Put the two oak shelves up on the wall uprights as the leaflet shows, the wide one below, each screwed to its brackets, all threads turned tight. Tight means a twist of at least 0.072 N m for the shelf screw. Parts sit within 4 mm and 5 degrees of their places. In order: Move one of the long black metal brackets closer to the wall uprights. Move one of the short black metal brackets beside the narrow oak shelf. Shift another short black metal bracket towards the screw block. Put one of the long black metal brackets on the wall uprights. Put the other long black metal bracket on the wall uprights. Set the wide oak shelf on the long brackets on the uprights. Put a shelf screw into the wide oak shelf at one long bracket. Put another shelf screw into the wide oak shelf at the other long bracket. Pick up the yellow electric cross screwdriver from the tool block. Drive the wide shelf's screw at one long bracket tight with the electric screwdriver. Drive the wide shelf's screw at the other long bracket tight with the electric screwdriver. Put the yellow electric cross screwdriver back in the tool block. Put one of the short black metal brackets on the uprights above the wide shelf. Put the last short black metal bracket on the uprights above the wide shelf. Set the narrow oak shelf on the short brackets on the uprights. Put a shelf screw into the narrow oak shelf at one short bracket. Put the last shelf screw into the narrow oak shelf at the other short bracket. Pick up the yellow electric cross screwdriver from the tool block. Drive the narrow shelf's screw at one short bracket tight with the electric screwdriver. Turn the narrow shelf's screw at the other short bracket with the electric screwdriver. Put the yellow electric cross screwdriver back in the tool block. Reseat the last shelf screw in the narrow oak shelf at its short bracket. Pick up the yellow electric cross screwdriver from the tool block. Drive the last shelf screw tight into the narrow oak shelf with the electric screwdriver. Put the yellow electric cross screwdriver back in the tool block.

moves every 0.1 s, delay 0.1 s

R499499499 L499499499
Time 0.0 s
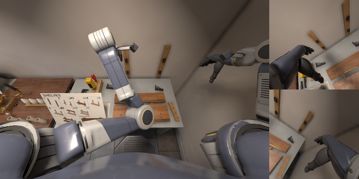C557 R599590338500600500498500600096t515488623i521606624m504606625r487607622l472604602e623590259 L480593352500600500502500400096t515512623i521394624m504394625r487393622l472396602e508593278

hold
L499497501501500500500
L498493505504500500500e496501505
L498488509506501499500e494502508
L498485513507501499500e492502511
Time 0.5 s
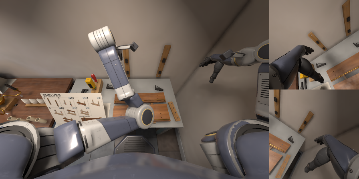C557 R599590338500600500498500600096t515488623i521606624m504606625r487607622l472604602e623590259 L480592353500600502502502400096t515512623i521394624m504394625r487393622l472396602e508593279

L498480517509501500500e490502513
L498476519511501500500e487503515
L499473520512502499500e484504517
L500471521513503500500e481505519
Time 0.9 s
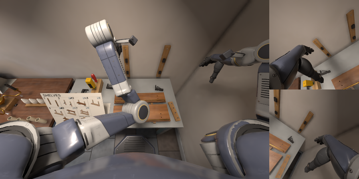C557 R599590338500600500498500600096t515488623i521606624m504606625r487607622l472604602e623590259 L480584361500599515500515401096t515512623i521394624m504394625r487393622l472396602e503594285

L500469522514504501500e478505520
L502468522515505501500e475505521
L504469520514505501500e472505521
L506472519513506501500e468506520
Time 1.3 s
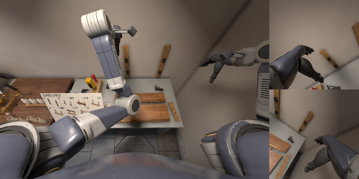C557 R599590338500600500498500600096t515488623i521606624m504606625r487607622l472604602e623590259 L480570372500594535494535407096t515512623i521394624m504394625r487393622l472396602e494596293

L508476518512508502500e465505519
L509483517510509502500e462506518
L510491515508509502500e459506516
L509499514505509503500e456506514
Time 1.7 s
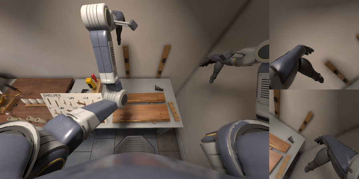C557 R600590338500600500498500600096t515488623i521606624m504606625r487607622l472604602e623590258 L484559382501586551483550415096t515512623i521394624m504394625r487393622l472396602e479598302

L507508512502510503500e453504511
L503516510500510503500e451503508
L496521508498510505500e449501505
L487523505497510508500e447497503
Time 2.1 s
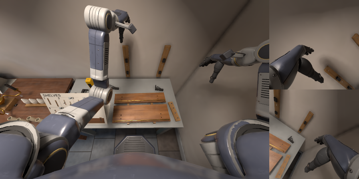C557 R600590338500600500498500600096t515488623i521606624m504606625r487607622l472604602e623590258 L488562388504584553468552421096t515512623i521394624m504394625r487393622l472396602e458599306

L477521502497510511500e446493501
L467518498497510513500e447490498
L460515494497511516500e447487495
L456514491497511518500e448483492
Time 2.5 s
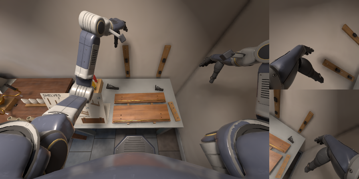C557 R600590338500600500498500600096t515488623i521606624m504606625r487607622l472604602e623590258 L479572389497587549449541424096t515512623i521394624m504394625r487393622l472396602e435597306

L453515488496510519500e450482488
L451517485495510519500e452482483
L451519482493510517500e455483479
L451521480492509516500e459482477
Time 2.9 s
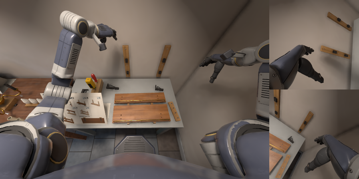C557 R600590338500600500498500600096t515488623i521606624m504606625r487607622l472604602e623590258 L459579384479587545429518432096t515512623i521394624m504394625r487393622l472396602e413590300

L452522478491509514500e463483475
L454522475490508512500e467483474
L457522473489507510500e471485473
L460521473489506508500e475485474
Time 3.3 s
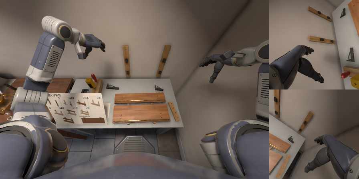C557 R600590338500600500498500600096t515488623i521606624m504606625r487607622l472604602e623590258 L438589374466586537419493442096t515512623i521394624m504394625r487393622l472396602e396583289

L463520473490505506500e478486473
L467518473491505505500e481487474
L472515474491504504500e485489477
L476513476492503503500e489489482
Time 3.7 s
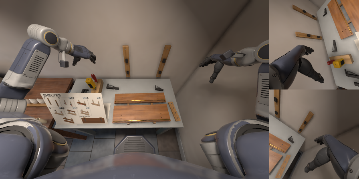C557 R600590338500600500498500600096t515488623i521606624m504606625r487607622l472604602e623590258 L421599362460587527416476452096t515512623i521394624m504394625r487393622l472396602e386577276

L480511479493503501500e491492483
L484509483495502501500e493494486
L488507486496501501500e495496489
L492504490497501500500e497495494
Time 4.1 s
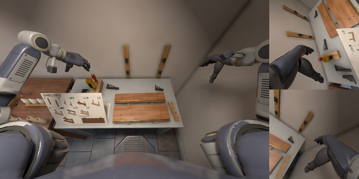C557 R600590338500600500498500600096t515488623i521606624m504606625r487607622l472604602e623590259 L412604353458588520415469458096t515512623i521394624m504394625r487393622l472396602e382573268

L496501495
L499500498
hold
hold
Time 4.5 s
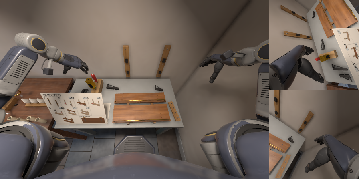C557 R600590338500600500498500600096t515488623i521606624m504606625r487607622l472604602e623590259 L410605350458589518414468460096t515512623i521394624m504394625r487393622l472396602e381572265

hold
hold
L499499498
L499499497
L500499498
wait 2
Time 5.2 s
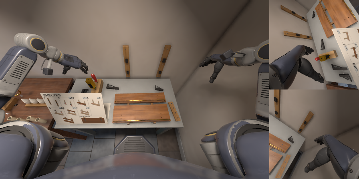C557 R600590338500600500498500600096t515488623i521606624m504606625r487607622l472604602e623590259 L410605350458589518414468460096t515512623i521394624m504394625r487393622l472396602e381572265

hold
Lm500503500
Li498500500m500520498r500513502l500503502
Li496500500m500547483r500546492l502524507
Li495500500m502556459r502561468l506556494
Lm502540454r503551450l507562465
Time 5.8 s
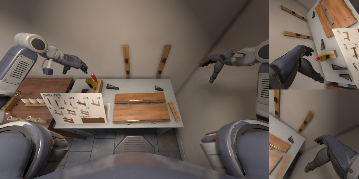C557 R600590338500600500498500600096t515488623i521606624m504606625r487607622l472604602e623590259 L410605350458589518414468460092t515512623i519394624m504416622r487410623l472402606e381572265

Li498500500m502517466r502522454l505538452
Lr501505474l501510466
Ll500498487
Lm500500499l501500496
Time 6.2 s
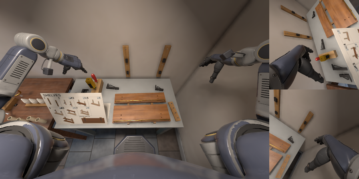C557 R600590338500600500498500600096t515488623i521606624m504606625r487607622l472604602e623590259 L410605350458589518414468460071t515512623i516395624m506457576r490460569l478461564e381572265

Lr500500499 B500504496
Ll500500498 B500512488
B500523477
Ll500500499 B500534467
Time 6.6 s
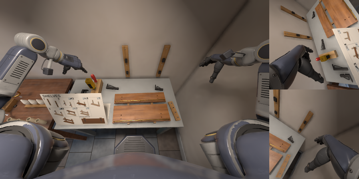C557 R599591338499600500498500600096t515488623i521606624m504606625r487607622l472604602e622590259 L410605350458589518414468460072t515512623i516395624m506457575r490460567l479461561e379572265

B500543458
B500551451
B501557445
B502561441
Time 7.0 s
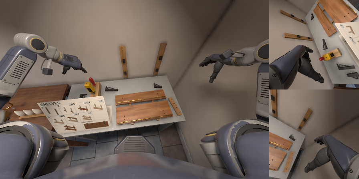C557 R599590338500600500498500600096t515488623i521606624m504606625r487607622l472604602e623590259 L409605350458589518414468460072t515512623i516395624m506457575r490460567l479461560e380573265

B502562438
B502562439
B502560441
B501555445
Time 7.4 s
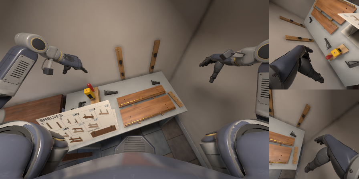C557 R600590338500600500498500600096t515488623i521606624m504606625r487607622l472604602e624590259 L410605350458589518414468460072t515512623i516395624m506457575r490460567l479461560e381572266

B500549451
B500542459
B500533468
B500522478
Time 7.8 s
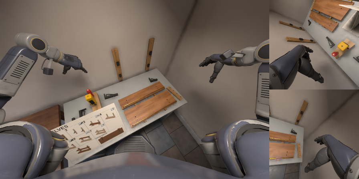C557 R600590338500600500498500600096t515488623i521606624m504606625r487607622l472604602e624590259 L410605350458589518414468460072t515512623i516395624m506457575r490460567l479461560e382572266

B500511489
hold
hold
hold
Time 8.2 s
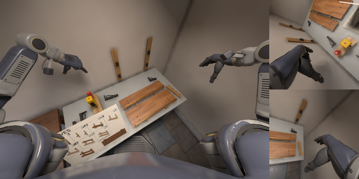C557 R600590338500600500498500600096t515488623i521606624m504606625r487607622l472604602e624590258 L411605350458589518414468460072t515512623i516395624m506457575r490460567l479461560e382572265

hold
hold
hold
hold
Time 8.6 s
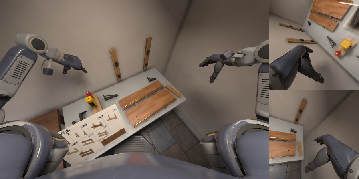C557 R600590338500600500498500600096t515488623i521606624m504606625r487607622l472604602e623590259 L410605350458589518414468460072t515512623i516395624m506457575r490460567l479461560e381572265

hold
L501499498t500499500i500501500
L498502493501499500500t500491501i500509501
L493506486503498500500t500489501i500511501
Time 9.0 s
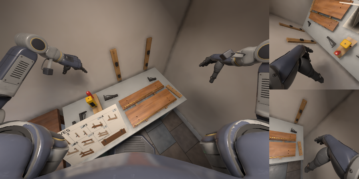C557 R600590338500600500498500600096t515488623i521606624m504606625r487607622l472604602e623590259 L410605350458589518414468460071t515512623i516395624m506457575r490460567l479461560e381572265

L489513477504496499500t500485501i500516501
L486520471503494498500t500487500i500514500
L485525470501493497500t500487500i500514500
L485530471499493496500t500487500i500513500e504521464
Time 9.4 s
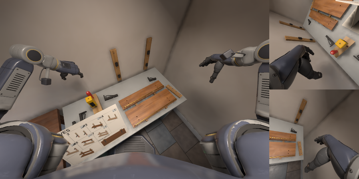C557 R600590338500600500498500600096t515488623i521606624m504606625r487607622l472604602e624590259 L406611341458589520416471453047t515497624i516412625m506457575r490460567l479461560e380579253

L487534473497494494500t500487500i500513500e506519468
L487535475495495493500t500489500i500512500
L487536476493496493500t500491500i500504500
L487537477491497492500t500492500i500504500
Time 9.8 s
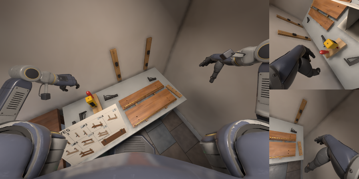C557 R600590338500600500498500600096t515488623i521606624m504606625r487607622l472604602e623590259 L400625329464593513419476447024t515481624i516428625m506457575r490460567l479461560e383589239

L488538478491498491500t500499499i500504499r500500499
L488539479491498490500t501487497i502518496m500500497r500499498l500500498
L488539480491499489500t500499500i500501500m500500499r500499500l501500500e506510497
L489539482491500489500t501485497i501511497m500500498r500500499l500500499e505508501
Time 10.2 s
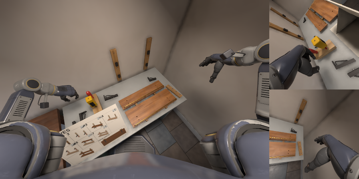C557 R600590338500600500498500600096t515488623i521606624m504606625r487607622l472604602e624590259 L395642319477597499418480446013t515474623i516435624m506457574r490460566l479461559e387596233

L489540482491500489500t499504501i498492502m500500502r500500501l500500501e505509506
L490541483492501488500t500495499i500505499m500500501r500500499l500500499e505510510
L490542484493502488500t499508502i498492502r500500501l500500501e505510515
L490542485493502488500e505509520
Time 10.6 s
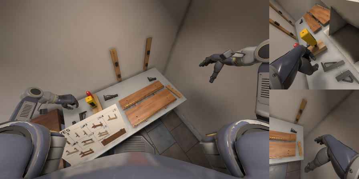C557 R600590338500600500498500600096t515488623i521606624m504606625r487607622l472604602e624590259 L391661311495599486415489449007t515469623i516438624m506457574r490460566l478461559e389600235

L492539486494502490500e504508523
L493536489495501492500e504506524
L495530493497501495500
L497523496499501497500
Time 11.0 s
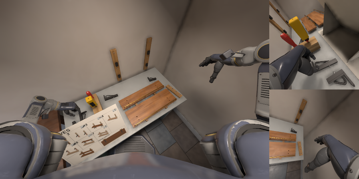C557 R600590338500600500498500600096t515488623i521606624m504606625r487607622l472604602e624590259 L388678305511597477412498452013t515474624i515433625m506457574r490460566l478461560e391604245

L499515497
L500509498
L500504499
hold
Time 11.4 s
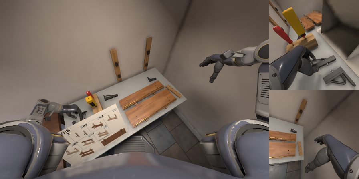C557 R600590338500600500498500600096t515488623i521606624m504606625r487607622l472604602e624590259 L388686304514596476412501453014t515474624i515433625m506457574r490460566l478461560e393605250

hold
hold
hold
L500505499
L500511499
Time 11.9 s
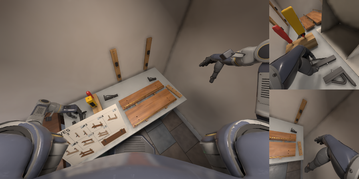C557 R600590338500600500498500600096t515488623i521606624m504606625r487607622l472604602e624590259 L387687304513596476412500453014t515474624i515433625m506457574r490460566l478461560e393606250

L500517500
L500519500
L501516500
L500510499
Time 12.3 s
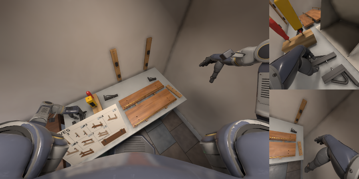C557 R600590338500600500498500600096t515488623i521606624m504606625r487607622l472604602e624590259 L387694304513596476412500453014t515474624i515433625m506457574r490460566l478461560e395607256

L500505498
hold
hold
Lt500495500i500503500
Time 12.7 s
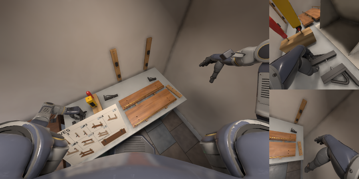C557 R600590338500600500498500600096t515488623i521606624m504606625r487607622l472604602e624590259 L387696304513596476412500453014t515474624i515433625m506457574r490460566l478461560e396608258

Lt500494500i500504500
Li500504500
Lt500496500i500505500
Lt501500500i500501500
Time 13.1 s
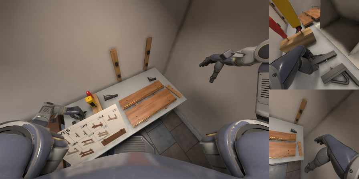C557 R600590338500600500498500600096t515488623i521606624m504606625r487607622l472604602e623590259 L387696304513596476412500453007t515469625i515436626m506457574r490460566l478461560e396607258

Lt501490497i502510497m500500499r500500499l501500499
Lt502480493i503519493m500500497r500500497l501500497
Lt503474489i505525489
Lm500500497r500500497
L500497500t502475490i504525489m500500497r500500497l501500497
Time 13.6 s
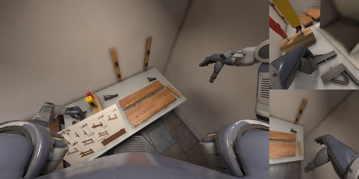C557 R600590338500600500498500600096t515488623i521606624m504606625r487607622l472604602e624590259 L387696304513596476412500453004t515466624i517438625m506457571r490460564l479461557e396607258

L500494500m500500497
L500489499t504476491m500500497r500500497
L501484499t508476491i498525489m500500497r500500497l500500498
L500478499e492494485
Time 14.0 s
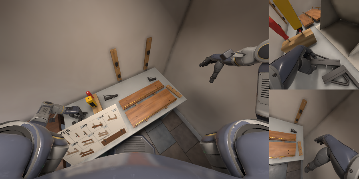C557 R600590338500600500498500600096t515488623i521606624m504606625r487607622l472604602e624590259 L387693304513596476412500453002t511465623i522439625m506457568r490460560l479461555e395607256

L500476499t511477491m500500497r500499497l500499498e492493485
L501484499e495496491
Lt511476490i497526488m500499498l500499499e499498498
hold
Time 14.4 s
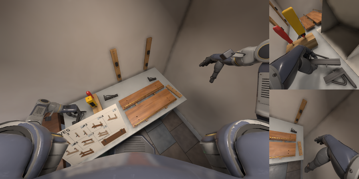C557 R600590338500600500498500600096t515488623i521606624m504606625r487607622l472604602e624590259 L387685304513596476412500453003t513465623i523439625m506456564r490459557l479460552e393605250

Lt511476490i498526488m500499499r499499499l500499499
hold
Li502525489m500499499l500499499
Lt500475490i503524490r500498499
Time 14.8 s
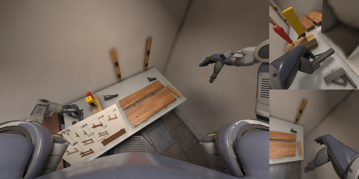C557 R600590338500600500498500600096t515488623i521606624m504606625r487607622l472604602e624590259 L388686304513596476412500453004t523467624i516439625m506455563r490459557l478459551e393605250

L500499499
L500498499t495476490
L500493500i498527488
L499487501t503476490i495527487
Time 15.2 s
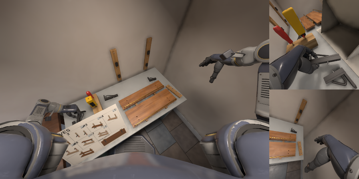C557 R600590338500600500498500600096t515488623i521606624m504606625r487607622l472604602e624590259 L388685304513596476412500453004t516466624i526438626m506455563r490457556l478458551e393605250

L499478501t510476490
L499469502i501526488
L499464503i503525489
L500463504t501475490e491487493
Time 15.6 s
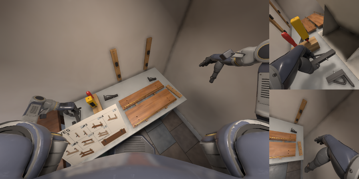C557 R600590338500600500498500600096t515488623i521606624m504606625r487607622l472604602e624590259 L387675305513596476412500453005t522467624i518438625m506455563r490457556l478458551e391603246

L501463505
L502463505t497476490i505523490
L504463506
L507463508499499500500t496476490i503525489
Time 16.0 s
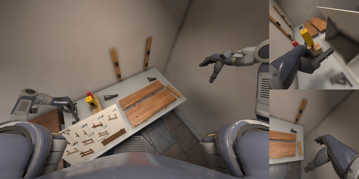C557 R600590338500600500498500600096t515488623i521606624m504606625r487607622l472604602e624590259 L387659308513596476412500453005t523466624i523438626m506455563r490457556l478458551e388598243

L511464510499498500500t502476490i492527487e493487501
L515465512499497501500t511478491i493527486
L522465517497493503500t512476490i502525489
L530466524494489505500t505475490i504523491
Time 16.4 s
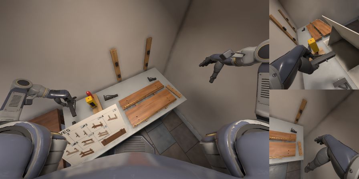C557 R600590338500600500498500600096t515488623i521606624m504606625r487607622l472604602e624590259 L393643313512596475414497449005t520467624i516439625m506455563r490457556l478458551e385593243

L538470530493485507500e494486517
L543476533493481509500t499474490i498525489
L546484535495479509500t499476490i504524490
L548491537497479508500
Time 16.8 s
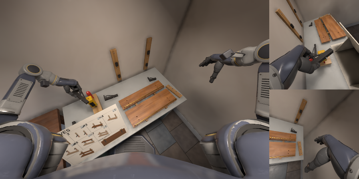C557 R600590338500600500498500600096t515488623i521606624m504606625r487607622l472604602e624590259 L409631327508594467430482431005t522466624i516438625m506455563r490457556l478458551e382588250

L548500537498480507500e505494535
L547508536500480507500t499476490i501527488e508496536
L546515535502481505500e512501534
L545520534504483504500
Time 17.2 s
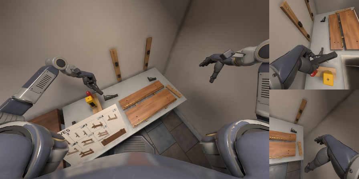C557 R600590338500600500498500600096t515488623i521606624m504606625r487607622l472604602e623590259 L430632344507594467456474414005t519466624i516438625m506455563r490457556l478458551e384585265

L543525533506484503500i505525489
L542528532507485501500
L540533530507487499500
L537537529507489498500e527519522
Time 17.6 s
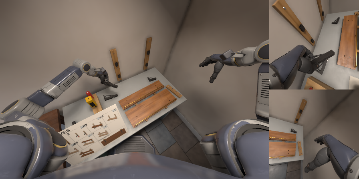C557 R600590338500600500498500600096t515488623i521606624m504606625r487607622l472604602e623590258 L449644359511597477477480405005t519466624i515438625m506455563r490457556l478458551e392589279

L534541527508491497500e528520518
L532544525508493496500t500476490
L530547523508494496500
L528549522507494495500
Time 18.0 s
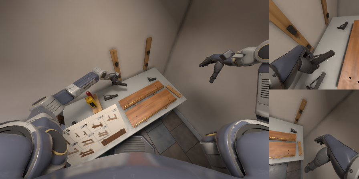C557 R600590338500600500498500600096t515488623i521606624m504606625r487607622l472604602e623590258 L465662372518598488488490401005t519466624i515438625m506455563r490457556l478458551e405598287

L525550520506496495500t499476490e535519510
L520550517506497495500e535515511
L514546512505497496500e533512509
L508540507503498497500
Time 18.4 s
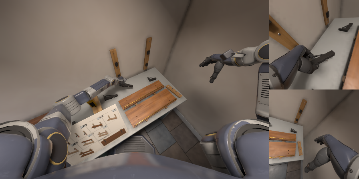C557 R600590338500600500498500600096t515488623i521606624m504606625r487607622l472604602e623590258 L476683381526597498493499400005t518466624i515438625m506455563r490457556l478458551e420606292

L501531502502499499500t499476491i505526489
L497522500t499482494i504520493
L496514499t500494498i501507498
L498507498t501500500i500499500
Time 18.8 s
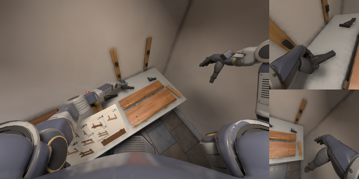C557 R600590338500600500498500600096t515488623i521606624m504606625r487607622l472604602e623590258 L478695383528596500495501400006t517467624i516438625m506455563r490457556l478458551e430609295

Lt501501500i499498500
Lt501502500i499497500
L498500499i500498500
hold
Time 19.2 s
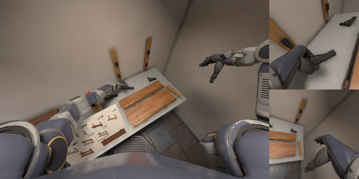C557 R600590338500600500498500600096t515488623i521606624m504606625r487607622l472604602e623590258 L478696383528596500495502400010t518469624i515435625m506455563r490457556l478458551e432610295

Li500501500
hold
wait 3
L499498498
hold
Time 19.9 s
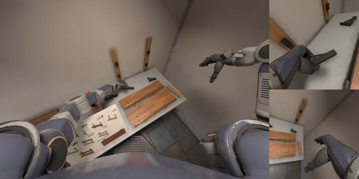C557 R600590338500600500498500600096t515488623i521606624m504606625r487607622l472604602e623590258 L477696383527596500495501400010t518470624i515435625m506455563r490457556l478458551e432610295

hold
hold
L500494498t499502500m500499503r500500503l501502502
L499487498t498502500i500499500m500502507r500501504l501502505
L498476497500499500500m500501504
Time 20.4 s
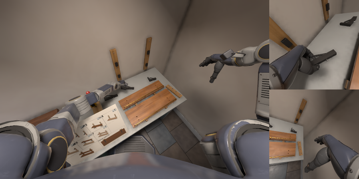C557 R600590338500600500498500600096t515488623i521606624m504606625r487607622l472604602e623590258 L477696383527596500495501400010t518470624i515435625m506455563r490457556l478459551e431610295

L496467495499498500500t498501500m500500503l500501504e477493496
L491459490498495501500m500501504r500502504
L486454485497492502500t499501500r500501504l500500502
L481451480496488502500m500501504r500501504
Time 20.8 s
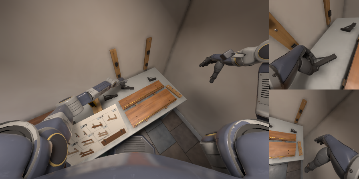C557 R600590338500600500498500600096t515488623i521606624m504606625r487607622l472604602e623590258 L475682381527596500499500400012t516472624i515434625m506456568r490458561l479461556e421608291

L478450477495486502500l501500502e475495486
L476451474494485503500m500500502r500500502e477491490
L474452472493484504500m500500502l500500502e481490492
L472455471492482503500r500500501l500500501e484490493
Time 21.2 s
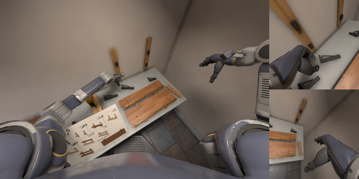C557 R600590338500600500498500600096t515488623i521606624m504606625r487607622l472604602e623590259 L466660372523597499520495402012t516473624i515434625m506457572r490459565l479461559e409606284

L470458469492481503500m500499501e486489496
L468462466491480504500
L466466464490479504500
L463471462490477504500
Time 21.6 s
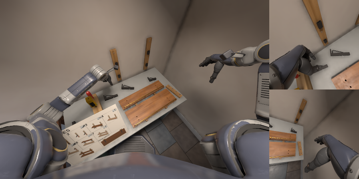C557 R600590338500600500498500600096t515488623i521606624m504606625r487607622l472604602e623590258 L453642358519598496548487413012t516473624i515434625m507457574r490459566l479461560e403603280

L461477460490476505500e489493493
L460484458489475505500e486489492
L459490458489474505500e479478491
L458496457489474505500e473468488
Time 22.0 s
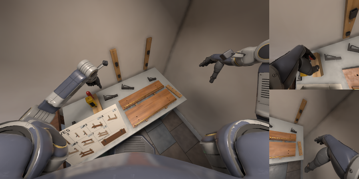C557 R600590338500600500498500600096t515488623i521606624m504606625r487607622l472604602e623590259 L436631341516598489577481439013t516473624i515434625m507456574r490459566l479461560e397600276

L457502457488473505500e471463484
L457508457488473505500e474463481
L458514458489474505500e478463480
L460522460490475504500e482464481
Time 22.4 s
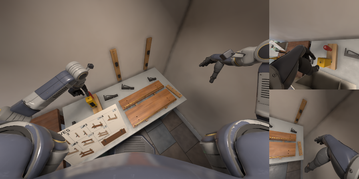C557 R600590338500600500498500600096t515488623i521606624m504606625r487607622l472604602e623590259 L418632322515597480596481477013t516473624i515434625m507456574r490459566l479461560e385586268

L462528462490476504500e486465485
L464533465491478504500e491468492
L466537467492479504500e495481494
L469541469493481503500e499502493
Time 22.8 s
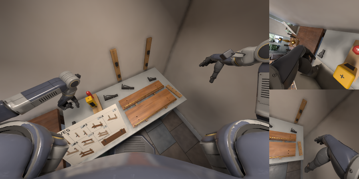C557 R600590338500600500498500600096t515488623i521606624m504606625r487607622l472604602e623590259 L402644305517595473598487515013t516473624i515434625m507456574r490459566l479461560e379571260

L471544472494482503500e501518490
L473547473494483504500e504526493
L476548475495485504500e507532493
L480545479496488503500
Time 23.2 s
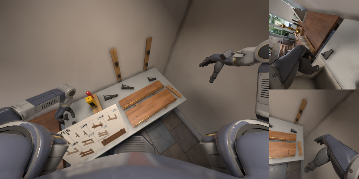C557 R600590338500600500498500600096t515488623i521606624m504606625r487607622l472604602e623590259 L389663292521593469590494543013t516473624i515434625m507456574r490459566l479461560e379576257

L484540483496490502500
L490532489498494502500
L496524495499497501500
L499515498
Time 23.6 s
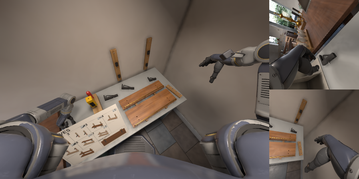C557 R600590338500600500498500600096t515488623i521606624m504606625r487607622l472604602e624590259 L382681285523591467582500557013t516473624i515434625m507456574r490459566l479461560e383588255

L499508499
L500503499
hold
hold
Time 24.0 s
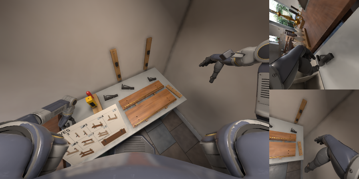C557 R600590338500600500498500600096t515488623i521606624m504606625r487607622l472604602e623590259 L382686284523591466582500558013t516473624i515434625m507456574r490459566l479461560e385591256

L500500500
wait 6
L501500500
hold
hold
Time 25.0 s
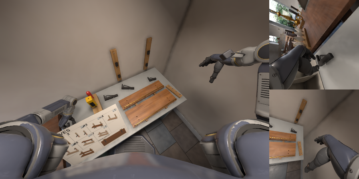C557 R600590338500600500498500600096t515488623i521606624m504606625r487607622l472604602e623590259 L382686285523591467582500558013t516473624i515434625m507456574r490459566l479461560e385591257

hold
L499505499500501500500
L499511499500503500500
L500517499500504500500
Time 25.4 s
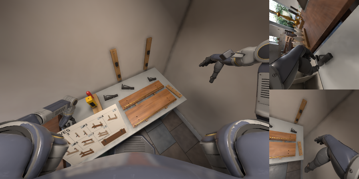C557 R600590338500600500498500600096t515488623i521606624m504606625r487607622l472604602e623590259 L381688285523591466582500557013t516473624i515434625m507456574r490459566l479461560e385592257

L500520498500503500500e506509508
L500517499
L500511500
hold
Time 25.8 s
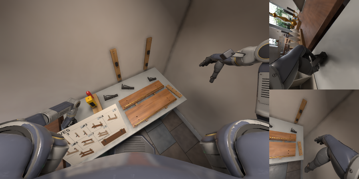C557 R600590338500600500498500600096t515488623i521606624m504606625r487607622l472604602e624590259 L381695285522591465584500554012t516473624i515434625m507456574r490459566l479461560e388595260

L500501499i500499500
hold
Lt500495500i500505500
Li500505500
Li500505500
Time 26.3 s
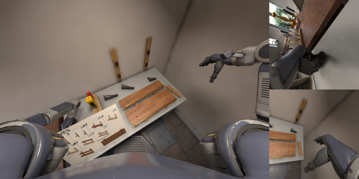C557 R600590338500600500498500600096t515488623i521606624m504606625r487607622l472604602e624590259 L381696285522591465584500554012t515472624i515434626m507456574r490459566l479461560e388596260

Lt500496500i500499500
Lt501497499i501505499
Lt501492498i501510497m500500497r500500498l500499498
Lt501490497i502514496r500500497l501500497
Li502512496m500500497
L500498499t501491497i502509497m500500497r500500497l501499497
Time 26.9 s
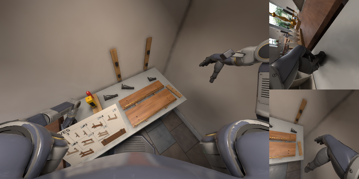C557 R600590338500600500498500600096t515488623i521606624m504606625r487607622l472604602e624590259 L381696285522591465584500554006t515469624i515438625m507456572r490459564l479461558e388596260

L500497499t501493498i501507498m500500497r500500497l501500498
L500493499m500500497l500500498
L500487499m500500497r500500497l500500498
L499480499m500500497
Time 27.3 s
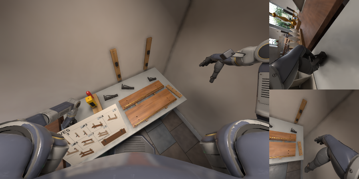C557 R600590338500600500498500600096t515488623i521606624m504606625r487607622l472604602e624590259 L382695285522591465584500554007t515469624i516438625m507456568r490459561l479461555e388595259

L500476499t501492498m500500497r500499498l500499498
L500480499t501490497i501509497m500500497r500499498
L500490499t501489497i502511497m500499498l500499498
Lt501487496i502512496m500499498r499499498
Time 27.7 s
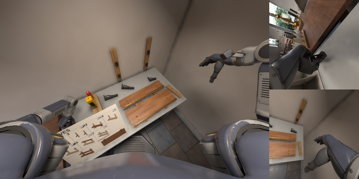C557 R600590338500600500498500600096t515488623i521606624m504606625r487607622l472604602e624590259 L381686285522591466584500554007t515469624i516438625m507456565r490459558l479460553e385591257

Lt501486496i502514496l500499499
Lt501484495i502515495
Lr500499499
hold
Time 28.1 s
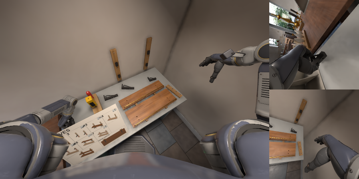C557 R600590338500600500498500600096t515488623i521606624m504606625r487607622l472604602e624590259 L381685285522591465584500554006t515468624i516438625m507455563r490458557l478459551e384590256

hold
L500494500e498494501
L500486500e496490500
L499477501e494486497
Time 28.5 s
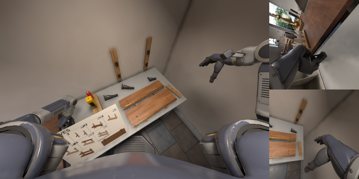C557 R600590338500600500498500600096t515488623i521606624m504606625r487607622l472604602e624590259 L381685285522591465584500554006t515468624i516438625m507455563r490457556l478458551e384589257

L498469503e492482496
L498464504e492480496
L500462504e492478495
L501462504
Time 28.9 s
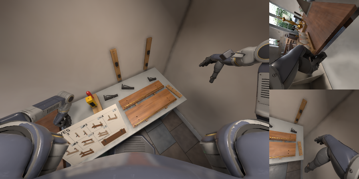C557 R600590338500600500498500600096t515488623i521606624m504606625r487607622l472604602e624590259 L381672286522591466584500554006t515468624i516438625m507455563r490457556l478458551e381582255

L503462506500500500500t503485496
L505462507e496478504
L507463508e496467511
L510462509501501500500e497457514
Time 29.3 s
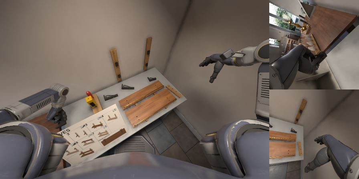C557 R600590338500600500498500600096t515488623i521606624m504606625r487607622l472604602e624590259 L382656289521592466584500554006t516468624i516438625m507455563r490457556l478458551e378573254

Re500500501 L513459509503503500500e499454511
L517453509507507500500e501453502
L521449509511510500500e503453494
L526447509514512499500e504457485
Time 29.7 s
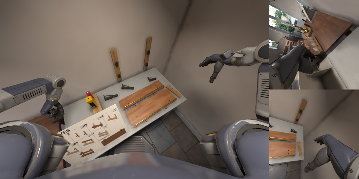C557 R600590338500600500498500600096t515488623i521606624m504606625r487607622l472604602e624590258 L387638294519594470587498549006t516468624i516438625m507455563r490457556l478458551e378553257

L530447510516514499500e502474479
L535454513517515498500e500491482
L540464517517514497500e499504495
L545482521515512496500e500509514
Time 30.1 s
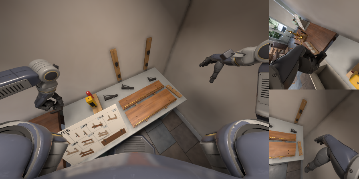C557 R600590338500600500498500600096t515488623i521606624m504606625r487607622l472604602e623590259 L400615300515598489595488528006t516468624i516438625m507455563r490457556l478458551e379540250

L549499524511510496500e503508534
L549517525505508497500e510507552
L546530523499506498500e518508562
L541540521494505500500e523516564
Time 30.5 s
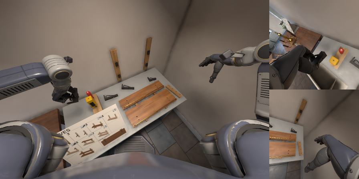C557 R600590339500600500498500600096t515488623i521606624m504606625r487607622l472604602e624590259 L421614311519598502598481510006t516468624i516438625m507455563r490457556l478458551e381543264

L536546518492504502500e530527562
L531551516491504503500e534533555
L528553514490504504500
L524556512490504505500
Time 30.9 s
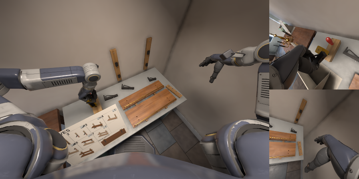C557 R600590338500600500498500600096t515488623i521606624m504606625r487607622l472604602e623590258 L437634319517598490599484505006t516468624i516438625m507455563r490457556l478458551e393554290

L522557511490503506500e544540534
L520558510490504506500e547539528
L519558510491504506500
L517558509492504505500
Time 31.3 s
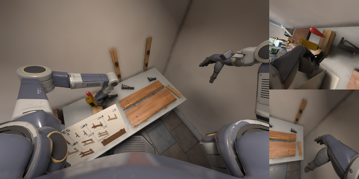C557 R600590338500600500498500600096t515488623i521606624m504606625r487607622l472604602e623590258 L447660324507596472600493502006t516468624i516438625m507455563r490457556l478458551e411572306

L515557507492504505500
L510551505494503504500
L506543504497502503500
L502531502
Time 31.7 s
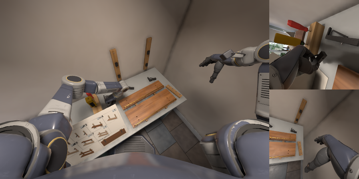C557 R600590338500600500498500600096t515488623i521606624m504606625r487607622l472604602e623590258 L453685327498592460600500496006t516468624i516438625m507455563r490457556l478458551e433590309

L500522500t501488496i501512496
L499513500t500496499i500504499
L499506499t500501500i500499500
Lt500502500i500498500
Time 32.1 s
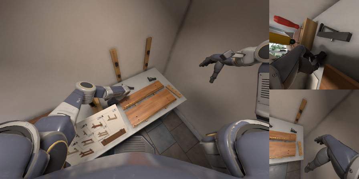C557 R600590338500600500498500600096t515488623i521606624m504606625r487607622l472604602e623590258 L454696328496591459600502496007t516468624i516438625m507455563r490457556l478458551e441598307

L500500500t500503500i500497500
hold
hold
hold
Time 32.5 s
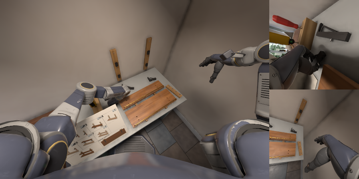C557 R600590338500600500498500600096t515488623i521606624m504606625r487607622l472604602e623590258 L454696328497591459600502496011t515471624i516435626m507455563r490457556l478458551e441598307

Lm500501505r500501504l500501503
Lm500502507
Lm500502508r500503504l501502506
L498499499i499500500m500502504r500501505
Lm500501503r500501505l500500503
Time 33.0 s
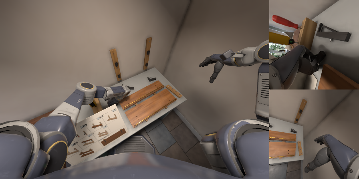C557 R600590338500600500498500600096t515488623i521606624m504606625r487607622l472604602e623590258 L454696328497591460600502496011t516472624i516434626m507457569r490459560l478460555e441598307

Lt499500500m499500502r500500504l500500502
Ll500500502
Lr500500501
Rm500499500 Lm500499501
Ri498500500m500485500r500492501l500499501
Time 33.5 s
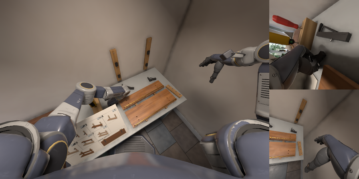C557 R600590338500600500498500600096t515488623i521606624m504606625r487607622l472604602e623590258 L454696328497591460600502496011t515472624i515434626m506458572r490460565l478461559e441598307

Ri496500500m500453485r500462496l502480507 Li500500499m500499501
Ri495500500m501444465r502437471l505448498 Lm500499501
Rm502457453r502445450l507437471
Ri498500500m502481463r502472451l505457452
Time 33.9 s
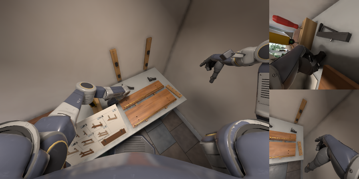C557 R600590338500600500498500600077t515488623i517605624m505554602r488554607l475567607e623590258 L454696328497591460600502496011t515472624i515434625m506457574r490460565l478461559e441598307

Rr501495472 Li500500501
Rl500500481
Rr500501497
Rr500500498
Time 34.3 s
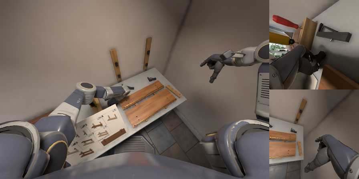C557 R600590338500600500498500600072t515488623i516605624m506543575r490540568l478539561e623590258 L454696328497591460600502496012t515472624i515434626m506456574r490460565l478461559e441598307

hold
L499497499
L499491499
L499482499499500499500e489486505
L497472499498501497500e481480507
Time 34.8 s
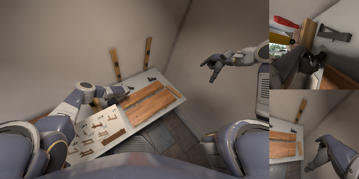C557 R600590338500600500498500600072t515488623i516605624m506543575r490540566l478538560e623590258 L454694328497591460600502496012t515472624i515434626m506456574r490460565l478461559e439597307

L495462501496503491500e468474505
L492454502492506484500r500500501e456469500
L488448503489509476500e448467493
L486444504488512470500e444468484
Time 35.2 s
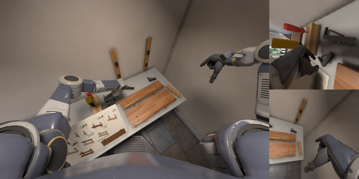C557 R600591338500600500498500600072t515488623i516605624m506543575r490540566l478538560e623591258 L452679328507588454599488491012t515472624i515434626m506456574r490460566l478461559e425586309

L485442505490515466500e445472475
L485442505494517463500e450478469
L484442504500518462500e455482465
L484443504505518463500
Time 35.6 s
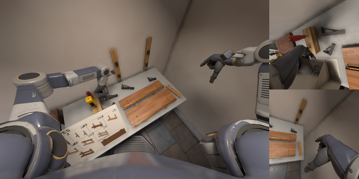C557 R600590338500600500498500600072t515488623i516605624m506543575r490540566l478538560e623590258 L448653330535571439577441475012t515472624i515434626m506456574r490460566l478461559e402573298

L484443504511518464500
L484444503517518465500
L484445503523516468500e476508454
L485446502529514472500e481511454
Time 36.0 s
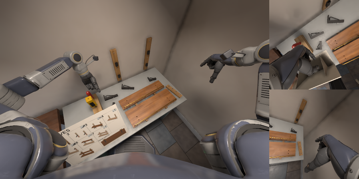C557 R600590338500600500498500600072t515488623i516605624m506543575r490540566l478538560e623590258 L441627332552557437526419448012t515472624i515434626m506456574r490460566l478461559e386571279

L485447502534512477500e487516456
L485449501537509482500e492521456
L486452500540506488500e497524457
L486455500542503494500e502527458
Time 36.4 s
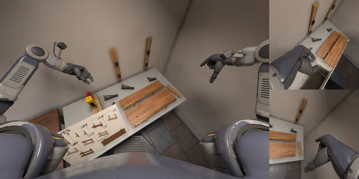C557 R600590338500600500498500600072t515488623i516605624m506543575r490540566l478538560e624590259 L435604334563565457490453412012t515472624i515434626m506456574r490460566l478461559e380577259

L487458499542499500500e506528461
L488463499541495506500e510529463
L489468499539492511500e513528467
L491473499535489514500e516527471
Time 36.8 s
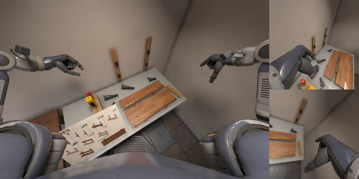C557 R600590338500600500498500600072t515488623i516605624m506543575r490540566l478538560e624590259 L429586336561579504489514402012t515472624i515434626m506456574r490460566l478461559e382588241

L493480499528489513500e515523478
L496486499519492510500e513519488
L498493499510495506500e510515497
L499497499504498503500
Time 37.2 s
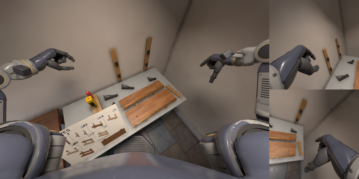C557 R600590338500600500498500600072t515488623i516605624m506543575r490540566l478538560e623590259 L424576338541579546496552415012t515472624i515434626m506456574r490460566l478461559e388598232

hold
L499500499
hold
B501497503
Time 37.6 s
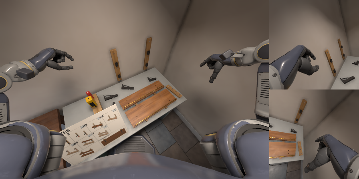C557 R600590338500600500498500600072t515488623i516605624m506543575r490540566l478538560e623591259 L424576338538578550496555417012t515472624i515434626m506456574r490460566l478461559e390600231

B503489512
B506478525
B510467538
B513457548
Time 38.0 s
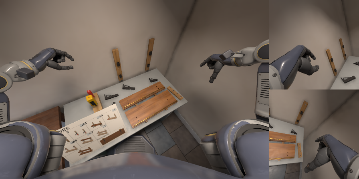C556 R600590339500600500498500600072t515488623i516605624m506543575r490540566l478538560e624591257 L424576338538578550496555417012t515472624i515434626m506456574r490460566l478461559e390600234

B516449556
B518444563
B519441567
B519441568
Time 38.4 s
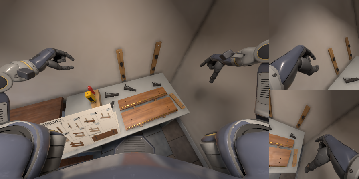C556 R600590339500600500498500600072t515488623i516605624m506543575r490540566l478538560e620591255 L424576338538578549496555417012t515472624i515434626m506456574r490460566l478461559e386600234

B519443565
B517447560
B515453554
B512461545
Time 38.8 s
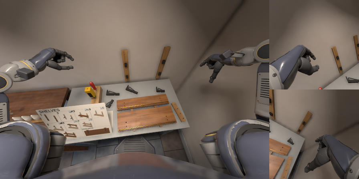C557 R600591339500600500498500600072t515488623i516605624m506543575r490540566l478538560e620590256 L424576338538578549496555416012t515472624i515434626m506456574r490460566l478461559e386600233

B509471533
B505482520
hold
hold
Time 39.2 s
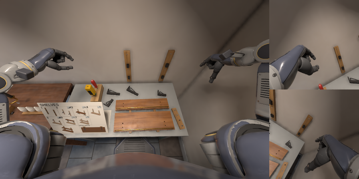C557 R599591338499600499498501600072t515488623i516605624m506543575r490540566l478538560e622590258 L423576337538578549496555416012t515472624i515434626m506456574r490460566l478461559e388600231

hold
hold
hold
hold
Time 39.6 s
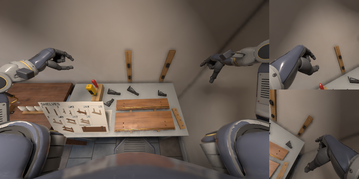C557 R600590338500600500498500600072t515488623i516605624m506543575r490540566l478538560e624591259 L424576338538578550496555417012t515472624i515434626m506456574r490460566l478461559e391600232

hold
hold
hold
L499500498
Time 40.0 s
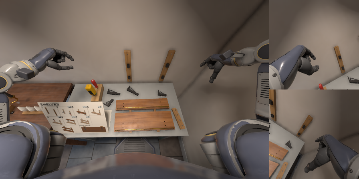C557 R600590338500600500498500600072t515488623i516605624m506543575r490540566l478538560e623591259 L424576338538578549496555416012t515472624i515434626m506456574r490460566l478461559e390600231

R500503499e500504501 L500503499e500504501
R501510499e500510501 L500509499e500509501
R500516499e500515501 L500515499e499515501
R500520499e500520500 L500520499e500520500
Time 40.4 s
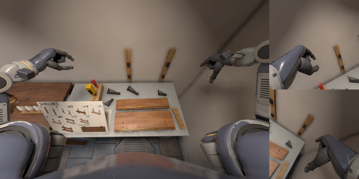C557 R600591338500600500498500600072t515488623i516605624m506543575r490540566l478538560e623590259 L424576338538578549496555416012t515472624i515434626m506456574r490460566l478461559e390599232

R500524499e499524499 L500525499e502524500
R500525499e498525499 L500526499e503525499
R499522499e499522500 L500522499e502523500
R499520499e500520500 L500520499e500520500
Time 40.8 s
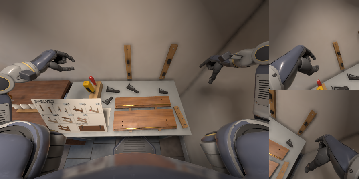C557 R600592338500600500498500600072t515488623i516605624m506543575r490540566l478538560e623591258 L424578338538578550496555417012t515472624i515434626m506456574r490460566l478461559e391600231

R500520499e500520500 L500520499e500520500
R500518499e500519501 L500518498e499519501
R500518499e500519501 L500518498e499519501
R500519499e500519500 L500519499e499519501
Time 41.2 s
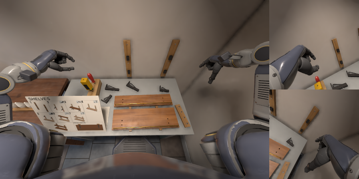C557 R600592339500600500498500600072t515488623i516605624m506543575r490540566l478538560e623591258 L424578338538578549496555417012t515472624i515434626m506456574r490460566l478461559e391600231

R500519499e500519500 L500519499e499519501
R500519499e500520500 L500520499e500520500
R500518498e500519501 L500518499e499519501
R500519498e500520501 L499519499e499519501
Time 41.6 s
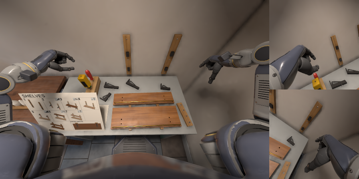C557 R600592339500600500498500600072t515488623i516605624m506543575r490540566l478538560e623591258 L424578338538578549496555416012t515472624i515434626m506456574r490460566l478461559e391600231

R500520499e500520501 L500520499e499520500
R500517499e501518502 L500517499e498518501
R500511499e502513503 L500511499e496513502
R499505499
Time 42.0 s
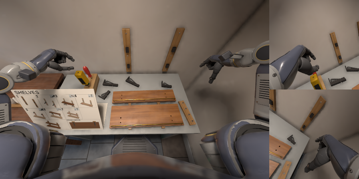C557 R600591338500600500498500600072t515488623i516605624m506543575r490540566l478538560e623590259 L424577338538578549496555416012t515472624i515434626m506456574r490460566l478461559e390600231

hold
L500500498
hold
hold
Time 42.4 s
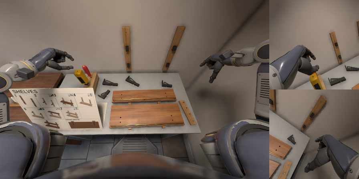C557 R600591338500600500498500600072t515488623i516605624m506543575r490540566l478538560e623591259 L424576338538578549496555416012t515472624i515434626m506456574r490460566l478461559e390600232

R497505502t500502501i500498501
R492512506500501500500t500510501i499490501
R486521511500502500500t500512501i499489501
R482529515500503500500t500514501i500487501
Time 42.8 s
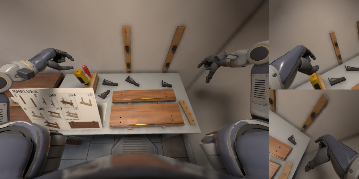C557 R597594341500600500499500600064t515492624i515599625m506543575r490540566l478538560e622592260 L424576338538578549496555416012t515472624i515434626m506456574r490460566l478461559e390600232

R479534517500503500500i500487500
R477535518501503500500t500504499i500487500e488517508
R477536518501503500500t500502498i500489500e488515508
R477536518500503500500t500508499i500488500
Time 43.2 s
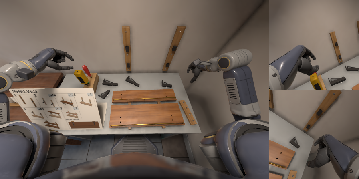C557 R588609348500600500503500600044t515504625i515583625m506543575r490540566l478538560e617599263 L424576338538578549496555416012t515472624i515434626m506456574r490460566l478461559e390600232

R477535518500503500500t500511500i500488500
R477535519501503500500t500511500i500489500
R477536519501503500500t500511500i500495500
R478536518501503500500t500510500i500496500
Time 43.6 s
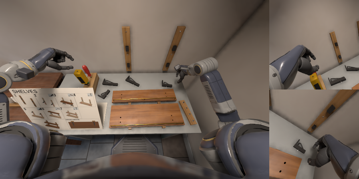C557 R578625357499600499508501600026t515515625i515570626m506543574r490540566l478538560e611606268 L424576338538578549496555416012t515472624i515434626m506456574r490460566l478461559e390600232

R480534516501503499500t500510500e487509509
R484531513t500503500i500493499l501501499
R489527508500501500500t501514496i502482495m500500497r500500497l501501498
R495522504t500503499i500497499m500501500r500500499l501500500
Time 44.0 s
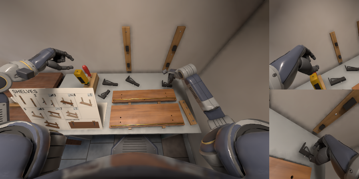C557 R569640364500600499511501599014t515524624i515565625m506543574r490540566l479539560e605611272 L424576338538578549496555416012t515472624i515434626m506456574r490460566l478461559e390600231

R498515501501501500500t500501500i500506501r500500501
R500509499l500500501
Ri499506501r500500501
hold
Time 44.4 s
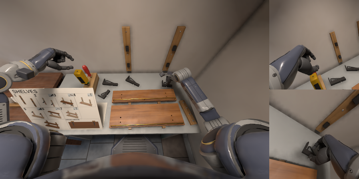C557 R568646364500600500512500599013t515527624i516566625m506544574r490540566l479539560e602614271 L424576338538578549496555416012t515472624i515434626m506456574r490460566l478461559e390600231

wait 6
R501499499
hold
hold
hold
R500505499
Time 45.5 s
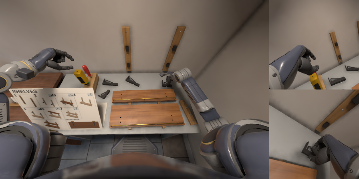C557 R569646364500600500512500599013t515527624i515567625m506544574r490540566l479539560e602614271 L424576338538578549496555416012t515472624i515434626m506456574r490460566l478461559e390600231

R500512499
R500518499
R500521499e497504495
R500517499
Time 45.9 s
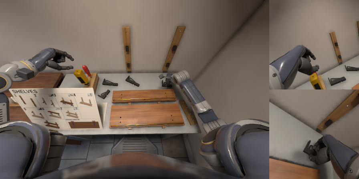C557 R568652364500600500512500599013t515527624i515567625m506544574r490540566l479539560e600615269 L424576338538578549496555416012t515472624i515434626m506456574r490460566l478461559e390600231

R500510499
R500505499
R501501499
hold
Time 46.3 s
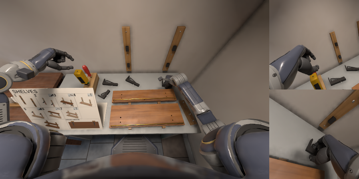C557 R568656364500600500512500599013t515527624i515567625m506544574r490540566l479539560e600616268 L424576338538578549496555416012t515472624i515434626m506456574r490460566l478461559e390600231

Rt500503500i500497500
Rt500504500i500496500
hold
Rt499503500i500496500
Rt499503500i500501500
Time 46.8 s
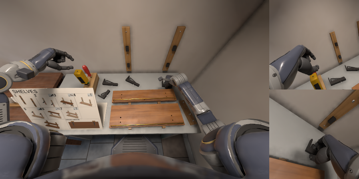C557 R568656364500600500512500599009t516530624i515564625m506544574r490540566l479539560e600616268 L424576338538578549496555416012t515472624i515434626m506456574r490460566l478461559e390600231

Ri500501500
Rt500504499i501494499m500499499r500500499
Rt501508497i502487496m500500497r500500497l500500497
Rt502513496i503483495l501500497
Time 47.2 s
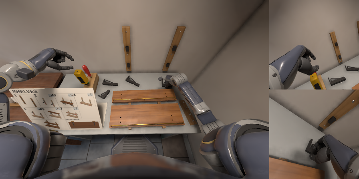C557 R568656364500600500512500599007t515532624i515565625m506544574r490540566l479539560e600616268 L424576338538578549496555416012t515472624i515434626m506456574r490460566l478461559e390600231

R500498499m500500497r500500497
R500494499t501510497i501491497m500500497r500500497l501501497
R500488499t501506499i500495499m500500497
R500484499m500500497r500500497
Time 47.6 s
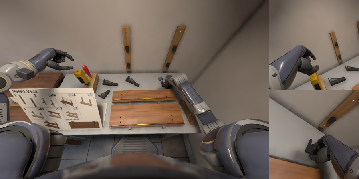C557 R568655364500600500512500599006t515531624i516561625m506544571r490540563l479539556e600616268 L424576338538578549496555416012t515472624i515434626m506456574r490460566l478461559e390600231

R500479499m500500497r500500497l500500498
R500476500t501508498i501492498m500500497l500500498
R501484500t501509497i501491497m500500497r500501498l500500498
Rt501511497i501489497m500500497r500501498l500501498
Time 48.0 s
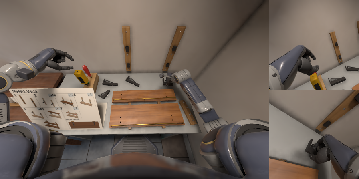C557 R568647364500600500512500599007t516531624i515562625m507544567r490540559l479540553e601614270 L424576338538578549496555416012t515472624i515434626m506456574r490460566l478461559e390600231

R500499499t501512496i502488496m500500497
Rt501514496i502486496m500501498r500501498
Rt501515495i502486495l500501499
Rr500501499
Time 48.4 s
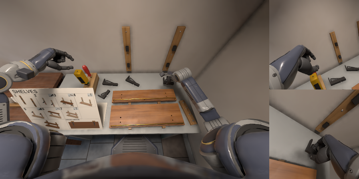C557 R568646364500600500512500599006t516532624i515562625m507545563r490541557l478541552e602614271 L424576338538578549496555416012t515472624i515434626m506456574r490460566l478461559e390600231

Rr499502499
hold
R502499499500501500500
R508499499500507500500
R516499498500515500500e499501500
R527500497500527500500e496503501
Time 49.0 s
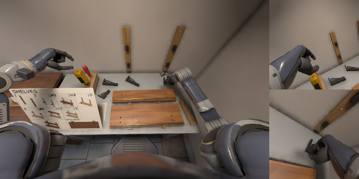C557 R570646364500600500517500599006t516532624i515562625m507545563r490543556l478542551e601614271 L424576338538578549496555416012t515472624i515434626m506456574r490460566l478461559e390600231

R538500496500537500500e494503505
R542500496501541500500e493502509
R542502496501541499500e493499512
R533510497500533499500e493499511
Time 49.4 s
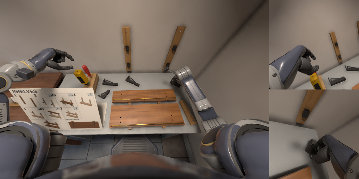C557 R585646363500600500562500579006t516532624i515562625m507545563r490543556l478542551e599615272 L424576338538578549496555416012t515472624i515434626m506456574r490460566l478461559e390600231

R522516498500522499500e494501507
R511519498500512499500
R504517498t501510497i502489497
R501512499t500503499i500496499
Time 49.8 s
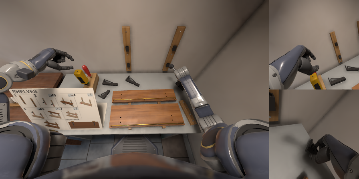C557 R595652363501600500586499551006t516532624i515562625m507545563r490543556l478542551e596616275 L424576338538578549496555416012t515472624i515434626m506456574r490460566l478461559e390600231

R501507499t500499500i500501500
Rt500498500i500502500
Rt500498500i500502500
hold
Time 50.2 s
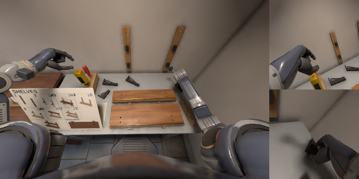C557 R595656363501600501586499551009t515530624i515564626m507545563r490543556l478542551e596617274 L424576338538578549496555416012t515472624i515434626m506456574r490460566l478461559e390600231

hold
hold
R500494499
R499488499
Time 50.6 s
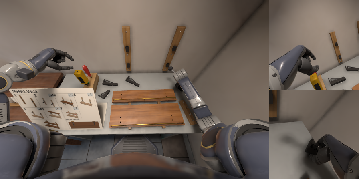C557 R595656363501600501586499551011t515529624i515565626m507545563r490543556l478542551e596617274 L424576338538578549496555416012t515472624i515434626m506456574r490460566l478461559e390600231

R496480500500499501500i500501500m500498503r500499504l500499503
R490476500501498501500t500499500m500499504
R477479502502497502500m500499508r500498507l501498506e501495509
R464484503503495503500t500498501i500501500r500500504l500499503e497497510
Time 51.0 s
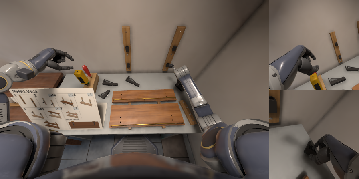C557 R593648363500600501585499552010t515529624i515566626m507544565r490542559l478541553e596615275 L424576338538578549496555416012t515472624i515434626m506456574r490460566l478461559e390600231

R451490505504493504500i500501500r500501503l500500503e490501511
R443496505504492505500m499500502r500500502l500500502e486503511
R441498506505491506500t500499500m499500502r500500502e485503512
R441497506505491506500m500500502e484502513
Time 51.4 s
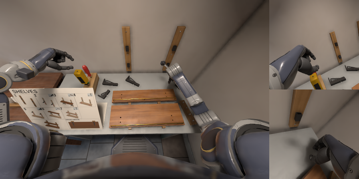C557 R573644365494600506580501560013t515527625i515567626m507544571r490542563l478540557e593615280 L424576338538578549496555416012t515472624i515434626m506456574r490460566l478461559e390600231

R441496506505491506500m500500502r500499501l501500501e483500514
R441496506505491506500r500499501e483499515
R441497506505491505500e482498516
R441497506505491505500r500499501l500499501e481497516
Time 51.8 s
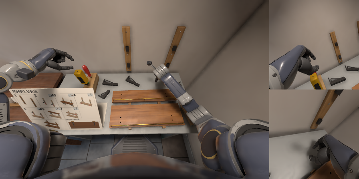C557 R546642368484598512570503571014t515526625i515567626m506543574r490541565l478540559e585616286 L424576338538578549496555416012t515472624i515434626m506456574r490460566l478461559e390600231

R441497506506491506500e480496516
R442497506505491506500e479496516
R442497506505491506500e477495517
R443497506505491506500e476493516
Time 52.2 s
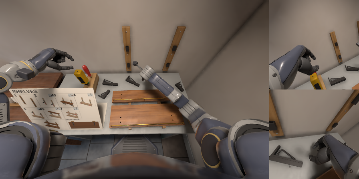C557 R519641371475595517560502580014t515526625i515567626m506543574r490540566l478539560e576614294 L424576338538578549496555416012t515472624i515434626m506456574r490460566l478461559e390600231

R450500505505492505500e478494512
R460503504504494504500e481496508
R475509502503496503500e488500503
R488512500
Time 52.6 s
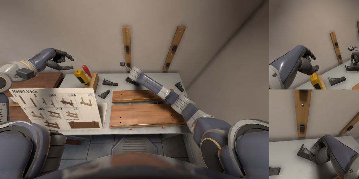C557 R497642373466592519550501586014t515526625i515567626m506543574r490540566l478539560e566611299 L424576337538578549496555416012t515472624i515434626m506456574r490460566l478461559e390600231

R496511499
R501507499
R502503499
hold
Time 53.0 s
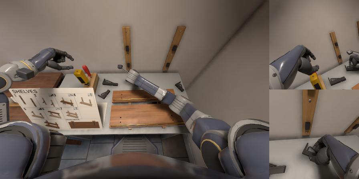C557 R493646373465591520549500587014t515526625i515567626m506543574r490540566l478539560e564612299 L424576337538578549496555416012t515472624i515434626m506456574r490460566l478461559e390600231

hold
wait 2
R501505500
R501512500
R501518500
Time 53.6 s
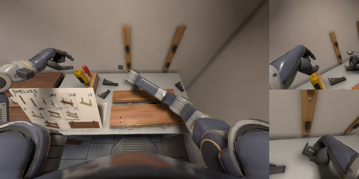C557 R493647374465591520549500587014t515526625i515567626m506543574r490540566l478539560e564612298 L424576337538578549496555416012t515472624i515434626m506456574r490460566l478461559e390600231

R501520500
R501517499
R500510499
R500504499
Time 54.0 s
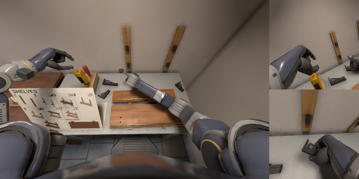C557 R493655374465591520549500587014t515526625i515567626m506543574r490540566l478539560e564614296 L424576337538578549496555416012t515472624i515434626m506456574r490460566l478461559e390600231

R501501499
hold
Rt500505500i500495500
Rt500506500i500494500
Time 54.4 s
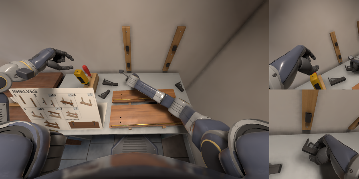C557 R493657374465591520549500587014t515526625i515567626m506543574r490540566l478539560e564615296 L424576337538578549496555416012t515472624i515434626m506456574r490460566l478461559e390600231

Rt500506500i500494500
Rt500505500i500499500
Rt500506498i501493498
Rt502516495i503483494m500500498r500501498l501501498
Rt503524490i505473489m500500497r500500497
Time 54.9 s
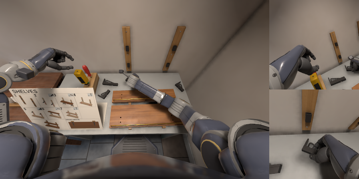C557 R493657374465591520549500587006t515532625i515563626m506543574r490540566l478539560e564615296 L424576338538578549496555416012t515472624i515434626m506456574r490460566l478461559e390600231

Rt503526489i505473488m500500497l501501497
Rt503526489i505473488m500500497r500500497
R501497499m500500497r500500497l501500498
R501494499m500500497l500500498
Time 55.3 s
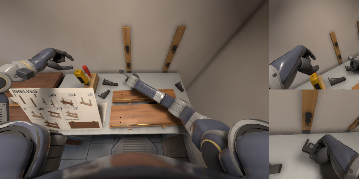C557 R493657374465591520549500587005t515533624i516561625m506544570r490540562l479540556e564615296 L424576337538578549496555416012t515472624i515434626m506456574r490460566l478461559e390600231

R501488499m500500497r500500497l500500498
R501483499e502494506
R501478500m500500497r500501497l500501498e503492508
R501476500
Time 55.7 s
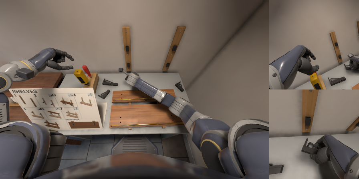C557 R493651374465591520549500587004t515533624i517562626m506544567r490540559l479540554e564614297 L424576337538578549496555416012t515472624i515434626m506456574r490460566l478461559e390600231

R501484499m500500497r500501498l500501498
hold
hold
Rt504525490m500501499r500501499l500501499
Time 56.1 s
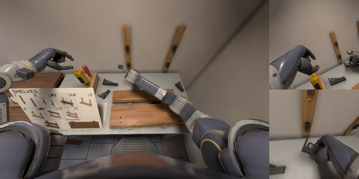C557 R493646374465591520549500587004t515533624i517562626m506544564r490541557l478541552e565612299 L424576337538578549496555416012t515472624i515434626m506456574r490460566l478461559e390600231

hold
hold
R502499498497503505500r500501499
R503497497492507512500
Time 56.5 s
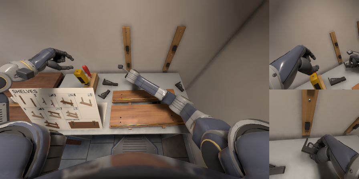C557 R493646374464591519549501587005t515533624i517562626m506545563r490542557l478542551e565612299 L424576337538578549496555416012t515472624i515434626m506456574r490460566l478461559e390600231

R503494495487513520500
R503491494482518527500
R502486494479521531500e500503496
R500481496478522533500e500502498
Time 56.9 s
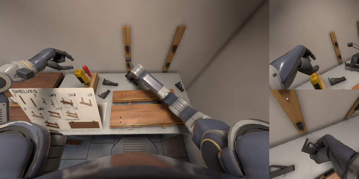C557 R493643371438578511560538570005t515533624i517562626m506545563r490543556l478542551e564614296 L424576337538578549496555416012t515472624i515434626m506456574r490460566l478461559e390600231

R498474500478522534500e497501500
R497468503477522534500t505525490e495499501
R498462507477521533500e494496504
R499459511478521533500e494495506
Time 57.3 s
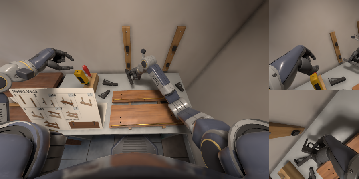C557 R491630372411543516545585528005t515533624i517562626m506545563r490543556l478542551e563615296 L424576337538578549496555416012t515472624i515434626m506456574r490460566l478461559e390600231

R501459516480520531500
R503464521483517527500
R503479524488512519500
R502494525493507511500
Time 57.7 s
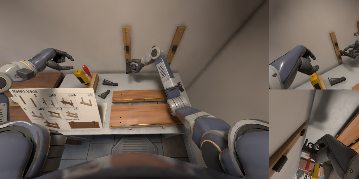C557 R490612381406510534508599493005t516533624i517562626m506545563r490543556l478542551e561612299 L424576337538578549496555416012t515472624i515434626m506456574r490460566l478461559e390600231

R501503520497503505500
R501505512
R502503505
hold
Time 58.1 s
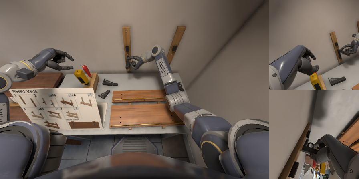C557 R491613389407505538501599488005t516533624i517562626m506545563r490543556l478542551e558609302 L424576337538578549496555416012t515472624i515434626m506456574r490460566l478461559e390600231

hold
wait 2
R501501499501501500500
R501502500502501500500
R501504500504500501500
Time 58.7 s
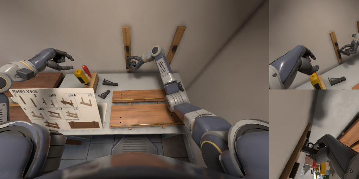C557 R491614390408505538501599489005t516533624i517562626m506545563r490543556l478542551e558609302 L424576337538578549496555416012t515472624i515434626m506456574r490460566l478461559e390600231

R501506500505500501500
R501508500504500500500t505526490
R501509500503500500500
R500510499
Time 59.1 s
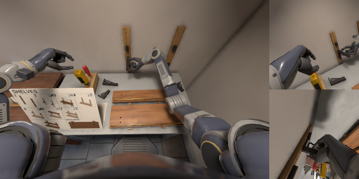C557 R491617390408502539500600495005t516533624i517562626m506545563r490543556l478542551e558611300 L424576337538578549496555416012t515472624i515434626m506456574r490460566l478461559e390600231

R501510499
R501511500
R501510502t508528489i503475489
hold
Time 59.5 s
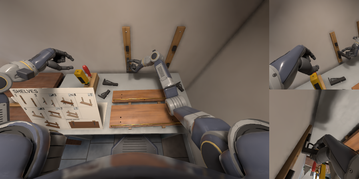C556 R490620390407501538500600497006t513531625i517559625m506545563r490543556l478542551e558613299 L424576338538578550496555417012t515472624i515434626m506456574r490460566l478461559e390600232

Rt512530488i503478490
Ri503480491
hold
hold
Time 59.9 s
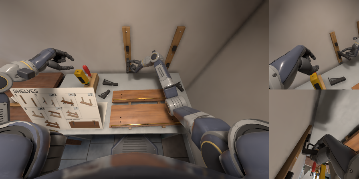C556 R490621391407501538499600497007t512529625i516558624m506545563r490543556l478542551e558613299 L424576338538578550496555417012t515472624i515434626m506456574r490460566l478461559e390600232

R502502502
R503500502
R502495502
R502491502
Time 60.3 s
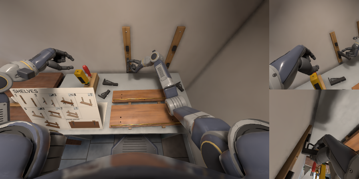C556 R490620390407501538500600497007t513529625i516558625m506545563r490543556l478542551e558612299 L424576338538578549496555417012t515472624i515434626m506456574r490460566l478461559e390600232

R502489500
R501488499
R501488499i504476490
R501490500t504526489i505474489
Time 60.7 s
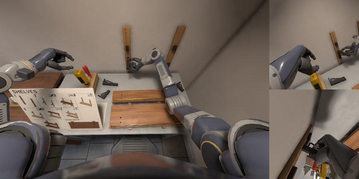C557 R491616390408502538500600496005t519533624i516562625m506545563r490543556l478542551e558611300 L424576337538578549496555416012t515472624i515434626m506456574r490460566l478461559e390600231

Rt501524490
hold
R501498501t498523491
hold
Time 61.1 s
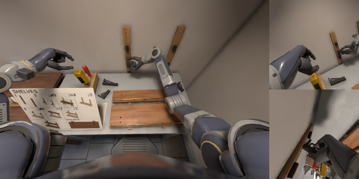C557 R491615390408502538500600495004t523534624i515562625m506545563r490543556l478542551e558611301 L424576338538578549496555417012t515472624i515434626m506456574r490460566l478461559e390600231

Rt497523491
hold
R501498501501501501500
Rt497524490i505473488
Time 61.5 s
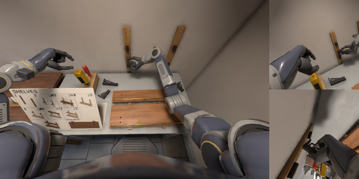C557 R491615390408502538500600495004t522534624i515562625m506545563r490543556l478542551e558611300 L424576338538578549496555416012t515472624i515434626m506456574r490460566l478461559e390600231

hold
R501497500501500500500
R501497500502500499500t497524490
R501498499503500498500
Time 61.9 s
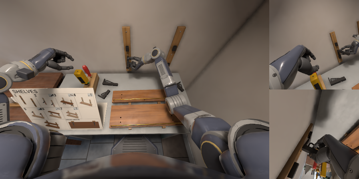C557 R491614390408501539500600496005t518534624i517562626m506545563r490543556l478542551e558611300 L424576337538578549496555416012t515472624i515434626m506456574r490460566l478461559e390600231

R500499499506500496500
R500499499508500494500e504501499
R501498499509500493500
R501498500509499493500
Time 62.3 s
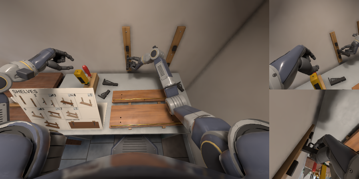C557 R490614390408504539506600504005t516534624i517562626m506545563r490543556l478542551e559612299 L424576337538578549496555416012t515472624i515434626m506456574r490460566l478461559e390600231

R500499500509499494500
R501499500509500494500
R501499500507500495500
R501498501505500497500
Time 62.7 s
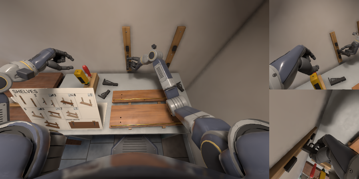C557 R490614390408508538516597517005t518534624i516562626m506545563r490543556l478542551e560613298 L424576338538578549496555416012t515472624i515434626m506456574r490460566l478461559e390600231

hold
hold
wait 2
Rt496524491i504472488
hold
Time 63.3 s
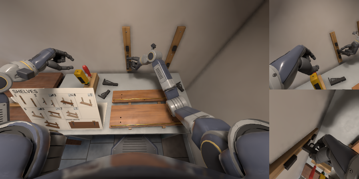C557 R490614390408509538518596521005t519534624i516562626m506545563r490543556l478542551e560613298 L424576338538578549496555416012t515472624i515434626m506456574r490460566l478461559e390600231

hold
R502500500500501501500
R502501499499502502500
R502503499498503503500t495526490
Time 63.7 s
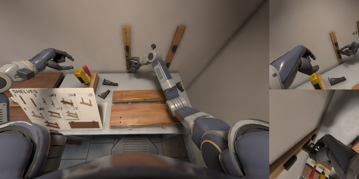C557 R490614390408509539518596520005t519533625i516561625m506545563r490543556l478542551e560613298 L424576338538578549496555416012t515472624i515434626m506456574r490460566l478461559e390600231

R502505500497503503500
R502507500497503502500
R502508501499502502500
R501510501t500527489
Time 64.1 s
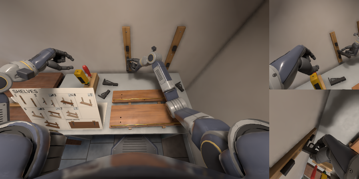C557 R490617390410507542515598515006t515532625i516561625m506545563r490543556l478542551e560614297 L424576338538578549496555417012t515472624i515434626m506456574r490460566l478461559e390600232

R501511501
R501510501
R501508501
hold
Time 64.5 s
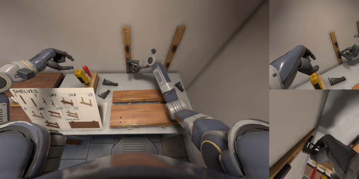C556 R490621390410506542514598516006t512530625i517559625m506545563r490543556l478542551e559616296 L424576338538578550496555417012t515472624i515434626m506456574r490460566l478461559e390600232

Rt506529489i503477489
Rt508529489
hold
Rt510529489i502478490
hold
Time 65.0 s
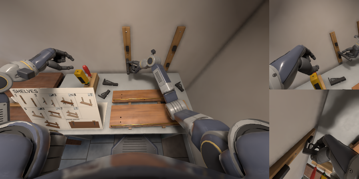C556 R490621390410506542514598516006t510530624i518558625m506545563r490543556l478542551e559616295 L424576338538578549496555417012t515472624i515434626m506456574r490460566l478461559e390600232

hold
R503500502
R503497502t511530488
R502493502
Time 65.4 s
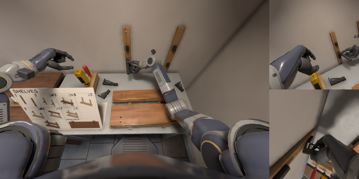C556 R490621390410506542514598516006t511530625i517558625m506545563r490543556l478542551e559616295 L424576338538578549496555417012t515472624i515434626m506456574r490460566l478461559e390600232

R502489502
R501487500
R500486499
R500489498
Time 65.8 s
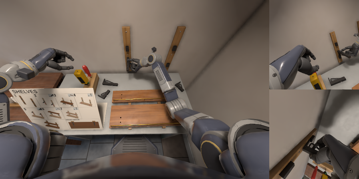C557 R491617390410507543515598516006t517532624i517561626m506545563r490543556l478542551e559615296 L424576338538578549496555416012t515472624i515434626m506456574r490460566l478461559e390600231

R501493499t503527489i503474488
R501496499
hold
R501499499
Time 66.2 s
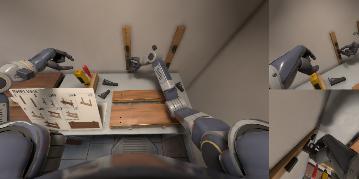C557 R490614390410506543514598516006t517532624i517561626m506545563r490543556l478542551e559614297 L424576337538578549496555416012t515472624i515434626m506456574r490460566l478461559e390600231

hold
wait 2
R501500499498500501500
R501500499497500503500
R501501500495500504500
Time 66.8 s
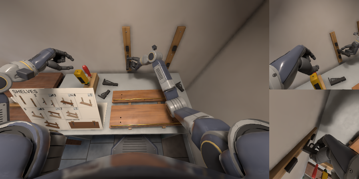C557 R490614390410506543513598514006t516532624i517561626m506545563r490543556l478542551e559614297 L424576337538578549496555416012t515472624i515434626m506456574r490460566l478461559e390600231

R501502500494500505500
R501501500495500505500
R501501500496500503500
hold
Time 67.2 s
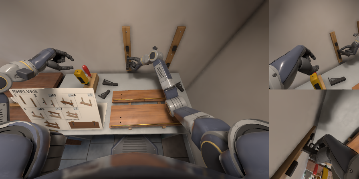C557 R490615391409504542507600506006t516532624i517561626m506545563r490543556l478542551e559613298 L424576337538578549496555416012t515472624i515434626m506456574r490460566l478461559e390600231

hold
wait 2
R501499499500500501500
hold
hold
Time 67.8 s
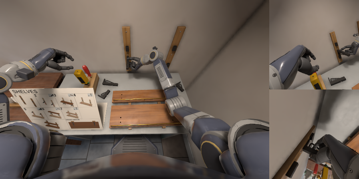C557 R490615391409503542506600505006t516532624i517561626m506545563r490543556l478542551e558613298 L424576337538578549496555416012t515472624i515434626m506456574r490460566l478461559e390600231

hold
R501500498
R501502498
R502505499499501500500
R502508499
R501510499
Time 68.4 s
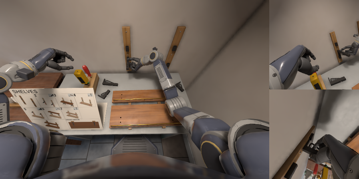C557 R491617391410503543506600504006t516532624i517561626m506545563r490543556l478542551e558613298 L424576337538578549496555416012t515472624i515434626m506456574r490460566l478461559e390600231

R501510499
R501508499e503502499
R501505499e503501500
R501502499e501500500
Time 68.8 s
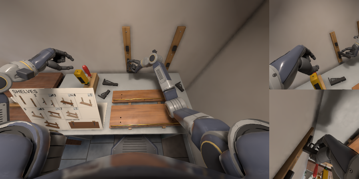C557 R491621391410504543506600504006t516532624i517561626m506545563r490543556l478542551e559614297 L424576337538578549496555416012t515472624i515434626m506456574r490460566l478461559e390600231

hold
hold
hold
Rt506527489
hold
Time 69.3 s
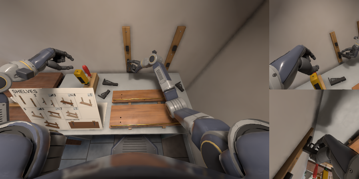C557 R491622391410504543506600504006t516532624i517561626m506545563r490543556l478542551e559614296 L424576337538578549496555416012t515472624i515434626m506456574r490460566l478461559e390600231

hold
R501501499
R501503499501500500500
R501507499
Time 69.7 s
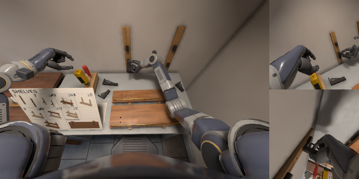C557 R491622391410504543506600504006t517532624i517561626m506545563r490543556l478542551e559615296 L424576337538578549496555416012t515472624i515434626m506456574r490460566l478461559e390600231

R501509499
R501511499501500501500
R501510499t503521493i502480492
R501507499t501507498i500493498
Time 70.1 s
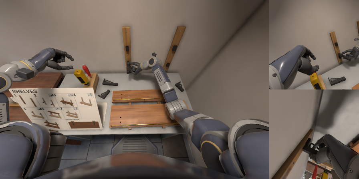C557 R491627391410502543505600506006t517532624i517561626m506545563r490543556l478542551e559616295 L424576337538578549496555416012t515472624i515434626m506456574r490460566l478461559e390600231

R501504499t500499500i500501500
Rt501498500i501502500
Rt501497500i501503500
Rt501496500i500504500
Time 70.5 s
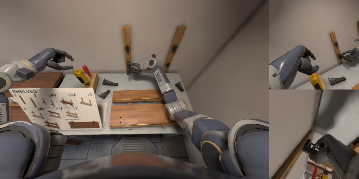C557 R491628391410502543505600506009t516530624i516563626m506545563r490543556l478542551e559617294 L424576337538578549496555416012t515472624i515434626m506456574r490460566l478461559e390600231

Rt500496500m500499505r500500503l501498503
Rt499498500i499502500m500498507r500499504l500499503
Rm500498508r500498507l500499504
Rm500500503r500499504l500499502
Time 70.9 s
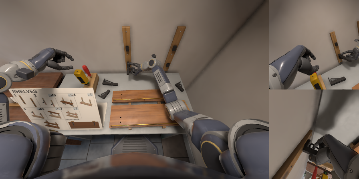C557 R491628391410502543505600506014t516526624i516567626m506543568r490542559l478541554e559617294 L424576337538578549496555416012t515472624i515434626m506456574r490460566l478461559e390600231

Ri499500500m500500502r499500504l501498504
Rm500500502r500500502
R506499496m500500502r500500502l501499503
R511498493m500500502r500500502
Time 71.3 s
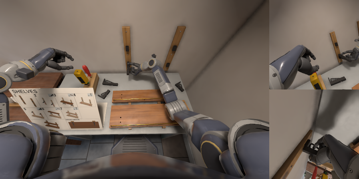C557 R491628391410502543505600506014t516526624i515567626m506542572r490541564l479539558e559617294 L424576337538578549496555416012t515472624i515434626m506456574r490460566l478461559e390600231

R515495487501500499500m500501502r500500502l500500502
R515488482501499499500r500499501l500500501
R508476481502497498500
R499463484505495495500
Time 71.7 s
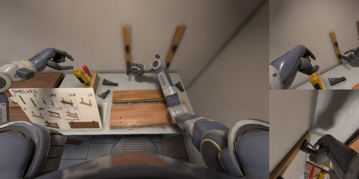C557 R497625385409503542507600507014t516526624i515567626m507543574r490541566l479539560e561620290 L424576337538578549496555416012t515472624i515434626m506456574r490460566l478461559e390600231

R491450489507493492500
R485442493509490489500e502475530
R480439495511487486500e500465537
R477440494513485484500e495460537
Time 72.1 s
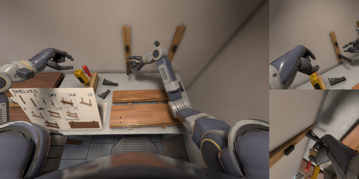C557 R492603380406512532519596520014t516526624i515567626m507543574r490540566l479539560e562614296 L424576338538578549496555416012t515472624i515434626m506456574r490460566l478461559e390600231

R471446493516482481500e490456535
R466455492519479477500
R462471491521476474500
R459488489523475473500
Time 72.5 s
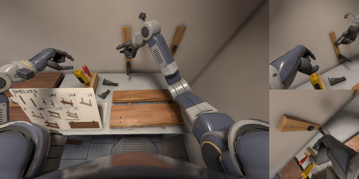C557 R478583376407537510536577552014t516526624i515567626m507543574r490540566l479539560e558595312 L424576337538578549496555416012t515472624i515434626m506456574r490460566l478461559e390600231

R458509489523475473500
R460525489521477474500
R465539490519480478500e484498499
R470549491517482481500e488506496
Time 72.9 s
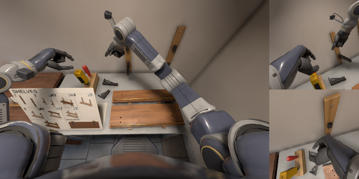C557 R461590371428570497534539585014t516526624i515567626m507543574r490540566l479539560e548584316 L424576337538578549496555416012t515472624i515434626m506456574r490460566l478461559e390600231

R475555492514485484500e489513493
R478558492511487486500e488516491
R481560493510489488500e489516491
R484560494509491490500e489516490
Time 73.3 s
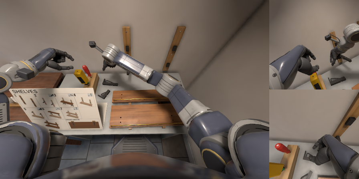C557 R450615368448586498520514597014t516526624i515567626m507543574r490540566l479539560e543588314 L424576337538578549496555416012t515472624i515434626m506456574r490460566l478461559e390600231

R487556495507493492500e489515489
R490550495506494494500e489513490
R494540496504496496500
R498529498502498499500
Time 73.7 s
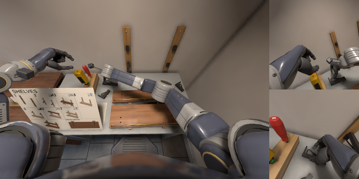C557 R445639367459591503509501600014t516526624i515567626m507543574r490540566l479539560e538594310 L424576337538578549496555416012t515472624i515434626m506456574r490460566l478461559e390600231

R500518498
R501510499
R501504499
hold
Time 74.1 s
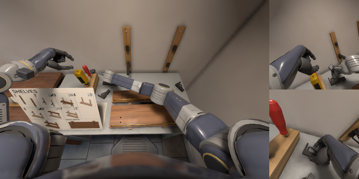C557 R445646367459591503508500600014t516526624i515567626m507543574r490540566l479539560e537597307 L424576337538578549496555416012t515472624i515434626m506456574r490460566l478461559e390600231

hold
R501499499
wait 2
R501505499
R501511499
R501517500
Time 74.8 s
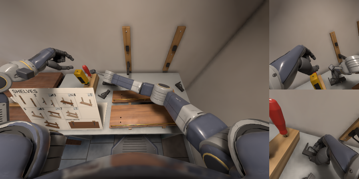C557 R445647367459591503508500600014t516526624i515567626m507543574r490540566l479539560e536598307 L424576337538578549496555416012t515472624i515434626m506456574r490460566l478461559e390600231

R502521500
R502517500
R501510499
R501504499
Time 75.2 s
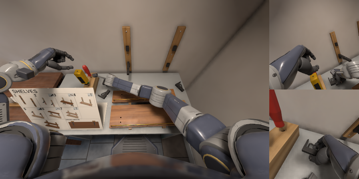C557 R445655367459591503508500600014t516526624i515567626m507543574r490540566l479539560e535600305 L424576337538578549496555416012t515472624i515434626m506456574r490460566l478461559e390600231

R501501499
hold
Rt499504500i500495500
Rt499505500i500494500
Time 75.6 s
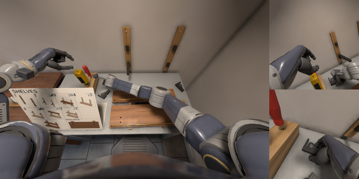C557 R445657367459591503508500600014t516526624i515567626m507543574r490540566l479539560e535600305 L424576337538578549496555416012t515472624i515434626m506456574r490460566l478461559e390600231

Ri501494500
Rt500505500i500499500
Rt501505499i501493498
Rt501514495i502483494m500500498r500500498l500501498
Rt503523491i505474489m500500497r500500497l501500497
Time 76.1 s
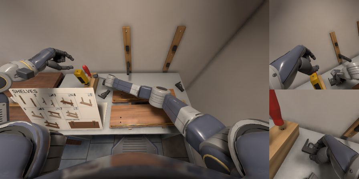C557 R445657367459591503508500600007t515531625i515563626m507543574r490540566l479539560e535600305 L424576337538578549496555416012t515472624i515434626m506456574r490460566l478461559e390600231

Rt503526489i505473488m500500497
Rt503526490m500500497r500500497l501501497
R501496499m500500497r500500497l501500497
R501494499m500500497
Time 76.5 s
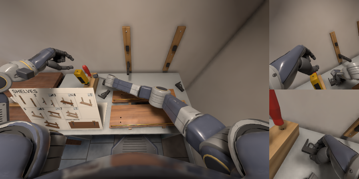C557 R445657367459591503508500600005t515532624i516560625m507544571r490540563l479539556e535600305 L424576337538578549496555416012t515472624i515434626m506456574r490460566l478461559e390600231

R501489499m500500497r500500497l500500498
R501483499e502493505
R501477499m500500497r500501497l500501498e502490508
R501476499e502492506
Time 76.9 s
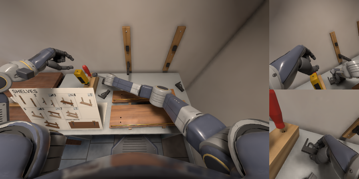C557 R445653367459591503508500600005t515532624i516560625m507544567r490540559l479540554e536599306 L424576337538578549496555416012t515472624i515434626m506456574r490460566l478461559e390600231

R501484499m500500497l500501498
hold
Rm500501498r499501499
hold
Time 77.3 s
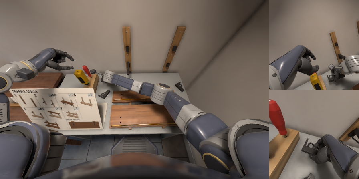C557 R445646367459591503508500600005t515532624i516560625m507544564r491541557l479541551e537597307 L424576337538578549496555416012t515472624i515434626m506456574r490460566l478461559e391600231

R501499499
Rr500502499l500501500
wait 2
R507493495499502501500
R516485490497504503500
R527475484494506506500
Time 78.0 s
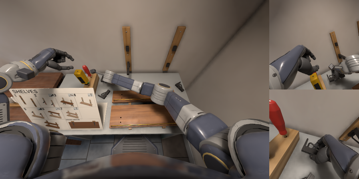C557 R446645366459591503510501600006t515532624i516560625m507545563r490543556l478542551e538598307 L424576337538578549496555416012t515472624i515434626m506456574r490460566l478461559e391600231

R536468479491508509500
R543463477489510511500e541513496
R548462477488512512500e540512493
R551464479487512512500e537513488
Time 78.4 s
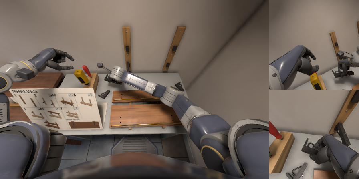C557 R460632358447585498521515597006t515532624i516560625m507545563r490543556l478542551e554603307 L424576337538578549496555417012t515472624i515434626m506456574r490460566l478461559e390600231

R553466482486512513500e533513485
R556469486485513514500e531513483
R558471490485514514500t504525490e529512482
R560474494484514515500e526511481
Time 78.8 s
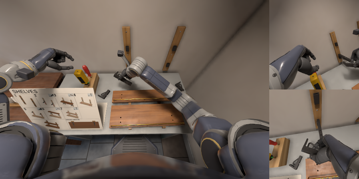C557 R482617351431572494533539586006t515532624i516560625m507545563r490543556l478542551e569610300 L424576337538578549496555417012t515472624i515434626m506456574r490460566l478461559e390600231

R561477497484515516500e523510480
R562480501484515516500e521508481
R563483504483515516500e518505484
R564486507483515516500e516503487
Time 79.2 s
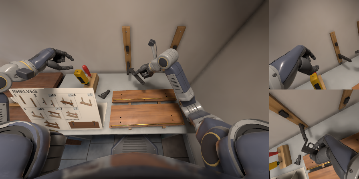C557 R507606350415553497539565565006t515532624i516560625m507545563r490543556l478542551e580614291 L424576338538578549496555417012t515472624i515434626m506456574r490460566l478461559e390600231

R564488510483516516500e516500490
R562492515484516516500e515497494
R561496519484515516500e514495497
R559502522485515515500e513492501
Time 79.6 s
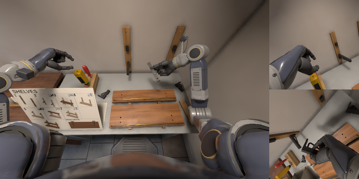C557 R534600356406532508533587537006t515532624i516561625m507545563r490543556l478542551e586615287 L424576338538578549496555416012t515472624i515434626m506456574r490460566l478461559e390600231

R556505526486515514500t505525490e512489504
R553509530486514514500e512485509
R550513533487513513500
R544516535488512512500
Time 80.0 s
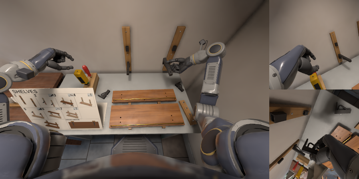C557 R559602369404514524516598510006t516532624i516561625m507545563r490543556l478542551e592610289 L424576338538578549496555417012t515472624i515434626m506456574r490460566l478461559e390600231

R536518536490510510500
R524518534494507506500
R513517530497505503500
R505513522
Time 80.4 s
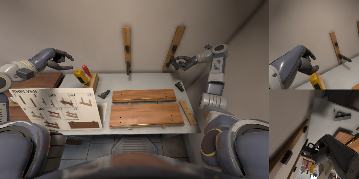C557 R574609385407503536501600494006t516532624i516561625m507545563r490543556l478542551e594599297 L424576337538578549496555416012t515472624i515434626m506456574r490460566l478461559e390600231

R500508514
R499504506
R499501501
hold
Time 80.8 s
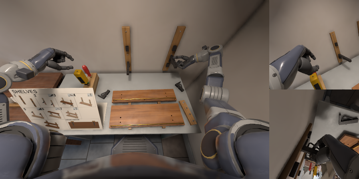C557 R576613392407503538500600493006t516532624i516561625m507545563r490543556l478542551e594593302 L424576337538578549496555416012t515472624i515434626m506456574r490460566l478461559e390600231

hold
R500499499
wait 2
R499500498
R499502498500499499500
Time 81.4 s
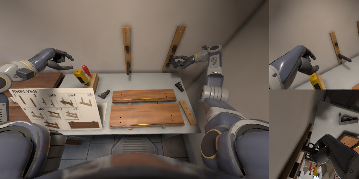C557 R576614393408503538501600493006t516532624i516561625m507545563r490543556l478542551e593593302 L424576337538578549496555416012t515472624i515434626m506456574r490460566l478461559e390600231

R499505499500499498500
R498506499501499498500
R498508498
R499509499
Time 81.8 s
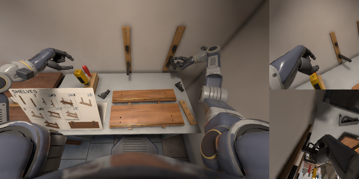C557 R575616392407505537503600493006t516532624i516561625m507545563r490543556l478542551e593593302 L424576337538578549496555416012t515472624i515434626m506456574r490460566l478461559e390600231

R500509499
R500508499
R500506499
R500504499
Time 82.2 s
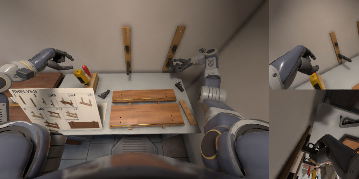C557 R575621392407505537503600493006t516532624i516561625m507545563r490543556l478542551e592594302 L424576337538578549496555416012t515472624i515434626m506456574r490460566l478461559e390600231

hold
hold
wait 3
R500501498
R500504498501500500500
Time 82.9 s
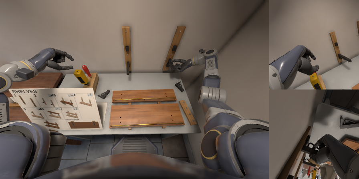C557 R575622393407505537503600493006t516532624i516561625m507545563r490543556l478542551e592594302 L424576337538578549496555416012t515472624i515434626m506456574r490460566l478461559e390600231

R500507499
R500509499501500500500
R500510499
R500510498501500500500t503519493i503480492
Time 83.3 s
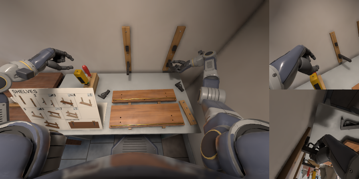C557 R575625392407505537503600495006t516532624i516561625m507545563r490543556l478542551e592595302 L424576337538578549496555416012t515472624i515434626m506456574r490460566l478461559e390600231

R499507499t501507498i501493498
R500504499t500499500i500501500
R500501499t500498500i499502500
Rt500497500i499503500
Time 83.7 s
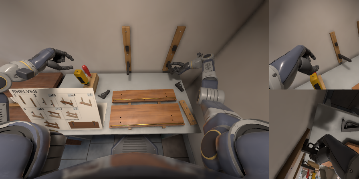C557 R575628392407504537503600496007t516531624i517562626m507545563r490543556l478542551e591596301 L424576337538578549496555416012t515472624i515434626m506456574r490460566l478461559e390600231

Rt501496500i500503500
hold
Rt500499500i500503500m500500501r500499501l500500501
hold
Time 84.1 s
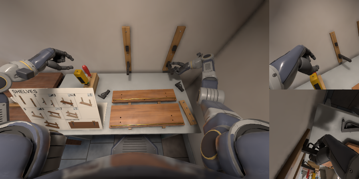C557 R575628392407504537503600496013t517527624i516564626m507545563r490543556l478542551e591596301 L424576337538578549496555416012t515472624i515434626m506456574r490460566l478461559e390600231

Ri499503500r500500501
hold
Ri500503500
Ri500504500
R503499497
R507499495
R512497490
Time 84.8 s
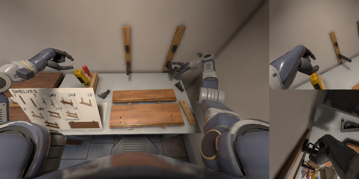C557 R576628392407504537503600496014t516527624i516566625m507545564r490543557l478542552e592596301 L424576337538578549496555416012t515472624i515434626m506456574r490460566l478461559e390600231

R515494484
R515491477i499499500m500499505r500500502l500500501
R510489469t499500500i499498500m500500506r500498506l501497503e509521474
R505489465m500500506l500499503
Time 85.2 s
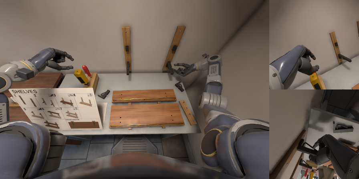C557 R582626384407505537503600495014t516527624i516569625m507544566r490543558l478542553e595600296 L424576337538578549496555416012t515472624i515434626m506456574r490460566l478461559e390600231

R501491465m499500506r500500504l501497504
R500494471m499499504r500500502
R500496479m500499503r500500502l501499503
R500497488r500499503
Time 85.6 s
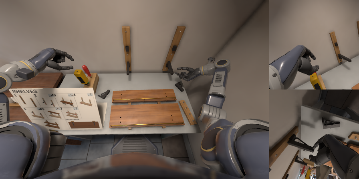C557 R583622371407505537503600495014t515527624i515567625m506543573r490541564l479538557e596610285 L424576338538578549496555416012t515472624i515434626m506456574r490460566l478461559e390600231

R500499495r500500502
Rr500499501l500500501
Rl500500501
R500499499
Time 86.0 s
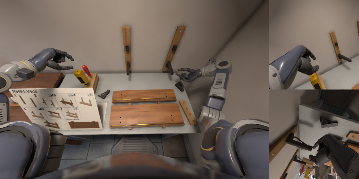C557 R583622369407504537503600495013t515527624i515567625m507543574r490540566l479539559e596611283 L424576338538578549496555416012t515472624i515434626m506456574r490460566l478461559e390600231

Lt500501500i500498500m500500501
Lt500510502i500488502m499499512r500501505l501501501
Lt500524502i500475501m498491532r499499525l502503513
Lt500533500i503467499m498462547r497473550l499491538
Lt501531497m498441538r497444549l493459547
Li505484497m500447519r499442530l491435529
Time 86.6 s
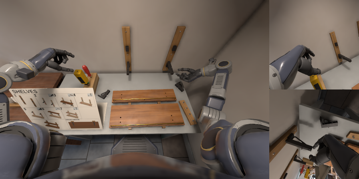C557 R583622369407504537503600495013t515527624i515567625m507543574r490540566l479539559e596611283 L424576338538578549496555416049t515493627i516410627m504448606r489459593l480464575e390600231

Lm501474502r500461507l494444506
Lt500503499m500489499r500480498l498470493
Lm500496500r500490498l501491495
hold
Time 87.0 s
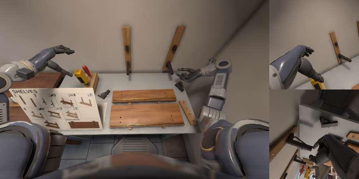C557 R583622369407504537503600495013t515527624i515567625m507543574r490540566l479539559e596611283 L424576338538578549496555416096t515512623i520395624m504397625r488399623l471398604e390600231

hold
Rt500499501i500502501m499501502 Ll499497498
Rt499491502i500511502m499501512r500499505l500500502
Rt499477502i502523502m498510532r499502527l502496512
Rt500467499i502531499m498538547r497527550l499510539
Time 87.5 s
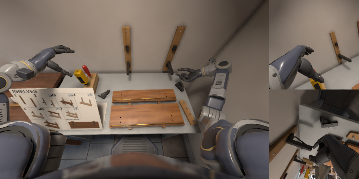C557 R583622369407504537503600495017t515525625i515571626m506543577r490540567l479539560e596611283 L424576338538578549496555416096t515512623i521395624m504394625r488394621l473399604e390600231

Rt501470497i504527497m498560538r496561549l494543547
Ri505516497m499553519r498559529l491565530
Rm500526502r500542506l494556505
Rt500497499m500510499r501517498l499524495
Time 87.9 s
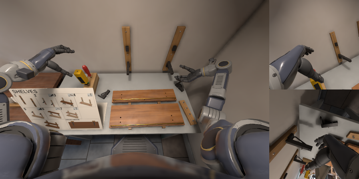C557 R583622369407504537503600496094t515491624i519604625m504596626r487589624l474575610e596611283 L424576338538578549496555416096t515512623i521395624m504394625r488394621l473399604e390600231

Ri500501500r500508498l500510495
hold
hold
hold
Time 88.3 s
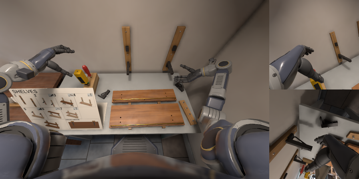C557 R583622369407504537503600495096t515488623i521606624m504606625r487607621l472603603e596611283 L424576338538578549496555416096t515512623i521395624m504394625r488394621l473399604e390600231

hold
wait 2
R496496492503498495500t500511502i500494501m500493501r500493500l500496502
R490491484507496490500t500517502i500488501m500487501r500487500l501491505
R483485474512494483500t500516501m500488500r500487500
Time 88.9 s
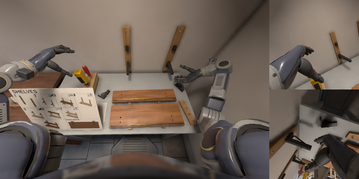C557 R582621367407508535508600499094t515493624i521600626m504603626r487603621l472602603e595612282 L424576337538578549496555416096t515512623i521395624m504394625r488394621l473399604e390600231

R477481467517492477500t500512500i500494499m500489500r500487500
R472478464520490472500t500510500i500493499m500489500r500487500l500492503
R468475463523488468500t500513500i500491500m500488500r500487500l500491503e489516476
R465475467524487466500t500507500i500490500m500488500r500488500l500491502e490512480
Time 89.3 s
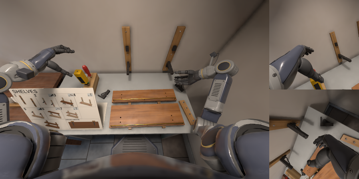C557 R572614352411534529542586528063t515510625i521589626m504587626r487586621l472592608e591621272 L424576338538578549496555416096t515512623i521395624m504394625r488394621l473399604e390600231

R463476473524486466500i500489500m500495500r500495500l500488501e490509485
R463478478524486466500t500502500i500495500m500494500r500496500l500494500e490507490
R463480482524487466500i500495500l500497500e490507492
R463481486524487466500t500503500l500497500
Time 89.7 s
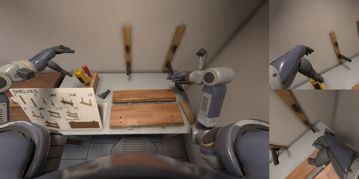C557 R557605341432566532567539563047t515516625i521578626m504578626r487577621l472580610e586625264 L424576338538578549496555416096t515512623i521395624m504394625r488394621l473399604e390600232

R463482489524487466500t500505499i500495499m500498499l500497500
R464483494524487466500t500501500i500499500l500500499
R464485498524488466500l500499500e490506492
R464487504525488467500m500501500e496504491
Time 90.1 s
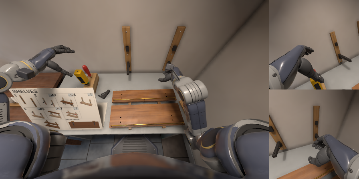C557 R542598338463579549557477579040t515519624i521575625m504575625r487576621l472579609e582628262 L424576338538578549496555416096t515512623i521395624m504394625r488394621l473399604e390600232

R464488509525487467500l500499500e504500495
R466491515524488467500e513493506
R468493519522489469500e519488516
R476496518517491476500e517488518
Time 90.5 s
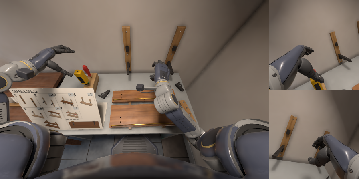C557 R527593344489568573518430569043t515518625i521576626m504576625r487576621l472578609e583627262 L424576338538578549496555416096t515512623i521395624m504394625r488394621l473399604e390600232

R484498514512494484500e512491515
R493499508506497492500
R499499503502499498500
hold
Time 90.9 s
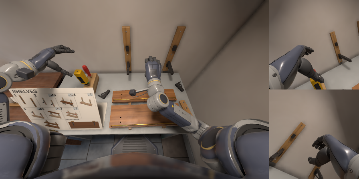C557 R520592349496558581497418558043t515518625i521576626m504576625r487576621l472578609e588623269 L424576338538578549496555416096t515512623i521395624m504394625r488394621l473399604e390600232

hold
R501500499
hold
B499499500
B493497500
B484494500
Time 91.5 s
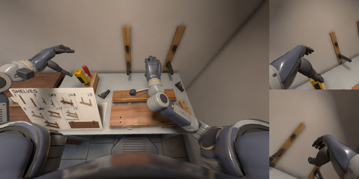C557 R520592349496558582497418558043t515518625i521576626m504576625r487576621l472578609e588623268 L424576338538578549496555416096t515512623i521395624m504394625r488394621l473399604e390600231

B475490500
B467486500
B459483500
B452481500
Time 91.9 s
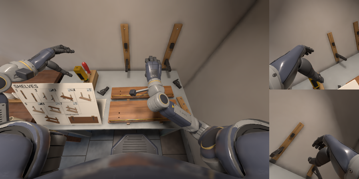C557 R521592348496558582497418558043t515518625i521576626m504576625r487576621l472578609e589623268 L424576337538578549496555416096t515512623i521395624m504394625r488394621l473399604e391600231

B447478500
B443476500
B440475500
B438475500
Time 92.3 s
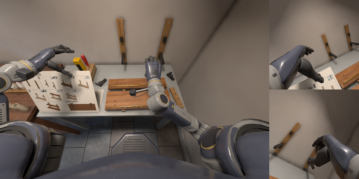C557 R521592349496558582497418558043t515518625i521576626m504576625r487576621l472578609e588623268 L424576337538578549496555416096t515512623i521395624m504394625r488394621l473399604e390600231

B438475500
B439475500
B442476500
B445478501
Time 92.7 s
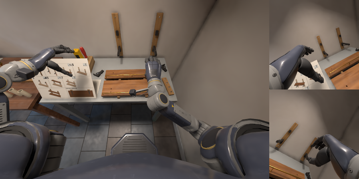C557 R520592349496558582497418558043t515518625i521576626m504576625r487576621l472578609e588623269 L424576338538578550496555417096t515512623i521395624m504394625r488394621l473399604e390600232

B450480501
B457482500
B465485500
B472488500
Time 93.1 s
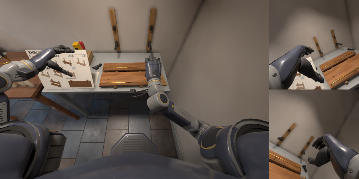C556 R520592350496557582497418557043t515518625i521576626m504576625r487576621l472578609e588623270 L424576338538578550496555417096t515512623i521395624m504394625r488394621l473399604e390600233

B480492500
B490496500
hold
hold
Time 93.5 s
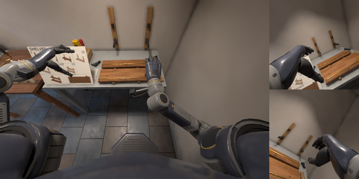C556 R520591350496557582497418557043t515518625i521576626m504576625r487576621l472578609e587623270 L424576338538578550496555417096t515512623i521395624m504394625r488394621l473399604e389600233

hold
hold
hold
hold
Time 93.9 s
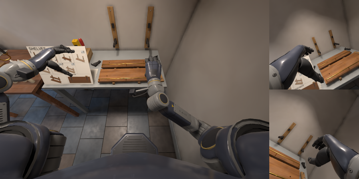C557 R520592349496558581497418558043t515518625i521576626m504576625r487576621l472578609e588623268 L424576338538578549496555416096t515512623i521395624m504394625r488394621l473399604e390600231

hold
hold
R501509503 L503503501498497500500t500491501i500504501m500504500r500505500l500505502e502504505
R501519506 L506509503495492500500t500484501i500512501m500512500r500512500l500511505e503506511
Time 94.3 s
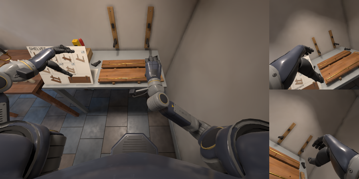C557 R520592349496558582497418558043t515518625i521576626m504576625r487576621l472578609e588623269 L424576338538578549496555416096t515512623i521395624m504394625r488394621l473399604e390600232

R501534512 L510517507491486500500t500484501i500512501r500512500l500512504e498501514
R501546518 L514525510488481501500t500487500i500511500m500511500r500512500l500513502e494494520
R501552520 L517531513488477504500t500487500i500511500m500512500r500512500l500512500
R501554520 L518535515490474506500t500486500i500511500m500512500r500512500l500504500
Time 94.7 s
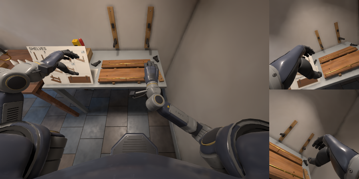C557 R520606355496558582497418558043t515518625i521576626m504576625r487576621l472578609e590623264 L427584341529584545513543411074t515495624i521408626m504406625r488407621l473414609e389600238

R501552520 L519537516496476508500t500494500i500511500m500512500r500512500l500504500
R501549518e496501504 L520539516500479511500t500497500i500510500m500511500r500505500
R501542516 L521542516504483513500t500498500i500505500m500505500r500505500l500503500e521518533
R501534514 L521544517510489515500i500503500m500504500r500503500e522521517
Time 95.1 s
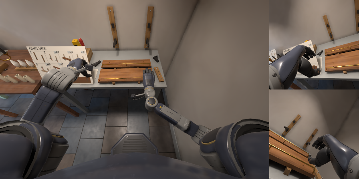C557 R520629364496558582497418558043t515518625i521576626m504576625r487576621l472578609e589624263 L434601348503590544539539417049t515485624i521421626m504420626r488421621l473421609e393604256

R500526512 L521546517515497516500t500494499i500504499m500502499e518520499
R500520510 L521548516519507516500t500499500i500501500m500502500r500502500e508513485
R500514507 L520548516521515514500t500495499i500503499m500502499e499504482
R500509505501500500500 L517546515520521510500t500501500i501499500m500500501e493496487
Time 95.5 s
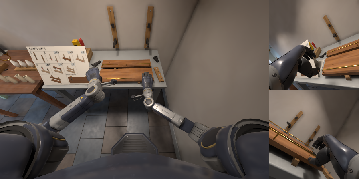C557 R520642370496558582497418558043t515518625i521576626m504576625r487576621l472578609e586625266 L442621357481577561532563430040t515480624i520426625m504425625r488424622l473422609e399611257

R500505503 L513541513516521507500e493493496
L507533512510516504500e496495505
L503524511505510501500
L501517509m500500499
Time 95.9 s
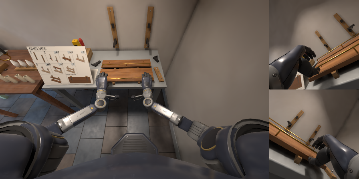C557 R520645371496557582497418557043t515518625i521576626m504576625r487576621l472578609e586625268 L449638364493558581505581442041t515481624i521425625m504424626r488424622l473422609e398610255

L500512507
L500508505500500500500
L499504502
R500500499
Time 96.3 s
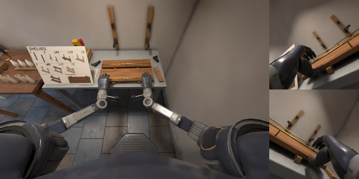C557 R520645371496557582497418557043t515518625i521576626m504576625r487576621l472578609e586625268 L449644367496557582503582443041t515481624i521425625m504425625r488424622l473422609e399611258

L500499500
hold
hold
hold
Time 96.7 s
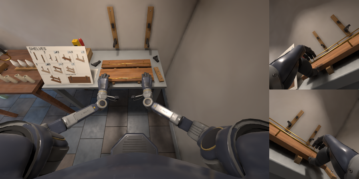C557 R520645371496557582497418557043t515518625i521576626m504576625r487576621l472578609e585625268 L449645368496557582503582443041t515481624i521425625m504425625r488424622l473422609e399611258

hold
hold
L501499499
hold
L501499499
L501499499
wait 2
R501503500 L500503500
R501507500 L500507500
R500511501 L500511501
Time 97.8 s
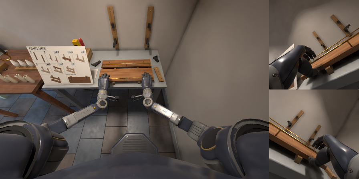C557 R520645372496557582497418557043t515518625i521576626m504576625r487576621l472578609e585625268 L449645368496557582503582443041t515481624i521425625m504425625r488424622l473422609e400611259

R500514502 L500513502
R500512505 L499511504
R500507507 L499507506
R500504506 L500504506
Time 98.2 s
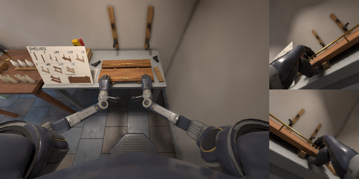C557 R520651373496557582497418557043t515518625i521576626m504576625r487576621l472578609e584625270 L449650369496557582503582443041t515481624i521425625m504425625r488424622l473422609e402612260

R500502504 L501501505
R500500502
hold
hold
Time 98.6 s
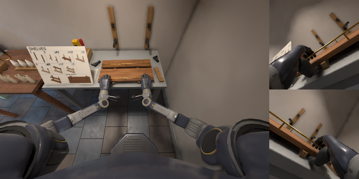C557 R520652375496557582497418557041t515519624i521576626m504576625r487576621l472578609e583624272 L449652372496557582503582443041t515481624i521425625m504425625r488424622l473422609e403613262

Rt499503500i500495500m500497501r500497500l500496500 Lt500498500i500503500m500503500r500503500l500503500
R501500499t500505500i500494500m500496501r500495500l500494500 L500500499t500496500i500504500m500504500r500505500l500505500
Ri500493500m500495500 Li500504500m500504500
R501500499t500504500i500493500m500494500r500496500l500495500 Lt500497500i500504500m500504500r500505500l500505500
Rt500504500i500493500m500494500r500496500l500495500 Lt500497500i500504500m500504500r500505500l500505500
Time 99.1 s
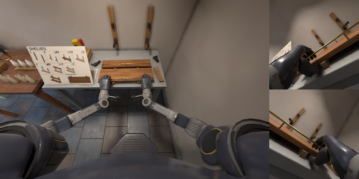C557 R520652375496557582497418557033t515523624i521570626m504572626r487572621l472573609e583624272 L448652372496557582503582443035t515478624i521429625m504428625r488428622l473426609e403613262

Rt500504500i500493500m500495500r500496500l501500500 Li500504500m500504500r500505500l500501500
Rt500504500i500498500m500494500r500496500l500501500 Lt500497500i500504500m500504500r500505500l500499500
R500500499t500505500i500499499m500494500r500496500 Lt500497500i500504500m500504500r500505500
Rt499500500m500494500r500496500 Li500504500m500504500r500505500
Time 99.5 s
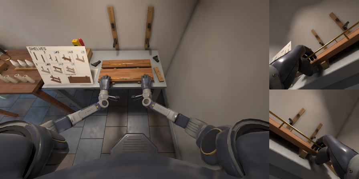C557 R520652376496557582497418557023t515527625i521565626m504565626r487567621l473572609e583624272 L448652372496557582503582443027t515475624i521433625m504433625r488434622l473428609e403613262

Rt501513496i500489497m501496498r500491500l500499500 Lt500497500i500504500m500504500r500505500
Rt503528490i500482495m501492496l500498500 Lt500502500i500499500m500504500r500505500
Rt505540481i499477492m501488494 Lm500504500r500505500
Rr501494498l500497500 Lt500494499i499504499m500501500r500501500
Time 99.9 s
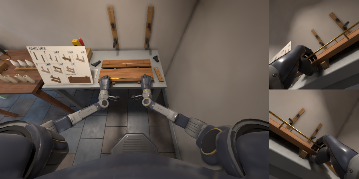C557 R520652376496557582497418557020t515528624i521562625m504564626r487561622l472572609e583624272 L448652372496557582503582443023t515475624i522436625m504437625r488440622l473427609e403613262

Lt502477494i499512497m500505498r500504499l500501500
Lt503464487i499519494m500508496r500505498l500502500
Rl501498500 Lt504462483i499519492m500511494r501507497
Lt504462483i499519493m500512495r501508497l500502500
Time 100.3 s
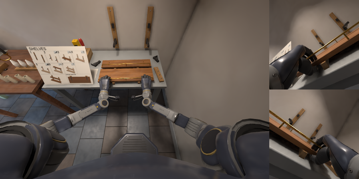C557 R520652376497556583497417556019t516529624i520562625m504564625r487560622l472570609e583624272 L448652372496557582503582443018t515472624i520440624m504437625r488441622l472429609e402613262

Ll500502500
Li500517494m501512495r501507497
Ll500502500
hold
hold
L501500499
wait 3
R500499499 L501499499
R500498499 L501497499
R500495498500500501500 L501495499501500500500l501503500
R500492498 L501492499502500500500
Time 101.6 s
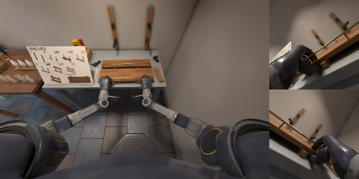C557 R520652376496556583497417556019t515529624i520561625m504564625r487560622l473570609e583624272 L448652372496557582503582443019t516472624i522440624m504438625r488441622l472429609e402612262

R500490498501500501500 L502491498502500500500r500505498
R500488498502500501500i500481493r501495498 L502489498503500500500
R500483497 L501484496t504461482i498516494m500509496
R500477495502500500500t505538483m500493497l500498500 L502478495503500499500
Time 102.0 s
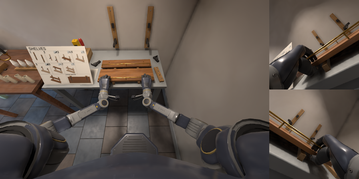C557 R520649375496555583497417555016t515529624i520560625m504561624r488558621l472570609e584624271 L449649371495556583502583444017t516472624i522441624m504440624r488443620l473430609e402612261

R502470492 L504470493m500505499r500502500
R505464491m500497499l500497500 L506462492
R511459491 L512458493
R517458492e515495492 L518457495501501500500m500504499r500504499
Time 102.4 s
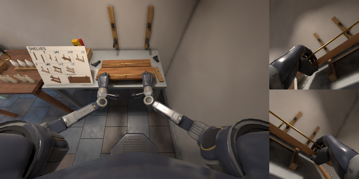C557 R521638373496555584497416555015t515529624i522559624m504559623r488557620l472570609e587624267 L450638369496555584503584445015t515472624i520441623m504442623r488443621l473430609e399610258

R521459493502501501500e517493494 L522458496
R523460494e517492495 L524460497502501500500e503499514
R522462495501501500500e516491496 L524462498502501499500e505498516
R520466495i498484495r500498500l501497499e515491498 L522465498501501499500
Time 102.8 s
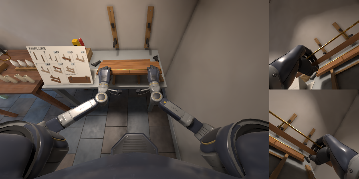C557 R530621371497555584498416555015t516529624i522559624m504559623r488557620l473569609e594621264 L458621368497555584501584445015t515472624i520441623m504442623r487443621l472430610e399609261

R515474496e511493499 L516474498
R509482497e507495500 L510482498
R504489498502501500500i500482494m500497500r500497499e503497501 L505490498
hold
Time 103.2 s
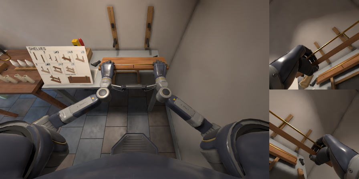C557 R537610370498555584498416555015t515529624i520560625m504559623r488557621l473569609e599618263 L465610368498555584501584445015t514472624i520441623m504442623r487443621l472430609e401609267

L500498498501500499500i501515495l500502499
R499498498
hold
hold
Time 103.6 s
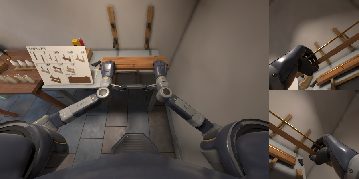C557 R537610369499555584499416555015t516529624i522560625m504559624r488557620l473569609e599618263 L466610368498555584501584445015t515472624i521441623m504442623r487443621l472430609e401609267

hold
B502500500
L501498499501500500500i498514495m500503499l500503500 B508501500
B518501500
L500500501 B527502500
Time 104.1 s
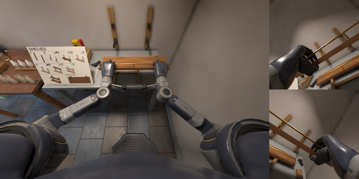C556 R537609370499554584499416554015t516529624i522560625m504559624r488557620l473569609e599618264 L466609368498554584501584446015t514471623i522441624m504442623r487443621l472430609e401609268

B535503500
B542503500
B548503500
B553504500
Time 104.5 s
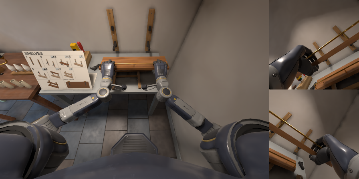C557 R537610370499554584499416554015t516529624i522560625m504559624r488557620l473569609e599618264 L466610368498555584500584445015t514471623i520441623m504441623r487443621l472431609e401609268

B556505500
B558505500
B558504500
B557504500
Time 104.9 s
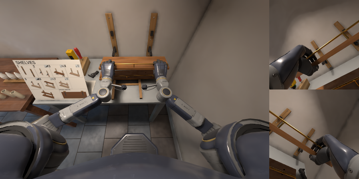C557 R537610370499554584499416554015t516529624i522560625m504559624r488557620l473569609e599618263 L466610368498555584500584445015t514471623i520441623m504441623r487443621l472431609e401609267

L501497497 B555504500
Rt506538483i498483494m500498500 B551504500
Lt506462482m501503500 B545503500
B538503500
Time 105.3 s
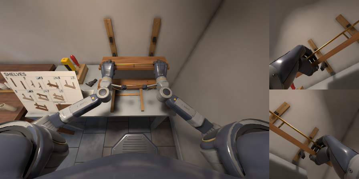C557 R537610369499555584499416555015t516529624i522560625m504559624r488557620l473569609e599618262 L466610368498555584500584445015t514471623i520441623m504441623r487443621l472431609e401609266

B530502500
B522502500
B513501500
hold
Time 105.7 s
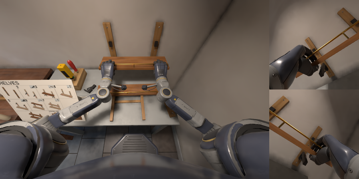C557 R537610369499555584498416555015t516529624i521560625m504559624r488557620l473569609e599618262 L466610367498555584500584445015t515471623i520441623m504441624r487443621l472431609e401609266

hold
R500499500502500500500 L500498500502500500500 B500500500
R498500505504500500500 L498500505504500500500
R496502511507500501500 L496502511507499500500
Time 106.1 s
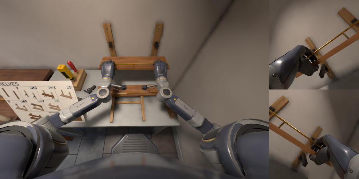C557 R537610370499554584498416554015t516529624i521560625m504559624r488557620l473569609e599618264 L466609368498554584500584446015t515471623i520441623m504441624r487443621l472431609e401609267

R496503514509500501500 L496502513509499500500
R496504513508500501500 L496503512508500500500
R498506512507500501500 L498506511506500500500
R499510511 L499509511504500499500
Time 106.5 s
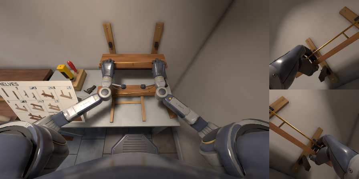C557 R535612376498546589499411546015t516529624i521560625m504559624r488557620l473568609e595620265 L464611374497546589499589454015t515471623i520441623m505441624r487443621l472431609e403610267

R500512510 L500511510
R500509507 L500509507
R500504503 L500505504
R500500500
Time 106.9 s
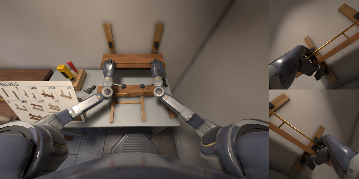C557 R535617381498543590499410543015t516529624i521560625m504559624r488557620l473568609e593620268 L464616379497543590499590457015t515471623i520441623m505441624r487443621l472431609e405611270

hold
R500498498
hold
hold
R501500499 L501500499
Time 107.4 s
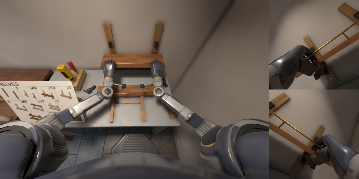C557 R535617381498543590499410543015t516529624i521560625m504559624r488557620l473568609e593620268 L464617380497543590499590457015t515471623i520441623m505441624r487443621l472431609e405611270

R502501499501500500500 L502502499
R503502499 L503503499
R503502499 L503503499
R502503499 L502503498
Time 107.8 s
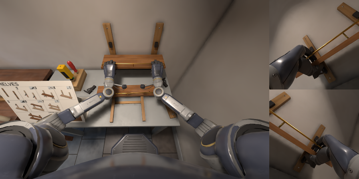C557 R536619382498543590498410543015t516529624i521560625m504559624r488557620l473568609e594620268 L464619380498543590499590457015t515471623i520441623m505441624r487443621l472431609e406612271

R500503498 L501503498501499499500
R500503498 L500503498
R500503498 L500503498
R500504498 L500504498i500514496l501503500
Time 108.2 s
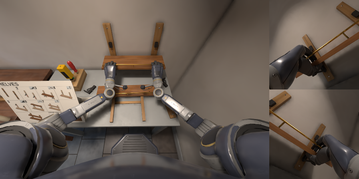C557 R536621382498543590498410543015t516529624i521560625m504559624r488557620l473568609e594620268 L465621380497543590500590457015t515471623i520441623m505441624r487443621l472431609e407613271

R500503498 L500503499
R500501498t505538482i500484494 L500501499502500499500
hold
hold
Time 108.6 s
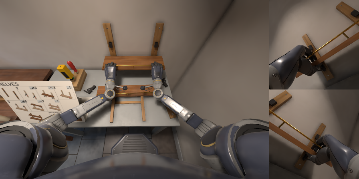C557 R536623382498543590498410543015t516529624i521560624m504560624r488557620l473568609e593620268 L465623380497542591500591458015t515471623i521440624m505441624r487443621l472431609e407613271

R500498499501500500500i499486495l500498500
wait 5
R499498498
hold
hold
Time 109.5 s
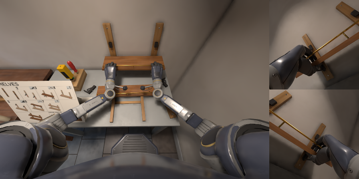C557 R536623382498542591498409542015t516529623i522560624m504560625r488557620l473569609e593620268 L465623380497542591500591458015t515471623i521440624m505441624r487443621l472431609e407613271

Rt502520493i499493498m500498499r500498499l500499500
Rt500501500i500499500m500499500r500499500l500500501
Rt500499500i500501500m500502500r500502500l500502500
Rt500498500i500503500m500504500r500504500l500503500
Rt500498499i500504500m500505500r500505500l500504499
Rt500494500i500509501m500510501r500513501l500508500
Rt500486500i500515501m500516501r500518501l500513500
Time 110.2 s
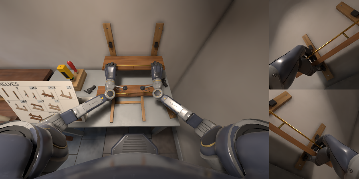C557 R536622382498542591498409542023t515525624i522563624m504563624r488560620l473572609e593620269 L465623380497542591500591458015t515471623i521440624m505441624r487443621l472431609e407613271

Ri500514501r500516501l500509500
Rt500494500i499509500l500504500
Rm500503500r500504500
hold
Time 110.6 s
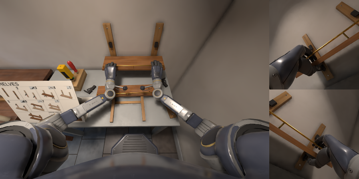C557 R536622382498542591498409542050t515513624i522578626m504578625r488578622l473583609e593620269 L465623380497542591500591458015t515471623i521440624m505441624r487443621l472431609e408613271

hold
hold
L500498498500500499500
Lm499503499r501503500
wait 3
R500499497
R500497493
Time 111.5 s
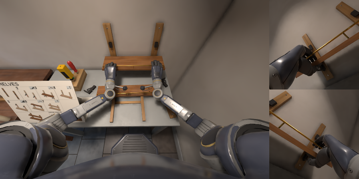C557 R536623382498542591498409542050t515514624i521579625m504579625r488580622l473582609e593620268 L465623380497542590500591458016t515471623i521440624m504440625r488443622l472431609e407613271

R500492486
R501487479
R501483476e506501483
R501479475e507499485
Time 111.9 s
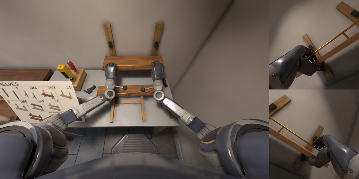C557 R536619375498542591498409542050t515514624i521579625m504579625r488580622l473582609e594621264 L465623380498542590500591458016t515471623i521440624m503440625r488443622l472431609e407613271

R500479480
R500484487
R500490492
R500495496
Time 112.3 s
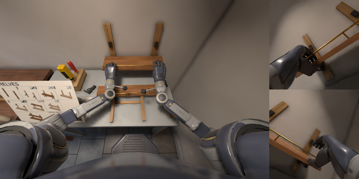C557 R536611368498542591498409542050t515514624i521579625m504579625r488580622l473582609e597621258 L465623380497542590500591457016t515471623i521440624m503440625r488443622l472431609e407613271

hold
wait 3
R501500499
hold
hold
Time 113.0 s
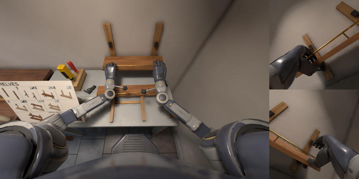C557 R536611368498542591498409542050t515514624i521579625m504579625r488580622l473582609e597621258 L465623380497542590500591457016t515471623i521440624m503440625r488443622l472431609e407613271

Li500514495m500503500r500503499l500503499
hold
Ri500501500
Rt500497501i500504501m500502500r500499500 Li499512496
Rt499489502i501512502m500509501r500485494l501493500
Rt500481501i502521500m501518501r501466477l504471492
Rt500478498i502520498m502523500r502463458l507457471
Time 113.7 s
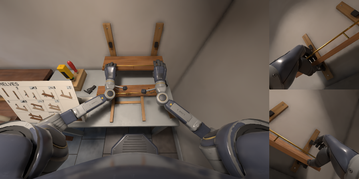C557 R536611368498542591498409542064t515507625i521588627m504584626r488571618l473578609e597621258 L465623380498543590500590457015t516471623i522440624m503440625r488443622l473431608e407613271

Rt500484497i502514497m502519499r502478455l505466457
Ri501507498r501492471l503485462
Rm501504499l500499478
Rr500500497
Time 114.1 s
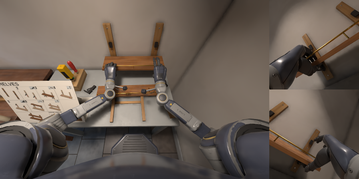C557 R536611368498542591498409542096t515488623i524605624m506606626r490540571l479538565e597621258 L465623380498543590500591457015t516471623i522440624m503440625r488443622l473431608e407613271

Rr500500498l500501497
Rr500500498l500500498 Lm501504498r500504499l499503500
Rr500500498
Rr500500498
hold
Rr500500499
hold
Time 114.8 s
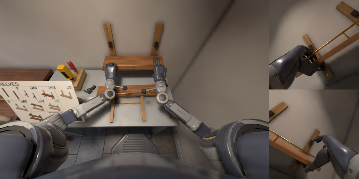C557 R536611368498542591498409542096t515488623i524606624m507607625r490540567l478539559e597621258 L465623380497543590500590457015t516471623i522440624m504440625r487443622l472431608e407613271

Rt500508501i500494501m500496500 L501498499500500500500t503469488i499510497m500503499r500503499
R501500497498502499500t500517501i500485501m500488500 Lt501488497i499504499m500501500r500501500l500501500
R502501496495504498500t500516501i500485501m500488500 Lt500501500i500499500m500499500r500499500l500499500
R505503493490506495500t500514500i500488500m500488500 Lt500502500i500498500m500498500r500498500l500498500
R507506489485508493500t500514500i500488500m500488500 L500499499t500502500i501497500m500496500r500496500l500496500
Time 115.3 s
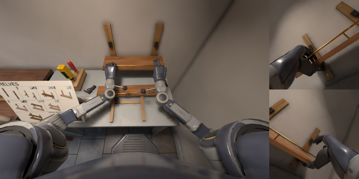C557 R537612367503547588498412547075t515503624i524591625m506595625r490540567l478539559e596622258 L465623380497543590500590457019t515474624i522439624m504440625r487442622l472431608e407613271

R509508487480510491500t500515500i500488500m500488500 Lt500502499i501496500m500495500r500495500l500495500
R510509486475509490500t500515500i500488500m500488500e495500517 Lt500509500i500488501m500486500r501488500l500489500
R511511484472506489500t500511500i500488500m500488500e500495524 Lt500514500i499485501m500484500r500483500
R512513483470502489500t500509500i500488500m500488500e503491527 L500500498t500511501l500494500
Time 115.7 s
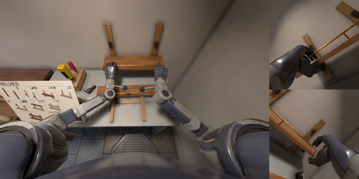C557 R542616361521571567495432573044t515520624i523577625m506581625r490540567l478539559e594622261 L465622380497542591500591458034t515479623i522431625m504430625r488433622l472422609e407613271

R513513483469498491500t500508500i500488500m500488500e507487526 L500497492t500504500i499493500r500490500l500498501e497498498
R514513483469493493500t500507500i500495500m500488500 L500493485t500499500
R514514482470488495500t500502500i500495500m500495500 L500486479t500498500
R515514481471484498500t500503500m500495500 L500481474
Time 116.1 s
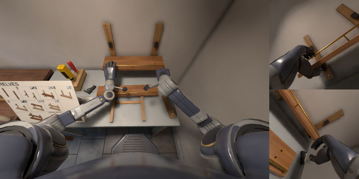C557 R549623352530590531482473595021t515529624i524565626m506566625r490540567l478539559e597617270 L465621376498543590500590457050t515486624i521421625m504421625r488420622l472418610e406613269

R516514480475479501500t501505499i500495499m500497499r500501499 L498476474498496499500
R516515480478476505500t500501500i500499500m500497500 L494472477494492498500e500505489
R516515481483473508500t501506498i500496499m500496499 L486468479487485495500e508508497
R516514481488472510500t500499500i500501500m500500501 L478468480480480492500e518511508
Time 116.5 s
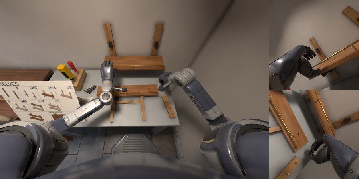C557 R555630344522597506451506587015t515532624i524562625m506562625r490540566l478539559e605611269 L462609366491549587507587452050t515486624i521421625m504421625r488420622l472418610e404614263

R515514481493473512500i500501500 L471469479474483489500e516506517
R514513483497474514500 L466469479472487486500e508495527
R511513486499478512500t500498501 L466470478475495485500e503493520
R508513489501484509500 L467473478480504485500e500497506
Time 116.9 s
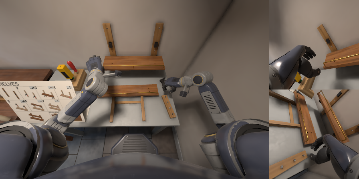C557 R561636336503600503420501560015t515532624i524562625m506562626r490541566l478539559e610611256 L449597356486579559535560428050t515486624i521421625m504421625r488420622l472418610e409616269

R505514492501489507500 L466474479486511486500e495499494
R502515495501493504500 L466473478494518487500e497506483
R501515497500497502500 L466473478500523489500e502511477
R500512498 L466475478507527492500e502511473
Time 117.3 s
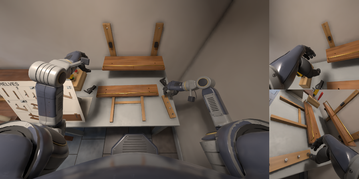C557 R563643333494600504412493548016t515531624i524562625m506562626r490541566l478539559e608613250 L436586346514588545528540413050t515486624i521421625m504421625r488420622l472418610e408616267

R500508499500500500500 L469477479512528494500
R500504499 L476481483513522497500
L485487488510514499500
L494495494505507499500
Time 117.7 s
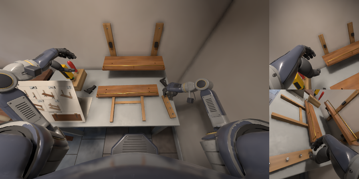C557 R563646333494600503412493548016t515531624i524562625m506562626r490541566l478539559e607615249 L425577338536579549499553415050t515486624i521421625m504421625r488420622l472418610e409619257

hold
hold
L501499499500500500500
hold
hold
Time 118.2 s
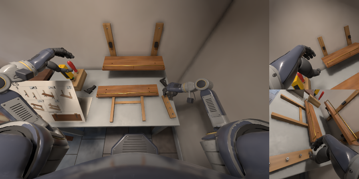C557 R563646333494600503412493548016t515531624i524562625m506562626r490541566l478539559e607615249 L424576337538578550497555417050t515486624i521421625m504421625r488420622l472418610e409620256

R500500500
R500503500
R500507500
R500511500
R500513500
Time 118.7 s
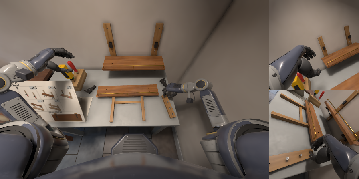C557 R563648334494600503412493548016t515531624i524562625m506562626r490541566l478539559e606615249 L424576337538578550497555417050t515486624i521421625m504421625r488420622l472418610e409619256

R500511500
R500507500
hold
L500500499
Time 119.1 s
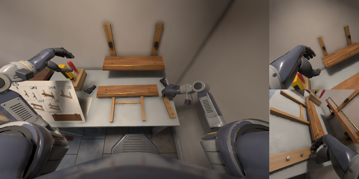C557 R563652334494600503412493548016t515531624i524562625m506562626r490541566l478539559e604616249 L424576337538578550497555417050t515486624i521421625m504421625r488420622l472418610e409619256

Rt500505500i500497500m500495499
Ri500496500m500494499
Rt500505500i500496500m500494500
Rt500505500i500495500m500495500
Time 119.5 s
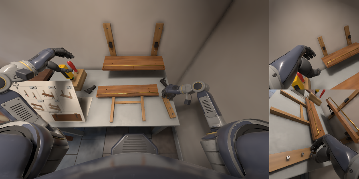C557 R563652334494600503412493548010t515534625i524560625m506559625r490541566l478539559e604617249 L424576337538578550497555417050t515486624i521421625m504421625r488420622l472418610e409620256

Rt500505500i500495500m500495500
Rt500505500i500495500m500495500
R500500499t500502500i500499500m500499500
Rt500503498m500500499r500500499l501501499
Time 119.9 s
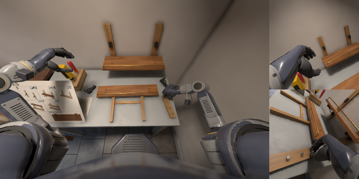C557 R563652334494600503412493548002t515538625i524556626m507553626r490541566l478539559e604617249 L424576337538578550497555417050t515486624i521421625m504421625r488420622l472418610e409620256

Rr500500498l501501498
Rt500505498i499496499m500497499r500500497
Rl500500498
hold
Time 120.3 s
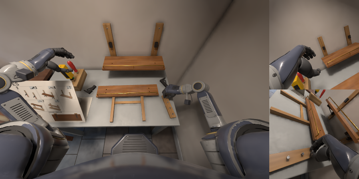C557 R563652334494600503412493548001t515539624i524556626m507554625r490541564l479540558e604617249 L424576337538578550497555417050t515486624i521421625m504421625r488420622l472418610e409620256

hold
R500494499
R500487499
R499477501
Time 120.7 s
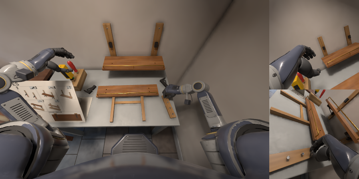C557 R563652334494600503412493548000t515539624i524555626m507552625r490540563l479539557e605616249 L424576337538578550497555417050t515486624i521421625m504421625r488420622l472418610e409620256

R498468505500499500500
R496460511500498500500
R493455518500497500500e519474535
R490452525500495500500e517468544
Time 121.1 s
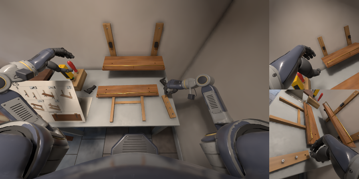C557 R562638337494600503412493546000t515539624i524555626m507552625r490540563l479539557e609612255 L424576337538578550497555417050t515486624i521421625m504421625r488420622l472418610e409620256

R488452531500494500500e511466550
R487454535500494500500e504465552
R486457538501493500500e497464552
R484461541501492501500t501504500m500499500e489464551
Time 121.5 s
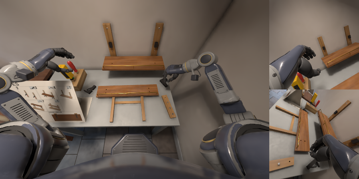C557 R557618350494600502408494539000t515539624i524555626m507552625r490540563l479539557e614596276 L424576337538578550497555417050t515486624i521421625m504421625r488420622l472418610e409620256

R483466544500492501500
R482474547500492500500
R482484548501492500500
R484499541501493500500
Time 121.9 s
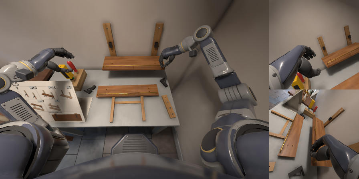C557 R549603370493600501404493527000t515539625i524555626m507552626r490540563l479539557e605581299 L424576337538578550497555417050t515486624i521421625m504421625r488420622l472418610e409620255

R488513531501495500500
R495521518501497499500
R499524507e492504504
R501519501501500500500
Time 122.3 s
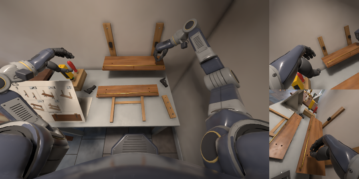C557 R543606384493600501402493519000t515539625i524555626m507552626r490540563l479539557e592575310 L424576337538578550497555417050t515486624i521421625m504421625r488420622l472418610e409620255

R502511499
R501504499
R500501499
hold
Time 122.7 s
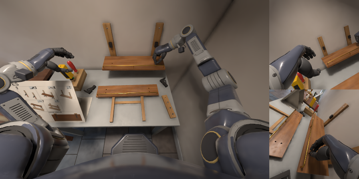C557 R543612384493600501402493518000t515539625i524555626m507552626r490540563l479539557e592577310 L424576337538578550497555417050t515486624i521421625m504421625r488420622l472418610e409619255

hold
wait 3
R500500499499500497500
R501501500499500495500
R501501500498500494500
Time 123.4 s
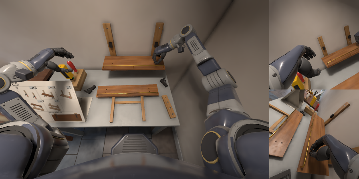C557 R543612385496600500402496518000t515539625i524555626m507552626r490540563l479539557e591577310 L424576337538578550497555417050t515486624i521421625m504421625r488420622l472418610e409619255

R501501500498500494500
R499502500499500496500
R499503500
R499503500
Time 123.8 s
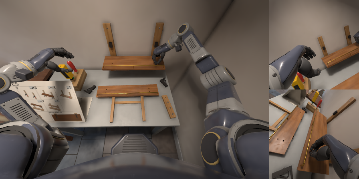C557 R544614385503600498402503519000t515539625i524555626m507552626r490540563l479539557e589574312 L424576337538578550497555417050t515486624i521421625m504421625r488420622l472418610e409619255

hold
R500502499t502505499
R500502499
R500502499
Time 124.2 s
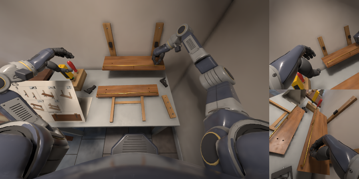C557 R544615385503600498402503519000t516539625i524555626m507552626r490540563l479539557e589575312 L424576337538578550497555417050t515486624i521421625m504421625r488420622l472418610e409619255

R500502499
R500502499
R500501499
Rt500505498m499500500
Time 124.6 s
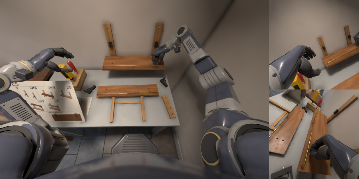C557 R543616385503600498402503519000t516539625i524555626m507552626r490540563l479539557e589575312 L424576337538578550497555417050t515486624i521421625m504421625r488420622l472418610e409619255

hold
hold
hold
hold
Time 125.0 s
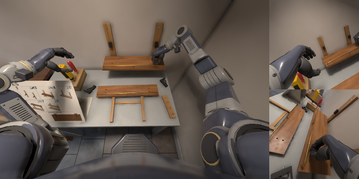C557 R543616385503600498402503519000t515540625i524555626m506552626r490540563l479539557e588575312 L424576337538578550497555417050t515486624i521421625m504421625r488420622l472418610e409619255

R500501499t501510497i498493497m500496498
R500502499t502519492i497488495m500492495r500501498l500501499
R501503499t504528487i496484493m499488493r500500497l500501498
R501504499t503524488i497488495m499489494r500500498
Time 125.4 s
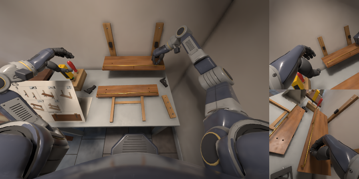C557 R543617386503600498402503519000t516546623i522550624m506548623r490541562l478540556e588576312 L424576337538578550497555417050t515486624i521421625m504421625r488420622l472418610e409619255

R499504499t503513494i499496498m500496497r500499500l501499500
Rt502496500i502506501m502507501r500500502l500500502
R498497499t500484502i502512501m501515502r500500504l500500502
R498491498t500483503r500500504l500500502
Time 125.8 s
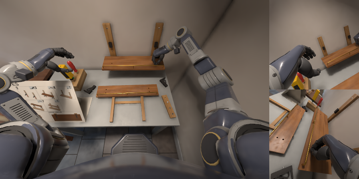C557 R544618386503600499402503519000t516548621i523552624m505548622r490540562l478540556e588576312 L424576337538578550497555417050t515486624i521421625m504421625r488420622l472418610e409619256

R500480496500501501500r500500502l500500502
R504471493501504503500i500506501m501508502r500500502e513492495
R513467484503511507500i500502501m500503501e532502480
R522468474504517510500t500499500m500501500l501500501
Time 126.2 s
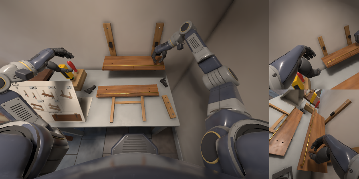C557 R545608383500600500403500523015t515532624i524563625m506563625r490540565l478540558e592574311 L424576337538578550497555417050t515486624i521421625m504421625r488420622l472418610e409620255

R530471465504523514500i500499500m500499500
R533473460505527517500
R534473457506529519500l500499501
R534472456506529519500e522536432
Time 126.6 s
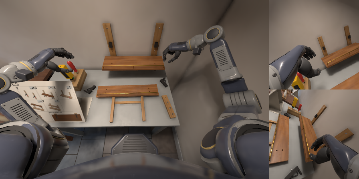C557 R557596369479597511420477556016t515532624i524562625m506562625r490540566l479540559e611585291 L424576337538578550497555417050t515486624i521421625m504421625r488420622l472418610e409620255

R534472455506529518500e512533433
R533473455506529518500e500533437
R531475458505528518500e491531444
R528477461505525516500e486526453
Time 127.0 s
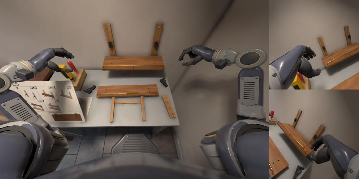C557 R572583351463586534462453580016t515532624i524562625m506562625r490540566l478539560e617601261 L424576337538578550497555417050t515486624i521421625m504421625r488420622l472418610e409620256

R521483470504519512500e486519467
R513489480502513508500
R507494491500506504500
R502498497
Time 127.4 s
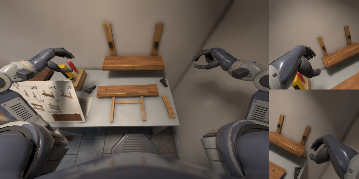C557 R580576341460578549493444583016t515532624i524562625m506562625r490540566l478539560e611610245 L424576337538578550497555417050t515486624i521421625m504421625r488420622l472418610e409620256

hold
R500500499500500500500
R500500499
hold
B501505500
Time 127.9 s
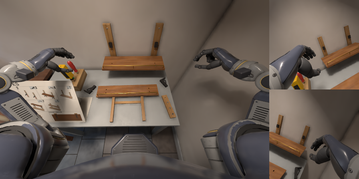C557 R580576341460578548493445583016t515532624i524562625m506562625r490540566l478539560e611610245 L424576337538578550497555417050t515486624i521421625m504421625r488420622l472418610e409620256

B503515500
B504527500
B506537501
B508546501
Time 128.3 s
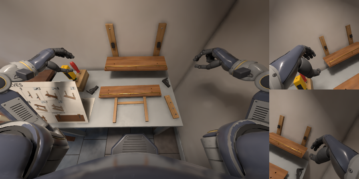C557 R580577341459578548493445583016t515532624i524562625m506562625r490540566l478539560e611610245 L423576337538578550496555417050t515486624i521421625m504421625r488420622l472418610e409620256

L497500499 B509554501
B509559501
B510562501
B511564501
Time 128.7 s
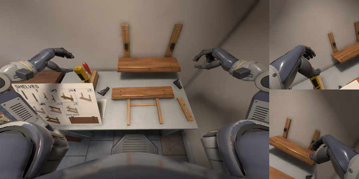C557 R580576341460578548493445583016t515532624i524562625m506562625r490540566l478539560e614610244 L424576337538578550497555417050t515486624i521421625m504421625r488420622l472418610e412620255

B511563501
B510560501
B509554500
B508547500
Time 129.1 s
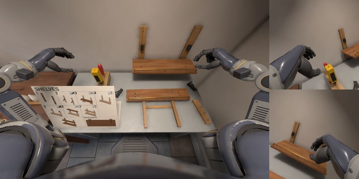C557 R581576341460578548493445583016t515532624i524562625m506562625r490540566l478539560e615610244 L424576337538578550497555417050t515486624i521421625m504421625r488420622l472418610e413619255

B506538501
B504529501
B503517500
B501507500
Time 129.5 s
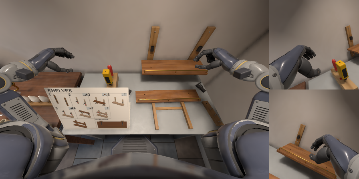C557 R581576340460578548493445583016t515532624i524562625m506562625r490540566l478539560e613610244 L424576337539578550497555417050t515486624i521421625m504421625r488420622l472418610e411619255

hold
hold
hold
hold
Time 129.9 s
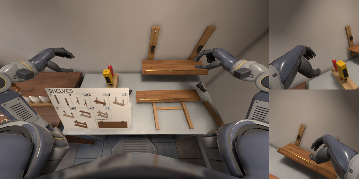C557 R580576341460578548493445583016t515532624i524562625m506562625r490540566l478539560e610610245 L424576337538578550496555417050t515486624i521421625m504421625r488420622l472418610e408620256

hold
hold
hold
R501501498
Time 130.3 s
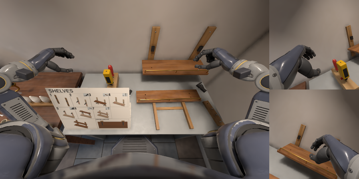C557 R580576341460578548493445583016t515532624i524562625m506562625r490540566l478539560e611610245 L424576337538578550497555417050t515486624i521421625m504421625r488420622l472418610e409620256

R506505496498500497500
R512512493496499492500
R522522489494498487500
R530531485491496483500e500499491
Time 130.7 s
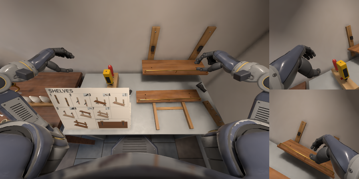C557 R584581339466583545488449585016t515532624i524562625m506562625r490540566l478539560e611610243 L424576337538578550497555417050t515486624i521421625m504421625r488420622l472418610e409620256

R536536482489493481500e498501495
R538538481489491481500e496504501
R539540481488488483500e499502499
R539540481488486485500
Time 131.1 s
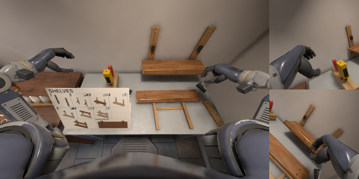C557 R601597331487595528466469589016t515532624i524562625m506562625r490540566l478539560e610611241 L424576337538578550497555417050t515486624i521421625m504421625r488420622l472418610e409620256

R540540480489484488500
R540540480490481491500
R540540480492480493500
R540541481494479495500
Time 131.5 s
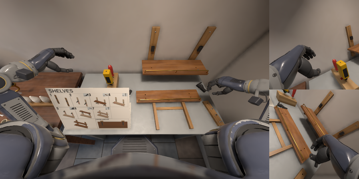C557 R620616322497599511440490580016t515532624i524562625m506562625r490540566l478539560e612608239 L424576337538578550497555417050t515486624i521421625m504421625r488420622l472418610e409620256

R540541481495478498500e515481502
R539539481497478501500e517478506
R533535483499482502500e513484511
R524532487500487502500
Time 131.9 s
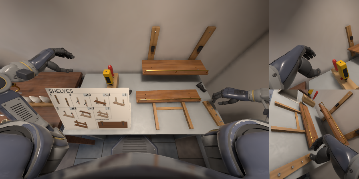C557 R637634314496600504418494557016t515532624i524562625m506562625r490540566l478539560e618602241 L424576337538578550497555417050t515486624i521421625m504421625r488420622l472418610e409620256

R513526493500492501500
R505520497
R501514498500499499500
R500509499
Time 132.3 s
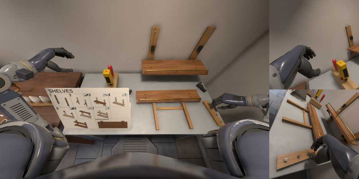C557 R642645311493600504413492549016t515532624i524562625m506562625r490540566l478539560e619599245 L424576337538578550497555417050t515486624i521421625m504421625r488420622l472418610e409620256

hold
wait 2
R499499499
hold
hold
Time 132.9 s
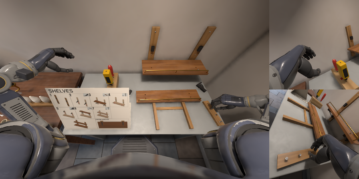C557 R642646311494600504413493548016t515532624i524562625m506562625r490540566l478539560e619600245 L424576337538578550497555417050t515486624i521421625m504421625r488420622l472418610e409620256

R500503499
R499506499
R499510500
R499512500
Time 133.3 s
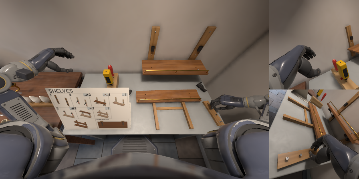C557 R642648311494600504413493548016t515532624i524562625m506562625r490540566l478539560e619601245 L424576337538578550497555417050t515486624i521421625m504421625r488420622l472418610e409620256

R499510499
R499507499
hold
hold
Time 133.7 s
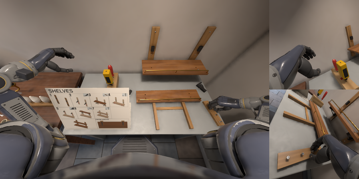C557 R642653312494600504413493548016t515532624i524562625m506562625r490540566l478539560e618602246 L424576337538578550497555417050t515486624i521421625m504421625r488420622l472418610e409620256

R500499499t500503500i500496500m500496500
Rt500504500i500495500
Ri500495500m500495500
Rt500504500i500495500m500495500
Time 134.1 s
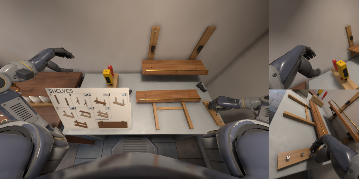C557 R642653312494600504413493548009t515534624i524558625m506559625r490540566l478539560e618602246 L424576337538578550497555417050t515486624i521421625m504421625r488420622l472418610e409620256

Rt500504500i500495500m500495500
Ri500494500m500495500
Rm500495500
Rt500502499i499499499m500499499r500500499l500500499
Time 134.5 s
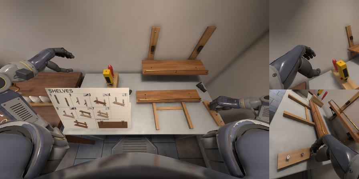C557 R642653312494600504413493548002t515537625i524554626m506554626r490540566l478539560e618602246 L424576337538578550497555417050t515486624i521421625m504421625r488420622l472418610e409620256

Rm500501499r500500498l500500498
Rr500500497
Rt500504499i500498500m500499500l501501498
hold
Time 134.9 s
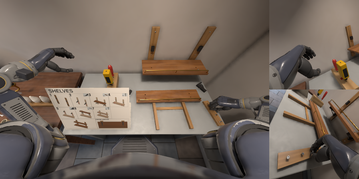C557 R642653312494600504413493548002t515537624i523554625m506555625r490540564l478539558e618602246 L424576337538578550497555417050t515486624i521421625m504421625r488420622l472418610e409620256

hold
R500494499
R499487499
R496476501e504494496
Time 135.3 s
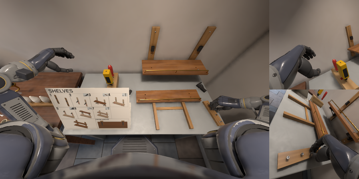C557 R642651311494600504413493548001t515538624i524554626m506554626r490540563l479540557e618602246 L424576337538578550497555417050t515486624i521421625m504421625r488420622l472418610e409620256

R490468505500499500500e505493496
R480464511500498500500e503496500
R471463516500497500500e501498503
R463463521500497500500e501499508
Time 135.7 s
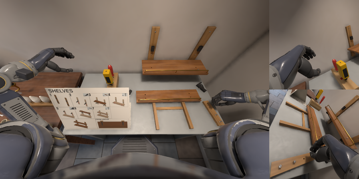C557 R636637315494600504412493547001t515538624i524554626m506554626r490540563l479540557e619600245 L424576337538578550496555417050t515486624i521421625m504421625r488420622l472418610e409620256

R457464525500497501500e501499512
R454467526500496501500e501498517
R453469526500496500500e502496520
R452472527500496500500t501502500i499498499r500501499e501494524
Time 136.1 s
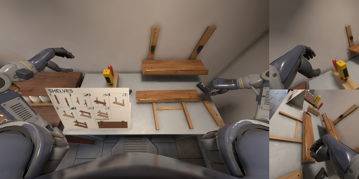C557 R617622326494600503409493542001t515538624i524554626m506554626r490540563l479540557e620599250 L424576337538578550497555417050t515486624i521421625m504421625r488420622l472418610e409619256

R451473528500496501500e501492528
R450475528501496501500e500491531
R450478528501496501500
R450480529501496500500
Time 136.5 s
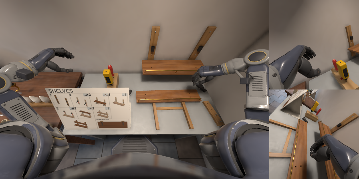C557 R595611338494600502407493536001t515537625i524553626m506554626r490541563l479540557e620596261 L424576337538578550497555417050t515486624i521421625m504421625r488420622l472418610e409620256

R449481529500495500500
R448483529500495500500e491484540
R448486530501496501500e488484539
R448489530501496501500
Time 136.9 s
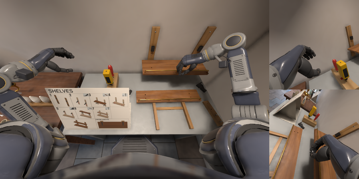C557 R572603351494600501405494529001t515537625i524553626m506554626r490541563l479540557e617590278 L424576337538578550497555417050t515486624i521421625m504421625r488420622l472418610e409620256

R447492530501496500500
R447496530501496500500
R449501529501496500500e472488535
R457508524501496500500
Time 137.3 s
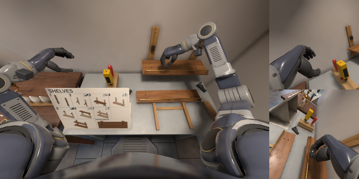C557 R549601364493600501403493523001t515537625i524553626m506554626r490541563l479540557e607584296 L424576337538578550497555417050t515486624i521421625m504421625r488420622l472418610e409620255

R467515519501497500500
R481522511
R492524504
R498518500
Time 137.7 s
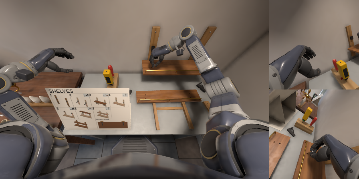C557 R536608372494600501402494519001t515537625i524553626m506554626r490541563l479540557e597584304 L424576337538578550497555417050t515486624i521421625m504421625r488420622l472418610e409620255

R500511499
R501505499
hold
hold
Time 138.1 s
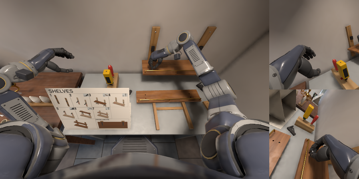C557 R536613372493600502402493519001t515537625i524553626m506554626r490541563l479540557e596587303 L424576337538578550497555417050t515486624i521421625m504421625r488420622l472418610e409620255

hold
hold
R500499499
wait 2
R500500499499499499500
R500501498499499497500
R499501498499500496500
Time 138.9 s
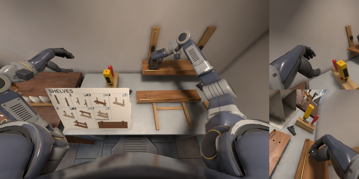C557 R536613372495600501402494519001t515537625i524553626m506554626r490541563l479540557e596586304 L424576337538578550497555417050t515486624i521421625m504421625r488420622l472418610e409620255

R499501498499501496500
R499501499
R499502500
R500502500
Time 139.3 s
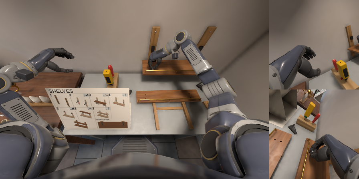C557 R535614372499600500402499520001t515537625i524553626m506554626r490541563l479540557e595585305 L424576337538578550497555417050t515486624i521421625m504421625r488420622l472418610e409620255

R500502500
R499502500
R499502500
R500502499
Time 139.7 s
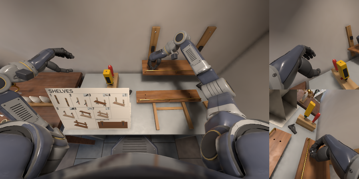C557 R535615372499600500402499519001t515537625i524553626m506554626r490541563l479540557e595586305 L424576337538578550497555417050t515486624i521421625m504421625r488420622l472418610e409620255

R500502499
R501502499
Rt500503499i500499500e501497501
hold
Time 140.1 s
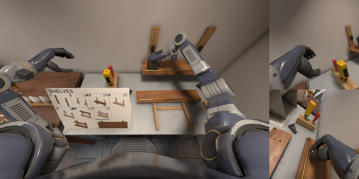C557 R535616372499600500402499519001t515537625i524553626m506554626r490541563l479540557e595586305 L424576337538578550497555417050t515486624i521421625m504421625r488420622l472418610e409620255

R500500499
hold
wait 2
R501500499
R501502499
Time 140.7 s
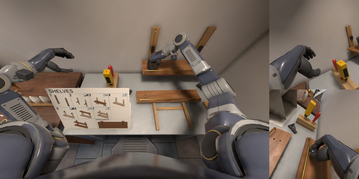C557 R535617372499600500402499520001t515538624i524554626m506554626r490541563l479540557e595586305 L424576337538578550497555417050t515486624i521421625m504421625r488420622l472418610e409620255

R500503499
R500504499t500502499
R500503499t500501500i500499500m500499500
Rt500499500i500501500m500501500
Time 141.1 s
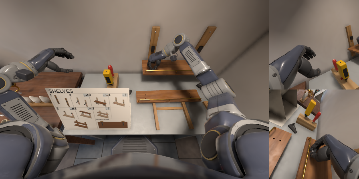C557 R535618372499600500402499520001t515538624i524554626m506554626r490541563l479540557e595586304 L424576337538578550497555417050t515486624i521421625m504421625r488420622l472418610e409620255

R500496499t500498500i500502500m500502500
R500491499t500497500i500504500m500504500
R500482498t500495500i500505500m500505500
R501476498t500495500i500508500m500507500r500500502l500500501
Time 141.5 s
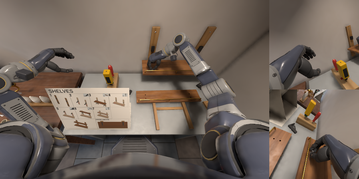C557 R535617372499600500402499520005t515536624i524556626m506556626r490541563l479540557e595586305 L424576337538578550497555417050t515486624i521421625m504421625r488420622l472418610e409620255

R501477499t500497500i500505499l500500502
R500483499
R500490499r500500502
Rr500499501l500499501
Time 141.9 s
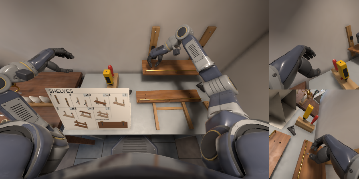C557 R535608372499600500402499520016t515531624i524562625m506562626r490541564l479540558e595582306 L424576337538578550497555417050t515486624i521421625m504421625r488420622l472418610e409620255

Rr500499501
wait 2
Rt500495501i500506502m500502500r500500501
Rt499483502i500520503m500513502r499499514l501499504
Rt500468501i499533501m499524503r498511539l501501526
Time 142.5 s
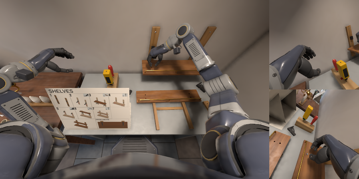C557 R535607372499600500402499520021t515529625i524566627m506564626r490540566l479539560e595581306 L424576337538578550497555417050t515486624i521421625m504421625r488420622l472418610e409620255

Rt500464498i498533498m498536500r495544554l497524546
Rt501472496i497524496m498527499r498565540l491557541
Rm498520497r499550518l492562518
Rr501529500l496539499
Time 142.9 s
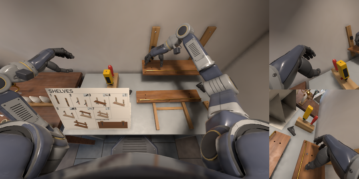C557 R535607372499600500402499519095t515492624i522603625m505599627r486589623l473575611e595582306 L424576337538578550497555417050t515486624i521421625m504421625r488420622l472418610e409620255

Rr501511498l500516493
Rl501507496
Ri500501500
Rr500501500l500502499
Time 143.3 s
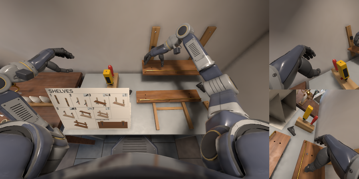C557 R535607372499600500402499520096t515488623i521605624m504606626r488606621l472603603e595582306 L424576337538578550497555417050t515486624i521421625m504421625r488420622l472418610e409620255

Rl500501500
hold
hold
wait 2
R491498500503498500500t500508502i500497501m500497500r500496500l500497502
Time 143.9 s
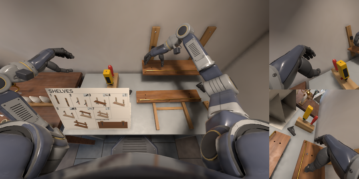C557 R535607372499600500402499520096t515488623i521604625m504606626r488607622l472603603e595582306 L424576337538578550497555417050t515486624i521421625m504421625r488420622l472418610e409620255

R480496502506496499500t500518502i500488501m500489500r500488500l500491505e494495506
R465493503509495499500m500489500r500488500l500490505
R453489503512494499500t499513500i500490499m500489500r500488500l500490504
R444487500512494500500t499503500i500492499m500489500r500489500l500492502
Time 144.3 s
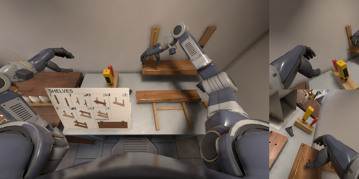C557 R526605374500600508401498515078t516502625i521594626m504597625r488597622l472596607e592580309 L424576337538578550497555417050t515486624i521421625m504421625r488420622l472418610e409619255

R441487497510495501500t500503500i500496500m500495500r500495500l500496501e475493514
R441487493506497502500i500496500m500495500r500495500l500498500
R443487489503498502500t500505500i500499500m500501500
R443488483500498502500t500512499i500495500m500499499
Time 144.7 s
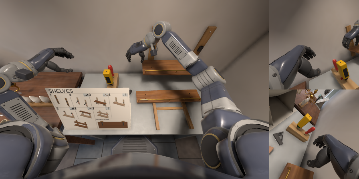C557 R501600373498598522400496507065t515508625i521587626m504588626r488588622l472589609e581577315 L424576337538578550497555417050t515486624i521421625m504421625r488420622l472418610e409619255

R444490479497497502500t500503500i500498500m500498500e465490511
R446492474493497501500t500497500i500499500e463486510
R450494470491497499500i500501500
R456496468490497497500i500501500
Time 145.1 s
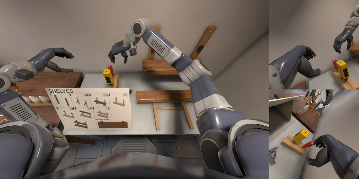C557 R476596364496599516400495503057t515513625i521584625m504586625r488586622l472588609e566573319 L424576337538578550497555417050t515486624i521421625m504421625r488420622l472418610e409619255

R463499469490497497500
R475505476492497498500
R488510485495498499500
R496510493
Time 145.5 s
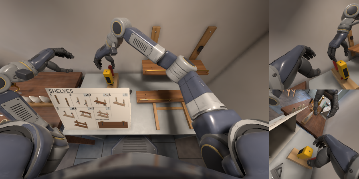C557 R460596351500600502400500499061t515509625i521585625m504586625r488586622l472588609e551570320 L424576337538578550497555417050t515486624i521421625m504421625r488420622l472418610e410620255

R500507497499500500500
R501503499
hold
hold
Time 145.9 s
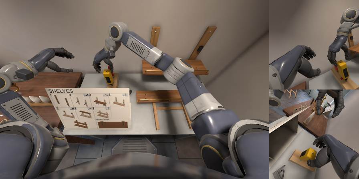C557 R458600349501600500400501498061t515509625i521585625m504586625r488586622l472588609e550572320 L424576337538578550497555417050t515486624i521421625m504421625r488420622l472418610e409620255

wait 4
R502499499
hold
hold
hold
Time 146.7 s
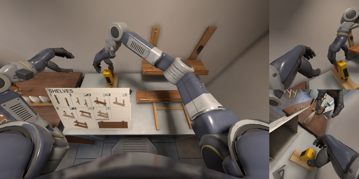C557 R459599349500600500400500498061t515509625i521585625m504586625r488586622l472588609e550572320 L424576337538578550497555417050t515486624i521421625m504421625r488420622l472418610e409620255

R502505499
R502511499
R502520499
R502527499t500504500i500496500m500496500r500496500l500494500e503512498
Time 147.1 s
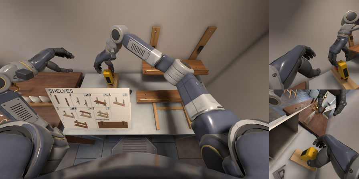C557 R459603349500600500400500498061t515509625i521585625m504586625r488586622l472588609e550573320 L424576337538578550497555417050t515486624i521421625m504421625r488420622l472418610e409620255

R502530499i500495500m500495500r500495500
R502529499t500504500i500495500m500495500r500495500l500494500
R501522499t500504500i500495500m500495500r500495500l500494500
R501514499t500504500i500495500m500495500r500495500l500494500
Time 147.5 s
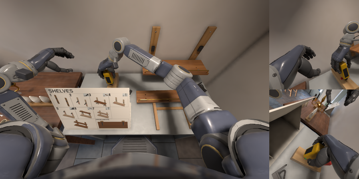C557 R459616349501600499400501498053t515513625i521580625m504581626r488581622l472581609e552579318 L424576337538578550497555417050t515486624i521421625m504421625r488420622l472418610e409619255

R501507499t500504500i500495500m500495500r500495500l500494500
Rt500504500i500495500m500495500r500495500l500494500
Rt500504500i500495500m500495500r500495500l500494500
Rt500504500i500495500m500495500r500495500l500494500
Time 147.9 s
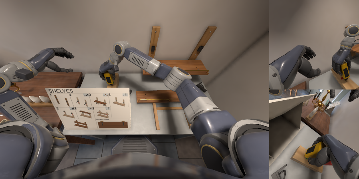C557 R459619349500600500400500498042t515517625i521574626m504575626r488575622l472573609e552582317 L424576337538578550497555417050t515486624i521421625m504421625r488420622l472418610e409619255

Rt500505500i500501500m500494500r500495500l500495500
Rt500508498i500496499m500498499r500495500l500499500
Rt502524494i500488497m500495498r500497499
Rt503538487i499480495m500491496r500495498
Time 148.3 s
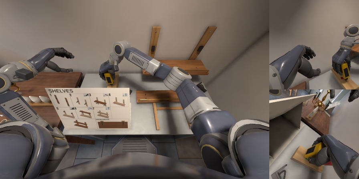C557 R459619349500600500400500498039t515519625i521572625m504572626r488571622l472568609e552582317 L424576337538578550497555417050t515486624i521421625m504421625r488420622l472418610e409619255

R501498498t503540485i499479494m501489496r500494498
R501493498t503540485i499477493m501487496l500499500
R501485499l500498500
R501474499t502539485
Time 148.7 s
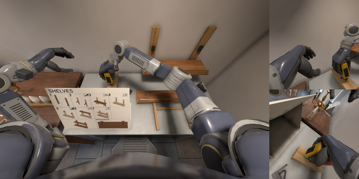C557 R459617349501600500400500498036t516521624i521572625m504572625r487571621l472569609e552581317 L424576337538578550497555417050t515486624i521421625m504421625r488420622l472418610e409619255

R501465499e497480505
R502461499e499477505
R505461499500501500500
R515462501500505499500
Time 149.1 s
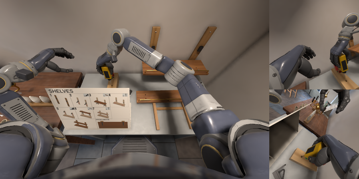C557 R460603349500600500400500498036t516521624i521572625m504572625r487571621l472567609e552574319 L424576337538578550497555417050t515486624i521421625m504421625r488420622l472418610e410619255

R527463503500509499500
R541467505500513499500
R552470506500516499500e540488499
R557472507499519498500e545488495
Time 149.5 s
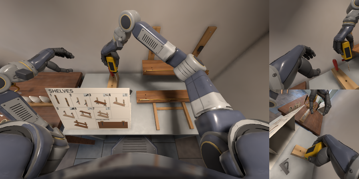C557 R473588352502600500401502514036t516521624i521572625m504572625r487571621l472567609e560568320 L424576337538578550497555417050t515486624i521421625m504421625r488420622l472418610e410619255

R558474507499520498500e541488493
R559476507499520498500t501539485e540490490
R560478507499520499500e540492487
R560480507500520499500e538492485
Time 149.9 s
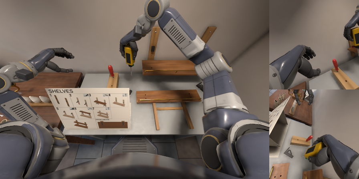C557 R499578355504600497410504543036t516521624i521572625m504572625r487571621l472567609e579563318 L424576337538578550497555417050t515486624i521421625m504421625r488420622l472418610e409620255

R561481508500520498500e536492483
R562483508500521499500e533492482
R562485508500521499500e532492480
R562486508500521499500t500539485r501494499e530493479
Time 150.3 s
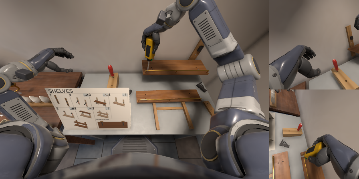C557 R526570360504600496428505569036t516521624i521572625m504572625r487571621l472567609e596560310 L424576337538578550497555417050t515486624i521421625m504421625r488420622l472418610e409619255

R562487508500521499500e526494479
R562489508500521499500e524496479
R562490508500521500500e522495478
R562491507501522500500e519495480
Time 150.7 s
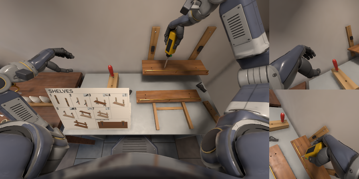C557 R553566364503600495454506589036t515521624i521572625m504572625r488571622l472567609e608559301 L424576337538578550497555417050t515486624i521421625m504421625r488420622l472418610e409620255

R562493507501522499500e516496481
R562495508501522499500e514496482
R563497508501522500500e513497482
R562499508502522500500e512498482
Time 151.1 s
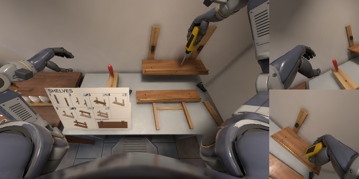C557 R580563368501600496486504599036t515521624i521572625m504572625r488572622l472567609e616556292 L424576337538578550497555417050t515486624i521421625m504421625r488420622l472418610e409619255

R562502507502522499500e509499486
R560505506502521499500e507502488
R555508506503520500500e506502490
R543512505502515500500e504506493
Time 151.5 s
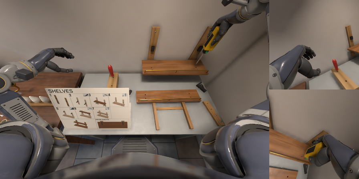C557 R607566373499600498519502598036t515521624i521572625m504572625r488572622l472567609e620556285 L424576337538578550497555417050t515486624i521421625m504421625r488420622l472418610e409619255

R529514503501510499500e503508496
R514516501501506499500e502509496
R504516500e501510498
R499512499e501507498
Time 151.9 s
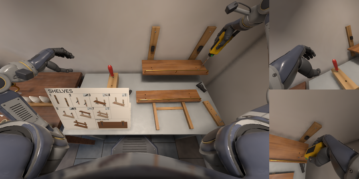C557 R619573374499600500533500595036t515521624i521572625m504572625r488572622l472567609e622559282 L424576337538578550497555417050t515486624i521421625m504421625r488420622l472418610e409619255

R498507499e500506499
Re499504501
R498499499
hold
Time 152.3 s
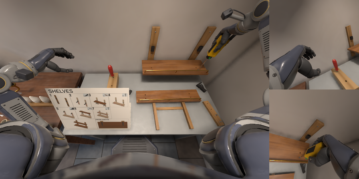C557 R618577374500600500533500595036t515521624i521572625m504572625r488572622l472567609e622563281 L424576337538578550497555417050t515486624i521421625m504421625r488420622l472418610e409620255

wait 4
R498497498
hold
hold
hold
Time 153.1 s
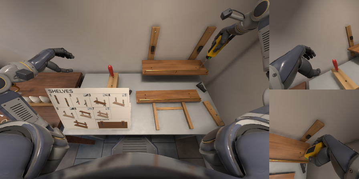C557 R618577374500600500532500595036t515521624i521572625m504572625r488572622l472567609e623563281 L424576337538578550497555417050t515486624i521421625m504421625r488420622l472418610e409620255

R499500498
R499501498
R500502498499500500500
R500502498
R499502498
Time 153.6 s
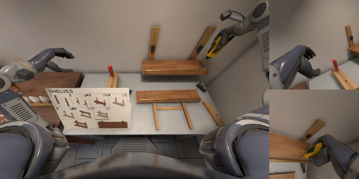C557 R618578374500600500532500595036t515521624i521572625m504572625r488572622l472567609e623563281 L424576337538578550497555417050t515486624i521421625m504421625r488420622l472418610e409620255

R499501498
R499500499t501539485r501492498
hold
hold
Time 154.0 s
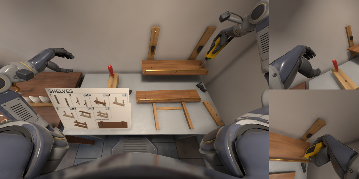C557 R618579374500600499532501595036t515521624i521572625m504572625r488572622l472567609e623564281 L424576337538578550497555417050t515486624i521421625m504421625r488420622l472418610e409620255

hold
R500498498
R500499498
R500501498500500501500
R500503499
R500504499
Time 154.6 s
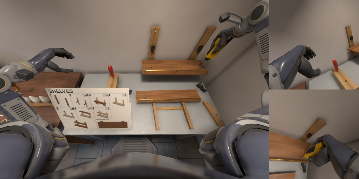C557 R618580374499600499532501595036t515521624i521572625m504572625r488572622l472567609e623565281 L424576337538578550497555417050t515486624i521421625m504421625r488420622l472418610e409620255

R500504499
R500505498
R500506499
hold
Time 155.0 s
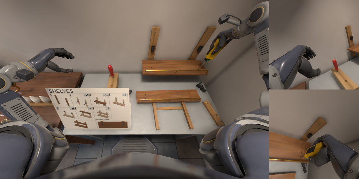C557 R618581374499600500532501595036t515521624i521572625m504572625r488571622l472567609e623566281 L424576337538578550497555417050t515486624i521421625m504421625r488420622l472418610e409620256

hold
hold
hold
hold
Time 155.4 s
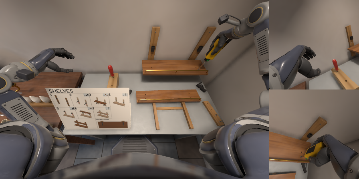C557 R618581374499600500532501595036t515521624i521572625m504572625r488571622l472567609e623566281 L424576337538578550497555417050t515486624i521421625m504421625r488420622l472418610e409620256

hold
hold
hold
hold
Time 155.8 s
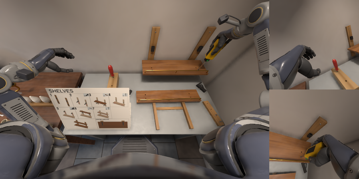C557 R618581374499600500532501595036t515521624i521572625m504572625r488571622l472567609e623566281 L424576337538578550497555417050t515486624i521421625m504421625r488420622l472418610e409620256

hold
hold
hold
hold
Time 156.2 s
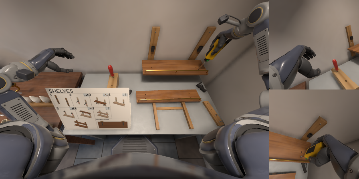C557 R618581374499600500532501595036t515521624i521572625m504572625r488571622l472567609e623566281 L424576337538578550497555417050t515486624i521421625m504421625r488420622l472418610e409620256

hold
hold
hold
hold
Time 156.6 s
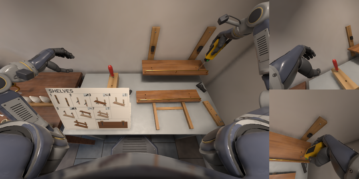C557 R618581374499600500532501595036t515521624i521572625m504572625r488571622l472567609e623566281 L424576337538578550497555417050t515486624i521421625m504421625r488420622l472418610e409620256

R500504498
hold
hold
R501504499
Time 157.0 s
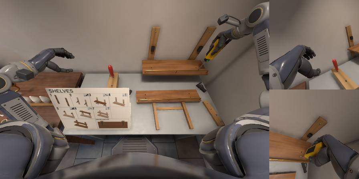C557 R618581374499600500532501595036t515521624i521572625m504572625r488571622l472567609e623566281 L424576337538578550497555417050t515486624i521421625m504421625r488420622l472418610e409620256

hold
hold
hold
hold
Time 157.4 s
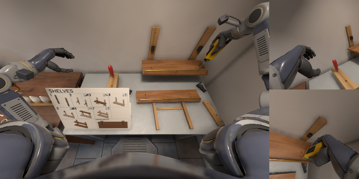C557 R618581374499600500532501595036t515521624i521572625m504572625r488571622l472567609e623566281 L424576337538578550497555417050t515486624i521421625m504421625r488420622l472418610e409620256

hold
R500504498
hold
hold
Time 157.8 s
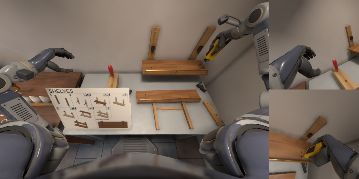C557 R618581374499600500532501595036t515521624i521572625m504572625r488571622l472567609e623566281 L424576337538578550497555417050t515486624i521421625m504421625r488420622l472418610e409620256

hold
hold
R500504499
hold
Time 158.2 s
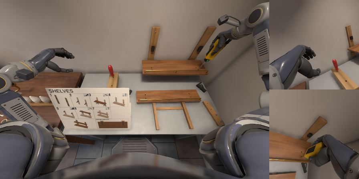C557 R618582374499600500532501595036t515521624i521572625m504572625r488571622l472567609e623566281 L424576337538578550497555417050t515486624i521421625m504421625r488420622l472418610e409620256

hold
hold
hold
hold
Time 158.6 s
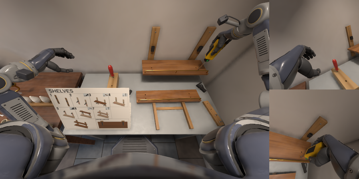C557 R618582374499600500532501595036t515521624i521572625m504572625r488571622l472567609e623566281 L424576337538578550497555417050t515486624i521421625m504421625r488420622l472418610e409620256

hold
hold
hold
hold
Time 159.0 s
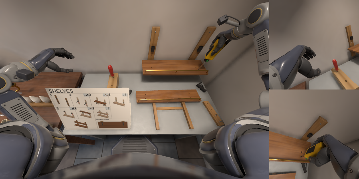C557 R618582374499600500532501595036t515521624i521572625m504572625r488571622l472567609e623566281 L424576337538578550497555417050t515486624i521421625m504421625r488420622l472418610e409620256

hold
hold
R501504499
hold
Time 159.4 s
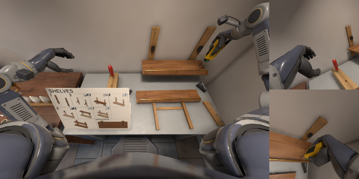C557 R618582374499600500532501595036t515521624i521572625m504572625r488571622l472567609e623566281 L424576337538578550497555417050t515486624i521421625m504421625r488420622l472418610e409620256

R500504498
hold
hold
hold
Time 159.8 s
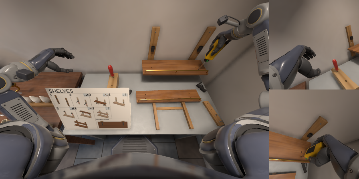C557 R618582374499600500532501595036t515521624i521572625m504572625r488571622l472567609e623566281 L424576337538578550497555417050t515486624i521421625m504421625r488420622l472418610e409620256

hold
hold
R500504499
hold
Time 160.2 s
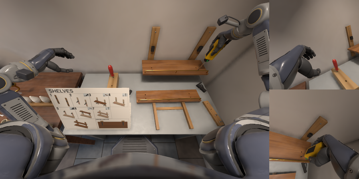C557 R618582374499600500532501595036t515521624i521572625m504572625r488571622l472567609e623566281 L424576337538578550497555417050t515486624i521421625m504421625r488420622l472418610e409620256

hold
hold
hold
R501504498
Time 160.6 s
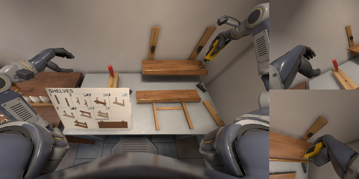C557 R618582374499600500532501595036t515521624i521572625m504572625r488571622l472567609e623566281 L424576337538578550497555417050t515486624i521421625m504421625r488420622l472418610e409620256

hold
hold
R500504499
hold
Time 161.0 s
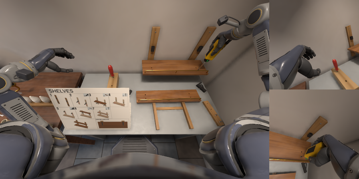C557 R618582374499600500532501595036t515521624i521572625m504572625r488571622l472567609e623567281 L424576337538578550497555417050t515486624i521421625m504421625r488420622l472418610e409620256

hold
hold
Ri500478494m500487495r501492497
hold
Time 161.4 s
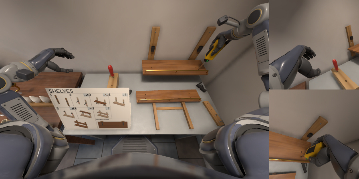C557 R618582374499600500532501595036t515521624i521572625m504572625r488572622l472567609e623567281 L424576337538578550497555417050t515486624i521421625m504421625r488420622l472418610e409620256

hold
Rt503539485i499479494m500487496r500493498
hold
hold
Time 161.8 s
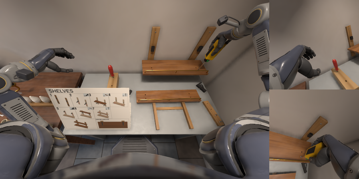C557 R618582374499600500532501595036t512520624i522570625m504572625r488573621l472567609e623567281 L424576337538578550497555417050t515486624i521421625m504421625r488420622l472418610e409620256

Rt507540485i499481495r501493498
hold
Rt511541485i499483495
hold
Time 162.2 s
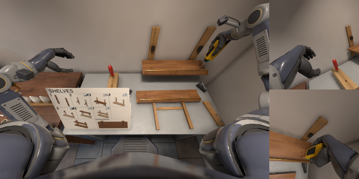C557 R618582374499600500531501595036t508520624i522569625m504572625r488574621l472567609e623567281 L424576337538578550497555417050t515486624i521421625m504421625r488420622l472418610e409620256

Rt513541485r500492498
hold
Rt515542485
hold
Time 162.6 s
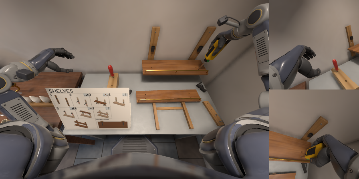C557 R618582374499600500531501595036t508520624i523569625m504572625r488574621l472567609e623567281 L424576337538578550497555417050t515486624i521421625m504421625r488420622l472418610e409620256

hold
Rt516542484m499487496r500493498
hold
R501505499t517542484i498483495
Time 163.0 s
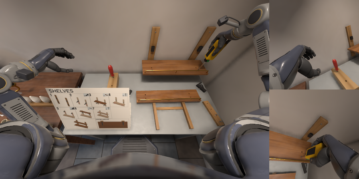C557 R618582374499600500531501595036t509520624i523569625m504572625r488574621l472567609e623567281 L424576337538578550497555417050t515486624i521421625m504421625r488420622l472418610e409620256

hold
Rt518542484
hold
hold
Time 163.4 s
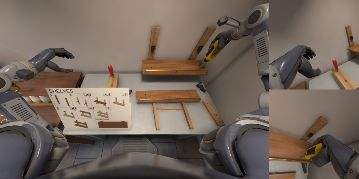C557 R618582374499600500530501595036t510520624i522569625m504572625r488573621l472567609e623567281 L424576337538578550497555417050t515486624i521421625m504421625r488420622l472418610e409620256

hold
Rt518543483r500494499
hold
hold
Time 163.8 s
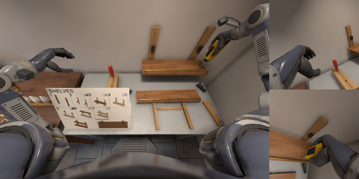C557 R618582374499600500530501595036t511520624i522569625m504572625r488573621l472567609e623567281 L424576337538578550497555417050t515486624i521421625m504421625r488420622l472418610e409620256

Rt520543483
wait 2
R502500499
R502495499499502500500e501492499
R501494498500496500500i497482494e501494500
R501493497501488499500e501500498
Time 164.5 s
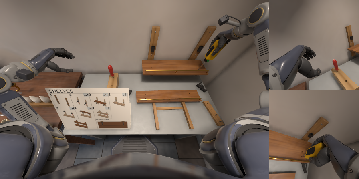C557 R618582374499600499529502596036t512520624i523569625m504572625r488573621l472567609e623565280 L424576337538578550497555417050t515486624i521421625m504421625r488420622l472418610e409620255

R500493496501483499500
R499492496500481499500t514541483i499478493r501495499
R498492497500480500500
R497492497501479500500t507538484i499474492r501496499
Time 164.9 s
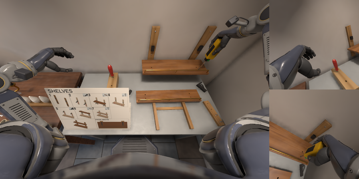C557 R618581373500600499503501600035t522523624i521573626m503572626r487570621l472567609e623566279 L424575337538578550496555417050t515486624i521421625m504421625r488420622l472418610e408619255

R497494496501479500500t502537485r500497500
R498495496500481500500
R499497497499484499500t494536486m501492496e497492506
R499500499499488499500t493536486r500498500
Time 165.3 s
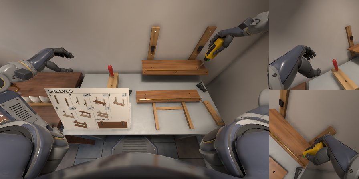C557 R618579372500600500472500596032t530524624i519573625m502568625r488566620l472567609e622566282 L424575337538578550497555417050t515486624i521421625m504421625r488420622l472418610e408619255

R500500499500494500500t492536486
Rt492536486m501491496r500498500
hold
R499497498t492536486r500497500
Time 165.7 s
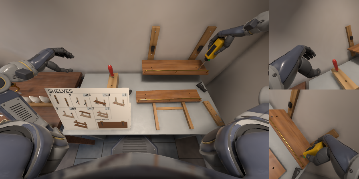C557 R618579372501600499461501592033t526523624i519574625m502570625r488566621l472567609e621565283 L424576337538578550497555417050t515486624i521421625m504421625r488420622l472418610e409619255

R499493499
R499490499t492537485i502474492m502489496r501495499
R499492499
Rt493537485
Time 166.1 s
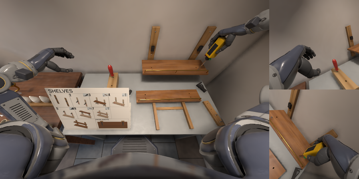C557 R618578372500600499461501592035t522522624i519573625m503571625r487568622l472567609e621563283 L424576337538578550497555417050t515486624i521421625m504421625r488420622l472418610e409619255

Ri499476493
hold
Rt497540485i499479494
hold
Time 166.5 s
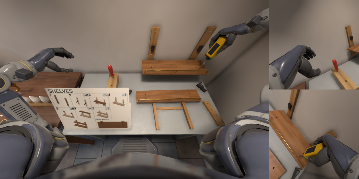C557 R618577372500600499461501592036t517520624i521571625m504571625r488570622l472567609e621563284 L424576337538578550497555417050t515486624i521421625m504421625r488420622l472418610e409619255

hold
R499493498
R497487498
R490481498
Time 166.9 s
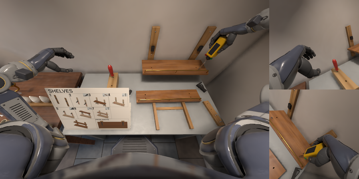C557 R618576372500600499461501592036t515520624i521571625m504571625r488570622l472567609e621563284 L424576337538578550497555417050t515486624i521421625m504421625r488420622l472418610e409619255

R481479499500500499500
R466483499501501499500
R453490499501503499500e498501503
R445495499500503498500e496499506
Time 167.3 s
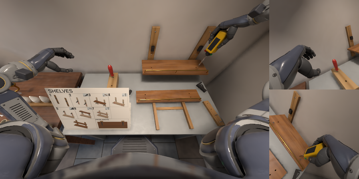C557 R610569372501600500462501592036t515520624i521571625m504571625r488570622l472567609e620560285 L424576337538578550497555417050t515486624i521421625m504421625r488420622l472418610e409619255

R440496499500503498500e493498511
R438497499500503499500m500489496r500491497e491497515
R439498500501503499500e488495518
R439497500501503499500e484494522
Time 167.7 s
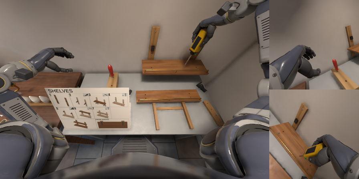C557 R585568372504600500466501594036t515520624i521571625m504571625r488570622l472567609e618559289 L424575337538578550497555417050t515486624i521421625m504421625r488420622l472418610e408619256

R439497499501503499500e481492524
R439498499501503499500e477489526
R440498499500503498500e474487526 Le499501501
R442499499500502499500e472488525
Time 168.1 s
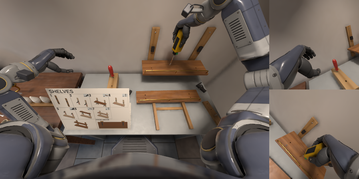C557 R558569372506600501471501596036t515520624i521571625m503571625r487570621l472567609e610557299 L424577337538578550497555417050t515486624i521421625m504421625r488420622l472418610e410620255

R447500499501502499500e471490523
R461504499501502499500e477495517
R475509498e486500510
R489514499
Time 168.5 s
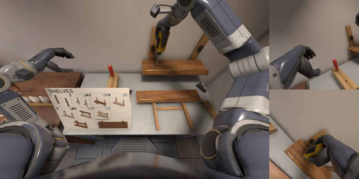C557 R536569372508600501474501597036t515520624i521571625m503571625r487570621l472567609e599552308 L424576337538578550497555417050t515486624i521421625m504421625r488420622l472418610e409619255

R498515499500500500500
R501512499
R501507499
R500502498
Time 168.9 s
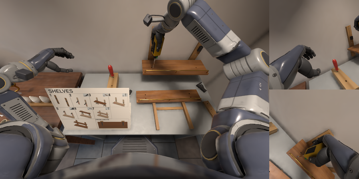C557 R533576372508600501474501597036t515520624i521571625m503571625r487570621l472567609e598555309 L424576337538578550497555417050t515486624i521421625m504421625r488420622l472418610e409620255

R500500498
hold
R501498499
R501498499
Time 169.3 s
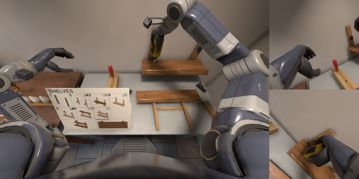C557 R533577372508600501474501597036t515520624i521571625m503571625r487570621l472567609e598556309 L424576337538578550497555417050t515486624i521421625m504421625r488420622l472418610e409620255

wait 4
R501499499
hold
Rm501489497r501490496
R501498498
hold
Rr501492497
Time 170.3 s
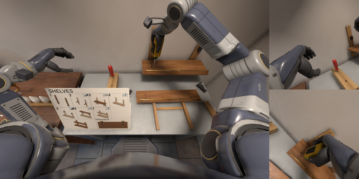C557 R533577372508600501474501597036t515520624i521571625m503571625r487570621l472567609e598556309 L424576337538578550497555417050t515486624i521421625m504421625r488420622l472418610e409620255

R501500499
R501501498
R501502498501500501500
R501502498
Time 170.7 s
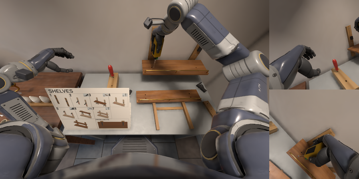C557 R533577372508600501474501597036t514520624i521571625m503571626r488571620l472567609e598556308 L424576337538578550497555417050t515486624i521421625m504421625r488420622l472418610e409620255

R501501498501500501500
R501501498
R500500498
Rt501539486r501492498
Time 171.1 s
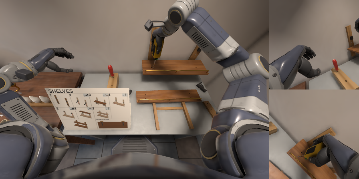C557 R533579372507600502474499597036t514520624i521571625m503571626r488571620l472567609e600558308 L424576337538578550497555417050t515486624i521421625m504421625r488420622l472418610e409620255

hold
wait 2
R500500499500500501500
R500502499
R500503498
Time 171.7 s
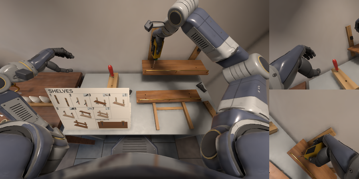C557 R533579371506600502474499597036t514520624i521571625m503571626r488571620l472567609e600559308 L424576337538578550497555417050t515486624i521421625m504421625r488420622l472418610e409620255

R500504498
R501506499
R501507499
R502507499
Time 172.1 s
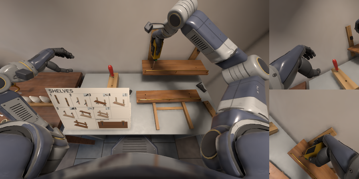C557 R533580372505600503474499597036t514520624i521571625m503571625r488571620l472567609e600560308 L424576337538578550497555417050t515486624i521421625m504421625r488420622l472418610e409620256

R502507500
R502507500
hold
hold
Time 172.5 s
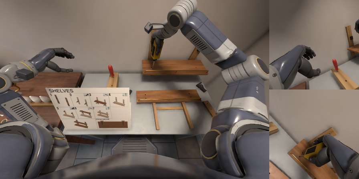C556 R533580372505600502474499597036t514520624i521571625m503571626r488571620l472567609e600560308 L424576337538578550497555417050t515486624i521421625m504421625r488420622l472418610e409620256

hold
Rt502539486r500492498
hold
hold
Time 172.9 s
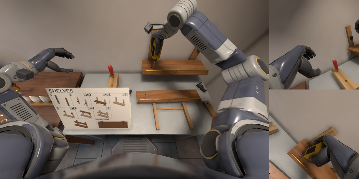C557 R533581372505600503474499597036t514520624i521571625m503571625r488571620l472567609e600560308 L424576337538578550497555417050t515486624i521421625m504421625r488420622l472418610e409620256

hold
hold
hold
hold
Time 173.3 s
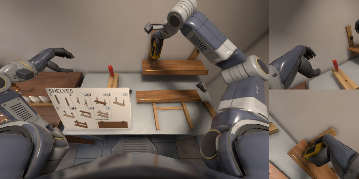C557 R533581372505600503474499597036t514520624i521571625m503571625r488571620l472567609e600560308 L424576337538578550497555417050t515486624i521421625m504421625r488420622l472418610e409620256

hold
hold
hold
hold
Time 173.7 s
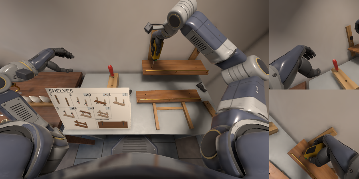C557 R533581372505600503474499597036t514520624i521571625m503571625r488571620l472567609e600560308 L424576337538578550497555417050t515486624i521421625m504421625r488420622l472418610e409620256

hold
hold
R501505500
hold
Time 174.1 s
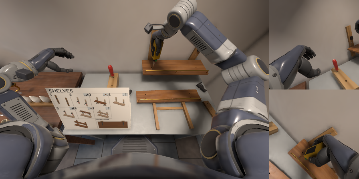C557 R533581372505600502474499597036t514520624i521571625m503571626r488571620l472567609e600560308 L424576337538578550497555417050t515486624i521421625m504421625r488420622l472418610e409620256

hold
hold
R502505498
hold
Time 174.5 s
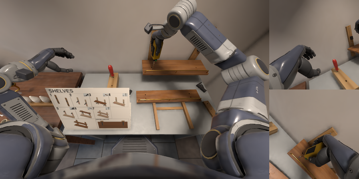C557 R533581372505600503474499597036t514520624i521571625m503571625r488571620l472567609e600560308 L424576337538578550497555417050t515486624i521421625m504421625r488420622l472418610e409620256

hold
hold
Rt503539486m501489496r500491497
hold
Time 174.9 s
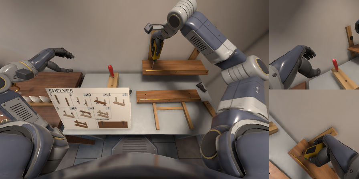C557 R533581372505600502474499597036t514520624i521571625m503571626r488571620l472567609e600560308 L424576337538578550497555417050t515486624i521421625m504421625r488420622l472418610e409620256

hold
hold
R501505499
R501505499
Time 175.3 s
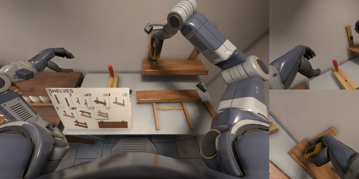C557 R533581372505600503474499597036t516520624i521571625m504571625r487570620l472567609e600560308 L424576337538578550497555417050t515486624i521421625m504421625r488420622l472418610e409620256

hold
hold
hold
hold
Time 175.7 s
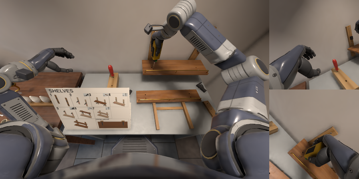C557 R533582372506600502474499597036t516520624i521571625m504571625r487570620l472567609e600561308 L424576337538578550497555417050t515486624i521421625m504421625r488420622l472418610e409620256

hold
hold
R501502499
Rt500540486m501490497r501493498
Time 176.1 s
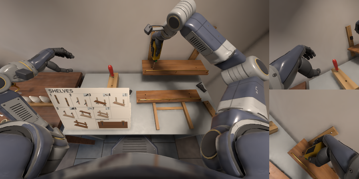C557 R533582372506600502474499597036t516520624i521571625m504571625r487570620l472567609e600561308 L424576337538578550497555417050t515486624i521421625m504421625r488420622l472418610e409620256

hold
hold
hold
hold
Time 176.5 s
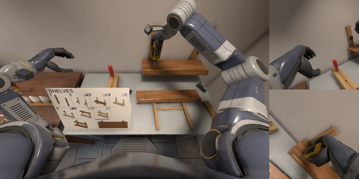C557 R533582372506600502474499597036t515520624i521571625m504571625r488571620l472567609e600561308 L424576337538578550497555417050t515486624i521421625m504421625r488420622l472418610e409620256

hold
hold
hold
R501503499
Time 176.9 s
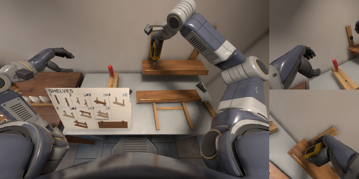C557 R533582372506600502474499597036t515520624i521571625m504571625r488571620l472567609e600561308 L424576337538578550497555417050t515486624i521421625m504421625r488420622l472418610e409620256

hold
hold
hold
R501504499
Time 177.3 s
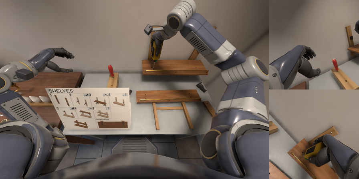C557 R533582372506600502474499597036t515520624i521571625m504571625r488571620l472567609e600561308 L424576337538578550497555417050t515486624i521421625m504421625r488420622l472418610e409620256

hold
hold
hold
hold
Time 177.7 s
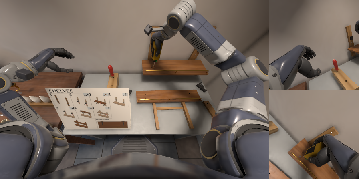C557 R533582372506600502474499597036t515520624i521571625m504571625r488571620l472567609e600561308 L424576337538578550497555417050t515486624i521421625m504421625r488420622l472418610e409620256

hold
R501505500
hold
hold
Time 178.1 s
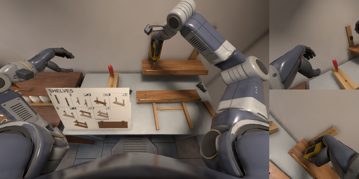C557 R533582372506600502474500597036t515520624i521571625m504571625r488571620l472567609e600561308 L424576337538578550497555417050t515486624i521421625m504421625r488420622l472418610e409620256

hold
hold
hold
hold
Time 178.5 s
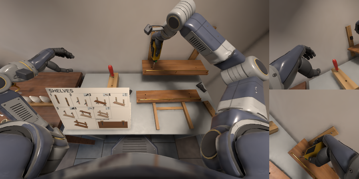C557 R533582372506600502474500597036t515520624i521571625m504571625r488571620l472567609e600561308 L424576337538578550497555417050t515486624i521421625m504421625r488420622l472418610e409620256

hold
hold
hold
hold
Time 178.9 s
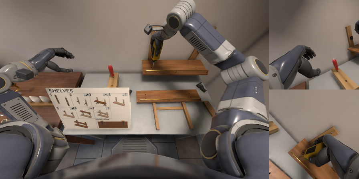C557 R533582372506600502474500597036t515520624i521571625m504571625r488571620l472567609e600561308 L424576337538578550497555417050t515486624i521421625m504421625r488420622l472418610e409620256

hold
hold
hold
R502501499
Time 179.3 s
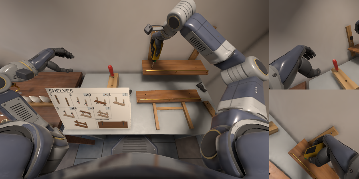C557 R533582372505600502474499597036t515520624i521571625m504571625r488571620l472567609e600561308 L424576337538578550497555417050t515486624i521421625m504421625r488420622l472418610e409620256

R502498499
R502495499e502494499
R501493498
R501492498
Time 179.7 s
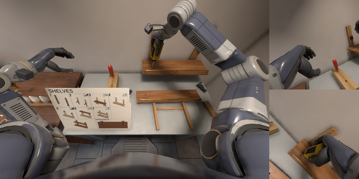C557 R533581371505600502474500597036t515520624i521571625m504571625r488571620l472567609e600560307 L424576337538578550497555417050t515486624i521421625m504421625r488420622l472418610e409619255

R501492498
R500492499
R500493499
R500494499
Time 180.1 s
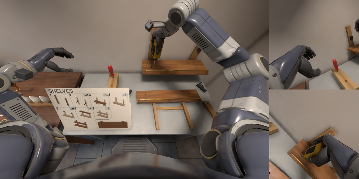C557 R533579371506600502474499597036t515520624i521571625m504571625r488571620l472567609e600558308 L424576337538578550497555417050t515486624i521421625m504421625r488420622l472418610e409619255

hold
R500497498
hold
hold
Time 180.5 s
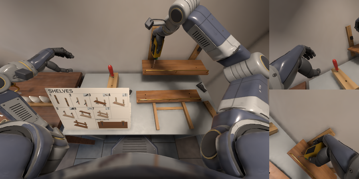C557 R533577371506600502474500597036t515520624i521571625m504571625r488571620l472567609e600557308 L424576337538578550497555417050t515486624i521421625m504421625r488420622l472418610e409619255

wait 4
R501500499
R501501499500500501500
R501502499
R501503499499500502500t502540485
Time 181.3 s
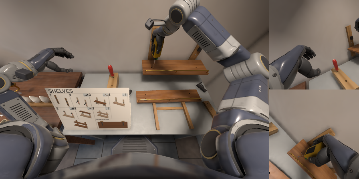C557 R533578371505600502474499597036t515520624i521571625m504571625r488571620l472567609e600558308 L424576337538578550497555417050t515486624i521421625m504421625r488420622l472418610e409619255

R501503499
R501502499
hold
R500499499
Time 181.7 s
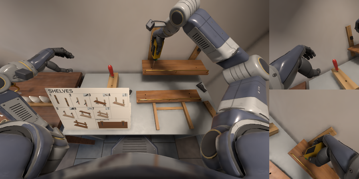C557 R533580372503600501474500597036t515520624i521571625m504571625r488571620l472567609e600559307 L424576337538578550497555417050t515486624i521421625m504421625r488420622l472418610e409619255

hold
hold
R501499499500500501500
R501500498
R500502498
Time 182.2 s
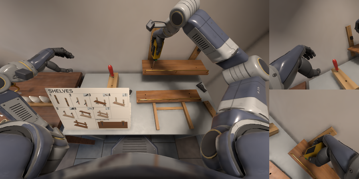C557 R533580372502600501474500597036t515520624i521571625m504571625r488571620l472567609e600560307 L424576337538578550497555417050t515486624i521421625m504421625r488420622l472418610e409619255

R500504498
R500503499
R501503499
hold
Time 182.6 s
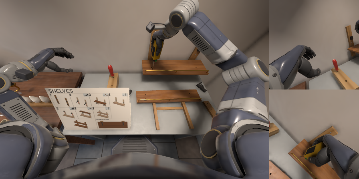C557 R533581372502600501474499597036t515520624i521571625m504571625r488571620l472567609e601561307 L424576337538578550497555417050t515486624i521421625m504421625r488420622l472418610e409619256

hold
hold
R500503499
hold
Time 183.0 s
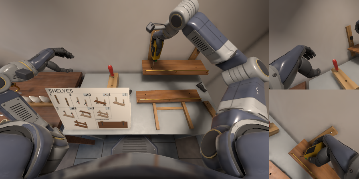C557 R533582372502600501474499597036t515520624i521571625m504571625r488571620l472567609e601561307 L424576337538578550497555417050t515486624i521421625m504421625r488420622l472418610e409619256

hold
R501503499
hold
hold
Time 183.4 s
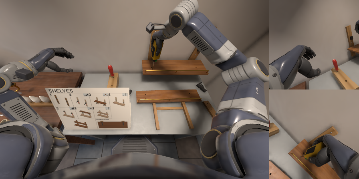C557 R533582372502600501474499597036t515520624i521571625m504571625r488571620l472567609e600561307 L424576337538578550497555417050t515486624i521421625m504421625r488420622l472418610e409619256

hold
R501503499500501500500t504540485m500489497
hold
Rt507540485i499481494
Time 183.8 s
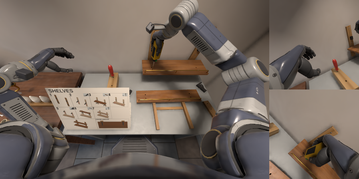C557 R533582372502600501474499597036t512520624i522570625m504572625r488572620l472567609e600561307 L424576337538578550497555417050t515486624i521421625m504421625r488420622l472418610e409619256

hold
hold
R501504499t510541485i498483495
hold
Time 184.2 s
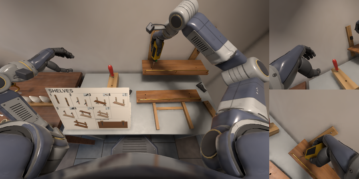C557 R533582372502600502473499596036t509519624i522569625m504572625r488573620l472567609e601561307 L424576337538578550497555417050t515486624i521421625m504421625r488420622l472418610e409619256

Rt513542485r501491498
hold
hold
Rt515542485
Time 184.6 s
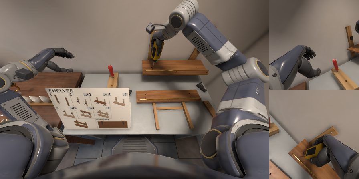C557 R533582372502600502473499596036t509519624i521568625m504572625r488573620l472567609e601562307 L424576337538578550497555417050t515486624i521421625m504421625r488420622l472418610e409619256

hold
R502504501t518543484i499485496m499489497
hold
Rt519543484
hold
Rt520543484
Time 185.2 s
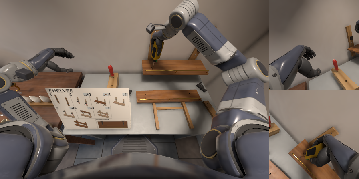C557 R533582372502600502472499596036t508519624i521568625m504572625r488574620l472567609e601562307 L424576337538578550497555417050t515486624i521421625m504421625r488420622l472418610e409619256

R502505500
hold
hold
Rt520543483r500491497
hold
hold
R502506500
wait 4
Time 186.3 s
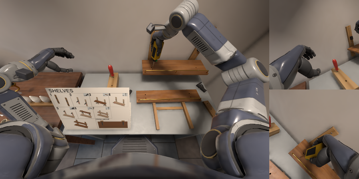C557 R533582372502600502472499596036t509519624i521568625m504572625r488573620l472567609e601562308 L424576337538578550497555417050t515486624i521421625m504421625r488420622l472418610e409620256

hold
R502507500t520543483r500492498
hold
hold
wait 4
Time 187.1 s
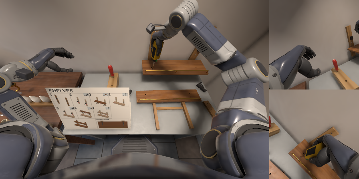C556 R533582372502600502472499596036t510519624i521569625m504572625r488573619l472567609e601562308 L424576337538578550497555417050t515486624i521421625m504421625r488420622l472418610e409619256

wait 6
R502502499
R502498499499502500500
R502496499500495500500t520543483i498483495m499488497
R502495497501488500500e505502496
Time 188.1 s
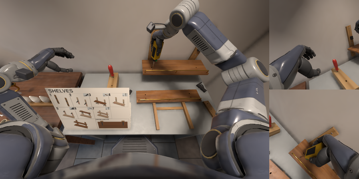C557 R533581372503600501470500595036t512520624i521569625m504573626r487573620l472567609e600561307 L424576337538578550497555417050t515486624i521421625m504421625r488420622l472418610e409619255

R502495496501483500500e505502496
R501495496501481500500i499480494e502504498
R500494496500480500500e501504499
R499494496500479500500t510538483i500476493r501494499
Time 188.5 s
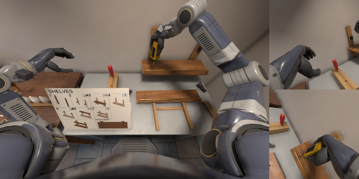C557 R533582371502600502443500582035t522523624i519574626m503572626r487570619l472567609e602564305 L424576337538578550497555417050t515486624i521421625m504421625r488420622l472418610e409620255

R499494496501480500500t506537484
R499494496501481500500t501536485i501474493r500496499
R500495496500484500500t497536485i501474492m501491497r500496499
R501497497499489499500t494535486m501492497r500501502
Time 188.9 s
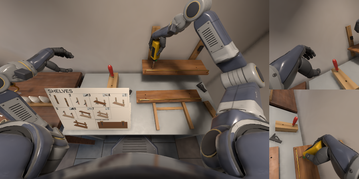C557 R533580370502600504421499561032t531525624i519574626m503569625r488565618l472567609e602566305 L424575337538578550497555417050t515486624i521421625m504421625r488420622l472418610e409619255

R501500499499494500500t492535486i501473492r501501502
Rt490535486r501500502
hold
R500498498t490536486m501490496r500497500
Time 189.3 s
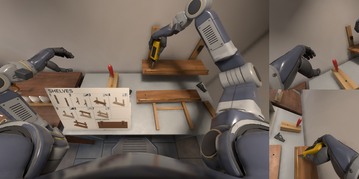C557 R534580370501600503416500554033t528524624i519574626m503570626r488566621l472567609e601566306 L424576337538578550497555417050t515486624i521421625m504421625r488420622l472418610e409619255

R500494498
R500490498t491536485
hold
Rt492537485i502474492r501494498
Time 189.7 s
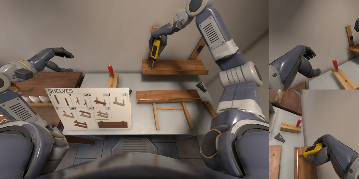C557 R533578370501600503416500554034t523523624i519573626m503571626r488568621l472567609e600565307 L424576337538578550497555417050t515486624i521421625m504421625r488420622l472418610e409619255

R501498499
Rt493538485i501476493
hold
hold
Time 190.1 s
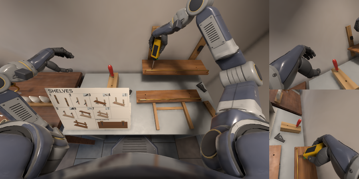C557 R533577370501600503416500555035t518521624i521572626m503571626r488570621l472567609e600565307 L424576337538578550497555417050t515486624i521421625m504421625r488420622l472418610e409619255

R500493499i500478494r500493498
R499487499501500500500e498491502
R494484497503498500500e498490502
R486485494506495500500e496494503
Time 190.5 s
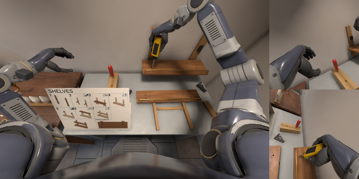C557 R533575370501600504416499554036t515521624i521571626m503572626r488572621l472567609e600564307 L424576337538578550497555417050t515486624i521421625m504421625r488420622l472418610e409620255

R471494489511490500500e494504504
R459504486514487501500e493512504
R451513484514485502500e490518505
R447517483513485502500e485520507
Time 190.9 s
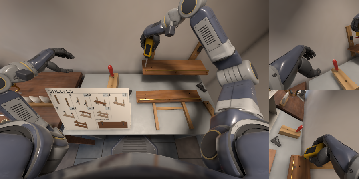C557 R519574366498598520409490539036t515521624i521571626m503572626r488572621l472567609e598565308 L424576337538578550497555417050t515486624i521421625m504421625r488420622l472418610e409620255

R445518483510486502500e479517510
R445518483506487501500e475512512
R445518484502487500500e469508514
R446517486498487498500e462502516
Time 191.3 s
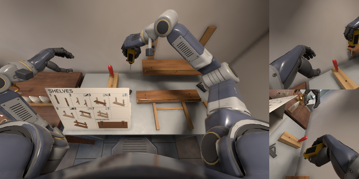C557 R494582359491595531403485518036t515521624i521571626m503572626r488572621l472567609e589571312 L424576337538578550497555417050t515486624i521421625m504421625r488420622l472418610e409619255

R445517486494486496500e453496517
R445517486492485494500e447493515
R450517487492484492500e444492511
R457517489492485492500e446492506
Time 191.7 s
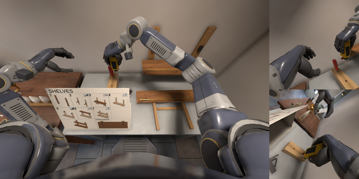C557 R470591353493598520400494497036t515521624i521571626m503572626r488572621l472567609e569571319 L424576337538578550497555417050t515486624i521421625m504421625r488420622l472418610e409620255

R470516491494490494500
R484515494497494497500
R495511497499497499500
R500506499
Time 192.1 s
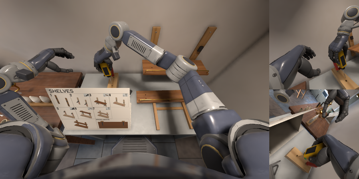C557 R459599350499599511402501483036t514521624i521571626m503572626r488572621l472567609e552569320 L424576337538578550497555417050t515486624i521421625m504421625r488420622l472418610e410620255

R501502499
R501500499
hold
hold
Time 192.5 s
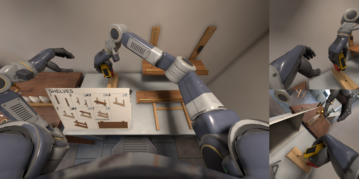C557 R458601350499599511402501483036t514521624i521571626m503572626r488572621l472567609e551570320 L424576337538578550497555417050t515486624i521421625m504421625r488420622l472418610e410620255

hold
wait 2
R501498498500503501500
R501499498500505501500
R502502498500508501500
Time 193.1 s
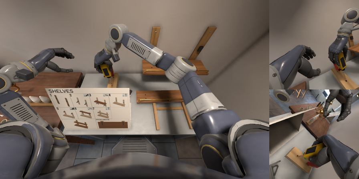C557 R458601350499599511401500484036t514521624i521571626m503572626r488572621l472567609e552571320 L424576337538578550497555417050t515486624i521421625m504421625r488420622l472418610e410620255

R502504497500510502500t501539485m501488496r500491497
R502508497500509502500
R501513498500506501500
R501518499500503501500e504507499
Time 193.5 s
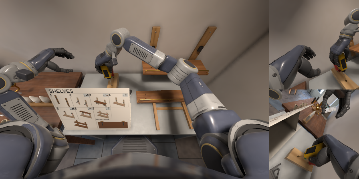C557 R459603349498599511400498497036t515521624i521571626m504572626r488572621l472567609e555573320 L424576337538578550497555417050t515486624i521421625m504421625r488420622l472418610e410620255

R501521499
R502523499
R501521499500500500500
R501516499
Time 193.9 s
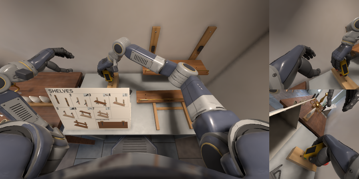C557 R459613349498599511400498500036t515521624i521571626m504572626r488572621l472567609e557578319 L424576337538578550497555417050t515486624i521421625m504421625r488420622l472418610e409619255

R501510499t500530491i499484496m501491497r501494498
R501504499t500511498i500495499m500497499r500498499
R501500499t500499500i500501500m500501500r500501500l500501500
Rt500498500i500502500m500502500r500502500l500503500
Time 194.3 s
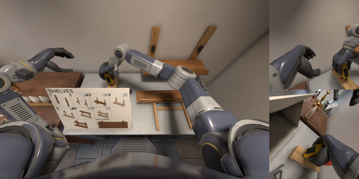C557 R459619349498599510400498500037t515520625i521571626m504572626r488572621l472567609e557581318 L424576337538578550497555417050t515486624i521421625m504421625r488420622l472418610e409619255

Rt500498500i500503500m500503500r500503500l500504500
Rt500497500i500504500m500504500r500504500l500505500
Rt500490499i500511499m500511499r500512501l501512500
Rr500511501l501513500
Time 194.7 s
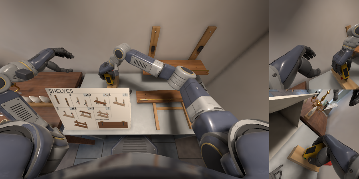C557 R459618349498599511400498500043t515517625i521575626m504575626r488575621l472571609e556581318 L424576337538578550497555417050t515486624i521421625m504421625r488420622l472418610e409620255

Rt500494500i500507500r500507500l501510500
Rm500502500
Rl500503500
Rt500501500l500503500
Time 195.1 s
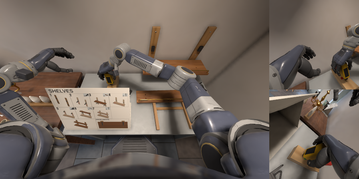C557 R459618349498599511400498500061t515509624i521585626m504585625r488585621l473586609e556581318 L424576337538578550497555417050t515486624i521421625m504421625r488420622l472418610e409620255

hold
Rl500501500
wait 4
R501493499
R501484499
R501472498
R501463498e497480505
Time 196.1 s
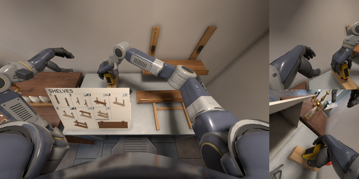C557 R459615349498599511400498500060t515509624i521584626m504585625r488585621l473587609e556579318 L424576337538578550497555417050t515486624i521421625m504421625r488420622l472418610e409619255

R500459499e496476505
R501460499e496477504
R501469499
R501479499
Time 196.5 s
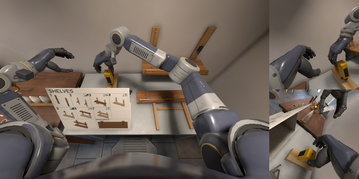C557 R459599349498599511400498500060t515509624i521584626m504585625r488585621l473587609e555570320 L424576337538578550497555417050t515486624i521421625m504421625r488420622l472418610e410620255

R501490499
R501497499
hold
hold
hold
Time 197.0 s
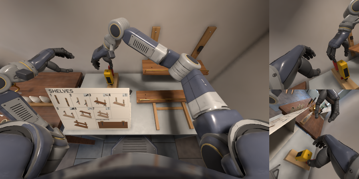C557 R459594349498599511400498500060t515509624i521584626m504585625r488585621l473587609e554567321 L424576337538578550497555417050t515486624i521421625m504421625r488420622l472418610e410620255

hold
R502499499
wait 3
Rt500499500i500501500m500499500
Rt500495501i498506501m500489498r500493499l500498500
Rt500487500i496514500m501467479r500477491l502482500
Rt500482499i495517499m502462460r501459469l505460486
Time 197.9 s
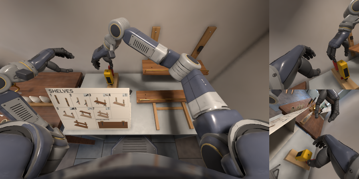C557 R459593349498599511400498500061t515508625i521586626m504582625r488584621l473587609e554567321 L424576337538578550497555417050t515486624i521421625m504421625r488420622l472418610e410620255

Rt500484498i496514497m502473455r502464454l507454462
Rr502480456l504471455
R501500499r501495478l501492466
Rm500499496l500501487
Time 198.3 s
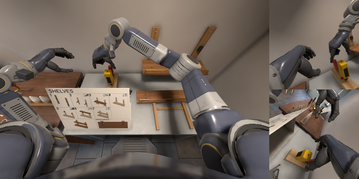C557 R459593349498599511400498500070t515489623i516604624m506544579r490541576l479537576e554567321 L424576337538578550497555417050t515486624i521421625m504421625r488420622l472418610e410620255

Rr500500498l500502496
Rr500500498l500501497
Rl500500498
Rr500500498
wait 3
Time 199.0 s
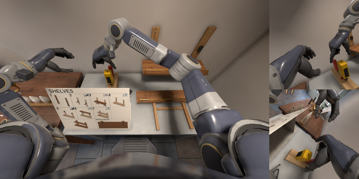C557 R459594349498599511400498500071t515488623i516605624m506543575r490540567l478539560e554567321 L424576337538578550497555417050t515486624i521421625m504421625r488420622l472418610e410620255

R505495496499501500500t500511501i499487502
R509490491497503500500t500516501i499482502
R516486486495505500500t500515501i500484501
R522487481493508500500t500512500i500488500
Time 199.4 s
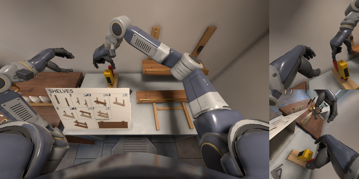C557 R461591347498600508400498503052t515500624i515591626m506543575r490540566l478539560e556567321 L424576337538578550497555417050t515486624i521421625m504421625r488420622l472418610e410620255

R527494480490510501500t500514500i500489500e526503498
R530505480488511501500t500514500i500488500e531511495
R529518484488511502500t500512500i500488500e531520492
R527528488488510502500t500509500i500488500
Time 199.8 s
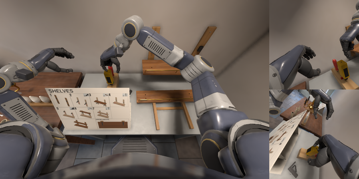C557 R473591338497600493402498519029t515516624i515577625m506543575r490540566l478539560e567569320 L424576337538578550497555417050t515486624i521421625m504421625r488420622l472418610e409620255

R524534493489509502500t500508500i500495500
R520538496490509502500t500507500i500495500
R517540498491508502500t501508498i501489497m500501499r500500499l500500499
R515541500492506502500t500501500i500497500m500501500e515527483
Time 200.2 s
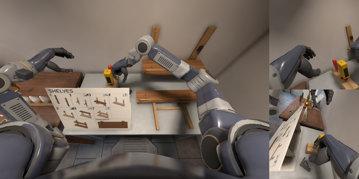C557 R482606335491597478406499533016t515525624i515569626m506543575r490540566l478539560e579582314 L424576337538578550497555417050t515486624i521421625m504421625r488420622l472418610e409620255

R513542502493506502500t501508498i501492498m500500499e512525483
R511542504494505502500t501517495i502485495m500500497r500500497l501501498e508526483
R510542505495505502500t500499501i500503501m500500501r500500501l501500500e505525484
R509541506496504502500i499508502m500500501r500500501e503522485
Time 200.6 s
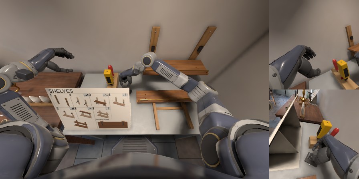C557 R487625337486594468409500541000t516537621i517555622m506543572r490540564l479539558e584594307 L424576337538578550497555417050t515486624i521421625m504421625r488420622l472418610e409620255

R508539505497503502500t499489503e500519486
R506534504497503502500e498516488
R504527502e497511492
R502521500
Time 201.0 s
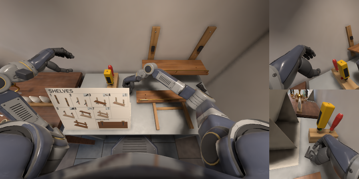C557 R490641339482591464411500545012t515527624i515566625m506544574r490540566l479539559e584603301 L424576337538578550497555417050t515486624i521421625m504421625r488420622l472418610e409620255

R501513500
R500508499
R500503499
hold
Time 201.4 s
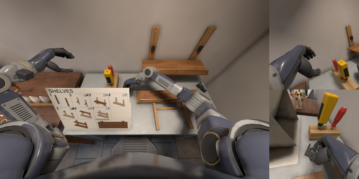C557 R490647339482592464411500545013t515527624i515566625m506544574r490540566l479539559e583605299 L424576337538578550497555417050t515486624i521421625m504421625r488420622l472418610e409620255

R501499499
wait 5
R500499499
hold
hold
hold
R500505499
R500511499
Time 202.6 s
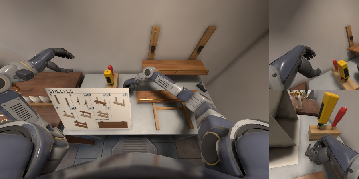C557 R490647339482592464411500545013t515527624i515566625m506544574r490540566l479539559e583605299 L424576337538578550497555417050t515486624i521421625m504421625r488420622l472418610e409620255

R500517498
R501519499
R501516499
R501510499
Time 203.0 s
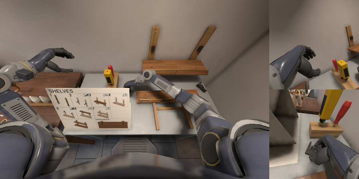C557 R490654339482592464411500545013t515527624i515566625m506544574r490540566l479539559e582608297 L424576337538578550497555417050t515486624i521421625m504421625r488420622l472418610e409620255

hold
R501501499
Rt500504500i500497500
Rt500505500
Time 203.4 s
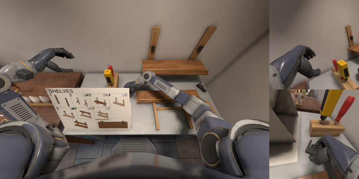C557 R490656339482592464411500545013t515527624i515566625m506544574r490540566l479539559e581609296 L424576337538578550497555417050t515486624i521421625m504421625r488420622l472418610e409620255

Ri500496500
Rt499505500i499501500
Rt499504500
Rt500505499i501495499
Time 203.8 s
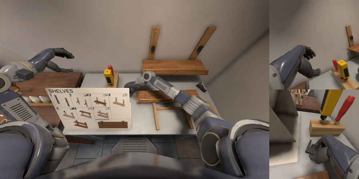C557 R490657339482592464411500545008t516531625i515564625m506543574r490540566l479539559e581609296 L424576337538578550497555417050t515486624i521421625m504421625r488420622l472418610e409620255

Rt501509497i502487497m500500497r500500497l500501498
Rt501513495i503482495l501500497
R500499499i502484495m500500497r500500497
R500497499t501511497i501489497m500500497r500500497l501500498
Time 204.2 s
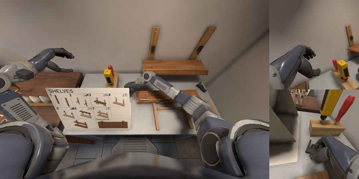C557 R490657339482592464411500545006t515533624i516563625m506544572r490540564l479539558e581609296 L424576337538578550497555417050t515486624i521421625m504421625r488420622l472418610e409620255

R500494499t501507498i501494498m500500497r500500497l500500498
R501489499m500500497l500500498
R501484499m500500497r500500497l500500498e504492506
R501478500m500500497l500501498
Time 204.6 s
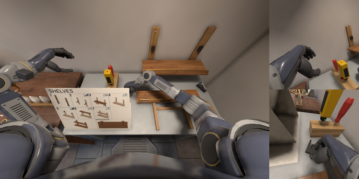C557 R490654339482592464411500545006t516532624i516563625m506544568r490540561l479539555e582609296 L424576337538578550497555417050t515486624i521421625m504421625r488420622l472418610e409620255

R501476500i501492498m500500497r500501498
R500484499t501509498i501490498r500501498l500501498
Rt501511497i501489497m500501498
Rt501512496i501487496m500501498r500501498l500501499
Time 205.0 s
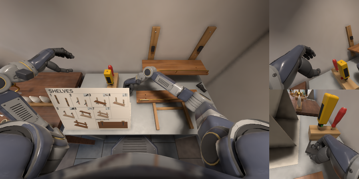C557 R490646339482592464411500545006t516532624i516563625m507544565r490541558l479540553e583605299 L424576337538578550497555417050t515486624i521421625m504421625r488420622l472418610e409620255

R501499499t501514495i502486495l500501499
Rt502516495i503485495r499501499
Rr499502499
hold
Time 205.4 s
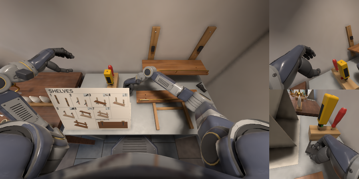C557 R490646339482592464411500545006t516533624i515562625m507545563r490541556l478541551e583605299 L424576337538578550497555417050t515486624i521421625m504421625r488420622l472418610e409620255

hold
R505492497495505501500
R510484494490510502500
R517474492484517504500
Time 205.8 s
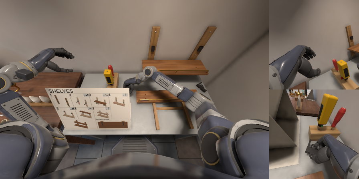C557 R490645338480590462412501548006t516533624i516562625m507545563r490543556l478541551e584605298 L424576337538578550497555417050t515486624i521421625m504421625r488420622l472418610e409620255

R522465492477524505500e522500486
R527460495473528506500
R529458498471529506500
R529459503470529506500
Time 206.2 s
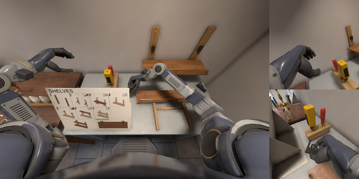C557 R498630335459573446432515572006t516533624i516562625m507545563r490543556l478541551e593606292 L424576337538578550497555417050t515486624i521421625m504421625r488420622l472418610e409620255

R528460508469530506500e518494489
R528460513469530507500e517491492
R528461517470530507500e515490494
R528462520470530506500e514488497
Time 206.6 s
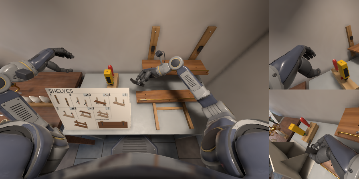C557 R509611339427542445466547582006t516533624i516562625m507545563r490543556l478541551e601604286 L424576337538578550497555417050t515486624i521421625m504421625r488420622l472418610e409620255

R528462522470530506500e513484501
R527463526470530507500e512481504
R526464529470530507500e511477508
R524465533471529506500
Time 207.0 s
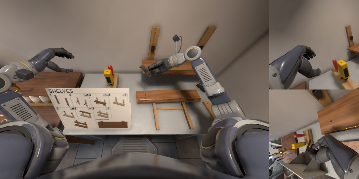C557 R521594351405515472494579561006t516533624i516562625m507545563r490543556l478541551e607598286 L424576337538578550497555417050t515486624i521421625m504421625r488420622l472418610e409620255

R523466537472529506500
R522468540473528506500
R520471542475525505500
R516478542479522504500e494466522
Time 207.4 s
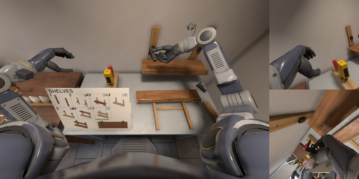C557 R531579369401503512506597522006t516533624i516562625m507545563r490543556l478541551e610585292 L424576337538578550497555417050t515486624i521421625m504421625r488420622l472418610e409620255

R513485541483518504500
R509495536489512503500
R504504529495506502500
R502507520498503500500t503515496
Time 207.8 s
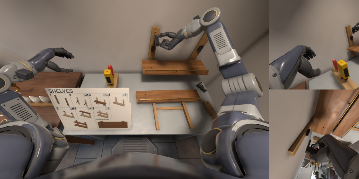C557 R537572388407505537503600494006t516533624i516562625m507545563r490543556l478541551e605573302 L424576337538578550497555417050t515486624i521421625m504421625r488420622l472418610e409620255

R501506512
R500503504
R500501500
hold
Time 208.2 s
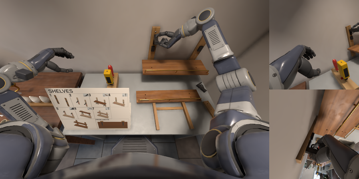C557 R537575394408505539503600492006t517533624i516562625m507545563r490543556l478541551e601572305 L424576337538578550497555417050t515486624i521421625m504421625r488420622l472418610e409620255

hold
hold
R500500499
R500502499500499501500
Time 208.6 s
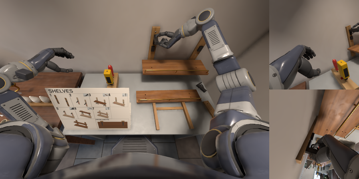C557 R537575395408505539503600493006t516533625i516562625m507545563r490543556l478541551e601572305 L424576337538578550497555417050t515486624i521421625m504421625r488420622l472418610e409620255

R500505499
R500506499499499501500
R499508499499499500500
R499509499
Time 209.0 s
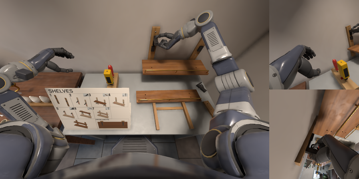C557 R537577395408504538502600492006t516533625i516562625m507545563r490543556l478541551e601573305 L424576337538578550497555417050t515486624i521421625m504421625r488420622l472418610e409620255

R500510499
R501509499
R501506499
R500504499
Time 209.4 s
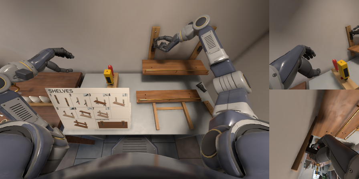C557 R537581395407505537502600491006t517533625i516562625m507545563r490543556l478541551e600575305 L424576337538578550497555417050t515486624i521421625m504421625r488420622l472418610e409620255

hold
hold
hold
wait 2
R500501499e500498501
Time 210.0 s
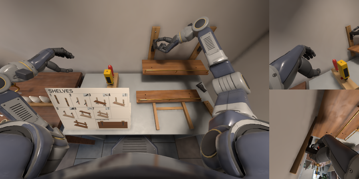C557 R537583394407505537502600491006t517533625i516562625m507545563r490543556l478541551e600576305 L424576337538578550497555417050t515486624i521421625m504421625r488420622l472418610e409620255

R500504499e501500499
R500507499501500500500e500503499
R500510499
R501511499501500500500
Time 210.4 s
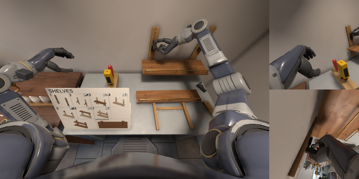C557 R536585394407504537502600492006t517533625i516562625m507545563r490543556l478541551e601577304 L424576337538578550497555417050t515486624i521421625m504421625r488420622l472418610e409620256

R501511499t502512496i501489496
R500507500t500504499i500496499
R500504500501500500500t500499500i500501500
Rt500498500i500502500
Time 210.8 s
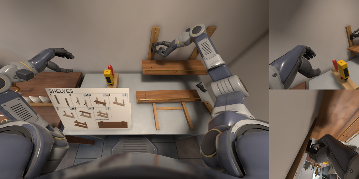C557 R536589394407504537502600493007t516532625i516563625m507545563r490543556l478541551e601579303 L424576337538578550497555417050t515486624i521421625m504421625r488420622l472418610e409620255

Rt501497500i501503500
R500500499t501497500i500504500
Rt501497500
Ri500504500
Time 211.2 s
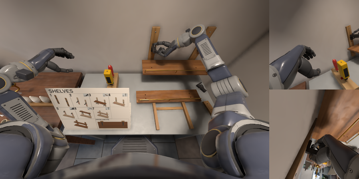C557 R537590394407504537502600494012t516529625i516566625m507545563r490543556l478541551e601580303 L424576337538578550497555417050t515486624i521421625m504421625r488420622l472418610e409620255

hold
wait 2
R505499497i500502501
R511498493
R517496486500500499500t500499500m500500501r500500501l500500501
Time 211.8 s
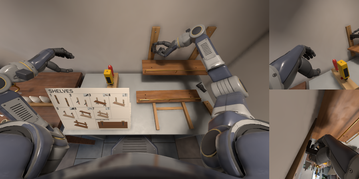C557 R537590394407504537502600494014t517527625i516568625m507545563r490543556l478541551e601580303 L424576337538578550497555417050t515486624i521421625m504421625r488420622l472418610e409620255

R520493480501499497500t499499500i499498500m500499505r500498504l500500503
R524492472504497490500m500498507r500499503l500499503e522494481
R529493466507495481500t499500500m500499507r500498506l501498505e526488477
R536497462510492471500m500500503r500500504l501499503e528480474
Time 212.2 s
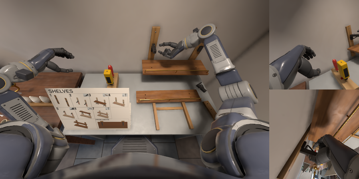C557 R546587386407510536509600496014t516526625i515568626m507543567r490541559l478541553e608580296 L424576337538578550497555417050t515486624i521421625m504421625r488420622l472418610e409620255

R542501461513490464500m500500502r500500504l500500503e528477470
R545504460514489461500m500500502r500500502l500500502e527477465
R546505459514489460500r500500502e525479460
R545505458514489460500m500500502r500500502e521481457
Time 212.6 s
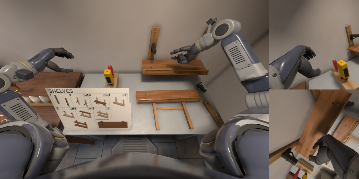C557 R565589369418549530555581519014t516527625i515567626m507543571r490541564l478540557e621571282 L424576337538578550497555417050t515486624i521421625m504421625r488420622l472418610e409620255

R544505458514489460500m500500502r500500502l501500501e519484450
R541506460513489461500m500501502r500499501e515489448
R538506463512490464500r500499501e510494447
R528505472509493473500l500499501e506497456
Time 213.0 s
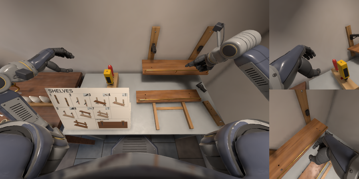C557 R586593352454582534585530544014t516527625i515567626m507543574r490541566l479540559e630564261 L424576337538578550497555417050t515486624i521421625m504421625r488420622l472418610e409619256

R518503481506495483500
R508501491503498491500
R502501497
R500500499500500500500
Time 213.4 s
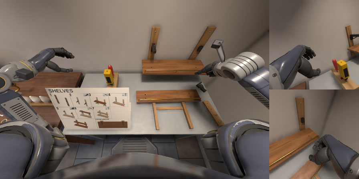C557 R596595344476588540585500552014t516527625i515567626m507544574r490540566l478539560e631564247 L424576337538578550497555417050t515486624i521421625m504421625r488420622l472418610e409620256

hold
hold
B500499500
B500492500
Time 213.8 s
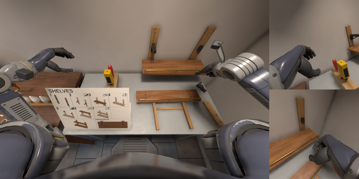C557 R596595344476588540585500552014t516527625i515567626m507544574r490540566l478539560e631564246 L424576337538578550497555417050t515486624i521421625m504421625r488420622l472418610e409620256

B500479500
B501465499
B501453499
B501446499
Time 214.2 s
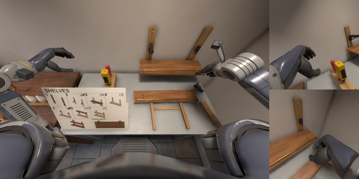C557 R597595344476589540585499552014t516527625i515567626m507544574r490540566l478539560e634564246 L424576337539577550497555417050t515486624i521421625m504421625r488420622l472418610e411619256

B501443499
B501445499
B500451499
B500460499
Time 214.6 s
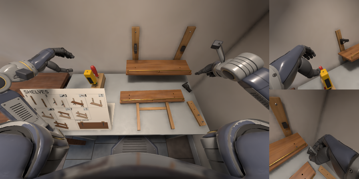C557 R596595344476588540585500552014t516527625i515567626m507544574r490540566l478539560e631564246 L424576337538578550496555417050t515486624i521421625m504421625r488420622l472418610e408620256

B501473499
B501488500
R495498500
hold
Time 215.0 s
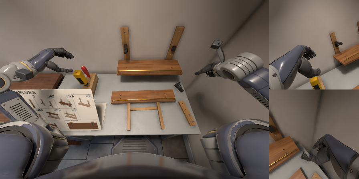C557 R595596344475588540585500552014t516527625i515567626m507544574r490540566l478539560e629564247 L423576337538578550496555417050t515486624i521421625m504421625r488420622l472418610e407620256

hold
hold
hold
hold
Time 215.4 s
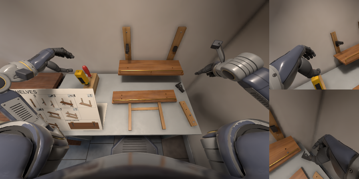C557 R596595344476588540585500552014t516527625i515567626m507544574r490540566l478539560e632564246 L424576337538578550497555417050t515486624i521421625m504421625r488420622l472418610e409620256

hold
hold
R499507502
R500516505
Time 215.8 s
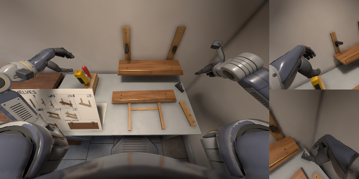C557 R596595344476588540585500552014t516527625i515567626m507544574r490540566l478539560e631564246 L424576337538578550497555417050t515486624i521421625m504421625r488420622l472418610e409620256

R501529510
R500539514e497521510
R499547517e496523512
R499551518e494527513
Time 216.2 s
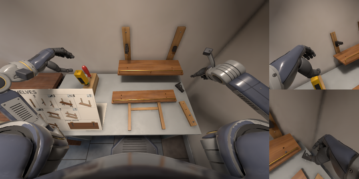C557 R596607348476588540585500552014t516527625i515567626m507544574r490540566l478539560e630571250 L424576337538578550497555417050t515486624i521421625m504421625r488420622l472418610e409620256

R499552518e492529513
R500550517e490528513
R500545514e490525511
R500539511e491521508
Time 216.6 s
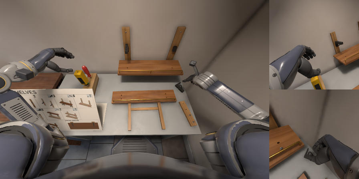C557 R596630357475588540585500552014t516527625i515567626m507544574r490540566l478539560e627583255 L424576337538578550497555417050t515486624i521421625m504421625r488420622l472418610e409620256

R500530507e493516505
R500521502e495511502
R500512500
R500507499
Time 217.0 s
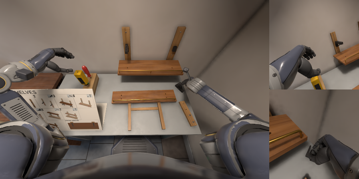C557 R595644360476588540585500552014t516527625i515567626m507544574r490540566l478539560e624590257 L424576337538578550497555417050t515486624i521421625m504421625r488420622l472418610e409620256

R500503499
hold
hold
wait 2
R500505499
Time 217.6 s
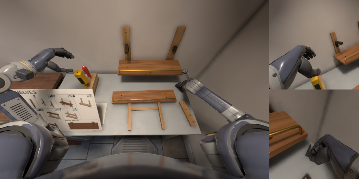C557 R596646360476588540585500552014t516527625i515567626m507544574r490540566l478539560e623591257 L424576337538578550497555417050t515486624i521421625m504421625r488420622l472418610e409620256

R500511499
R501517500
R501520500
R500517499e496507501
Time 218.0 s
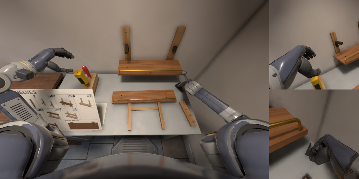C557 R596651360476588540585500552014t516527625i515567626m507544574r490540566l478539560e622594257 L424576337538578550497555417050t515486624i521421625m504421625r488420622l472418610e409620256

R500510499
R500504499
hold
hold
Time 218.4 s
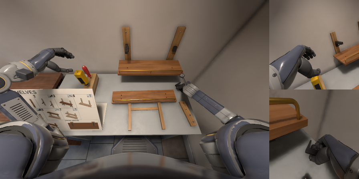C557 R596656360476588540585500552014t516527625i515567626m507544574r490540566l478539560e621596257 L424576337538578550497555417050t515486624i521421625m504421625r488420622l472418610e409620256

Rt499505500i500495500
Rt499506500i500494500
Ri500494500
Rt500506500i500499500
Rt500505498i501494498
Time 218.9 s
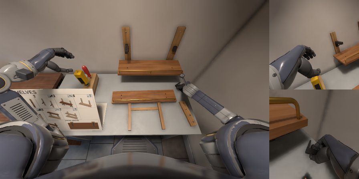C557 R596656360476588540585500552008t515530625i515563626m507544574r490540566l478539560e621596257 L424576337538578550497555417050t515486624i521421625m504421625r488420622l472418610e409620256

Rt501511496i502489496m500500497r500500497l501501498
Rt501515494i503482494
Rt501514496i502486496m500500497r500500497l501501497
Rt500508498i501491498m500500497r500500497l501500497
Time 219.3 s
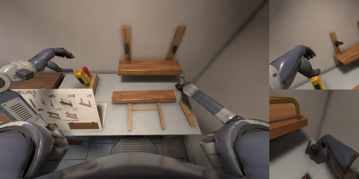C557 R596656360476588540585500552006t515532624i516562625m507544572r490540564l479540558e621596257 L424576337538578550497555417050t515486624i521421625m504421625r488420622l472418610e409620256

R500497499t501507498i501493498m500500497r500500497
R500495499m500500497r500500497l500500498
R500489499m500500497r500500497l500500498
R500484499m500500497l500500498
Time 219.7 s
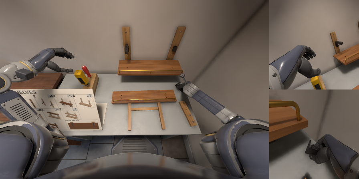C557 R596655360476588540585500552007t515531624i515562626m507544569r490540561l479540555e621596257 L424576337538578550497555417050t515486624i521421625m504421625r488420622l472418610e409620256

R500478500e506489502
R499476499i501492498m500500497r500501499l500501499e507486503
R499484499t501510497i502490497r500501499l500501499
Rt501511497i502489496m500501498r500501498l500501499
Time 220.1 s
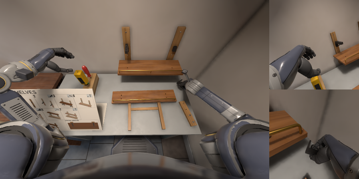C557 R596646360476588540585500552007t515531624i515562626m507544565r490540559l478540553e623592257 L424576337538578550497555417050t515486624i521421625m504421625r488420622l472418610e409620256

Rt501513497i502487496m500501498r500501498l500501498
Rt501514496i502486495
Rt501516495i502484495r500501499
Rr500502499
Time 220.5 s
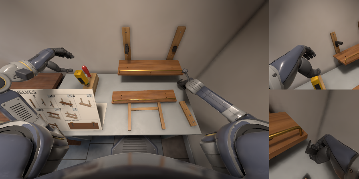C557 R596646360476588540585500552007t515532624i516562625m507545563r490541557l478541551e623591257 L424576337538578550497555417050t515486624i521421625m504421625r488420622l472418610e409620256

hold
Rt502515495
R500498498
R499491495498503502500
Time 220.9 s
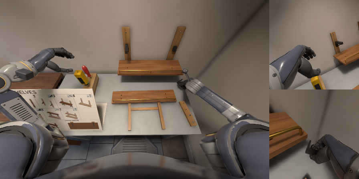C557 R596646360476588540585500552006t515532624i515562626m507545563r490543556l478541551e623591257 L424576337538578550497555417050t515486624i521421625m504421625r488420622l472418610e409620256

R497482491495506505500
R495469485490511510500e506483509
R492457482487516514500e506479515
R489448484485519518500e504477522
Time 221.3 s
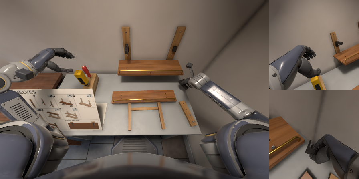C557 R594636355471589534591514540006t515532624i515562626m507545563r490543556l478541551e625587259 L424576337538578550497555417050t515486624i521421625m504421625r488420622l472418610e409620256

R488444489485521522500e502476526
R488442497486521526500e499479528
R487442505488520528500e495483530
R487444513491518530500e493486529
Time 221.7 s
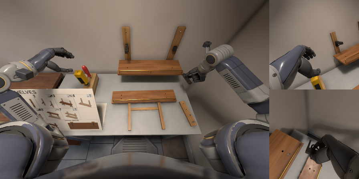C557 R588611352450582528586550505006t515532624i515562626m507545563r490543556l478541551e626578268 L424576337538578550497555417050t515486624i521421625m504421625r488420622l472418610e409619256

R487447519495517532500e495483522
R488451526498514533500e496482518
R489454532501511532500e492490521
R489459538503507532500e487499525
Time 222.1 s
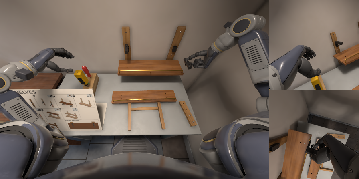C557 R582588362425554537552584483006t515532624i515562626m507545563r490543556l478541551e623570278 L424576337538578550497555417050t515486624i521421625m504421625r488420622l472418610e409619256

R490465542505504530500
R491474544506503526500
R492483543506502521500
R495494538504501514500
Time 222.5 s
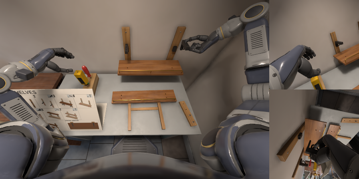C557 R576573381412517544512598486006t515532624i515562626m507545563r490543556l478541551e616570290 L424576337538578550497555417050t515486624i521421625m504421625r488420622l472418610e409620255

R497503531503500507500
R499507521502501503500
R500506512
R501503505
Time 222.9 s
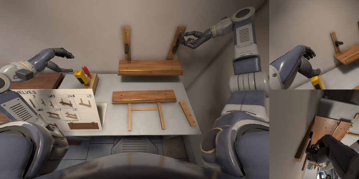C557 R575574394411505544501599489006t515532624i515562626m507545563r490543556l478541551e608569300 L424576337538578550497555417050t515486624i521421625m504421625r488420622l472418610e409620255

hold
hold
hold
hold
R500501499500499499500
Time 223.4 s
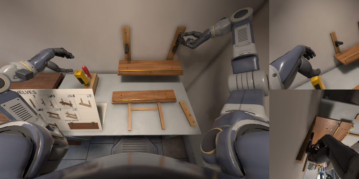C557 R575575395411506545501599490006t515532624i515562626m507545563r490543556l478541551e607568301 L424576337538578550497555417050t515486624i521421625m504421625r488420622l472418610e409620255

R500502499500498498500
R499504499500498498500
R499507499500498498500
R500509499
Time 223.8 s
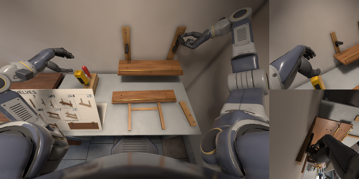C557 R575576395410507543503599490006t515532624i515562626m507545563r490543556l478541551e606568302 L424576337538578550497555417050t515486624i521421625m504421625r488420622l472418610e409620255

R500509499500499499500
R500509498
R500509498
R500507499
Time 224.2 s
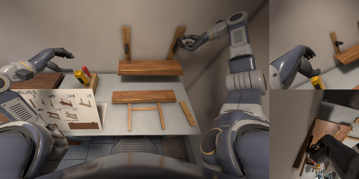C557 R575580395409509541505599490006t515532624i515562626m507545563r490543556l478541551e606569302 L424576337538578550497555417050t515486624i521421625m504421625r488420622l472418610e409620255

R499504499
R499502499
R500500499e500498500
Re501496500
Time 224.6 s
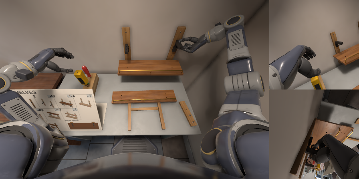C557 R575583395409509541505599490006t515532624i515562626m507545563r490543556l478541551e606571301 L424576337538578550497555417050t515486624i521421625m504421625r488420622l472418610e409620255

R500499499501500500500
hold
hold
R500501499
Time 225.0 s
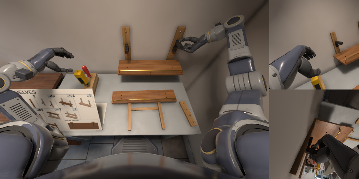C557 R575583395409509541505599490006t516532624i515562626m507545563r490543556l478541551e606570301 L424576337538578550497555417050t515486624i521421625m504421625r488420622l472418610e409619256

R500503499t501514496i503483494r499500500
R500507499
R500509499501500500500
R500511499
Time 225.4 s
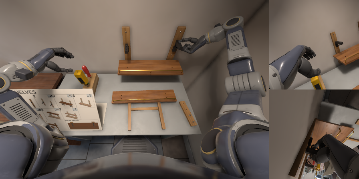C557 R575584395409509541505599490006t515532624i515561625m507545563r490543556l478541551e606571301 L424576337538578550497555417050t515486624i521421625m504421625r488420622l472418610e409619256

R500510499501500500500t501511497i502488496
R500507499t500504499i500496499
R500504499t500499500i500501500
R499502499t501498500i500502500
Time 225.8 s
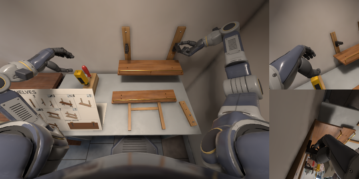C557 R575589395409508541505600492007t515532624i515562626m507545563r490543556l478541551e607574300 L424576337538578550497555417050t515486624i521421625m504421625r488420622l472418610e409619256

Rt501497500i500503500
Rt501497500i500504500
Rt500497500
R500499499t500499500i500503500
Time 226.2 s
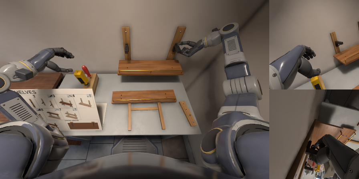C557 R575589395409508541505600492012t515528624i515565626m507545563r490543556l478541551e607574300 L424576337538578550497555417050t515486624i521421625m504421625r488420622l472418610e409619256

hold
hold
hold
R505499496
R511497492i499502500
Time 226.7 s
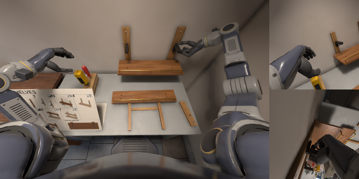C557 R576589395409508541505600492014t515527624i515566625m507545563r490543556l478541551e607574300 L424576337538578550497555417050t515486624i521421625m504421625r488420622l472418610e409619255

R515493484m500499502r500499501l500499501
R515488478i500499500m500499505r500499502
R511483473m499499506r500498506l501498505
R505480473m499500505r500499504l501499504
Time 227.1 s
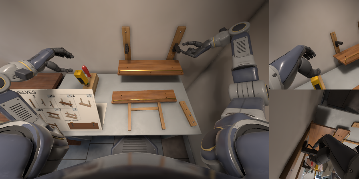C557 R582586388409508541505600492014t515527624i515568625m507544566r490542557l478541552e611575295 L424576337538578550497555417050t515486624i521421625m504421625r488420622l472418610e409619255

R502482479r501498504e511498485
R500487486m500500502r501498503l500500502
R499493493m500500502r500499503
R499498497m500500502l500500502
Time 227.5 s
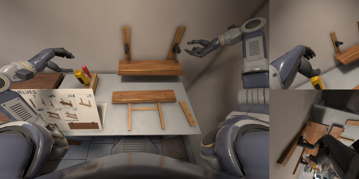C557 R583579380409508541505600492013t515527624i515567626m506544570r491539563l478539556e616576289 L424576337538578550497555417050t515486624i521421625m504421625r488420622l472418610e409620256

Rm500500502r500500502
Rm500500502r500500502l501500502
Rm500500503
Rt500496501i500506501m500500506r500500502
Rt499484502i500516502m499503522r500499513l501498505
Rt499471501i502527501m498523543r498511539l500500526
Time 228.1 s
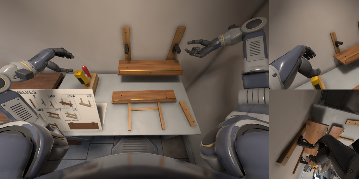C557 R583579380409508541505600492014t515526625i515568626m506543574r490539566l479539559e616576288 L424576337538578550497555417050t515486624i521421625m504421625r488420622l472418610e409620255

Rt500467498i503531498m496555546r497540554l497522546
Rt501475496i505522497m498553530r496565541l491557541
Ri504512497m500539510r499550519l492564518
Ri503504499m501518500r501527501
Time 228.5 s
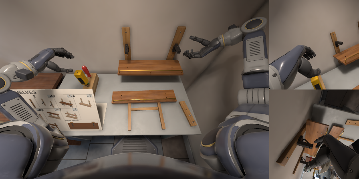C557 R583579380409508541505600492087t515493624i518602625m503588626r487573621l476559606e616576288 L424576337538578550497555417050t515486624i521421625m504421625r488420622l472418610e409620255

Rr501513498l500517494
Rl501505497
hold
hold
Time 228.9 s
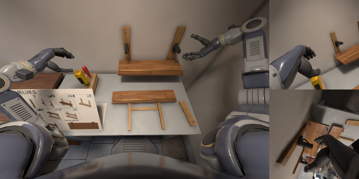C557 R583579380409508541505600492096t515488623i521605624m504606626r488605622l472602604e616576288 L424576337538578550497555417050t515486624i521421625m504421625r488420622l472418610e409620255

B497499500
B487494500
B474488500
B461483500
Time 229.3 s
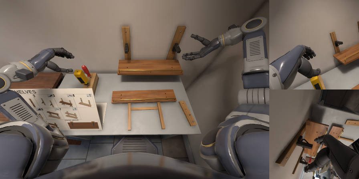C557 R583580379409508541505599491096t515488623i521605624m504606626r488607622l473602604e617576287 L424577336539578549497555416050t515486624i521421625m504421625r488420622l472418610e410619254

B452480499
B447477499
B447477500
B451479500
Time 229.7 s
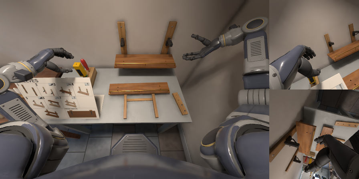C557 R583579379409508541505600492096t515488623i521605624m504606626r488607622l473602604e617576288 L424576336538578550497555417050t515486624i521421625m504421625r488420622l472418610e409620255

B458482500
B467486500
B480491500
hold
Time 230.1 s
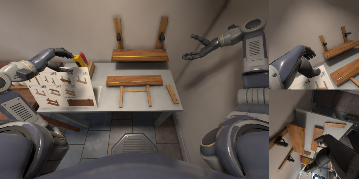C556 R583579380409508541505600492096t515488623i521605624m504606626r488607622l473602603e615576290 L424576338538578550496555417050t515486624i521421625m504421625r488420622l472418610e408620257

hold
hold
hold
hold
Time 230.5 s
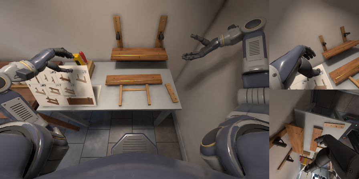C557 R583580380409508541505599491096t515488623i521605624m504606626r488607622l472602603e616576288 L424576337538578550497555416050t515486624i521421625m504421625r488420622l472418610e409619255

hold
hold
hold
hold
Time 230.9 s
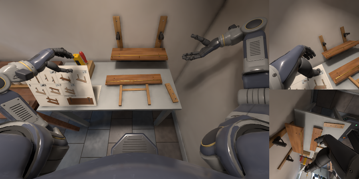C557 R583579380409508541505600492096t515488623i521605624m504606626r488607622l472603603e616576289 L424576337538578550497555417050t515486624i521421625m504421625r488420622l472418610e409620256

hold
hold
hold
hold
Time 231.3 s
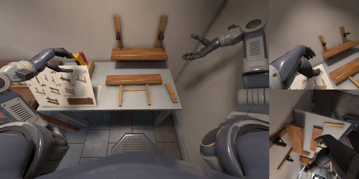C557 R583579380409508541505600492096t515488623i521605624m504606626r488607622l472603603e616576288 L424576337538578550497555417050t515486624i521421625m504421625r488420622l472418610e409620255

hold
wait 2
R496503497504498495500t500514502i500493501m500493500r500492500l500494503 L504504493495496499500t500498500r500504500l500504500
R491509496508495488500t500518502i500488501m500488500r500488500l500490505 L510509487489491499500t500489499i500505500m500503500
R486516494513492480500t500517501i500487500r500489500l500490505 L519517481483484500500t500497500i500503500l500501500
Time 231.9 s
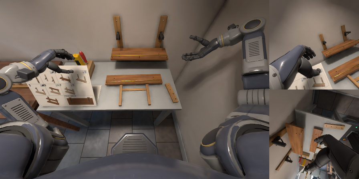C557 R582581379409511539511599496093t515494624i521601625m504602626r488602622l473599605e616576288 L425578335537580547501550414049t515485624i521421625m504421625r488422622l472421610e409620255

R481521492519490472500t500512500i500489500m500489500r500489500l500488503 L525525478479477501500t501490499i500506500m500503500l500501500
R477525490522488468500t499512500i500488500m500488500r500489500l500489502e506512483 L530532480481472505500t502479495i499512498m500507499
R475526490522487466500t499507500i500487500m500488500r500489500l500488500e506510483 L531535486485472509500t500497500i500502500m500501500
R475525490521488467500t500506500i500488500m500488500r500488500l500496500e504510485 L528532494492477511500t499509502i500496501
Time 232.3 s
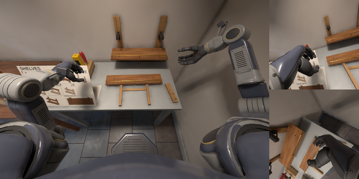C557 R573592376414539532548583528059t515512624i521585625m504587626r488588622l473584610e619581282 L436590327519593533532526409024t516468622i521431624m504426625r488424622l472422610e408619258

R476524490520488470500t500503500i500495500m500495500r500490500l500497500e503509487 L524529500498482513500
R477522490519489472500i500496500m500495500r500495500l500498500 L522529504504487513500e520512502
R479521490518490473500t500503500m500496500r500497500 L522530508508492514500t500503500e530524480
R480520490518490474500t500504500i500497500m500498500 L521529509510495514500e533525465
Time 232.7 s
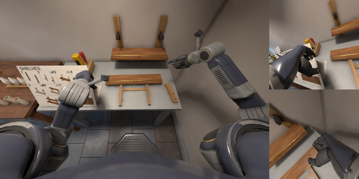C557 R564603372432565535570541559047t515516624i521576625m504578626r488577622l473578609e620585276 L446604328493594534548533419042t515481625i521425626m504425625r488424622l472422610e414620264

R482518491516491477500t500501500i500499500m500498500 L519525510512499512500e515514465
R484515493513493481500t500507499i500496499m500497499 L517522512512503510500
R485514494512494482500t500500499i500501500m500499500 L514523512511505508500
R484516494512493481500t500499500e497508499 L514524514512506507500
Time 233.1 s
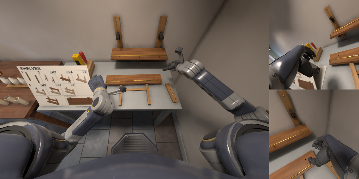C557 R557612369450575543568503573038t515520624i521573625m504575625r488576622l473578609e619589273 L453615334477584549541554426042t515482624i521424626m504425625r488424622l472422610e420626252

R482520492515491477500m500501500e495510499 L516529521515511508500
R479525490519489472500e491518497 L519534528517517508500
R476527488521488470500e488522496 L517535531515519506500
R475527488521488470500e488520498 L514533532513520503500
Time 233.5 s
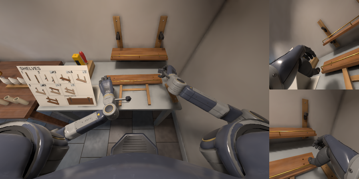C557 R549622365472577557550461577042t515518624i521575625m504575625r488576622l473578609e617595272 L461628345480567571520574435042t515482624i521424626m504425625r488424622l472422610e408619254

R476527489521488470500e487516503 L510529529509517501500
R476529490521488470500e487512508 L507525524506513501500
R480528493518490474500e487509512 L504520518504507500500
R486524499513493482500 L500515513
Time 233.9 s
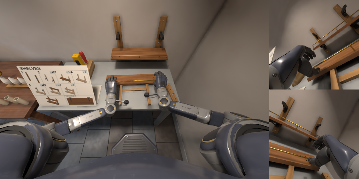C557 R540635361492564576510424564043t515518624i521575625m504575625r488576622l473578609e612602273 L466640358495558582503582443042t515482624i521424626m504425625r488424622l472422610e403614261

R492520504507496490500 L500511508
R497517507 L500507504500500500500
R500513506 L500504502
R500508505 L500501500
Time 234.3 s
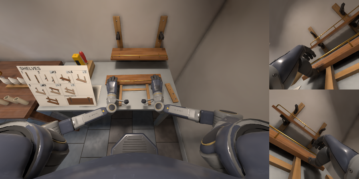C557 R537643364496557582497418557043t515518624i521575625m504575625r488576622l473578609e607605277 L466645361496557582503582443042t515482624i521424626m504425625r488424622l472422610e405615263

R500504503
hold
hold
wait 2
R500503499 L500503500
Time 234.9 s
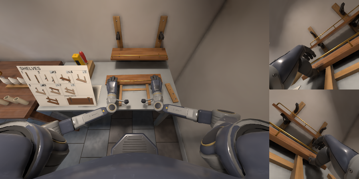C557 R537645365496558582497418557043t515518624i521575625m504575625r488576622l473578609e605606278 L466645361496557582503582443042t515482624i521424626m504425625r488424622l472422610e405615263

R500507500 L500507501
R500511501 L500511501
R500514503 L499514502
R500512505 L499512505
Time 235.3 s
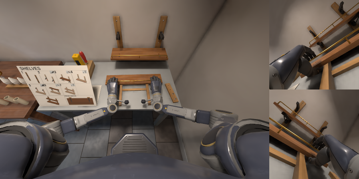C557 R537649366496557582497418557043t515518624i521575625m504575625r488576622l473578609e604607278 L466649362496557582503582443042t515482624i521424626m504425625r488424622l472422610e406615264

R500507506 L500507507
R500503505 L500503506
R500501504 L500501504
R500500502
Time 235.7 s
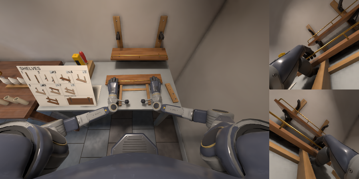C557 R537652368496557582497418557042t515518624i521575625m504575625r488576622l473578609e602609279 L465652365496557582503582443042t515482624i521424626m504425625r488424622l472422610e408616265

hold
hold
Rt500505500i500495500m500495500r500495500l500495500 Lt500495500i500506500m500504500r500506500l500503500
R500500500
Rt500505500i500495500m500495500r500494500l500495500 L499500499t500495500i500506500m500504500r500506500l500504500
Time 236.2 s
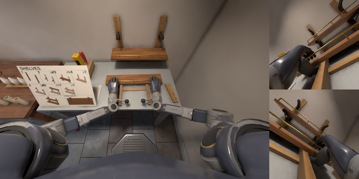C557 R537652369496558582497418558038t515520624i521573625m504573625r488574622l472575609e602609279 L465652365496557582503582443038t515479624i521427626m504426625r488427622l472424610e409616266

Rt500504500i500495500m500495500r500494500l500495500 Lt500496500i500506500m500504500r500506500l500504500
Rt500504500i500495500m500495500r500494500l500495500 Lt500496500i500506500m500504500r500506500l500504500
Rt500504500i500495500m500495500r500494500l500499500 Lt500496500i500506500m500504500r500506500l500500499
Rt500504500i500495500m500495500r500494500l500501500 Lt500496500i500502500m500504500r500506500
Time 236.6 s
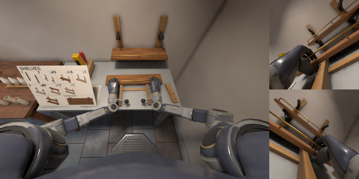C557 R537652369496558582497418557026t515526624i521567625m504567625r488566622l472570609e602609279 L465652365496557582503582443026t515474624i521434626m504431625r488434622l472428610e408616265

Rt500499500i500495500m500495500r500494500 Lt500501500m500504500r500506500l500498500
Rt500499500i500499500m500495500r500494500 L500500499t500501500m500504500r500506500
Rt501509498i500496499m500498499r500497500l500499500 Lm500504500r500501499
Rt502526492i499489496m500496497r500497499 Lm500504500
Rt504538484i499482493m500492496r500496498l500498500 Lm500502500
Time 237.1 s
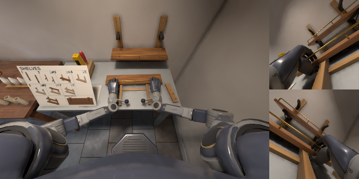C557 R537652369496557582497418557023t515526624i521564626m504563626r488560622l472572609e602609280 L465652365496557582503582443024t515475625i521434626m504436625r487439622l472426609e408616266

Rt504539482i499481492m500490495r500493497l500497500 Lt501484496i500510497m500503498r500502499
R500500499m501489496r501493497 Lt503469489i499517494m500507497r500503499l500501500
Lt504460482i499522491m501511495r500504499l500502500
Rl501497500 Lt504462483m501512495r501505498
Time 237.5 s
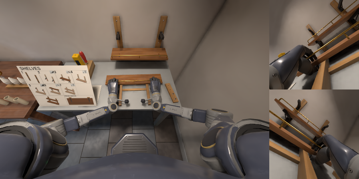C557 R537652369496557582497418557018t515529624i520561624m504564625r487561622l472570609e601609280 L465652365495557582503582443020t515472624i521437625m504436625r487440621l472426609e408616266

Lt504463483i499519493l500502500
L501500499l500502500
Li499518494
hold
hold
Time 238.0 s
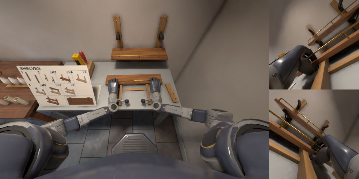C557 R537652369496557582497418557018t515529624i520562624m504564625r488561622l473570610e601609280 L465652365495556582503583444018t516471624i521438624m504436625r488440621l472428609e409617266

Ll501502500
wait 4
R499498499 L501498499
R500497499500500501500 L501497499
R500494498 L501495498501501499500
R500491498501500501500i500483494r500494498l500497499 L501492498
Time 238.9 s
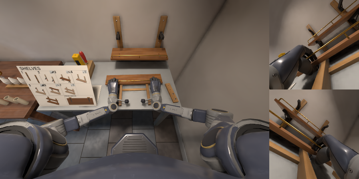C557 R537652369496556582497417556018t515529624i520561624m504563625r488560622l473570610e601609279 L465652365495557582503582443018t516471624i521438624m504437625r488440621l473428609e409616265

R499489498502500501500 L500489498502500500500
R499487498502500501500 L500486498503500500500
R499481496502500501500 L501481496
R500474495 L501474495502500500500
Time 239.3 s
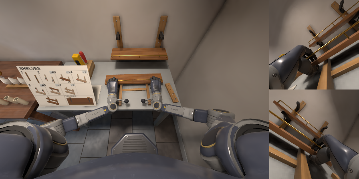C557 R537648368496555583497417555017t515529624i521561624m505562625r487559621l472570609e603608279 L465649365496555583503583445017t516471624i521439624m505438624r488441620l473428609e407616265

R501466497i499485495m500491496e511488501 L502465497
R502459502 L504458501502501500500
R503456510 L505456510
R505456518502501501500 L506456519
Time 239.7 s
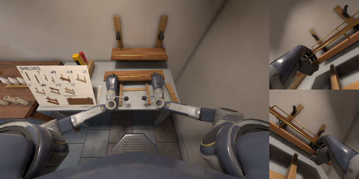C557 R538635368496555584497416555017t515529624i521561624m504562624r487559621l472570609e607603279 L466635364496555584503584445017t516471624i521439624m505438624r488441620l473428609e404614264

R506457523e505482512 L507457524e503492523
R506457524e505479515 L508457525e503488528
R507457524e504479515 L508456525e504487529
R507457524e503479515 L508456525e505485530
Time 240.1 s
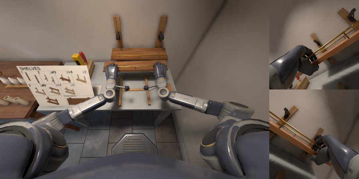C557 R540618378496554584497416554017t515529624i521560624m504562624r487559621l472570609e610595283 L468618374496555584502584445017t516471624i521439624m505438624r488441620l473428609e405610273

R506457524501501500500e501478515 L507456525502501500500e505481531
R506457524e500477516 L507456526e505478531
R506457524e500475515 L508456526501501500500e507476531
R507458524e499473515 L508456525e508474529
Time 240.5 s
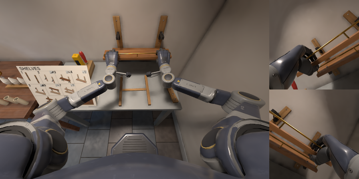C557 R543600389497554584497416554017t515529624i521560624m504562624r487559621l472570609e612585290 L471601386496554584502584446017t516471624i521439624m505438624r488441620l473428609e407602286

R507458524501501501500e497472515 L508456525i499516495m500509497e508472528
R506458523e496473514 L508456525502501500500e510471527
R506459522e495474513 L507458523e510472523
R505463520e494476511 L507461521e511475520
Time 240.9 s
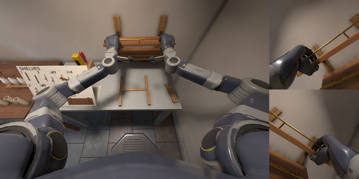C557 R546583400498554584498416554017t515529624i521560624m504562624r487559621l472570609e611572295 L474583398497555584502584445017t516471624i521439624m505438624r488441620l473428609e410590298

R504471515e495482509 L506469515e510481515
R503480509 L504478509e507487510
R501489503 L502487503
hold
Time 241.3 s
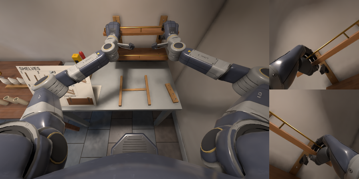C557 R548571408498554584498416554017t515529624i521560624m504562624r487559621l472570609e610563298 L476572406498555584502584445017t516471624i521439625m504438624r488442620l473428609e413581304

R499498498500501501500 L501496498
hold
hold
R500500504502500501500 L501498503502500500500
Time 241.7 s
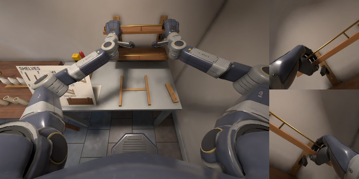C557 R548570408498554584498416554017t515529624i521560624m504562624r487559621l472570609e609563299 L476571406497554584502584446017t515471624i521439625m504438624r488442620l473428609e414581304

R500502510503500501500 L501499509503500501500
R499506515503500502500 L500502515504500501500
R499507518503500502500 L500504518504500501500
R499510517503500501500e486514510 L500506517503500500500
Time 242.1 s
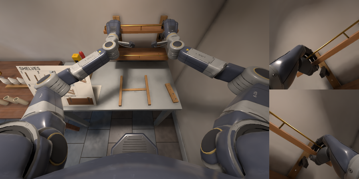C557 R548571413498552586499414552017t515529624i521560624m504562624r487559621l472570609e607566301 L476571411497552585501585448017t516471624i521439625m504438624r488442620l473428609e416582305

R499511514e487512509 L501508514503500500500
R499511510e489511507 L501509510
R499510508e490510506 L501508507
R499507505i499486496e492508504 L501504504
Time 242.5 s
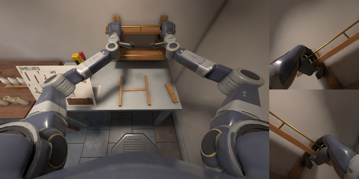C557 R548576420497550587499413550017t515529623i521560624m504562624r487559621l472570609e602571303 L476576418497550587501587450017t515471624i522439625m504439624r488442620l473428609e420584306

R499504502e494506503 L501502502
Re496504502
hold
hold
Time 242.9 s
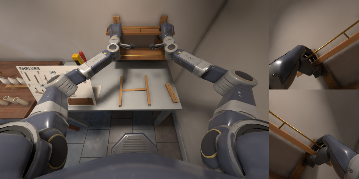C557 R547579422497550587499413550017t515529623i520561624m504562624r487559621l472570609e601573304 L476579420497550587501587450017t515471624i522439625m504439624r488442620l473428609e421584307

hold
hold
R499501499 L501498499
R499502499 L500500500501501500500
R499503499500501502500 L500500500
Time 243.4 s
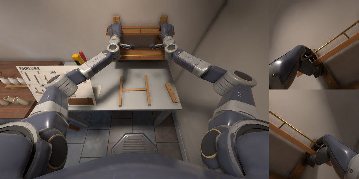C557 R547580422497550587499413550017t515529623i520561624m504562624r487559621l472570609e600574304 L476579421497550587500587450017t515471624i522439625m504439624r488442620l473428609e421585307

R499503499 L501500499
R500503498 L501502499500500501500
R500504498 L501503498
R500505498 L501504498
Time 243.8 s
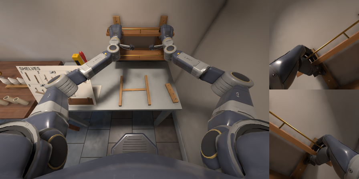C557 R547581423497550587500413550017t515529623i520561624m504562624r487559621l472570609e600575305 L476581421497550586499586450017t515471624i522439625m504439624r488442620l473428609e422585307

R500504498 L501504498
R500503498e497502502 L501503498
R499504498e497502502 L500503499
Ri500485495m500492497l499497500e497502502 L500501499
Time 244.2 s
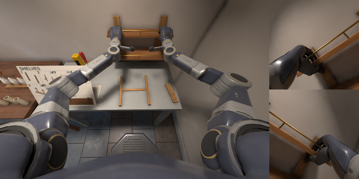C557 R548584423497550587500413550017t515529623i520561624m504562624r487559621l472570609e600576304 L476583421497550586499586450017t515471624i522439625m504439624r488442620l473428609e422586307

Lt505463483m500508497r500502500l500502499
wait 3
Lt502480494i499508498m500504499
Lt499500500i500501500m500501500r500500499l500500501
Lt500501500i500499500m500498500r500498500l500498500
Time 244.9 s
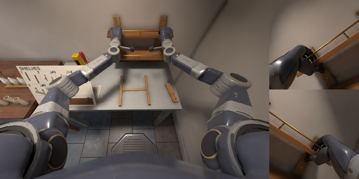C557 R547584423497550587500413550017t514529623i521561624m504562624r487559621l472570609e599577305 L476583421497550587499587450018t516472624i521438625m504439624r488442621l472429609e422587307

Lt500502500i500497500m500496500r500496500l500497500
Lt501502499i500496500m500495500r500495501l500495500
Lt501506500i500491501m500491501r500489501l500492500
Lt500512500i500486501m500486501r500486501l500489500
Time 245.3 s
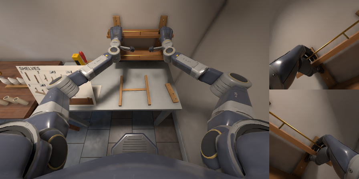C557 R547584423497550587500413550017t514529623i521561624m504562624r487559621l472570609e599576305 L476583421497550587499587450026t515476624i521435625m504435624r488437621l472425609e422587307

Lt500513500r500488501l500494500
Lt500507500i500492500m500492500r500490500l500498500
Ri500486495l500496500 Lt500501500
hold
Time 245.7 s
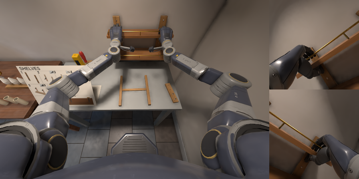C557 R547584423497549587499413549017t514529623i521561624m504562624r487559621l472570609e599577305 L476583421497550587499587450051t515488624i521421626m504422625r488423622l472418609e422587307

hold
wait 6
L500498497
L500496493e497497499
Ri499487496r501494498l501495499 L499492487e492497497
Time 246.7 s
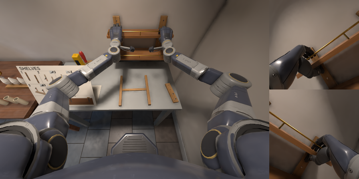C557 R547584423497549587500413549017t514529623i521561624m504562624r487560621l472570609e599577305 L476583421497550587499587450051t515486624i521421626m504421625r488420621l472418609e422587307

L499486480e489497496
L500481476e488496496
L500476477e489494497
L500478481e491493498
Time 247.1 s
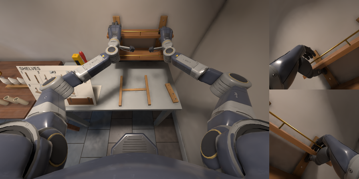C557 R547584423497549587499413549017t514529623i521561624m504562624r487560621l472570609e599577305 L476576412497550587499587450050t515486624i521421626m504421625r488420621l472418609e417585305

L500483487e495493500
L500489493e497495500
hold
hold
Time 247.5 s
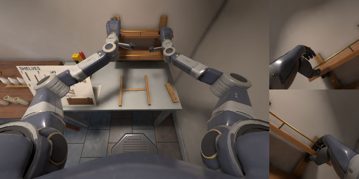C557 R547584423497550587499413550017t514529623i521561624m504562624r487560621l472570609e599577305 L476570408497550587499587450051t515486624i521421626m504421625r488420621l472418609e414583304

hold
Li500499500
Lt499506501i500492501m500495501r500506499l500502500
Lt499515501i501483501m501487501r500526487l503517498
Rt506537483i499486496l500496500 Lt500522500i502480500m502478501r501537467l506538483
Lt501520498i502482498m502478500r502532453l506541461
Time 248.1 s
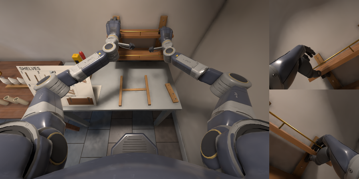C557 R547584423497550587499413550017t514529623i521561624m504562624r487560621l472570609e599577305 L476570408497550587499587450071t514496625i522408627m505412626r488437615l474428608e414583304

Lm501485499r502513461l504525457
Lt500505499r501503477l501507470
Ll500499489
Lr500500497l501500497
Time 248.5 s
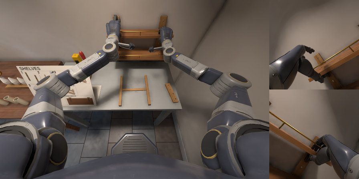C557 R547584423497550587499413550017t515529623i521561625m504562624r487560621l472570609e599577305 L476570408497550587499587450096t515512623i523397625m506394625r490460568l479462564e414583304

R500500499t503520494i500492498m500496499r500497499l500498500 L502501496500501499500t500492501i500507500m500508500r500500498l500499496
Rt499500500i500499500m500499500r500499500l500500501 L505504491498502499500t500486501i500511500m500512500l500499497
Rt500499500i500501500m500502500r500502500l500502500 L511508483496502499500t500485501i500511500m500512500
Rt500498500i500502500m500503500r500503500l500503500 L517514475494503498500i500510500m500512500
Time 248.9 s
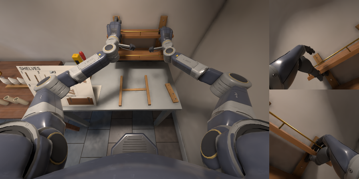C557 R547584423497550587500413550020t514527624i521563625m504562624r487560621l472571610e599577305 L478572405499552586499586448085t515504624i523406626m506403625r490460566l478461560e414583304

Rt500497500i500503500m500505500r500505500l500503499 L523519469492505497500i500512500m500512500e500507497
R500500499t500493500i500508500m500509500r500509500l500507500 L524521465491505498500t500495499i500512500m500512500e500506497
Rt501488500i500516500m500514501r500515500l501509500e496509500 L519515472493504499500t500499498i500511500m500512500e502505499
Ri500515500l501507500e493523497 L510507486t500492499i500512500m500512500
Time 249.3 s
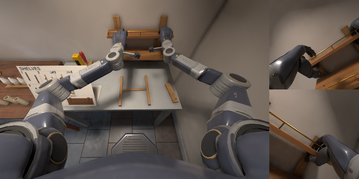C557 R547585423497550587500413550031t514523624i521569625m504569624r487567621l472577609e599577305 L488580392506561579498579439061t515494625i523419625m506417625r490460566l478461560e414587302

R499499499i500508500r500510500l500503500e489532495 Lt500490500i500512500m500512500
Re487533494 Lt500489500i500513500m500512500
R500499499i500499500m500501500e484531494 Lt500489500i500506500m500511500
Re482529494 Lt500489500i500506500m500506500
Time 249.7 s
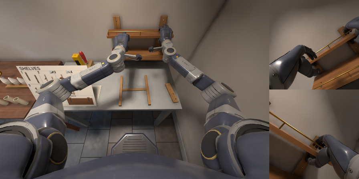C557 R547584423497550587501413550050t515515624i521580625m504579625r487579621l472582609e596588302 L490581390507562578498578438036t515484625i523434626m506432626r490460566l478461560e414587302

Rt500500501e481527495 Lt500489500m500504500
Re479525495 Lt500498500i500502500
Re478522496 Lt501491497i500506498m500506497r500499499l500500499
Re477520496 Lt500496500i501500500m500501500r500499500l501500500
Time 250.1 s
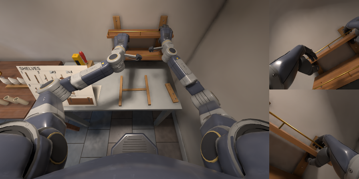C557 R547585423497550587500413550050t515514625i521580625m504579625r487580621l472582609e588600300 L490581390507562578498578438021t515474625i523438626m506437626r490460566l478461560e414587302

Re477518497 Lt500492498i500503499m500503499l501500499
Re477515497 Lt501485496i499506498m500506498r500500498l501500498
Re478512498 Lt499500500i500498500m500498500r500500501l500500501
Re478511498 Lt499504502m500496501l500500501
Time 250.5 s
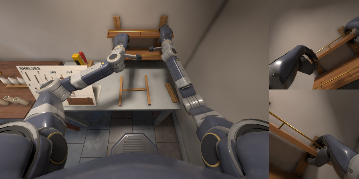C557 R547585423497550587501413550050t515514625i521580625m504579625r487580621l472582609e579608298 L490581390507562578498578438003t516462622i523443624m506443623r490459565l479461558e414587302

Re478509498 Lt499508503
Re482506499 L504503493498501500500
L514512479495503499500
R501498496 L523519468492505499500
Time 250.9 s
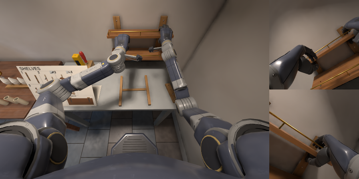C557 R547585423497550587501413550050t515514625i521580625m504579625r487580621l472582609e571612296 L491583388508564577498577436016t515468624i524438625m506438625r490459566l479461560e415587302

R501495492 L527521464490506499500e507506501
R501491486 L527521464490506500500e508503503
R500486480 L526521464490506501500e510505503
R501482475 L526522464489506502500e512506503
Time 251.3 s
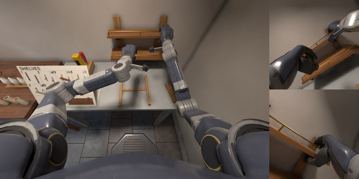C557 R548582419497550587501413550050t515514625i521580625m504579625r487580621l472582609e572613295 L503593373515574566492567426016t515469624i524438625m506438625r490459566l479461560e417591302

R501479474499499500500 L527522464489507502500e514505504
R503483471496498501500 L527521464490507502500e515505505
R505495466492497503500 L526522464490507503500e517505505
R507507460488495504500 L526522465490507503500e519504505
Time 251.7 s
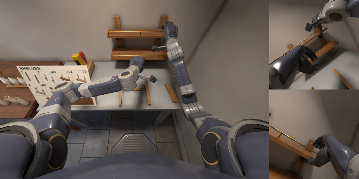C557 R549575407495553585501415553050t515515625i521580625m504579625r487580621l472582609e579614292 L515603357519584551483554418016t515469624i524438625m506438625r490459566l479461560e423593304

R508518455485494505500 L527521465490507504500e521503505
R509526451483493506500 L527521464490507504500e523503505
R510528450482492506500 L527522464490507505500e524504505
R510528450481492506500 L527522465490507505500e525504504
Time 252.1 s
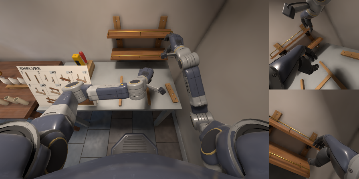C557 R552585387483570570501429571050t515515625i521579625m504579625r487580621l472582609e588617281 L527613341519591536471540413016t515469624i524438625m506438625r490459566l479461560e432595307

R510528450481492506500e504511470 L527522465490508506500e526503503
R510528450482492506500e499512470 L526522465490508506500e527502503
R510528450482493506500 L526522465491508506500
R510528452482493506500 L526521466492508507500
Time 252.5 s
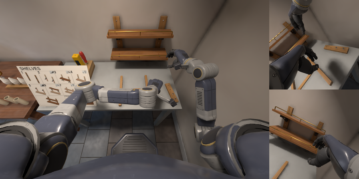C557 R556597364470583547497450587050t515515625i521579625m504579625r487580621l472582609e590622267 L539624326513597520458524412016t515469624i524438625m506438625r490459566l479461560e444597308

R510527455482493506500 L525520467492508507500
R509523461485494505500 L522517471493507506500
R506517471489495503500 L515513479495506504500e518499499
R503511482492497502500 L508507487497504502500
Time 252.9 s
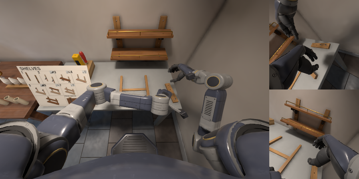C557 R560608345460588524491471595050t515515625i521579625m504579625r487580621l472582609e586627256 L550632312505600508446509416016t515469624i524438625m506438625r490459566l479461560e457598308

R501505492 L503502494
hold
hold
hold
hold
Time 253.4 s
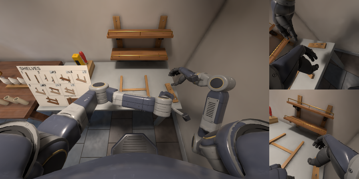C557 R561610342458589518490476596050t515515625i521579625m504579625r487580621l472582609e586627254 L551633310504600506444507417016t515469624i524438625m506438625r490459566l479461560e460597308

hold
L498500499
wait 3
R499498499 L499498500
R499495499e502494499 L499495500e500494500
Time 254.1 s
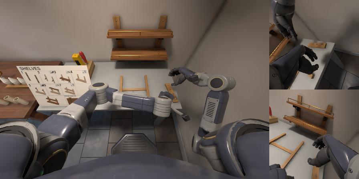C557 R561610342458589518490476596050t515515625i521579625m504579625r487580621l472582609e586627254 L551634310504600506444507417016t515469624i524438625m506438625r490459566l479461560e459598308

R499489499e501488498 L499489499e500488500
R499482499e500482499 L499483499e500482500
R498477499e501479501 L499477499e501479500
R498473499e505476503 L499473499e502477501
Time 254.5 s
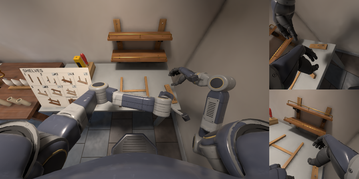C557 R561610342458589518490476596050t515515625i521579625m504579625r487580621l472582609e586628254 L551633310504600506444507417016t515469624i524438625m506438625r490459566l479461560e459599308

R499474499e504477503 L499474499e502478501
R500477499e501479502 L500478499e501479500
R499479499e500480500 L499480499e501480500
R499480499e501480500 L499479499e500480500
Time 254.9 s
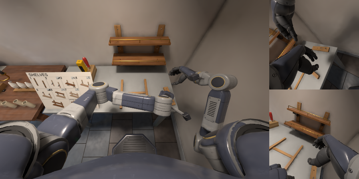C557 R561609342458589518490476596050t515515625i521579625m504579625r487580621l472582609e588627255 L551632310504600506444507417016t515469624i524438625m506438625r490459566l479461560e460598308

R499481499e500480500 L499480499e500481500
R499480499e500480500 L499481498e500480500
R499480499e499480500 L499481499e500480500
R499479499e500479500 L499478499e500480500
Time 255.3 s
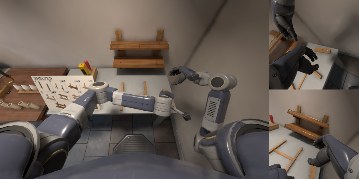C557 R561609342458589518490476596050t515515625i521579625m504579625r487580621l472582609e588627255 L551632310504600506444507417016t515469624i524438625m506438625r490459566l479461560e460598308

R499478499e500479500 L499478499e500479500
R499478499e500479500 L499479499e500479500
R499479499e500479500 L499479499e500479500
R499481499e499480499 L499481499e500480500
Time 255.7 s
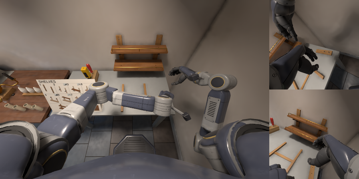C557 R561609342458589518490476596050t515515625i521579625m504579625r487580621l472582609e587628255 L551632310504600506444507417016t515469624i524438625m506438625r490459566l479461560e460598308

R499485499e495482497 L499485499e499482499
R499490499e495488497 L499491499e499488499
Re498496499
hold
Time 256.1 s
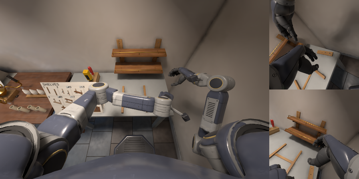C557 R561611342458589518490476596050t515515625i521579625m504579625r487580621l472582609e586627254 L551634310504600506444507417016t515469624i524438625m506438625r490459566l479461560e459598308

R499499499
hold
hold
B502500498
B508502488
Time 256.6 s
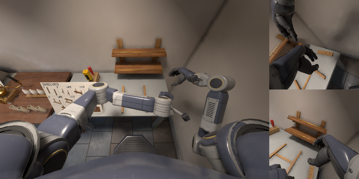C557 R561611342458589518490476596050t515515625i521579625m504579625r487580621l472582609e586627253 L551634310504600506444507417016t515469624i524438625m506438625r490459566l479461560e459598308

B517505472
B528508457
B536509446
B542510437
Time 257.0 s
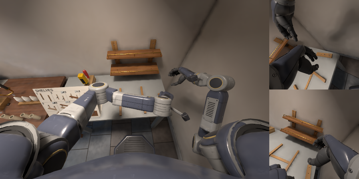C556 R561611343458589519490475596050t515515625i521579625m504579625r487580621l472582609e586627256 L551634311504600506444507417016t515469624i524438625m506438625r490459566l479461560e459598310

B545510432
B545510431
B542510434
B537509442
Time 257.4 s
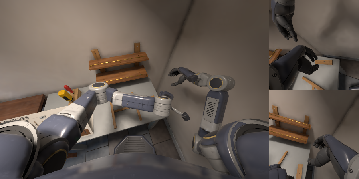C557 R561611342459589518490476597050t515515625i521579625m504579625r487580621l472582609e587627253 L551634310504600506444507417016t515469624i524438625m506438625r490459566l479461560e460598307

B530508454
B521506468
B511503483
hold
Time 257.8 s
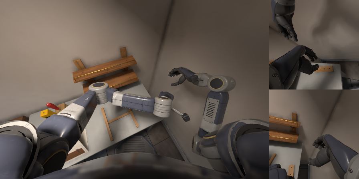C557 R561611341458589518490476597050t515515625i521579625m504579625r487580621l472582609e586627252 L551634309504600506444507417016t515469624i524438625m506438625r490459566l479461560e460597306

hold
hold
hold
hold
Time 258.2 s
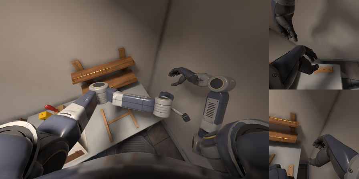C556 R561610342458589518490475596050t515515625i521579625m504579625r487580621l472582609e586627254 L551634310504600506444507417016t515469624i524438625m506438625r490459566l479461560e459598308

hold
hold
hold
hold
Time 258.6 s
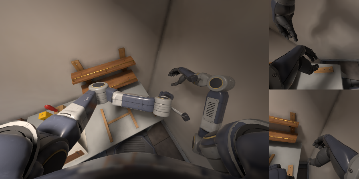C557 R561611342458589518490476597050t515515625i521579625m504579625r487580621l472582609e586627253 L551634310504600506444507417016t515469624i524438625m506438625r490459566l479461560e459598307

L499501499
L497508502
L496517506
L494530510
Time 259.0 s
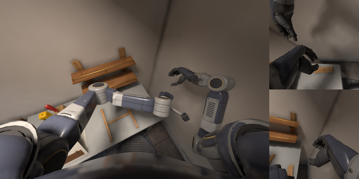C557 R561611342458589518490476596050t515515625i521579625m504579625r487580621l472582609e586627254 L551635311504600506444507417016t515469624i524438625m506438625r490459566l479461560e459598307

L491542514e484513492
L490549517e483514491
L490552518e486515489
L490553518e489514489
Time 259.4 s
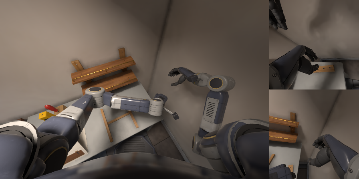C557 R561611342458589518490476596050t515515625i521579625m504579625r487580621l472582609e586627254 L548653317504600506444507417016t515469624i524438625m506438625r490459566l479461560e453604304

L490551517e493513489
L492546514e497511490
L494538509e501509492
L496528504
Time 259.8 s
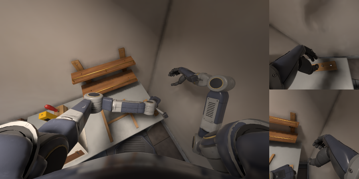C557 R561611342458589518490476596050t515515625i521579625m504579625r487580621l472582609e586627253 L544675324504600506444507417016t515469624i524438625m506438625r490459566l479461560e450610299

L498520501
L499513499
L499507500
L499503500
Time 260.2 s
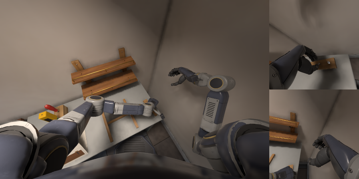C557 R561611342458589518490476596050t515515625i521579625m504579625r487580621l472582609e586627254 L543685326504600506444507417016t515469624i524438625m506438625r490459566l479461560e451612296

hold
hold
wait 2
L499502498
L499506498
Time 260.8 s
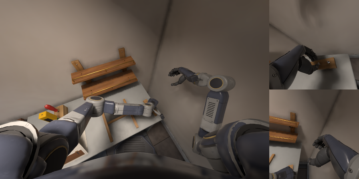C557 R561611342458589518490476596050t515515625i521579625m504579625r487580621l472582609e586627254 L543686326504600506444507417016t515469624i524438625m506438625r490459566l479461560e451613296

L499511498
L499513498
L500510498
L499506499
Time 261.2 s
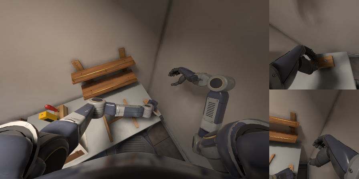C557 R561611342458589518490476596050t515515625i521579625m504579625r487580621l472582609e586627254 L543691325504600506444507417016t515469624i524438625m506438625r490459566l479461560e452614295

L499503499
hold
hold
Lt500495500i500503500m500503500
Li500504500m500504500
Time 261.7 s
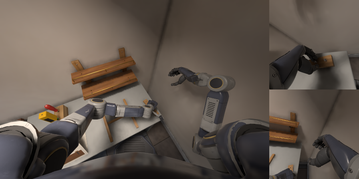C557 R561611342458589518490476596050t515515625i521579625m504579625r487580621l472582609e586627254 L543693325504600506444507417016t515469624i524438625m506438625r490459566l479461560e453615294

Lt500495500m500504500
Lt500495500i500504500m500504500
Lt500496500i500504500m500504500
Lt500496500i500504500m500504500
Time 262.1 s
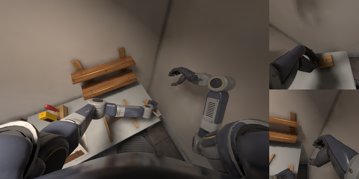C557 R561611342458589518490476596050t515515625i521579625m504579625r487580621l472582609e586627254 L543693325504600506444507417005t515463625i524442625m506442625r490459566l479461560e452615294

Lt500495500i500504500m500505500
Lt500500499i500505500m501500500
Lt500497499i499501500m500501500
Lt500495498i499501499m500501499r500500498l500500498
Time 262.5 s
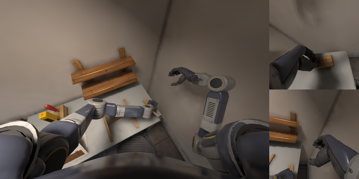C557 R561611342458589518490476596050t515515625i521579625m504579625r487580621l472582609e586627254 L543692325504600506444507417001t515462625i525446626m507445626r490459566l479461560e453615294

Li499499499r500500497
Li500501499m500502499l500500498
Lt501496499r500500498l500500498
hold
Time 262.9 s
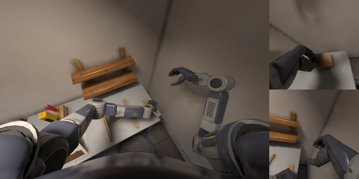C557 R561611342458589518490476596050t515515625i521579625m504579625r487580621l472582609e586627254 L543693325504600506444507417001t515460624i524444625m506445626r490459564l479461558e453615294

hold
L499493499e500496504
L499486499e497494506
L498475500e493493508
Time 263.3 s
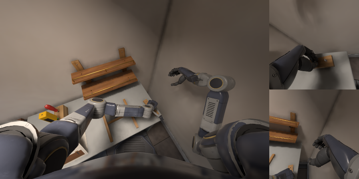C557 R561611342458589518490476596050t515515625i521579625m504579625r487580621l472582609e586627254 L543691325504600506444507417000t516460624i524444625m506445626r490459563l478461557e452614294

L496465502e489490511
L493455506500501500500e485485514
L489449509500502500500e482481516
L486444512500503500500e479477518
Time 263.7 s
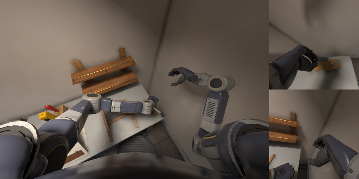C557 R561611342458589518490476596050t515515625i521579625m504579625r487580621l472582609e586627254 L541674327504600506444508418000t516460624i524444625m506445626r490459563l478461557e447610299

L484443515500503500500e479474518
L482443518500503501500e479471517
L480444520500504501500e478469515
L478445522499504500500e477468512
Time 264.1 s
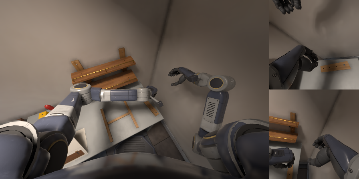C557 R561611342458589518490476596050t515515625i521579625m504579625r487580621l472582609e586627254 L534649334504600506440508420000t516460624i524444625m506445626r490459563l478461557e438599306

L477447525499504500500e476468509
L475450527500504500500e477468507
L473453530500504500500e477470504
L471455532500505500500e478472501
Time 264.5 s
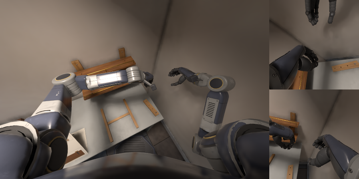C557 R561611342458589518490476596050t515515625i521579625m504579625r487580621l472582609e586627253 L523627346504600506435507424000t516460624i524444625m506445626r490459563l478461557e427585310

L470458534500505500500e480475499
L468462537500505500500
L467465539500505500500
L465472541500505500500
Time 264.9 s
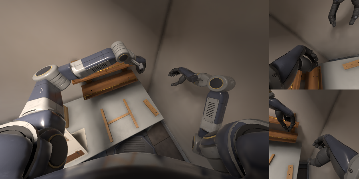C557 R561611342458589518490476596050t515515625i521579625m504579625r487580621l472582609e586627253 L510609362505600505429507430000t516460624i524444625m506445626r490459563l478461557e418574310

L464479543500505500500
L463488546500505500500e502495502
L464496545500505500500e507497504
L469507538501504500500e509502504
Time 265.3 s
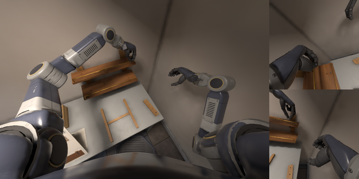C557 R561611342458589518490476596050t515515625i521579625m504579625r487580621l472582609e586627253 L494602381505600504424507435000t516460624i524444625m506445626r490459563l478461557e417570309

L476517529501503500500
L485523518
L493523508
L498518501
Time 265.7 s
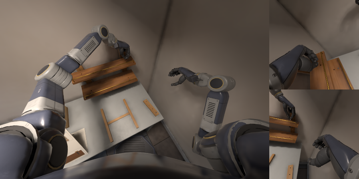C557 R561611342459589518490476596050t515515625i521579625m504579625r487580621l472582609e586627253 L485610393506600504422507438000t516460624i524444625m506445626r490459563l478461557e421573311

L499511499
hold
hold
hold
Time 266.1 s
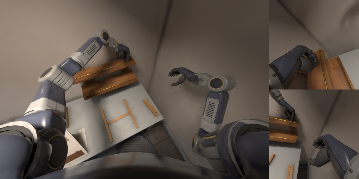C557 R561611342458589518490476596050t515515625i521579625m504579625r487580621l472582609e586627253 L485614393506600504422507438000t516460624i524444625m506445626r490459563l478461557e421576310

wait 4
L500501497499500502500
L500503496499500504500
L500503498
L500503499
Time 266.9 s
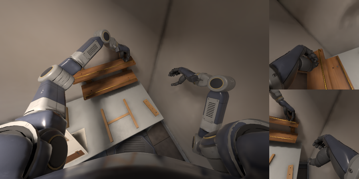C557 R561611342458589518490476596050t515515625i521579625m504579625r487580621l472582609e586627253 L485615392503600503422504438000t516460624i524444625m506445626r490459563l478461557e422575311

L500503500
L500502500
L500502500
L500502500
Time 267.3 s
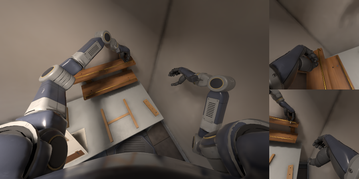C557 R561611342458589518490476596050t515515625i521579625m504579625r487580621l472582609e586627253 L485616393502600503422504438000t516460624i524444625m506445626r490459563l478461557e422575311

L500501499
L499501498
L499502498
hold
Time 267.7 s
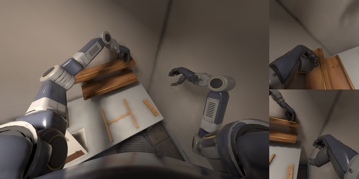C557 R561611342458589518490476596050t515515625i521579625m504579625r487580621l472582609e586627253 L485617393502600503422504438000t516460624i524444625m506445626r490459563l478461557e422576311

L500501499
hold
hold
hold
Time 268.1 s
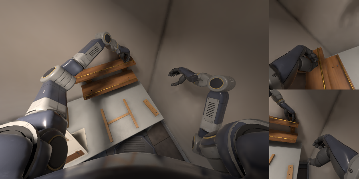C557 R561611342458589518490476596050t515515625i521579625m504579625r487580621l472582609e586627253 L485618393502600503422504438000t516460624i524444625m506445626r490459563l478461557e423576311

L499499498
hold
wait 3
L500501499t500493498i499503499m500503498
L500502499t501481493i497509497m499509496r500500499l501499499
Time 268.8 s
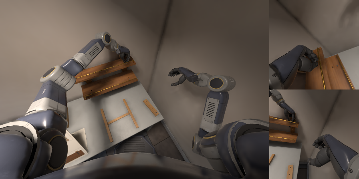C557 R561611342458589518490476596050t515515625i521579625m504579625r487580621l472582609e586627253 L485618393502600503422504438000t516460624i524444625m506445626r490459563l478461557e422576311

L500503498t503469485i496516494m499515492r500499498l501499498
L499503498t503473486i497515494m499513493r500500498
L500503499t501498499i501500500m500499501r500500501l500501501
Lt500512502i502489502m500491503r500501503l500501503
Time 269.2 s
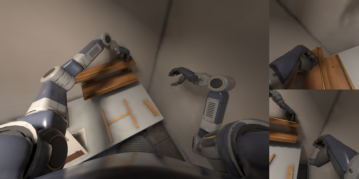C557 R561611342459589518490476596050t515515625i521579625m504579625r487580621l472582609e586627253 L484619393502600504422504438000t516453622i523451624m508451622r490459561l479460555e422577311

Lt500516502i501487502m500487503r500501503l500501504
Lr500500502l500500502
Li501490502m500486504r500500502l500500502
Li500490502m500487504
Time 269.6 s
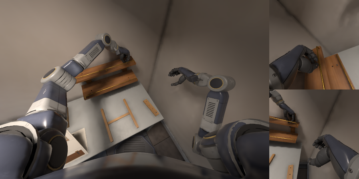C557 R561611342459589518490476596050t515515625i521579625m504579625r487580621l472582609e587627254 L484619393502600504422504438005t515466624i524445624m506446622r490460564l479461559e423577311

Li500490502m500487504
L504500500i499491501m501490502
L501493499i499499500m501499500
L499485497i499503499m500504499e499490503
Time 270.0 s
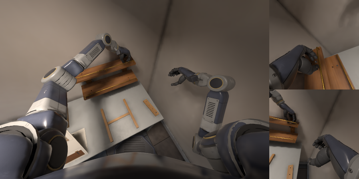C557 R561611342458589518490476597050t515515625i521579625m504579625r487580621l472582609e586627253 L485619393502600503422504438021t515470624i524434626m506433626r490460566l479461560e423577311

L500477491499499501500i500504500m500505499e496483503
L502474483498497503500i500503500m500504499e494484501
L507480470496494505500m500502500e490486498
L511490457495491507500e488487497
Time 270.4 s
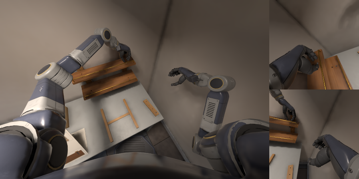C557 R561611342458589518490476596050t515515625i521579625m504579625r487580621l472582609e586627253 L485611390500600502423501436017t515469624i524437626m506437625r490460566l479461560e421572311

L516501448496489509500e490488497
L520509445498487510500
L523517447500487509500
L528524450502488506500
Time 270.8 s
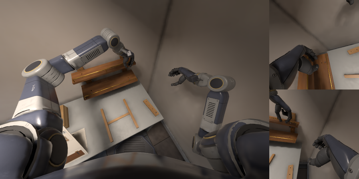C557 R561611342458589518490476596050t515515625i521579625m504579625r487580621l472582609e586627253 L492611369487599496435488425016t515469624i523438626m506438625r490460566l479461560e416567309

L532529455504490503500e519507508
L535532459506492501500e525511509
L538534463506495499500e528519508
L539536466506497497500e532524506
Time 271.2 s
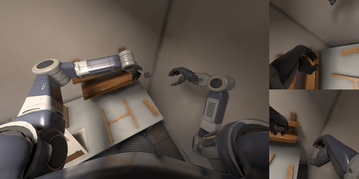C557 R561611342458589518490476596050t515515625i521579625m504579625r487580621l472582609e586627253 L505623350482598499448490415016t515469624i523438626m506438625r490460566l479461560e423569313

L538537469505499495500e532525503
L538538471504500494500e531528499
L536541472503501494500e530530496
L534543472502501494500e528530493
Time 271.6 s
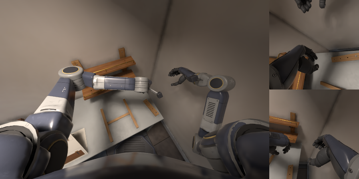C557 R561611342458589518490476596050t515515625i521579625m504579625r487580621l472582609e586627253 L523640337488599507450500413016t515469624i523438626m506438625r490460566l479461560e437581314

L533544473501502493500e526530490
L531545475500503494500e524529487
L528547476499503494500e523528485
L526547477499503494500e522526484
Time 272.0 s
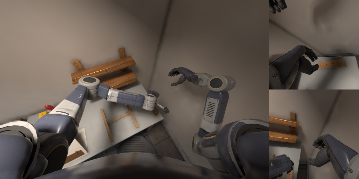C557 R561611342458589518490476596050t515515625i521579625m504579625r487580621l472582609e586627253 L539659325496600508448505415016t515469624i523438626m506438625r490460566l479461560e449594310

L520543481499502495500e519523485
L514538486499501497500e515518486
L507530493499501498500
L502521497
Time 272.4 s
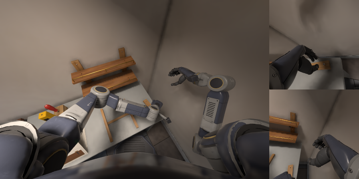C557 R561611342458589518490476596050t515515625i521579625m504579625r487580621l472582609e586627254 L548678317503600507445507417016t515469624i523438626m506438625r490460566l479461560e458603304

L500514499
L500508499
L499503500
hold
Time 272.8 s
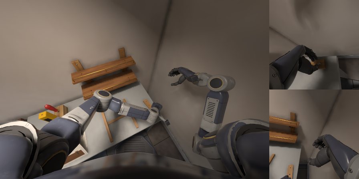C557 R561611342458589518490476596050t515515625i521579625m504579625r487580621l472582609e586627254 L550686317504600506445507417016t515469624i523438626m506438625r490460566l479461560e460607301

hold
hold
hold
L499503499
L499507499
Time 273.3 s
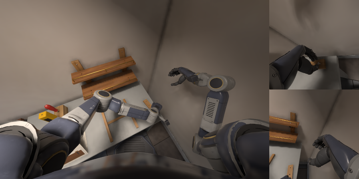C557 R561611342458589518490476596050t515515625i521579625m504579625r487580621l472582609e586627254 L549686317504600506445507417016t515469624i523438626m506438625r490460566l479461560e460607301

L499511498
L499512498
L500510499e504501498
L499506499
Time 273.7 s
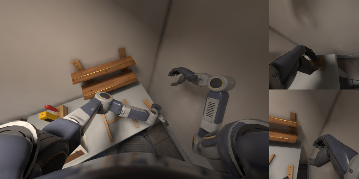C557 R561611342458589518490476596050t515515625i521579625m504579625r487580621l472582609e586627254 L549691316504600506445507417016t515469624i523438626m506438625r490460566l479461560e461609299

L499503500
hold
hold
Lt500496500i500505500m500505500
Li500506500
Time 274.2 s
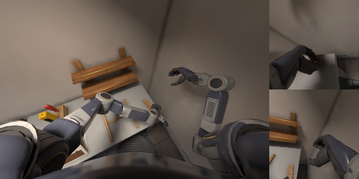C557 R561611342458589518490476596050t515515625i521579625m504579625r487580621l472582609e586627254 L549693317504600506445507417016t515469624i523438626m506438625r490460566l479461560e462609299

Lt500495500i500506500m500506500
Lt500496500i500506500m500506500
Lt500496500i500506500m500506500
Lt500496500i500506500m500505500
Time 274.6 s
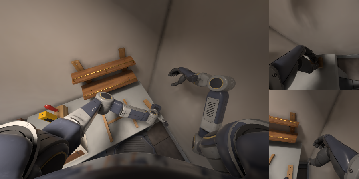C557 R561611342458589518490476596050t515515625i521579625m504579625r487580621l472582609e586627254 L549693317504600506445507417005t515464624i524444626m506444626r490460566l479461560e462609299

Lt500498499i500502499m500501499
Lt500497499i499502499m500501499r500500499l500500499
Lr500499498l500500498
Li500501499
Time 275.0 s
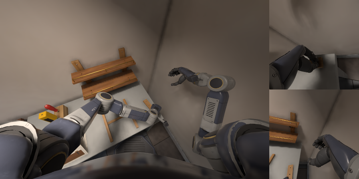C557 R561611342458589518490476596050t515515625i521579625m504579625r487580621l472582609e586627254 L549693317504600506445507417001t515464624i524447626m506447626r490460565l479461560e462609299

Li500501499r500500498l501499498
hold
hold
L499493499
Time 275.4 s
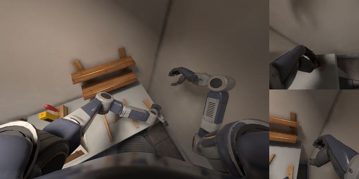C557 R561611342458589518490476596050t515515625i521579625m504579625r487580621l472582609e586627254 L549693317504600506445507417001t515463624i524447625m507447626r491460563l479460557e462609299

L498486499
L496476500
L492466500500501500500e485487513
L483457501e476482517
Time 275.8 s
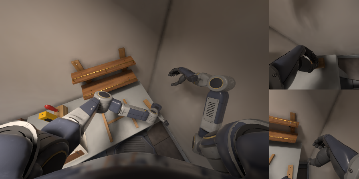C557 R561611342458589518490476596050t515515625i521579625m504579625r487580621l472582609e586627254 L549687316504600506445507417001t515463624i524447625m507447626r491460563l479460557e459607301

L474453502500502500500e467479517
L466451503e460477515
L462450505500502500500e456474512
L459451505500503500500e454470509
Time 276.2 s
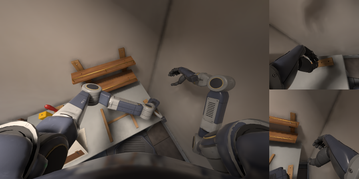C557 R561611342458589518490476596050t515515625i521579625m504579625r487580621l472582609e586627254 L539667317505600506443508418001t515463624i524447625m507447626r491460563l479460557e445599307

L458453506499504501500e453466506
L456455507499503501500e452464501
L455456509500503501500e450462495
L453458510500503500500e449457488
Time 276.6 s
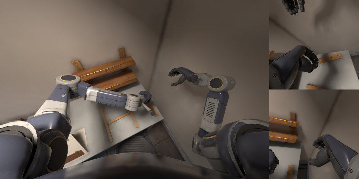C557 R561611342458589518490476596050t515515625i521579625m504579625r487580621l472582609e586627253 L521646320505600506439508421001t515463624i524447625m507447626r491460563l479460557e425585309

L451460511499503500500
L449462512499503500500
L449464512500504500500
L448466513500504500500e459444457
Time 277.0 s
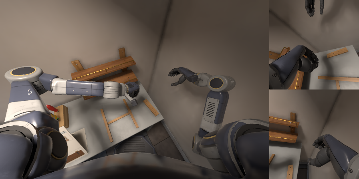C557 R561611342458589518490476596050t515515625i521579625m504579625r487580621l472582609e586627253 L500629325505600505436507424001t515463624i524447625m507447626r491460563l479460557e402566300

L447468514500503501500e467446453
L447470515500503500500e472468449
L447473516499504500500e474486449
L445475517500504500500
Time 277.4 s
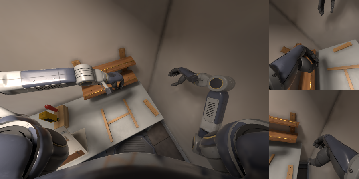C557 R561611342458589518490476596050t515515625i521579625m504579625r487580621l472582609e586627254 L476615331505600506432507427001t515463624i524447625m507447626r491460563l479460557e386546279

L444477517500504500500
L444481517500504500500
L444485518499504500500e493520481
L443489520499504500500e496517489
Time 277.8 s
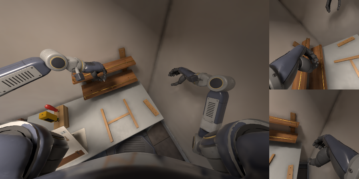C557 R561611342458589518490476596050t515515625i521579625m504579625r487580621l472582609e587627254 L452605339505600506428508431001t515463624i524447625m507447626r491460563l479460557e379550260

L443493521500504501500e498517496
L443498522500504501500e500515503
L445503522500504501500e502512511
L453510520500503501500e503511513
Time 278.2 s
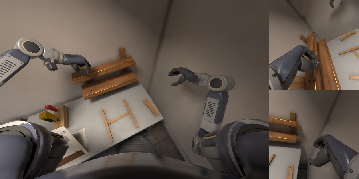C557 R561611342459589518490476596050t515515625i521579625m504579625r487580621l472582609e586627253 L426602348506600505424507435001t515463624i524447625m507447626r491460563l479460557e378558258

L463517516500502500500e504513514
Re500499501 L478521509e503513509
L490523503e502512505
L498518500
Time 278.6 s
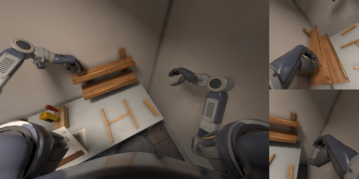C557 R561611342459589518490476596050t515515625i521579625m504579625r487580621l472582609e586627253 L409609355507600504422508438001t515463624i524447625m507447626r491460563l479460557e379564262

L500510499501500501500
L501505499
L501501499
hold
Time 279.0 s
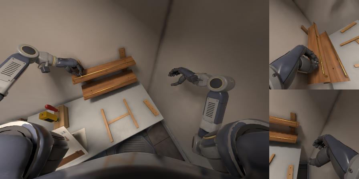C557 R561611342459589518490476596050t515515625i521579625m504579625r487580621l472582609e586627253 L408614355506600505422508438001t515463624i524447625m507447626r491460563l479460557e379567263

hold
hold
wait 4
L502499499
hold
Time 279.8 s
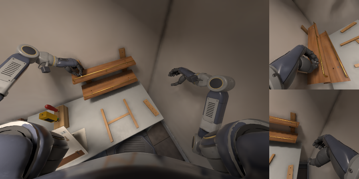C557 R561611342459589518490476596050t515515625i521579625m504579625r487580621l472582609e586627253 L408614355506600505422507438001t515463624i524447625m507447626r491460563l479460557e379567262

hold
hold
L502499498501500503500
L503500497501500506500
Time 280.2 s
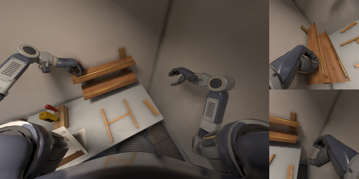C557 R561611342459589518490476596050t515515625i521579625m504579625r487580621l472582609e586627253 L409614355505600505422507438001t515463624i524447625m507447626r491460563l479460557e379567263

L504500497502500507500
L504500498502500506500
L502501499501500504500
L501502500
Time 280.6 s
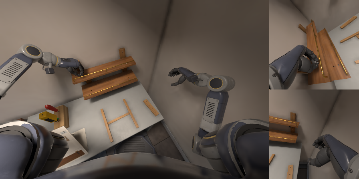C557 R561611342459589518490476596050t515515625i521579625m504579625r487580621l472582609e586627254 L410615355496600507422501438001t515463624i524447625m507447626r491460563l479460557e379564261

L501502501
L501502501
L501502500
L501502499
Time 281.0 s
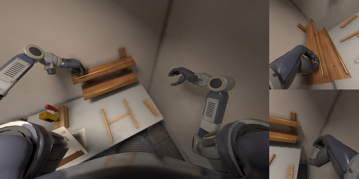C557 R561611342459589518490476596050t515515625i521579625m504579625r487580621l472582609e586627253 L410616356495600507421501438001t515463624i524447625m507447626r491460563l479460557e379565262

L500501499
L500501499
L501502499
L501502499
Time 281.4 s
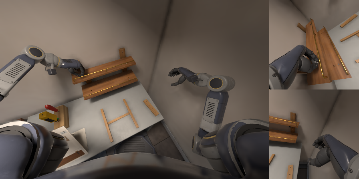C557 R561611342459589518490476596050t515515625i521579625m504579625r487580621l472582609e586627253 L410617356495600507421501438001t515463624i524447625m507447626r491460563l479460557e379565262

hold
hold
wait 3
L501500499t501489496i498506498m499505497
L501502499t503476490i497512495m499511494r499499498l500500498e500498501
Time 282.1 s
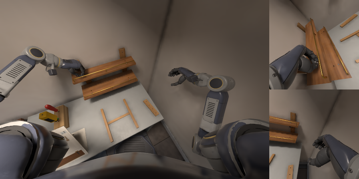C557 R561611342459589518490476596050t515515625i521579625m504579625r487580621l472582609e586627253 L410618356495600507421501438001t515463624i524447625m506447626r491460563l479460557e379566262

L500503499t505465481i495518491m498517489r500500497
L500503499t504468481i496517491m499516490r500500498
Lt502483490i497508496m499507495r500501500l501500500
Lt500502500i500496500m500495500r500500502l500500502
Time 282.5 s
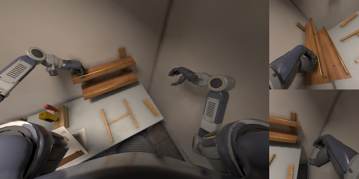C557 R561610342459589518490476596050t515515625i521579625m504579625r487580621l472582609e587627254 L410619356495600507421501438000t515451620i523452623m506452622r490460561l479460555e379565262

L501496499t500516504i502487502m501487503r500500502
L501489498t500517504i501488501m501487503r500500502
L503478498500499500500r500500502l500500502
L505469497499496499500t500507502r500500502e499482500
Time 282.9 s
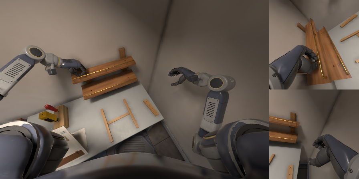C557 R561610342459589518490476596050t515515625i521579625m504579625r487580621l472582609e587627254 L410616356495600507422501438010t515464623i524440625m506440625r490460563l479460557e379565262

L512463493497491497500r500500502e499476496
L520462488495485494500r500500502l500500501e498473490
L530469483495477490500l500501501e498474484
L539479479497472486500e497477474
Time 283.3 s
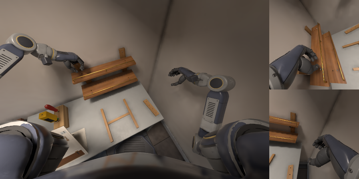C557 R561611342459589518490476596050t515515625i521579625m504579625r487580621l472582609e587627253 L417600352501600502434502425016t515468625i524437625m506438625r490460565l478460559e378555260

L541497476500470481500e497487468
L540512475502470478500
L533523478504475479500
L526527483506481482500
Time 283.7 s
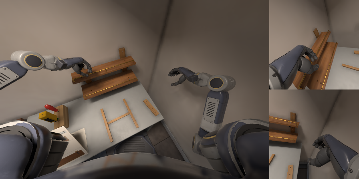C557 R561610342459589518490476596050t515515625i521579625m504579625r487580621l472582609e587627254 L435601343527596509475516404016t515468625i524437625m506438625r490460566l478461559e377547247

L519522488505488487500
L513515492503493492500
L506508496501497496500
hold
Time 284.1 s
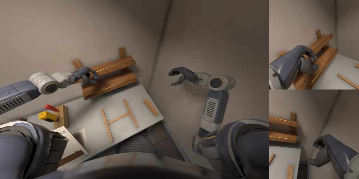C557 R561611342459589518490476596050t515515625i521579625m504579625r487580621l472582609e587627254 L443610339541589520494524403016t515468625i524437625m506438625r490460566l478461559e377549242

hold
hold
hold
B499502505
B498507514
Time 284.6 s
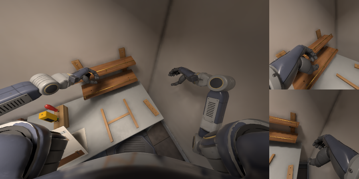C557 R561610342459589518490476596050t515515625i521579625m504579625r487580621l472582609e587627254 L443610339541589520494524403016t515468625i524437625m506438625r490460566l478461559e377549242

B497512524
B496516534
B494521544
B493525553
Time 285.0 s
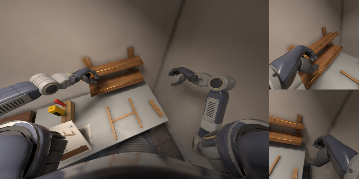C557 R561611342458589518490476596050t515515625i521579625m504579625r487580621l472582609e588627252 L442610339541589520494524403016t515468625i524437625m506438625r490460566l478461559e378549244

B492528560
B490531566
B489534571
B489535575
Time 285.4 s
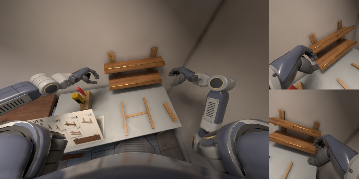C557 R561611342458589518490476597050t515515625i521579625m504579625r487580621l472582609e589627251 L442610339541589520494524403016t515468625i524437625m506438625r490460566l478461559e379549245

B489536578
B488537579
B488537578
B488535575
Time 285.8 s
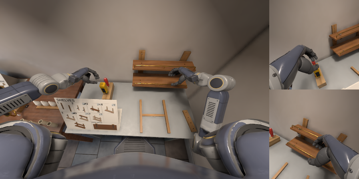C557 R561611342459589518490476597050t515515625i521579625m504579625r487580621l472582609e590627251 L443610339541589520494524403016t515468625i524437625m506438625r490460566l478461559e380549245

B489533572
B490531567
B492529561
B493526554
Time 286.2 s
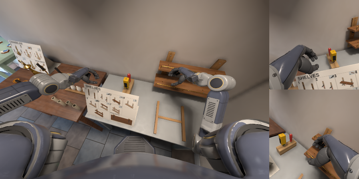C557 R561610342459589518490476596050t515515625i521579625m504579625r487580621l472582609e589627252 L443610339541589520494524403016t515468625i524437625m506438625r490460566l478461559e380549245

B494521546
B495517536
B496513526
B498508516
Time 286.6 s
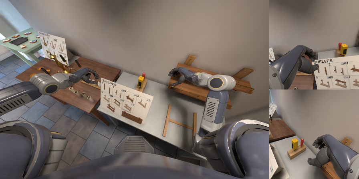C557 R561610342459589518490476596050t515515625i521579625m504579625r487580621l472582609e589627253 L443610339541589520494524403016t515468625i524437625m506438625r490460566l478461559e379549243

hold
hold
hold
hold
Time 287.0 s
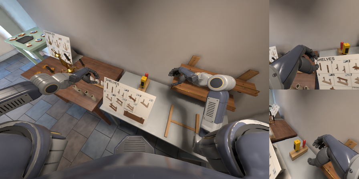C557 R561611342459589518490476597050t515515625i521579625m504579625r487580621l472582609e587627254 L443610339541589520494524403016t515468625i524437625m506438625r490460566l478461559e377549242

hold
R498499499t500499500i500501500m500501500r500501500l500501500
R493503504500496498500t500494500i500506500m500506500r500506500l500505500
R486508510500490495500l500505500
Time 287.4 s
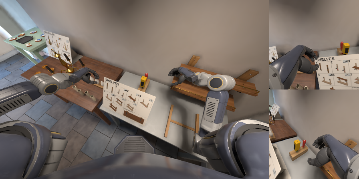C557 R561611343459589518489476596051t515514625i521580625m504580625r487580621l472583609e587627254 L443610339541589520494524403016t515468625i524437625m506438625r490460566l478461559e377549242

R476514518501483491500
R466519525501476488500l500501500
R459521530501472486500
R455523532502471486500
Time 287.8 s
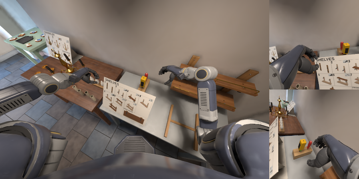C557 R548618351469595507458479588061t515509625i521585625m504585625r487585621l472587609e592623263 L442610339541589520494524403016t515468625i524437625m506438625r490460566l478461559e377549242

R453524531502470486500
R454524530502470485500
R458523528502472486500
R464522524502476489500e481473543
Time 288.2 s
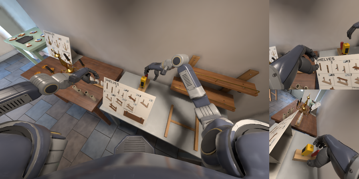C557 R529629365490599499420492560062t515509625i521585625m504585625r487585621l472588609e593611286 L443610339541589520494524403016t515468625i524437625m506438625r490460566l478461559e377549241

R476520516502484493500
R487518508502491496500
R495513502501496498500
R500508499
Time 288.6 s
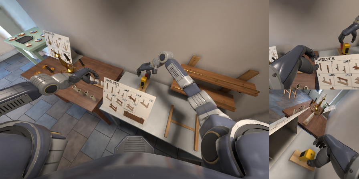C557 R520638371500600500409500541062t515509625i521585625m504585625r487585621l472588609e586603299 L443610339541589520494524403016t515468625i524437625m506438625r490460566l478461559e377549241

R501504499
hold
hold
hold
hold
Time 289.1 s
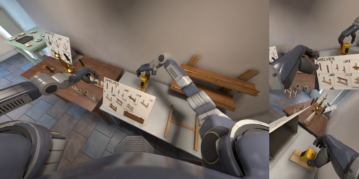C557 R520639371500600500409500541062t515509625i521585625m504585625r487585621l472588609e585604299 L443610339541589520494524403016t515468625i524437625m506438625r490460566l478461559e377549241

hold
hold
R502499499
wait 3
R502505498
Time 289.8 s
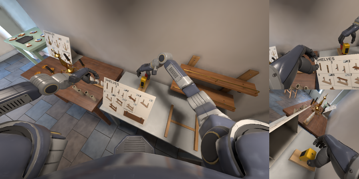C557 R520639371500600500409500541062t515509625i521585625m504585625r487585621l472588609e585604299 L443610339541589520494524403016t515468625i524437625m506438625r490460566l478461559e377549241

R502511498501500501500
R503520499
R503527499500500501500t500503500i500495500m500496500r500495500l500496500
R502531499t500504500m500495500l500495500
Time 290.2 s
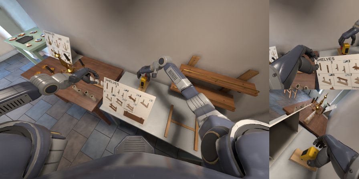C557 R521646371499600501409499541061t515509625i521585625m504585625r487585621l472587609e585606297 L443610339541589520494524403016t515468625i524437625m506438625r490460566l478461559e377549241

R501530498i500495500m500495500r500495500l500495500
R501522498t500504500i500495500m500495500r500495500l500496500
R501514499t500504500i500495500m500495500r500495500l500495500
R501506499i500495500m500495500r500495500l500495500
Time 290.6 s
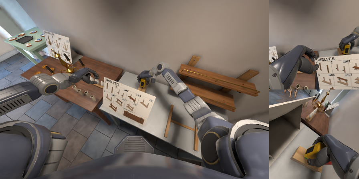C557 R521657371499600500409499541050t515513625i521579625m504579625r487579621l473581609e582610294 L443610339541589520494524403016t515468625i524437625m506438625r490460566l478461559e377549241

Rt500504500i500495500m500495500r500495500l500495500
R501500499t500504500i500495500m501500500r500495500l500495500
Rt500505500i500501500m500501500r500499500l500495500
Rt500505500r500501500l500495500
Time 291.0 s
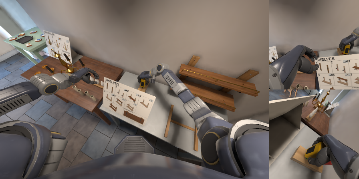C557 R521658371499600501409498541042t515518625i521574625m504575625r487574621l473574609e582610294 L443610339541589520494524403016t515468625i524437625m506438625r490460566l478461559e377549241

Rt500505500l500495500
Rt499506500l500495500
Rt500508498i500496499m500498499r500499500l500502500
R501499499t501522494i500487498m500493498r500497500
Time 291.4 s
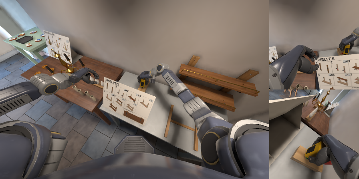C557 R521659371499600501409499541040t515522625i521577625m504577625r487576621l473568609e582610294 L443610339541589520494524403016t515468625i524437625m506438625r490460566l478461559e377549241

R501494499t503535486i500480495m500489497r501494499e504497502
R500487499t504538485i500478495m501488497r501493499e505495503
R500476499t504538485i499477495m501487497l500499500e505493504
R501467499e505490506
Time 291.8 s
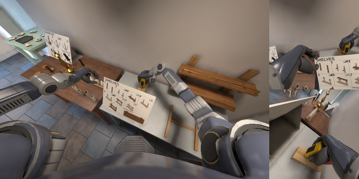C557 R521655371499600500409499541036t516525624i521575625m504575625r488575622l473572609e583609294 L443610339541589520494524403016t515468625i524437625m506438625r490460566l478461559e377549241

R501462498t502537484i499477494e506489507
R502461498500501500500t502538484r500494499e507487508
R509459497499504499500
R517458496499507499500
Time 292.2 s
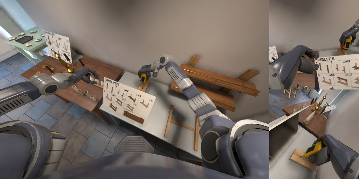C557 R522639371499600501409499542036t517524624i521575625m504575625r487574622l473571609e586605297 L443610339541589520494524403016t515468625i524437625m506438625r490460566l478461559e377549241

R527457493498512498500
R536456491496516497500
R541456490496518497500
R543458489496519496500e523481496
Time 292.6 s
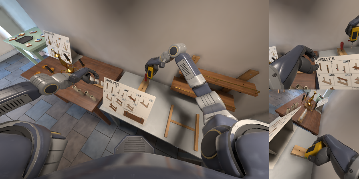C557 R535621368502600496419504559036t517524624i521575625m504575625r487574622l473571609e593600297 L443610339541589520494524403016t515468625i524437625m506438625r490460566l478461559e377549241

R545460490496520496500e523479496
R547461490497520497500t501537484r501494499e521480495
R549463490497521497500e521481493
R551465490497522497500e520480493
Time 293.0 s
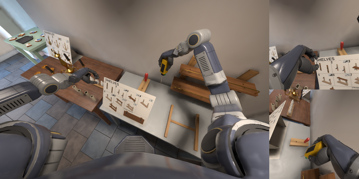C557 R555604364505599491441511580036t517524624i521575625m504575625r487574622l473571609e603593294 L443610339541589520494524403016t515468625i524437625m506438625r490460566l478461559e377549241

R552467490497522497500e518480492
R552469489497523497500e518480490
R553471489498523497500e517481489
R554473489499523498500t500537485r501493498e518480487
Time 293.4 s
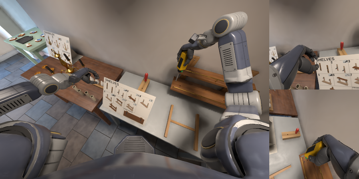C557 R578590360505599485473516595036t517524624i521575625m504575625r487574622l473571609e611584290 L442610339541589520494524403016t515468625i524437625m506438625r490460566l478461559e377549241

R555474489499524498500e522473481
R555475488499524498500e521470479
R556476487500524497500e519469477
R556477486501524497500e515474479
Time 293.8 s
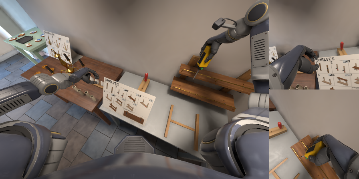C557 R602580355501598482509517598036t517524624i521575625m504575625r488574621l473571609e620574282 L442610339541589520494524403016t515468625i524437625m506438625r490460566l478461559e377549241

R556479486501525498500e511481481
R556480486502525498500e508484484
R557483485502525497500e506486487
R557485485502525497500e505487487
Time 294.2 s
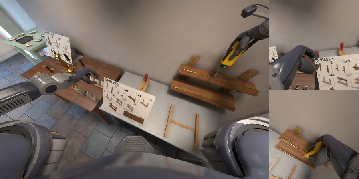C557 R627571350498599485546514588036t517524624i521575625m504575625r488574621l473571609e626564274 L442610339541589520494524403016t515468625i524437625m506438625r490460566l478461559e377549241

R557487484503525497500e504488489
R557490484504525497500e504491490
R558493484505526497500t499537485r500494499e502492493
R557497484504526497500e501492495
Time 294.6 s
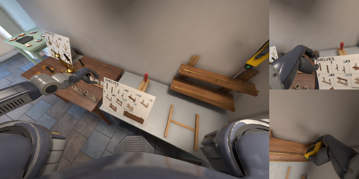C557 R653567344496600491576509564036t517524624i521575625m504575625r488574621l473571609e628559269 L442610339541589520494524403016t515468625i524437625m506438625r490460566l478461559e377549242

R555501485504524496500e500495496
R550505486505522496500e501496498
R537509489504517496500e500504500
R523512493502511497500e500509503
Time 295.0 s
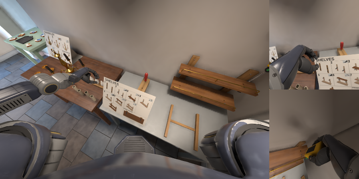C557 R676569339498600499594502534036t515524624i521575625m504575625r487574622l473571609e628557267 L442610339541589520494524403016t515468625i524437625m506438625r490460566l478461559e377549241

R510516497501505499500
R502514500
R498512500500500499500
R498507499
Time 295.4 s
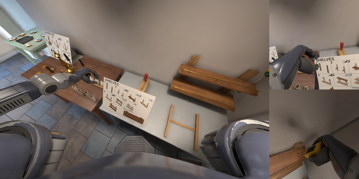C557 R681576338499600500596501527036t515524624i521575625m504575625r487574622l473571609e628561267 L442610339541589520494524403016t515468625i524437625m506438625r490460566l478461559e377549242

R498502498
hold
hold
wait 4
R497497499
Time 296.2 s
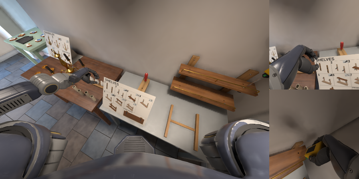C557 R681577338500600500596500527036t515524624i521575625m504575625r487574622l473571609e628563266 L442610339541589520494524403016t515468625i524437625m506438625r490460566l478461559e377549242

hold
hold
hold
R498499497501500499500
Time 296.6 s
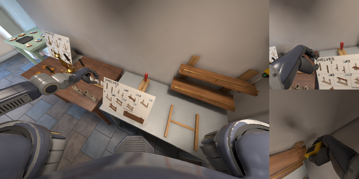C557 R681577338500600500596500527036t515524624i521575625m504575625r487574622l473571609e628563266 L442610339541589520494524403016t515468625i524437625m506438625r490460566l478461559e377549242

R497500497501500498500
R497501496501500498500t501537485r501492498
R497502496502500498500
R497502496502500498500
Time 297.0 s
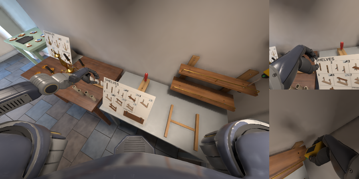C557 R680578337502600502596498527036t515524624i521575625m504575625r487574622l473571609e629565264 L442610339541589520494524403016t515468625i524437625m506438625r490460566l478461559e377549242

R497501497501500498500
hold
hold
hold
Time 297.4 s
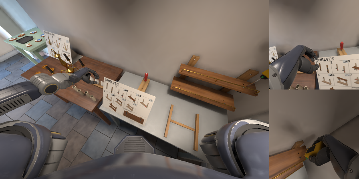C557 R680580337504600503596495527036t515524624i521575625m504575625r487574622l473571609e629567262 L442610339541589520494524403016t515468625i524437625m506438625r490460566l478461559e377549242

R499498499
R500499499
R500501499
R499503499
R499504499
R499505498
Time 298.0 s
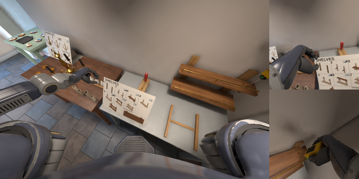C557 R680581337504600503596495527036t515524624i521575625m504575625r487574622l473571609e629568262 L442610339541589520494524403016t515468625i524437625m506438625r490460566l478461559e377549242

R498504498
R498502498
hold
hold
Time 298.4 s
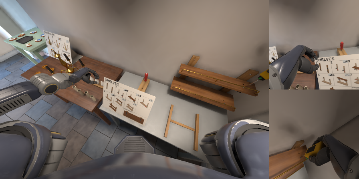C557 R680583337505600503596495527036t515524624i521575625m504575625r487574622l473571609e629569262 L442610339541589520494524403016t515468625i524437625m506438625r490460566l478461559e377549242

hold
hold
hold
hold
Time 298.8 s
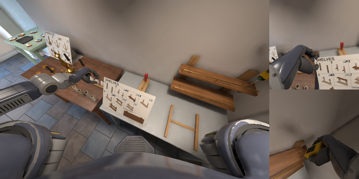C557 R680583337505600503596495527036t515524624i521575625m504575625r487574622l473571609e629569262 L442610339541589520494524403016t515468625i524437625m506438625r490460566l478461559e377549242

hold
R500502499
hold
hold
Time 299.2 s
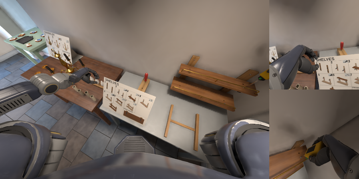C557 R680583337505600503596494527036t515524624i521575625m504575625r487574621l473571609e629570262 L442610339541589520494524403016t515468625i524437625m506438625r490460566l478461559e377549242

hold
hold
hold
hold
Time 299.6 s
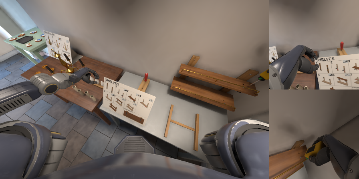C557 R680583337505600503596495527036t515524624i521575625m504575625r487574621l473571609e629569262 L442610339541589520494524403016t515468625i524437625m506438625r490460566l478461559e377549242

hold
hold
hold
hold
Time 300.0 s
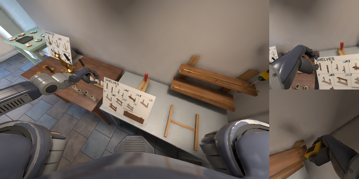C557 R680583337505600503596495527036t515524624i521575625m504575625r487574621l473571609e629569262 L442610339541589520494524403016t515468625i524437625m506438625r490460566l478461559e377549242

hold
hold
hold
hold
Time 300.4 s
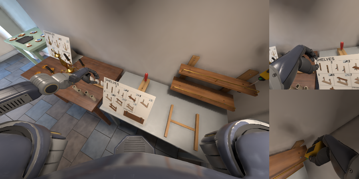C557 R680583337505600503596495527036t515524624i521575625m504575625r487574621l473571609e629569262 L442610339541589520494524403016t515468625i524437625m506438625r490460566l478461559e377549242

hold
hold
hold
R500502499
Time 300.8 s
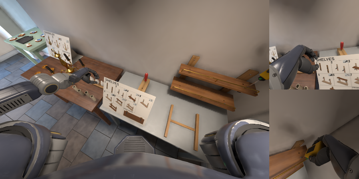C557 R680583337505600503596495527036t515524624i521575625m504575625r487574621l473571609e629569262 L442610339541589520494524403016t515468625i524437625m506438625r490460566l478461559e377549242

hold
hold
hold
hold
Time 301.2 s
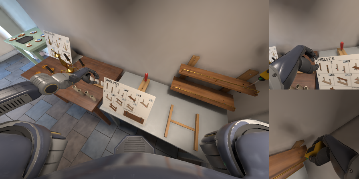C557 R680583337505600503596495527036t515524624i521575625m504575625r487574621l473571609e629569262 L442610339541589520494524403016t515468625i524437625m506438625r490460566l478461559e377549242

hold
Rt502537485m500488496r501493498
R500503499
hold
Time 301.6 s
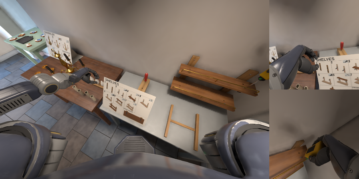C557 R680583337504600503596495527036t515524624i521575625m504575625r487574621l473571609e629569262 L442610339541589520494524403016t515468625i524437625m506438625r490460566l478461559e377549242

hold
hold
hold
hold
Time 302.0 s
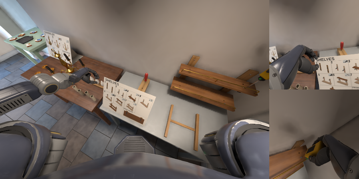C557 R680583337505600503596495527036t516524624i521575625m504574625r487574621l473571609e629569262 L442610339541589520494524403016t515468625i524437625m506438625r490460566l478461559e377549242

hold
hold
hold
hold
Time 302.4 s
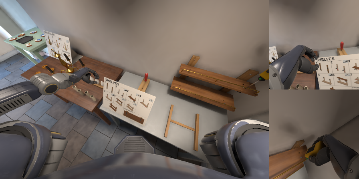C557 R680583337504600503596495527036t516524624i521575625m504574625r487574621l473571609e629569262 L442610339541589520494524403016t515468625i524437625m506438625r490460566l478461559e377549242

hold
hold
hold
hold
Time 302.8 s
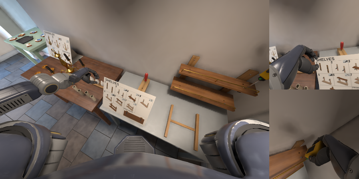C557 R680583337504600503596495527036t516524624i521575625m504574625r487574621l473571609e629569262 L442610339541589520494524403016t515468625i524437625m506438625r490460566l478461559e377549242

R500503499
hold
R501504499
hold
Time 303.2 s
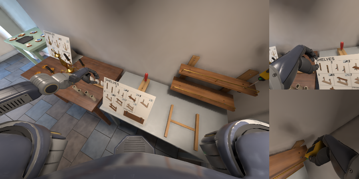C557 R680583337504600503596495527036t516524624i521575625m504574625r487574621l473571609e629570262 L442610339541589520494524403016t515468625i524437625m506438625r490460566l478461559e377549242

hold
hold
hold
R501504499
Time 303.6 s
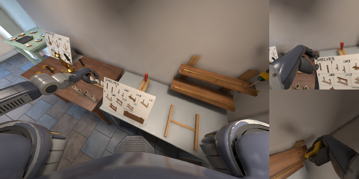C557 R680583337504600503596495527036t516524624i521575625m504574625r487574621l473571609e629570263 L443610339541589520494524403016t515468625i524437625m506438625r490460566l478461559e377549242

hold
R501505499r501495499
hold
hold
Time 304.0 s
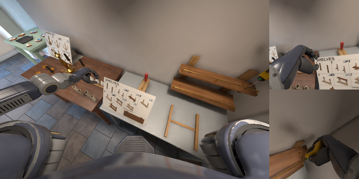C557 R680583338504600503596495527036t516524624i521575625m504574625r488574621l473571609e629570263 L443610339541589520494524403016t515468625i524437625m506438625r490460566l478461559e377549242

hold
hold
hold
hold
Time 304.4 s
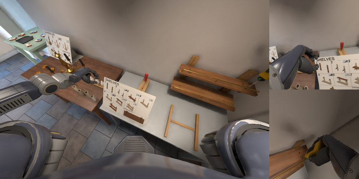C557 R680583338504600503596495527036t516524624i521575625m504574625r488574621l473571609e629570263 L443610339541589520494524403016t515468625i524437625m506438625r490460566l478461559e377549242

R502505498
hold
hold
hold
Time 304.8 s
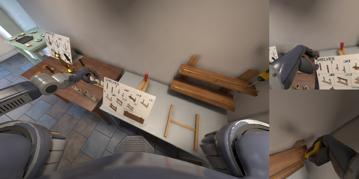C557 R680583337504600503596495527036t516524624i521575625m504574625r488574621l473571609e629570263 L443610339541589520494524403016t515468625i524437625m506438625r490460566l478461559e377549242

hold
hold
hold
hold
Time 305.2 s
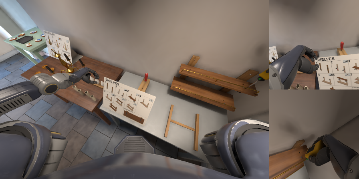C557 R680583337504600503596496528036t516524624i521575625m504574625r488574621l473571609e629570263 L443610339541589520494524403016t515468625i524437625m506438625r490460566l478461559e377549242

hold
hold
hold
hold
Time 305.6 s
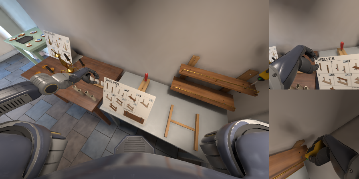C557 R680583338504600503596496528036t516524624i521575625m504574625r488574621l473571609e629569263 L443610339541589520494524403016t515468625i524437625m506438625r490460566l478461559e377549242

Rt500537486r500495499
hold
hold
hold
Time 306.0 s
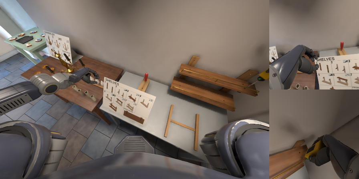C557 R680583338504600503596496528036t516524624i521575625m504574625r487574621l473571609e629569263 L443610339541589520494524403016t515468625i524437625m506438625r490460566l478461559e377549242

hold
hold
hold
hold
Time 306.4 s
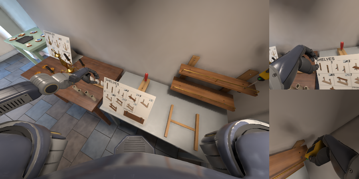C557 R680583338504600503596496528036t516524624i521575625m504574625r487574621l473571609e629569263 L443610339541589520494524403016t515468625i524437625m506438625r490460566l478461559e377549242

hold
hold
hold
hold
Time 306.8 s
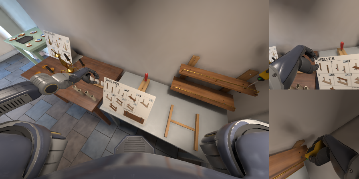C557 R680583338504600503596496528036t516524624i521575625m504574625r487574621l473571609e629569263 L443610339541589520494524403016t515468625i524437625m506438625r490460566l478461559e377549242

hold
hold
hold
hold
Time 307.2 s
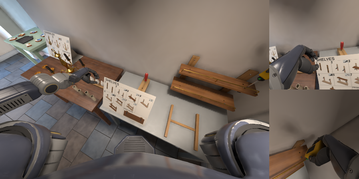C557 R680583338504600503596496528036t516524624i521575625m504574625r487574621l473571609e629569263 L443610339541589520494524403016t515468625i524437625m506438625r490460566l478461559e377549242

hold
hold
R502502498
R502498498
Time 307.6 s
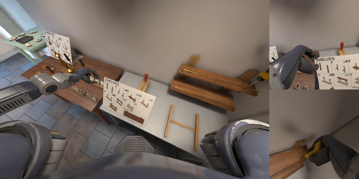C557 R680583337503600503596496528036t516524624i521575625m504574625r487574621l473571609e629569263 L443610339541589520494524403016t515468625i524437625m506438625r490460566l478461559e377549242

R502496499
R501494499
R499492498501500499500
R498490498
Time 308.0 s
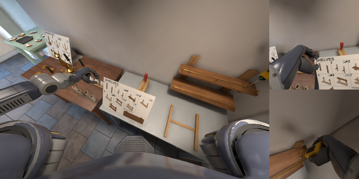C557 R680582337504600503596496527036t515524624i521574625m504574625r487574621l473571609e628569262 L442610339541589520494524403016t515468625i524437625m506438625r490460566l478461559e376549242

R498490498
R499492499
R499494499
R499495499
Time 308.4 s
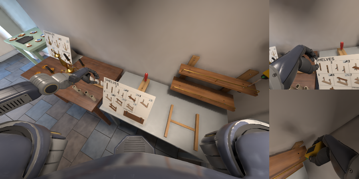C557 R680579337504600503596495527036t515524624i521574625m504574625r487574621l473571609e629567263 L442610339541589520494524403016t515468625i524437625m506438625r490460566l478461559e377549242

hold
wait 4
Rt503537486
hold
hold
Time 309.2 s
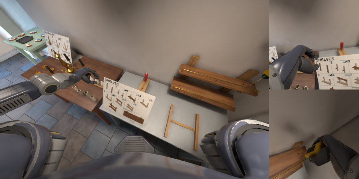C557 R680579337504600503596495527036t515524624i521574625m504574625r487574621l473571609e629567263 L442610339541589520494524403016t515468625i524437625m506438625r490460566l478461559e377549242

R499499498
R499500498500500501500
R500502498500500502500
R500502499500500503500
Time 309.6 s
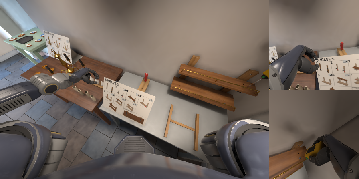C557 R680579337503600503596496527036t515524624i521574625m504574625r487574621l473571609e629567263 L442610339541589520494524403016t515468625i524437625m506438625r490460566l478461559e377549242

R500502499500500503500
R499501498e500499499
Re501497499
hold
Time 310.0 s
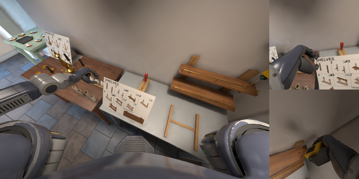C557 R680580337500600504596499527036t515524624i521574625m504574625r487574621l473571609e629567263 L442610339541589520494524403016t515468625i524437625m506438625r490460566l478461559e377549242

hold
hold
R500500499501500501500
R500501499
R499503499
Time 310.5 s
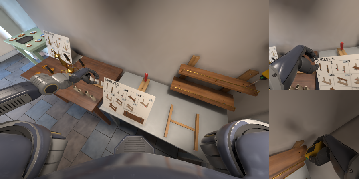C557 R681581337500600504596499527036t515523624i521574625m504574625r487574621l473571609e629567263 L442610339541589520494524403016t515468625i524437625m506438625r490460566l478461559e377549242

R499505499
R500506499500500501500
R500508499
R500509499
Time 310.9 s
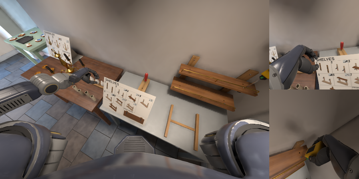C557 R681581337500600505596499527036t515523624i521574625m504574625r487574621l473571609e629567263 L443610339541589520494524403016t515468625i524437625m506438625r490460566l478461559e377549242

R501510499
hold
hold
hold
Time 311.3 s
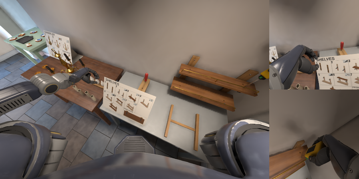C556 R681581338500600505596499528036t515523624i521574625m504574625r487574621l473571609e630568264 L443610339541589520494524403016t515468625i524437625m506438625r490460566l478461559e378549242

hold
hold
R502509498
hold
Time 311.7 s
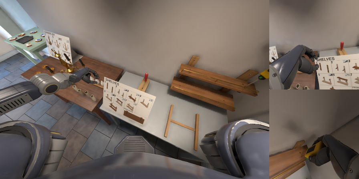C556 R681581338499600505596499528036t515523624i521574625m504574624r487574621l473571609e630568264 L443610340541589520494524403016t515468625i524437625m506438625r490460566l478461559e378549243

R502510498
hold
hold
hold
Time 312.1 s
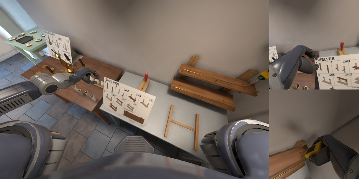C556 R681581338499600505596499528036t516523624i521574625m504574624r487574621l473571609e630568264 L443610339541589520494524403016t515468625i524437625m506438625r490460566l478461559e378549242

Ri500478494m501489498r500496500
R501509499
hold
hold
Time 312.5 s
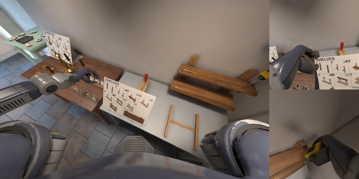C556 R681582338499600505596499528036t515523624i521574625m504574625r487574621l473571609e630568264 L443610339541589520494524403016t515468625i524437625m506438625r490460566l478461559e378549242

hold
R501509498
hold
hold
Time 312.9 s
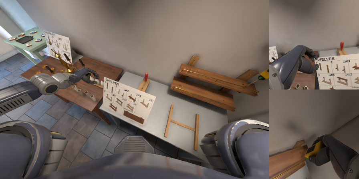C556 R681582338499600505596499528036t515523624i521574625m504574625r487574621l473571609e630568264 L443610339541589520494524403016t515468625i524437625m506438625r490460566l478461559e378549242

R502509499
R501509499
hold
hold
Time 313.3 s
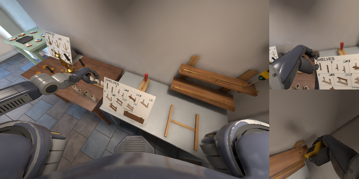C556 R681582338500600505596499527036t515523624i521574625m504575625r487574621l473571609e630568263 L443610339541589520494524403016t515468625i524437625m506438625r490460566l478461559e377549242

hold
hold
hold
hold
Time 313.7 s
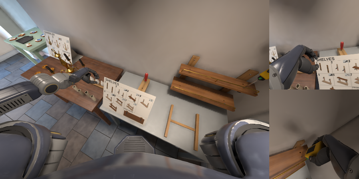C557 R681583338499600505596499528036t514523624i522574625m504575625r487575621l473571609e629568263 L443610339541589520494524403016t515468625i524437625m506438625r490460566l478461559e377549242

Rt505537486m500488497r500494499
hold
hold
R501507499
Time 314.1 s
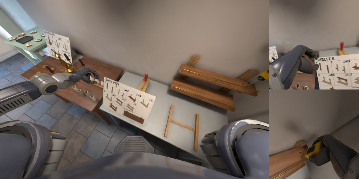C557 R681583338499600505596499528036t514523624i522574625m505575625r486575621l473571609e629568263 L443610339541589520494524403016t515468625i524437625m506438625r490460566l478461559e377549242

hold
Rt509538486r501494499
Rt512539485i499481494
hold
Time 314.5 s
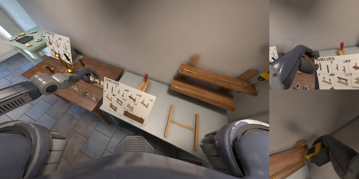C557 R681583338499600505596499529036t509522624i522571625m505575625r486576621l473571609e630569263 L443610339541589520494524403016t515468625i524437625m506438625r490460566l478461559e378549242

Rt516540485m499488497
Rt521541484i498485495
R503507497t522541484
hold
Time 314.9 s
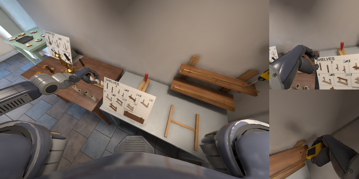C557 R680583338499600505595499530035t505522624i523569624m506575625r487577622l473571609e630569263 L443610339541589520494524403016t515468625i524437625m506438625r490460566l478461559e378549242

Rt523541483i497484495m498487496
hold
hold
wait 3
Rt523542483m497487497
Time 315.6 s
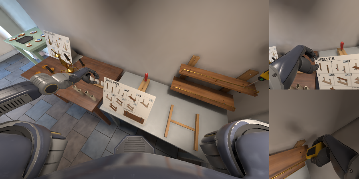C557 R680583338499600505595499530035t506522623i522570624m506575625r487577622l473571609e630569263 L443610339541589520494524403016t515468625i524437625m506438625r490460566l478461559e377549242

hold
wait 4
R502503498
R502499498500502501500
R502497498500496500500
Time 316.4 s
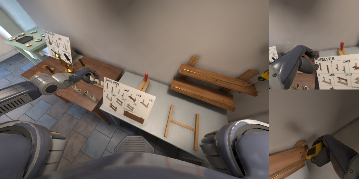C557 R680583338499600504595500530036t506522624i522570624m505576625r486577622l473571609e630569263 L443610339541589520494524403016t515468625i524437625m506438625r490460566l478461559e377549242

R501496497500489500500
R499496496500484499500
R499495496500481499500
R498495497500480499500t517541482i498480494m499488497r501494499e501500492
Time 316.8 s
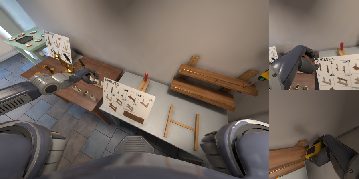C557 R680582337498600503588500548036t513522624i522572625m504575625r486574622l473571609e629569260 L442610339541589520494524403016t515468625i524437625m506438625r490460566l478461559e377549242

R497495498501479499500e501500494
R497495498501480499500e501498495
R496495499500481499500t507537484i499476493m500490497r501496499e500498499
R496495498500485499500e500499503
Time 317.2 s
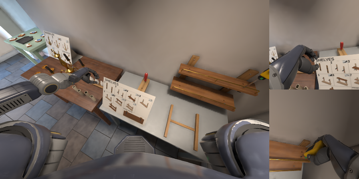C557 R680582336498600503568499574034t525525624i520576625m502573625r487570621l473571609e629570257 L442610339541589520494524403016t515468625i524437625m506438625r490460566l478461559e376549242

R496495498500489500500t500535485i501475493e499499502
R497496498500494500500t497535486m501493498e500497501
Rt495535486i502474493r500498500
Rt493535486r501498500
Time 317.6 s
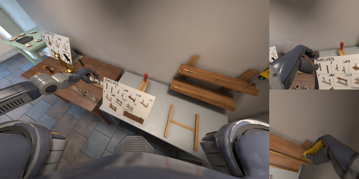C557 R679581336499600502553499585032t529526624i518576625m502571625r487567620l473571609e629570257 L442610339541589520494524403016t515468625i524437625m506438625r490460566l478461559e376549241

R499498498500501501500t491535486
R499494499
R499490499t491535485i502475493
hold
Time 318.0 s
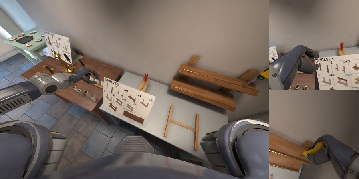C557 R679580336498600502554499584033t525526624i518576625m502572625r488568621l473571609e630569257 L442610339541589520494524403016t515468625i524437625m506438625r490460566l478461559e377549242

Rt492536485m502492497r501495499
hold
R499497499
hold
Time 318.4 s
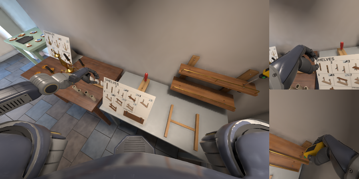C557 R679579336498600502554499584035t520525624i519575625m503574625r488571622l473571609e630568258 L442610339541589520494524403016t515468625i524437625m506438625r490460566l478461559e377549242

Rt495537485i501476494m501490497
hold
R498498498
hold
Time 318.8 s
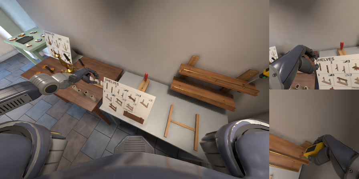C557 R679579336498600502554499584035t518524625i521574625m503574625r488572622l473571609e630568258 L442610339541589520494524403016t515468625i524437625m506438625r490460566l478461559e377549242

R499497498
R499492498t497538484i500479494r500491497
R497487499500499500500
R491482502500498499500
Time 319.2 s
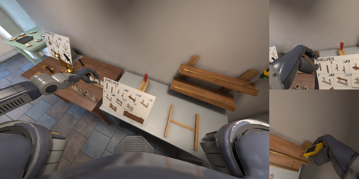C557 R679578336498600502554499584036t516523625i521574625m503574625r488573622l473571609e630567258 L442610339541589520494524403016t515468625i524437625m506438625r490460566l478461559e377549242

R482480506500497499500r501492498
R468482513500495498500
R456488518500494498500e499502506
R449494522499492498500t501538485i499480495e498504507
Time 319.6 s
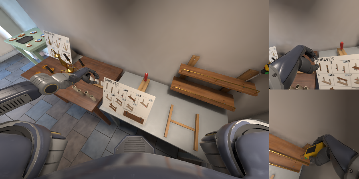C557 R672571339499600502549499587036t514523625i521573625m504574625r488574621l473571609e630565260 L442610339541589520494524403016t515468625i524437625m506438625r490460566l478461559e376549242

R446496523499491498500e497504512
R444497524499491498500e496504515
R444497524499492498500e495502519
R444497523499492498500t502538485e494500522
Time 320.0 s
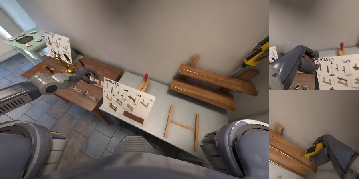C557 R649570349502600501538498593036t514523625i521573625m504574625r488574621l473571609e629567264 L442610339541589520494524403016t515468625i524437625m506438625r490460566l478461559e377549242

R444496524499491499500e493496523
R445496524499491499500e491494527
R445497523499491498500e490493527
R448498522499491498500
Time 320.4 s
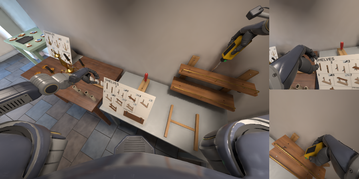C557 R625569360505600500526499597036t514523625i521573625m504574625r488574621l473571609e625566274 L442610339541589520494524403016t515468625i524437625m506438625r490460566l478461559e377549242

R453499520499492499500
R464504515499494499500
R477509509499496499500t503538485
R489513503
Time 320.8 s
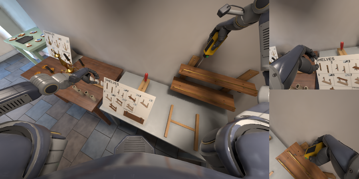C557 R605570369508600498514501599036t514523625i521573625m504574625r488574621l473571609e621564285 L442610339541589520494524403016t515468625i524437625m506438625r490460566l478461559e377549241

R497514500
R501512498
R501507498
R500502499
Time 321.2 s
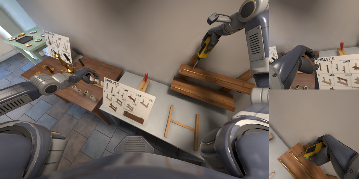C557 R602577370508600498513501599036t515523625i521574625m504574625r488574621l473571609e620569285 L442610339541589520494524403016t515468625i524437625m506438625r490460566l478461559e377549241

hold
hold
R499498498
hold
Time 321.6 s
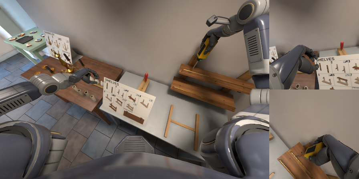C557 R602578370508600498513501599036t515523625i521574625m504574625r488574621l473571609e620569285 L442610339541589520494524403016t515468625i524437625m506438625r490460566l478461559e377549241

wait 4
R501499499
hold
hold
hold
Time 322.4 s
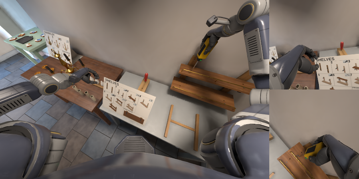C557 R602578370508600498513501599036t515523625i521574625m504574625r488574621l473571609e620569285 L442610339541589520494524403016t515468625i524437625m506438625r490460566l478461559e377549241

R499499498
R498501498501500500500
R498502498502500501500e502502496
R499502498
R499501497501500501500
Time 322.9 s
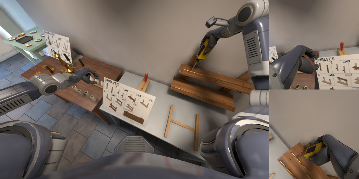C557 R602579370507600499513500599036t515523625i521574625m504574625r488574621l473571609e620570284 L442610339541589520494524403016t515468625i524437625m506438625r490460566l478461559e377549241

R498501498
R499500499501500500500t503538485r500491497
hold
hold
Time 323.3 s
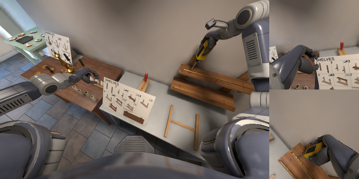C557 R601580370506600500513499599036t516523625i521574625m504574625r488574621l473571609e620571283 L442610339541589520494524403016t515468625i524437625m506438625r490460566l478461559e377549241

hold
R499498498
R499499498
R499501498
R499503498
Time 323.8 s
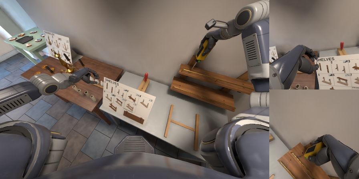C557 R601580370506600501513499599036t517523625i521574625m504574625r488572620l473571609e621572283 L442610339541589520494524403016t515468625i524437625m506438625r490460566l478461559e377549241

R499504498t500539485r500493498
R500504499
R500505499
R501504499
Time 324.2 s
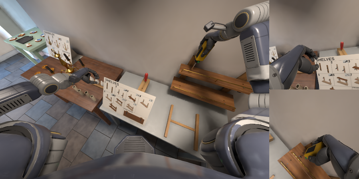C557 R601582370506600501512498599036t517523625i521574625m503573625r487572620l473571609e621573283 L442610339541589520494524403016t515468625i524437625m506438625r490460566l478461559e377549242

hold
R500499498
R499498498
R499498498500500500500
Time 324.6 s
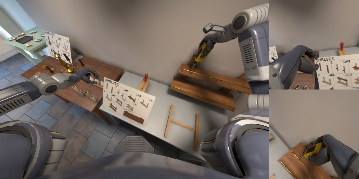C557 R601583370506600501513499599036t517523625i521574625m503574625r487572620l473571609e620574282 L442610339541589520494524403016t515468625i524437625m506438625r490460566l478461559e377549241

Rt499539485
R500498499
hold
hold
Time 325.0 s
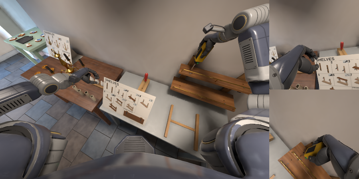C557 R601583370506600501513499599036t516523625i521574625m503574625r487573620l473571609e620574282 L442610339541589520494524403016t515468625i524437625m506438625r490460566l478461559e377549241

hold
hold
hold
hold
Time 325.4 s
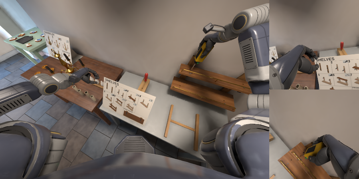C557 R601583370506600500512499599036t516523625i521574625m503574625r487573620l473571609e620574282 L442610339541589520494524403016t515468625i524437625m506438625r490460566l478461559e377549241

hold
hold
hold
hold
R500499498t499538485m501490497
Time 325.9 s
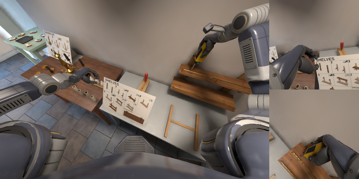C557 R601583370506600500512499599036t516523625i521574625m503574625r487573620l473571609e620574282 L442610339541589520494524403016t515468625i524437625m506438625r490460566l478461559e377549241

hold
hold
hold
hold
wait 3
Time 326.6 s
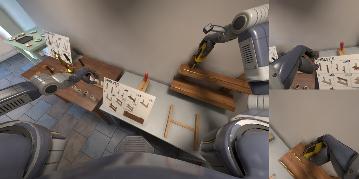C557 R601584370506600501512499599036t516523625i521573625m504574625r487573620l473571609e620574282 L442610339541589520494524403016t515468625i524437625m506438625r490460566l478461559e377549241

hold
hold
hold
hold
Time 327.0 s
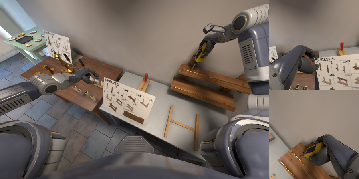C557 R601584370506600501512499599036t516523625i521573625m504574625r487573620l473571609e620574282 L442610339541589520494524403016t515468625i524437625m506438625r490460566l478461559e377549241

R499499499
hold
hold
hold
hold
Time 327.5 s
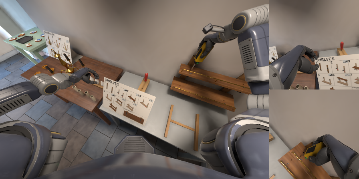C557 R601584370506600501513499599036t516523625i521573625m504574625r487573620l473571609e620574282 L442610339541589520494524403016t515468625i524437625m506438625r490460566l478461559e377549241

hold
hold
hold
hold
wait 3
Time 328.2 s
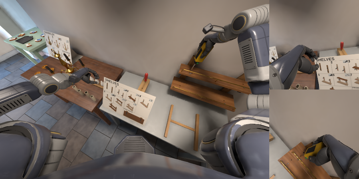C557 R601584370506600501512499599036t516523625i521573625m504574625r487573620l473571609e620574282 L442610339541589520494524403016t515468625i524437625m506438625r490460566l478461559e377549241

hold
R500496498
R500494498
R500493498
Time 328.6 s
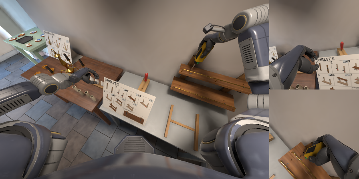C557 R601583370506600501512499599036t516523625i521573625m504574625r487573620l473571609e620574282 L442610339541589520494524403016t515468625i524437625m506438625r490460566l478461559e377549241

R499493499
R499492499
R500492498
R500492498
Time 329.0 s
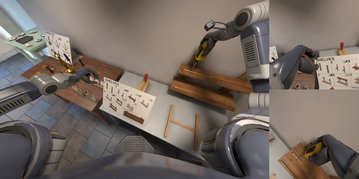C557 R601581370506600500513499599036t516523625i521573625m504574625r487573620l473571609e620573283 L442610339541589520494524403016t515468625i524437625m506438625r490460566l478461559e377549241

R500493499
R499494499
R499496498
R499497498
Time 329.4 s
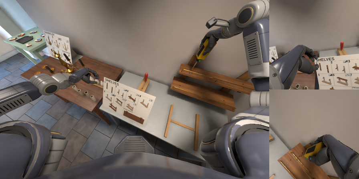C557 R601579370506600500513499599036t516523625i521573625m504574625r487573620l473571609e620571283 L442610339541589520494524403016t515468625i524437625m506438625r490460566l478461559e377549241

hold
hold
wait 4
R500492499
R498485498500499500500
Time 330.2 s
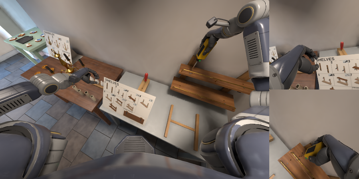C557 R601578370506600500513499599036t516523625i521573625m504574625r487573620l473571609e620571283 L442610339541589520494524403016t515468625i524437625m506438625r490460566l478461559e377549241

R490478497500496500500
R480474496499493500500e497481509
R465477494498487500500
R450485492498481500500
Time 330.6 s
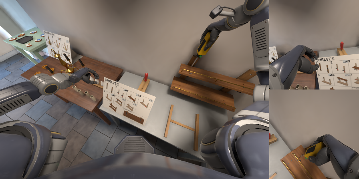C557 R595569369506600500504500600036t515523625i521573625m504574625r487573620l473571609e619565286 L442610339541589520494524403016t515468625i524437625m506438625r490460566l478461559e377549241

R442496493498477501500
R440506494498476501500e486506518
R441518495498476501500e486511516
R444526496499476501500e485519514
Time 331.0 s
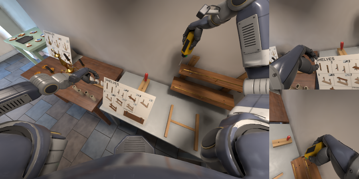C557 R570570366505600499470503595036t515523625i521573625m504574625r487573620l473571609e615565293 L442610339541589520494524403016t515468625i524437625m506438625r490460566l478461559e377549241

R448533498500476501500e484523513
R451538499500477501500e483525511
R455542499500479501500e482528509
R458545500501480501500e483528506
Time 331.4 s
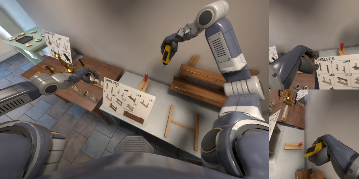C557 R547586366505600499438503579036t515523625i521573625m504574625r487573620l473571609e608574299 L442610339541589520494524403016t515468625i524437625m506438625r490460566l478461559e377549241

R463549502501481502500e483529503
R467551503501482502500e482528502
R471554504501484501500e482527500
R475555505501486501500e482526499
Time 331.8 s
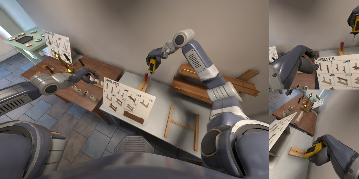C557 R531608367503600501419502558036t515523625i521573625m504574625r487573620l473571609e600587300 L443610339541589520494524403016t515468625i524437625m506438625r490460566l478461559e377549241

R479554505501488501500e483523498
R483551505501489501500e484520498
R489542504501492501500e487515498
R494531502501496501500e491512497
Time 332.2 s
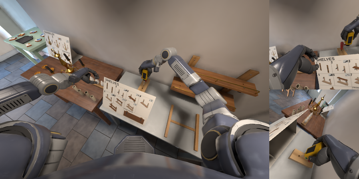C557 R522632369501600502409500542036t515523625i521573625m504574625r487573620l473571609e592597300 L443610339541589520494524403016t515468625i524437625m506438625r490460566l478461559e377549241

R498518500e495507497
R500509498e498504498
R501502499e499501500
R501500499
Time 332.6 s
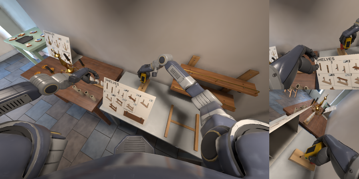C557 R521640370501600503408499540036t515523625i521573625m504574625r487573620l473571609e590601299 L443610339541589520494524403016t515468625i524437625m506438625r490460566l478461559e377549241

hold
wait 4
R502498499
hold
hold
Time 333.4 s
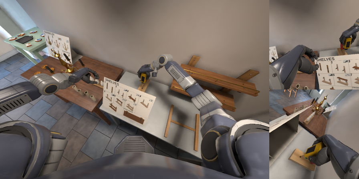C557 R521640370501600503408499540036t515523625i521573625m504574625r487573620l473571609e590601298 L443610339541589520494524403016t515468625i524437625m506438625r490460566l478461559e377549241

hold
R500500500
R500502501
R499507501500499499500
R499512501
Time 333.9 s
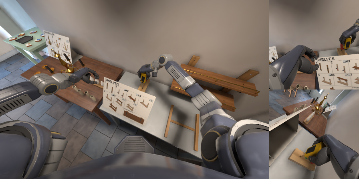C557 R521641371501600503409500540036t515523625i521573625m504574625r487573620l473571609e589601299 L443610339541589520494524403016t515468625i524437625m506438625r490460566l478461559e377549241

R500518501
R501522500
R501525499
R501524499
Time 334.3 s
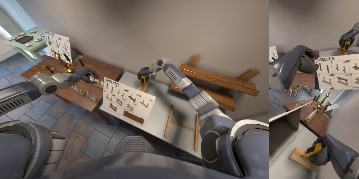C557 R521649371502600502408500540036t515523625i521573625m504574625r487573620l473571609e587603298 L443610339541589520494524403016t515468625i524437625m506438625r490460566l478461559e377549241

R501518499
R501512499t499530490i500485497m500492498r501494499e498501500
R500505499t499511498i500495499m500497499r500498500
R501500499t500499500i500501500m500501500r500501500l500501500
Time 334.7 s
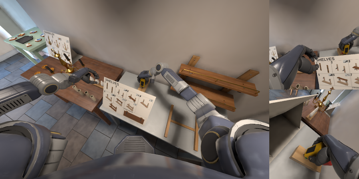C557 R520658371502600503408500539036t515523625i521573625m504574625r487573620l473571609e585606297 L443610339541589520494524403016t515468625i524437625m506438625r490460566l478461559e377549241

Rt500498500i500502500m500502500r500502500l500503500
Rt500497500i500503500m500503500r500503500l500504500
Rt500497500i500504500m500504500r500504500l500505500
Rt500487499i500512500m500511500r500512501l500512500
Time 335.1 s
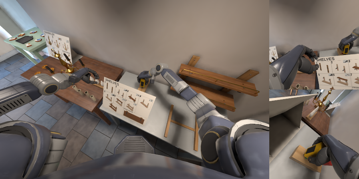C557 R521658372502600503408500540041t516520625i521576625m504576625r487576621l473574609e585606297 L443610339541589520494524403016t515468625i524437625m506438625r490460566l478461559e377549241

Rt500489499i500510500m500509500r500510501l500509500
Ri500505500m500504499r500505501
Rt500498500i500499500m501500500l500503500
hold
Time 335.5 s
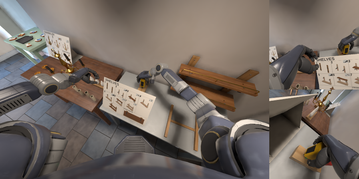C557 R521658372502600503408500540062t515509624i521586625m504586625r487586622l473584609e585606297 L443610339541589520494524403016t515468625i524437625m506438625r490460566l478461559e377549241

hold
hold
Rt500501500
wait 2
Lt500502500i500498501m500501500
Lt499510502i499487503m499508494
Lt499526502i498472502m499518476
Lt500537499i495465499m499519459
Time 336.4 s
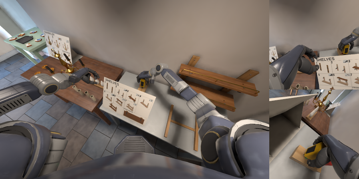C557 R521658372502600503408500540060t515509624i521584625m505585625r487585622l473587610e585606297 L443610339541589520494524403023t515474626i524430628m506443622r490460566l478461559e377549241

Lt501534497i493470496m501509460
Li494483496m501501473
Li496493498
Lt500503499
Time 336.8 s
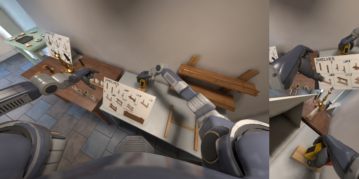C557 R521658372502600503408500540060t515509624i521584625m505585625r487585622l473587610e585606297 L443610339541589520494524403069t515511623i517396624m506456577r490460566l478461559e377549241

hold
hold
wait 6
R500494499
R500488499
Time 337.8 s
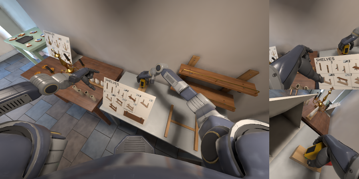C557 R521658372502600503408500540060t515509624i521584625m505585625r487585622l473587610e585606297 L443610339541589520494524403071t515512623i516396624m506457575r490460566l478461559e377549241

R501479499
R501471499
R501466499
R501465498
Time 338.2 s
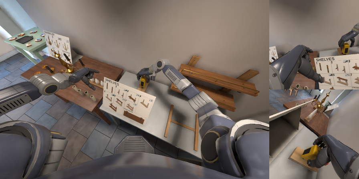C557 R520648371502600503408500540060t515509624i521584625m505585625r487585622l473587610e587604298 L443610339541589520494524403071t515512623i516396624m506457575r490460566l478461559e377549241

R505465495499503501500e511487504
R511466491498508503500
R523469483497514506500
R533472476496521509500
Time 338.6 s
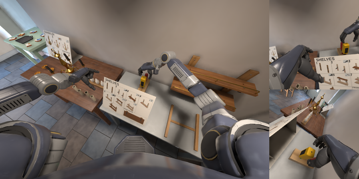C557 R524633369499600501412498547060t515509624i521584625m505585625r487585622l473587610e592599298 L443610339541589520494524403071t515512623i516396624m506457575r490460566l478461559e377549241

R541474471495526511500
R544475467496529513500
R545476465498530515500e513526442
R545476465499530516500e503527440
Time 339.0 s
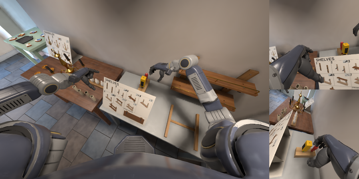C557 R541622356481598500439488578060t515509624i521584625m505585625r487585622l473587610e602607280 L442610339541589520494524403071t515512623i516396624m506457575r490460566l478461559e377549241

R543478466500529516500e491527443
R538480470502527515500e482526450
R528485477502520511500
R518491485501513507500
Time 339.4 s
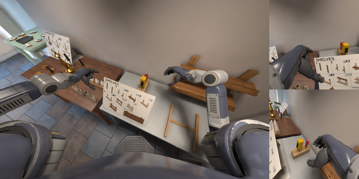C557 R558612344461591515481476595060t515509624i521584625m505585625r487585622l473587610e599620255 L442610339541589520494524403071t515512623i516396624m506457575r490460566l478461559e377549242

R509496493500506503500
R503499497
R501500499500500500500
hold
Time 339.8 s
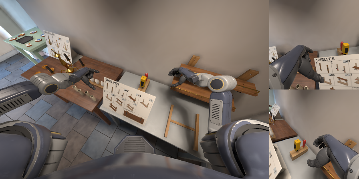C557 R561610341459589518490475596060t515509624i521584625m505585625r487585622l473587610e595623250 L442610339541589520494524403071t515512623i516396624m506457575r490460566l478461559e377549242

hold
hold
hold
B500497496
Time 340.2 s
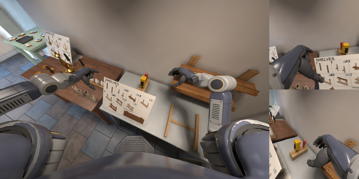C557 R561610341458589519490475596060t515509624i521584625m505585625r487585622l473587610e595623250 L442610339541589520494524403071t515512623i516396624m506457575r490460566l478461559e377549242

B501488484
B502477468
B502467454
B502458443
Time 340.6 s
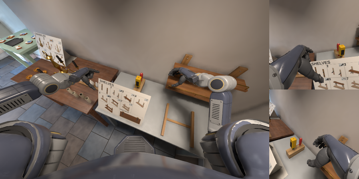C556 R562610342459589519489475596060t515509624i521584625m505585625r487585622l473587610e596623251 L443610339541589520494524403071t515512623i516396624m506457575r490460566l478461559e378549240

B502452435
B502450431
B502451431
B502454435
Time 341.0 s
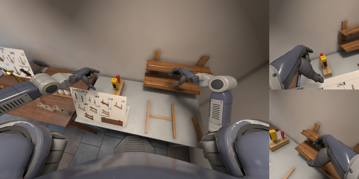C557 R561610341458589518490475596060t515509624i521584625m505585625r487585622l473587610e591623251 L443610339541589520494524403071t515512623i516396624m506457575r490460566l478461559e373549237

B501459443
B501467454
B501477468
B501488483
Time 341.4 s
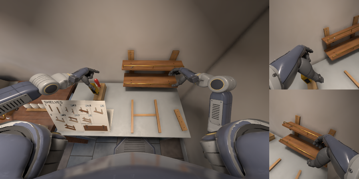C557 R561610341458589519490475596060t515509624i521584625m505585625r487585622l473587610e592623250 L442610339540589520494524403071t515512623i516396624m506457575r490460566l478461559e374549240

hold
hold
hold
hold
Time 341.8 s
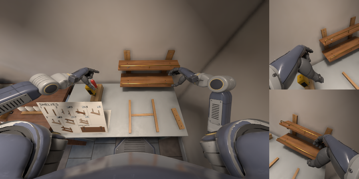C557 R561610341459589518489475596060t515509624i521584625m505585625r487585622l473587610e596623250 L442610339541589520494524403071t515512623i516396624m506457575r490460566l478461559e378549242

hold
hold
hold
hold
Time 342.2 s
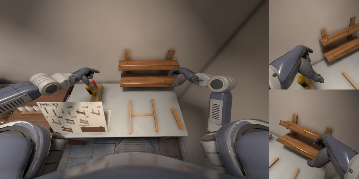C557 R561610341458589519490475596060t515509624i521584625m505585625r487585622l473587610e595623249 L442610339541589520494524403071t515512623i516396624m506457575r490460566l478461559e377549242

hold
hold
hold
R501500499 L501500499
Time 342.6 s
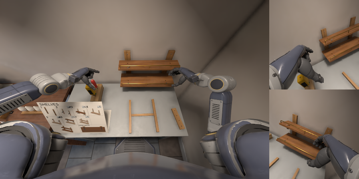C557 R561610341459589519490475596060t515509624i521584625m505585625r487585622l473587610e595623249 L443610339541589520494524403071t515512623i516396624m506457575r490460566l478461559e377549242

R501504499e500504500 L501504499e500505501
R500512499e500512500 L500512499e500512501
R500520499e499519500 L500519499e500520501
R500525499e496523498 L501524499e499526501
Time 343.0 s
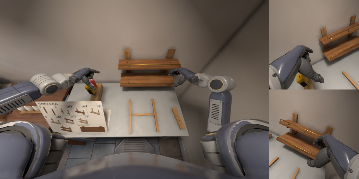C557 R561611342458589519490475596060t515509624i521584625m505585625r487585622l473587610e595622249 L442611339541589520494524403071t515512623i516396624m506457575r490460566l478461559e377548242

R501523499e497522499 L501523499e499525501
R501520499e500520500 L500520499e500521501
R500519498e501520501 L500519499e500519500
R500519498e501520501 L500519498e500520500
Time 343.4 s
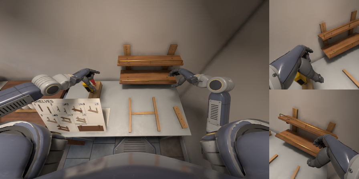C557 R561612341458589519490475596060t515509624i521584625m505585625r487585622l473587610e594623249 L442612339541589520494524403071t515512623i516396624m506457575r490460566l478461559e377550242

R500516499e504518502 L501516498e500517500
R500509499e506512504 L501509499e501509501
hold
hold
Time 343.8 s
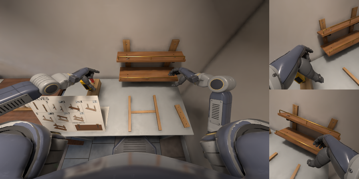C557 R561610341458589518490475596060t515509624i521584625m505585625r487585622l473587610e595623249 L443610339541589520494524403071t515512623i516396624m506457575r490460566l478461559e377549242

hold
hold
hold
hold
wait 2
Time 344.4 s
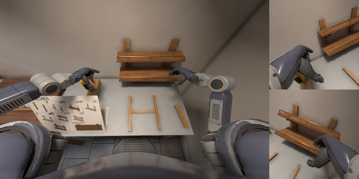C557 R561610341458589518490475596060t515509624i521584625m505585625r487585622l473587610e595623250 L443610339541589520494524403071t515512623i516396624m506457575r490460566l478461559e377549242

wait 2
L501499499t500498501i500501500
L507495499502501497500t500485501i500509501
L516490500504503494500t500483501i500512501
L528483500507505489500i500511500
L539476500509507485500t500489500i500510500
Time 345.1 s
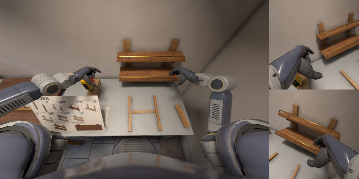C557 R561610341458589519490475596060t515509624i521584625m505585625r487585622l473587610e595623250 L448607340547585522493529405051t515498624i516407626m506457575r490460566l478461559e377550242

L544470500511507482500t500486500i500511500
L545466500512506480500t500486500i500512500e501547508
L542462500512504478500t500489500i500511500e507567506
L539459500513502476500t500491500i500512500e518582506
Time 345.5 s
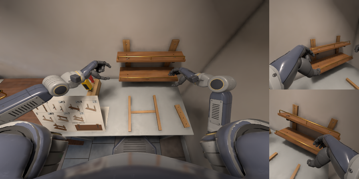C557 R561610341458589518490475596060t515509624i521584625m505585625r487585622l473587610e595623249 L467593341571564529494546412030t515483624i516420626m506457575r490460566l478461559e377564245

L533458501512500474500t500492500i500512500e531589507
L527458502511498473500t500492500i500512500e546588508
L519464505508494474500t500493500i499506500e559582505
L511471507505491476500t500497500i500504500e569571502
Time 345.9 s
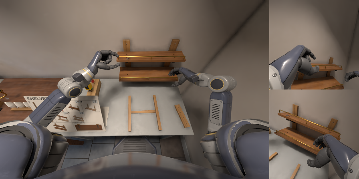C557 R561610341459589518490475596060t515509624i521584625m505585625r487585622l473587610e595623250 L481573343588527539517560421013t515474624i516434626m506457574r490460566l478461559e390601248

L506476509504490478500e576559500
L502483509502490480500t500497499i501506498m500500499e575545498
L499491510499490483500t500498500i500501500m500499500e568531496
L498495510498489485500m500499500e562521496
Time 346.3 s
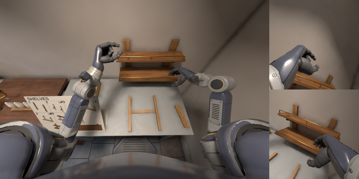C557 R561610341458589519490475596060t515509624i521584625m505585625r487585622l473587610e595623249 L483563348585497552546553428008t515470624i516439625m506457574r490460566l478461559e420627249

L497501511496489487500m500500501e552513494
L495509512493489488500e539507494
L495516512490488490500e526503495
L495524512487486491500e514502497
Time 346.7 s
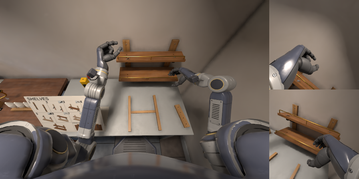C557 R561610341458589519490475596060t515509624i521584625m505585625r487585622l473587610e595623249 L481564354574487566566536434008t515470624i516437626m506456575r490460566l478461559e442633247

L495532511485484492500m500500499
L496541510482483494500
L499546509479484496500
L502545507479487499500
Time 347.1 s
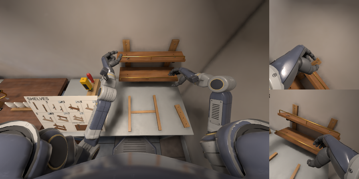C557 R561610341458589519490475596060t515509624i521584625m505585625r487585622l473587610e595623250 L479581360555499584583513446008t515470624i516437626m506456574r490460566l478461559e447634247

L504539507483490500500
L506528509489494501500
L507518512494497501500
L507511514497499500500
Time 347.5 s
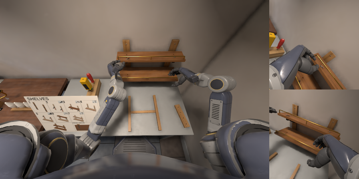C557 R561610341458589519490475596060t515509624i521584625m505585625r487585622l473587610e595623249 L481597364544518588589502455008t515470624i516437626m506456574r490460566l478461559e446633253

L506507512
L505504508
L503502505
hold
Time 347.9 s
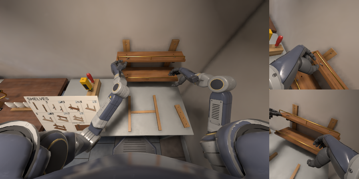C557 R561610341458589519490475596060t515509624i521584625m505585625r487585622l473587610e595623249 L484600369543519588590501456008t515470624i516437626m506456574r490460566l478461559e445632259

hold
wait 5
L498500499
hold
hold
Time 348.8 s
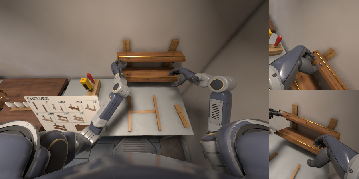C557 R561610341458589519490475596060t515509624i521584625m505585625r487585622l473587610e595623249 L484600369543519588590501456008t515470624i516437626m506456574r490460566l478461559e445632260

hold
L500499501
L501499503500501500500
L503500506500501499500
L503500508500501498500
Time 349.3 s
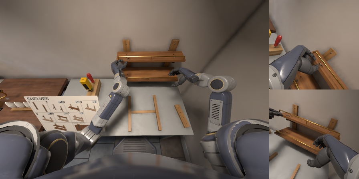C557 R561610341458589519490475596060t515509624i521584625m505585625r487585622l473587610e595623249 L484600370544519588589501455008t515470624i516437626m506456574r490460566l478461559e445632261

L503500509501502498500e496497511
L503500508
L502500507
L503500505500501500500
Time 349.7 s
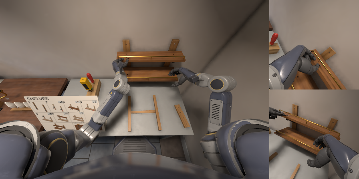C557 R561610341458589519490475596060t515509624i521584625m505585625r487585622l473587610e595623249 L486600375546518587589499453008t515470624i516437626m506456574r490460566l478461559e444630265

L503500504
L502500503
L501500502
L501500501
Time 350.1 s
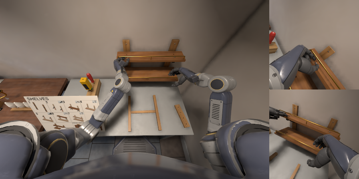C557 R561610341458589519490475596060t515509624i521584625m505585625r487585622l473587610e595623249 L487601377547518587588499453008t515470624i516437626m506456574r490460566l478461559e444630268

hold
L500500501
Lm500500501
hold
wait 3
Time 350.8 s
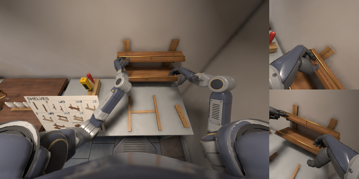C557 R561610341458589519490475596060t515509624i521584625m505585625r487585622l473587610e595623250 L487601377546518587588499453008t515470624i516437626m506457574r490460566l478461559e444629269

L500500500499499500500m499499500
L501500500498496500500
L501499499498494501500
L501498498498493501500
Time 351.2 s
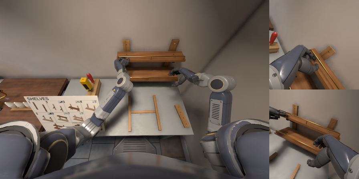C557 R561610341458589518490475596060t515509624i521584625m505585625r487585622l473587610e595623250 L488601377542520588590499457008t515470624i516437626m506456574r490460566l478461559e444629270

L501498498497493501500
L500499498497494501500m501500500
L500499499498496501500
L500499500499497500500
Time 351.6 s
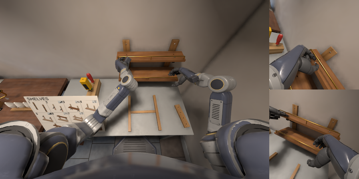C557 R561610341458589519490475596060t515509624i521584625m505585625r487585622l473587610e595623249 L488601377533524591594499466008t515470624i516437626m506456574r490460566l478461559e447627275

L500500500
hold
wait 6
Lt500496500i500506500
Lt500495500
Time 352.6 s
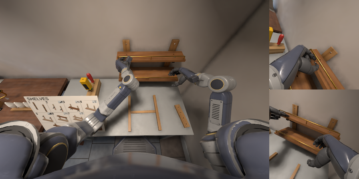C557 R561610341458589519490475596060t515509624i521584625m505585625r487585622l473587610e595623249 L488601377532524592595499468008t515470624i516437626m507456574r490460566l478461559e447626276

Lt500495500i501507500
Lt500495500i501507500
Lt500495500i501507499
Lt499499500i500504499
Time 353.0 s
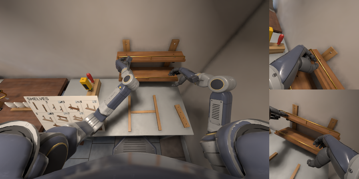C557 R561610341458589519490475596060t515509624i521584625m505585625r487585622l473587610e595623249 L488601377532524592595499468000t515465625i516444626m507456574r490460566l478461559e447626276

L499500499t500496498i501505498m500501498r500500499l501500499
Lm500500497r500500497l501499498
Lt500493498i501506498l501500497
Lm500500497r500500497
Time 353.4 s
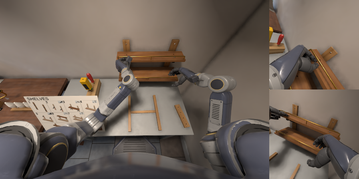C557 R561610341458589519490475596060t515509624i521584625m505585625r487585622l473587610e595623249 L488601378532524592595499468000t515464624i517446626m507456573r490460565l479461558e447626276

Lt500494499m500500497l500500498
hold
Lm500500498r499499498l500499499
L499501499
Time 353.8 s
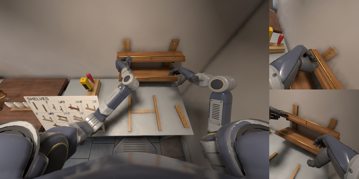C557 R561610341458589519490475596060t515509624i521584625m505585625r487585622l473587610e595623249 L488601378532524592595499468000t516463624i517447626m507456569r491460562l479460556e447626277

hold
hold
hold
hold
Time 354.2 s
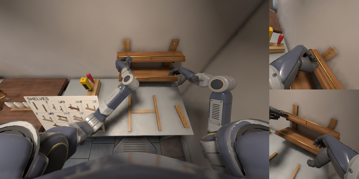C557 R561610341458589519490475596060t515509624i521584625m505585625r487585622l473587610e595623249 L488601378532524592595499468000t516463625i517447626m507456568r490459561l479460555e447626277

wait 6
L499500499
hold
L499500499500499500500
L500500499500497500500
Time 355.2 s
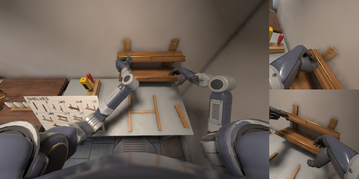C557 R561610341458589519490475596060t515509624i521584625m505585625r487585622l473587610e595623249 L488601378532524592595499468000t516463625i517447626m507456568r490459561l479460555e447626277

L501500499500494500500
L501500499500493500500
L501500500500492500500
L501500500500492500500
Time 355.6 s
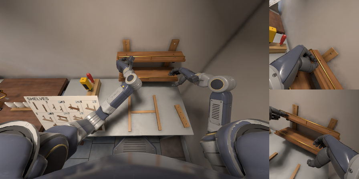C557 R561610341458589519490475596060t515509624i521584625m505585625r487585622l473587610e595623249 L488601378525524594597499475000t516463624i517447626m507456568r490459561l479460555e450625279

L501500500500492500500
L501500500500492499500
L501500500500492499500
L501500500500492500500
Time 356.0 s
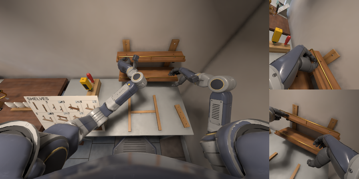C557 R561610341458589519490475596060t515509624i521584625m505585625r487585622l473587610e595623249 L488601378513524596599498487000t516462624i517447626m507456568r490459561l479460555e454622284

L501500500500492500500
L501500500500492500500
L501500499500492500500
R499499499 L502500499500492500500
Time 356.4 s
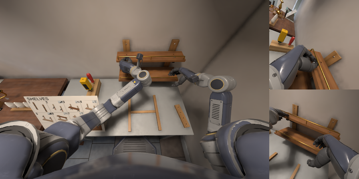C557 R561610341458589518490475596060t515509624i521584625m505585625r487585622l473587610e595623249 L489601379502524597600498499000t516461624i517449625m507456568r490459561l479460555e458619288

L501500500500492500500
L501500500500492499500
L501500500500493499500e513494503
L500500500500496500500i500501500
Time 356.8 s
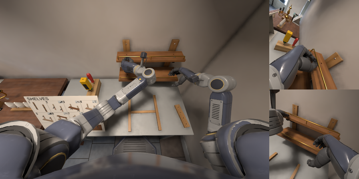C557 R561610341458589519490475596060t515509624i521584625m505585625r487585622l473587610e595623249 L489601379490524597599498511000t516460624i517449625m507456568r490459561l479460555e464616291

L500500499500498500500t500499500
Lt500501500i500499500
Lt500503500i500498499
Lt500505500i500497499
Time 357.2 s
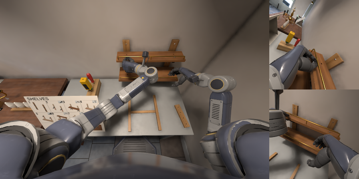C557 R561610341458589519490475596060t515509624i521584625m505585625r487585622l473587610e595623249 L490601379485524596599498516000t516460624i517448625m507456568r490459561l479460555e466615292

Lt500505500i499495500
Lt499508500i498489500m500500502r500500502l500500502
Lt499508501i499491501
Lt499505501m500500502r500499503
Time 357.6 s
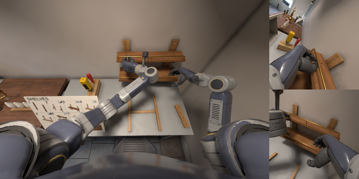C557 R561610341458589518490475596060t515509624i521584625m505585625r487585622l473587610e595623249 L490601379486524596599498515001t516466624i516443625m507456569r490459561l479460555e466615292

Lt500503501m500500502r500500502l500500502
Lt499502500m500500502r500500502
Lm500500502r500500502
Lm499500502r500500502
Ll501501501
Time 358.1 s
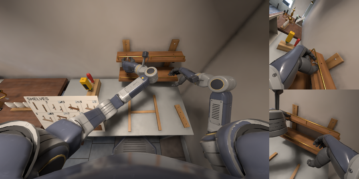C557 R561610341458589519490475596060t515509624i521584625m505585625r487585622l473587610e595623249 L490601379486524596599498515010t515472625i516437625m507456572r490459565l478460558e466615292

Lm500500502r500501501
Li499500500
L499499499500501500500t499500500m500500501e502502496
L498499498e502504494
L498499496500502500500e501506493
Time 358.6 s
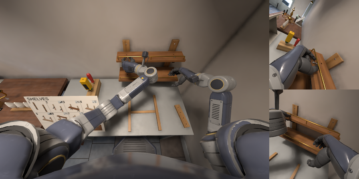C557 R561610341458589518490475596060t515509624i521584625m505585625r487585622l473587610e595623249 L489601379486524596599498515010t515472624i515437625m506456574r490460566l479461559e466615291

L499499495500503500500t500499500e499507492
L499500495500504500500
L498500496500504500500
L498499496500503500500t500499500
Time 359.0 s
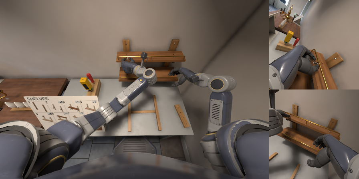C557 R561610341458589518490475596060t515509624i521584625m505585625r487585622l473587610e595623249 L489601377491524597599498510009t515471624i515437625m506456574r490460566l479461559e466618288

L499499497500502500500t500499500
L499501498t500499500
hold
hold
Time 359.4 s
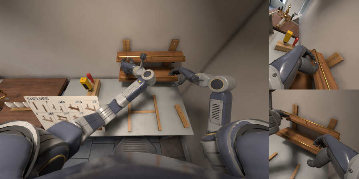C557 R561610341458589519490475596060t515509624i521584625m505585625r487585622l473587610e595623249 L490601377493524597600498507008t515470624i515437625m506456574r490460566l479461559e465619286

Lt500496500i501504500
Lt500495500i501505500
Lt500495500
Lt500499500i500501500
Lt499495499i500504499m500500498r500500498l500500499
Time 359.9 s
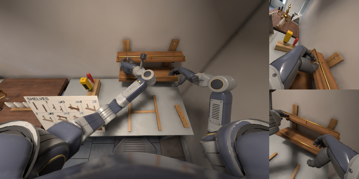C557 R561610341458589519490475596060t515509624i521584625m505585625r487585622l473587610e595623249 L490601377493524597600498507003t516466625i516441626m506456574r490460566l479461559e465619286

Li500505499m500500497r500500497l500500498
Lm500500497l500500497
Lt499496499m500500497r500500497
Lm500500497l500499498
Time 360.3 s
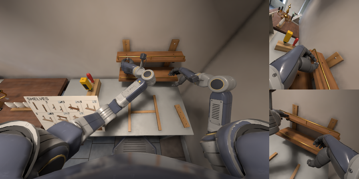C557 R561610341458589519490475596060t515509624i521584625m505585625r487585622l473587610e595623249 L489601377493524597600498507000t516464624i516444625m506456572r490460564l479461557e465619286

Li501503499r500499498
hold
Lt500496499m500500499r500499499
L499499499
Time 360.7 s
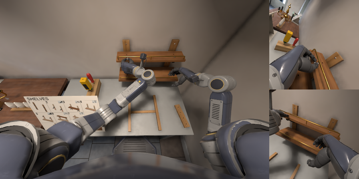C557 R561610341458589519490475596060t515509624i521584625m505585625r487585622l473587610e595623249 L489601377493524597600498507000t516464624i517444625m506456569r490459562l478460556e465619286

L499498499
hold
L498497499
L498497499
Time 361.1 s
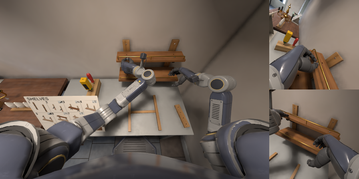C557 R561610341458589519490475596060t515509624i521584625m505585625r487585622l473587610e595623249 L490601377493524597600498507000t516463624i517444625m506456568r490459561l478460555e465619286

L499497499l501500499
hold
hold
Lt499503501i499497501m500500503r500500502l500501502
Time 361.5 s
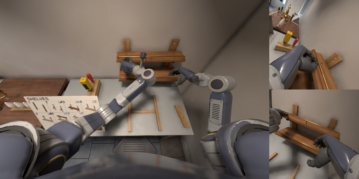C557 R561610341458589519490475596060t515509624i521584625m505585625r487585622l473587610e595623249 L489600377493524597600498507000t516460624i517446624m506456568r490459561l479460555e465619287

hold
Lt499502501
Lm500500502r500500502l500500502
Lm500500502r500500502
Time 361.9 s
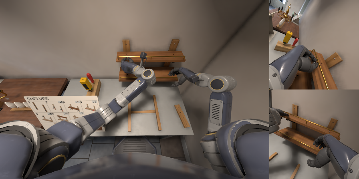C557 R561610341458589519490475596060t515509624i521584625m505585625r487585622l473587610e595623249 L489600377493524597600498507000t515463624i516444625m506456571r490459563l478461557e465619287

Lm500500502r500500502l500500502
Lm500500502r500500502
hold
Lt500504500i499496500l501500501
Lt500507500i499493500
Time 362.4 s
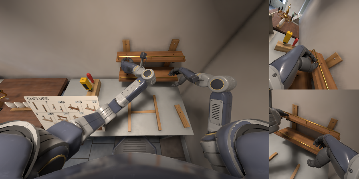C557 R561610341458589519490475596060t515509624i521584625m505585625r487585622l473587610e595623249 L489600377493524597600498507000t515463625i516443625m506456574r490459566l478461559e465619287

hold
hold
hold
hold
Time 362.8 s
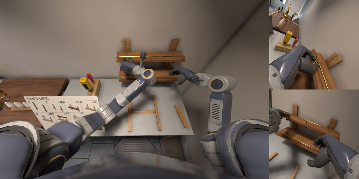C557 R561610341458589519490475596060t515509624i521584625m505585625r487585622l473587610e595623249 L489600377493524597600498507008t515469625i515437625m506456574r490459566l479461560e465619287

L499499498
L499499497
L500500496501498500500
L501500495501496500500
L502499494500496500500
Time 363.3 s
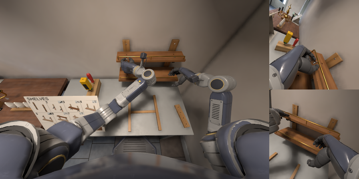C557 R561610341458589519490475596060t515509624i521584625m505585625r487585622l473587610e595623249 L490600376492524597600498509008t515470625i515437625m506456574r490459566l479461560e465619287

L502500494500496500500
L502501494500496500500e509498499
L501501495500497499500e510499497
L501500496500497500500e508499497
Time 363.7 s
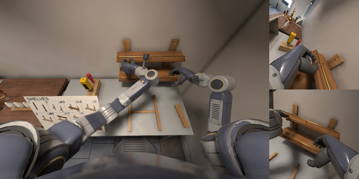C557 R561610341458589518490475596060t515509624i521584625m505585625r487585622l473587610e595623249 L491600374486524596599498515008t515470625i515437625m506456574r490459566l479461560e468618287

L500500497
hold
hold
hold
hold
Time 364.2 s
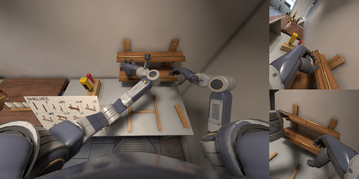C557 R561610341458589519490475596060t515509624i521584625m505585625r487585622l473587610e594623249 L491601373484524596598498517008t515470625i515437625m506456574r490459566l479461560e470618286

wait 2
L498500499
Lt500495500i500504500
L498500499t500494500
Lt500494500i501505500
Lt500494500i501505500
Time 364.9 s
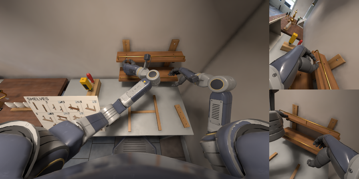C557 R561610341458589519490475596060t515509624i521584625m505585625r487585622l473587610e595623249 L491601373484524596598498517002t515465625i516440625m506456574r490459566l479461560e470618286

Lt500495500i501505500
Lt500495500i500505500
Lt500495500i500505500
L498499499t500497499i500502499
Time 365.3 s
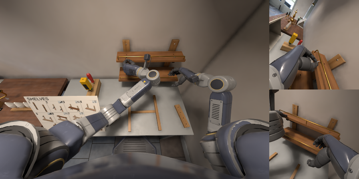C557 R561610341458589519490475596060t515509624i521584625m505585625r487585622l473587610e594623249 L491601373484524596598498517000t515460625i516446626m506456574r490459566l479461560e470618286

L498499500t500494498i501505498m500500498r500500498l500500498
L497500501t500493498i501505498m500500497r500500497
L497500501m500500497l500500497
L497500501m500500497r500500497
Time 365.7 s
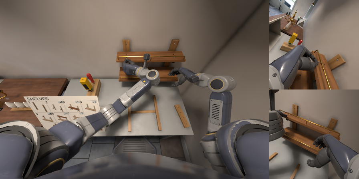C557 R561610341458589519490475596060t515509624i521584625m505585625r487585622l473587610e594623249 L490601374484524596598498517000t515457625i516446626m506456572r490459564l479461558e470618286

L496499502m500500497r500500497l500499498
L496499502l500499498
L497499502
L497500502m500500499
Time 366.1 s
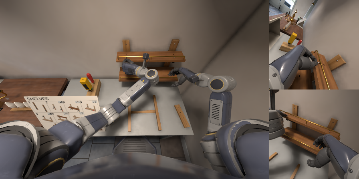C557 R561610341458589519490475596060t515509624i521584625m505585625r487585622l473587610e595623249 L489601375484524596598498517000t515456624i517447625m506456569r490459561l479460555e469618286

L496500502r500499500
L496499501
L497500501
L497500502
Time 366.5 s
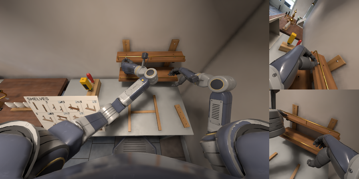C557 R561610341458589519490475596060t515509624i521584625m505585625r487585622l473587610e594623249 L488601376484524596598498517000t515457625i516446626m506456568r490459561l478460555e469618287

L497499502
L497499502
L497500501t501496498
L497500501
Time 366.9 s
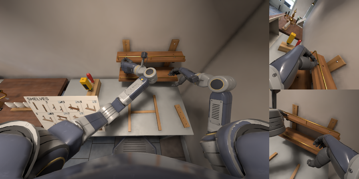C557 R561610341458589519490475596060t515509624i521584625m505585625r487585622l473587610e594623249 L487601377484524596598498517000t515457625i516446626m506456568r490458561l479460555e469618287

Li501504499
L498499499
L499499497
L499499494
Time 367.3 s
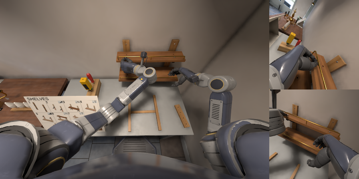C557 R561610341458589519490475596060t515509624i521584625m505585625r487585622l473587610e595623249 L487601377484524596598498517000t515457624i517446626m506456568r490458561l479460555e468618287

L500499493t500496499
L500499494
L500498495
hold
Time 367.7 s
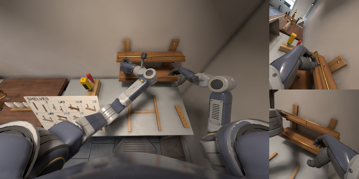C557 R561610341458589519490475596060t515509624i521584625m505585625r487585622l473587610e595623249 L487601375484524596598498517000t515458624i517446626m506456568r490458561l479460555e468618286

Lt501496498
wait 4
Lt500496499
Li500503499
hold
hold
L500499492i501503499
L501498485
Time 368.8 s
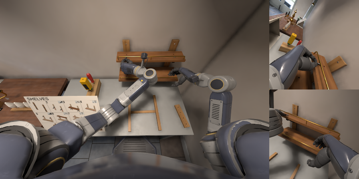C557 R561610341458589519490475596060t515509624i521584625m505585625r487585622l473587610e595623249 L487600375484524596598498517000t514458624i517446626m506456568r490458561l479460555e468618286

L502495476e503508486
L502494471t501497499e507510480
L501494474e507509481
L500495482e506506487
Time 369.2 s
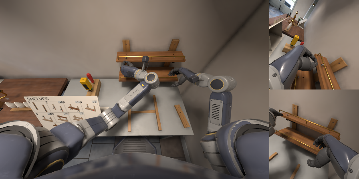C557 R561610341458589518490475596060t515509624i521584625m505585625r487585622l473587610e595623249 L489599366484524596599498517000t514458624i517446626m506456568r490458561l479460555e470622280

L499497491e504502493
hold
hold
hold
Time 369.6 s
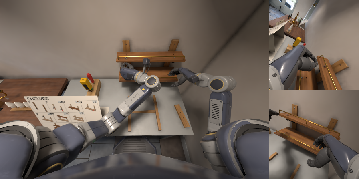C557 R561610341458589518490475596060t515509624i521584625m505585625r487585622l473587610e594623249 L489598361484524596598498517000t515458624i517446626m506456568r490458561l479460555e471623276

Li500502499
Lt500503500i499494501
Lt500521503i498476503m500500502r500500501
L499499499t498538502i498461501m500500504r500500502l500500501
Lt500546500i499461499m500500502l501501503
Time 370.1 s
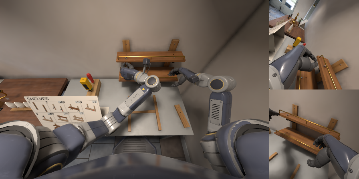C557 R561610341458589519490475596060t515509624i521584625m505585625r487585622l473587610e594623249 L489598361484524596598498517000t515462625i516439627m506456568r490458561l479460555e471623276

Lt501535497i500474497m500500502r499500502l500501504
Lt502520497i500482496m500500503r499500502l500501503
Lt501510497
Lr500500502l500500501
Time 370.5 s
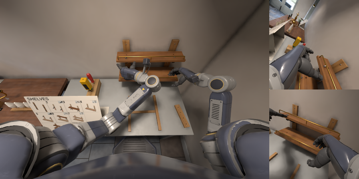C557 R561610341458589519490475596060t515509624i521584625m505585625r487585622l473587610e594623249 L489598361484524596598498517066t515508624i515399625m506456572r490459564l478461558e471623276

Lr500501501
hold
Li500501500r500501501
Lt500499501i500501501
hold
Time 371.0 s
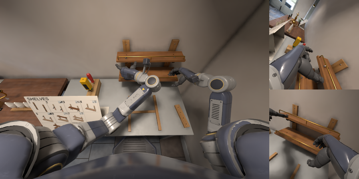C557 R561610341458589519490475596060t515509624i521584625m505585625r487585622l473587610e594623249 L489598361484524596598498517073t515513622i515394623m506456574r490460566l478461559e471623276

hold
hold
hold
L498496500495504501500t500494501i500506501
L498491501489509503500t500485501i500516501
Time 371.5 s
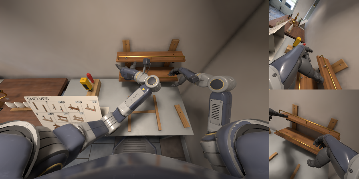C557 R561610341458589519490475596060t515509624i521584625m505585625r487585622l473587610e594623249 L489598361484524596598498517071t515512623i515394624m506456574r490460566l478461559e471623276

L496485503481515507500t500485499i500517497
L495480506475521510500t500488495i500514491
L496478508471525513500t500490489i501513483
L496479509470528515500t500489484i501511486
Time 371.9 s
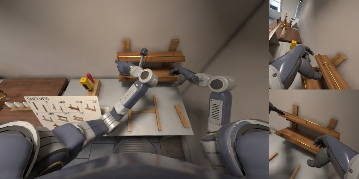C557 R561610341458589519490475596060t515509624i521584625m505585625r487585622l473587610e594623249 L488593363501548587599509494046t516496623i515414621m506456574r490460566l478461559e471622279

L496480509472531516500t500489487i501510492
L497482509473532517500t501487492i501510498
L497484509475533518500t501490497i501512500
L498486510476535517500t502489499i501505500
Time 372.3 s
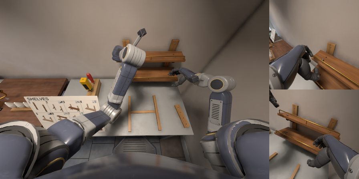C557 R561610341458589519490475596060t515509624i521584625m505585625r487585622l473587610e594623249 L488586366517583553582518446025t516482607i517427608m506456574r490460566l478461559e472613291

L499489510477536517500i501505500
L499491510479536516500t500495500i500503500
L499492510480537515500t500501500i500503500
L500493510481538513500t500501500
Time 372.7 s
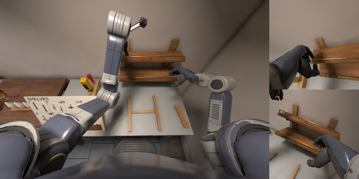C557 R561610341458589519490475596060t515509624i521584625m505585625r487585622l473587610e594623249 L488581369511599512538507408010t518471606i518435608m506456574r490460566l478461559e470599304

L500496510482540511500t500498500
L500497510483541509500t500498499i501504499r500500499
L499499509485541505500t500498500i500501500r501500500
L499501509487542501500t500497499i500504499m500500499r500500499
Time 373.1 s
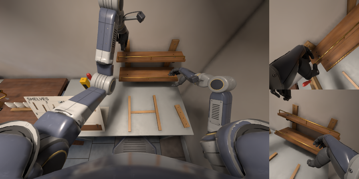C557 R561610341458589519490475596060t515509624i521584625m505585625r487585622l473587610e594623249 L487579373491598482480480404009t517470606i518437608m506456574r490460566l478461559e467583313

L498505510491542497500t500499500i499498500m500500501r500500501
L497508510496541491500
L496514510503539486500m500500501
L495519509509534482500
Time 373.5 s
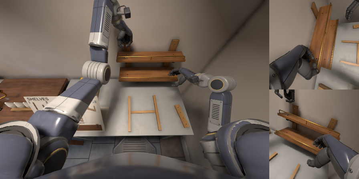C557 R561610341458589519490475596060t515509624i521584625m505585625r487585622l473587610e594623249 L486581378481595477427471438007t517469606i518437607m506456574r490460566l478461559e463571317

L495523508511525483500
L496524506511517487500
L497522504508509492500
L498519503503503497500
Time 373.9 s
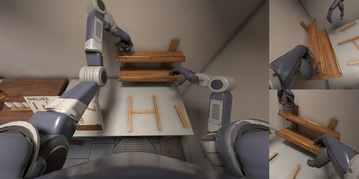C557 R561610341458589518490475596060t515509624i521584625m505585625r487585622l473587610e595623249 L486590382498600496404497471007t517469606i518437607m506456575r490460566l478461559e458579316

L499514502
L500509500500500500500
L500504500
hold
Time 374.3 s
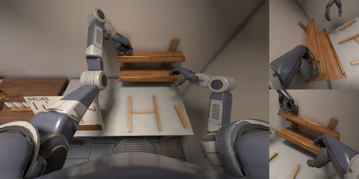C557 R561610341458589519490475596060t515509624i521584625m505585625r487585622l473587610e594623249 L485597384501600499404501474007t517469606i518437607m506456575r490460566l478461559e457583315

L499499498
hold
hold
L499499499
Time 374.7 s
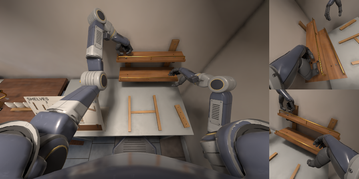C557 R561610341458589519490475596060t515509624i521584625m505585625r487585622l473587610e595623249 L486597384501600499404501474007t517469606i518437607m506456575r490460566l478461559e457583315

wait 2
L499501499
L499504500501501500500
L499507501
L499508501
L499509500500501500500
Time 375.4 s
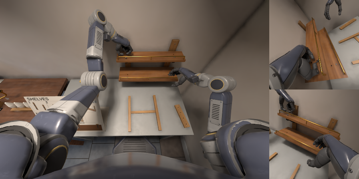C557 R561610341458589519490475596060t515509624i521584625m505585625r487585622l473587610e595623249 L485599385501600500403501474007t517469606i518437607m506456575r490460566l478461559e457583314

L499509500
L499508500
L499507499
L499505498
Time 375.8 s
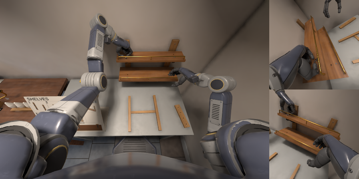C557 R561610341458589519490475596060t515509624i521584625m505585625r487585622l473587610e595623249 L485603385501600499403501475007t517469606i518437607m506456575r490460566l478461559e457585314

L499502498
hold
L499501499i500500501
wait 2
Li500500501
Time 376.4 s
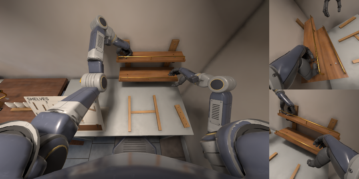C557 R561610341458589519490475596060t515509624i521584625m505585625r487585622l473587610e594623249 L485604385501600500403501475007t517469606i518437607m506456575r490460566l478461559e457585314

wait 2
Lt500496501i500504501
hold
Lt500496500i500505500
Li501505500
Lt500498500i501505500
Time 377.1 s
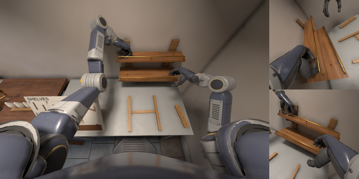C557 R561610341458589519490475596060t515509624i521584625m505585625r487585622l473587610e594623249 L485604385501600500403501475001t518465606i518441608m506456575r490460566l478461559e456585314

Lt500502500
Lt500504500i500504500
Li500504500
Lt500501500i499500500
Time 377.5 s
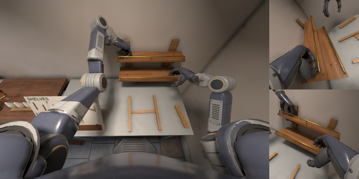C557 R561610341458589519490475596060t515509624i521584625m505585625r487585622l473587610e594623249 L485604385501600500403501475000t517466606i519446607m506456575r490460566l478461559e457585314

Lt500496499i500501499m500500498r500500498l501500499
Lt500495499i500501499m500500497r500500497l501500497
Lm500500497
L500498499t500497500i500502500m500500497r500500497
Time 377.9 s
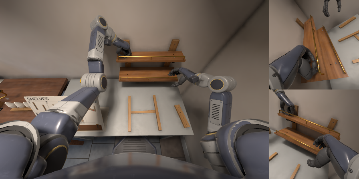C557 R561610341458589519490475596060t515509624i521584625m505585625r487585622l473587610e595623249 L485605385501600499403501475000t518463605i519448606m507456572r490460564l479461558e457585314

L500495498m500500497r500500497l500500498
L499492498m500500497l500500498
L499490499t501497499i501503499m500500497r500500497l501499498
L499489499m500500497r500500497l501499498
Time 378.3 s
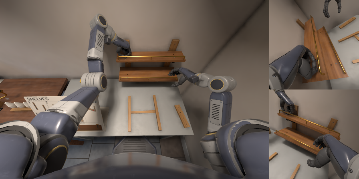C557 R561610341458589518490475596060t515509624i521584625m505585625r487585622l473587610e595623249 L485602385501600499403501475000t518462606i519448607m507456569r490460561l479461555e457585314

L499490498m500500497l500499498
L499490498t500496498i500503498m500500497r500499498
L500490499m500499498l500499499
L500490499
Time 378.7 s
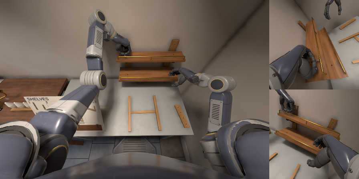C557 R561610341458589519490475596060t515509624i521584625m505585625r487585622l473587610e595623249 L485598385501600500403501475000t518462606i519448607m507456565r490460559l478459553e457582315

L499491499r500499499
L499492499
hold
hold
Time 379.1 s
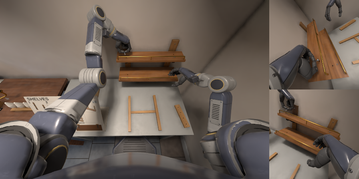C557 R561610341458589519490475596060t515509624i521584625m505585625r487585622l473587610e595623249 L485595385501600500403501475000t518462606i519448607m507455564r490459558l479459552e457580316

L499500498
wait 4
Rt500499500i500501500
Rt500495501i501506501m500503500r500494498l500499500
Rt500487501i502511502m500510501r501472488l502482499
Rt500482499i503517499m501517500r502460469l505462487
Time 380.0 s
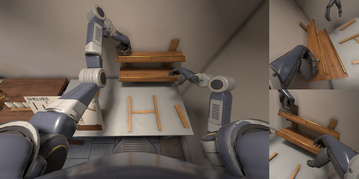C557 R561610341458589519490475596066t515506625i521588626m505586626r487581621l473585610e595623249 L485595385501600499403501475000t518462606i519448607m507455564r490459558l479459552e457580316

Rt500484498i502515498m502518500r503464455l506455462
Rm502512499r502482458l504472453
Rl502490467
Rl500501485
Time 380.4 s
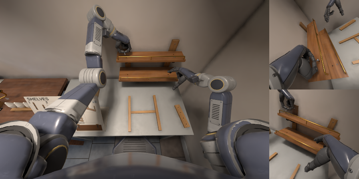C557 R561610341458589519490475596096t515488623i524606624m506605626r490540572l479538568e595623249 L485595385501600499403501475000t518462606i519448607m507455564r490459558l479459552e457580316

Rr500501497
R498498500501500501500t500512501i500492501m500492500r500500498l500501497 L499498498
R495496502502499502500t500516501i500488501m500488500r500500499 L500497497
R491493504503499504500t500515501i500487501m500488500 L501495496
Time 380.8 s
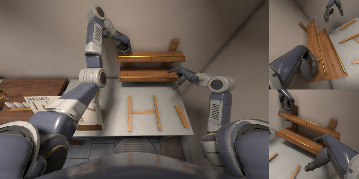C557 R560610341457588519490474596092t515494624i523601625m507602625r490540566l479539560e594623249 L485595385501600499403501475000t518462606i519448607m507455564r490459558l479459552e457580316

R487489507505498507500t500512500i500489500m500488500 L502493495500499499500
R484487509507497509500t500514500i500489500m500488500 L503492494499496498500
R483485510507498510500t500514500i500489500m500488500 L505493493497493497500
R482484511507498511500t500513500i500489500m500488500 L507495493496491496500
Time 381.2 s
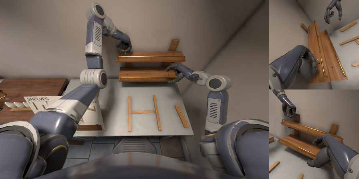C557 R554605345447581524490466593059t515512624i523586626m507586625r490540566l479539560e593624251 L487592383503600498404502471000t518462606i519448607m507455564r490459558l479459552e458580315

R482485511508497511500t500510500i500489500m500488500 L509496492495489496500
R482486511508497510500t500509500i500488500m500488500 L510497492494488495500
R482485511508498510500t500509500i500487500m500488500 L509497493494487495500
R482485511508498510500t500501500i500496500m500497500 L508498493494487495500
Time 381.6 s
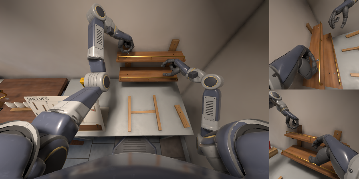C557 R546598351434569530492454589032t515524625i524572626m506571626r490540566l479539560e590626253 L491590380511599492411506455000t518462606i519448607m507455564r490459558l479459552e460584314

R482485510508497511500t501510497i500494498m500494498r500500499l500500499 L509498493494487495500
R482485510508497511500t500502500i500495500m500496500r500501500l500499500 L509498494494487494500
R482485511507498510500t500503500i500495500m500495500r500501500 L508497495494487494500
R482486511507498510500t499500501r500500501e499500509 L507498495494488495500
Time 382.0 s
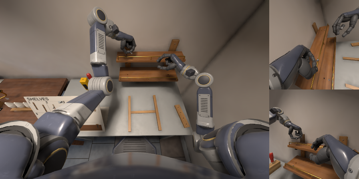C557 R538591356423554534497444583018t516531624i524564625m507564625r490540566l478539560e587627256 L496590378521597486422508437000t518462606i519448607m507455564r490459558l479459552e464589311

R482486511508497510500t501512497i499494498m499494498r500500499l501501499 L507498495495488495500
R481485511508497511500t500501500i501500500m500499500r500499500l501501500 L507498495495487495500
R481485511508498511500t500507498i500496499m500496499r500500499l500501499 L506497495494487495500
R482488510507498509500t499494502i501503501m500502501r500500501l500500501 L505498495494487495500
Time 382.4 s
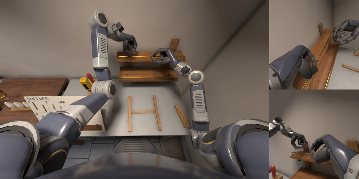C557 R529584362414537535503435576010t516536623i524560625m506561624r490540566l479539559e586626260 L500588376532593483437508423000t518462606i519448607m507455564r490459558l479459552e467593309

R482492509505499507500 L505498496494487495500
R483495508503499505500i500503501 L505498496494488495500
R484499506 L505498496495489495500
R485502505501500501500 L503499497496490496500
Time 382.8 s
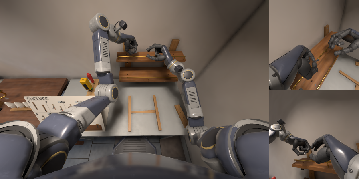C557 R522581366410527535508431572016t515531625i524562625m506562625r490540567l479539560e583626265 L503588375543589482453504412000t518462606i519448607m507455564r490459558l479459552e470596306

R485504504 L501499497497493497500
R487503503 L501499498498496498500
R491502502
R495501501
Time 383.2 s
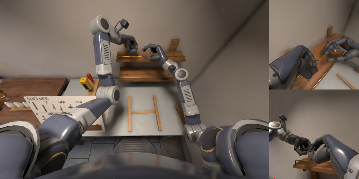C557 R516582368410526535508431572016t515531625i524562626m506562625r490540567l479539560e581626268 L504587374548586483462502408000t518462606i519448607m507455564r490459558l479459552e471598305

hold
hold
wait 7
R498499498
hold
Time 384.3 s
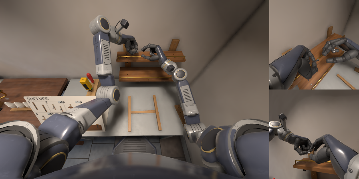C557 R516582368410526535508431572016t515531625i524562626m506562625r490540567l479539560e581626268 L504587375548586482462502408000t518462606i519448607m507455564r490459558l479459552e471598305

hold
hold
R498500500
R496500501
R494501502
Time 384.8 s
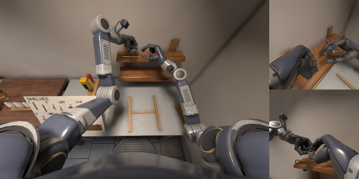C557 R515583369410526535508431572016t515531625i524562626m506562625r490540567l479539560e581626268 L504587375548586482462502408000t518462606i519448607m507455564r490459558l479459552e471598305

R492502503
R491502504
R492502504
R493501502
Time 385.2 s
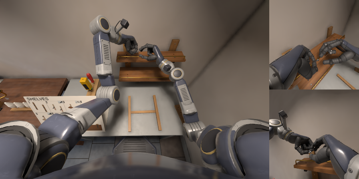C557 R512584370410526535508431572016t515531625i524562626m506562625r490540567l479539560e580626270 L504587375548586482462502408000t518462606i519448607m507455564r490459558l479459552e471598305

R494501501e502497505
R494501501
R495500501
R496500500
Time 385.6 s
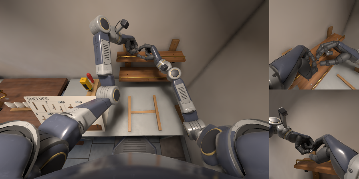C557 R509585372410526535508431572016t515531625i524562626m506562625r490540567l479539560e581625272 L504587374548586482462502408000t518462606i519448607m507455564r490459558l479459552e471598304

R497500499
hold
Lt500497499i501504498r499499500
hold
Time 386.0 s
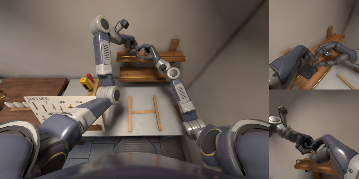C557 R508585372410526535508431572016t515531625i524562626m506562625r490540567l479539560e580625272 L504587374548586482462502408000t518462606i519448607m507455564r490459558l479459552e471598304

hold
hold
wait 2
Rt500507500i500494500m500495500
hold
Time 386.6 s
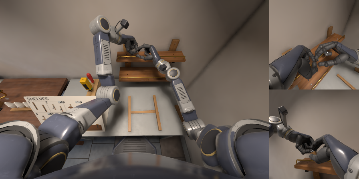C557 R508585372410526535508431572016t515531625i524562626m506562625r490540567l479539560e580625272 L504587374548586482462502408000t518463606i520449607m507455564r490458558l478459552e471598304

Ri500494500
Rt500506500i500494500m500495500
Rt500506500i500494500m500495500
Rt500501499i500498499
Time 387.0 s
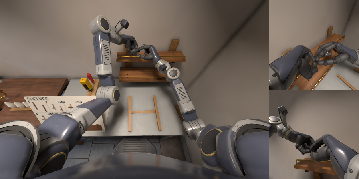C557 R508585372410526535508431572004t515538625i524556626m506557625r490540567l479539560e580625272 L504587375548586482462502408000t518463606i520449607m507455564r490458558l478459552e471598304

Rt501504499i499496499m500500499l500500499
Rt501506498i499496498m500500499r500500498l500500498
Ri499496499m500501500r500500497
Rl500500498
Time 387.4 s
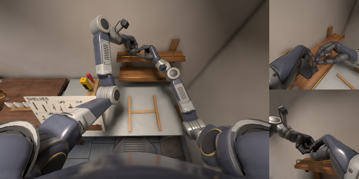C557 R508585372410526535508431572000t515539625i524554626m506554625r490540566l479539559e580625272 L504587375548586482462502408000t518463606i520449607m507455564r490458558l478459552e471598304

Rm500499500r500500498
hold
hold
hold
Lt500498499i500502498
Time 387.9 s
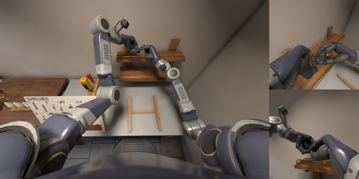C557 R508585372410526535508431572000t514539625i524554626m506554625r490540563l478539557e580625272 L504587375548586482462502408000t518462606i520448607m507455564r490458558l478459552e471598305

Lt500501500i500501500
Lt500502500i500498500
Lt500503500i500497500
Lt500504500i500495500
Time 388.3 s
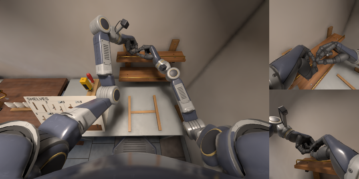C557 R508585372410526535508431572000t514540625i524554626m506554625r490540563l478539557e580625272 L504587374548586482462502408000t518464606i519448607m507455564r490458558l478459552e471598305

Lt500508501i499489500m500501503r500500502l500501502
Lt500506501m500501505r500502503l500502504
Lt500503500i499493500m500500506r501503504l500501503
Li499497500m500500506r501502504l500500503
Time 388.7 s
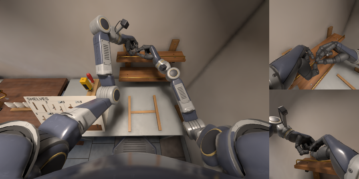C557 R508585372410526535508431572000t515540625i524554626m506554625r490540563l478539557e580625272 L504587374548586482462502408009t518471607i519437607m507456568r490459560l478460555e471598304

Ll501500502
Lm500501503r500500502l500500502
Lr499499503l501501503
L498500499r499500502l500500501
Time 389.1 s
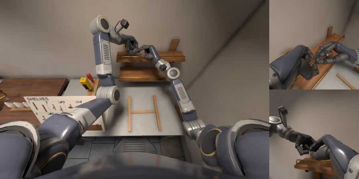C557 R508585372410526535508431572000t515541625i524553626m506554625r490540563l478539557e580625272 L504587374548586482462502408009t518470606i518435607m507457573r491461564l478460558e471598304

L496500500l500500501
L494501501r500500501l500500501
L492501501
L491502502
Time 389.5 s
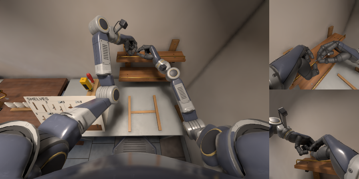C557 R508585372410526535508431572000t515541624i524553626m506554625r490540563l478539557e580625272 L502588375548586482462502408009t518470606i518435607m507457574r490460566l478460560e471598305

L490503503
L491502502
L495500500
hold
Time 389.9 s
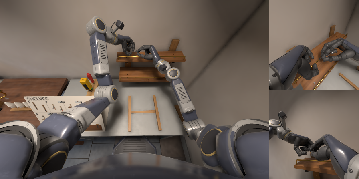C557 R508585372410526535508431572000t515541624i524553626m506554625r490540563l478539557e580625272 L499589376548586482462502408009t518470606i518435607m507457574r490460566l478461560e469598305

hold
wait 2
L496498500
R499499499500500499500 L492497500
R498498500501498497500 L486493499501498500500
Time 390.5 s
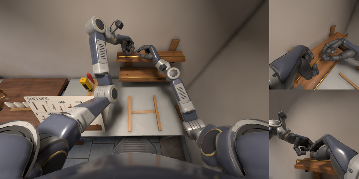C557 R508585372410526535508431572000t515541624i524553626m506554625r490540563l478539557e580625272 L498589377548586482462502408009t518470606i518435607m507457574r490460566l478461560e468598305

R496498502501496493500 L480489496501495499500
R493497504501493488500 L476486490501490498500
R490496505502490484500 L474485484501486496500
R489496506503488481500 L472488478501482493500
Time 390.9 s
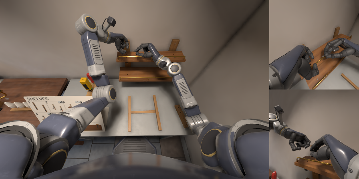C557 R506584373412538528493429570000t515541624i524553626m506554625r490540563l478539557e584621278 L489584374551585489472505404009t518470606i518435607m507457574r490460566l478461560e466599305

R488496507503488479500 L470494474500481491500
R487496507503488479500 L470504472499482488500
R486496507502487479500e506458537 L470512473499484485500
R487496507502487479500e501456536 L472519475499487483500
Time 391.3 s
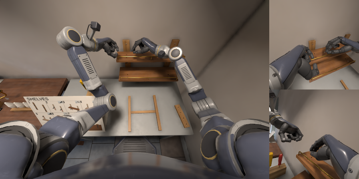C557 R501584376423562515458434562000t515541624i524553626m506554625r490540563l478539557e589607293 L477583364565576506501507400009t518470606i518435607m507457574r490460566l478461560e466608299

R487496507503487479500e494457533 L473524477499489481500
R486496506503488480500 L475529479500490481500
R486496506503488479500 L478532480500492481500
R486497506503487479500 L481532482501493482500
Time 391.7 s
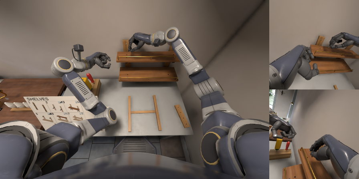C557 R496584379445583505429450549000t515541624i524553626m506554625r490540563l478539557e587588308 L466593355581555519520504402009t518470606i518435607m507457574r490460566l478461560e466621282

R486497506503487479500 L484531485501494484500
R486497506503488479500 L488524489501496488500
R486497506503488480500 L492516493501498492500
R487500505502489482500 L497508497500499496500
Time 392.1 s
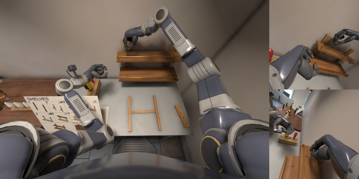C557 R491583382473596501408474531000t515541624i524553626m506554625r490540563l478539557e575570318 L461604350589536526528501404009t518470606i518435607m507457574r490460566l478461560e463631262

R490504504502491485500
R494510502502494490500
R498514500501497495500 L501499498
R500517499501499498500
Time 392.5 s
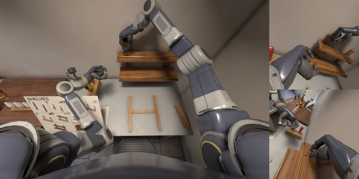C557 R488587384492600501402492519000t515541624i524553626m506554625r490540563l478539557e560560321 L460606349590534527528500404009t518470606i518435607m507457574r490460566l478461560e463631259

R501516499e502506500
R501513499
R500508498
R500503498
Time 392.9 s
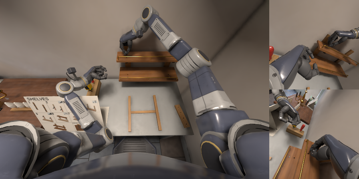C557 R488593384493600501402493518000t515541624i524553626m506554625r490540563l478539557e560562321 L460606349590534527528500404009t518470606i518435607m507457574r490460566l478461560e462631259

hold
hold
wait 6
R501500498 L502500499
hold
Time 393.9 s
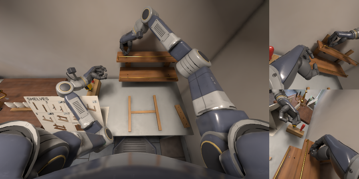C557 R488594384493600502402493518000t515541624i524553626m506554625r490540563l478539557e561563321 L460606349590534527528500404009t518470606i518435607m507457574r490460566l478461560e462631259

hold
R501499499
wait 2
R501499498501500499500
R501500498502500498500
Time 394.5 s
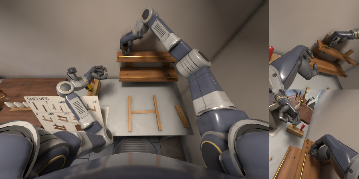C557 R488594384493600502402493518000t515541624i524553626m506554625r490540563l478539557e561563321 L461606349590534527528500404009t518470606i518435607m507457574r490460566l478461560e462631259

R501501498505500496500
R501501497507500495500
R501501497507500494500
R500502497507501494500
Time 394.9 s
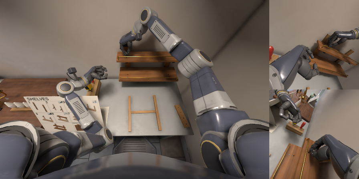C557 R489594384498600508402497518000t515541624i524553626m506554625r490540563l478539557e563563321 L461606349590534527528500404009t518470606i518435607m507457574r490460566l478461560e462631259

R500502497507500495500
R501502498506500496500
R501502498504500497500
R500502498502500498500
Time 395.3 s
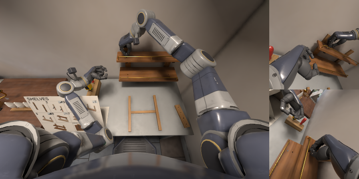C557 R489595384506598518402503518000t515541624i524553626m506554625r490540563l478539557e565563320 L461606349590534527528500404009t518470606i518435607m507457574r490460566l478461560e462631259

hold
hold
R501499499501500500500
hold
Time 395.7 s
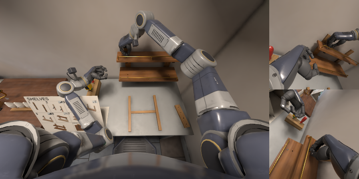C557 R489596384508598520402504518000t515541624i524553626m506554625r490540563l478539557e565563320 L461606349590534527528500404009t518470606i518435607m507457574r490460566l478461560e462631259

hold
hold
hold
R500500498
R500501498
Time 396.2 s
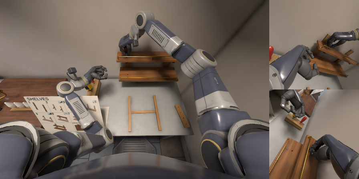C557 R489596384508598521402504518000t515541624i524553626m506554625r490540563l478539557e566563320 L461606349590534527528500404009t518470606i518435607m507457574r490460566l478461560e462631259

R501501498
R501502499
R501502499
R500502499
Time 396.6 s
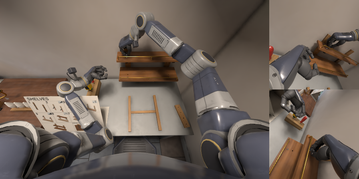C557 R489597384508598521402504518000t515541624i524553626m506554625r490540563l478539557e566563320 L461606349590534527528500404009t518470606i518435607m507457574r490460566l478461560e462631259

R500502499
hold
R501501498
hold
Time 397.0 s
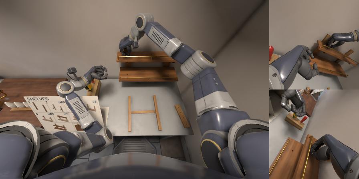C557 R489598384508598521402504518000t515541624i524553626m506554625r490540563l478539557e566564320 L461606349590534527528500404009t518470606i518435607m507457574r490460566l478461560e462631259

hold
R500499499
hold
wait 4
Rt501502499i499498499m500500499l501500499
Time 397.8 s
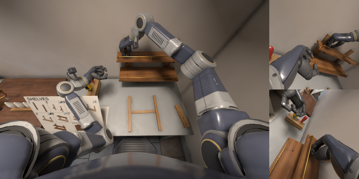C557 R489598384508598521402504518000t515541624i524553626m506554625r490540563l478539557e566564320 L461606349590534527528500404009t518470606i518435607m507457574r490460566l478461560e462631259

Rt500497500i500503500m500504500r500500501l501500500
Rt500491500i500509500m500508500r500500502l500500502
Rt500490500i500511500m500508500l500500502
Ri500508499m500506500r500500502l500500502
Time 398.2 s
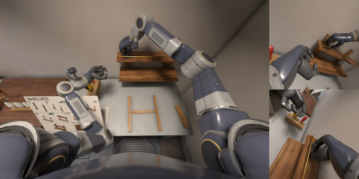C557 R489598384508598521402504518008t515536624i524558626m506559625r490540564l479539558e566564320 L461606349590534527528500404009t518470606i518435607m507457574r490460566l478461560e462631259

Ri500503500
hold
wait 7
Lt500501501i499499502m499500501
Lt500507509i499491511m499499512r500501505l501501501
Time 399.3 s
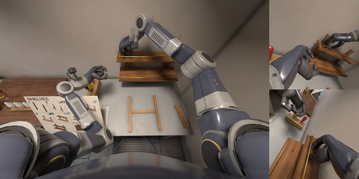C557 R489598384508598521402504518018t515531624i524563626m506564625r490540566l479539559e566564320 L461606349590534527528500404009t518470606i518435607m507457574r490460566l478461560e462631259

Lt501519517i500475518m498489533r499499524l502504512
Lt500531516i500466514m498460547r498473550l499491537
Lt499532509i504470505m498440538r496443550l493459547
Lt498523501i504484499m499448518r499441531l490437531
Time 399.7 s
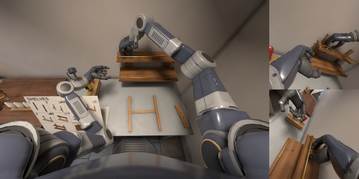C557 R489598384508598521402504518018t515531624i524563626m506564625r490540566l479539559e566564320 L461606349590534527528500404059t518494624i517404626m504436616r489451605l480461586e462631259

Lt498511499m500475503r499456506l494444506
Lt498505499m500490500l498473494
Lt499502499m500496500r500491498l501490495
Ll501495497
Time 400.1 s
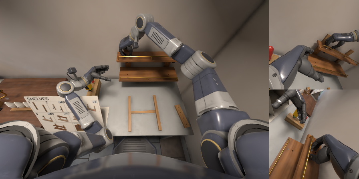C557 R489598384508598521402504518018t515531624i524563626m506564625r490540566l479539559e566564320 L461606349590534527528500404096t516511623i521395625m504395626r487396622l471400604e462631259

R500497499 Ll501498499
R500492499 Ll500499500
R501483498499501500500 Ll500499500
R503475496499502500500e499485501
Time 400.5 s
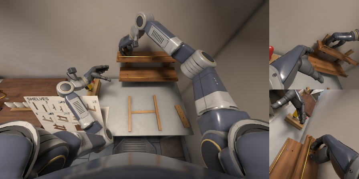C557 R489596384508598521402504519018t515531624i524563626m506564625r490540566l479539559e566564320 L461606349590534527528500404096t515512623i521395625m504393625r487393622l472396603e462631259

R510472492497505500500e506484499
R522473486495510500500e518485497
R535479480492515502500e533491493 L501499499
R545487474490520504500
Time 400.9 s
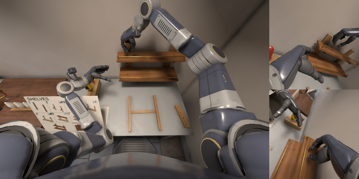C557 R496585380510599514405505529018t515531624i524563626m506564625r490540566l479539559e570557320 L461606349590534527528500404096t515512623i521395625m504393625r487393622l472395602e462631259

R551494471490523506500
R553501469491524507500
R552508469492524509500e556518467
R551513469494524512500e556524458
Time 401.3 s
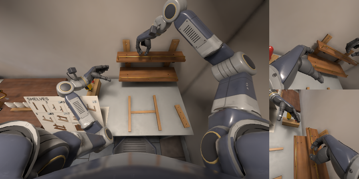C557 R518583367502600498420503559018t515531624i524563626m506564625r490540566l479539559e592560312 L461606349590534527528500404096t515512623i521395625m504393625r487393622l472395602e462631259

R551518470496524513500
R550522470498524514500
R548526470500524514500
R546530470502524514500e524550426
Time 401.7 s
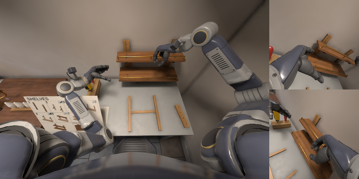C557 R539592355480598497447492585018t515531624i524563626m506564625r490540566l479539559e615574291 L461605349590534527528500404096t515512623i521395625m504393625r487393622l472395602e462631259

R542532472504522514500e510552422
R537533475505520512500e494553423
R529529480504517509500e483545436
R519521486503512506500e481531455
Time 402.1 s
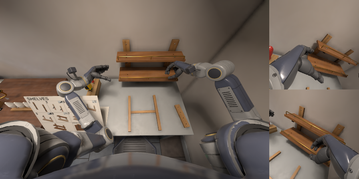C557 R556606345461591513481479596018t515531624i524563626m506564625r490540566l479539559e620597257 L460605350590534527528500404096t515512623i521395625m504393625r487393622l472395602e462632260

R511512492502507504500e487517474
R504505496
hold
hold
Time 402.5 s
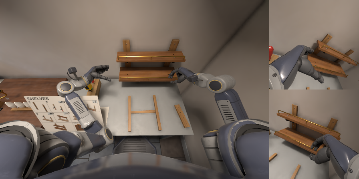C557 R561611342458589519491475596018t515531624i524563626m506564625r490540566l479539559e614607243 L461606350590534527528500404096t515512623i521395625m504393625r487393622l472395602e462631260

hold
R500498499 L499498498
R500493499e501494501 L499494499e502494501
R499487499e500487501 L500487499e502487501
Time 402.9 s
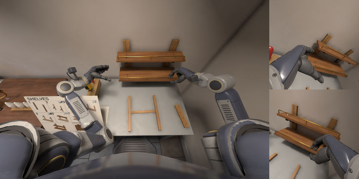C557 R561610342458589518490476596018t515531624i524563626m506564625r490540566l479539559e614607243 L460605350590534527528500404096t515512623i521395625m504393625r487393622l472395602e462632260

R499482499e500482501 L500481499e501481500
R499477499e501478502 L499477499e501479502
R499472499e503476504 L499473499e502477506
R499475499e502477503 L499475499e501478504
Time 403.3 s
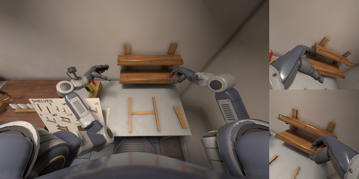C557 R561610342458589518490476596018t515531624i524563626m506564625r490540566l479539559e614607244 L461605350590534527528500404096t515512623i521395625m504393625r487393622l472395602e462632260

R499479499e500480501 L499479499e500479501
R500480499e499480500 L500480499e500480500
R500479498e500480500 L500479499e500480500
R499479498e500480501 L499479498e500480500
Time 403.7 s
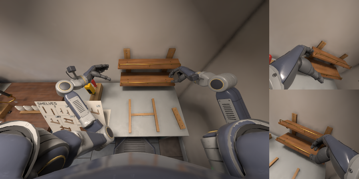C557 R561609342458589518490476597018t515531624i524563626m506564625r490540566l479539559e615607244 L461604350590534527528500404096t515512623i521395625m504393625r487393622l472395602e463632261

R499479499e500480501 L499480498e501480500
R499479499e500480501 L499480499e501480500
R499480499e500480501 L499480499e500480500
R499480499e500480501 L499480499e500480500
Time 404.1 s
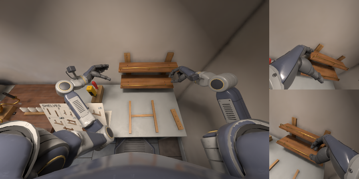C557 R561609342458589518490476596018t515531624i524563626m506564625r490540566l479539559e615607244 L460604350590534527528500404096t515512623i521395625m504393625r487393622l472395602e463632261

R499480499e500480501 L500480499e500480500
R499480499e500480501 L500480499e501480500
R500481499e499481500 L499481499e500480499
R500485499e497483498 L499485499e499481495
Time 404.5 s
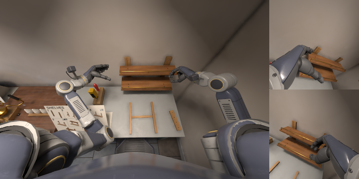C557 R561609342458589518490476596018t515531624i524563626m506564625r490540566l479539559e615607244 L461604350590534527528500404096t515512623i521395625m504393625r487393622l472395602e463632261

R499491498e498489498 L499492499e499488495
Le500496499
hold
hold
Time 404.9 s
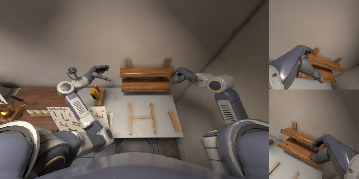C557 R561611342458589518490476596018t515531624i524563626m506564625r490540566l479539559e614607243 L461606350590534527528500404096t515512623i521395625m504393625r487393622l472395602e462631260

hold
hold
L493504498497496503500t500489502i500508501m500508500r500508500l500505503
L486511498492490506500t500485502i500512501m500512500r500512500l500509505
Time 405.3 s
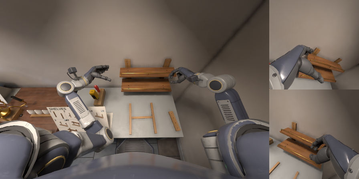C557 R561611342458589518490476596018t515531624i524563626m506564625r490540566l479539559e614607243 L460606350590535527529500404096t515512623i521396625m504393625r487394622l472395602e462631260

L477521499485484511500m500511500r500512500
L469530500479478515500i501505499m500512500r500512500l501509504
L463535501476474517500i500507499m500511500r500505500l501509503
L461537501475473519500i500503500m500505500r500505500l500504502
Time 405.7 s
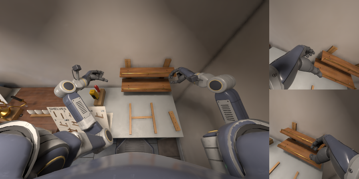C557 R561610342458589518490476596018t515531624i524563626m506564625r490540566l479539559e614606243 L448618350572558538556484418073t515496627i521408626m504409625r487409622l472406608e462632258

L461538502474472520500t500499498i500503500m500504500r500504500l500504501
L461539503473471520500t500503500m500501500
L461540504473471520500t500493501i500506500m500505500
L461540505474472520500t500499500i500501500m500501500
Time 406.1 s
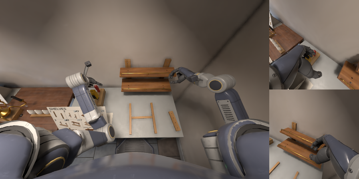C557 R561611342458589518490476596018t515531624i524563626m506564625r490540566l479539559e614606243 L430636351535588531588479458069t515497625i521412626m504414626r487414622l473412609e464630264

L464538505476474519500t500500499i500502500
L469535504479478516500t500502499
L478530502485485511500t500499500
L488524501492491507500t500498500i500499500
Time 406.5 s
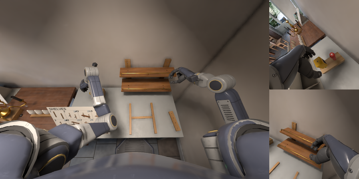C557 R561611342458589518490476596018t515531624i524563626m506564625r490540566l479539559e614606243 L414653352505600505600495497065t515495625i521415626m504415625r487414622l473412609e467624277

L495516500496496504500t500485499i500507499m500504499
L498509499t500499500i500500499m501500500
L499504498t500494500i500504500m500501500
L500502499t500505500i500496500m500498500
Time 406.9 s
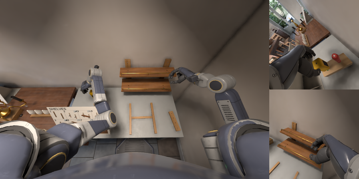C557 R561610342458589518490476596018t515531624i524563626m506564625r490540566l479539559e614607243 L412659352500600500600500503056t515488625i521418625m504417625r487414622l473412609e466623280

hold
hold
Lm500499500
hold
hold
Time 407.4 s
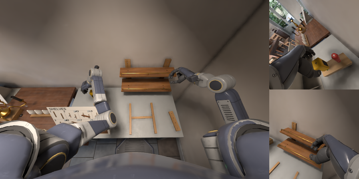C557 R561610342458589518490476596018t515531624i524563626m506564625r490540566l479539559e614607243 L412659352500600500600500503061t515491625i521415625m504415625r487414622l473412609e466623280

hold
hold
L498500499
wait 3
L499505499
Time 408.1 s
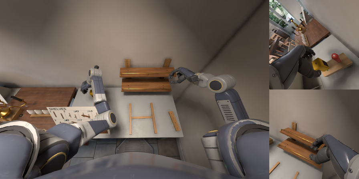C557 R561610342458589518490476596018t515531624i524563626m506564625r490540566l479539559e614606243 L411659352500600500600500503061t515491625i521415625m504415625r487414622l473412609e466623280

L499511499
L499520499500499500500
L499527500t500496500i500505500m500504500r500504500l500504500
L498530500500499500500t500495500i500506500m500505500r500505500l500505500
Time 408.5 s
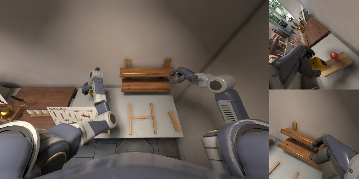C557 R561610342458589518490476596018t515531624i524563626m506564625r490540566l479539559e614606243 L411666352500600500600500503061t515491625i521415625m504415625r487414622l473412609e465624279

L499529499m500505500r500505500e500499501
L500522499500500500500t500496500i500505500m500505500r500505500l500504500
L500514499t500496500i500505500m500505500r500505500l500504500
L499506498i500505500m500505500r500505500l500504500
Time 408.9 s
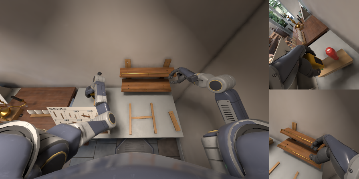C557 R561611342458589518490476596018t515531624i524563626m506564625r490540566l479539559e614607243 L411677353500600499600500504049t516486625i521422625m504421625r488421622l473418609e465624279

Lt499496500i500505500m500505500r500505500l500504500
Lt499496500i500504500m500505500r500505500l500504500
Lt500496500i500504500m500505500r500505500l500504500
Lt500501500i500499500m500505500r500505500l500504500
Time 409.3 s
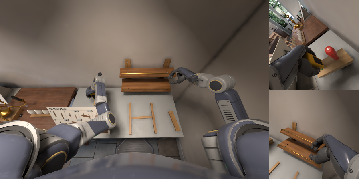C557 R561611342458589518490476596018t515531624i524563626m506564625r490540566l479539559e614607243 L411678352500600499600500504040t515482625i521427625m504427625r488427622l473424609e464624279

Lt501492499i500503500m500501500r500505500l500506500
Lt502475494i500511497m500504498r500503499
Lt503461487i500519495m500508497r500505499
Lt503459485i499521494m501510496r501506498
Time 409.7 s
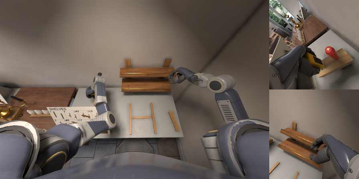C557 R561611342458589518490476596018t515531624i524563626m506564625r490540566l479539559e614607243 L411678352500600499600500504037t516480624i521428625m504428625r487429622l473430609e464624279

L499494499t503460485i499523494m501512497l500502500
L499487499i499523493m501513496
L500478500t502461485
L500469500
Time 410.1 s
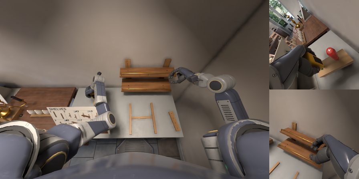C557 R561611342458589518490476597018t515531624i524563626m506564625r490540566l479539559e614607243 L411675352500600499600500504036t516479624i521428625m504428625r488429622l472432609e465624278

L500463499
L501461499500501499500
L505459502499504498500
L511457504498509496500
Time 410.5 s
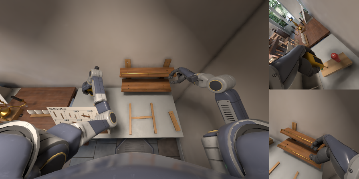C557 R561611342458589518490476596018t515531624i524563626m506564625r490540566l479539559e614607243 L412659353501600499600499502036t516479624i521428625m504428625r488429622l472432609e466623280

L519454507497515493500
L525452510496519491500
L530452513496523490500
L533452513497527489500
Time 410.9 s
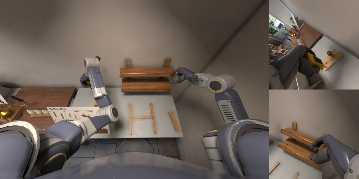C557 R561611342458589518490476596018t515531624i524563626m506564625r490540566l479539559e614607243 L421640357511599493597488479036t516479624i521428625m504428625r488429622l472432609e468618286

L535453513498529490500
L536455514498531491500t501461485e510475523
L538457515499533492500
L541458516501535493500
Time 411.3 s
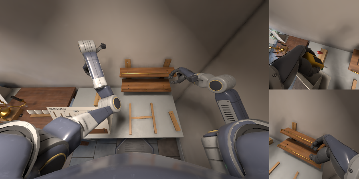C557 R561610342458589518490476596018t515531624i524563626m506564625r490540566l479539559e614606243 L438620363520596483575474439036t516479624i521428625m504428625r488429622l472432609e472609296

L542460516503536494500
L543461515504537495500
L545463515506539496500
L546466515509540497500
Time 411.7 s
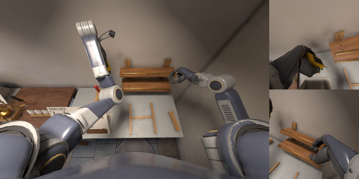C557 R561610342458589518490476596018t515531624i524563626m506564625r490540566l479539559e614606243 L457602370515596477529473408036t516479624i521428625m504428625r488429622l472432609e475598303

L547470515511541498500
L547475515512541499500t500461485
L544482514513538500500e508486503
L539489512514534501500e508492500
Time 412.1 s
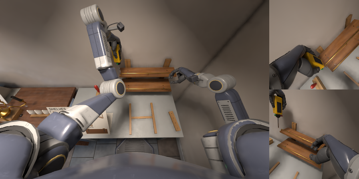C557 R561610342458589518490476596018t515531624i524563626m506564625r490540566l479539559e614606243 L477591378504599486469488406036t516479624i521428625m504428625r488429622l472432609e478589307

L530499508511526501500
L519507505508517500500
L508514502504508499500
L500516500
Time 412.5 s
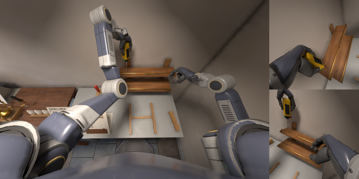C557 R561610342458589518490476597018t515531624i524563626m506564625r490540566l479539559e614606243 L489591383500600500438500422036t515479624i521428625m504428625r488429622l472432609e480588306

L498512499
L499507498
L499503498
hold
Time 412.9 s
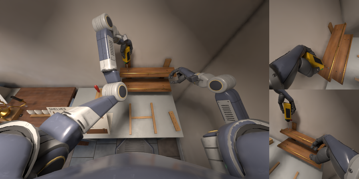C557 R561610342458589518490476596018t515531624i524563626m506564625r490540566l479539559e614606243 L489597383501600500438500422036t515479624i521428625m504428625r488429622l472432609e480591305

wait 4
L499498498
hold
hold
L498499498
L498500497501500501500
L499502497
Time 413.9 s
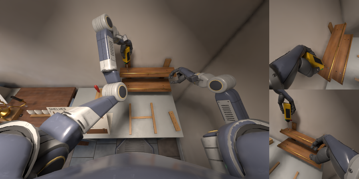C557 R561610342458589518490476596018t515531624i524563626m506564625r490540566l479539559e614606243 L489597383501600500438500422036t515479624i521428625m504428625r488429622l472432609e480592304

L500503497
L500502498
L499501498
L499500498
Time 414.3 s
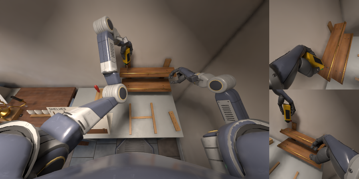C557 R561610342458589518490476596018t515531624i524563626m506564625r490540566l479539559e614606243 L489599382500600501438500422036t515479624i521428625m504428625r488429622l472432609e480593303

hold
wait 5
L499499498
L499500498
L499502499
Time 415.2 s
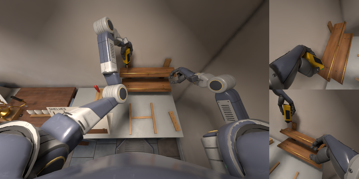C557 R561610342458589518490476596018t515531624i524563626m506564625r490540566l479539559e614606243 L489599382500600501438500422036t515479624i521428625m504428625r488429622l472432609e480594303

L499503499
L499505498
L499505498
L498505498
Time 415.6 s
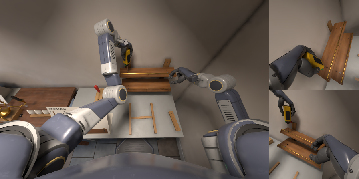C557 R561610342458589518490476596018t515531624i524563626m506564625r490540566l479539559e614606243 L489601382500600501438501422036t515479624i521428625m504428625r488429622l472432609e480595303

L498506499
hold
hold
hold
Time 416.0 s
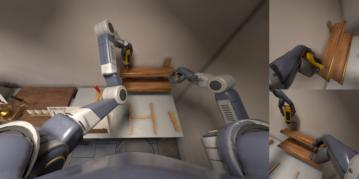C557 R561610342458589518490475596018t515531624i524563626m506564625r490540566l479539559e614607244 L489601383500600502438501422035t515479624i521429625m504428625r488429622l472432609e480595303

hold
hold
hold
hold
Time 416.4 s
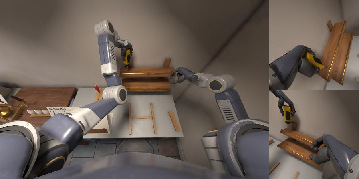C557 R561610342458589518490476596018t515531624i524563626m506564625r490540566l479539559e614606244 L489601383500600501438501422035t515479624i521429625m504428625r488429622l472432609e480595303

hold
hold
hold
L499505499
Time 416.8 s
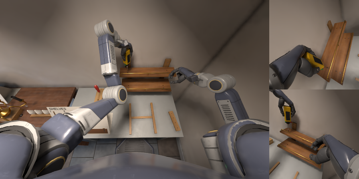C557 R561610342458589518490476596018t515531624i524563626m506564625r490540566l479539559e614606243 L489601383500600501438501422035t515479624i521429625m504428625r488429622l472432609e480595303

hold
hold
hold
L498505499
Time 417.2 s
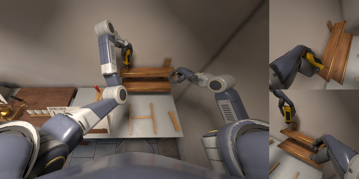C557 R561610342458589518490475596018t515531624i524563626m506564625r490540566l479539559e614606243 L489601383500600501438501422035t515479624i521429625m504428625r488429622l472432609e480595303

hold
hold
hold
hold
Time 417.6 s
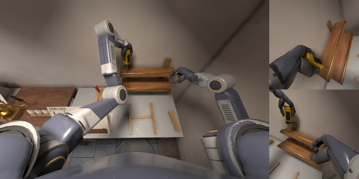C557 R561610342458589518490475596018t515531624i524563626m506564625r490540566l479539559e614606243 L489602383500600501438501422035t515479624i521429625m504428625r488429622l472432609e480595303

hold
hold
hold
hold
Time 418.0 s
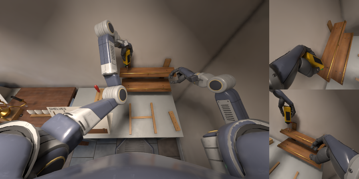C557 R561610342458589518490476596018t515531624i524563626m506564625r490540566l479539559e614606243 L489602383500600501438501422035t515479624i521429625m504428625r488429622l472432609e480595303

hold
hold
hold
hold
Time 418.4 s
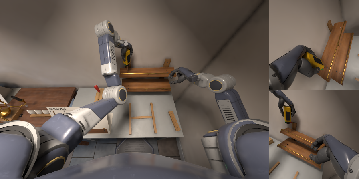C557 R561610342458589518490476596018t515531624i524563626m506564625r490540566l479539559e614606243 L489602383500600501438501422035t515479624i521429625m504428625r488429622l472432609e480595303

hold
L499505498
hold
hold
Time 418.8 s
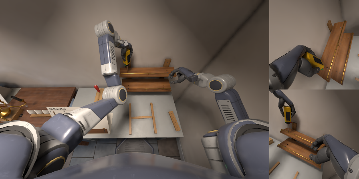C557 R561610342458589518490476596018t515531624i524563626m506564625r490540566l479539559e614606243 L489602383500600501438501422035t515479624i521429625m504428625r488429622l472432609e480596303

hold
R499500500
hold
hold
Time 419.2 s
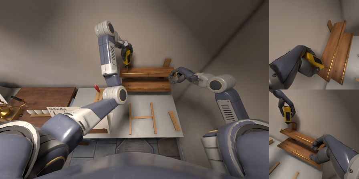C557 R561610342458589518490476596018t515531624i524563626m506564625r490540566l479539559e614606243 L489602383500600501438501422035t515479624i521429625m504428625r488429622l472432609e480596303

hold
L498504499
hold
hold
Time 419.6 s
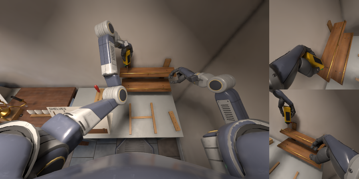C557 R561610342458589518490476596018t515531624i524563626m506564625r490540566l479539559e614606243 L489602383500600501438501422035t515479624i521429625m504428625r488429622l472432609e480596303

hold
hold
hold
hold
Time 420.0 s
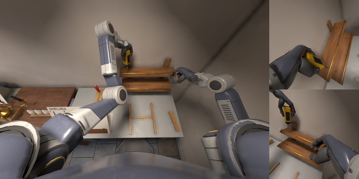C557 R561610342458589518490476596018t515531624i524563626m506564625r490540566l479539559e614606243 L489602383500600501438501422035t515479624i521429625m504428625r488429622l472432609e480596303

hold
hold
L499504499
hold
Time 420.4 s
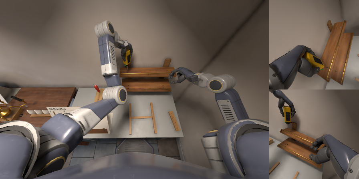C557 R561610342458589518490476596018t515531624i524563626m506564625r490540566l479539559e614606243 L489602383500600501438501422035t515479624i521428625m504428625r488429622l472432609e480596303

hold
L498505499
hold
Lt498461485m500512496
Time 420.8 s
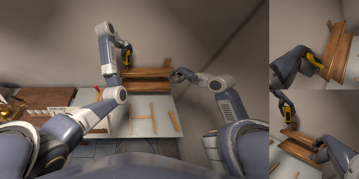C557 R561610342458589518490475596018t515531624i524563626m506564625r490540566l479539559e614606243 L489602383500600501438501421035t517479624i521428625m504429625r488430621l472432609e480596303

hold
hold
L500505498t494461485
hold
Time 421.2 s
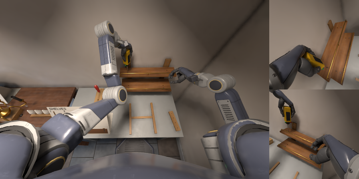C557 R561610342458589518490476596018t515531624i524563626m506564625r490540566l479539559e614606244 L489602383500600501439501421035t520479624i520428625m503430625r488432621l472432609e480596303

hold
L500506498t491461485i501525493r500502500
hold
Lt486461484i502526492
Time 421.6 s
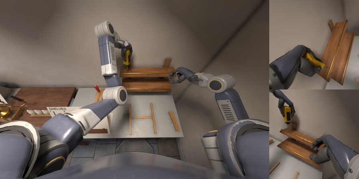C557 R561610342458589518490476596018t515531624i524563626m506564625r490540566l479539559e614606243 L489602383500600502440501420034t523478624i519427625m503431625r488434620l472432609e480596302

hold
Lt486462484r500502500
hold
hold
hold
L500506498r501503499
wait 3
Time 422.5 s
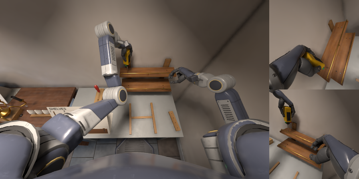C557 R561610342458589518490476596018t515531624i524563626m506564625r490540566l479539559e614606244 L489602383500600502440501420034t522478624i519427625m503431625r488434621l472432609e480596303

hold
L499501498
L499497498499502501500
L499495498500495500500
L499494498500488499500
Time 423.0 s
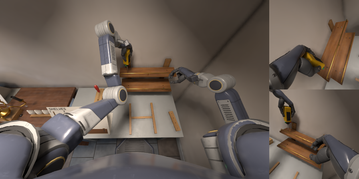C557 R561611342458589518490476597018t515531624i524563626m506564625r490540566l479539559e614606243 L489602383499600501441500419034t522478624i519427625m503431625r488434621l472432609e480596302

L499494499500483499500
L499493499500480500500
L498493499501479500500t491461485i501524493m502512496r500505499e510499494
L498494500501479500500i500522494
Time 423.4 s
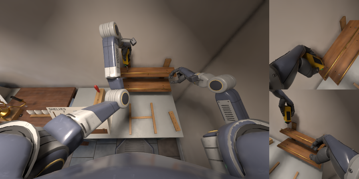C557 R561610341458589518490476597018t515531624i524563626m506564625r490540566l479539559e614606242 L489601383500600501467501406036t511480624i521429625m503429625r488429622l472432609e483597299

L498496500500479500500i500519494r500508498
L498496499500481500500t501460485i499517495
L499497499500484500500t506460486i499515495r500510497
L499499500500488500500t510460486
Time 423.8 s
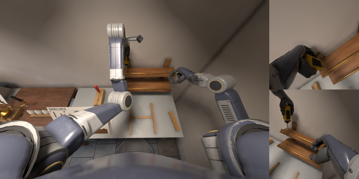C557 R561611342458589518490476596018t515531624i524563626m506564625r490540566l479539559e614607243 L489600384500600501497501400034t501480623i523433625m505428625r488425623l472432609e486598297

L498499500500494500500t512460486r500510497
L498499499500498500500
Lt512459485r500508498
L499498497
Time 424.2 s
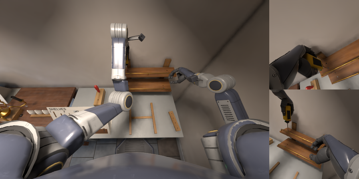C557 R561611342458589518490476597018t515531624i524563626m506564625r490540566l479539559e614607243 L488600384501600501506501400035t506480624i523432625m505428625r488426622l472432609e487597297

L499494497t511459486
L499491498
L499492499t509459485i498518494m499513495
hold
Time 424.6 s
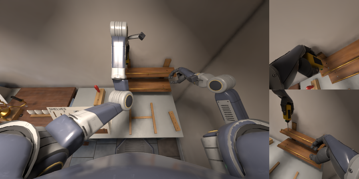C557 R561611342458589518490476596018t515531624i524563626m506564625r490540566l479539559e614607243 L489598384500600501506501400036t512480624i523430625m505428625r488428621l472432609e487597297

hold
Lt505460485i499521494
hold
hold
L499493498
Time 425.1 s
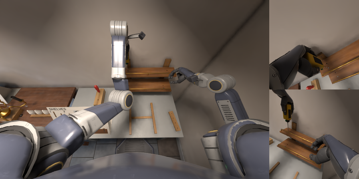C557 R561611342458589518490476596018t515531624i524563626m506564625r490540566l479539559e614607243 L489598384500600501506501400036t515480624i522429625m504429625r488429621l472432609e487596297

L498487498499499500500
L492479496499496500500
L484474492500492500500
L471476487500486500500
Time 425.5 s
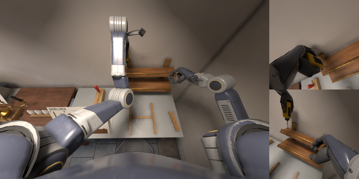C557 R561611342458589518490476596018t515531624i524563626m506564625r490540566l479539559e614607243 L487593383500600500509500400036t515480624i522429625m504429625r488429621l472432609e488593299

L458482483500480500500
L449492480500476500500e494503502
L445502479499474500500
L446512479499474500500
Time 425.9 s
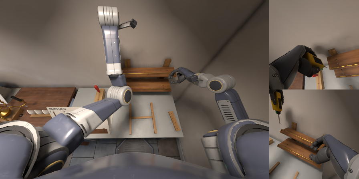C557 R561611342458589518490476596018t515531624i524563626m506564625r490540566l479539559e614607243 L471586377500600501536501407036t515480624i522429625m504429625r488429621l472432609e486593301

L447519480499474500500
L450527480499474500500
L452532480499475500500t505460485
L455536481499475501500
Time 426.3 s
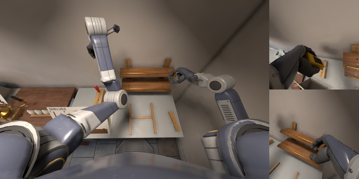C557 R561611342458589518490476596018t515531624i524563626m506564625r490540566l479539559e614607243 L449594368501600500569499428036t515480624i522429625m504429625r488429621l472432609e480600299

L458538481500476501500
L461541482500478500500
L465544483499479500500
L468547485499480500500
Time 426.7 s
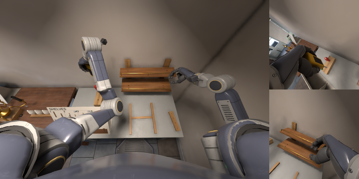C557 R561611342458589518490476596018t515531624i524563626m506564625r490540566l479539559e614607243 L431612360501600500590499457036t516480624i522429625m504429625r488429621l472432609e474611293

L471550486500481500500
L474552488500482501500
L477552490500483501500e495510489
L481550492500485500500
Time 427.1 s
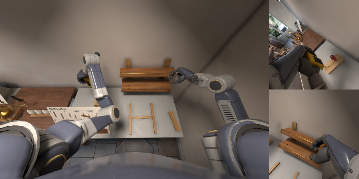C557 R561611342458589518490476596018t515531624i524563626m506564625r490540566l479539559e614607243 L418634354501600500599499485036t516480624i522429625m504429625r488429621l472432609e470619285

L485546493500488500500
L489536495500492500500
L494526497500495500500
L498516498
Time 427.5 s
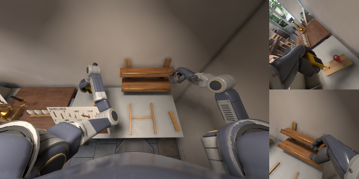C557 R561611342458589518490476596018t515531624i524563626m506564625r490540566l479539559e614606243 L411655352501600499600499504036t516480624i522429625m504429625r488429621l472432609e468621282

L500508498i498522493m500512496
hold
L500499499
hold
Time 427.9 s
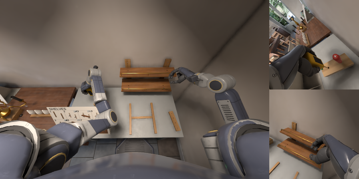C557 R561611342458589518490476596018t515531624i524563626m506564625r490540566l479539559e614607243 L411660352501600499600499506036t516479624i522429625m504429625r488430621l472432609e467622281

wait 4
L500498499
hold
hold
L501500499501502500500
L501502499501504500500t502460485i499523493r500504500
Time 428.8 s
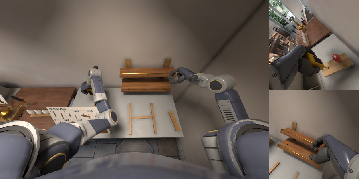C557 R561611342458589518490476596018t515531624i524563626m506564625r490540566l479539559e614607243 L411660352501600500600499505036t516479625i521429625m504429625r488430621l472432609e467622281

L500507499501505500500
L500512499502505500500
L500518499501503499500r501505499
L500523498
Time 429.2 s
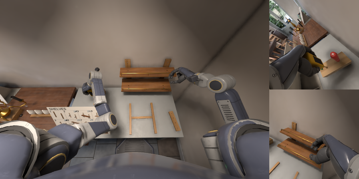C557 R561611342458589518490476596018t515531624i524563626m506564625r490540566l479539559e614607243 L411665352501600502600499498036t516479624i521429625m504429625r487430622l472432609e466624278

L499525499
L500523499501500500500
L500517499
L500512498t501469490i499517495m500509497r500504499
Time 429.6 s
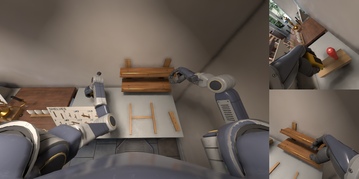C557 R561611342458589518490476597018t515531624i524563626m506564625r490540566l479539559e614606243 L411676352501600502600499498036t516479624i521429625m504429625r488430622l472432609e465625276

L500506499t500489498i500506499m500503499r500501500
Lt500501500i500499500m500499500r500499500l500499500
Lt500502500i500498500m500498500r500498500l500497500
Lt500503500i500497500m500497500r500496500l500496500
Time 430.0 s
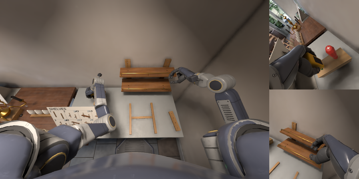C557 R561611342458589518490476596018t515531624i524563626m506564625r490540566l479539559e614607243 L411678352501600502600499498039t516482625i521427625m504428625r488429622l472431609e465626275

Lt500503500i500496500m500496500r500495500l500495500
Lt500511499i500489500m500489500r500489500l500485500
Lt500509499r500489500l501488500
Lt500506500i500494500
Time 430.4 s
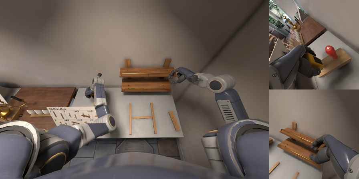C557 R561611342458589518490476596018t515531624i524563626m506564625r490540566l479539559e614607243 L411678352501600502600499498053t516488624i521419626m504420625r488420622l472420610e465625276

Ll500496499
hold
Lt500499500
Ll500499500
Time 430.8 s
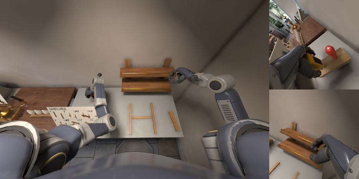C557 R561611342458589518490476596018t515531624i524563626m506564625r490540566l479539559e614607243 L411678352501600502600499498061t515492625i521416626m504416625r488415622l473414609e465625276

hold
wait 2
L499492499
L499482499
L500470499
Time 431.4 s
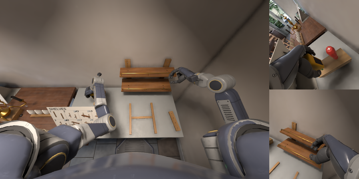C557 R561611342458589518490476596018t515531624i524563626m506564625r490540566l479539559e614607243 L411676352501600502600499498060t515491624i521416626m504416625r488415622l473413609e465625276

L500460499
L500454497
L499453493e507494509
L499455488e507495506
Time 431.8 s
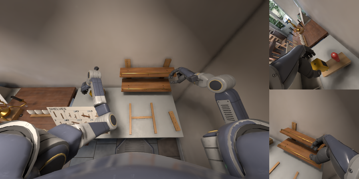C557 R561611342458589518490476596018t515531624i524563626m506564625r490540566l479539559e614607243 L411658351501600502600499498060t515491624i521416626m504416625r488415622l473413609e466624277

L499461483e504497502
L499471485
L499482488
L500491493
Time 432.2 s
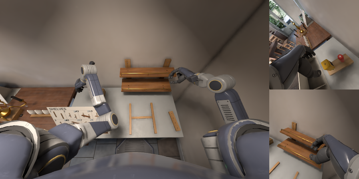C557 R561611342458589518490476596018t515531624i524563626m506564625r490540566l479539559e614607243 L411643346501600502600499498060t515491624i521416626m504416625r488415622l473413609e468623278

hold
hold
hold
hold
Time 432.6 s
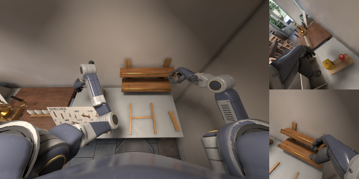C557 R561611342458589518490476596018t515531624i524563626m506564625r490540566l479539559e614607243 L412642345501600502600499498060t515491624i521416626m504416625r488415622l473413609e468623278

hold
hold
hold
hold
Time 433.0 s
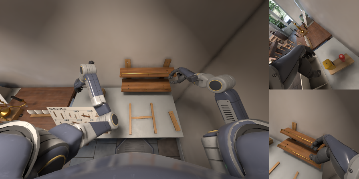C557 R561611342458589518490476596018t515531624i524563626m506564625r490540566l479539559e614607243 L412642345501600502600499498060t515491624i521416626m504416625r488415622l473413609e468623278

hold
hold
hold
hold
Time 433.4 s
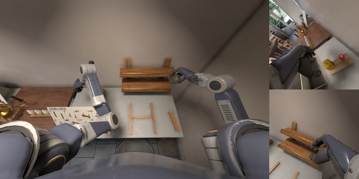C557 R561611342458589518490476596018t515531624i524563626m506564625r490540566l479539559e614607243 L412642345501600502600499498060t515491624i521416626m504416625r488415622l473413609e468623278

done
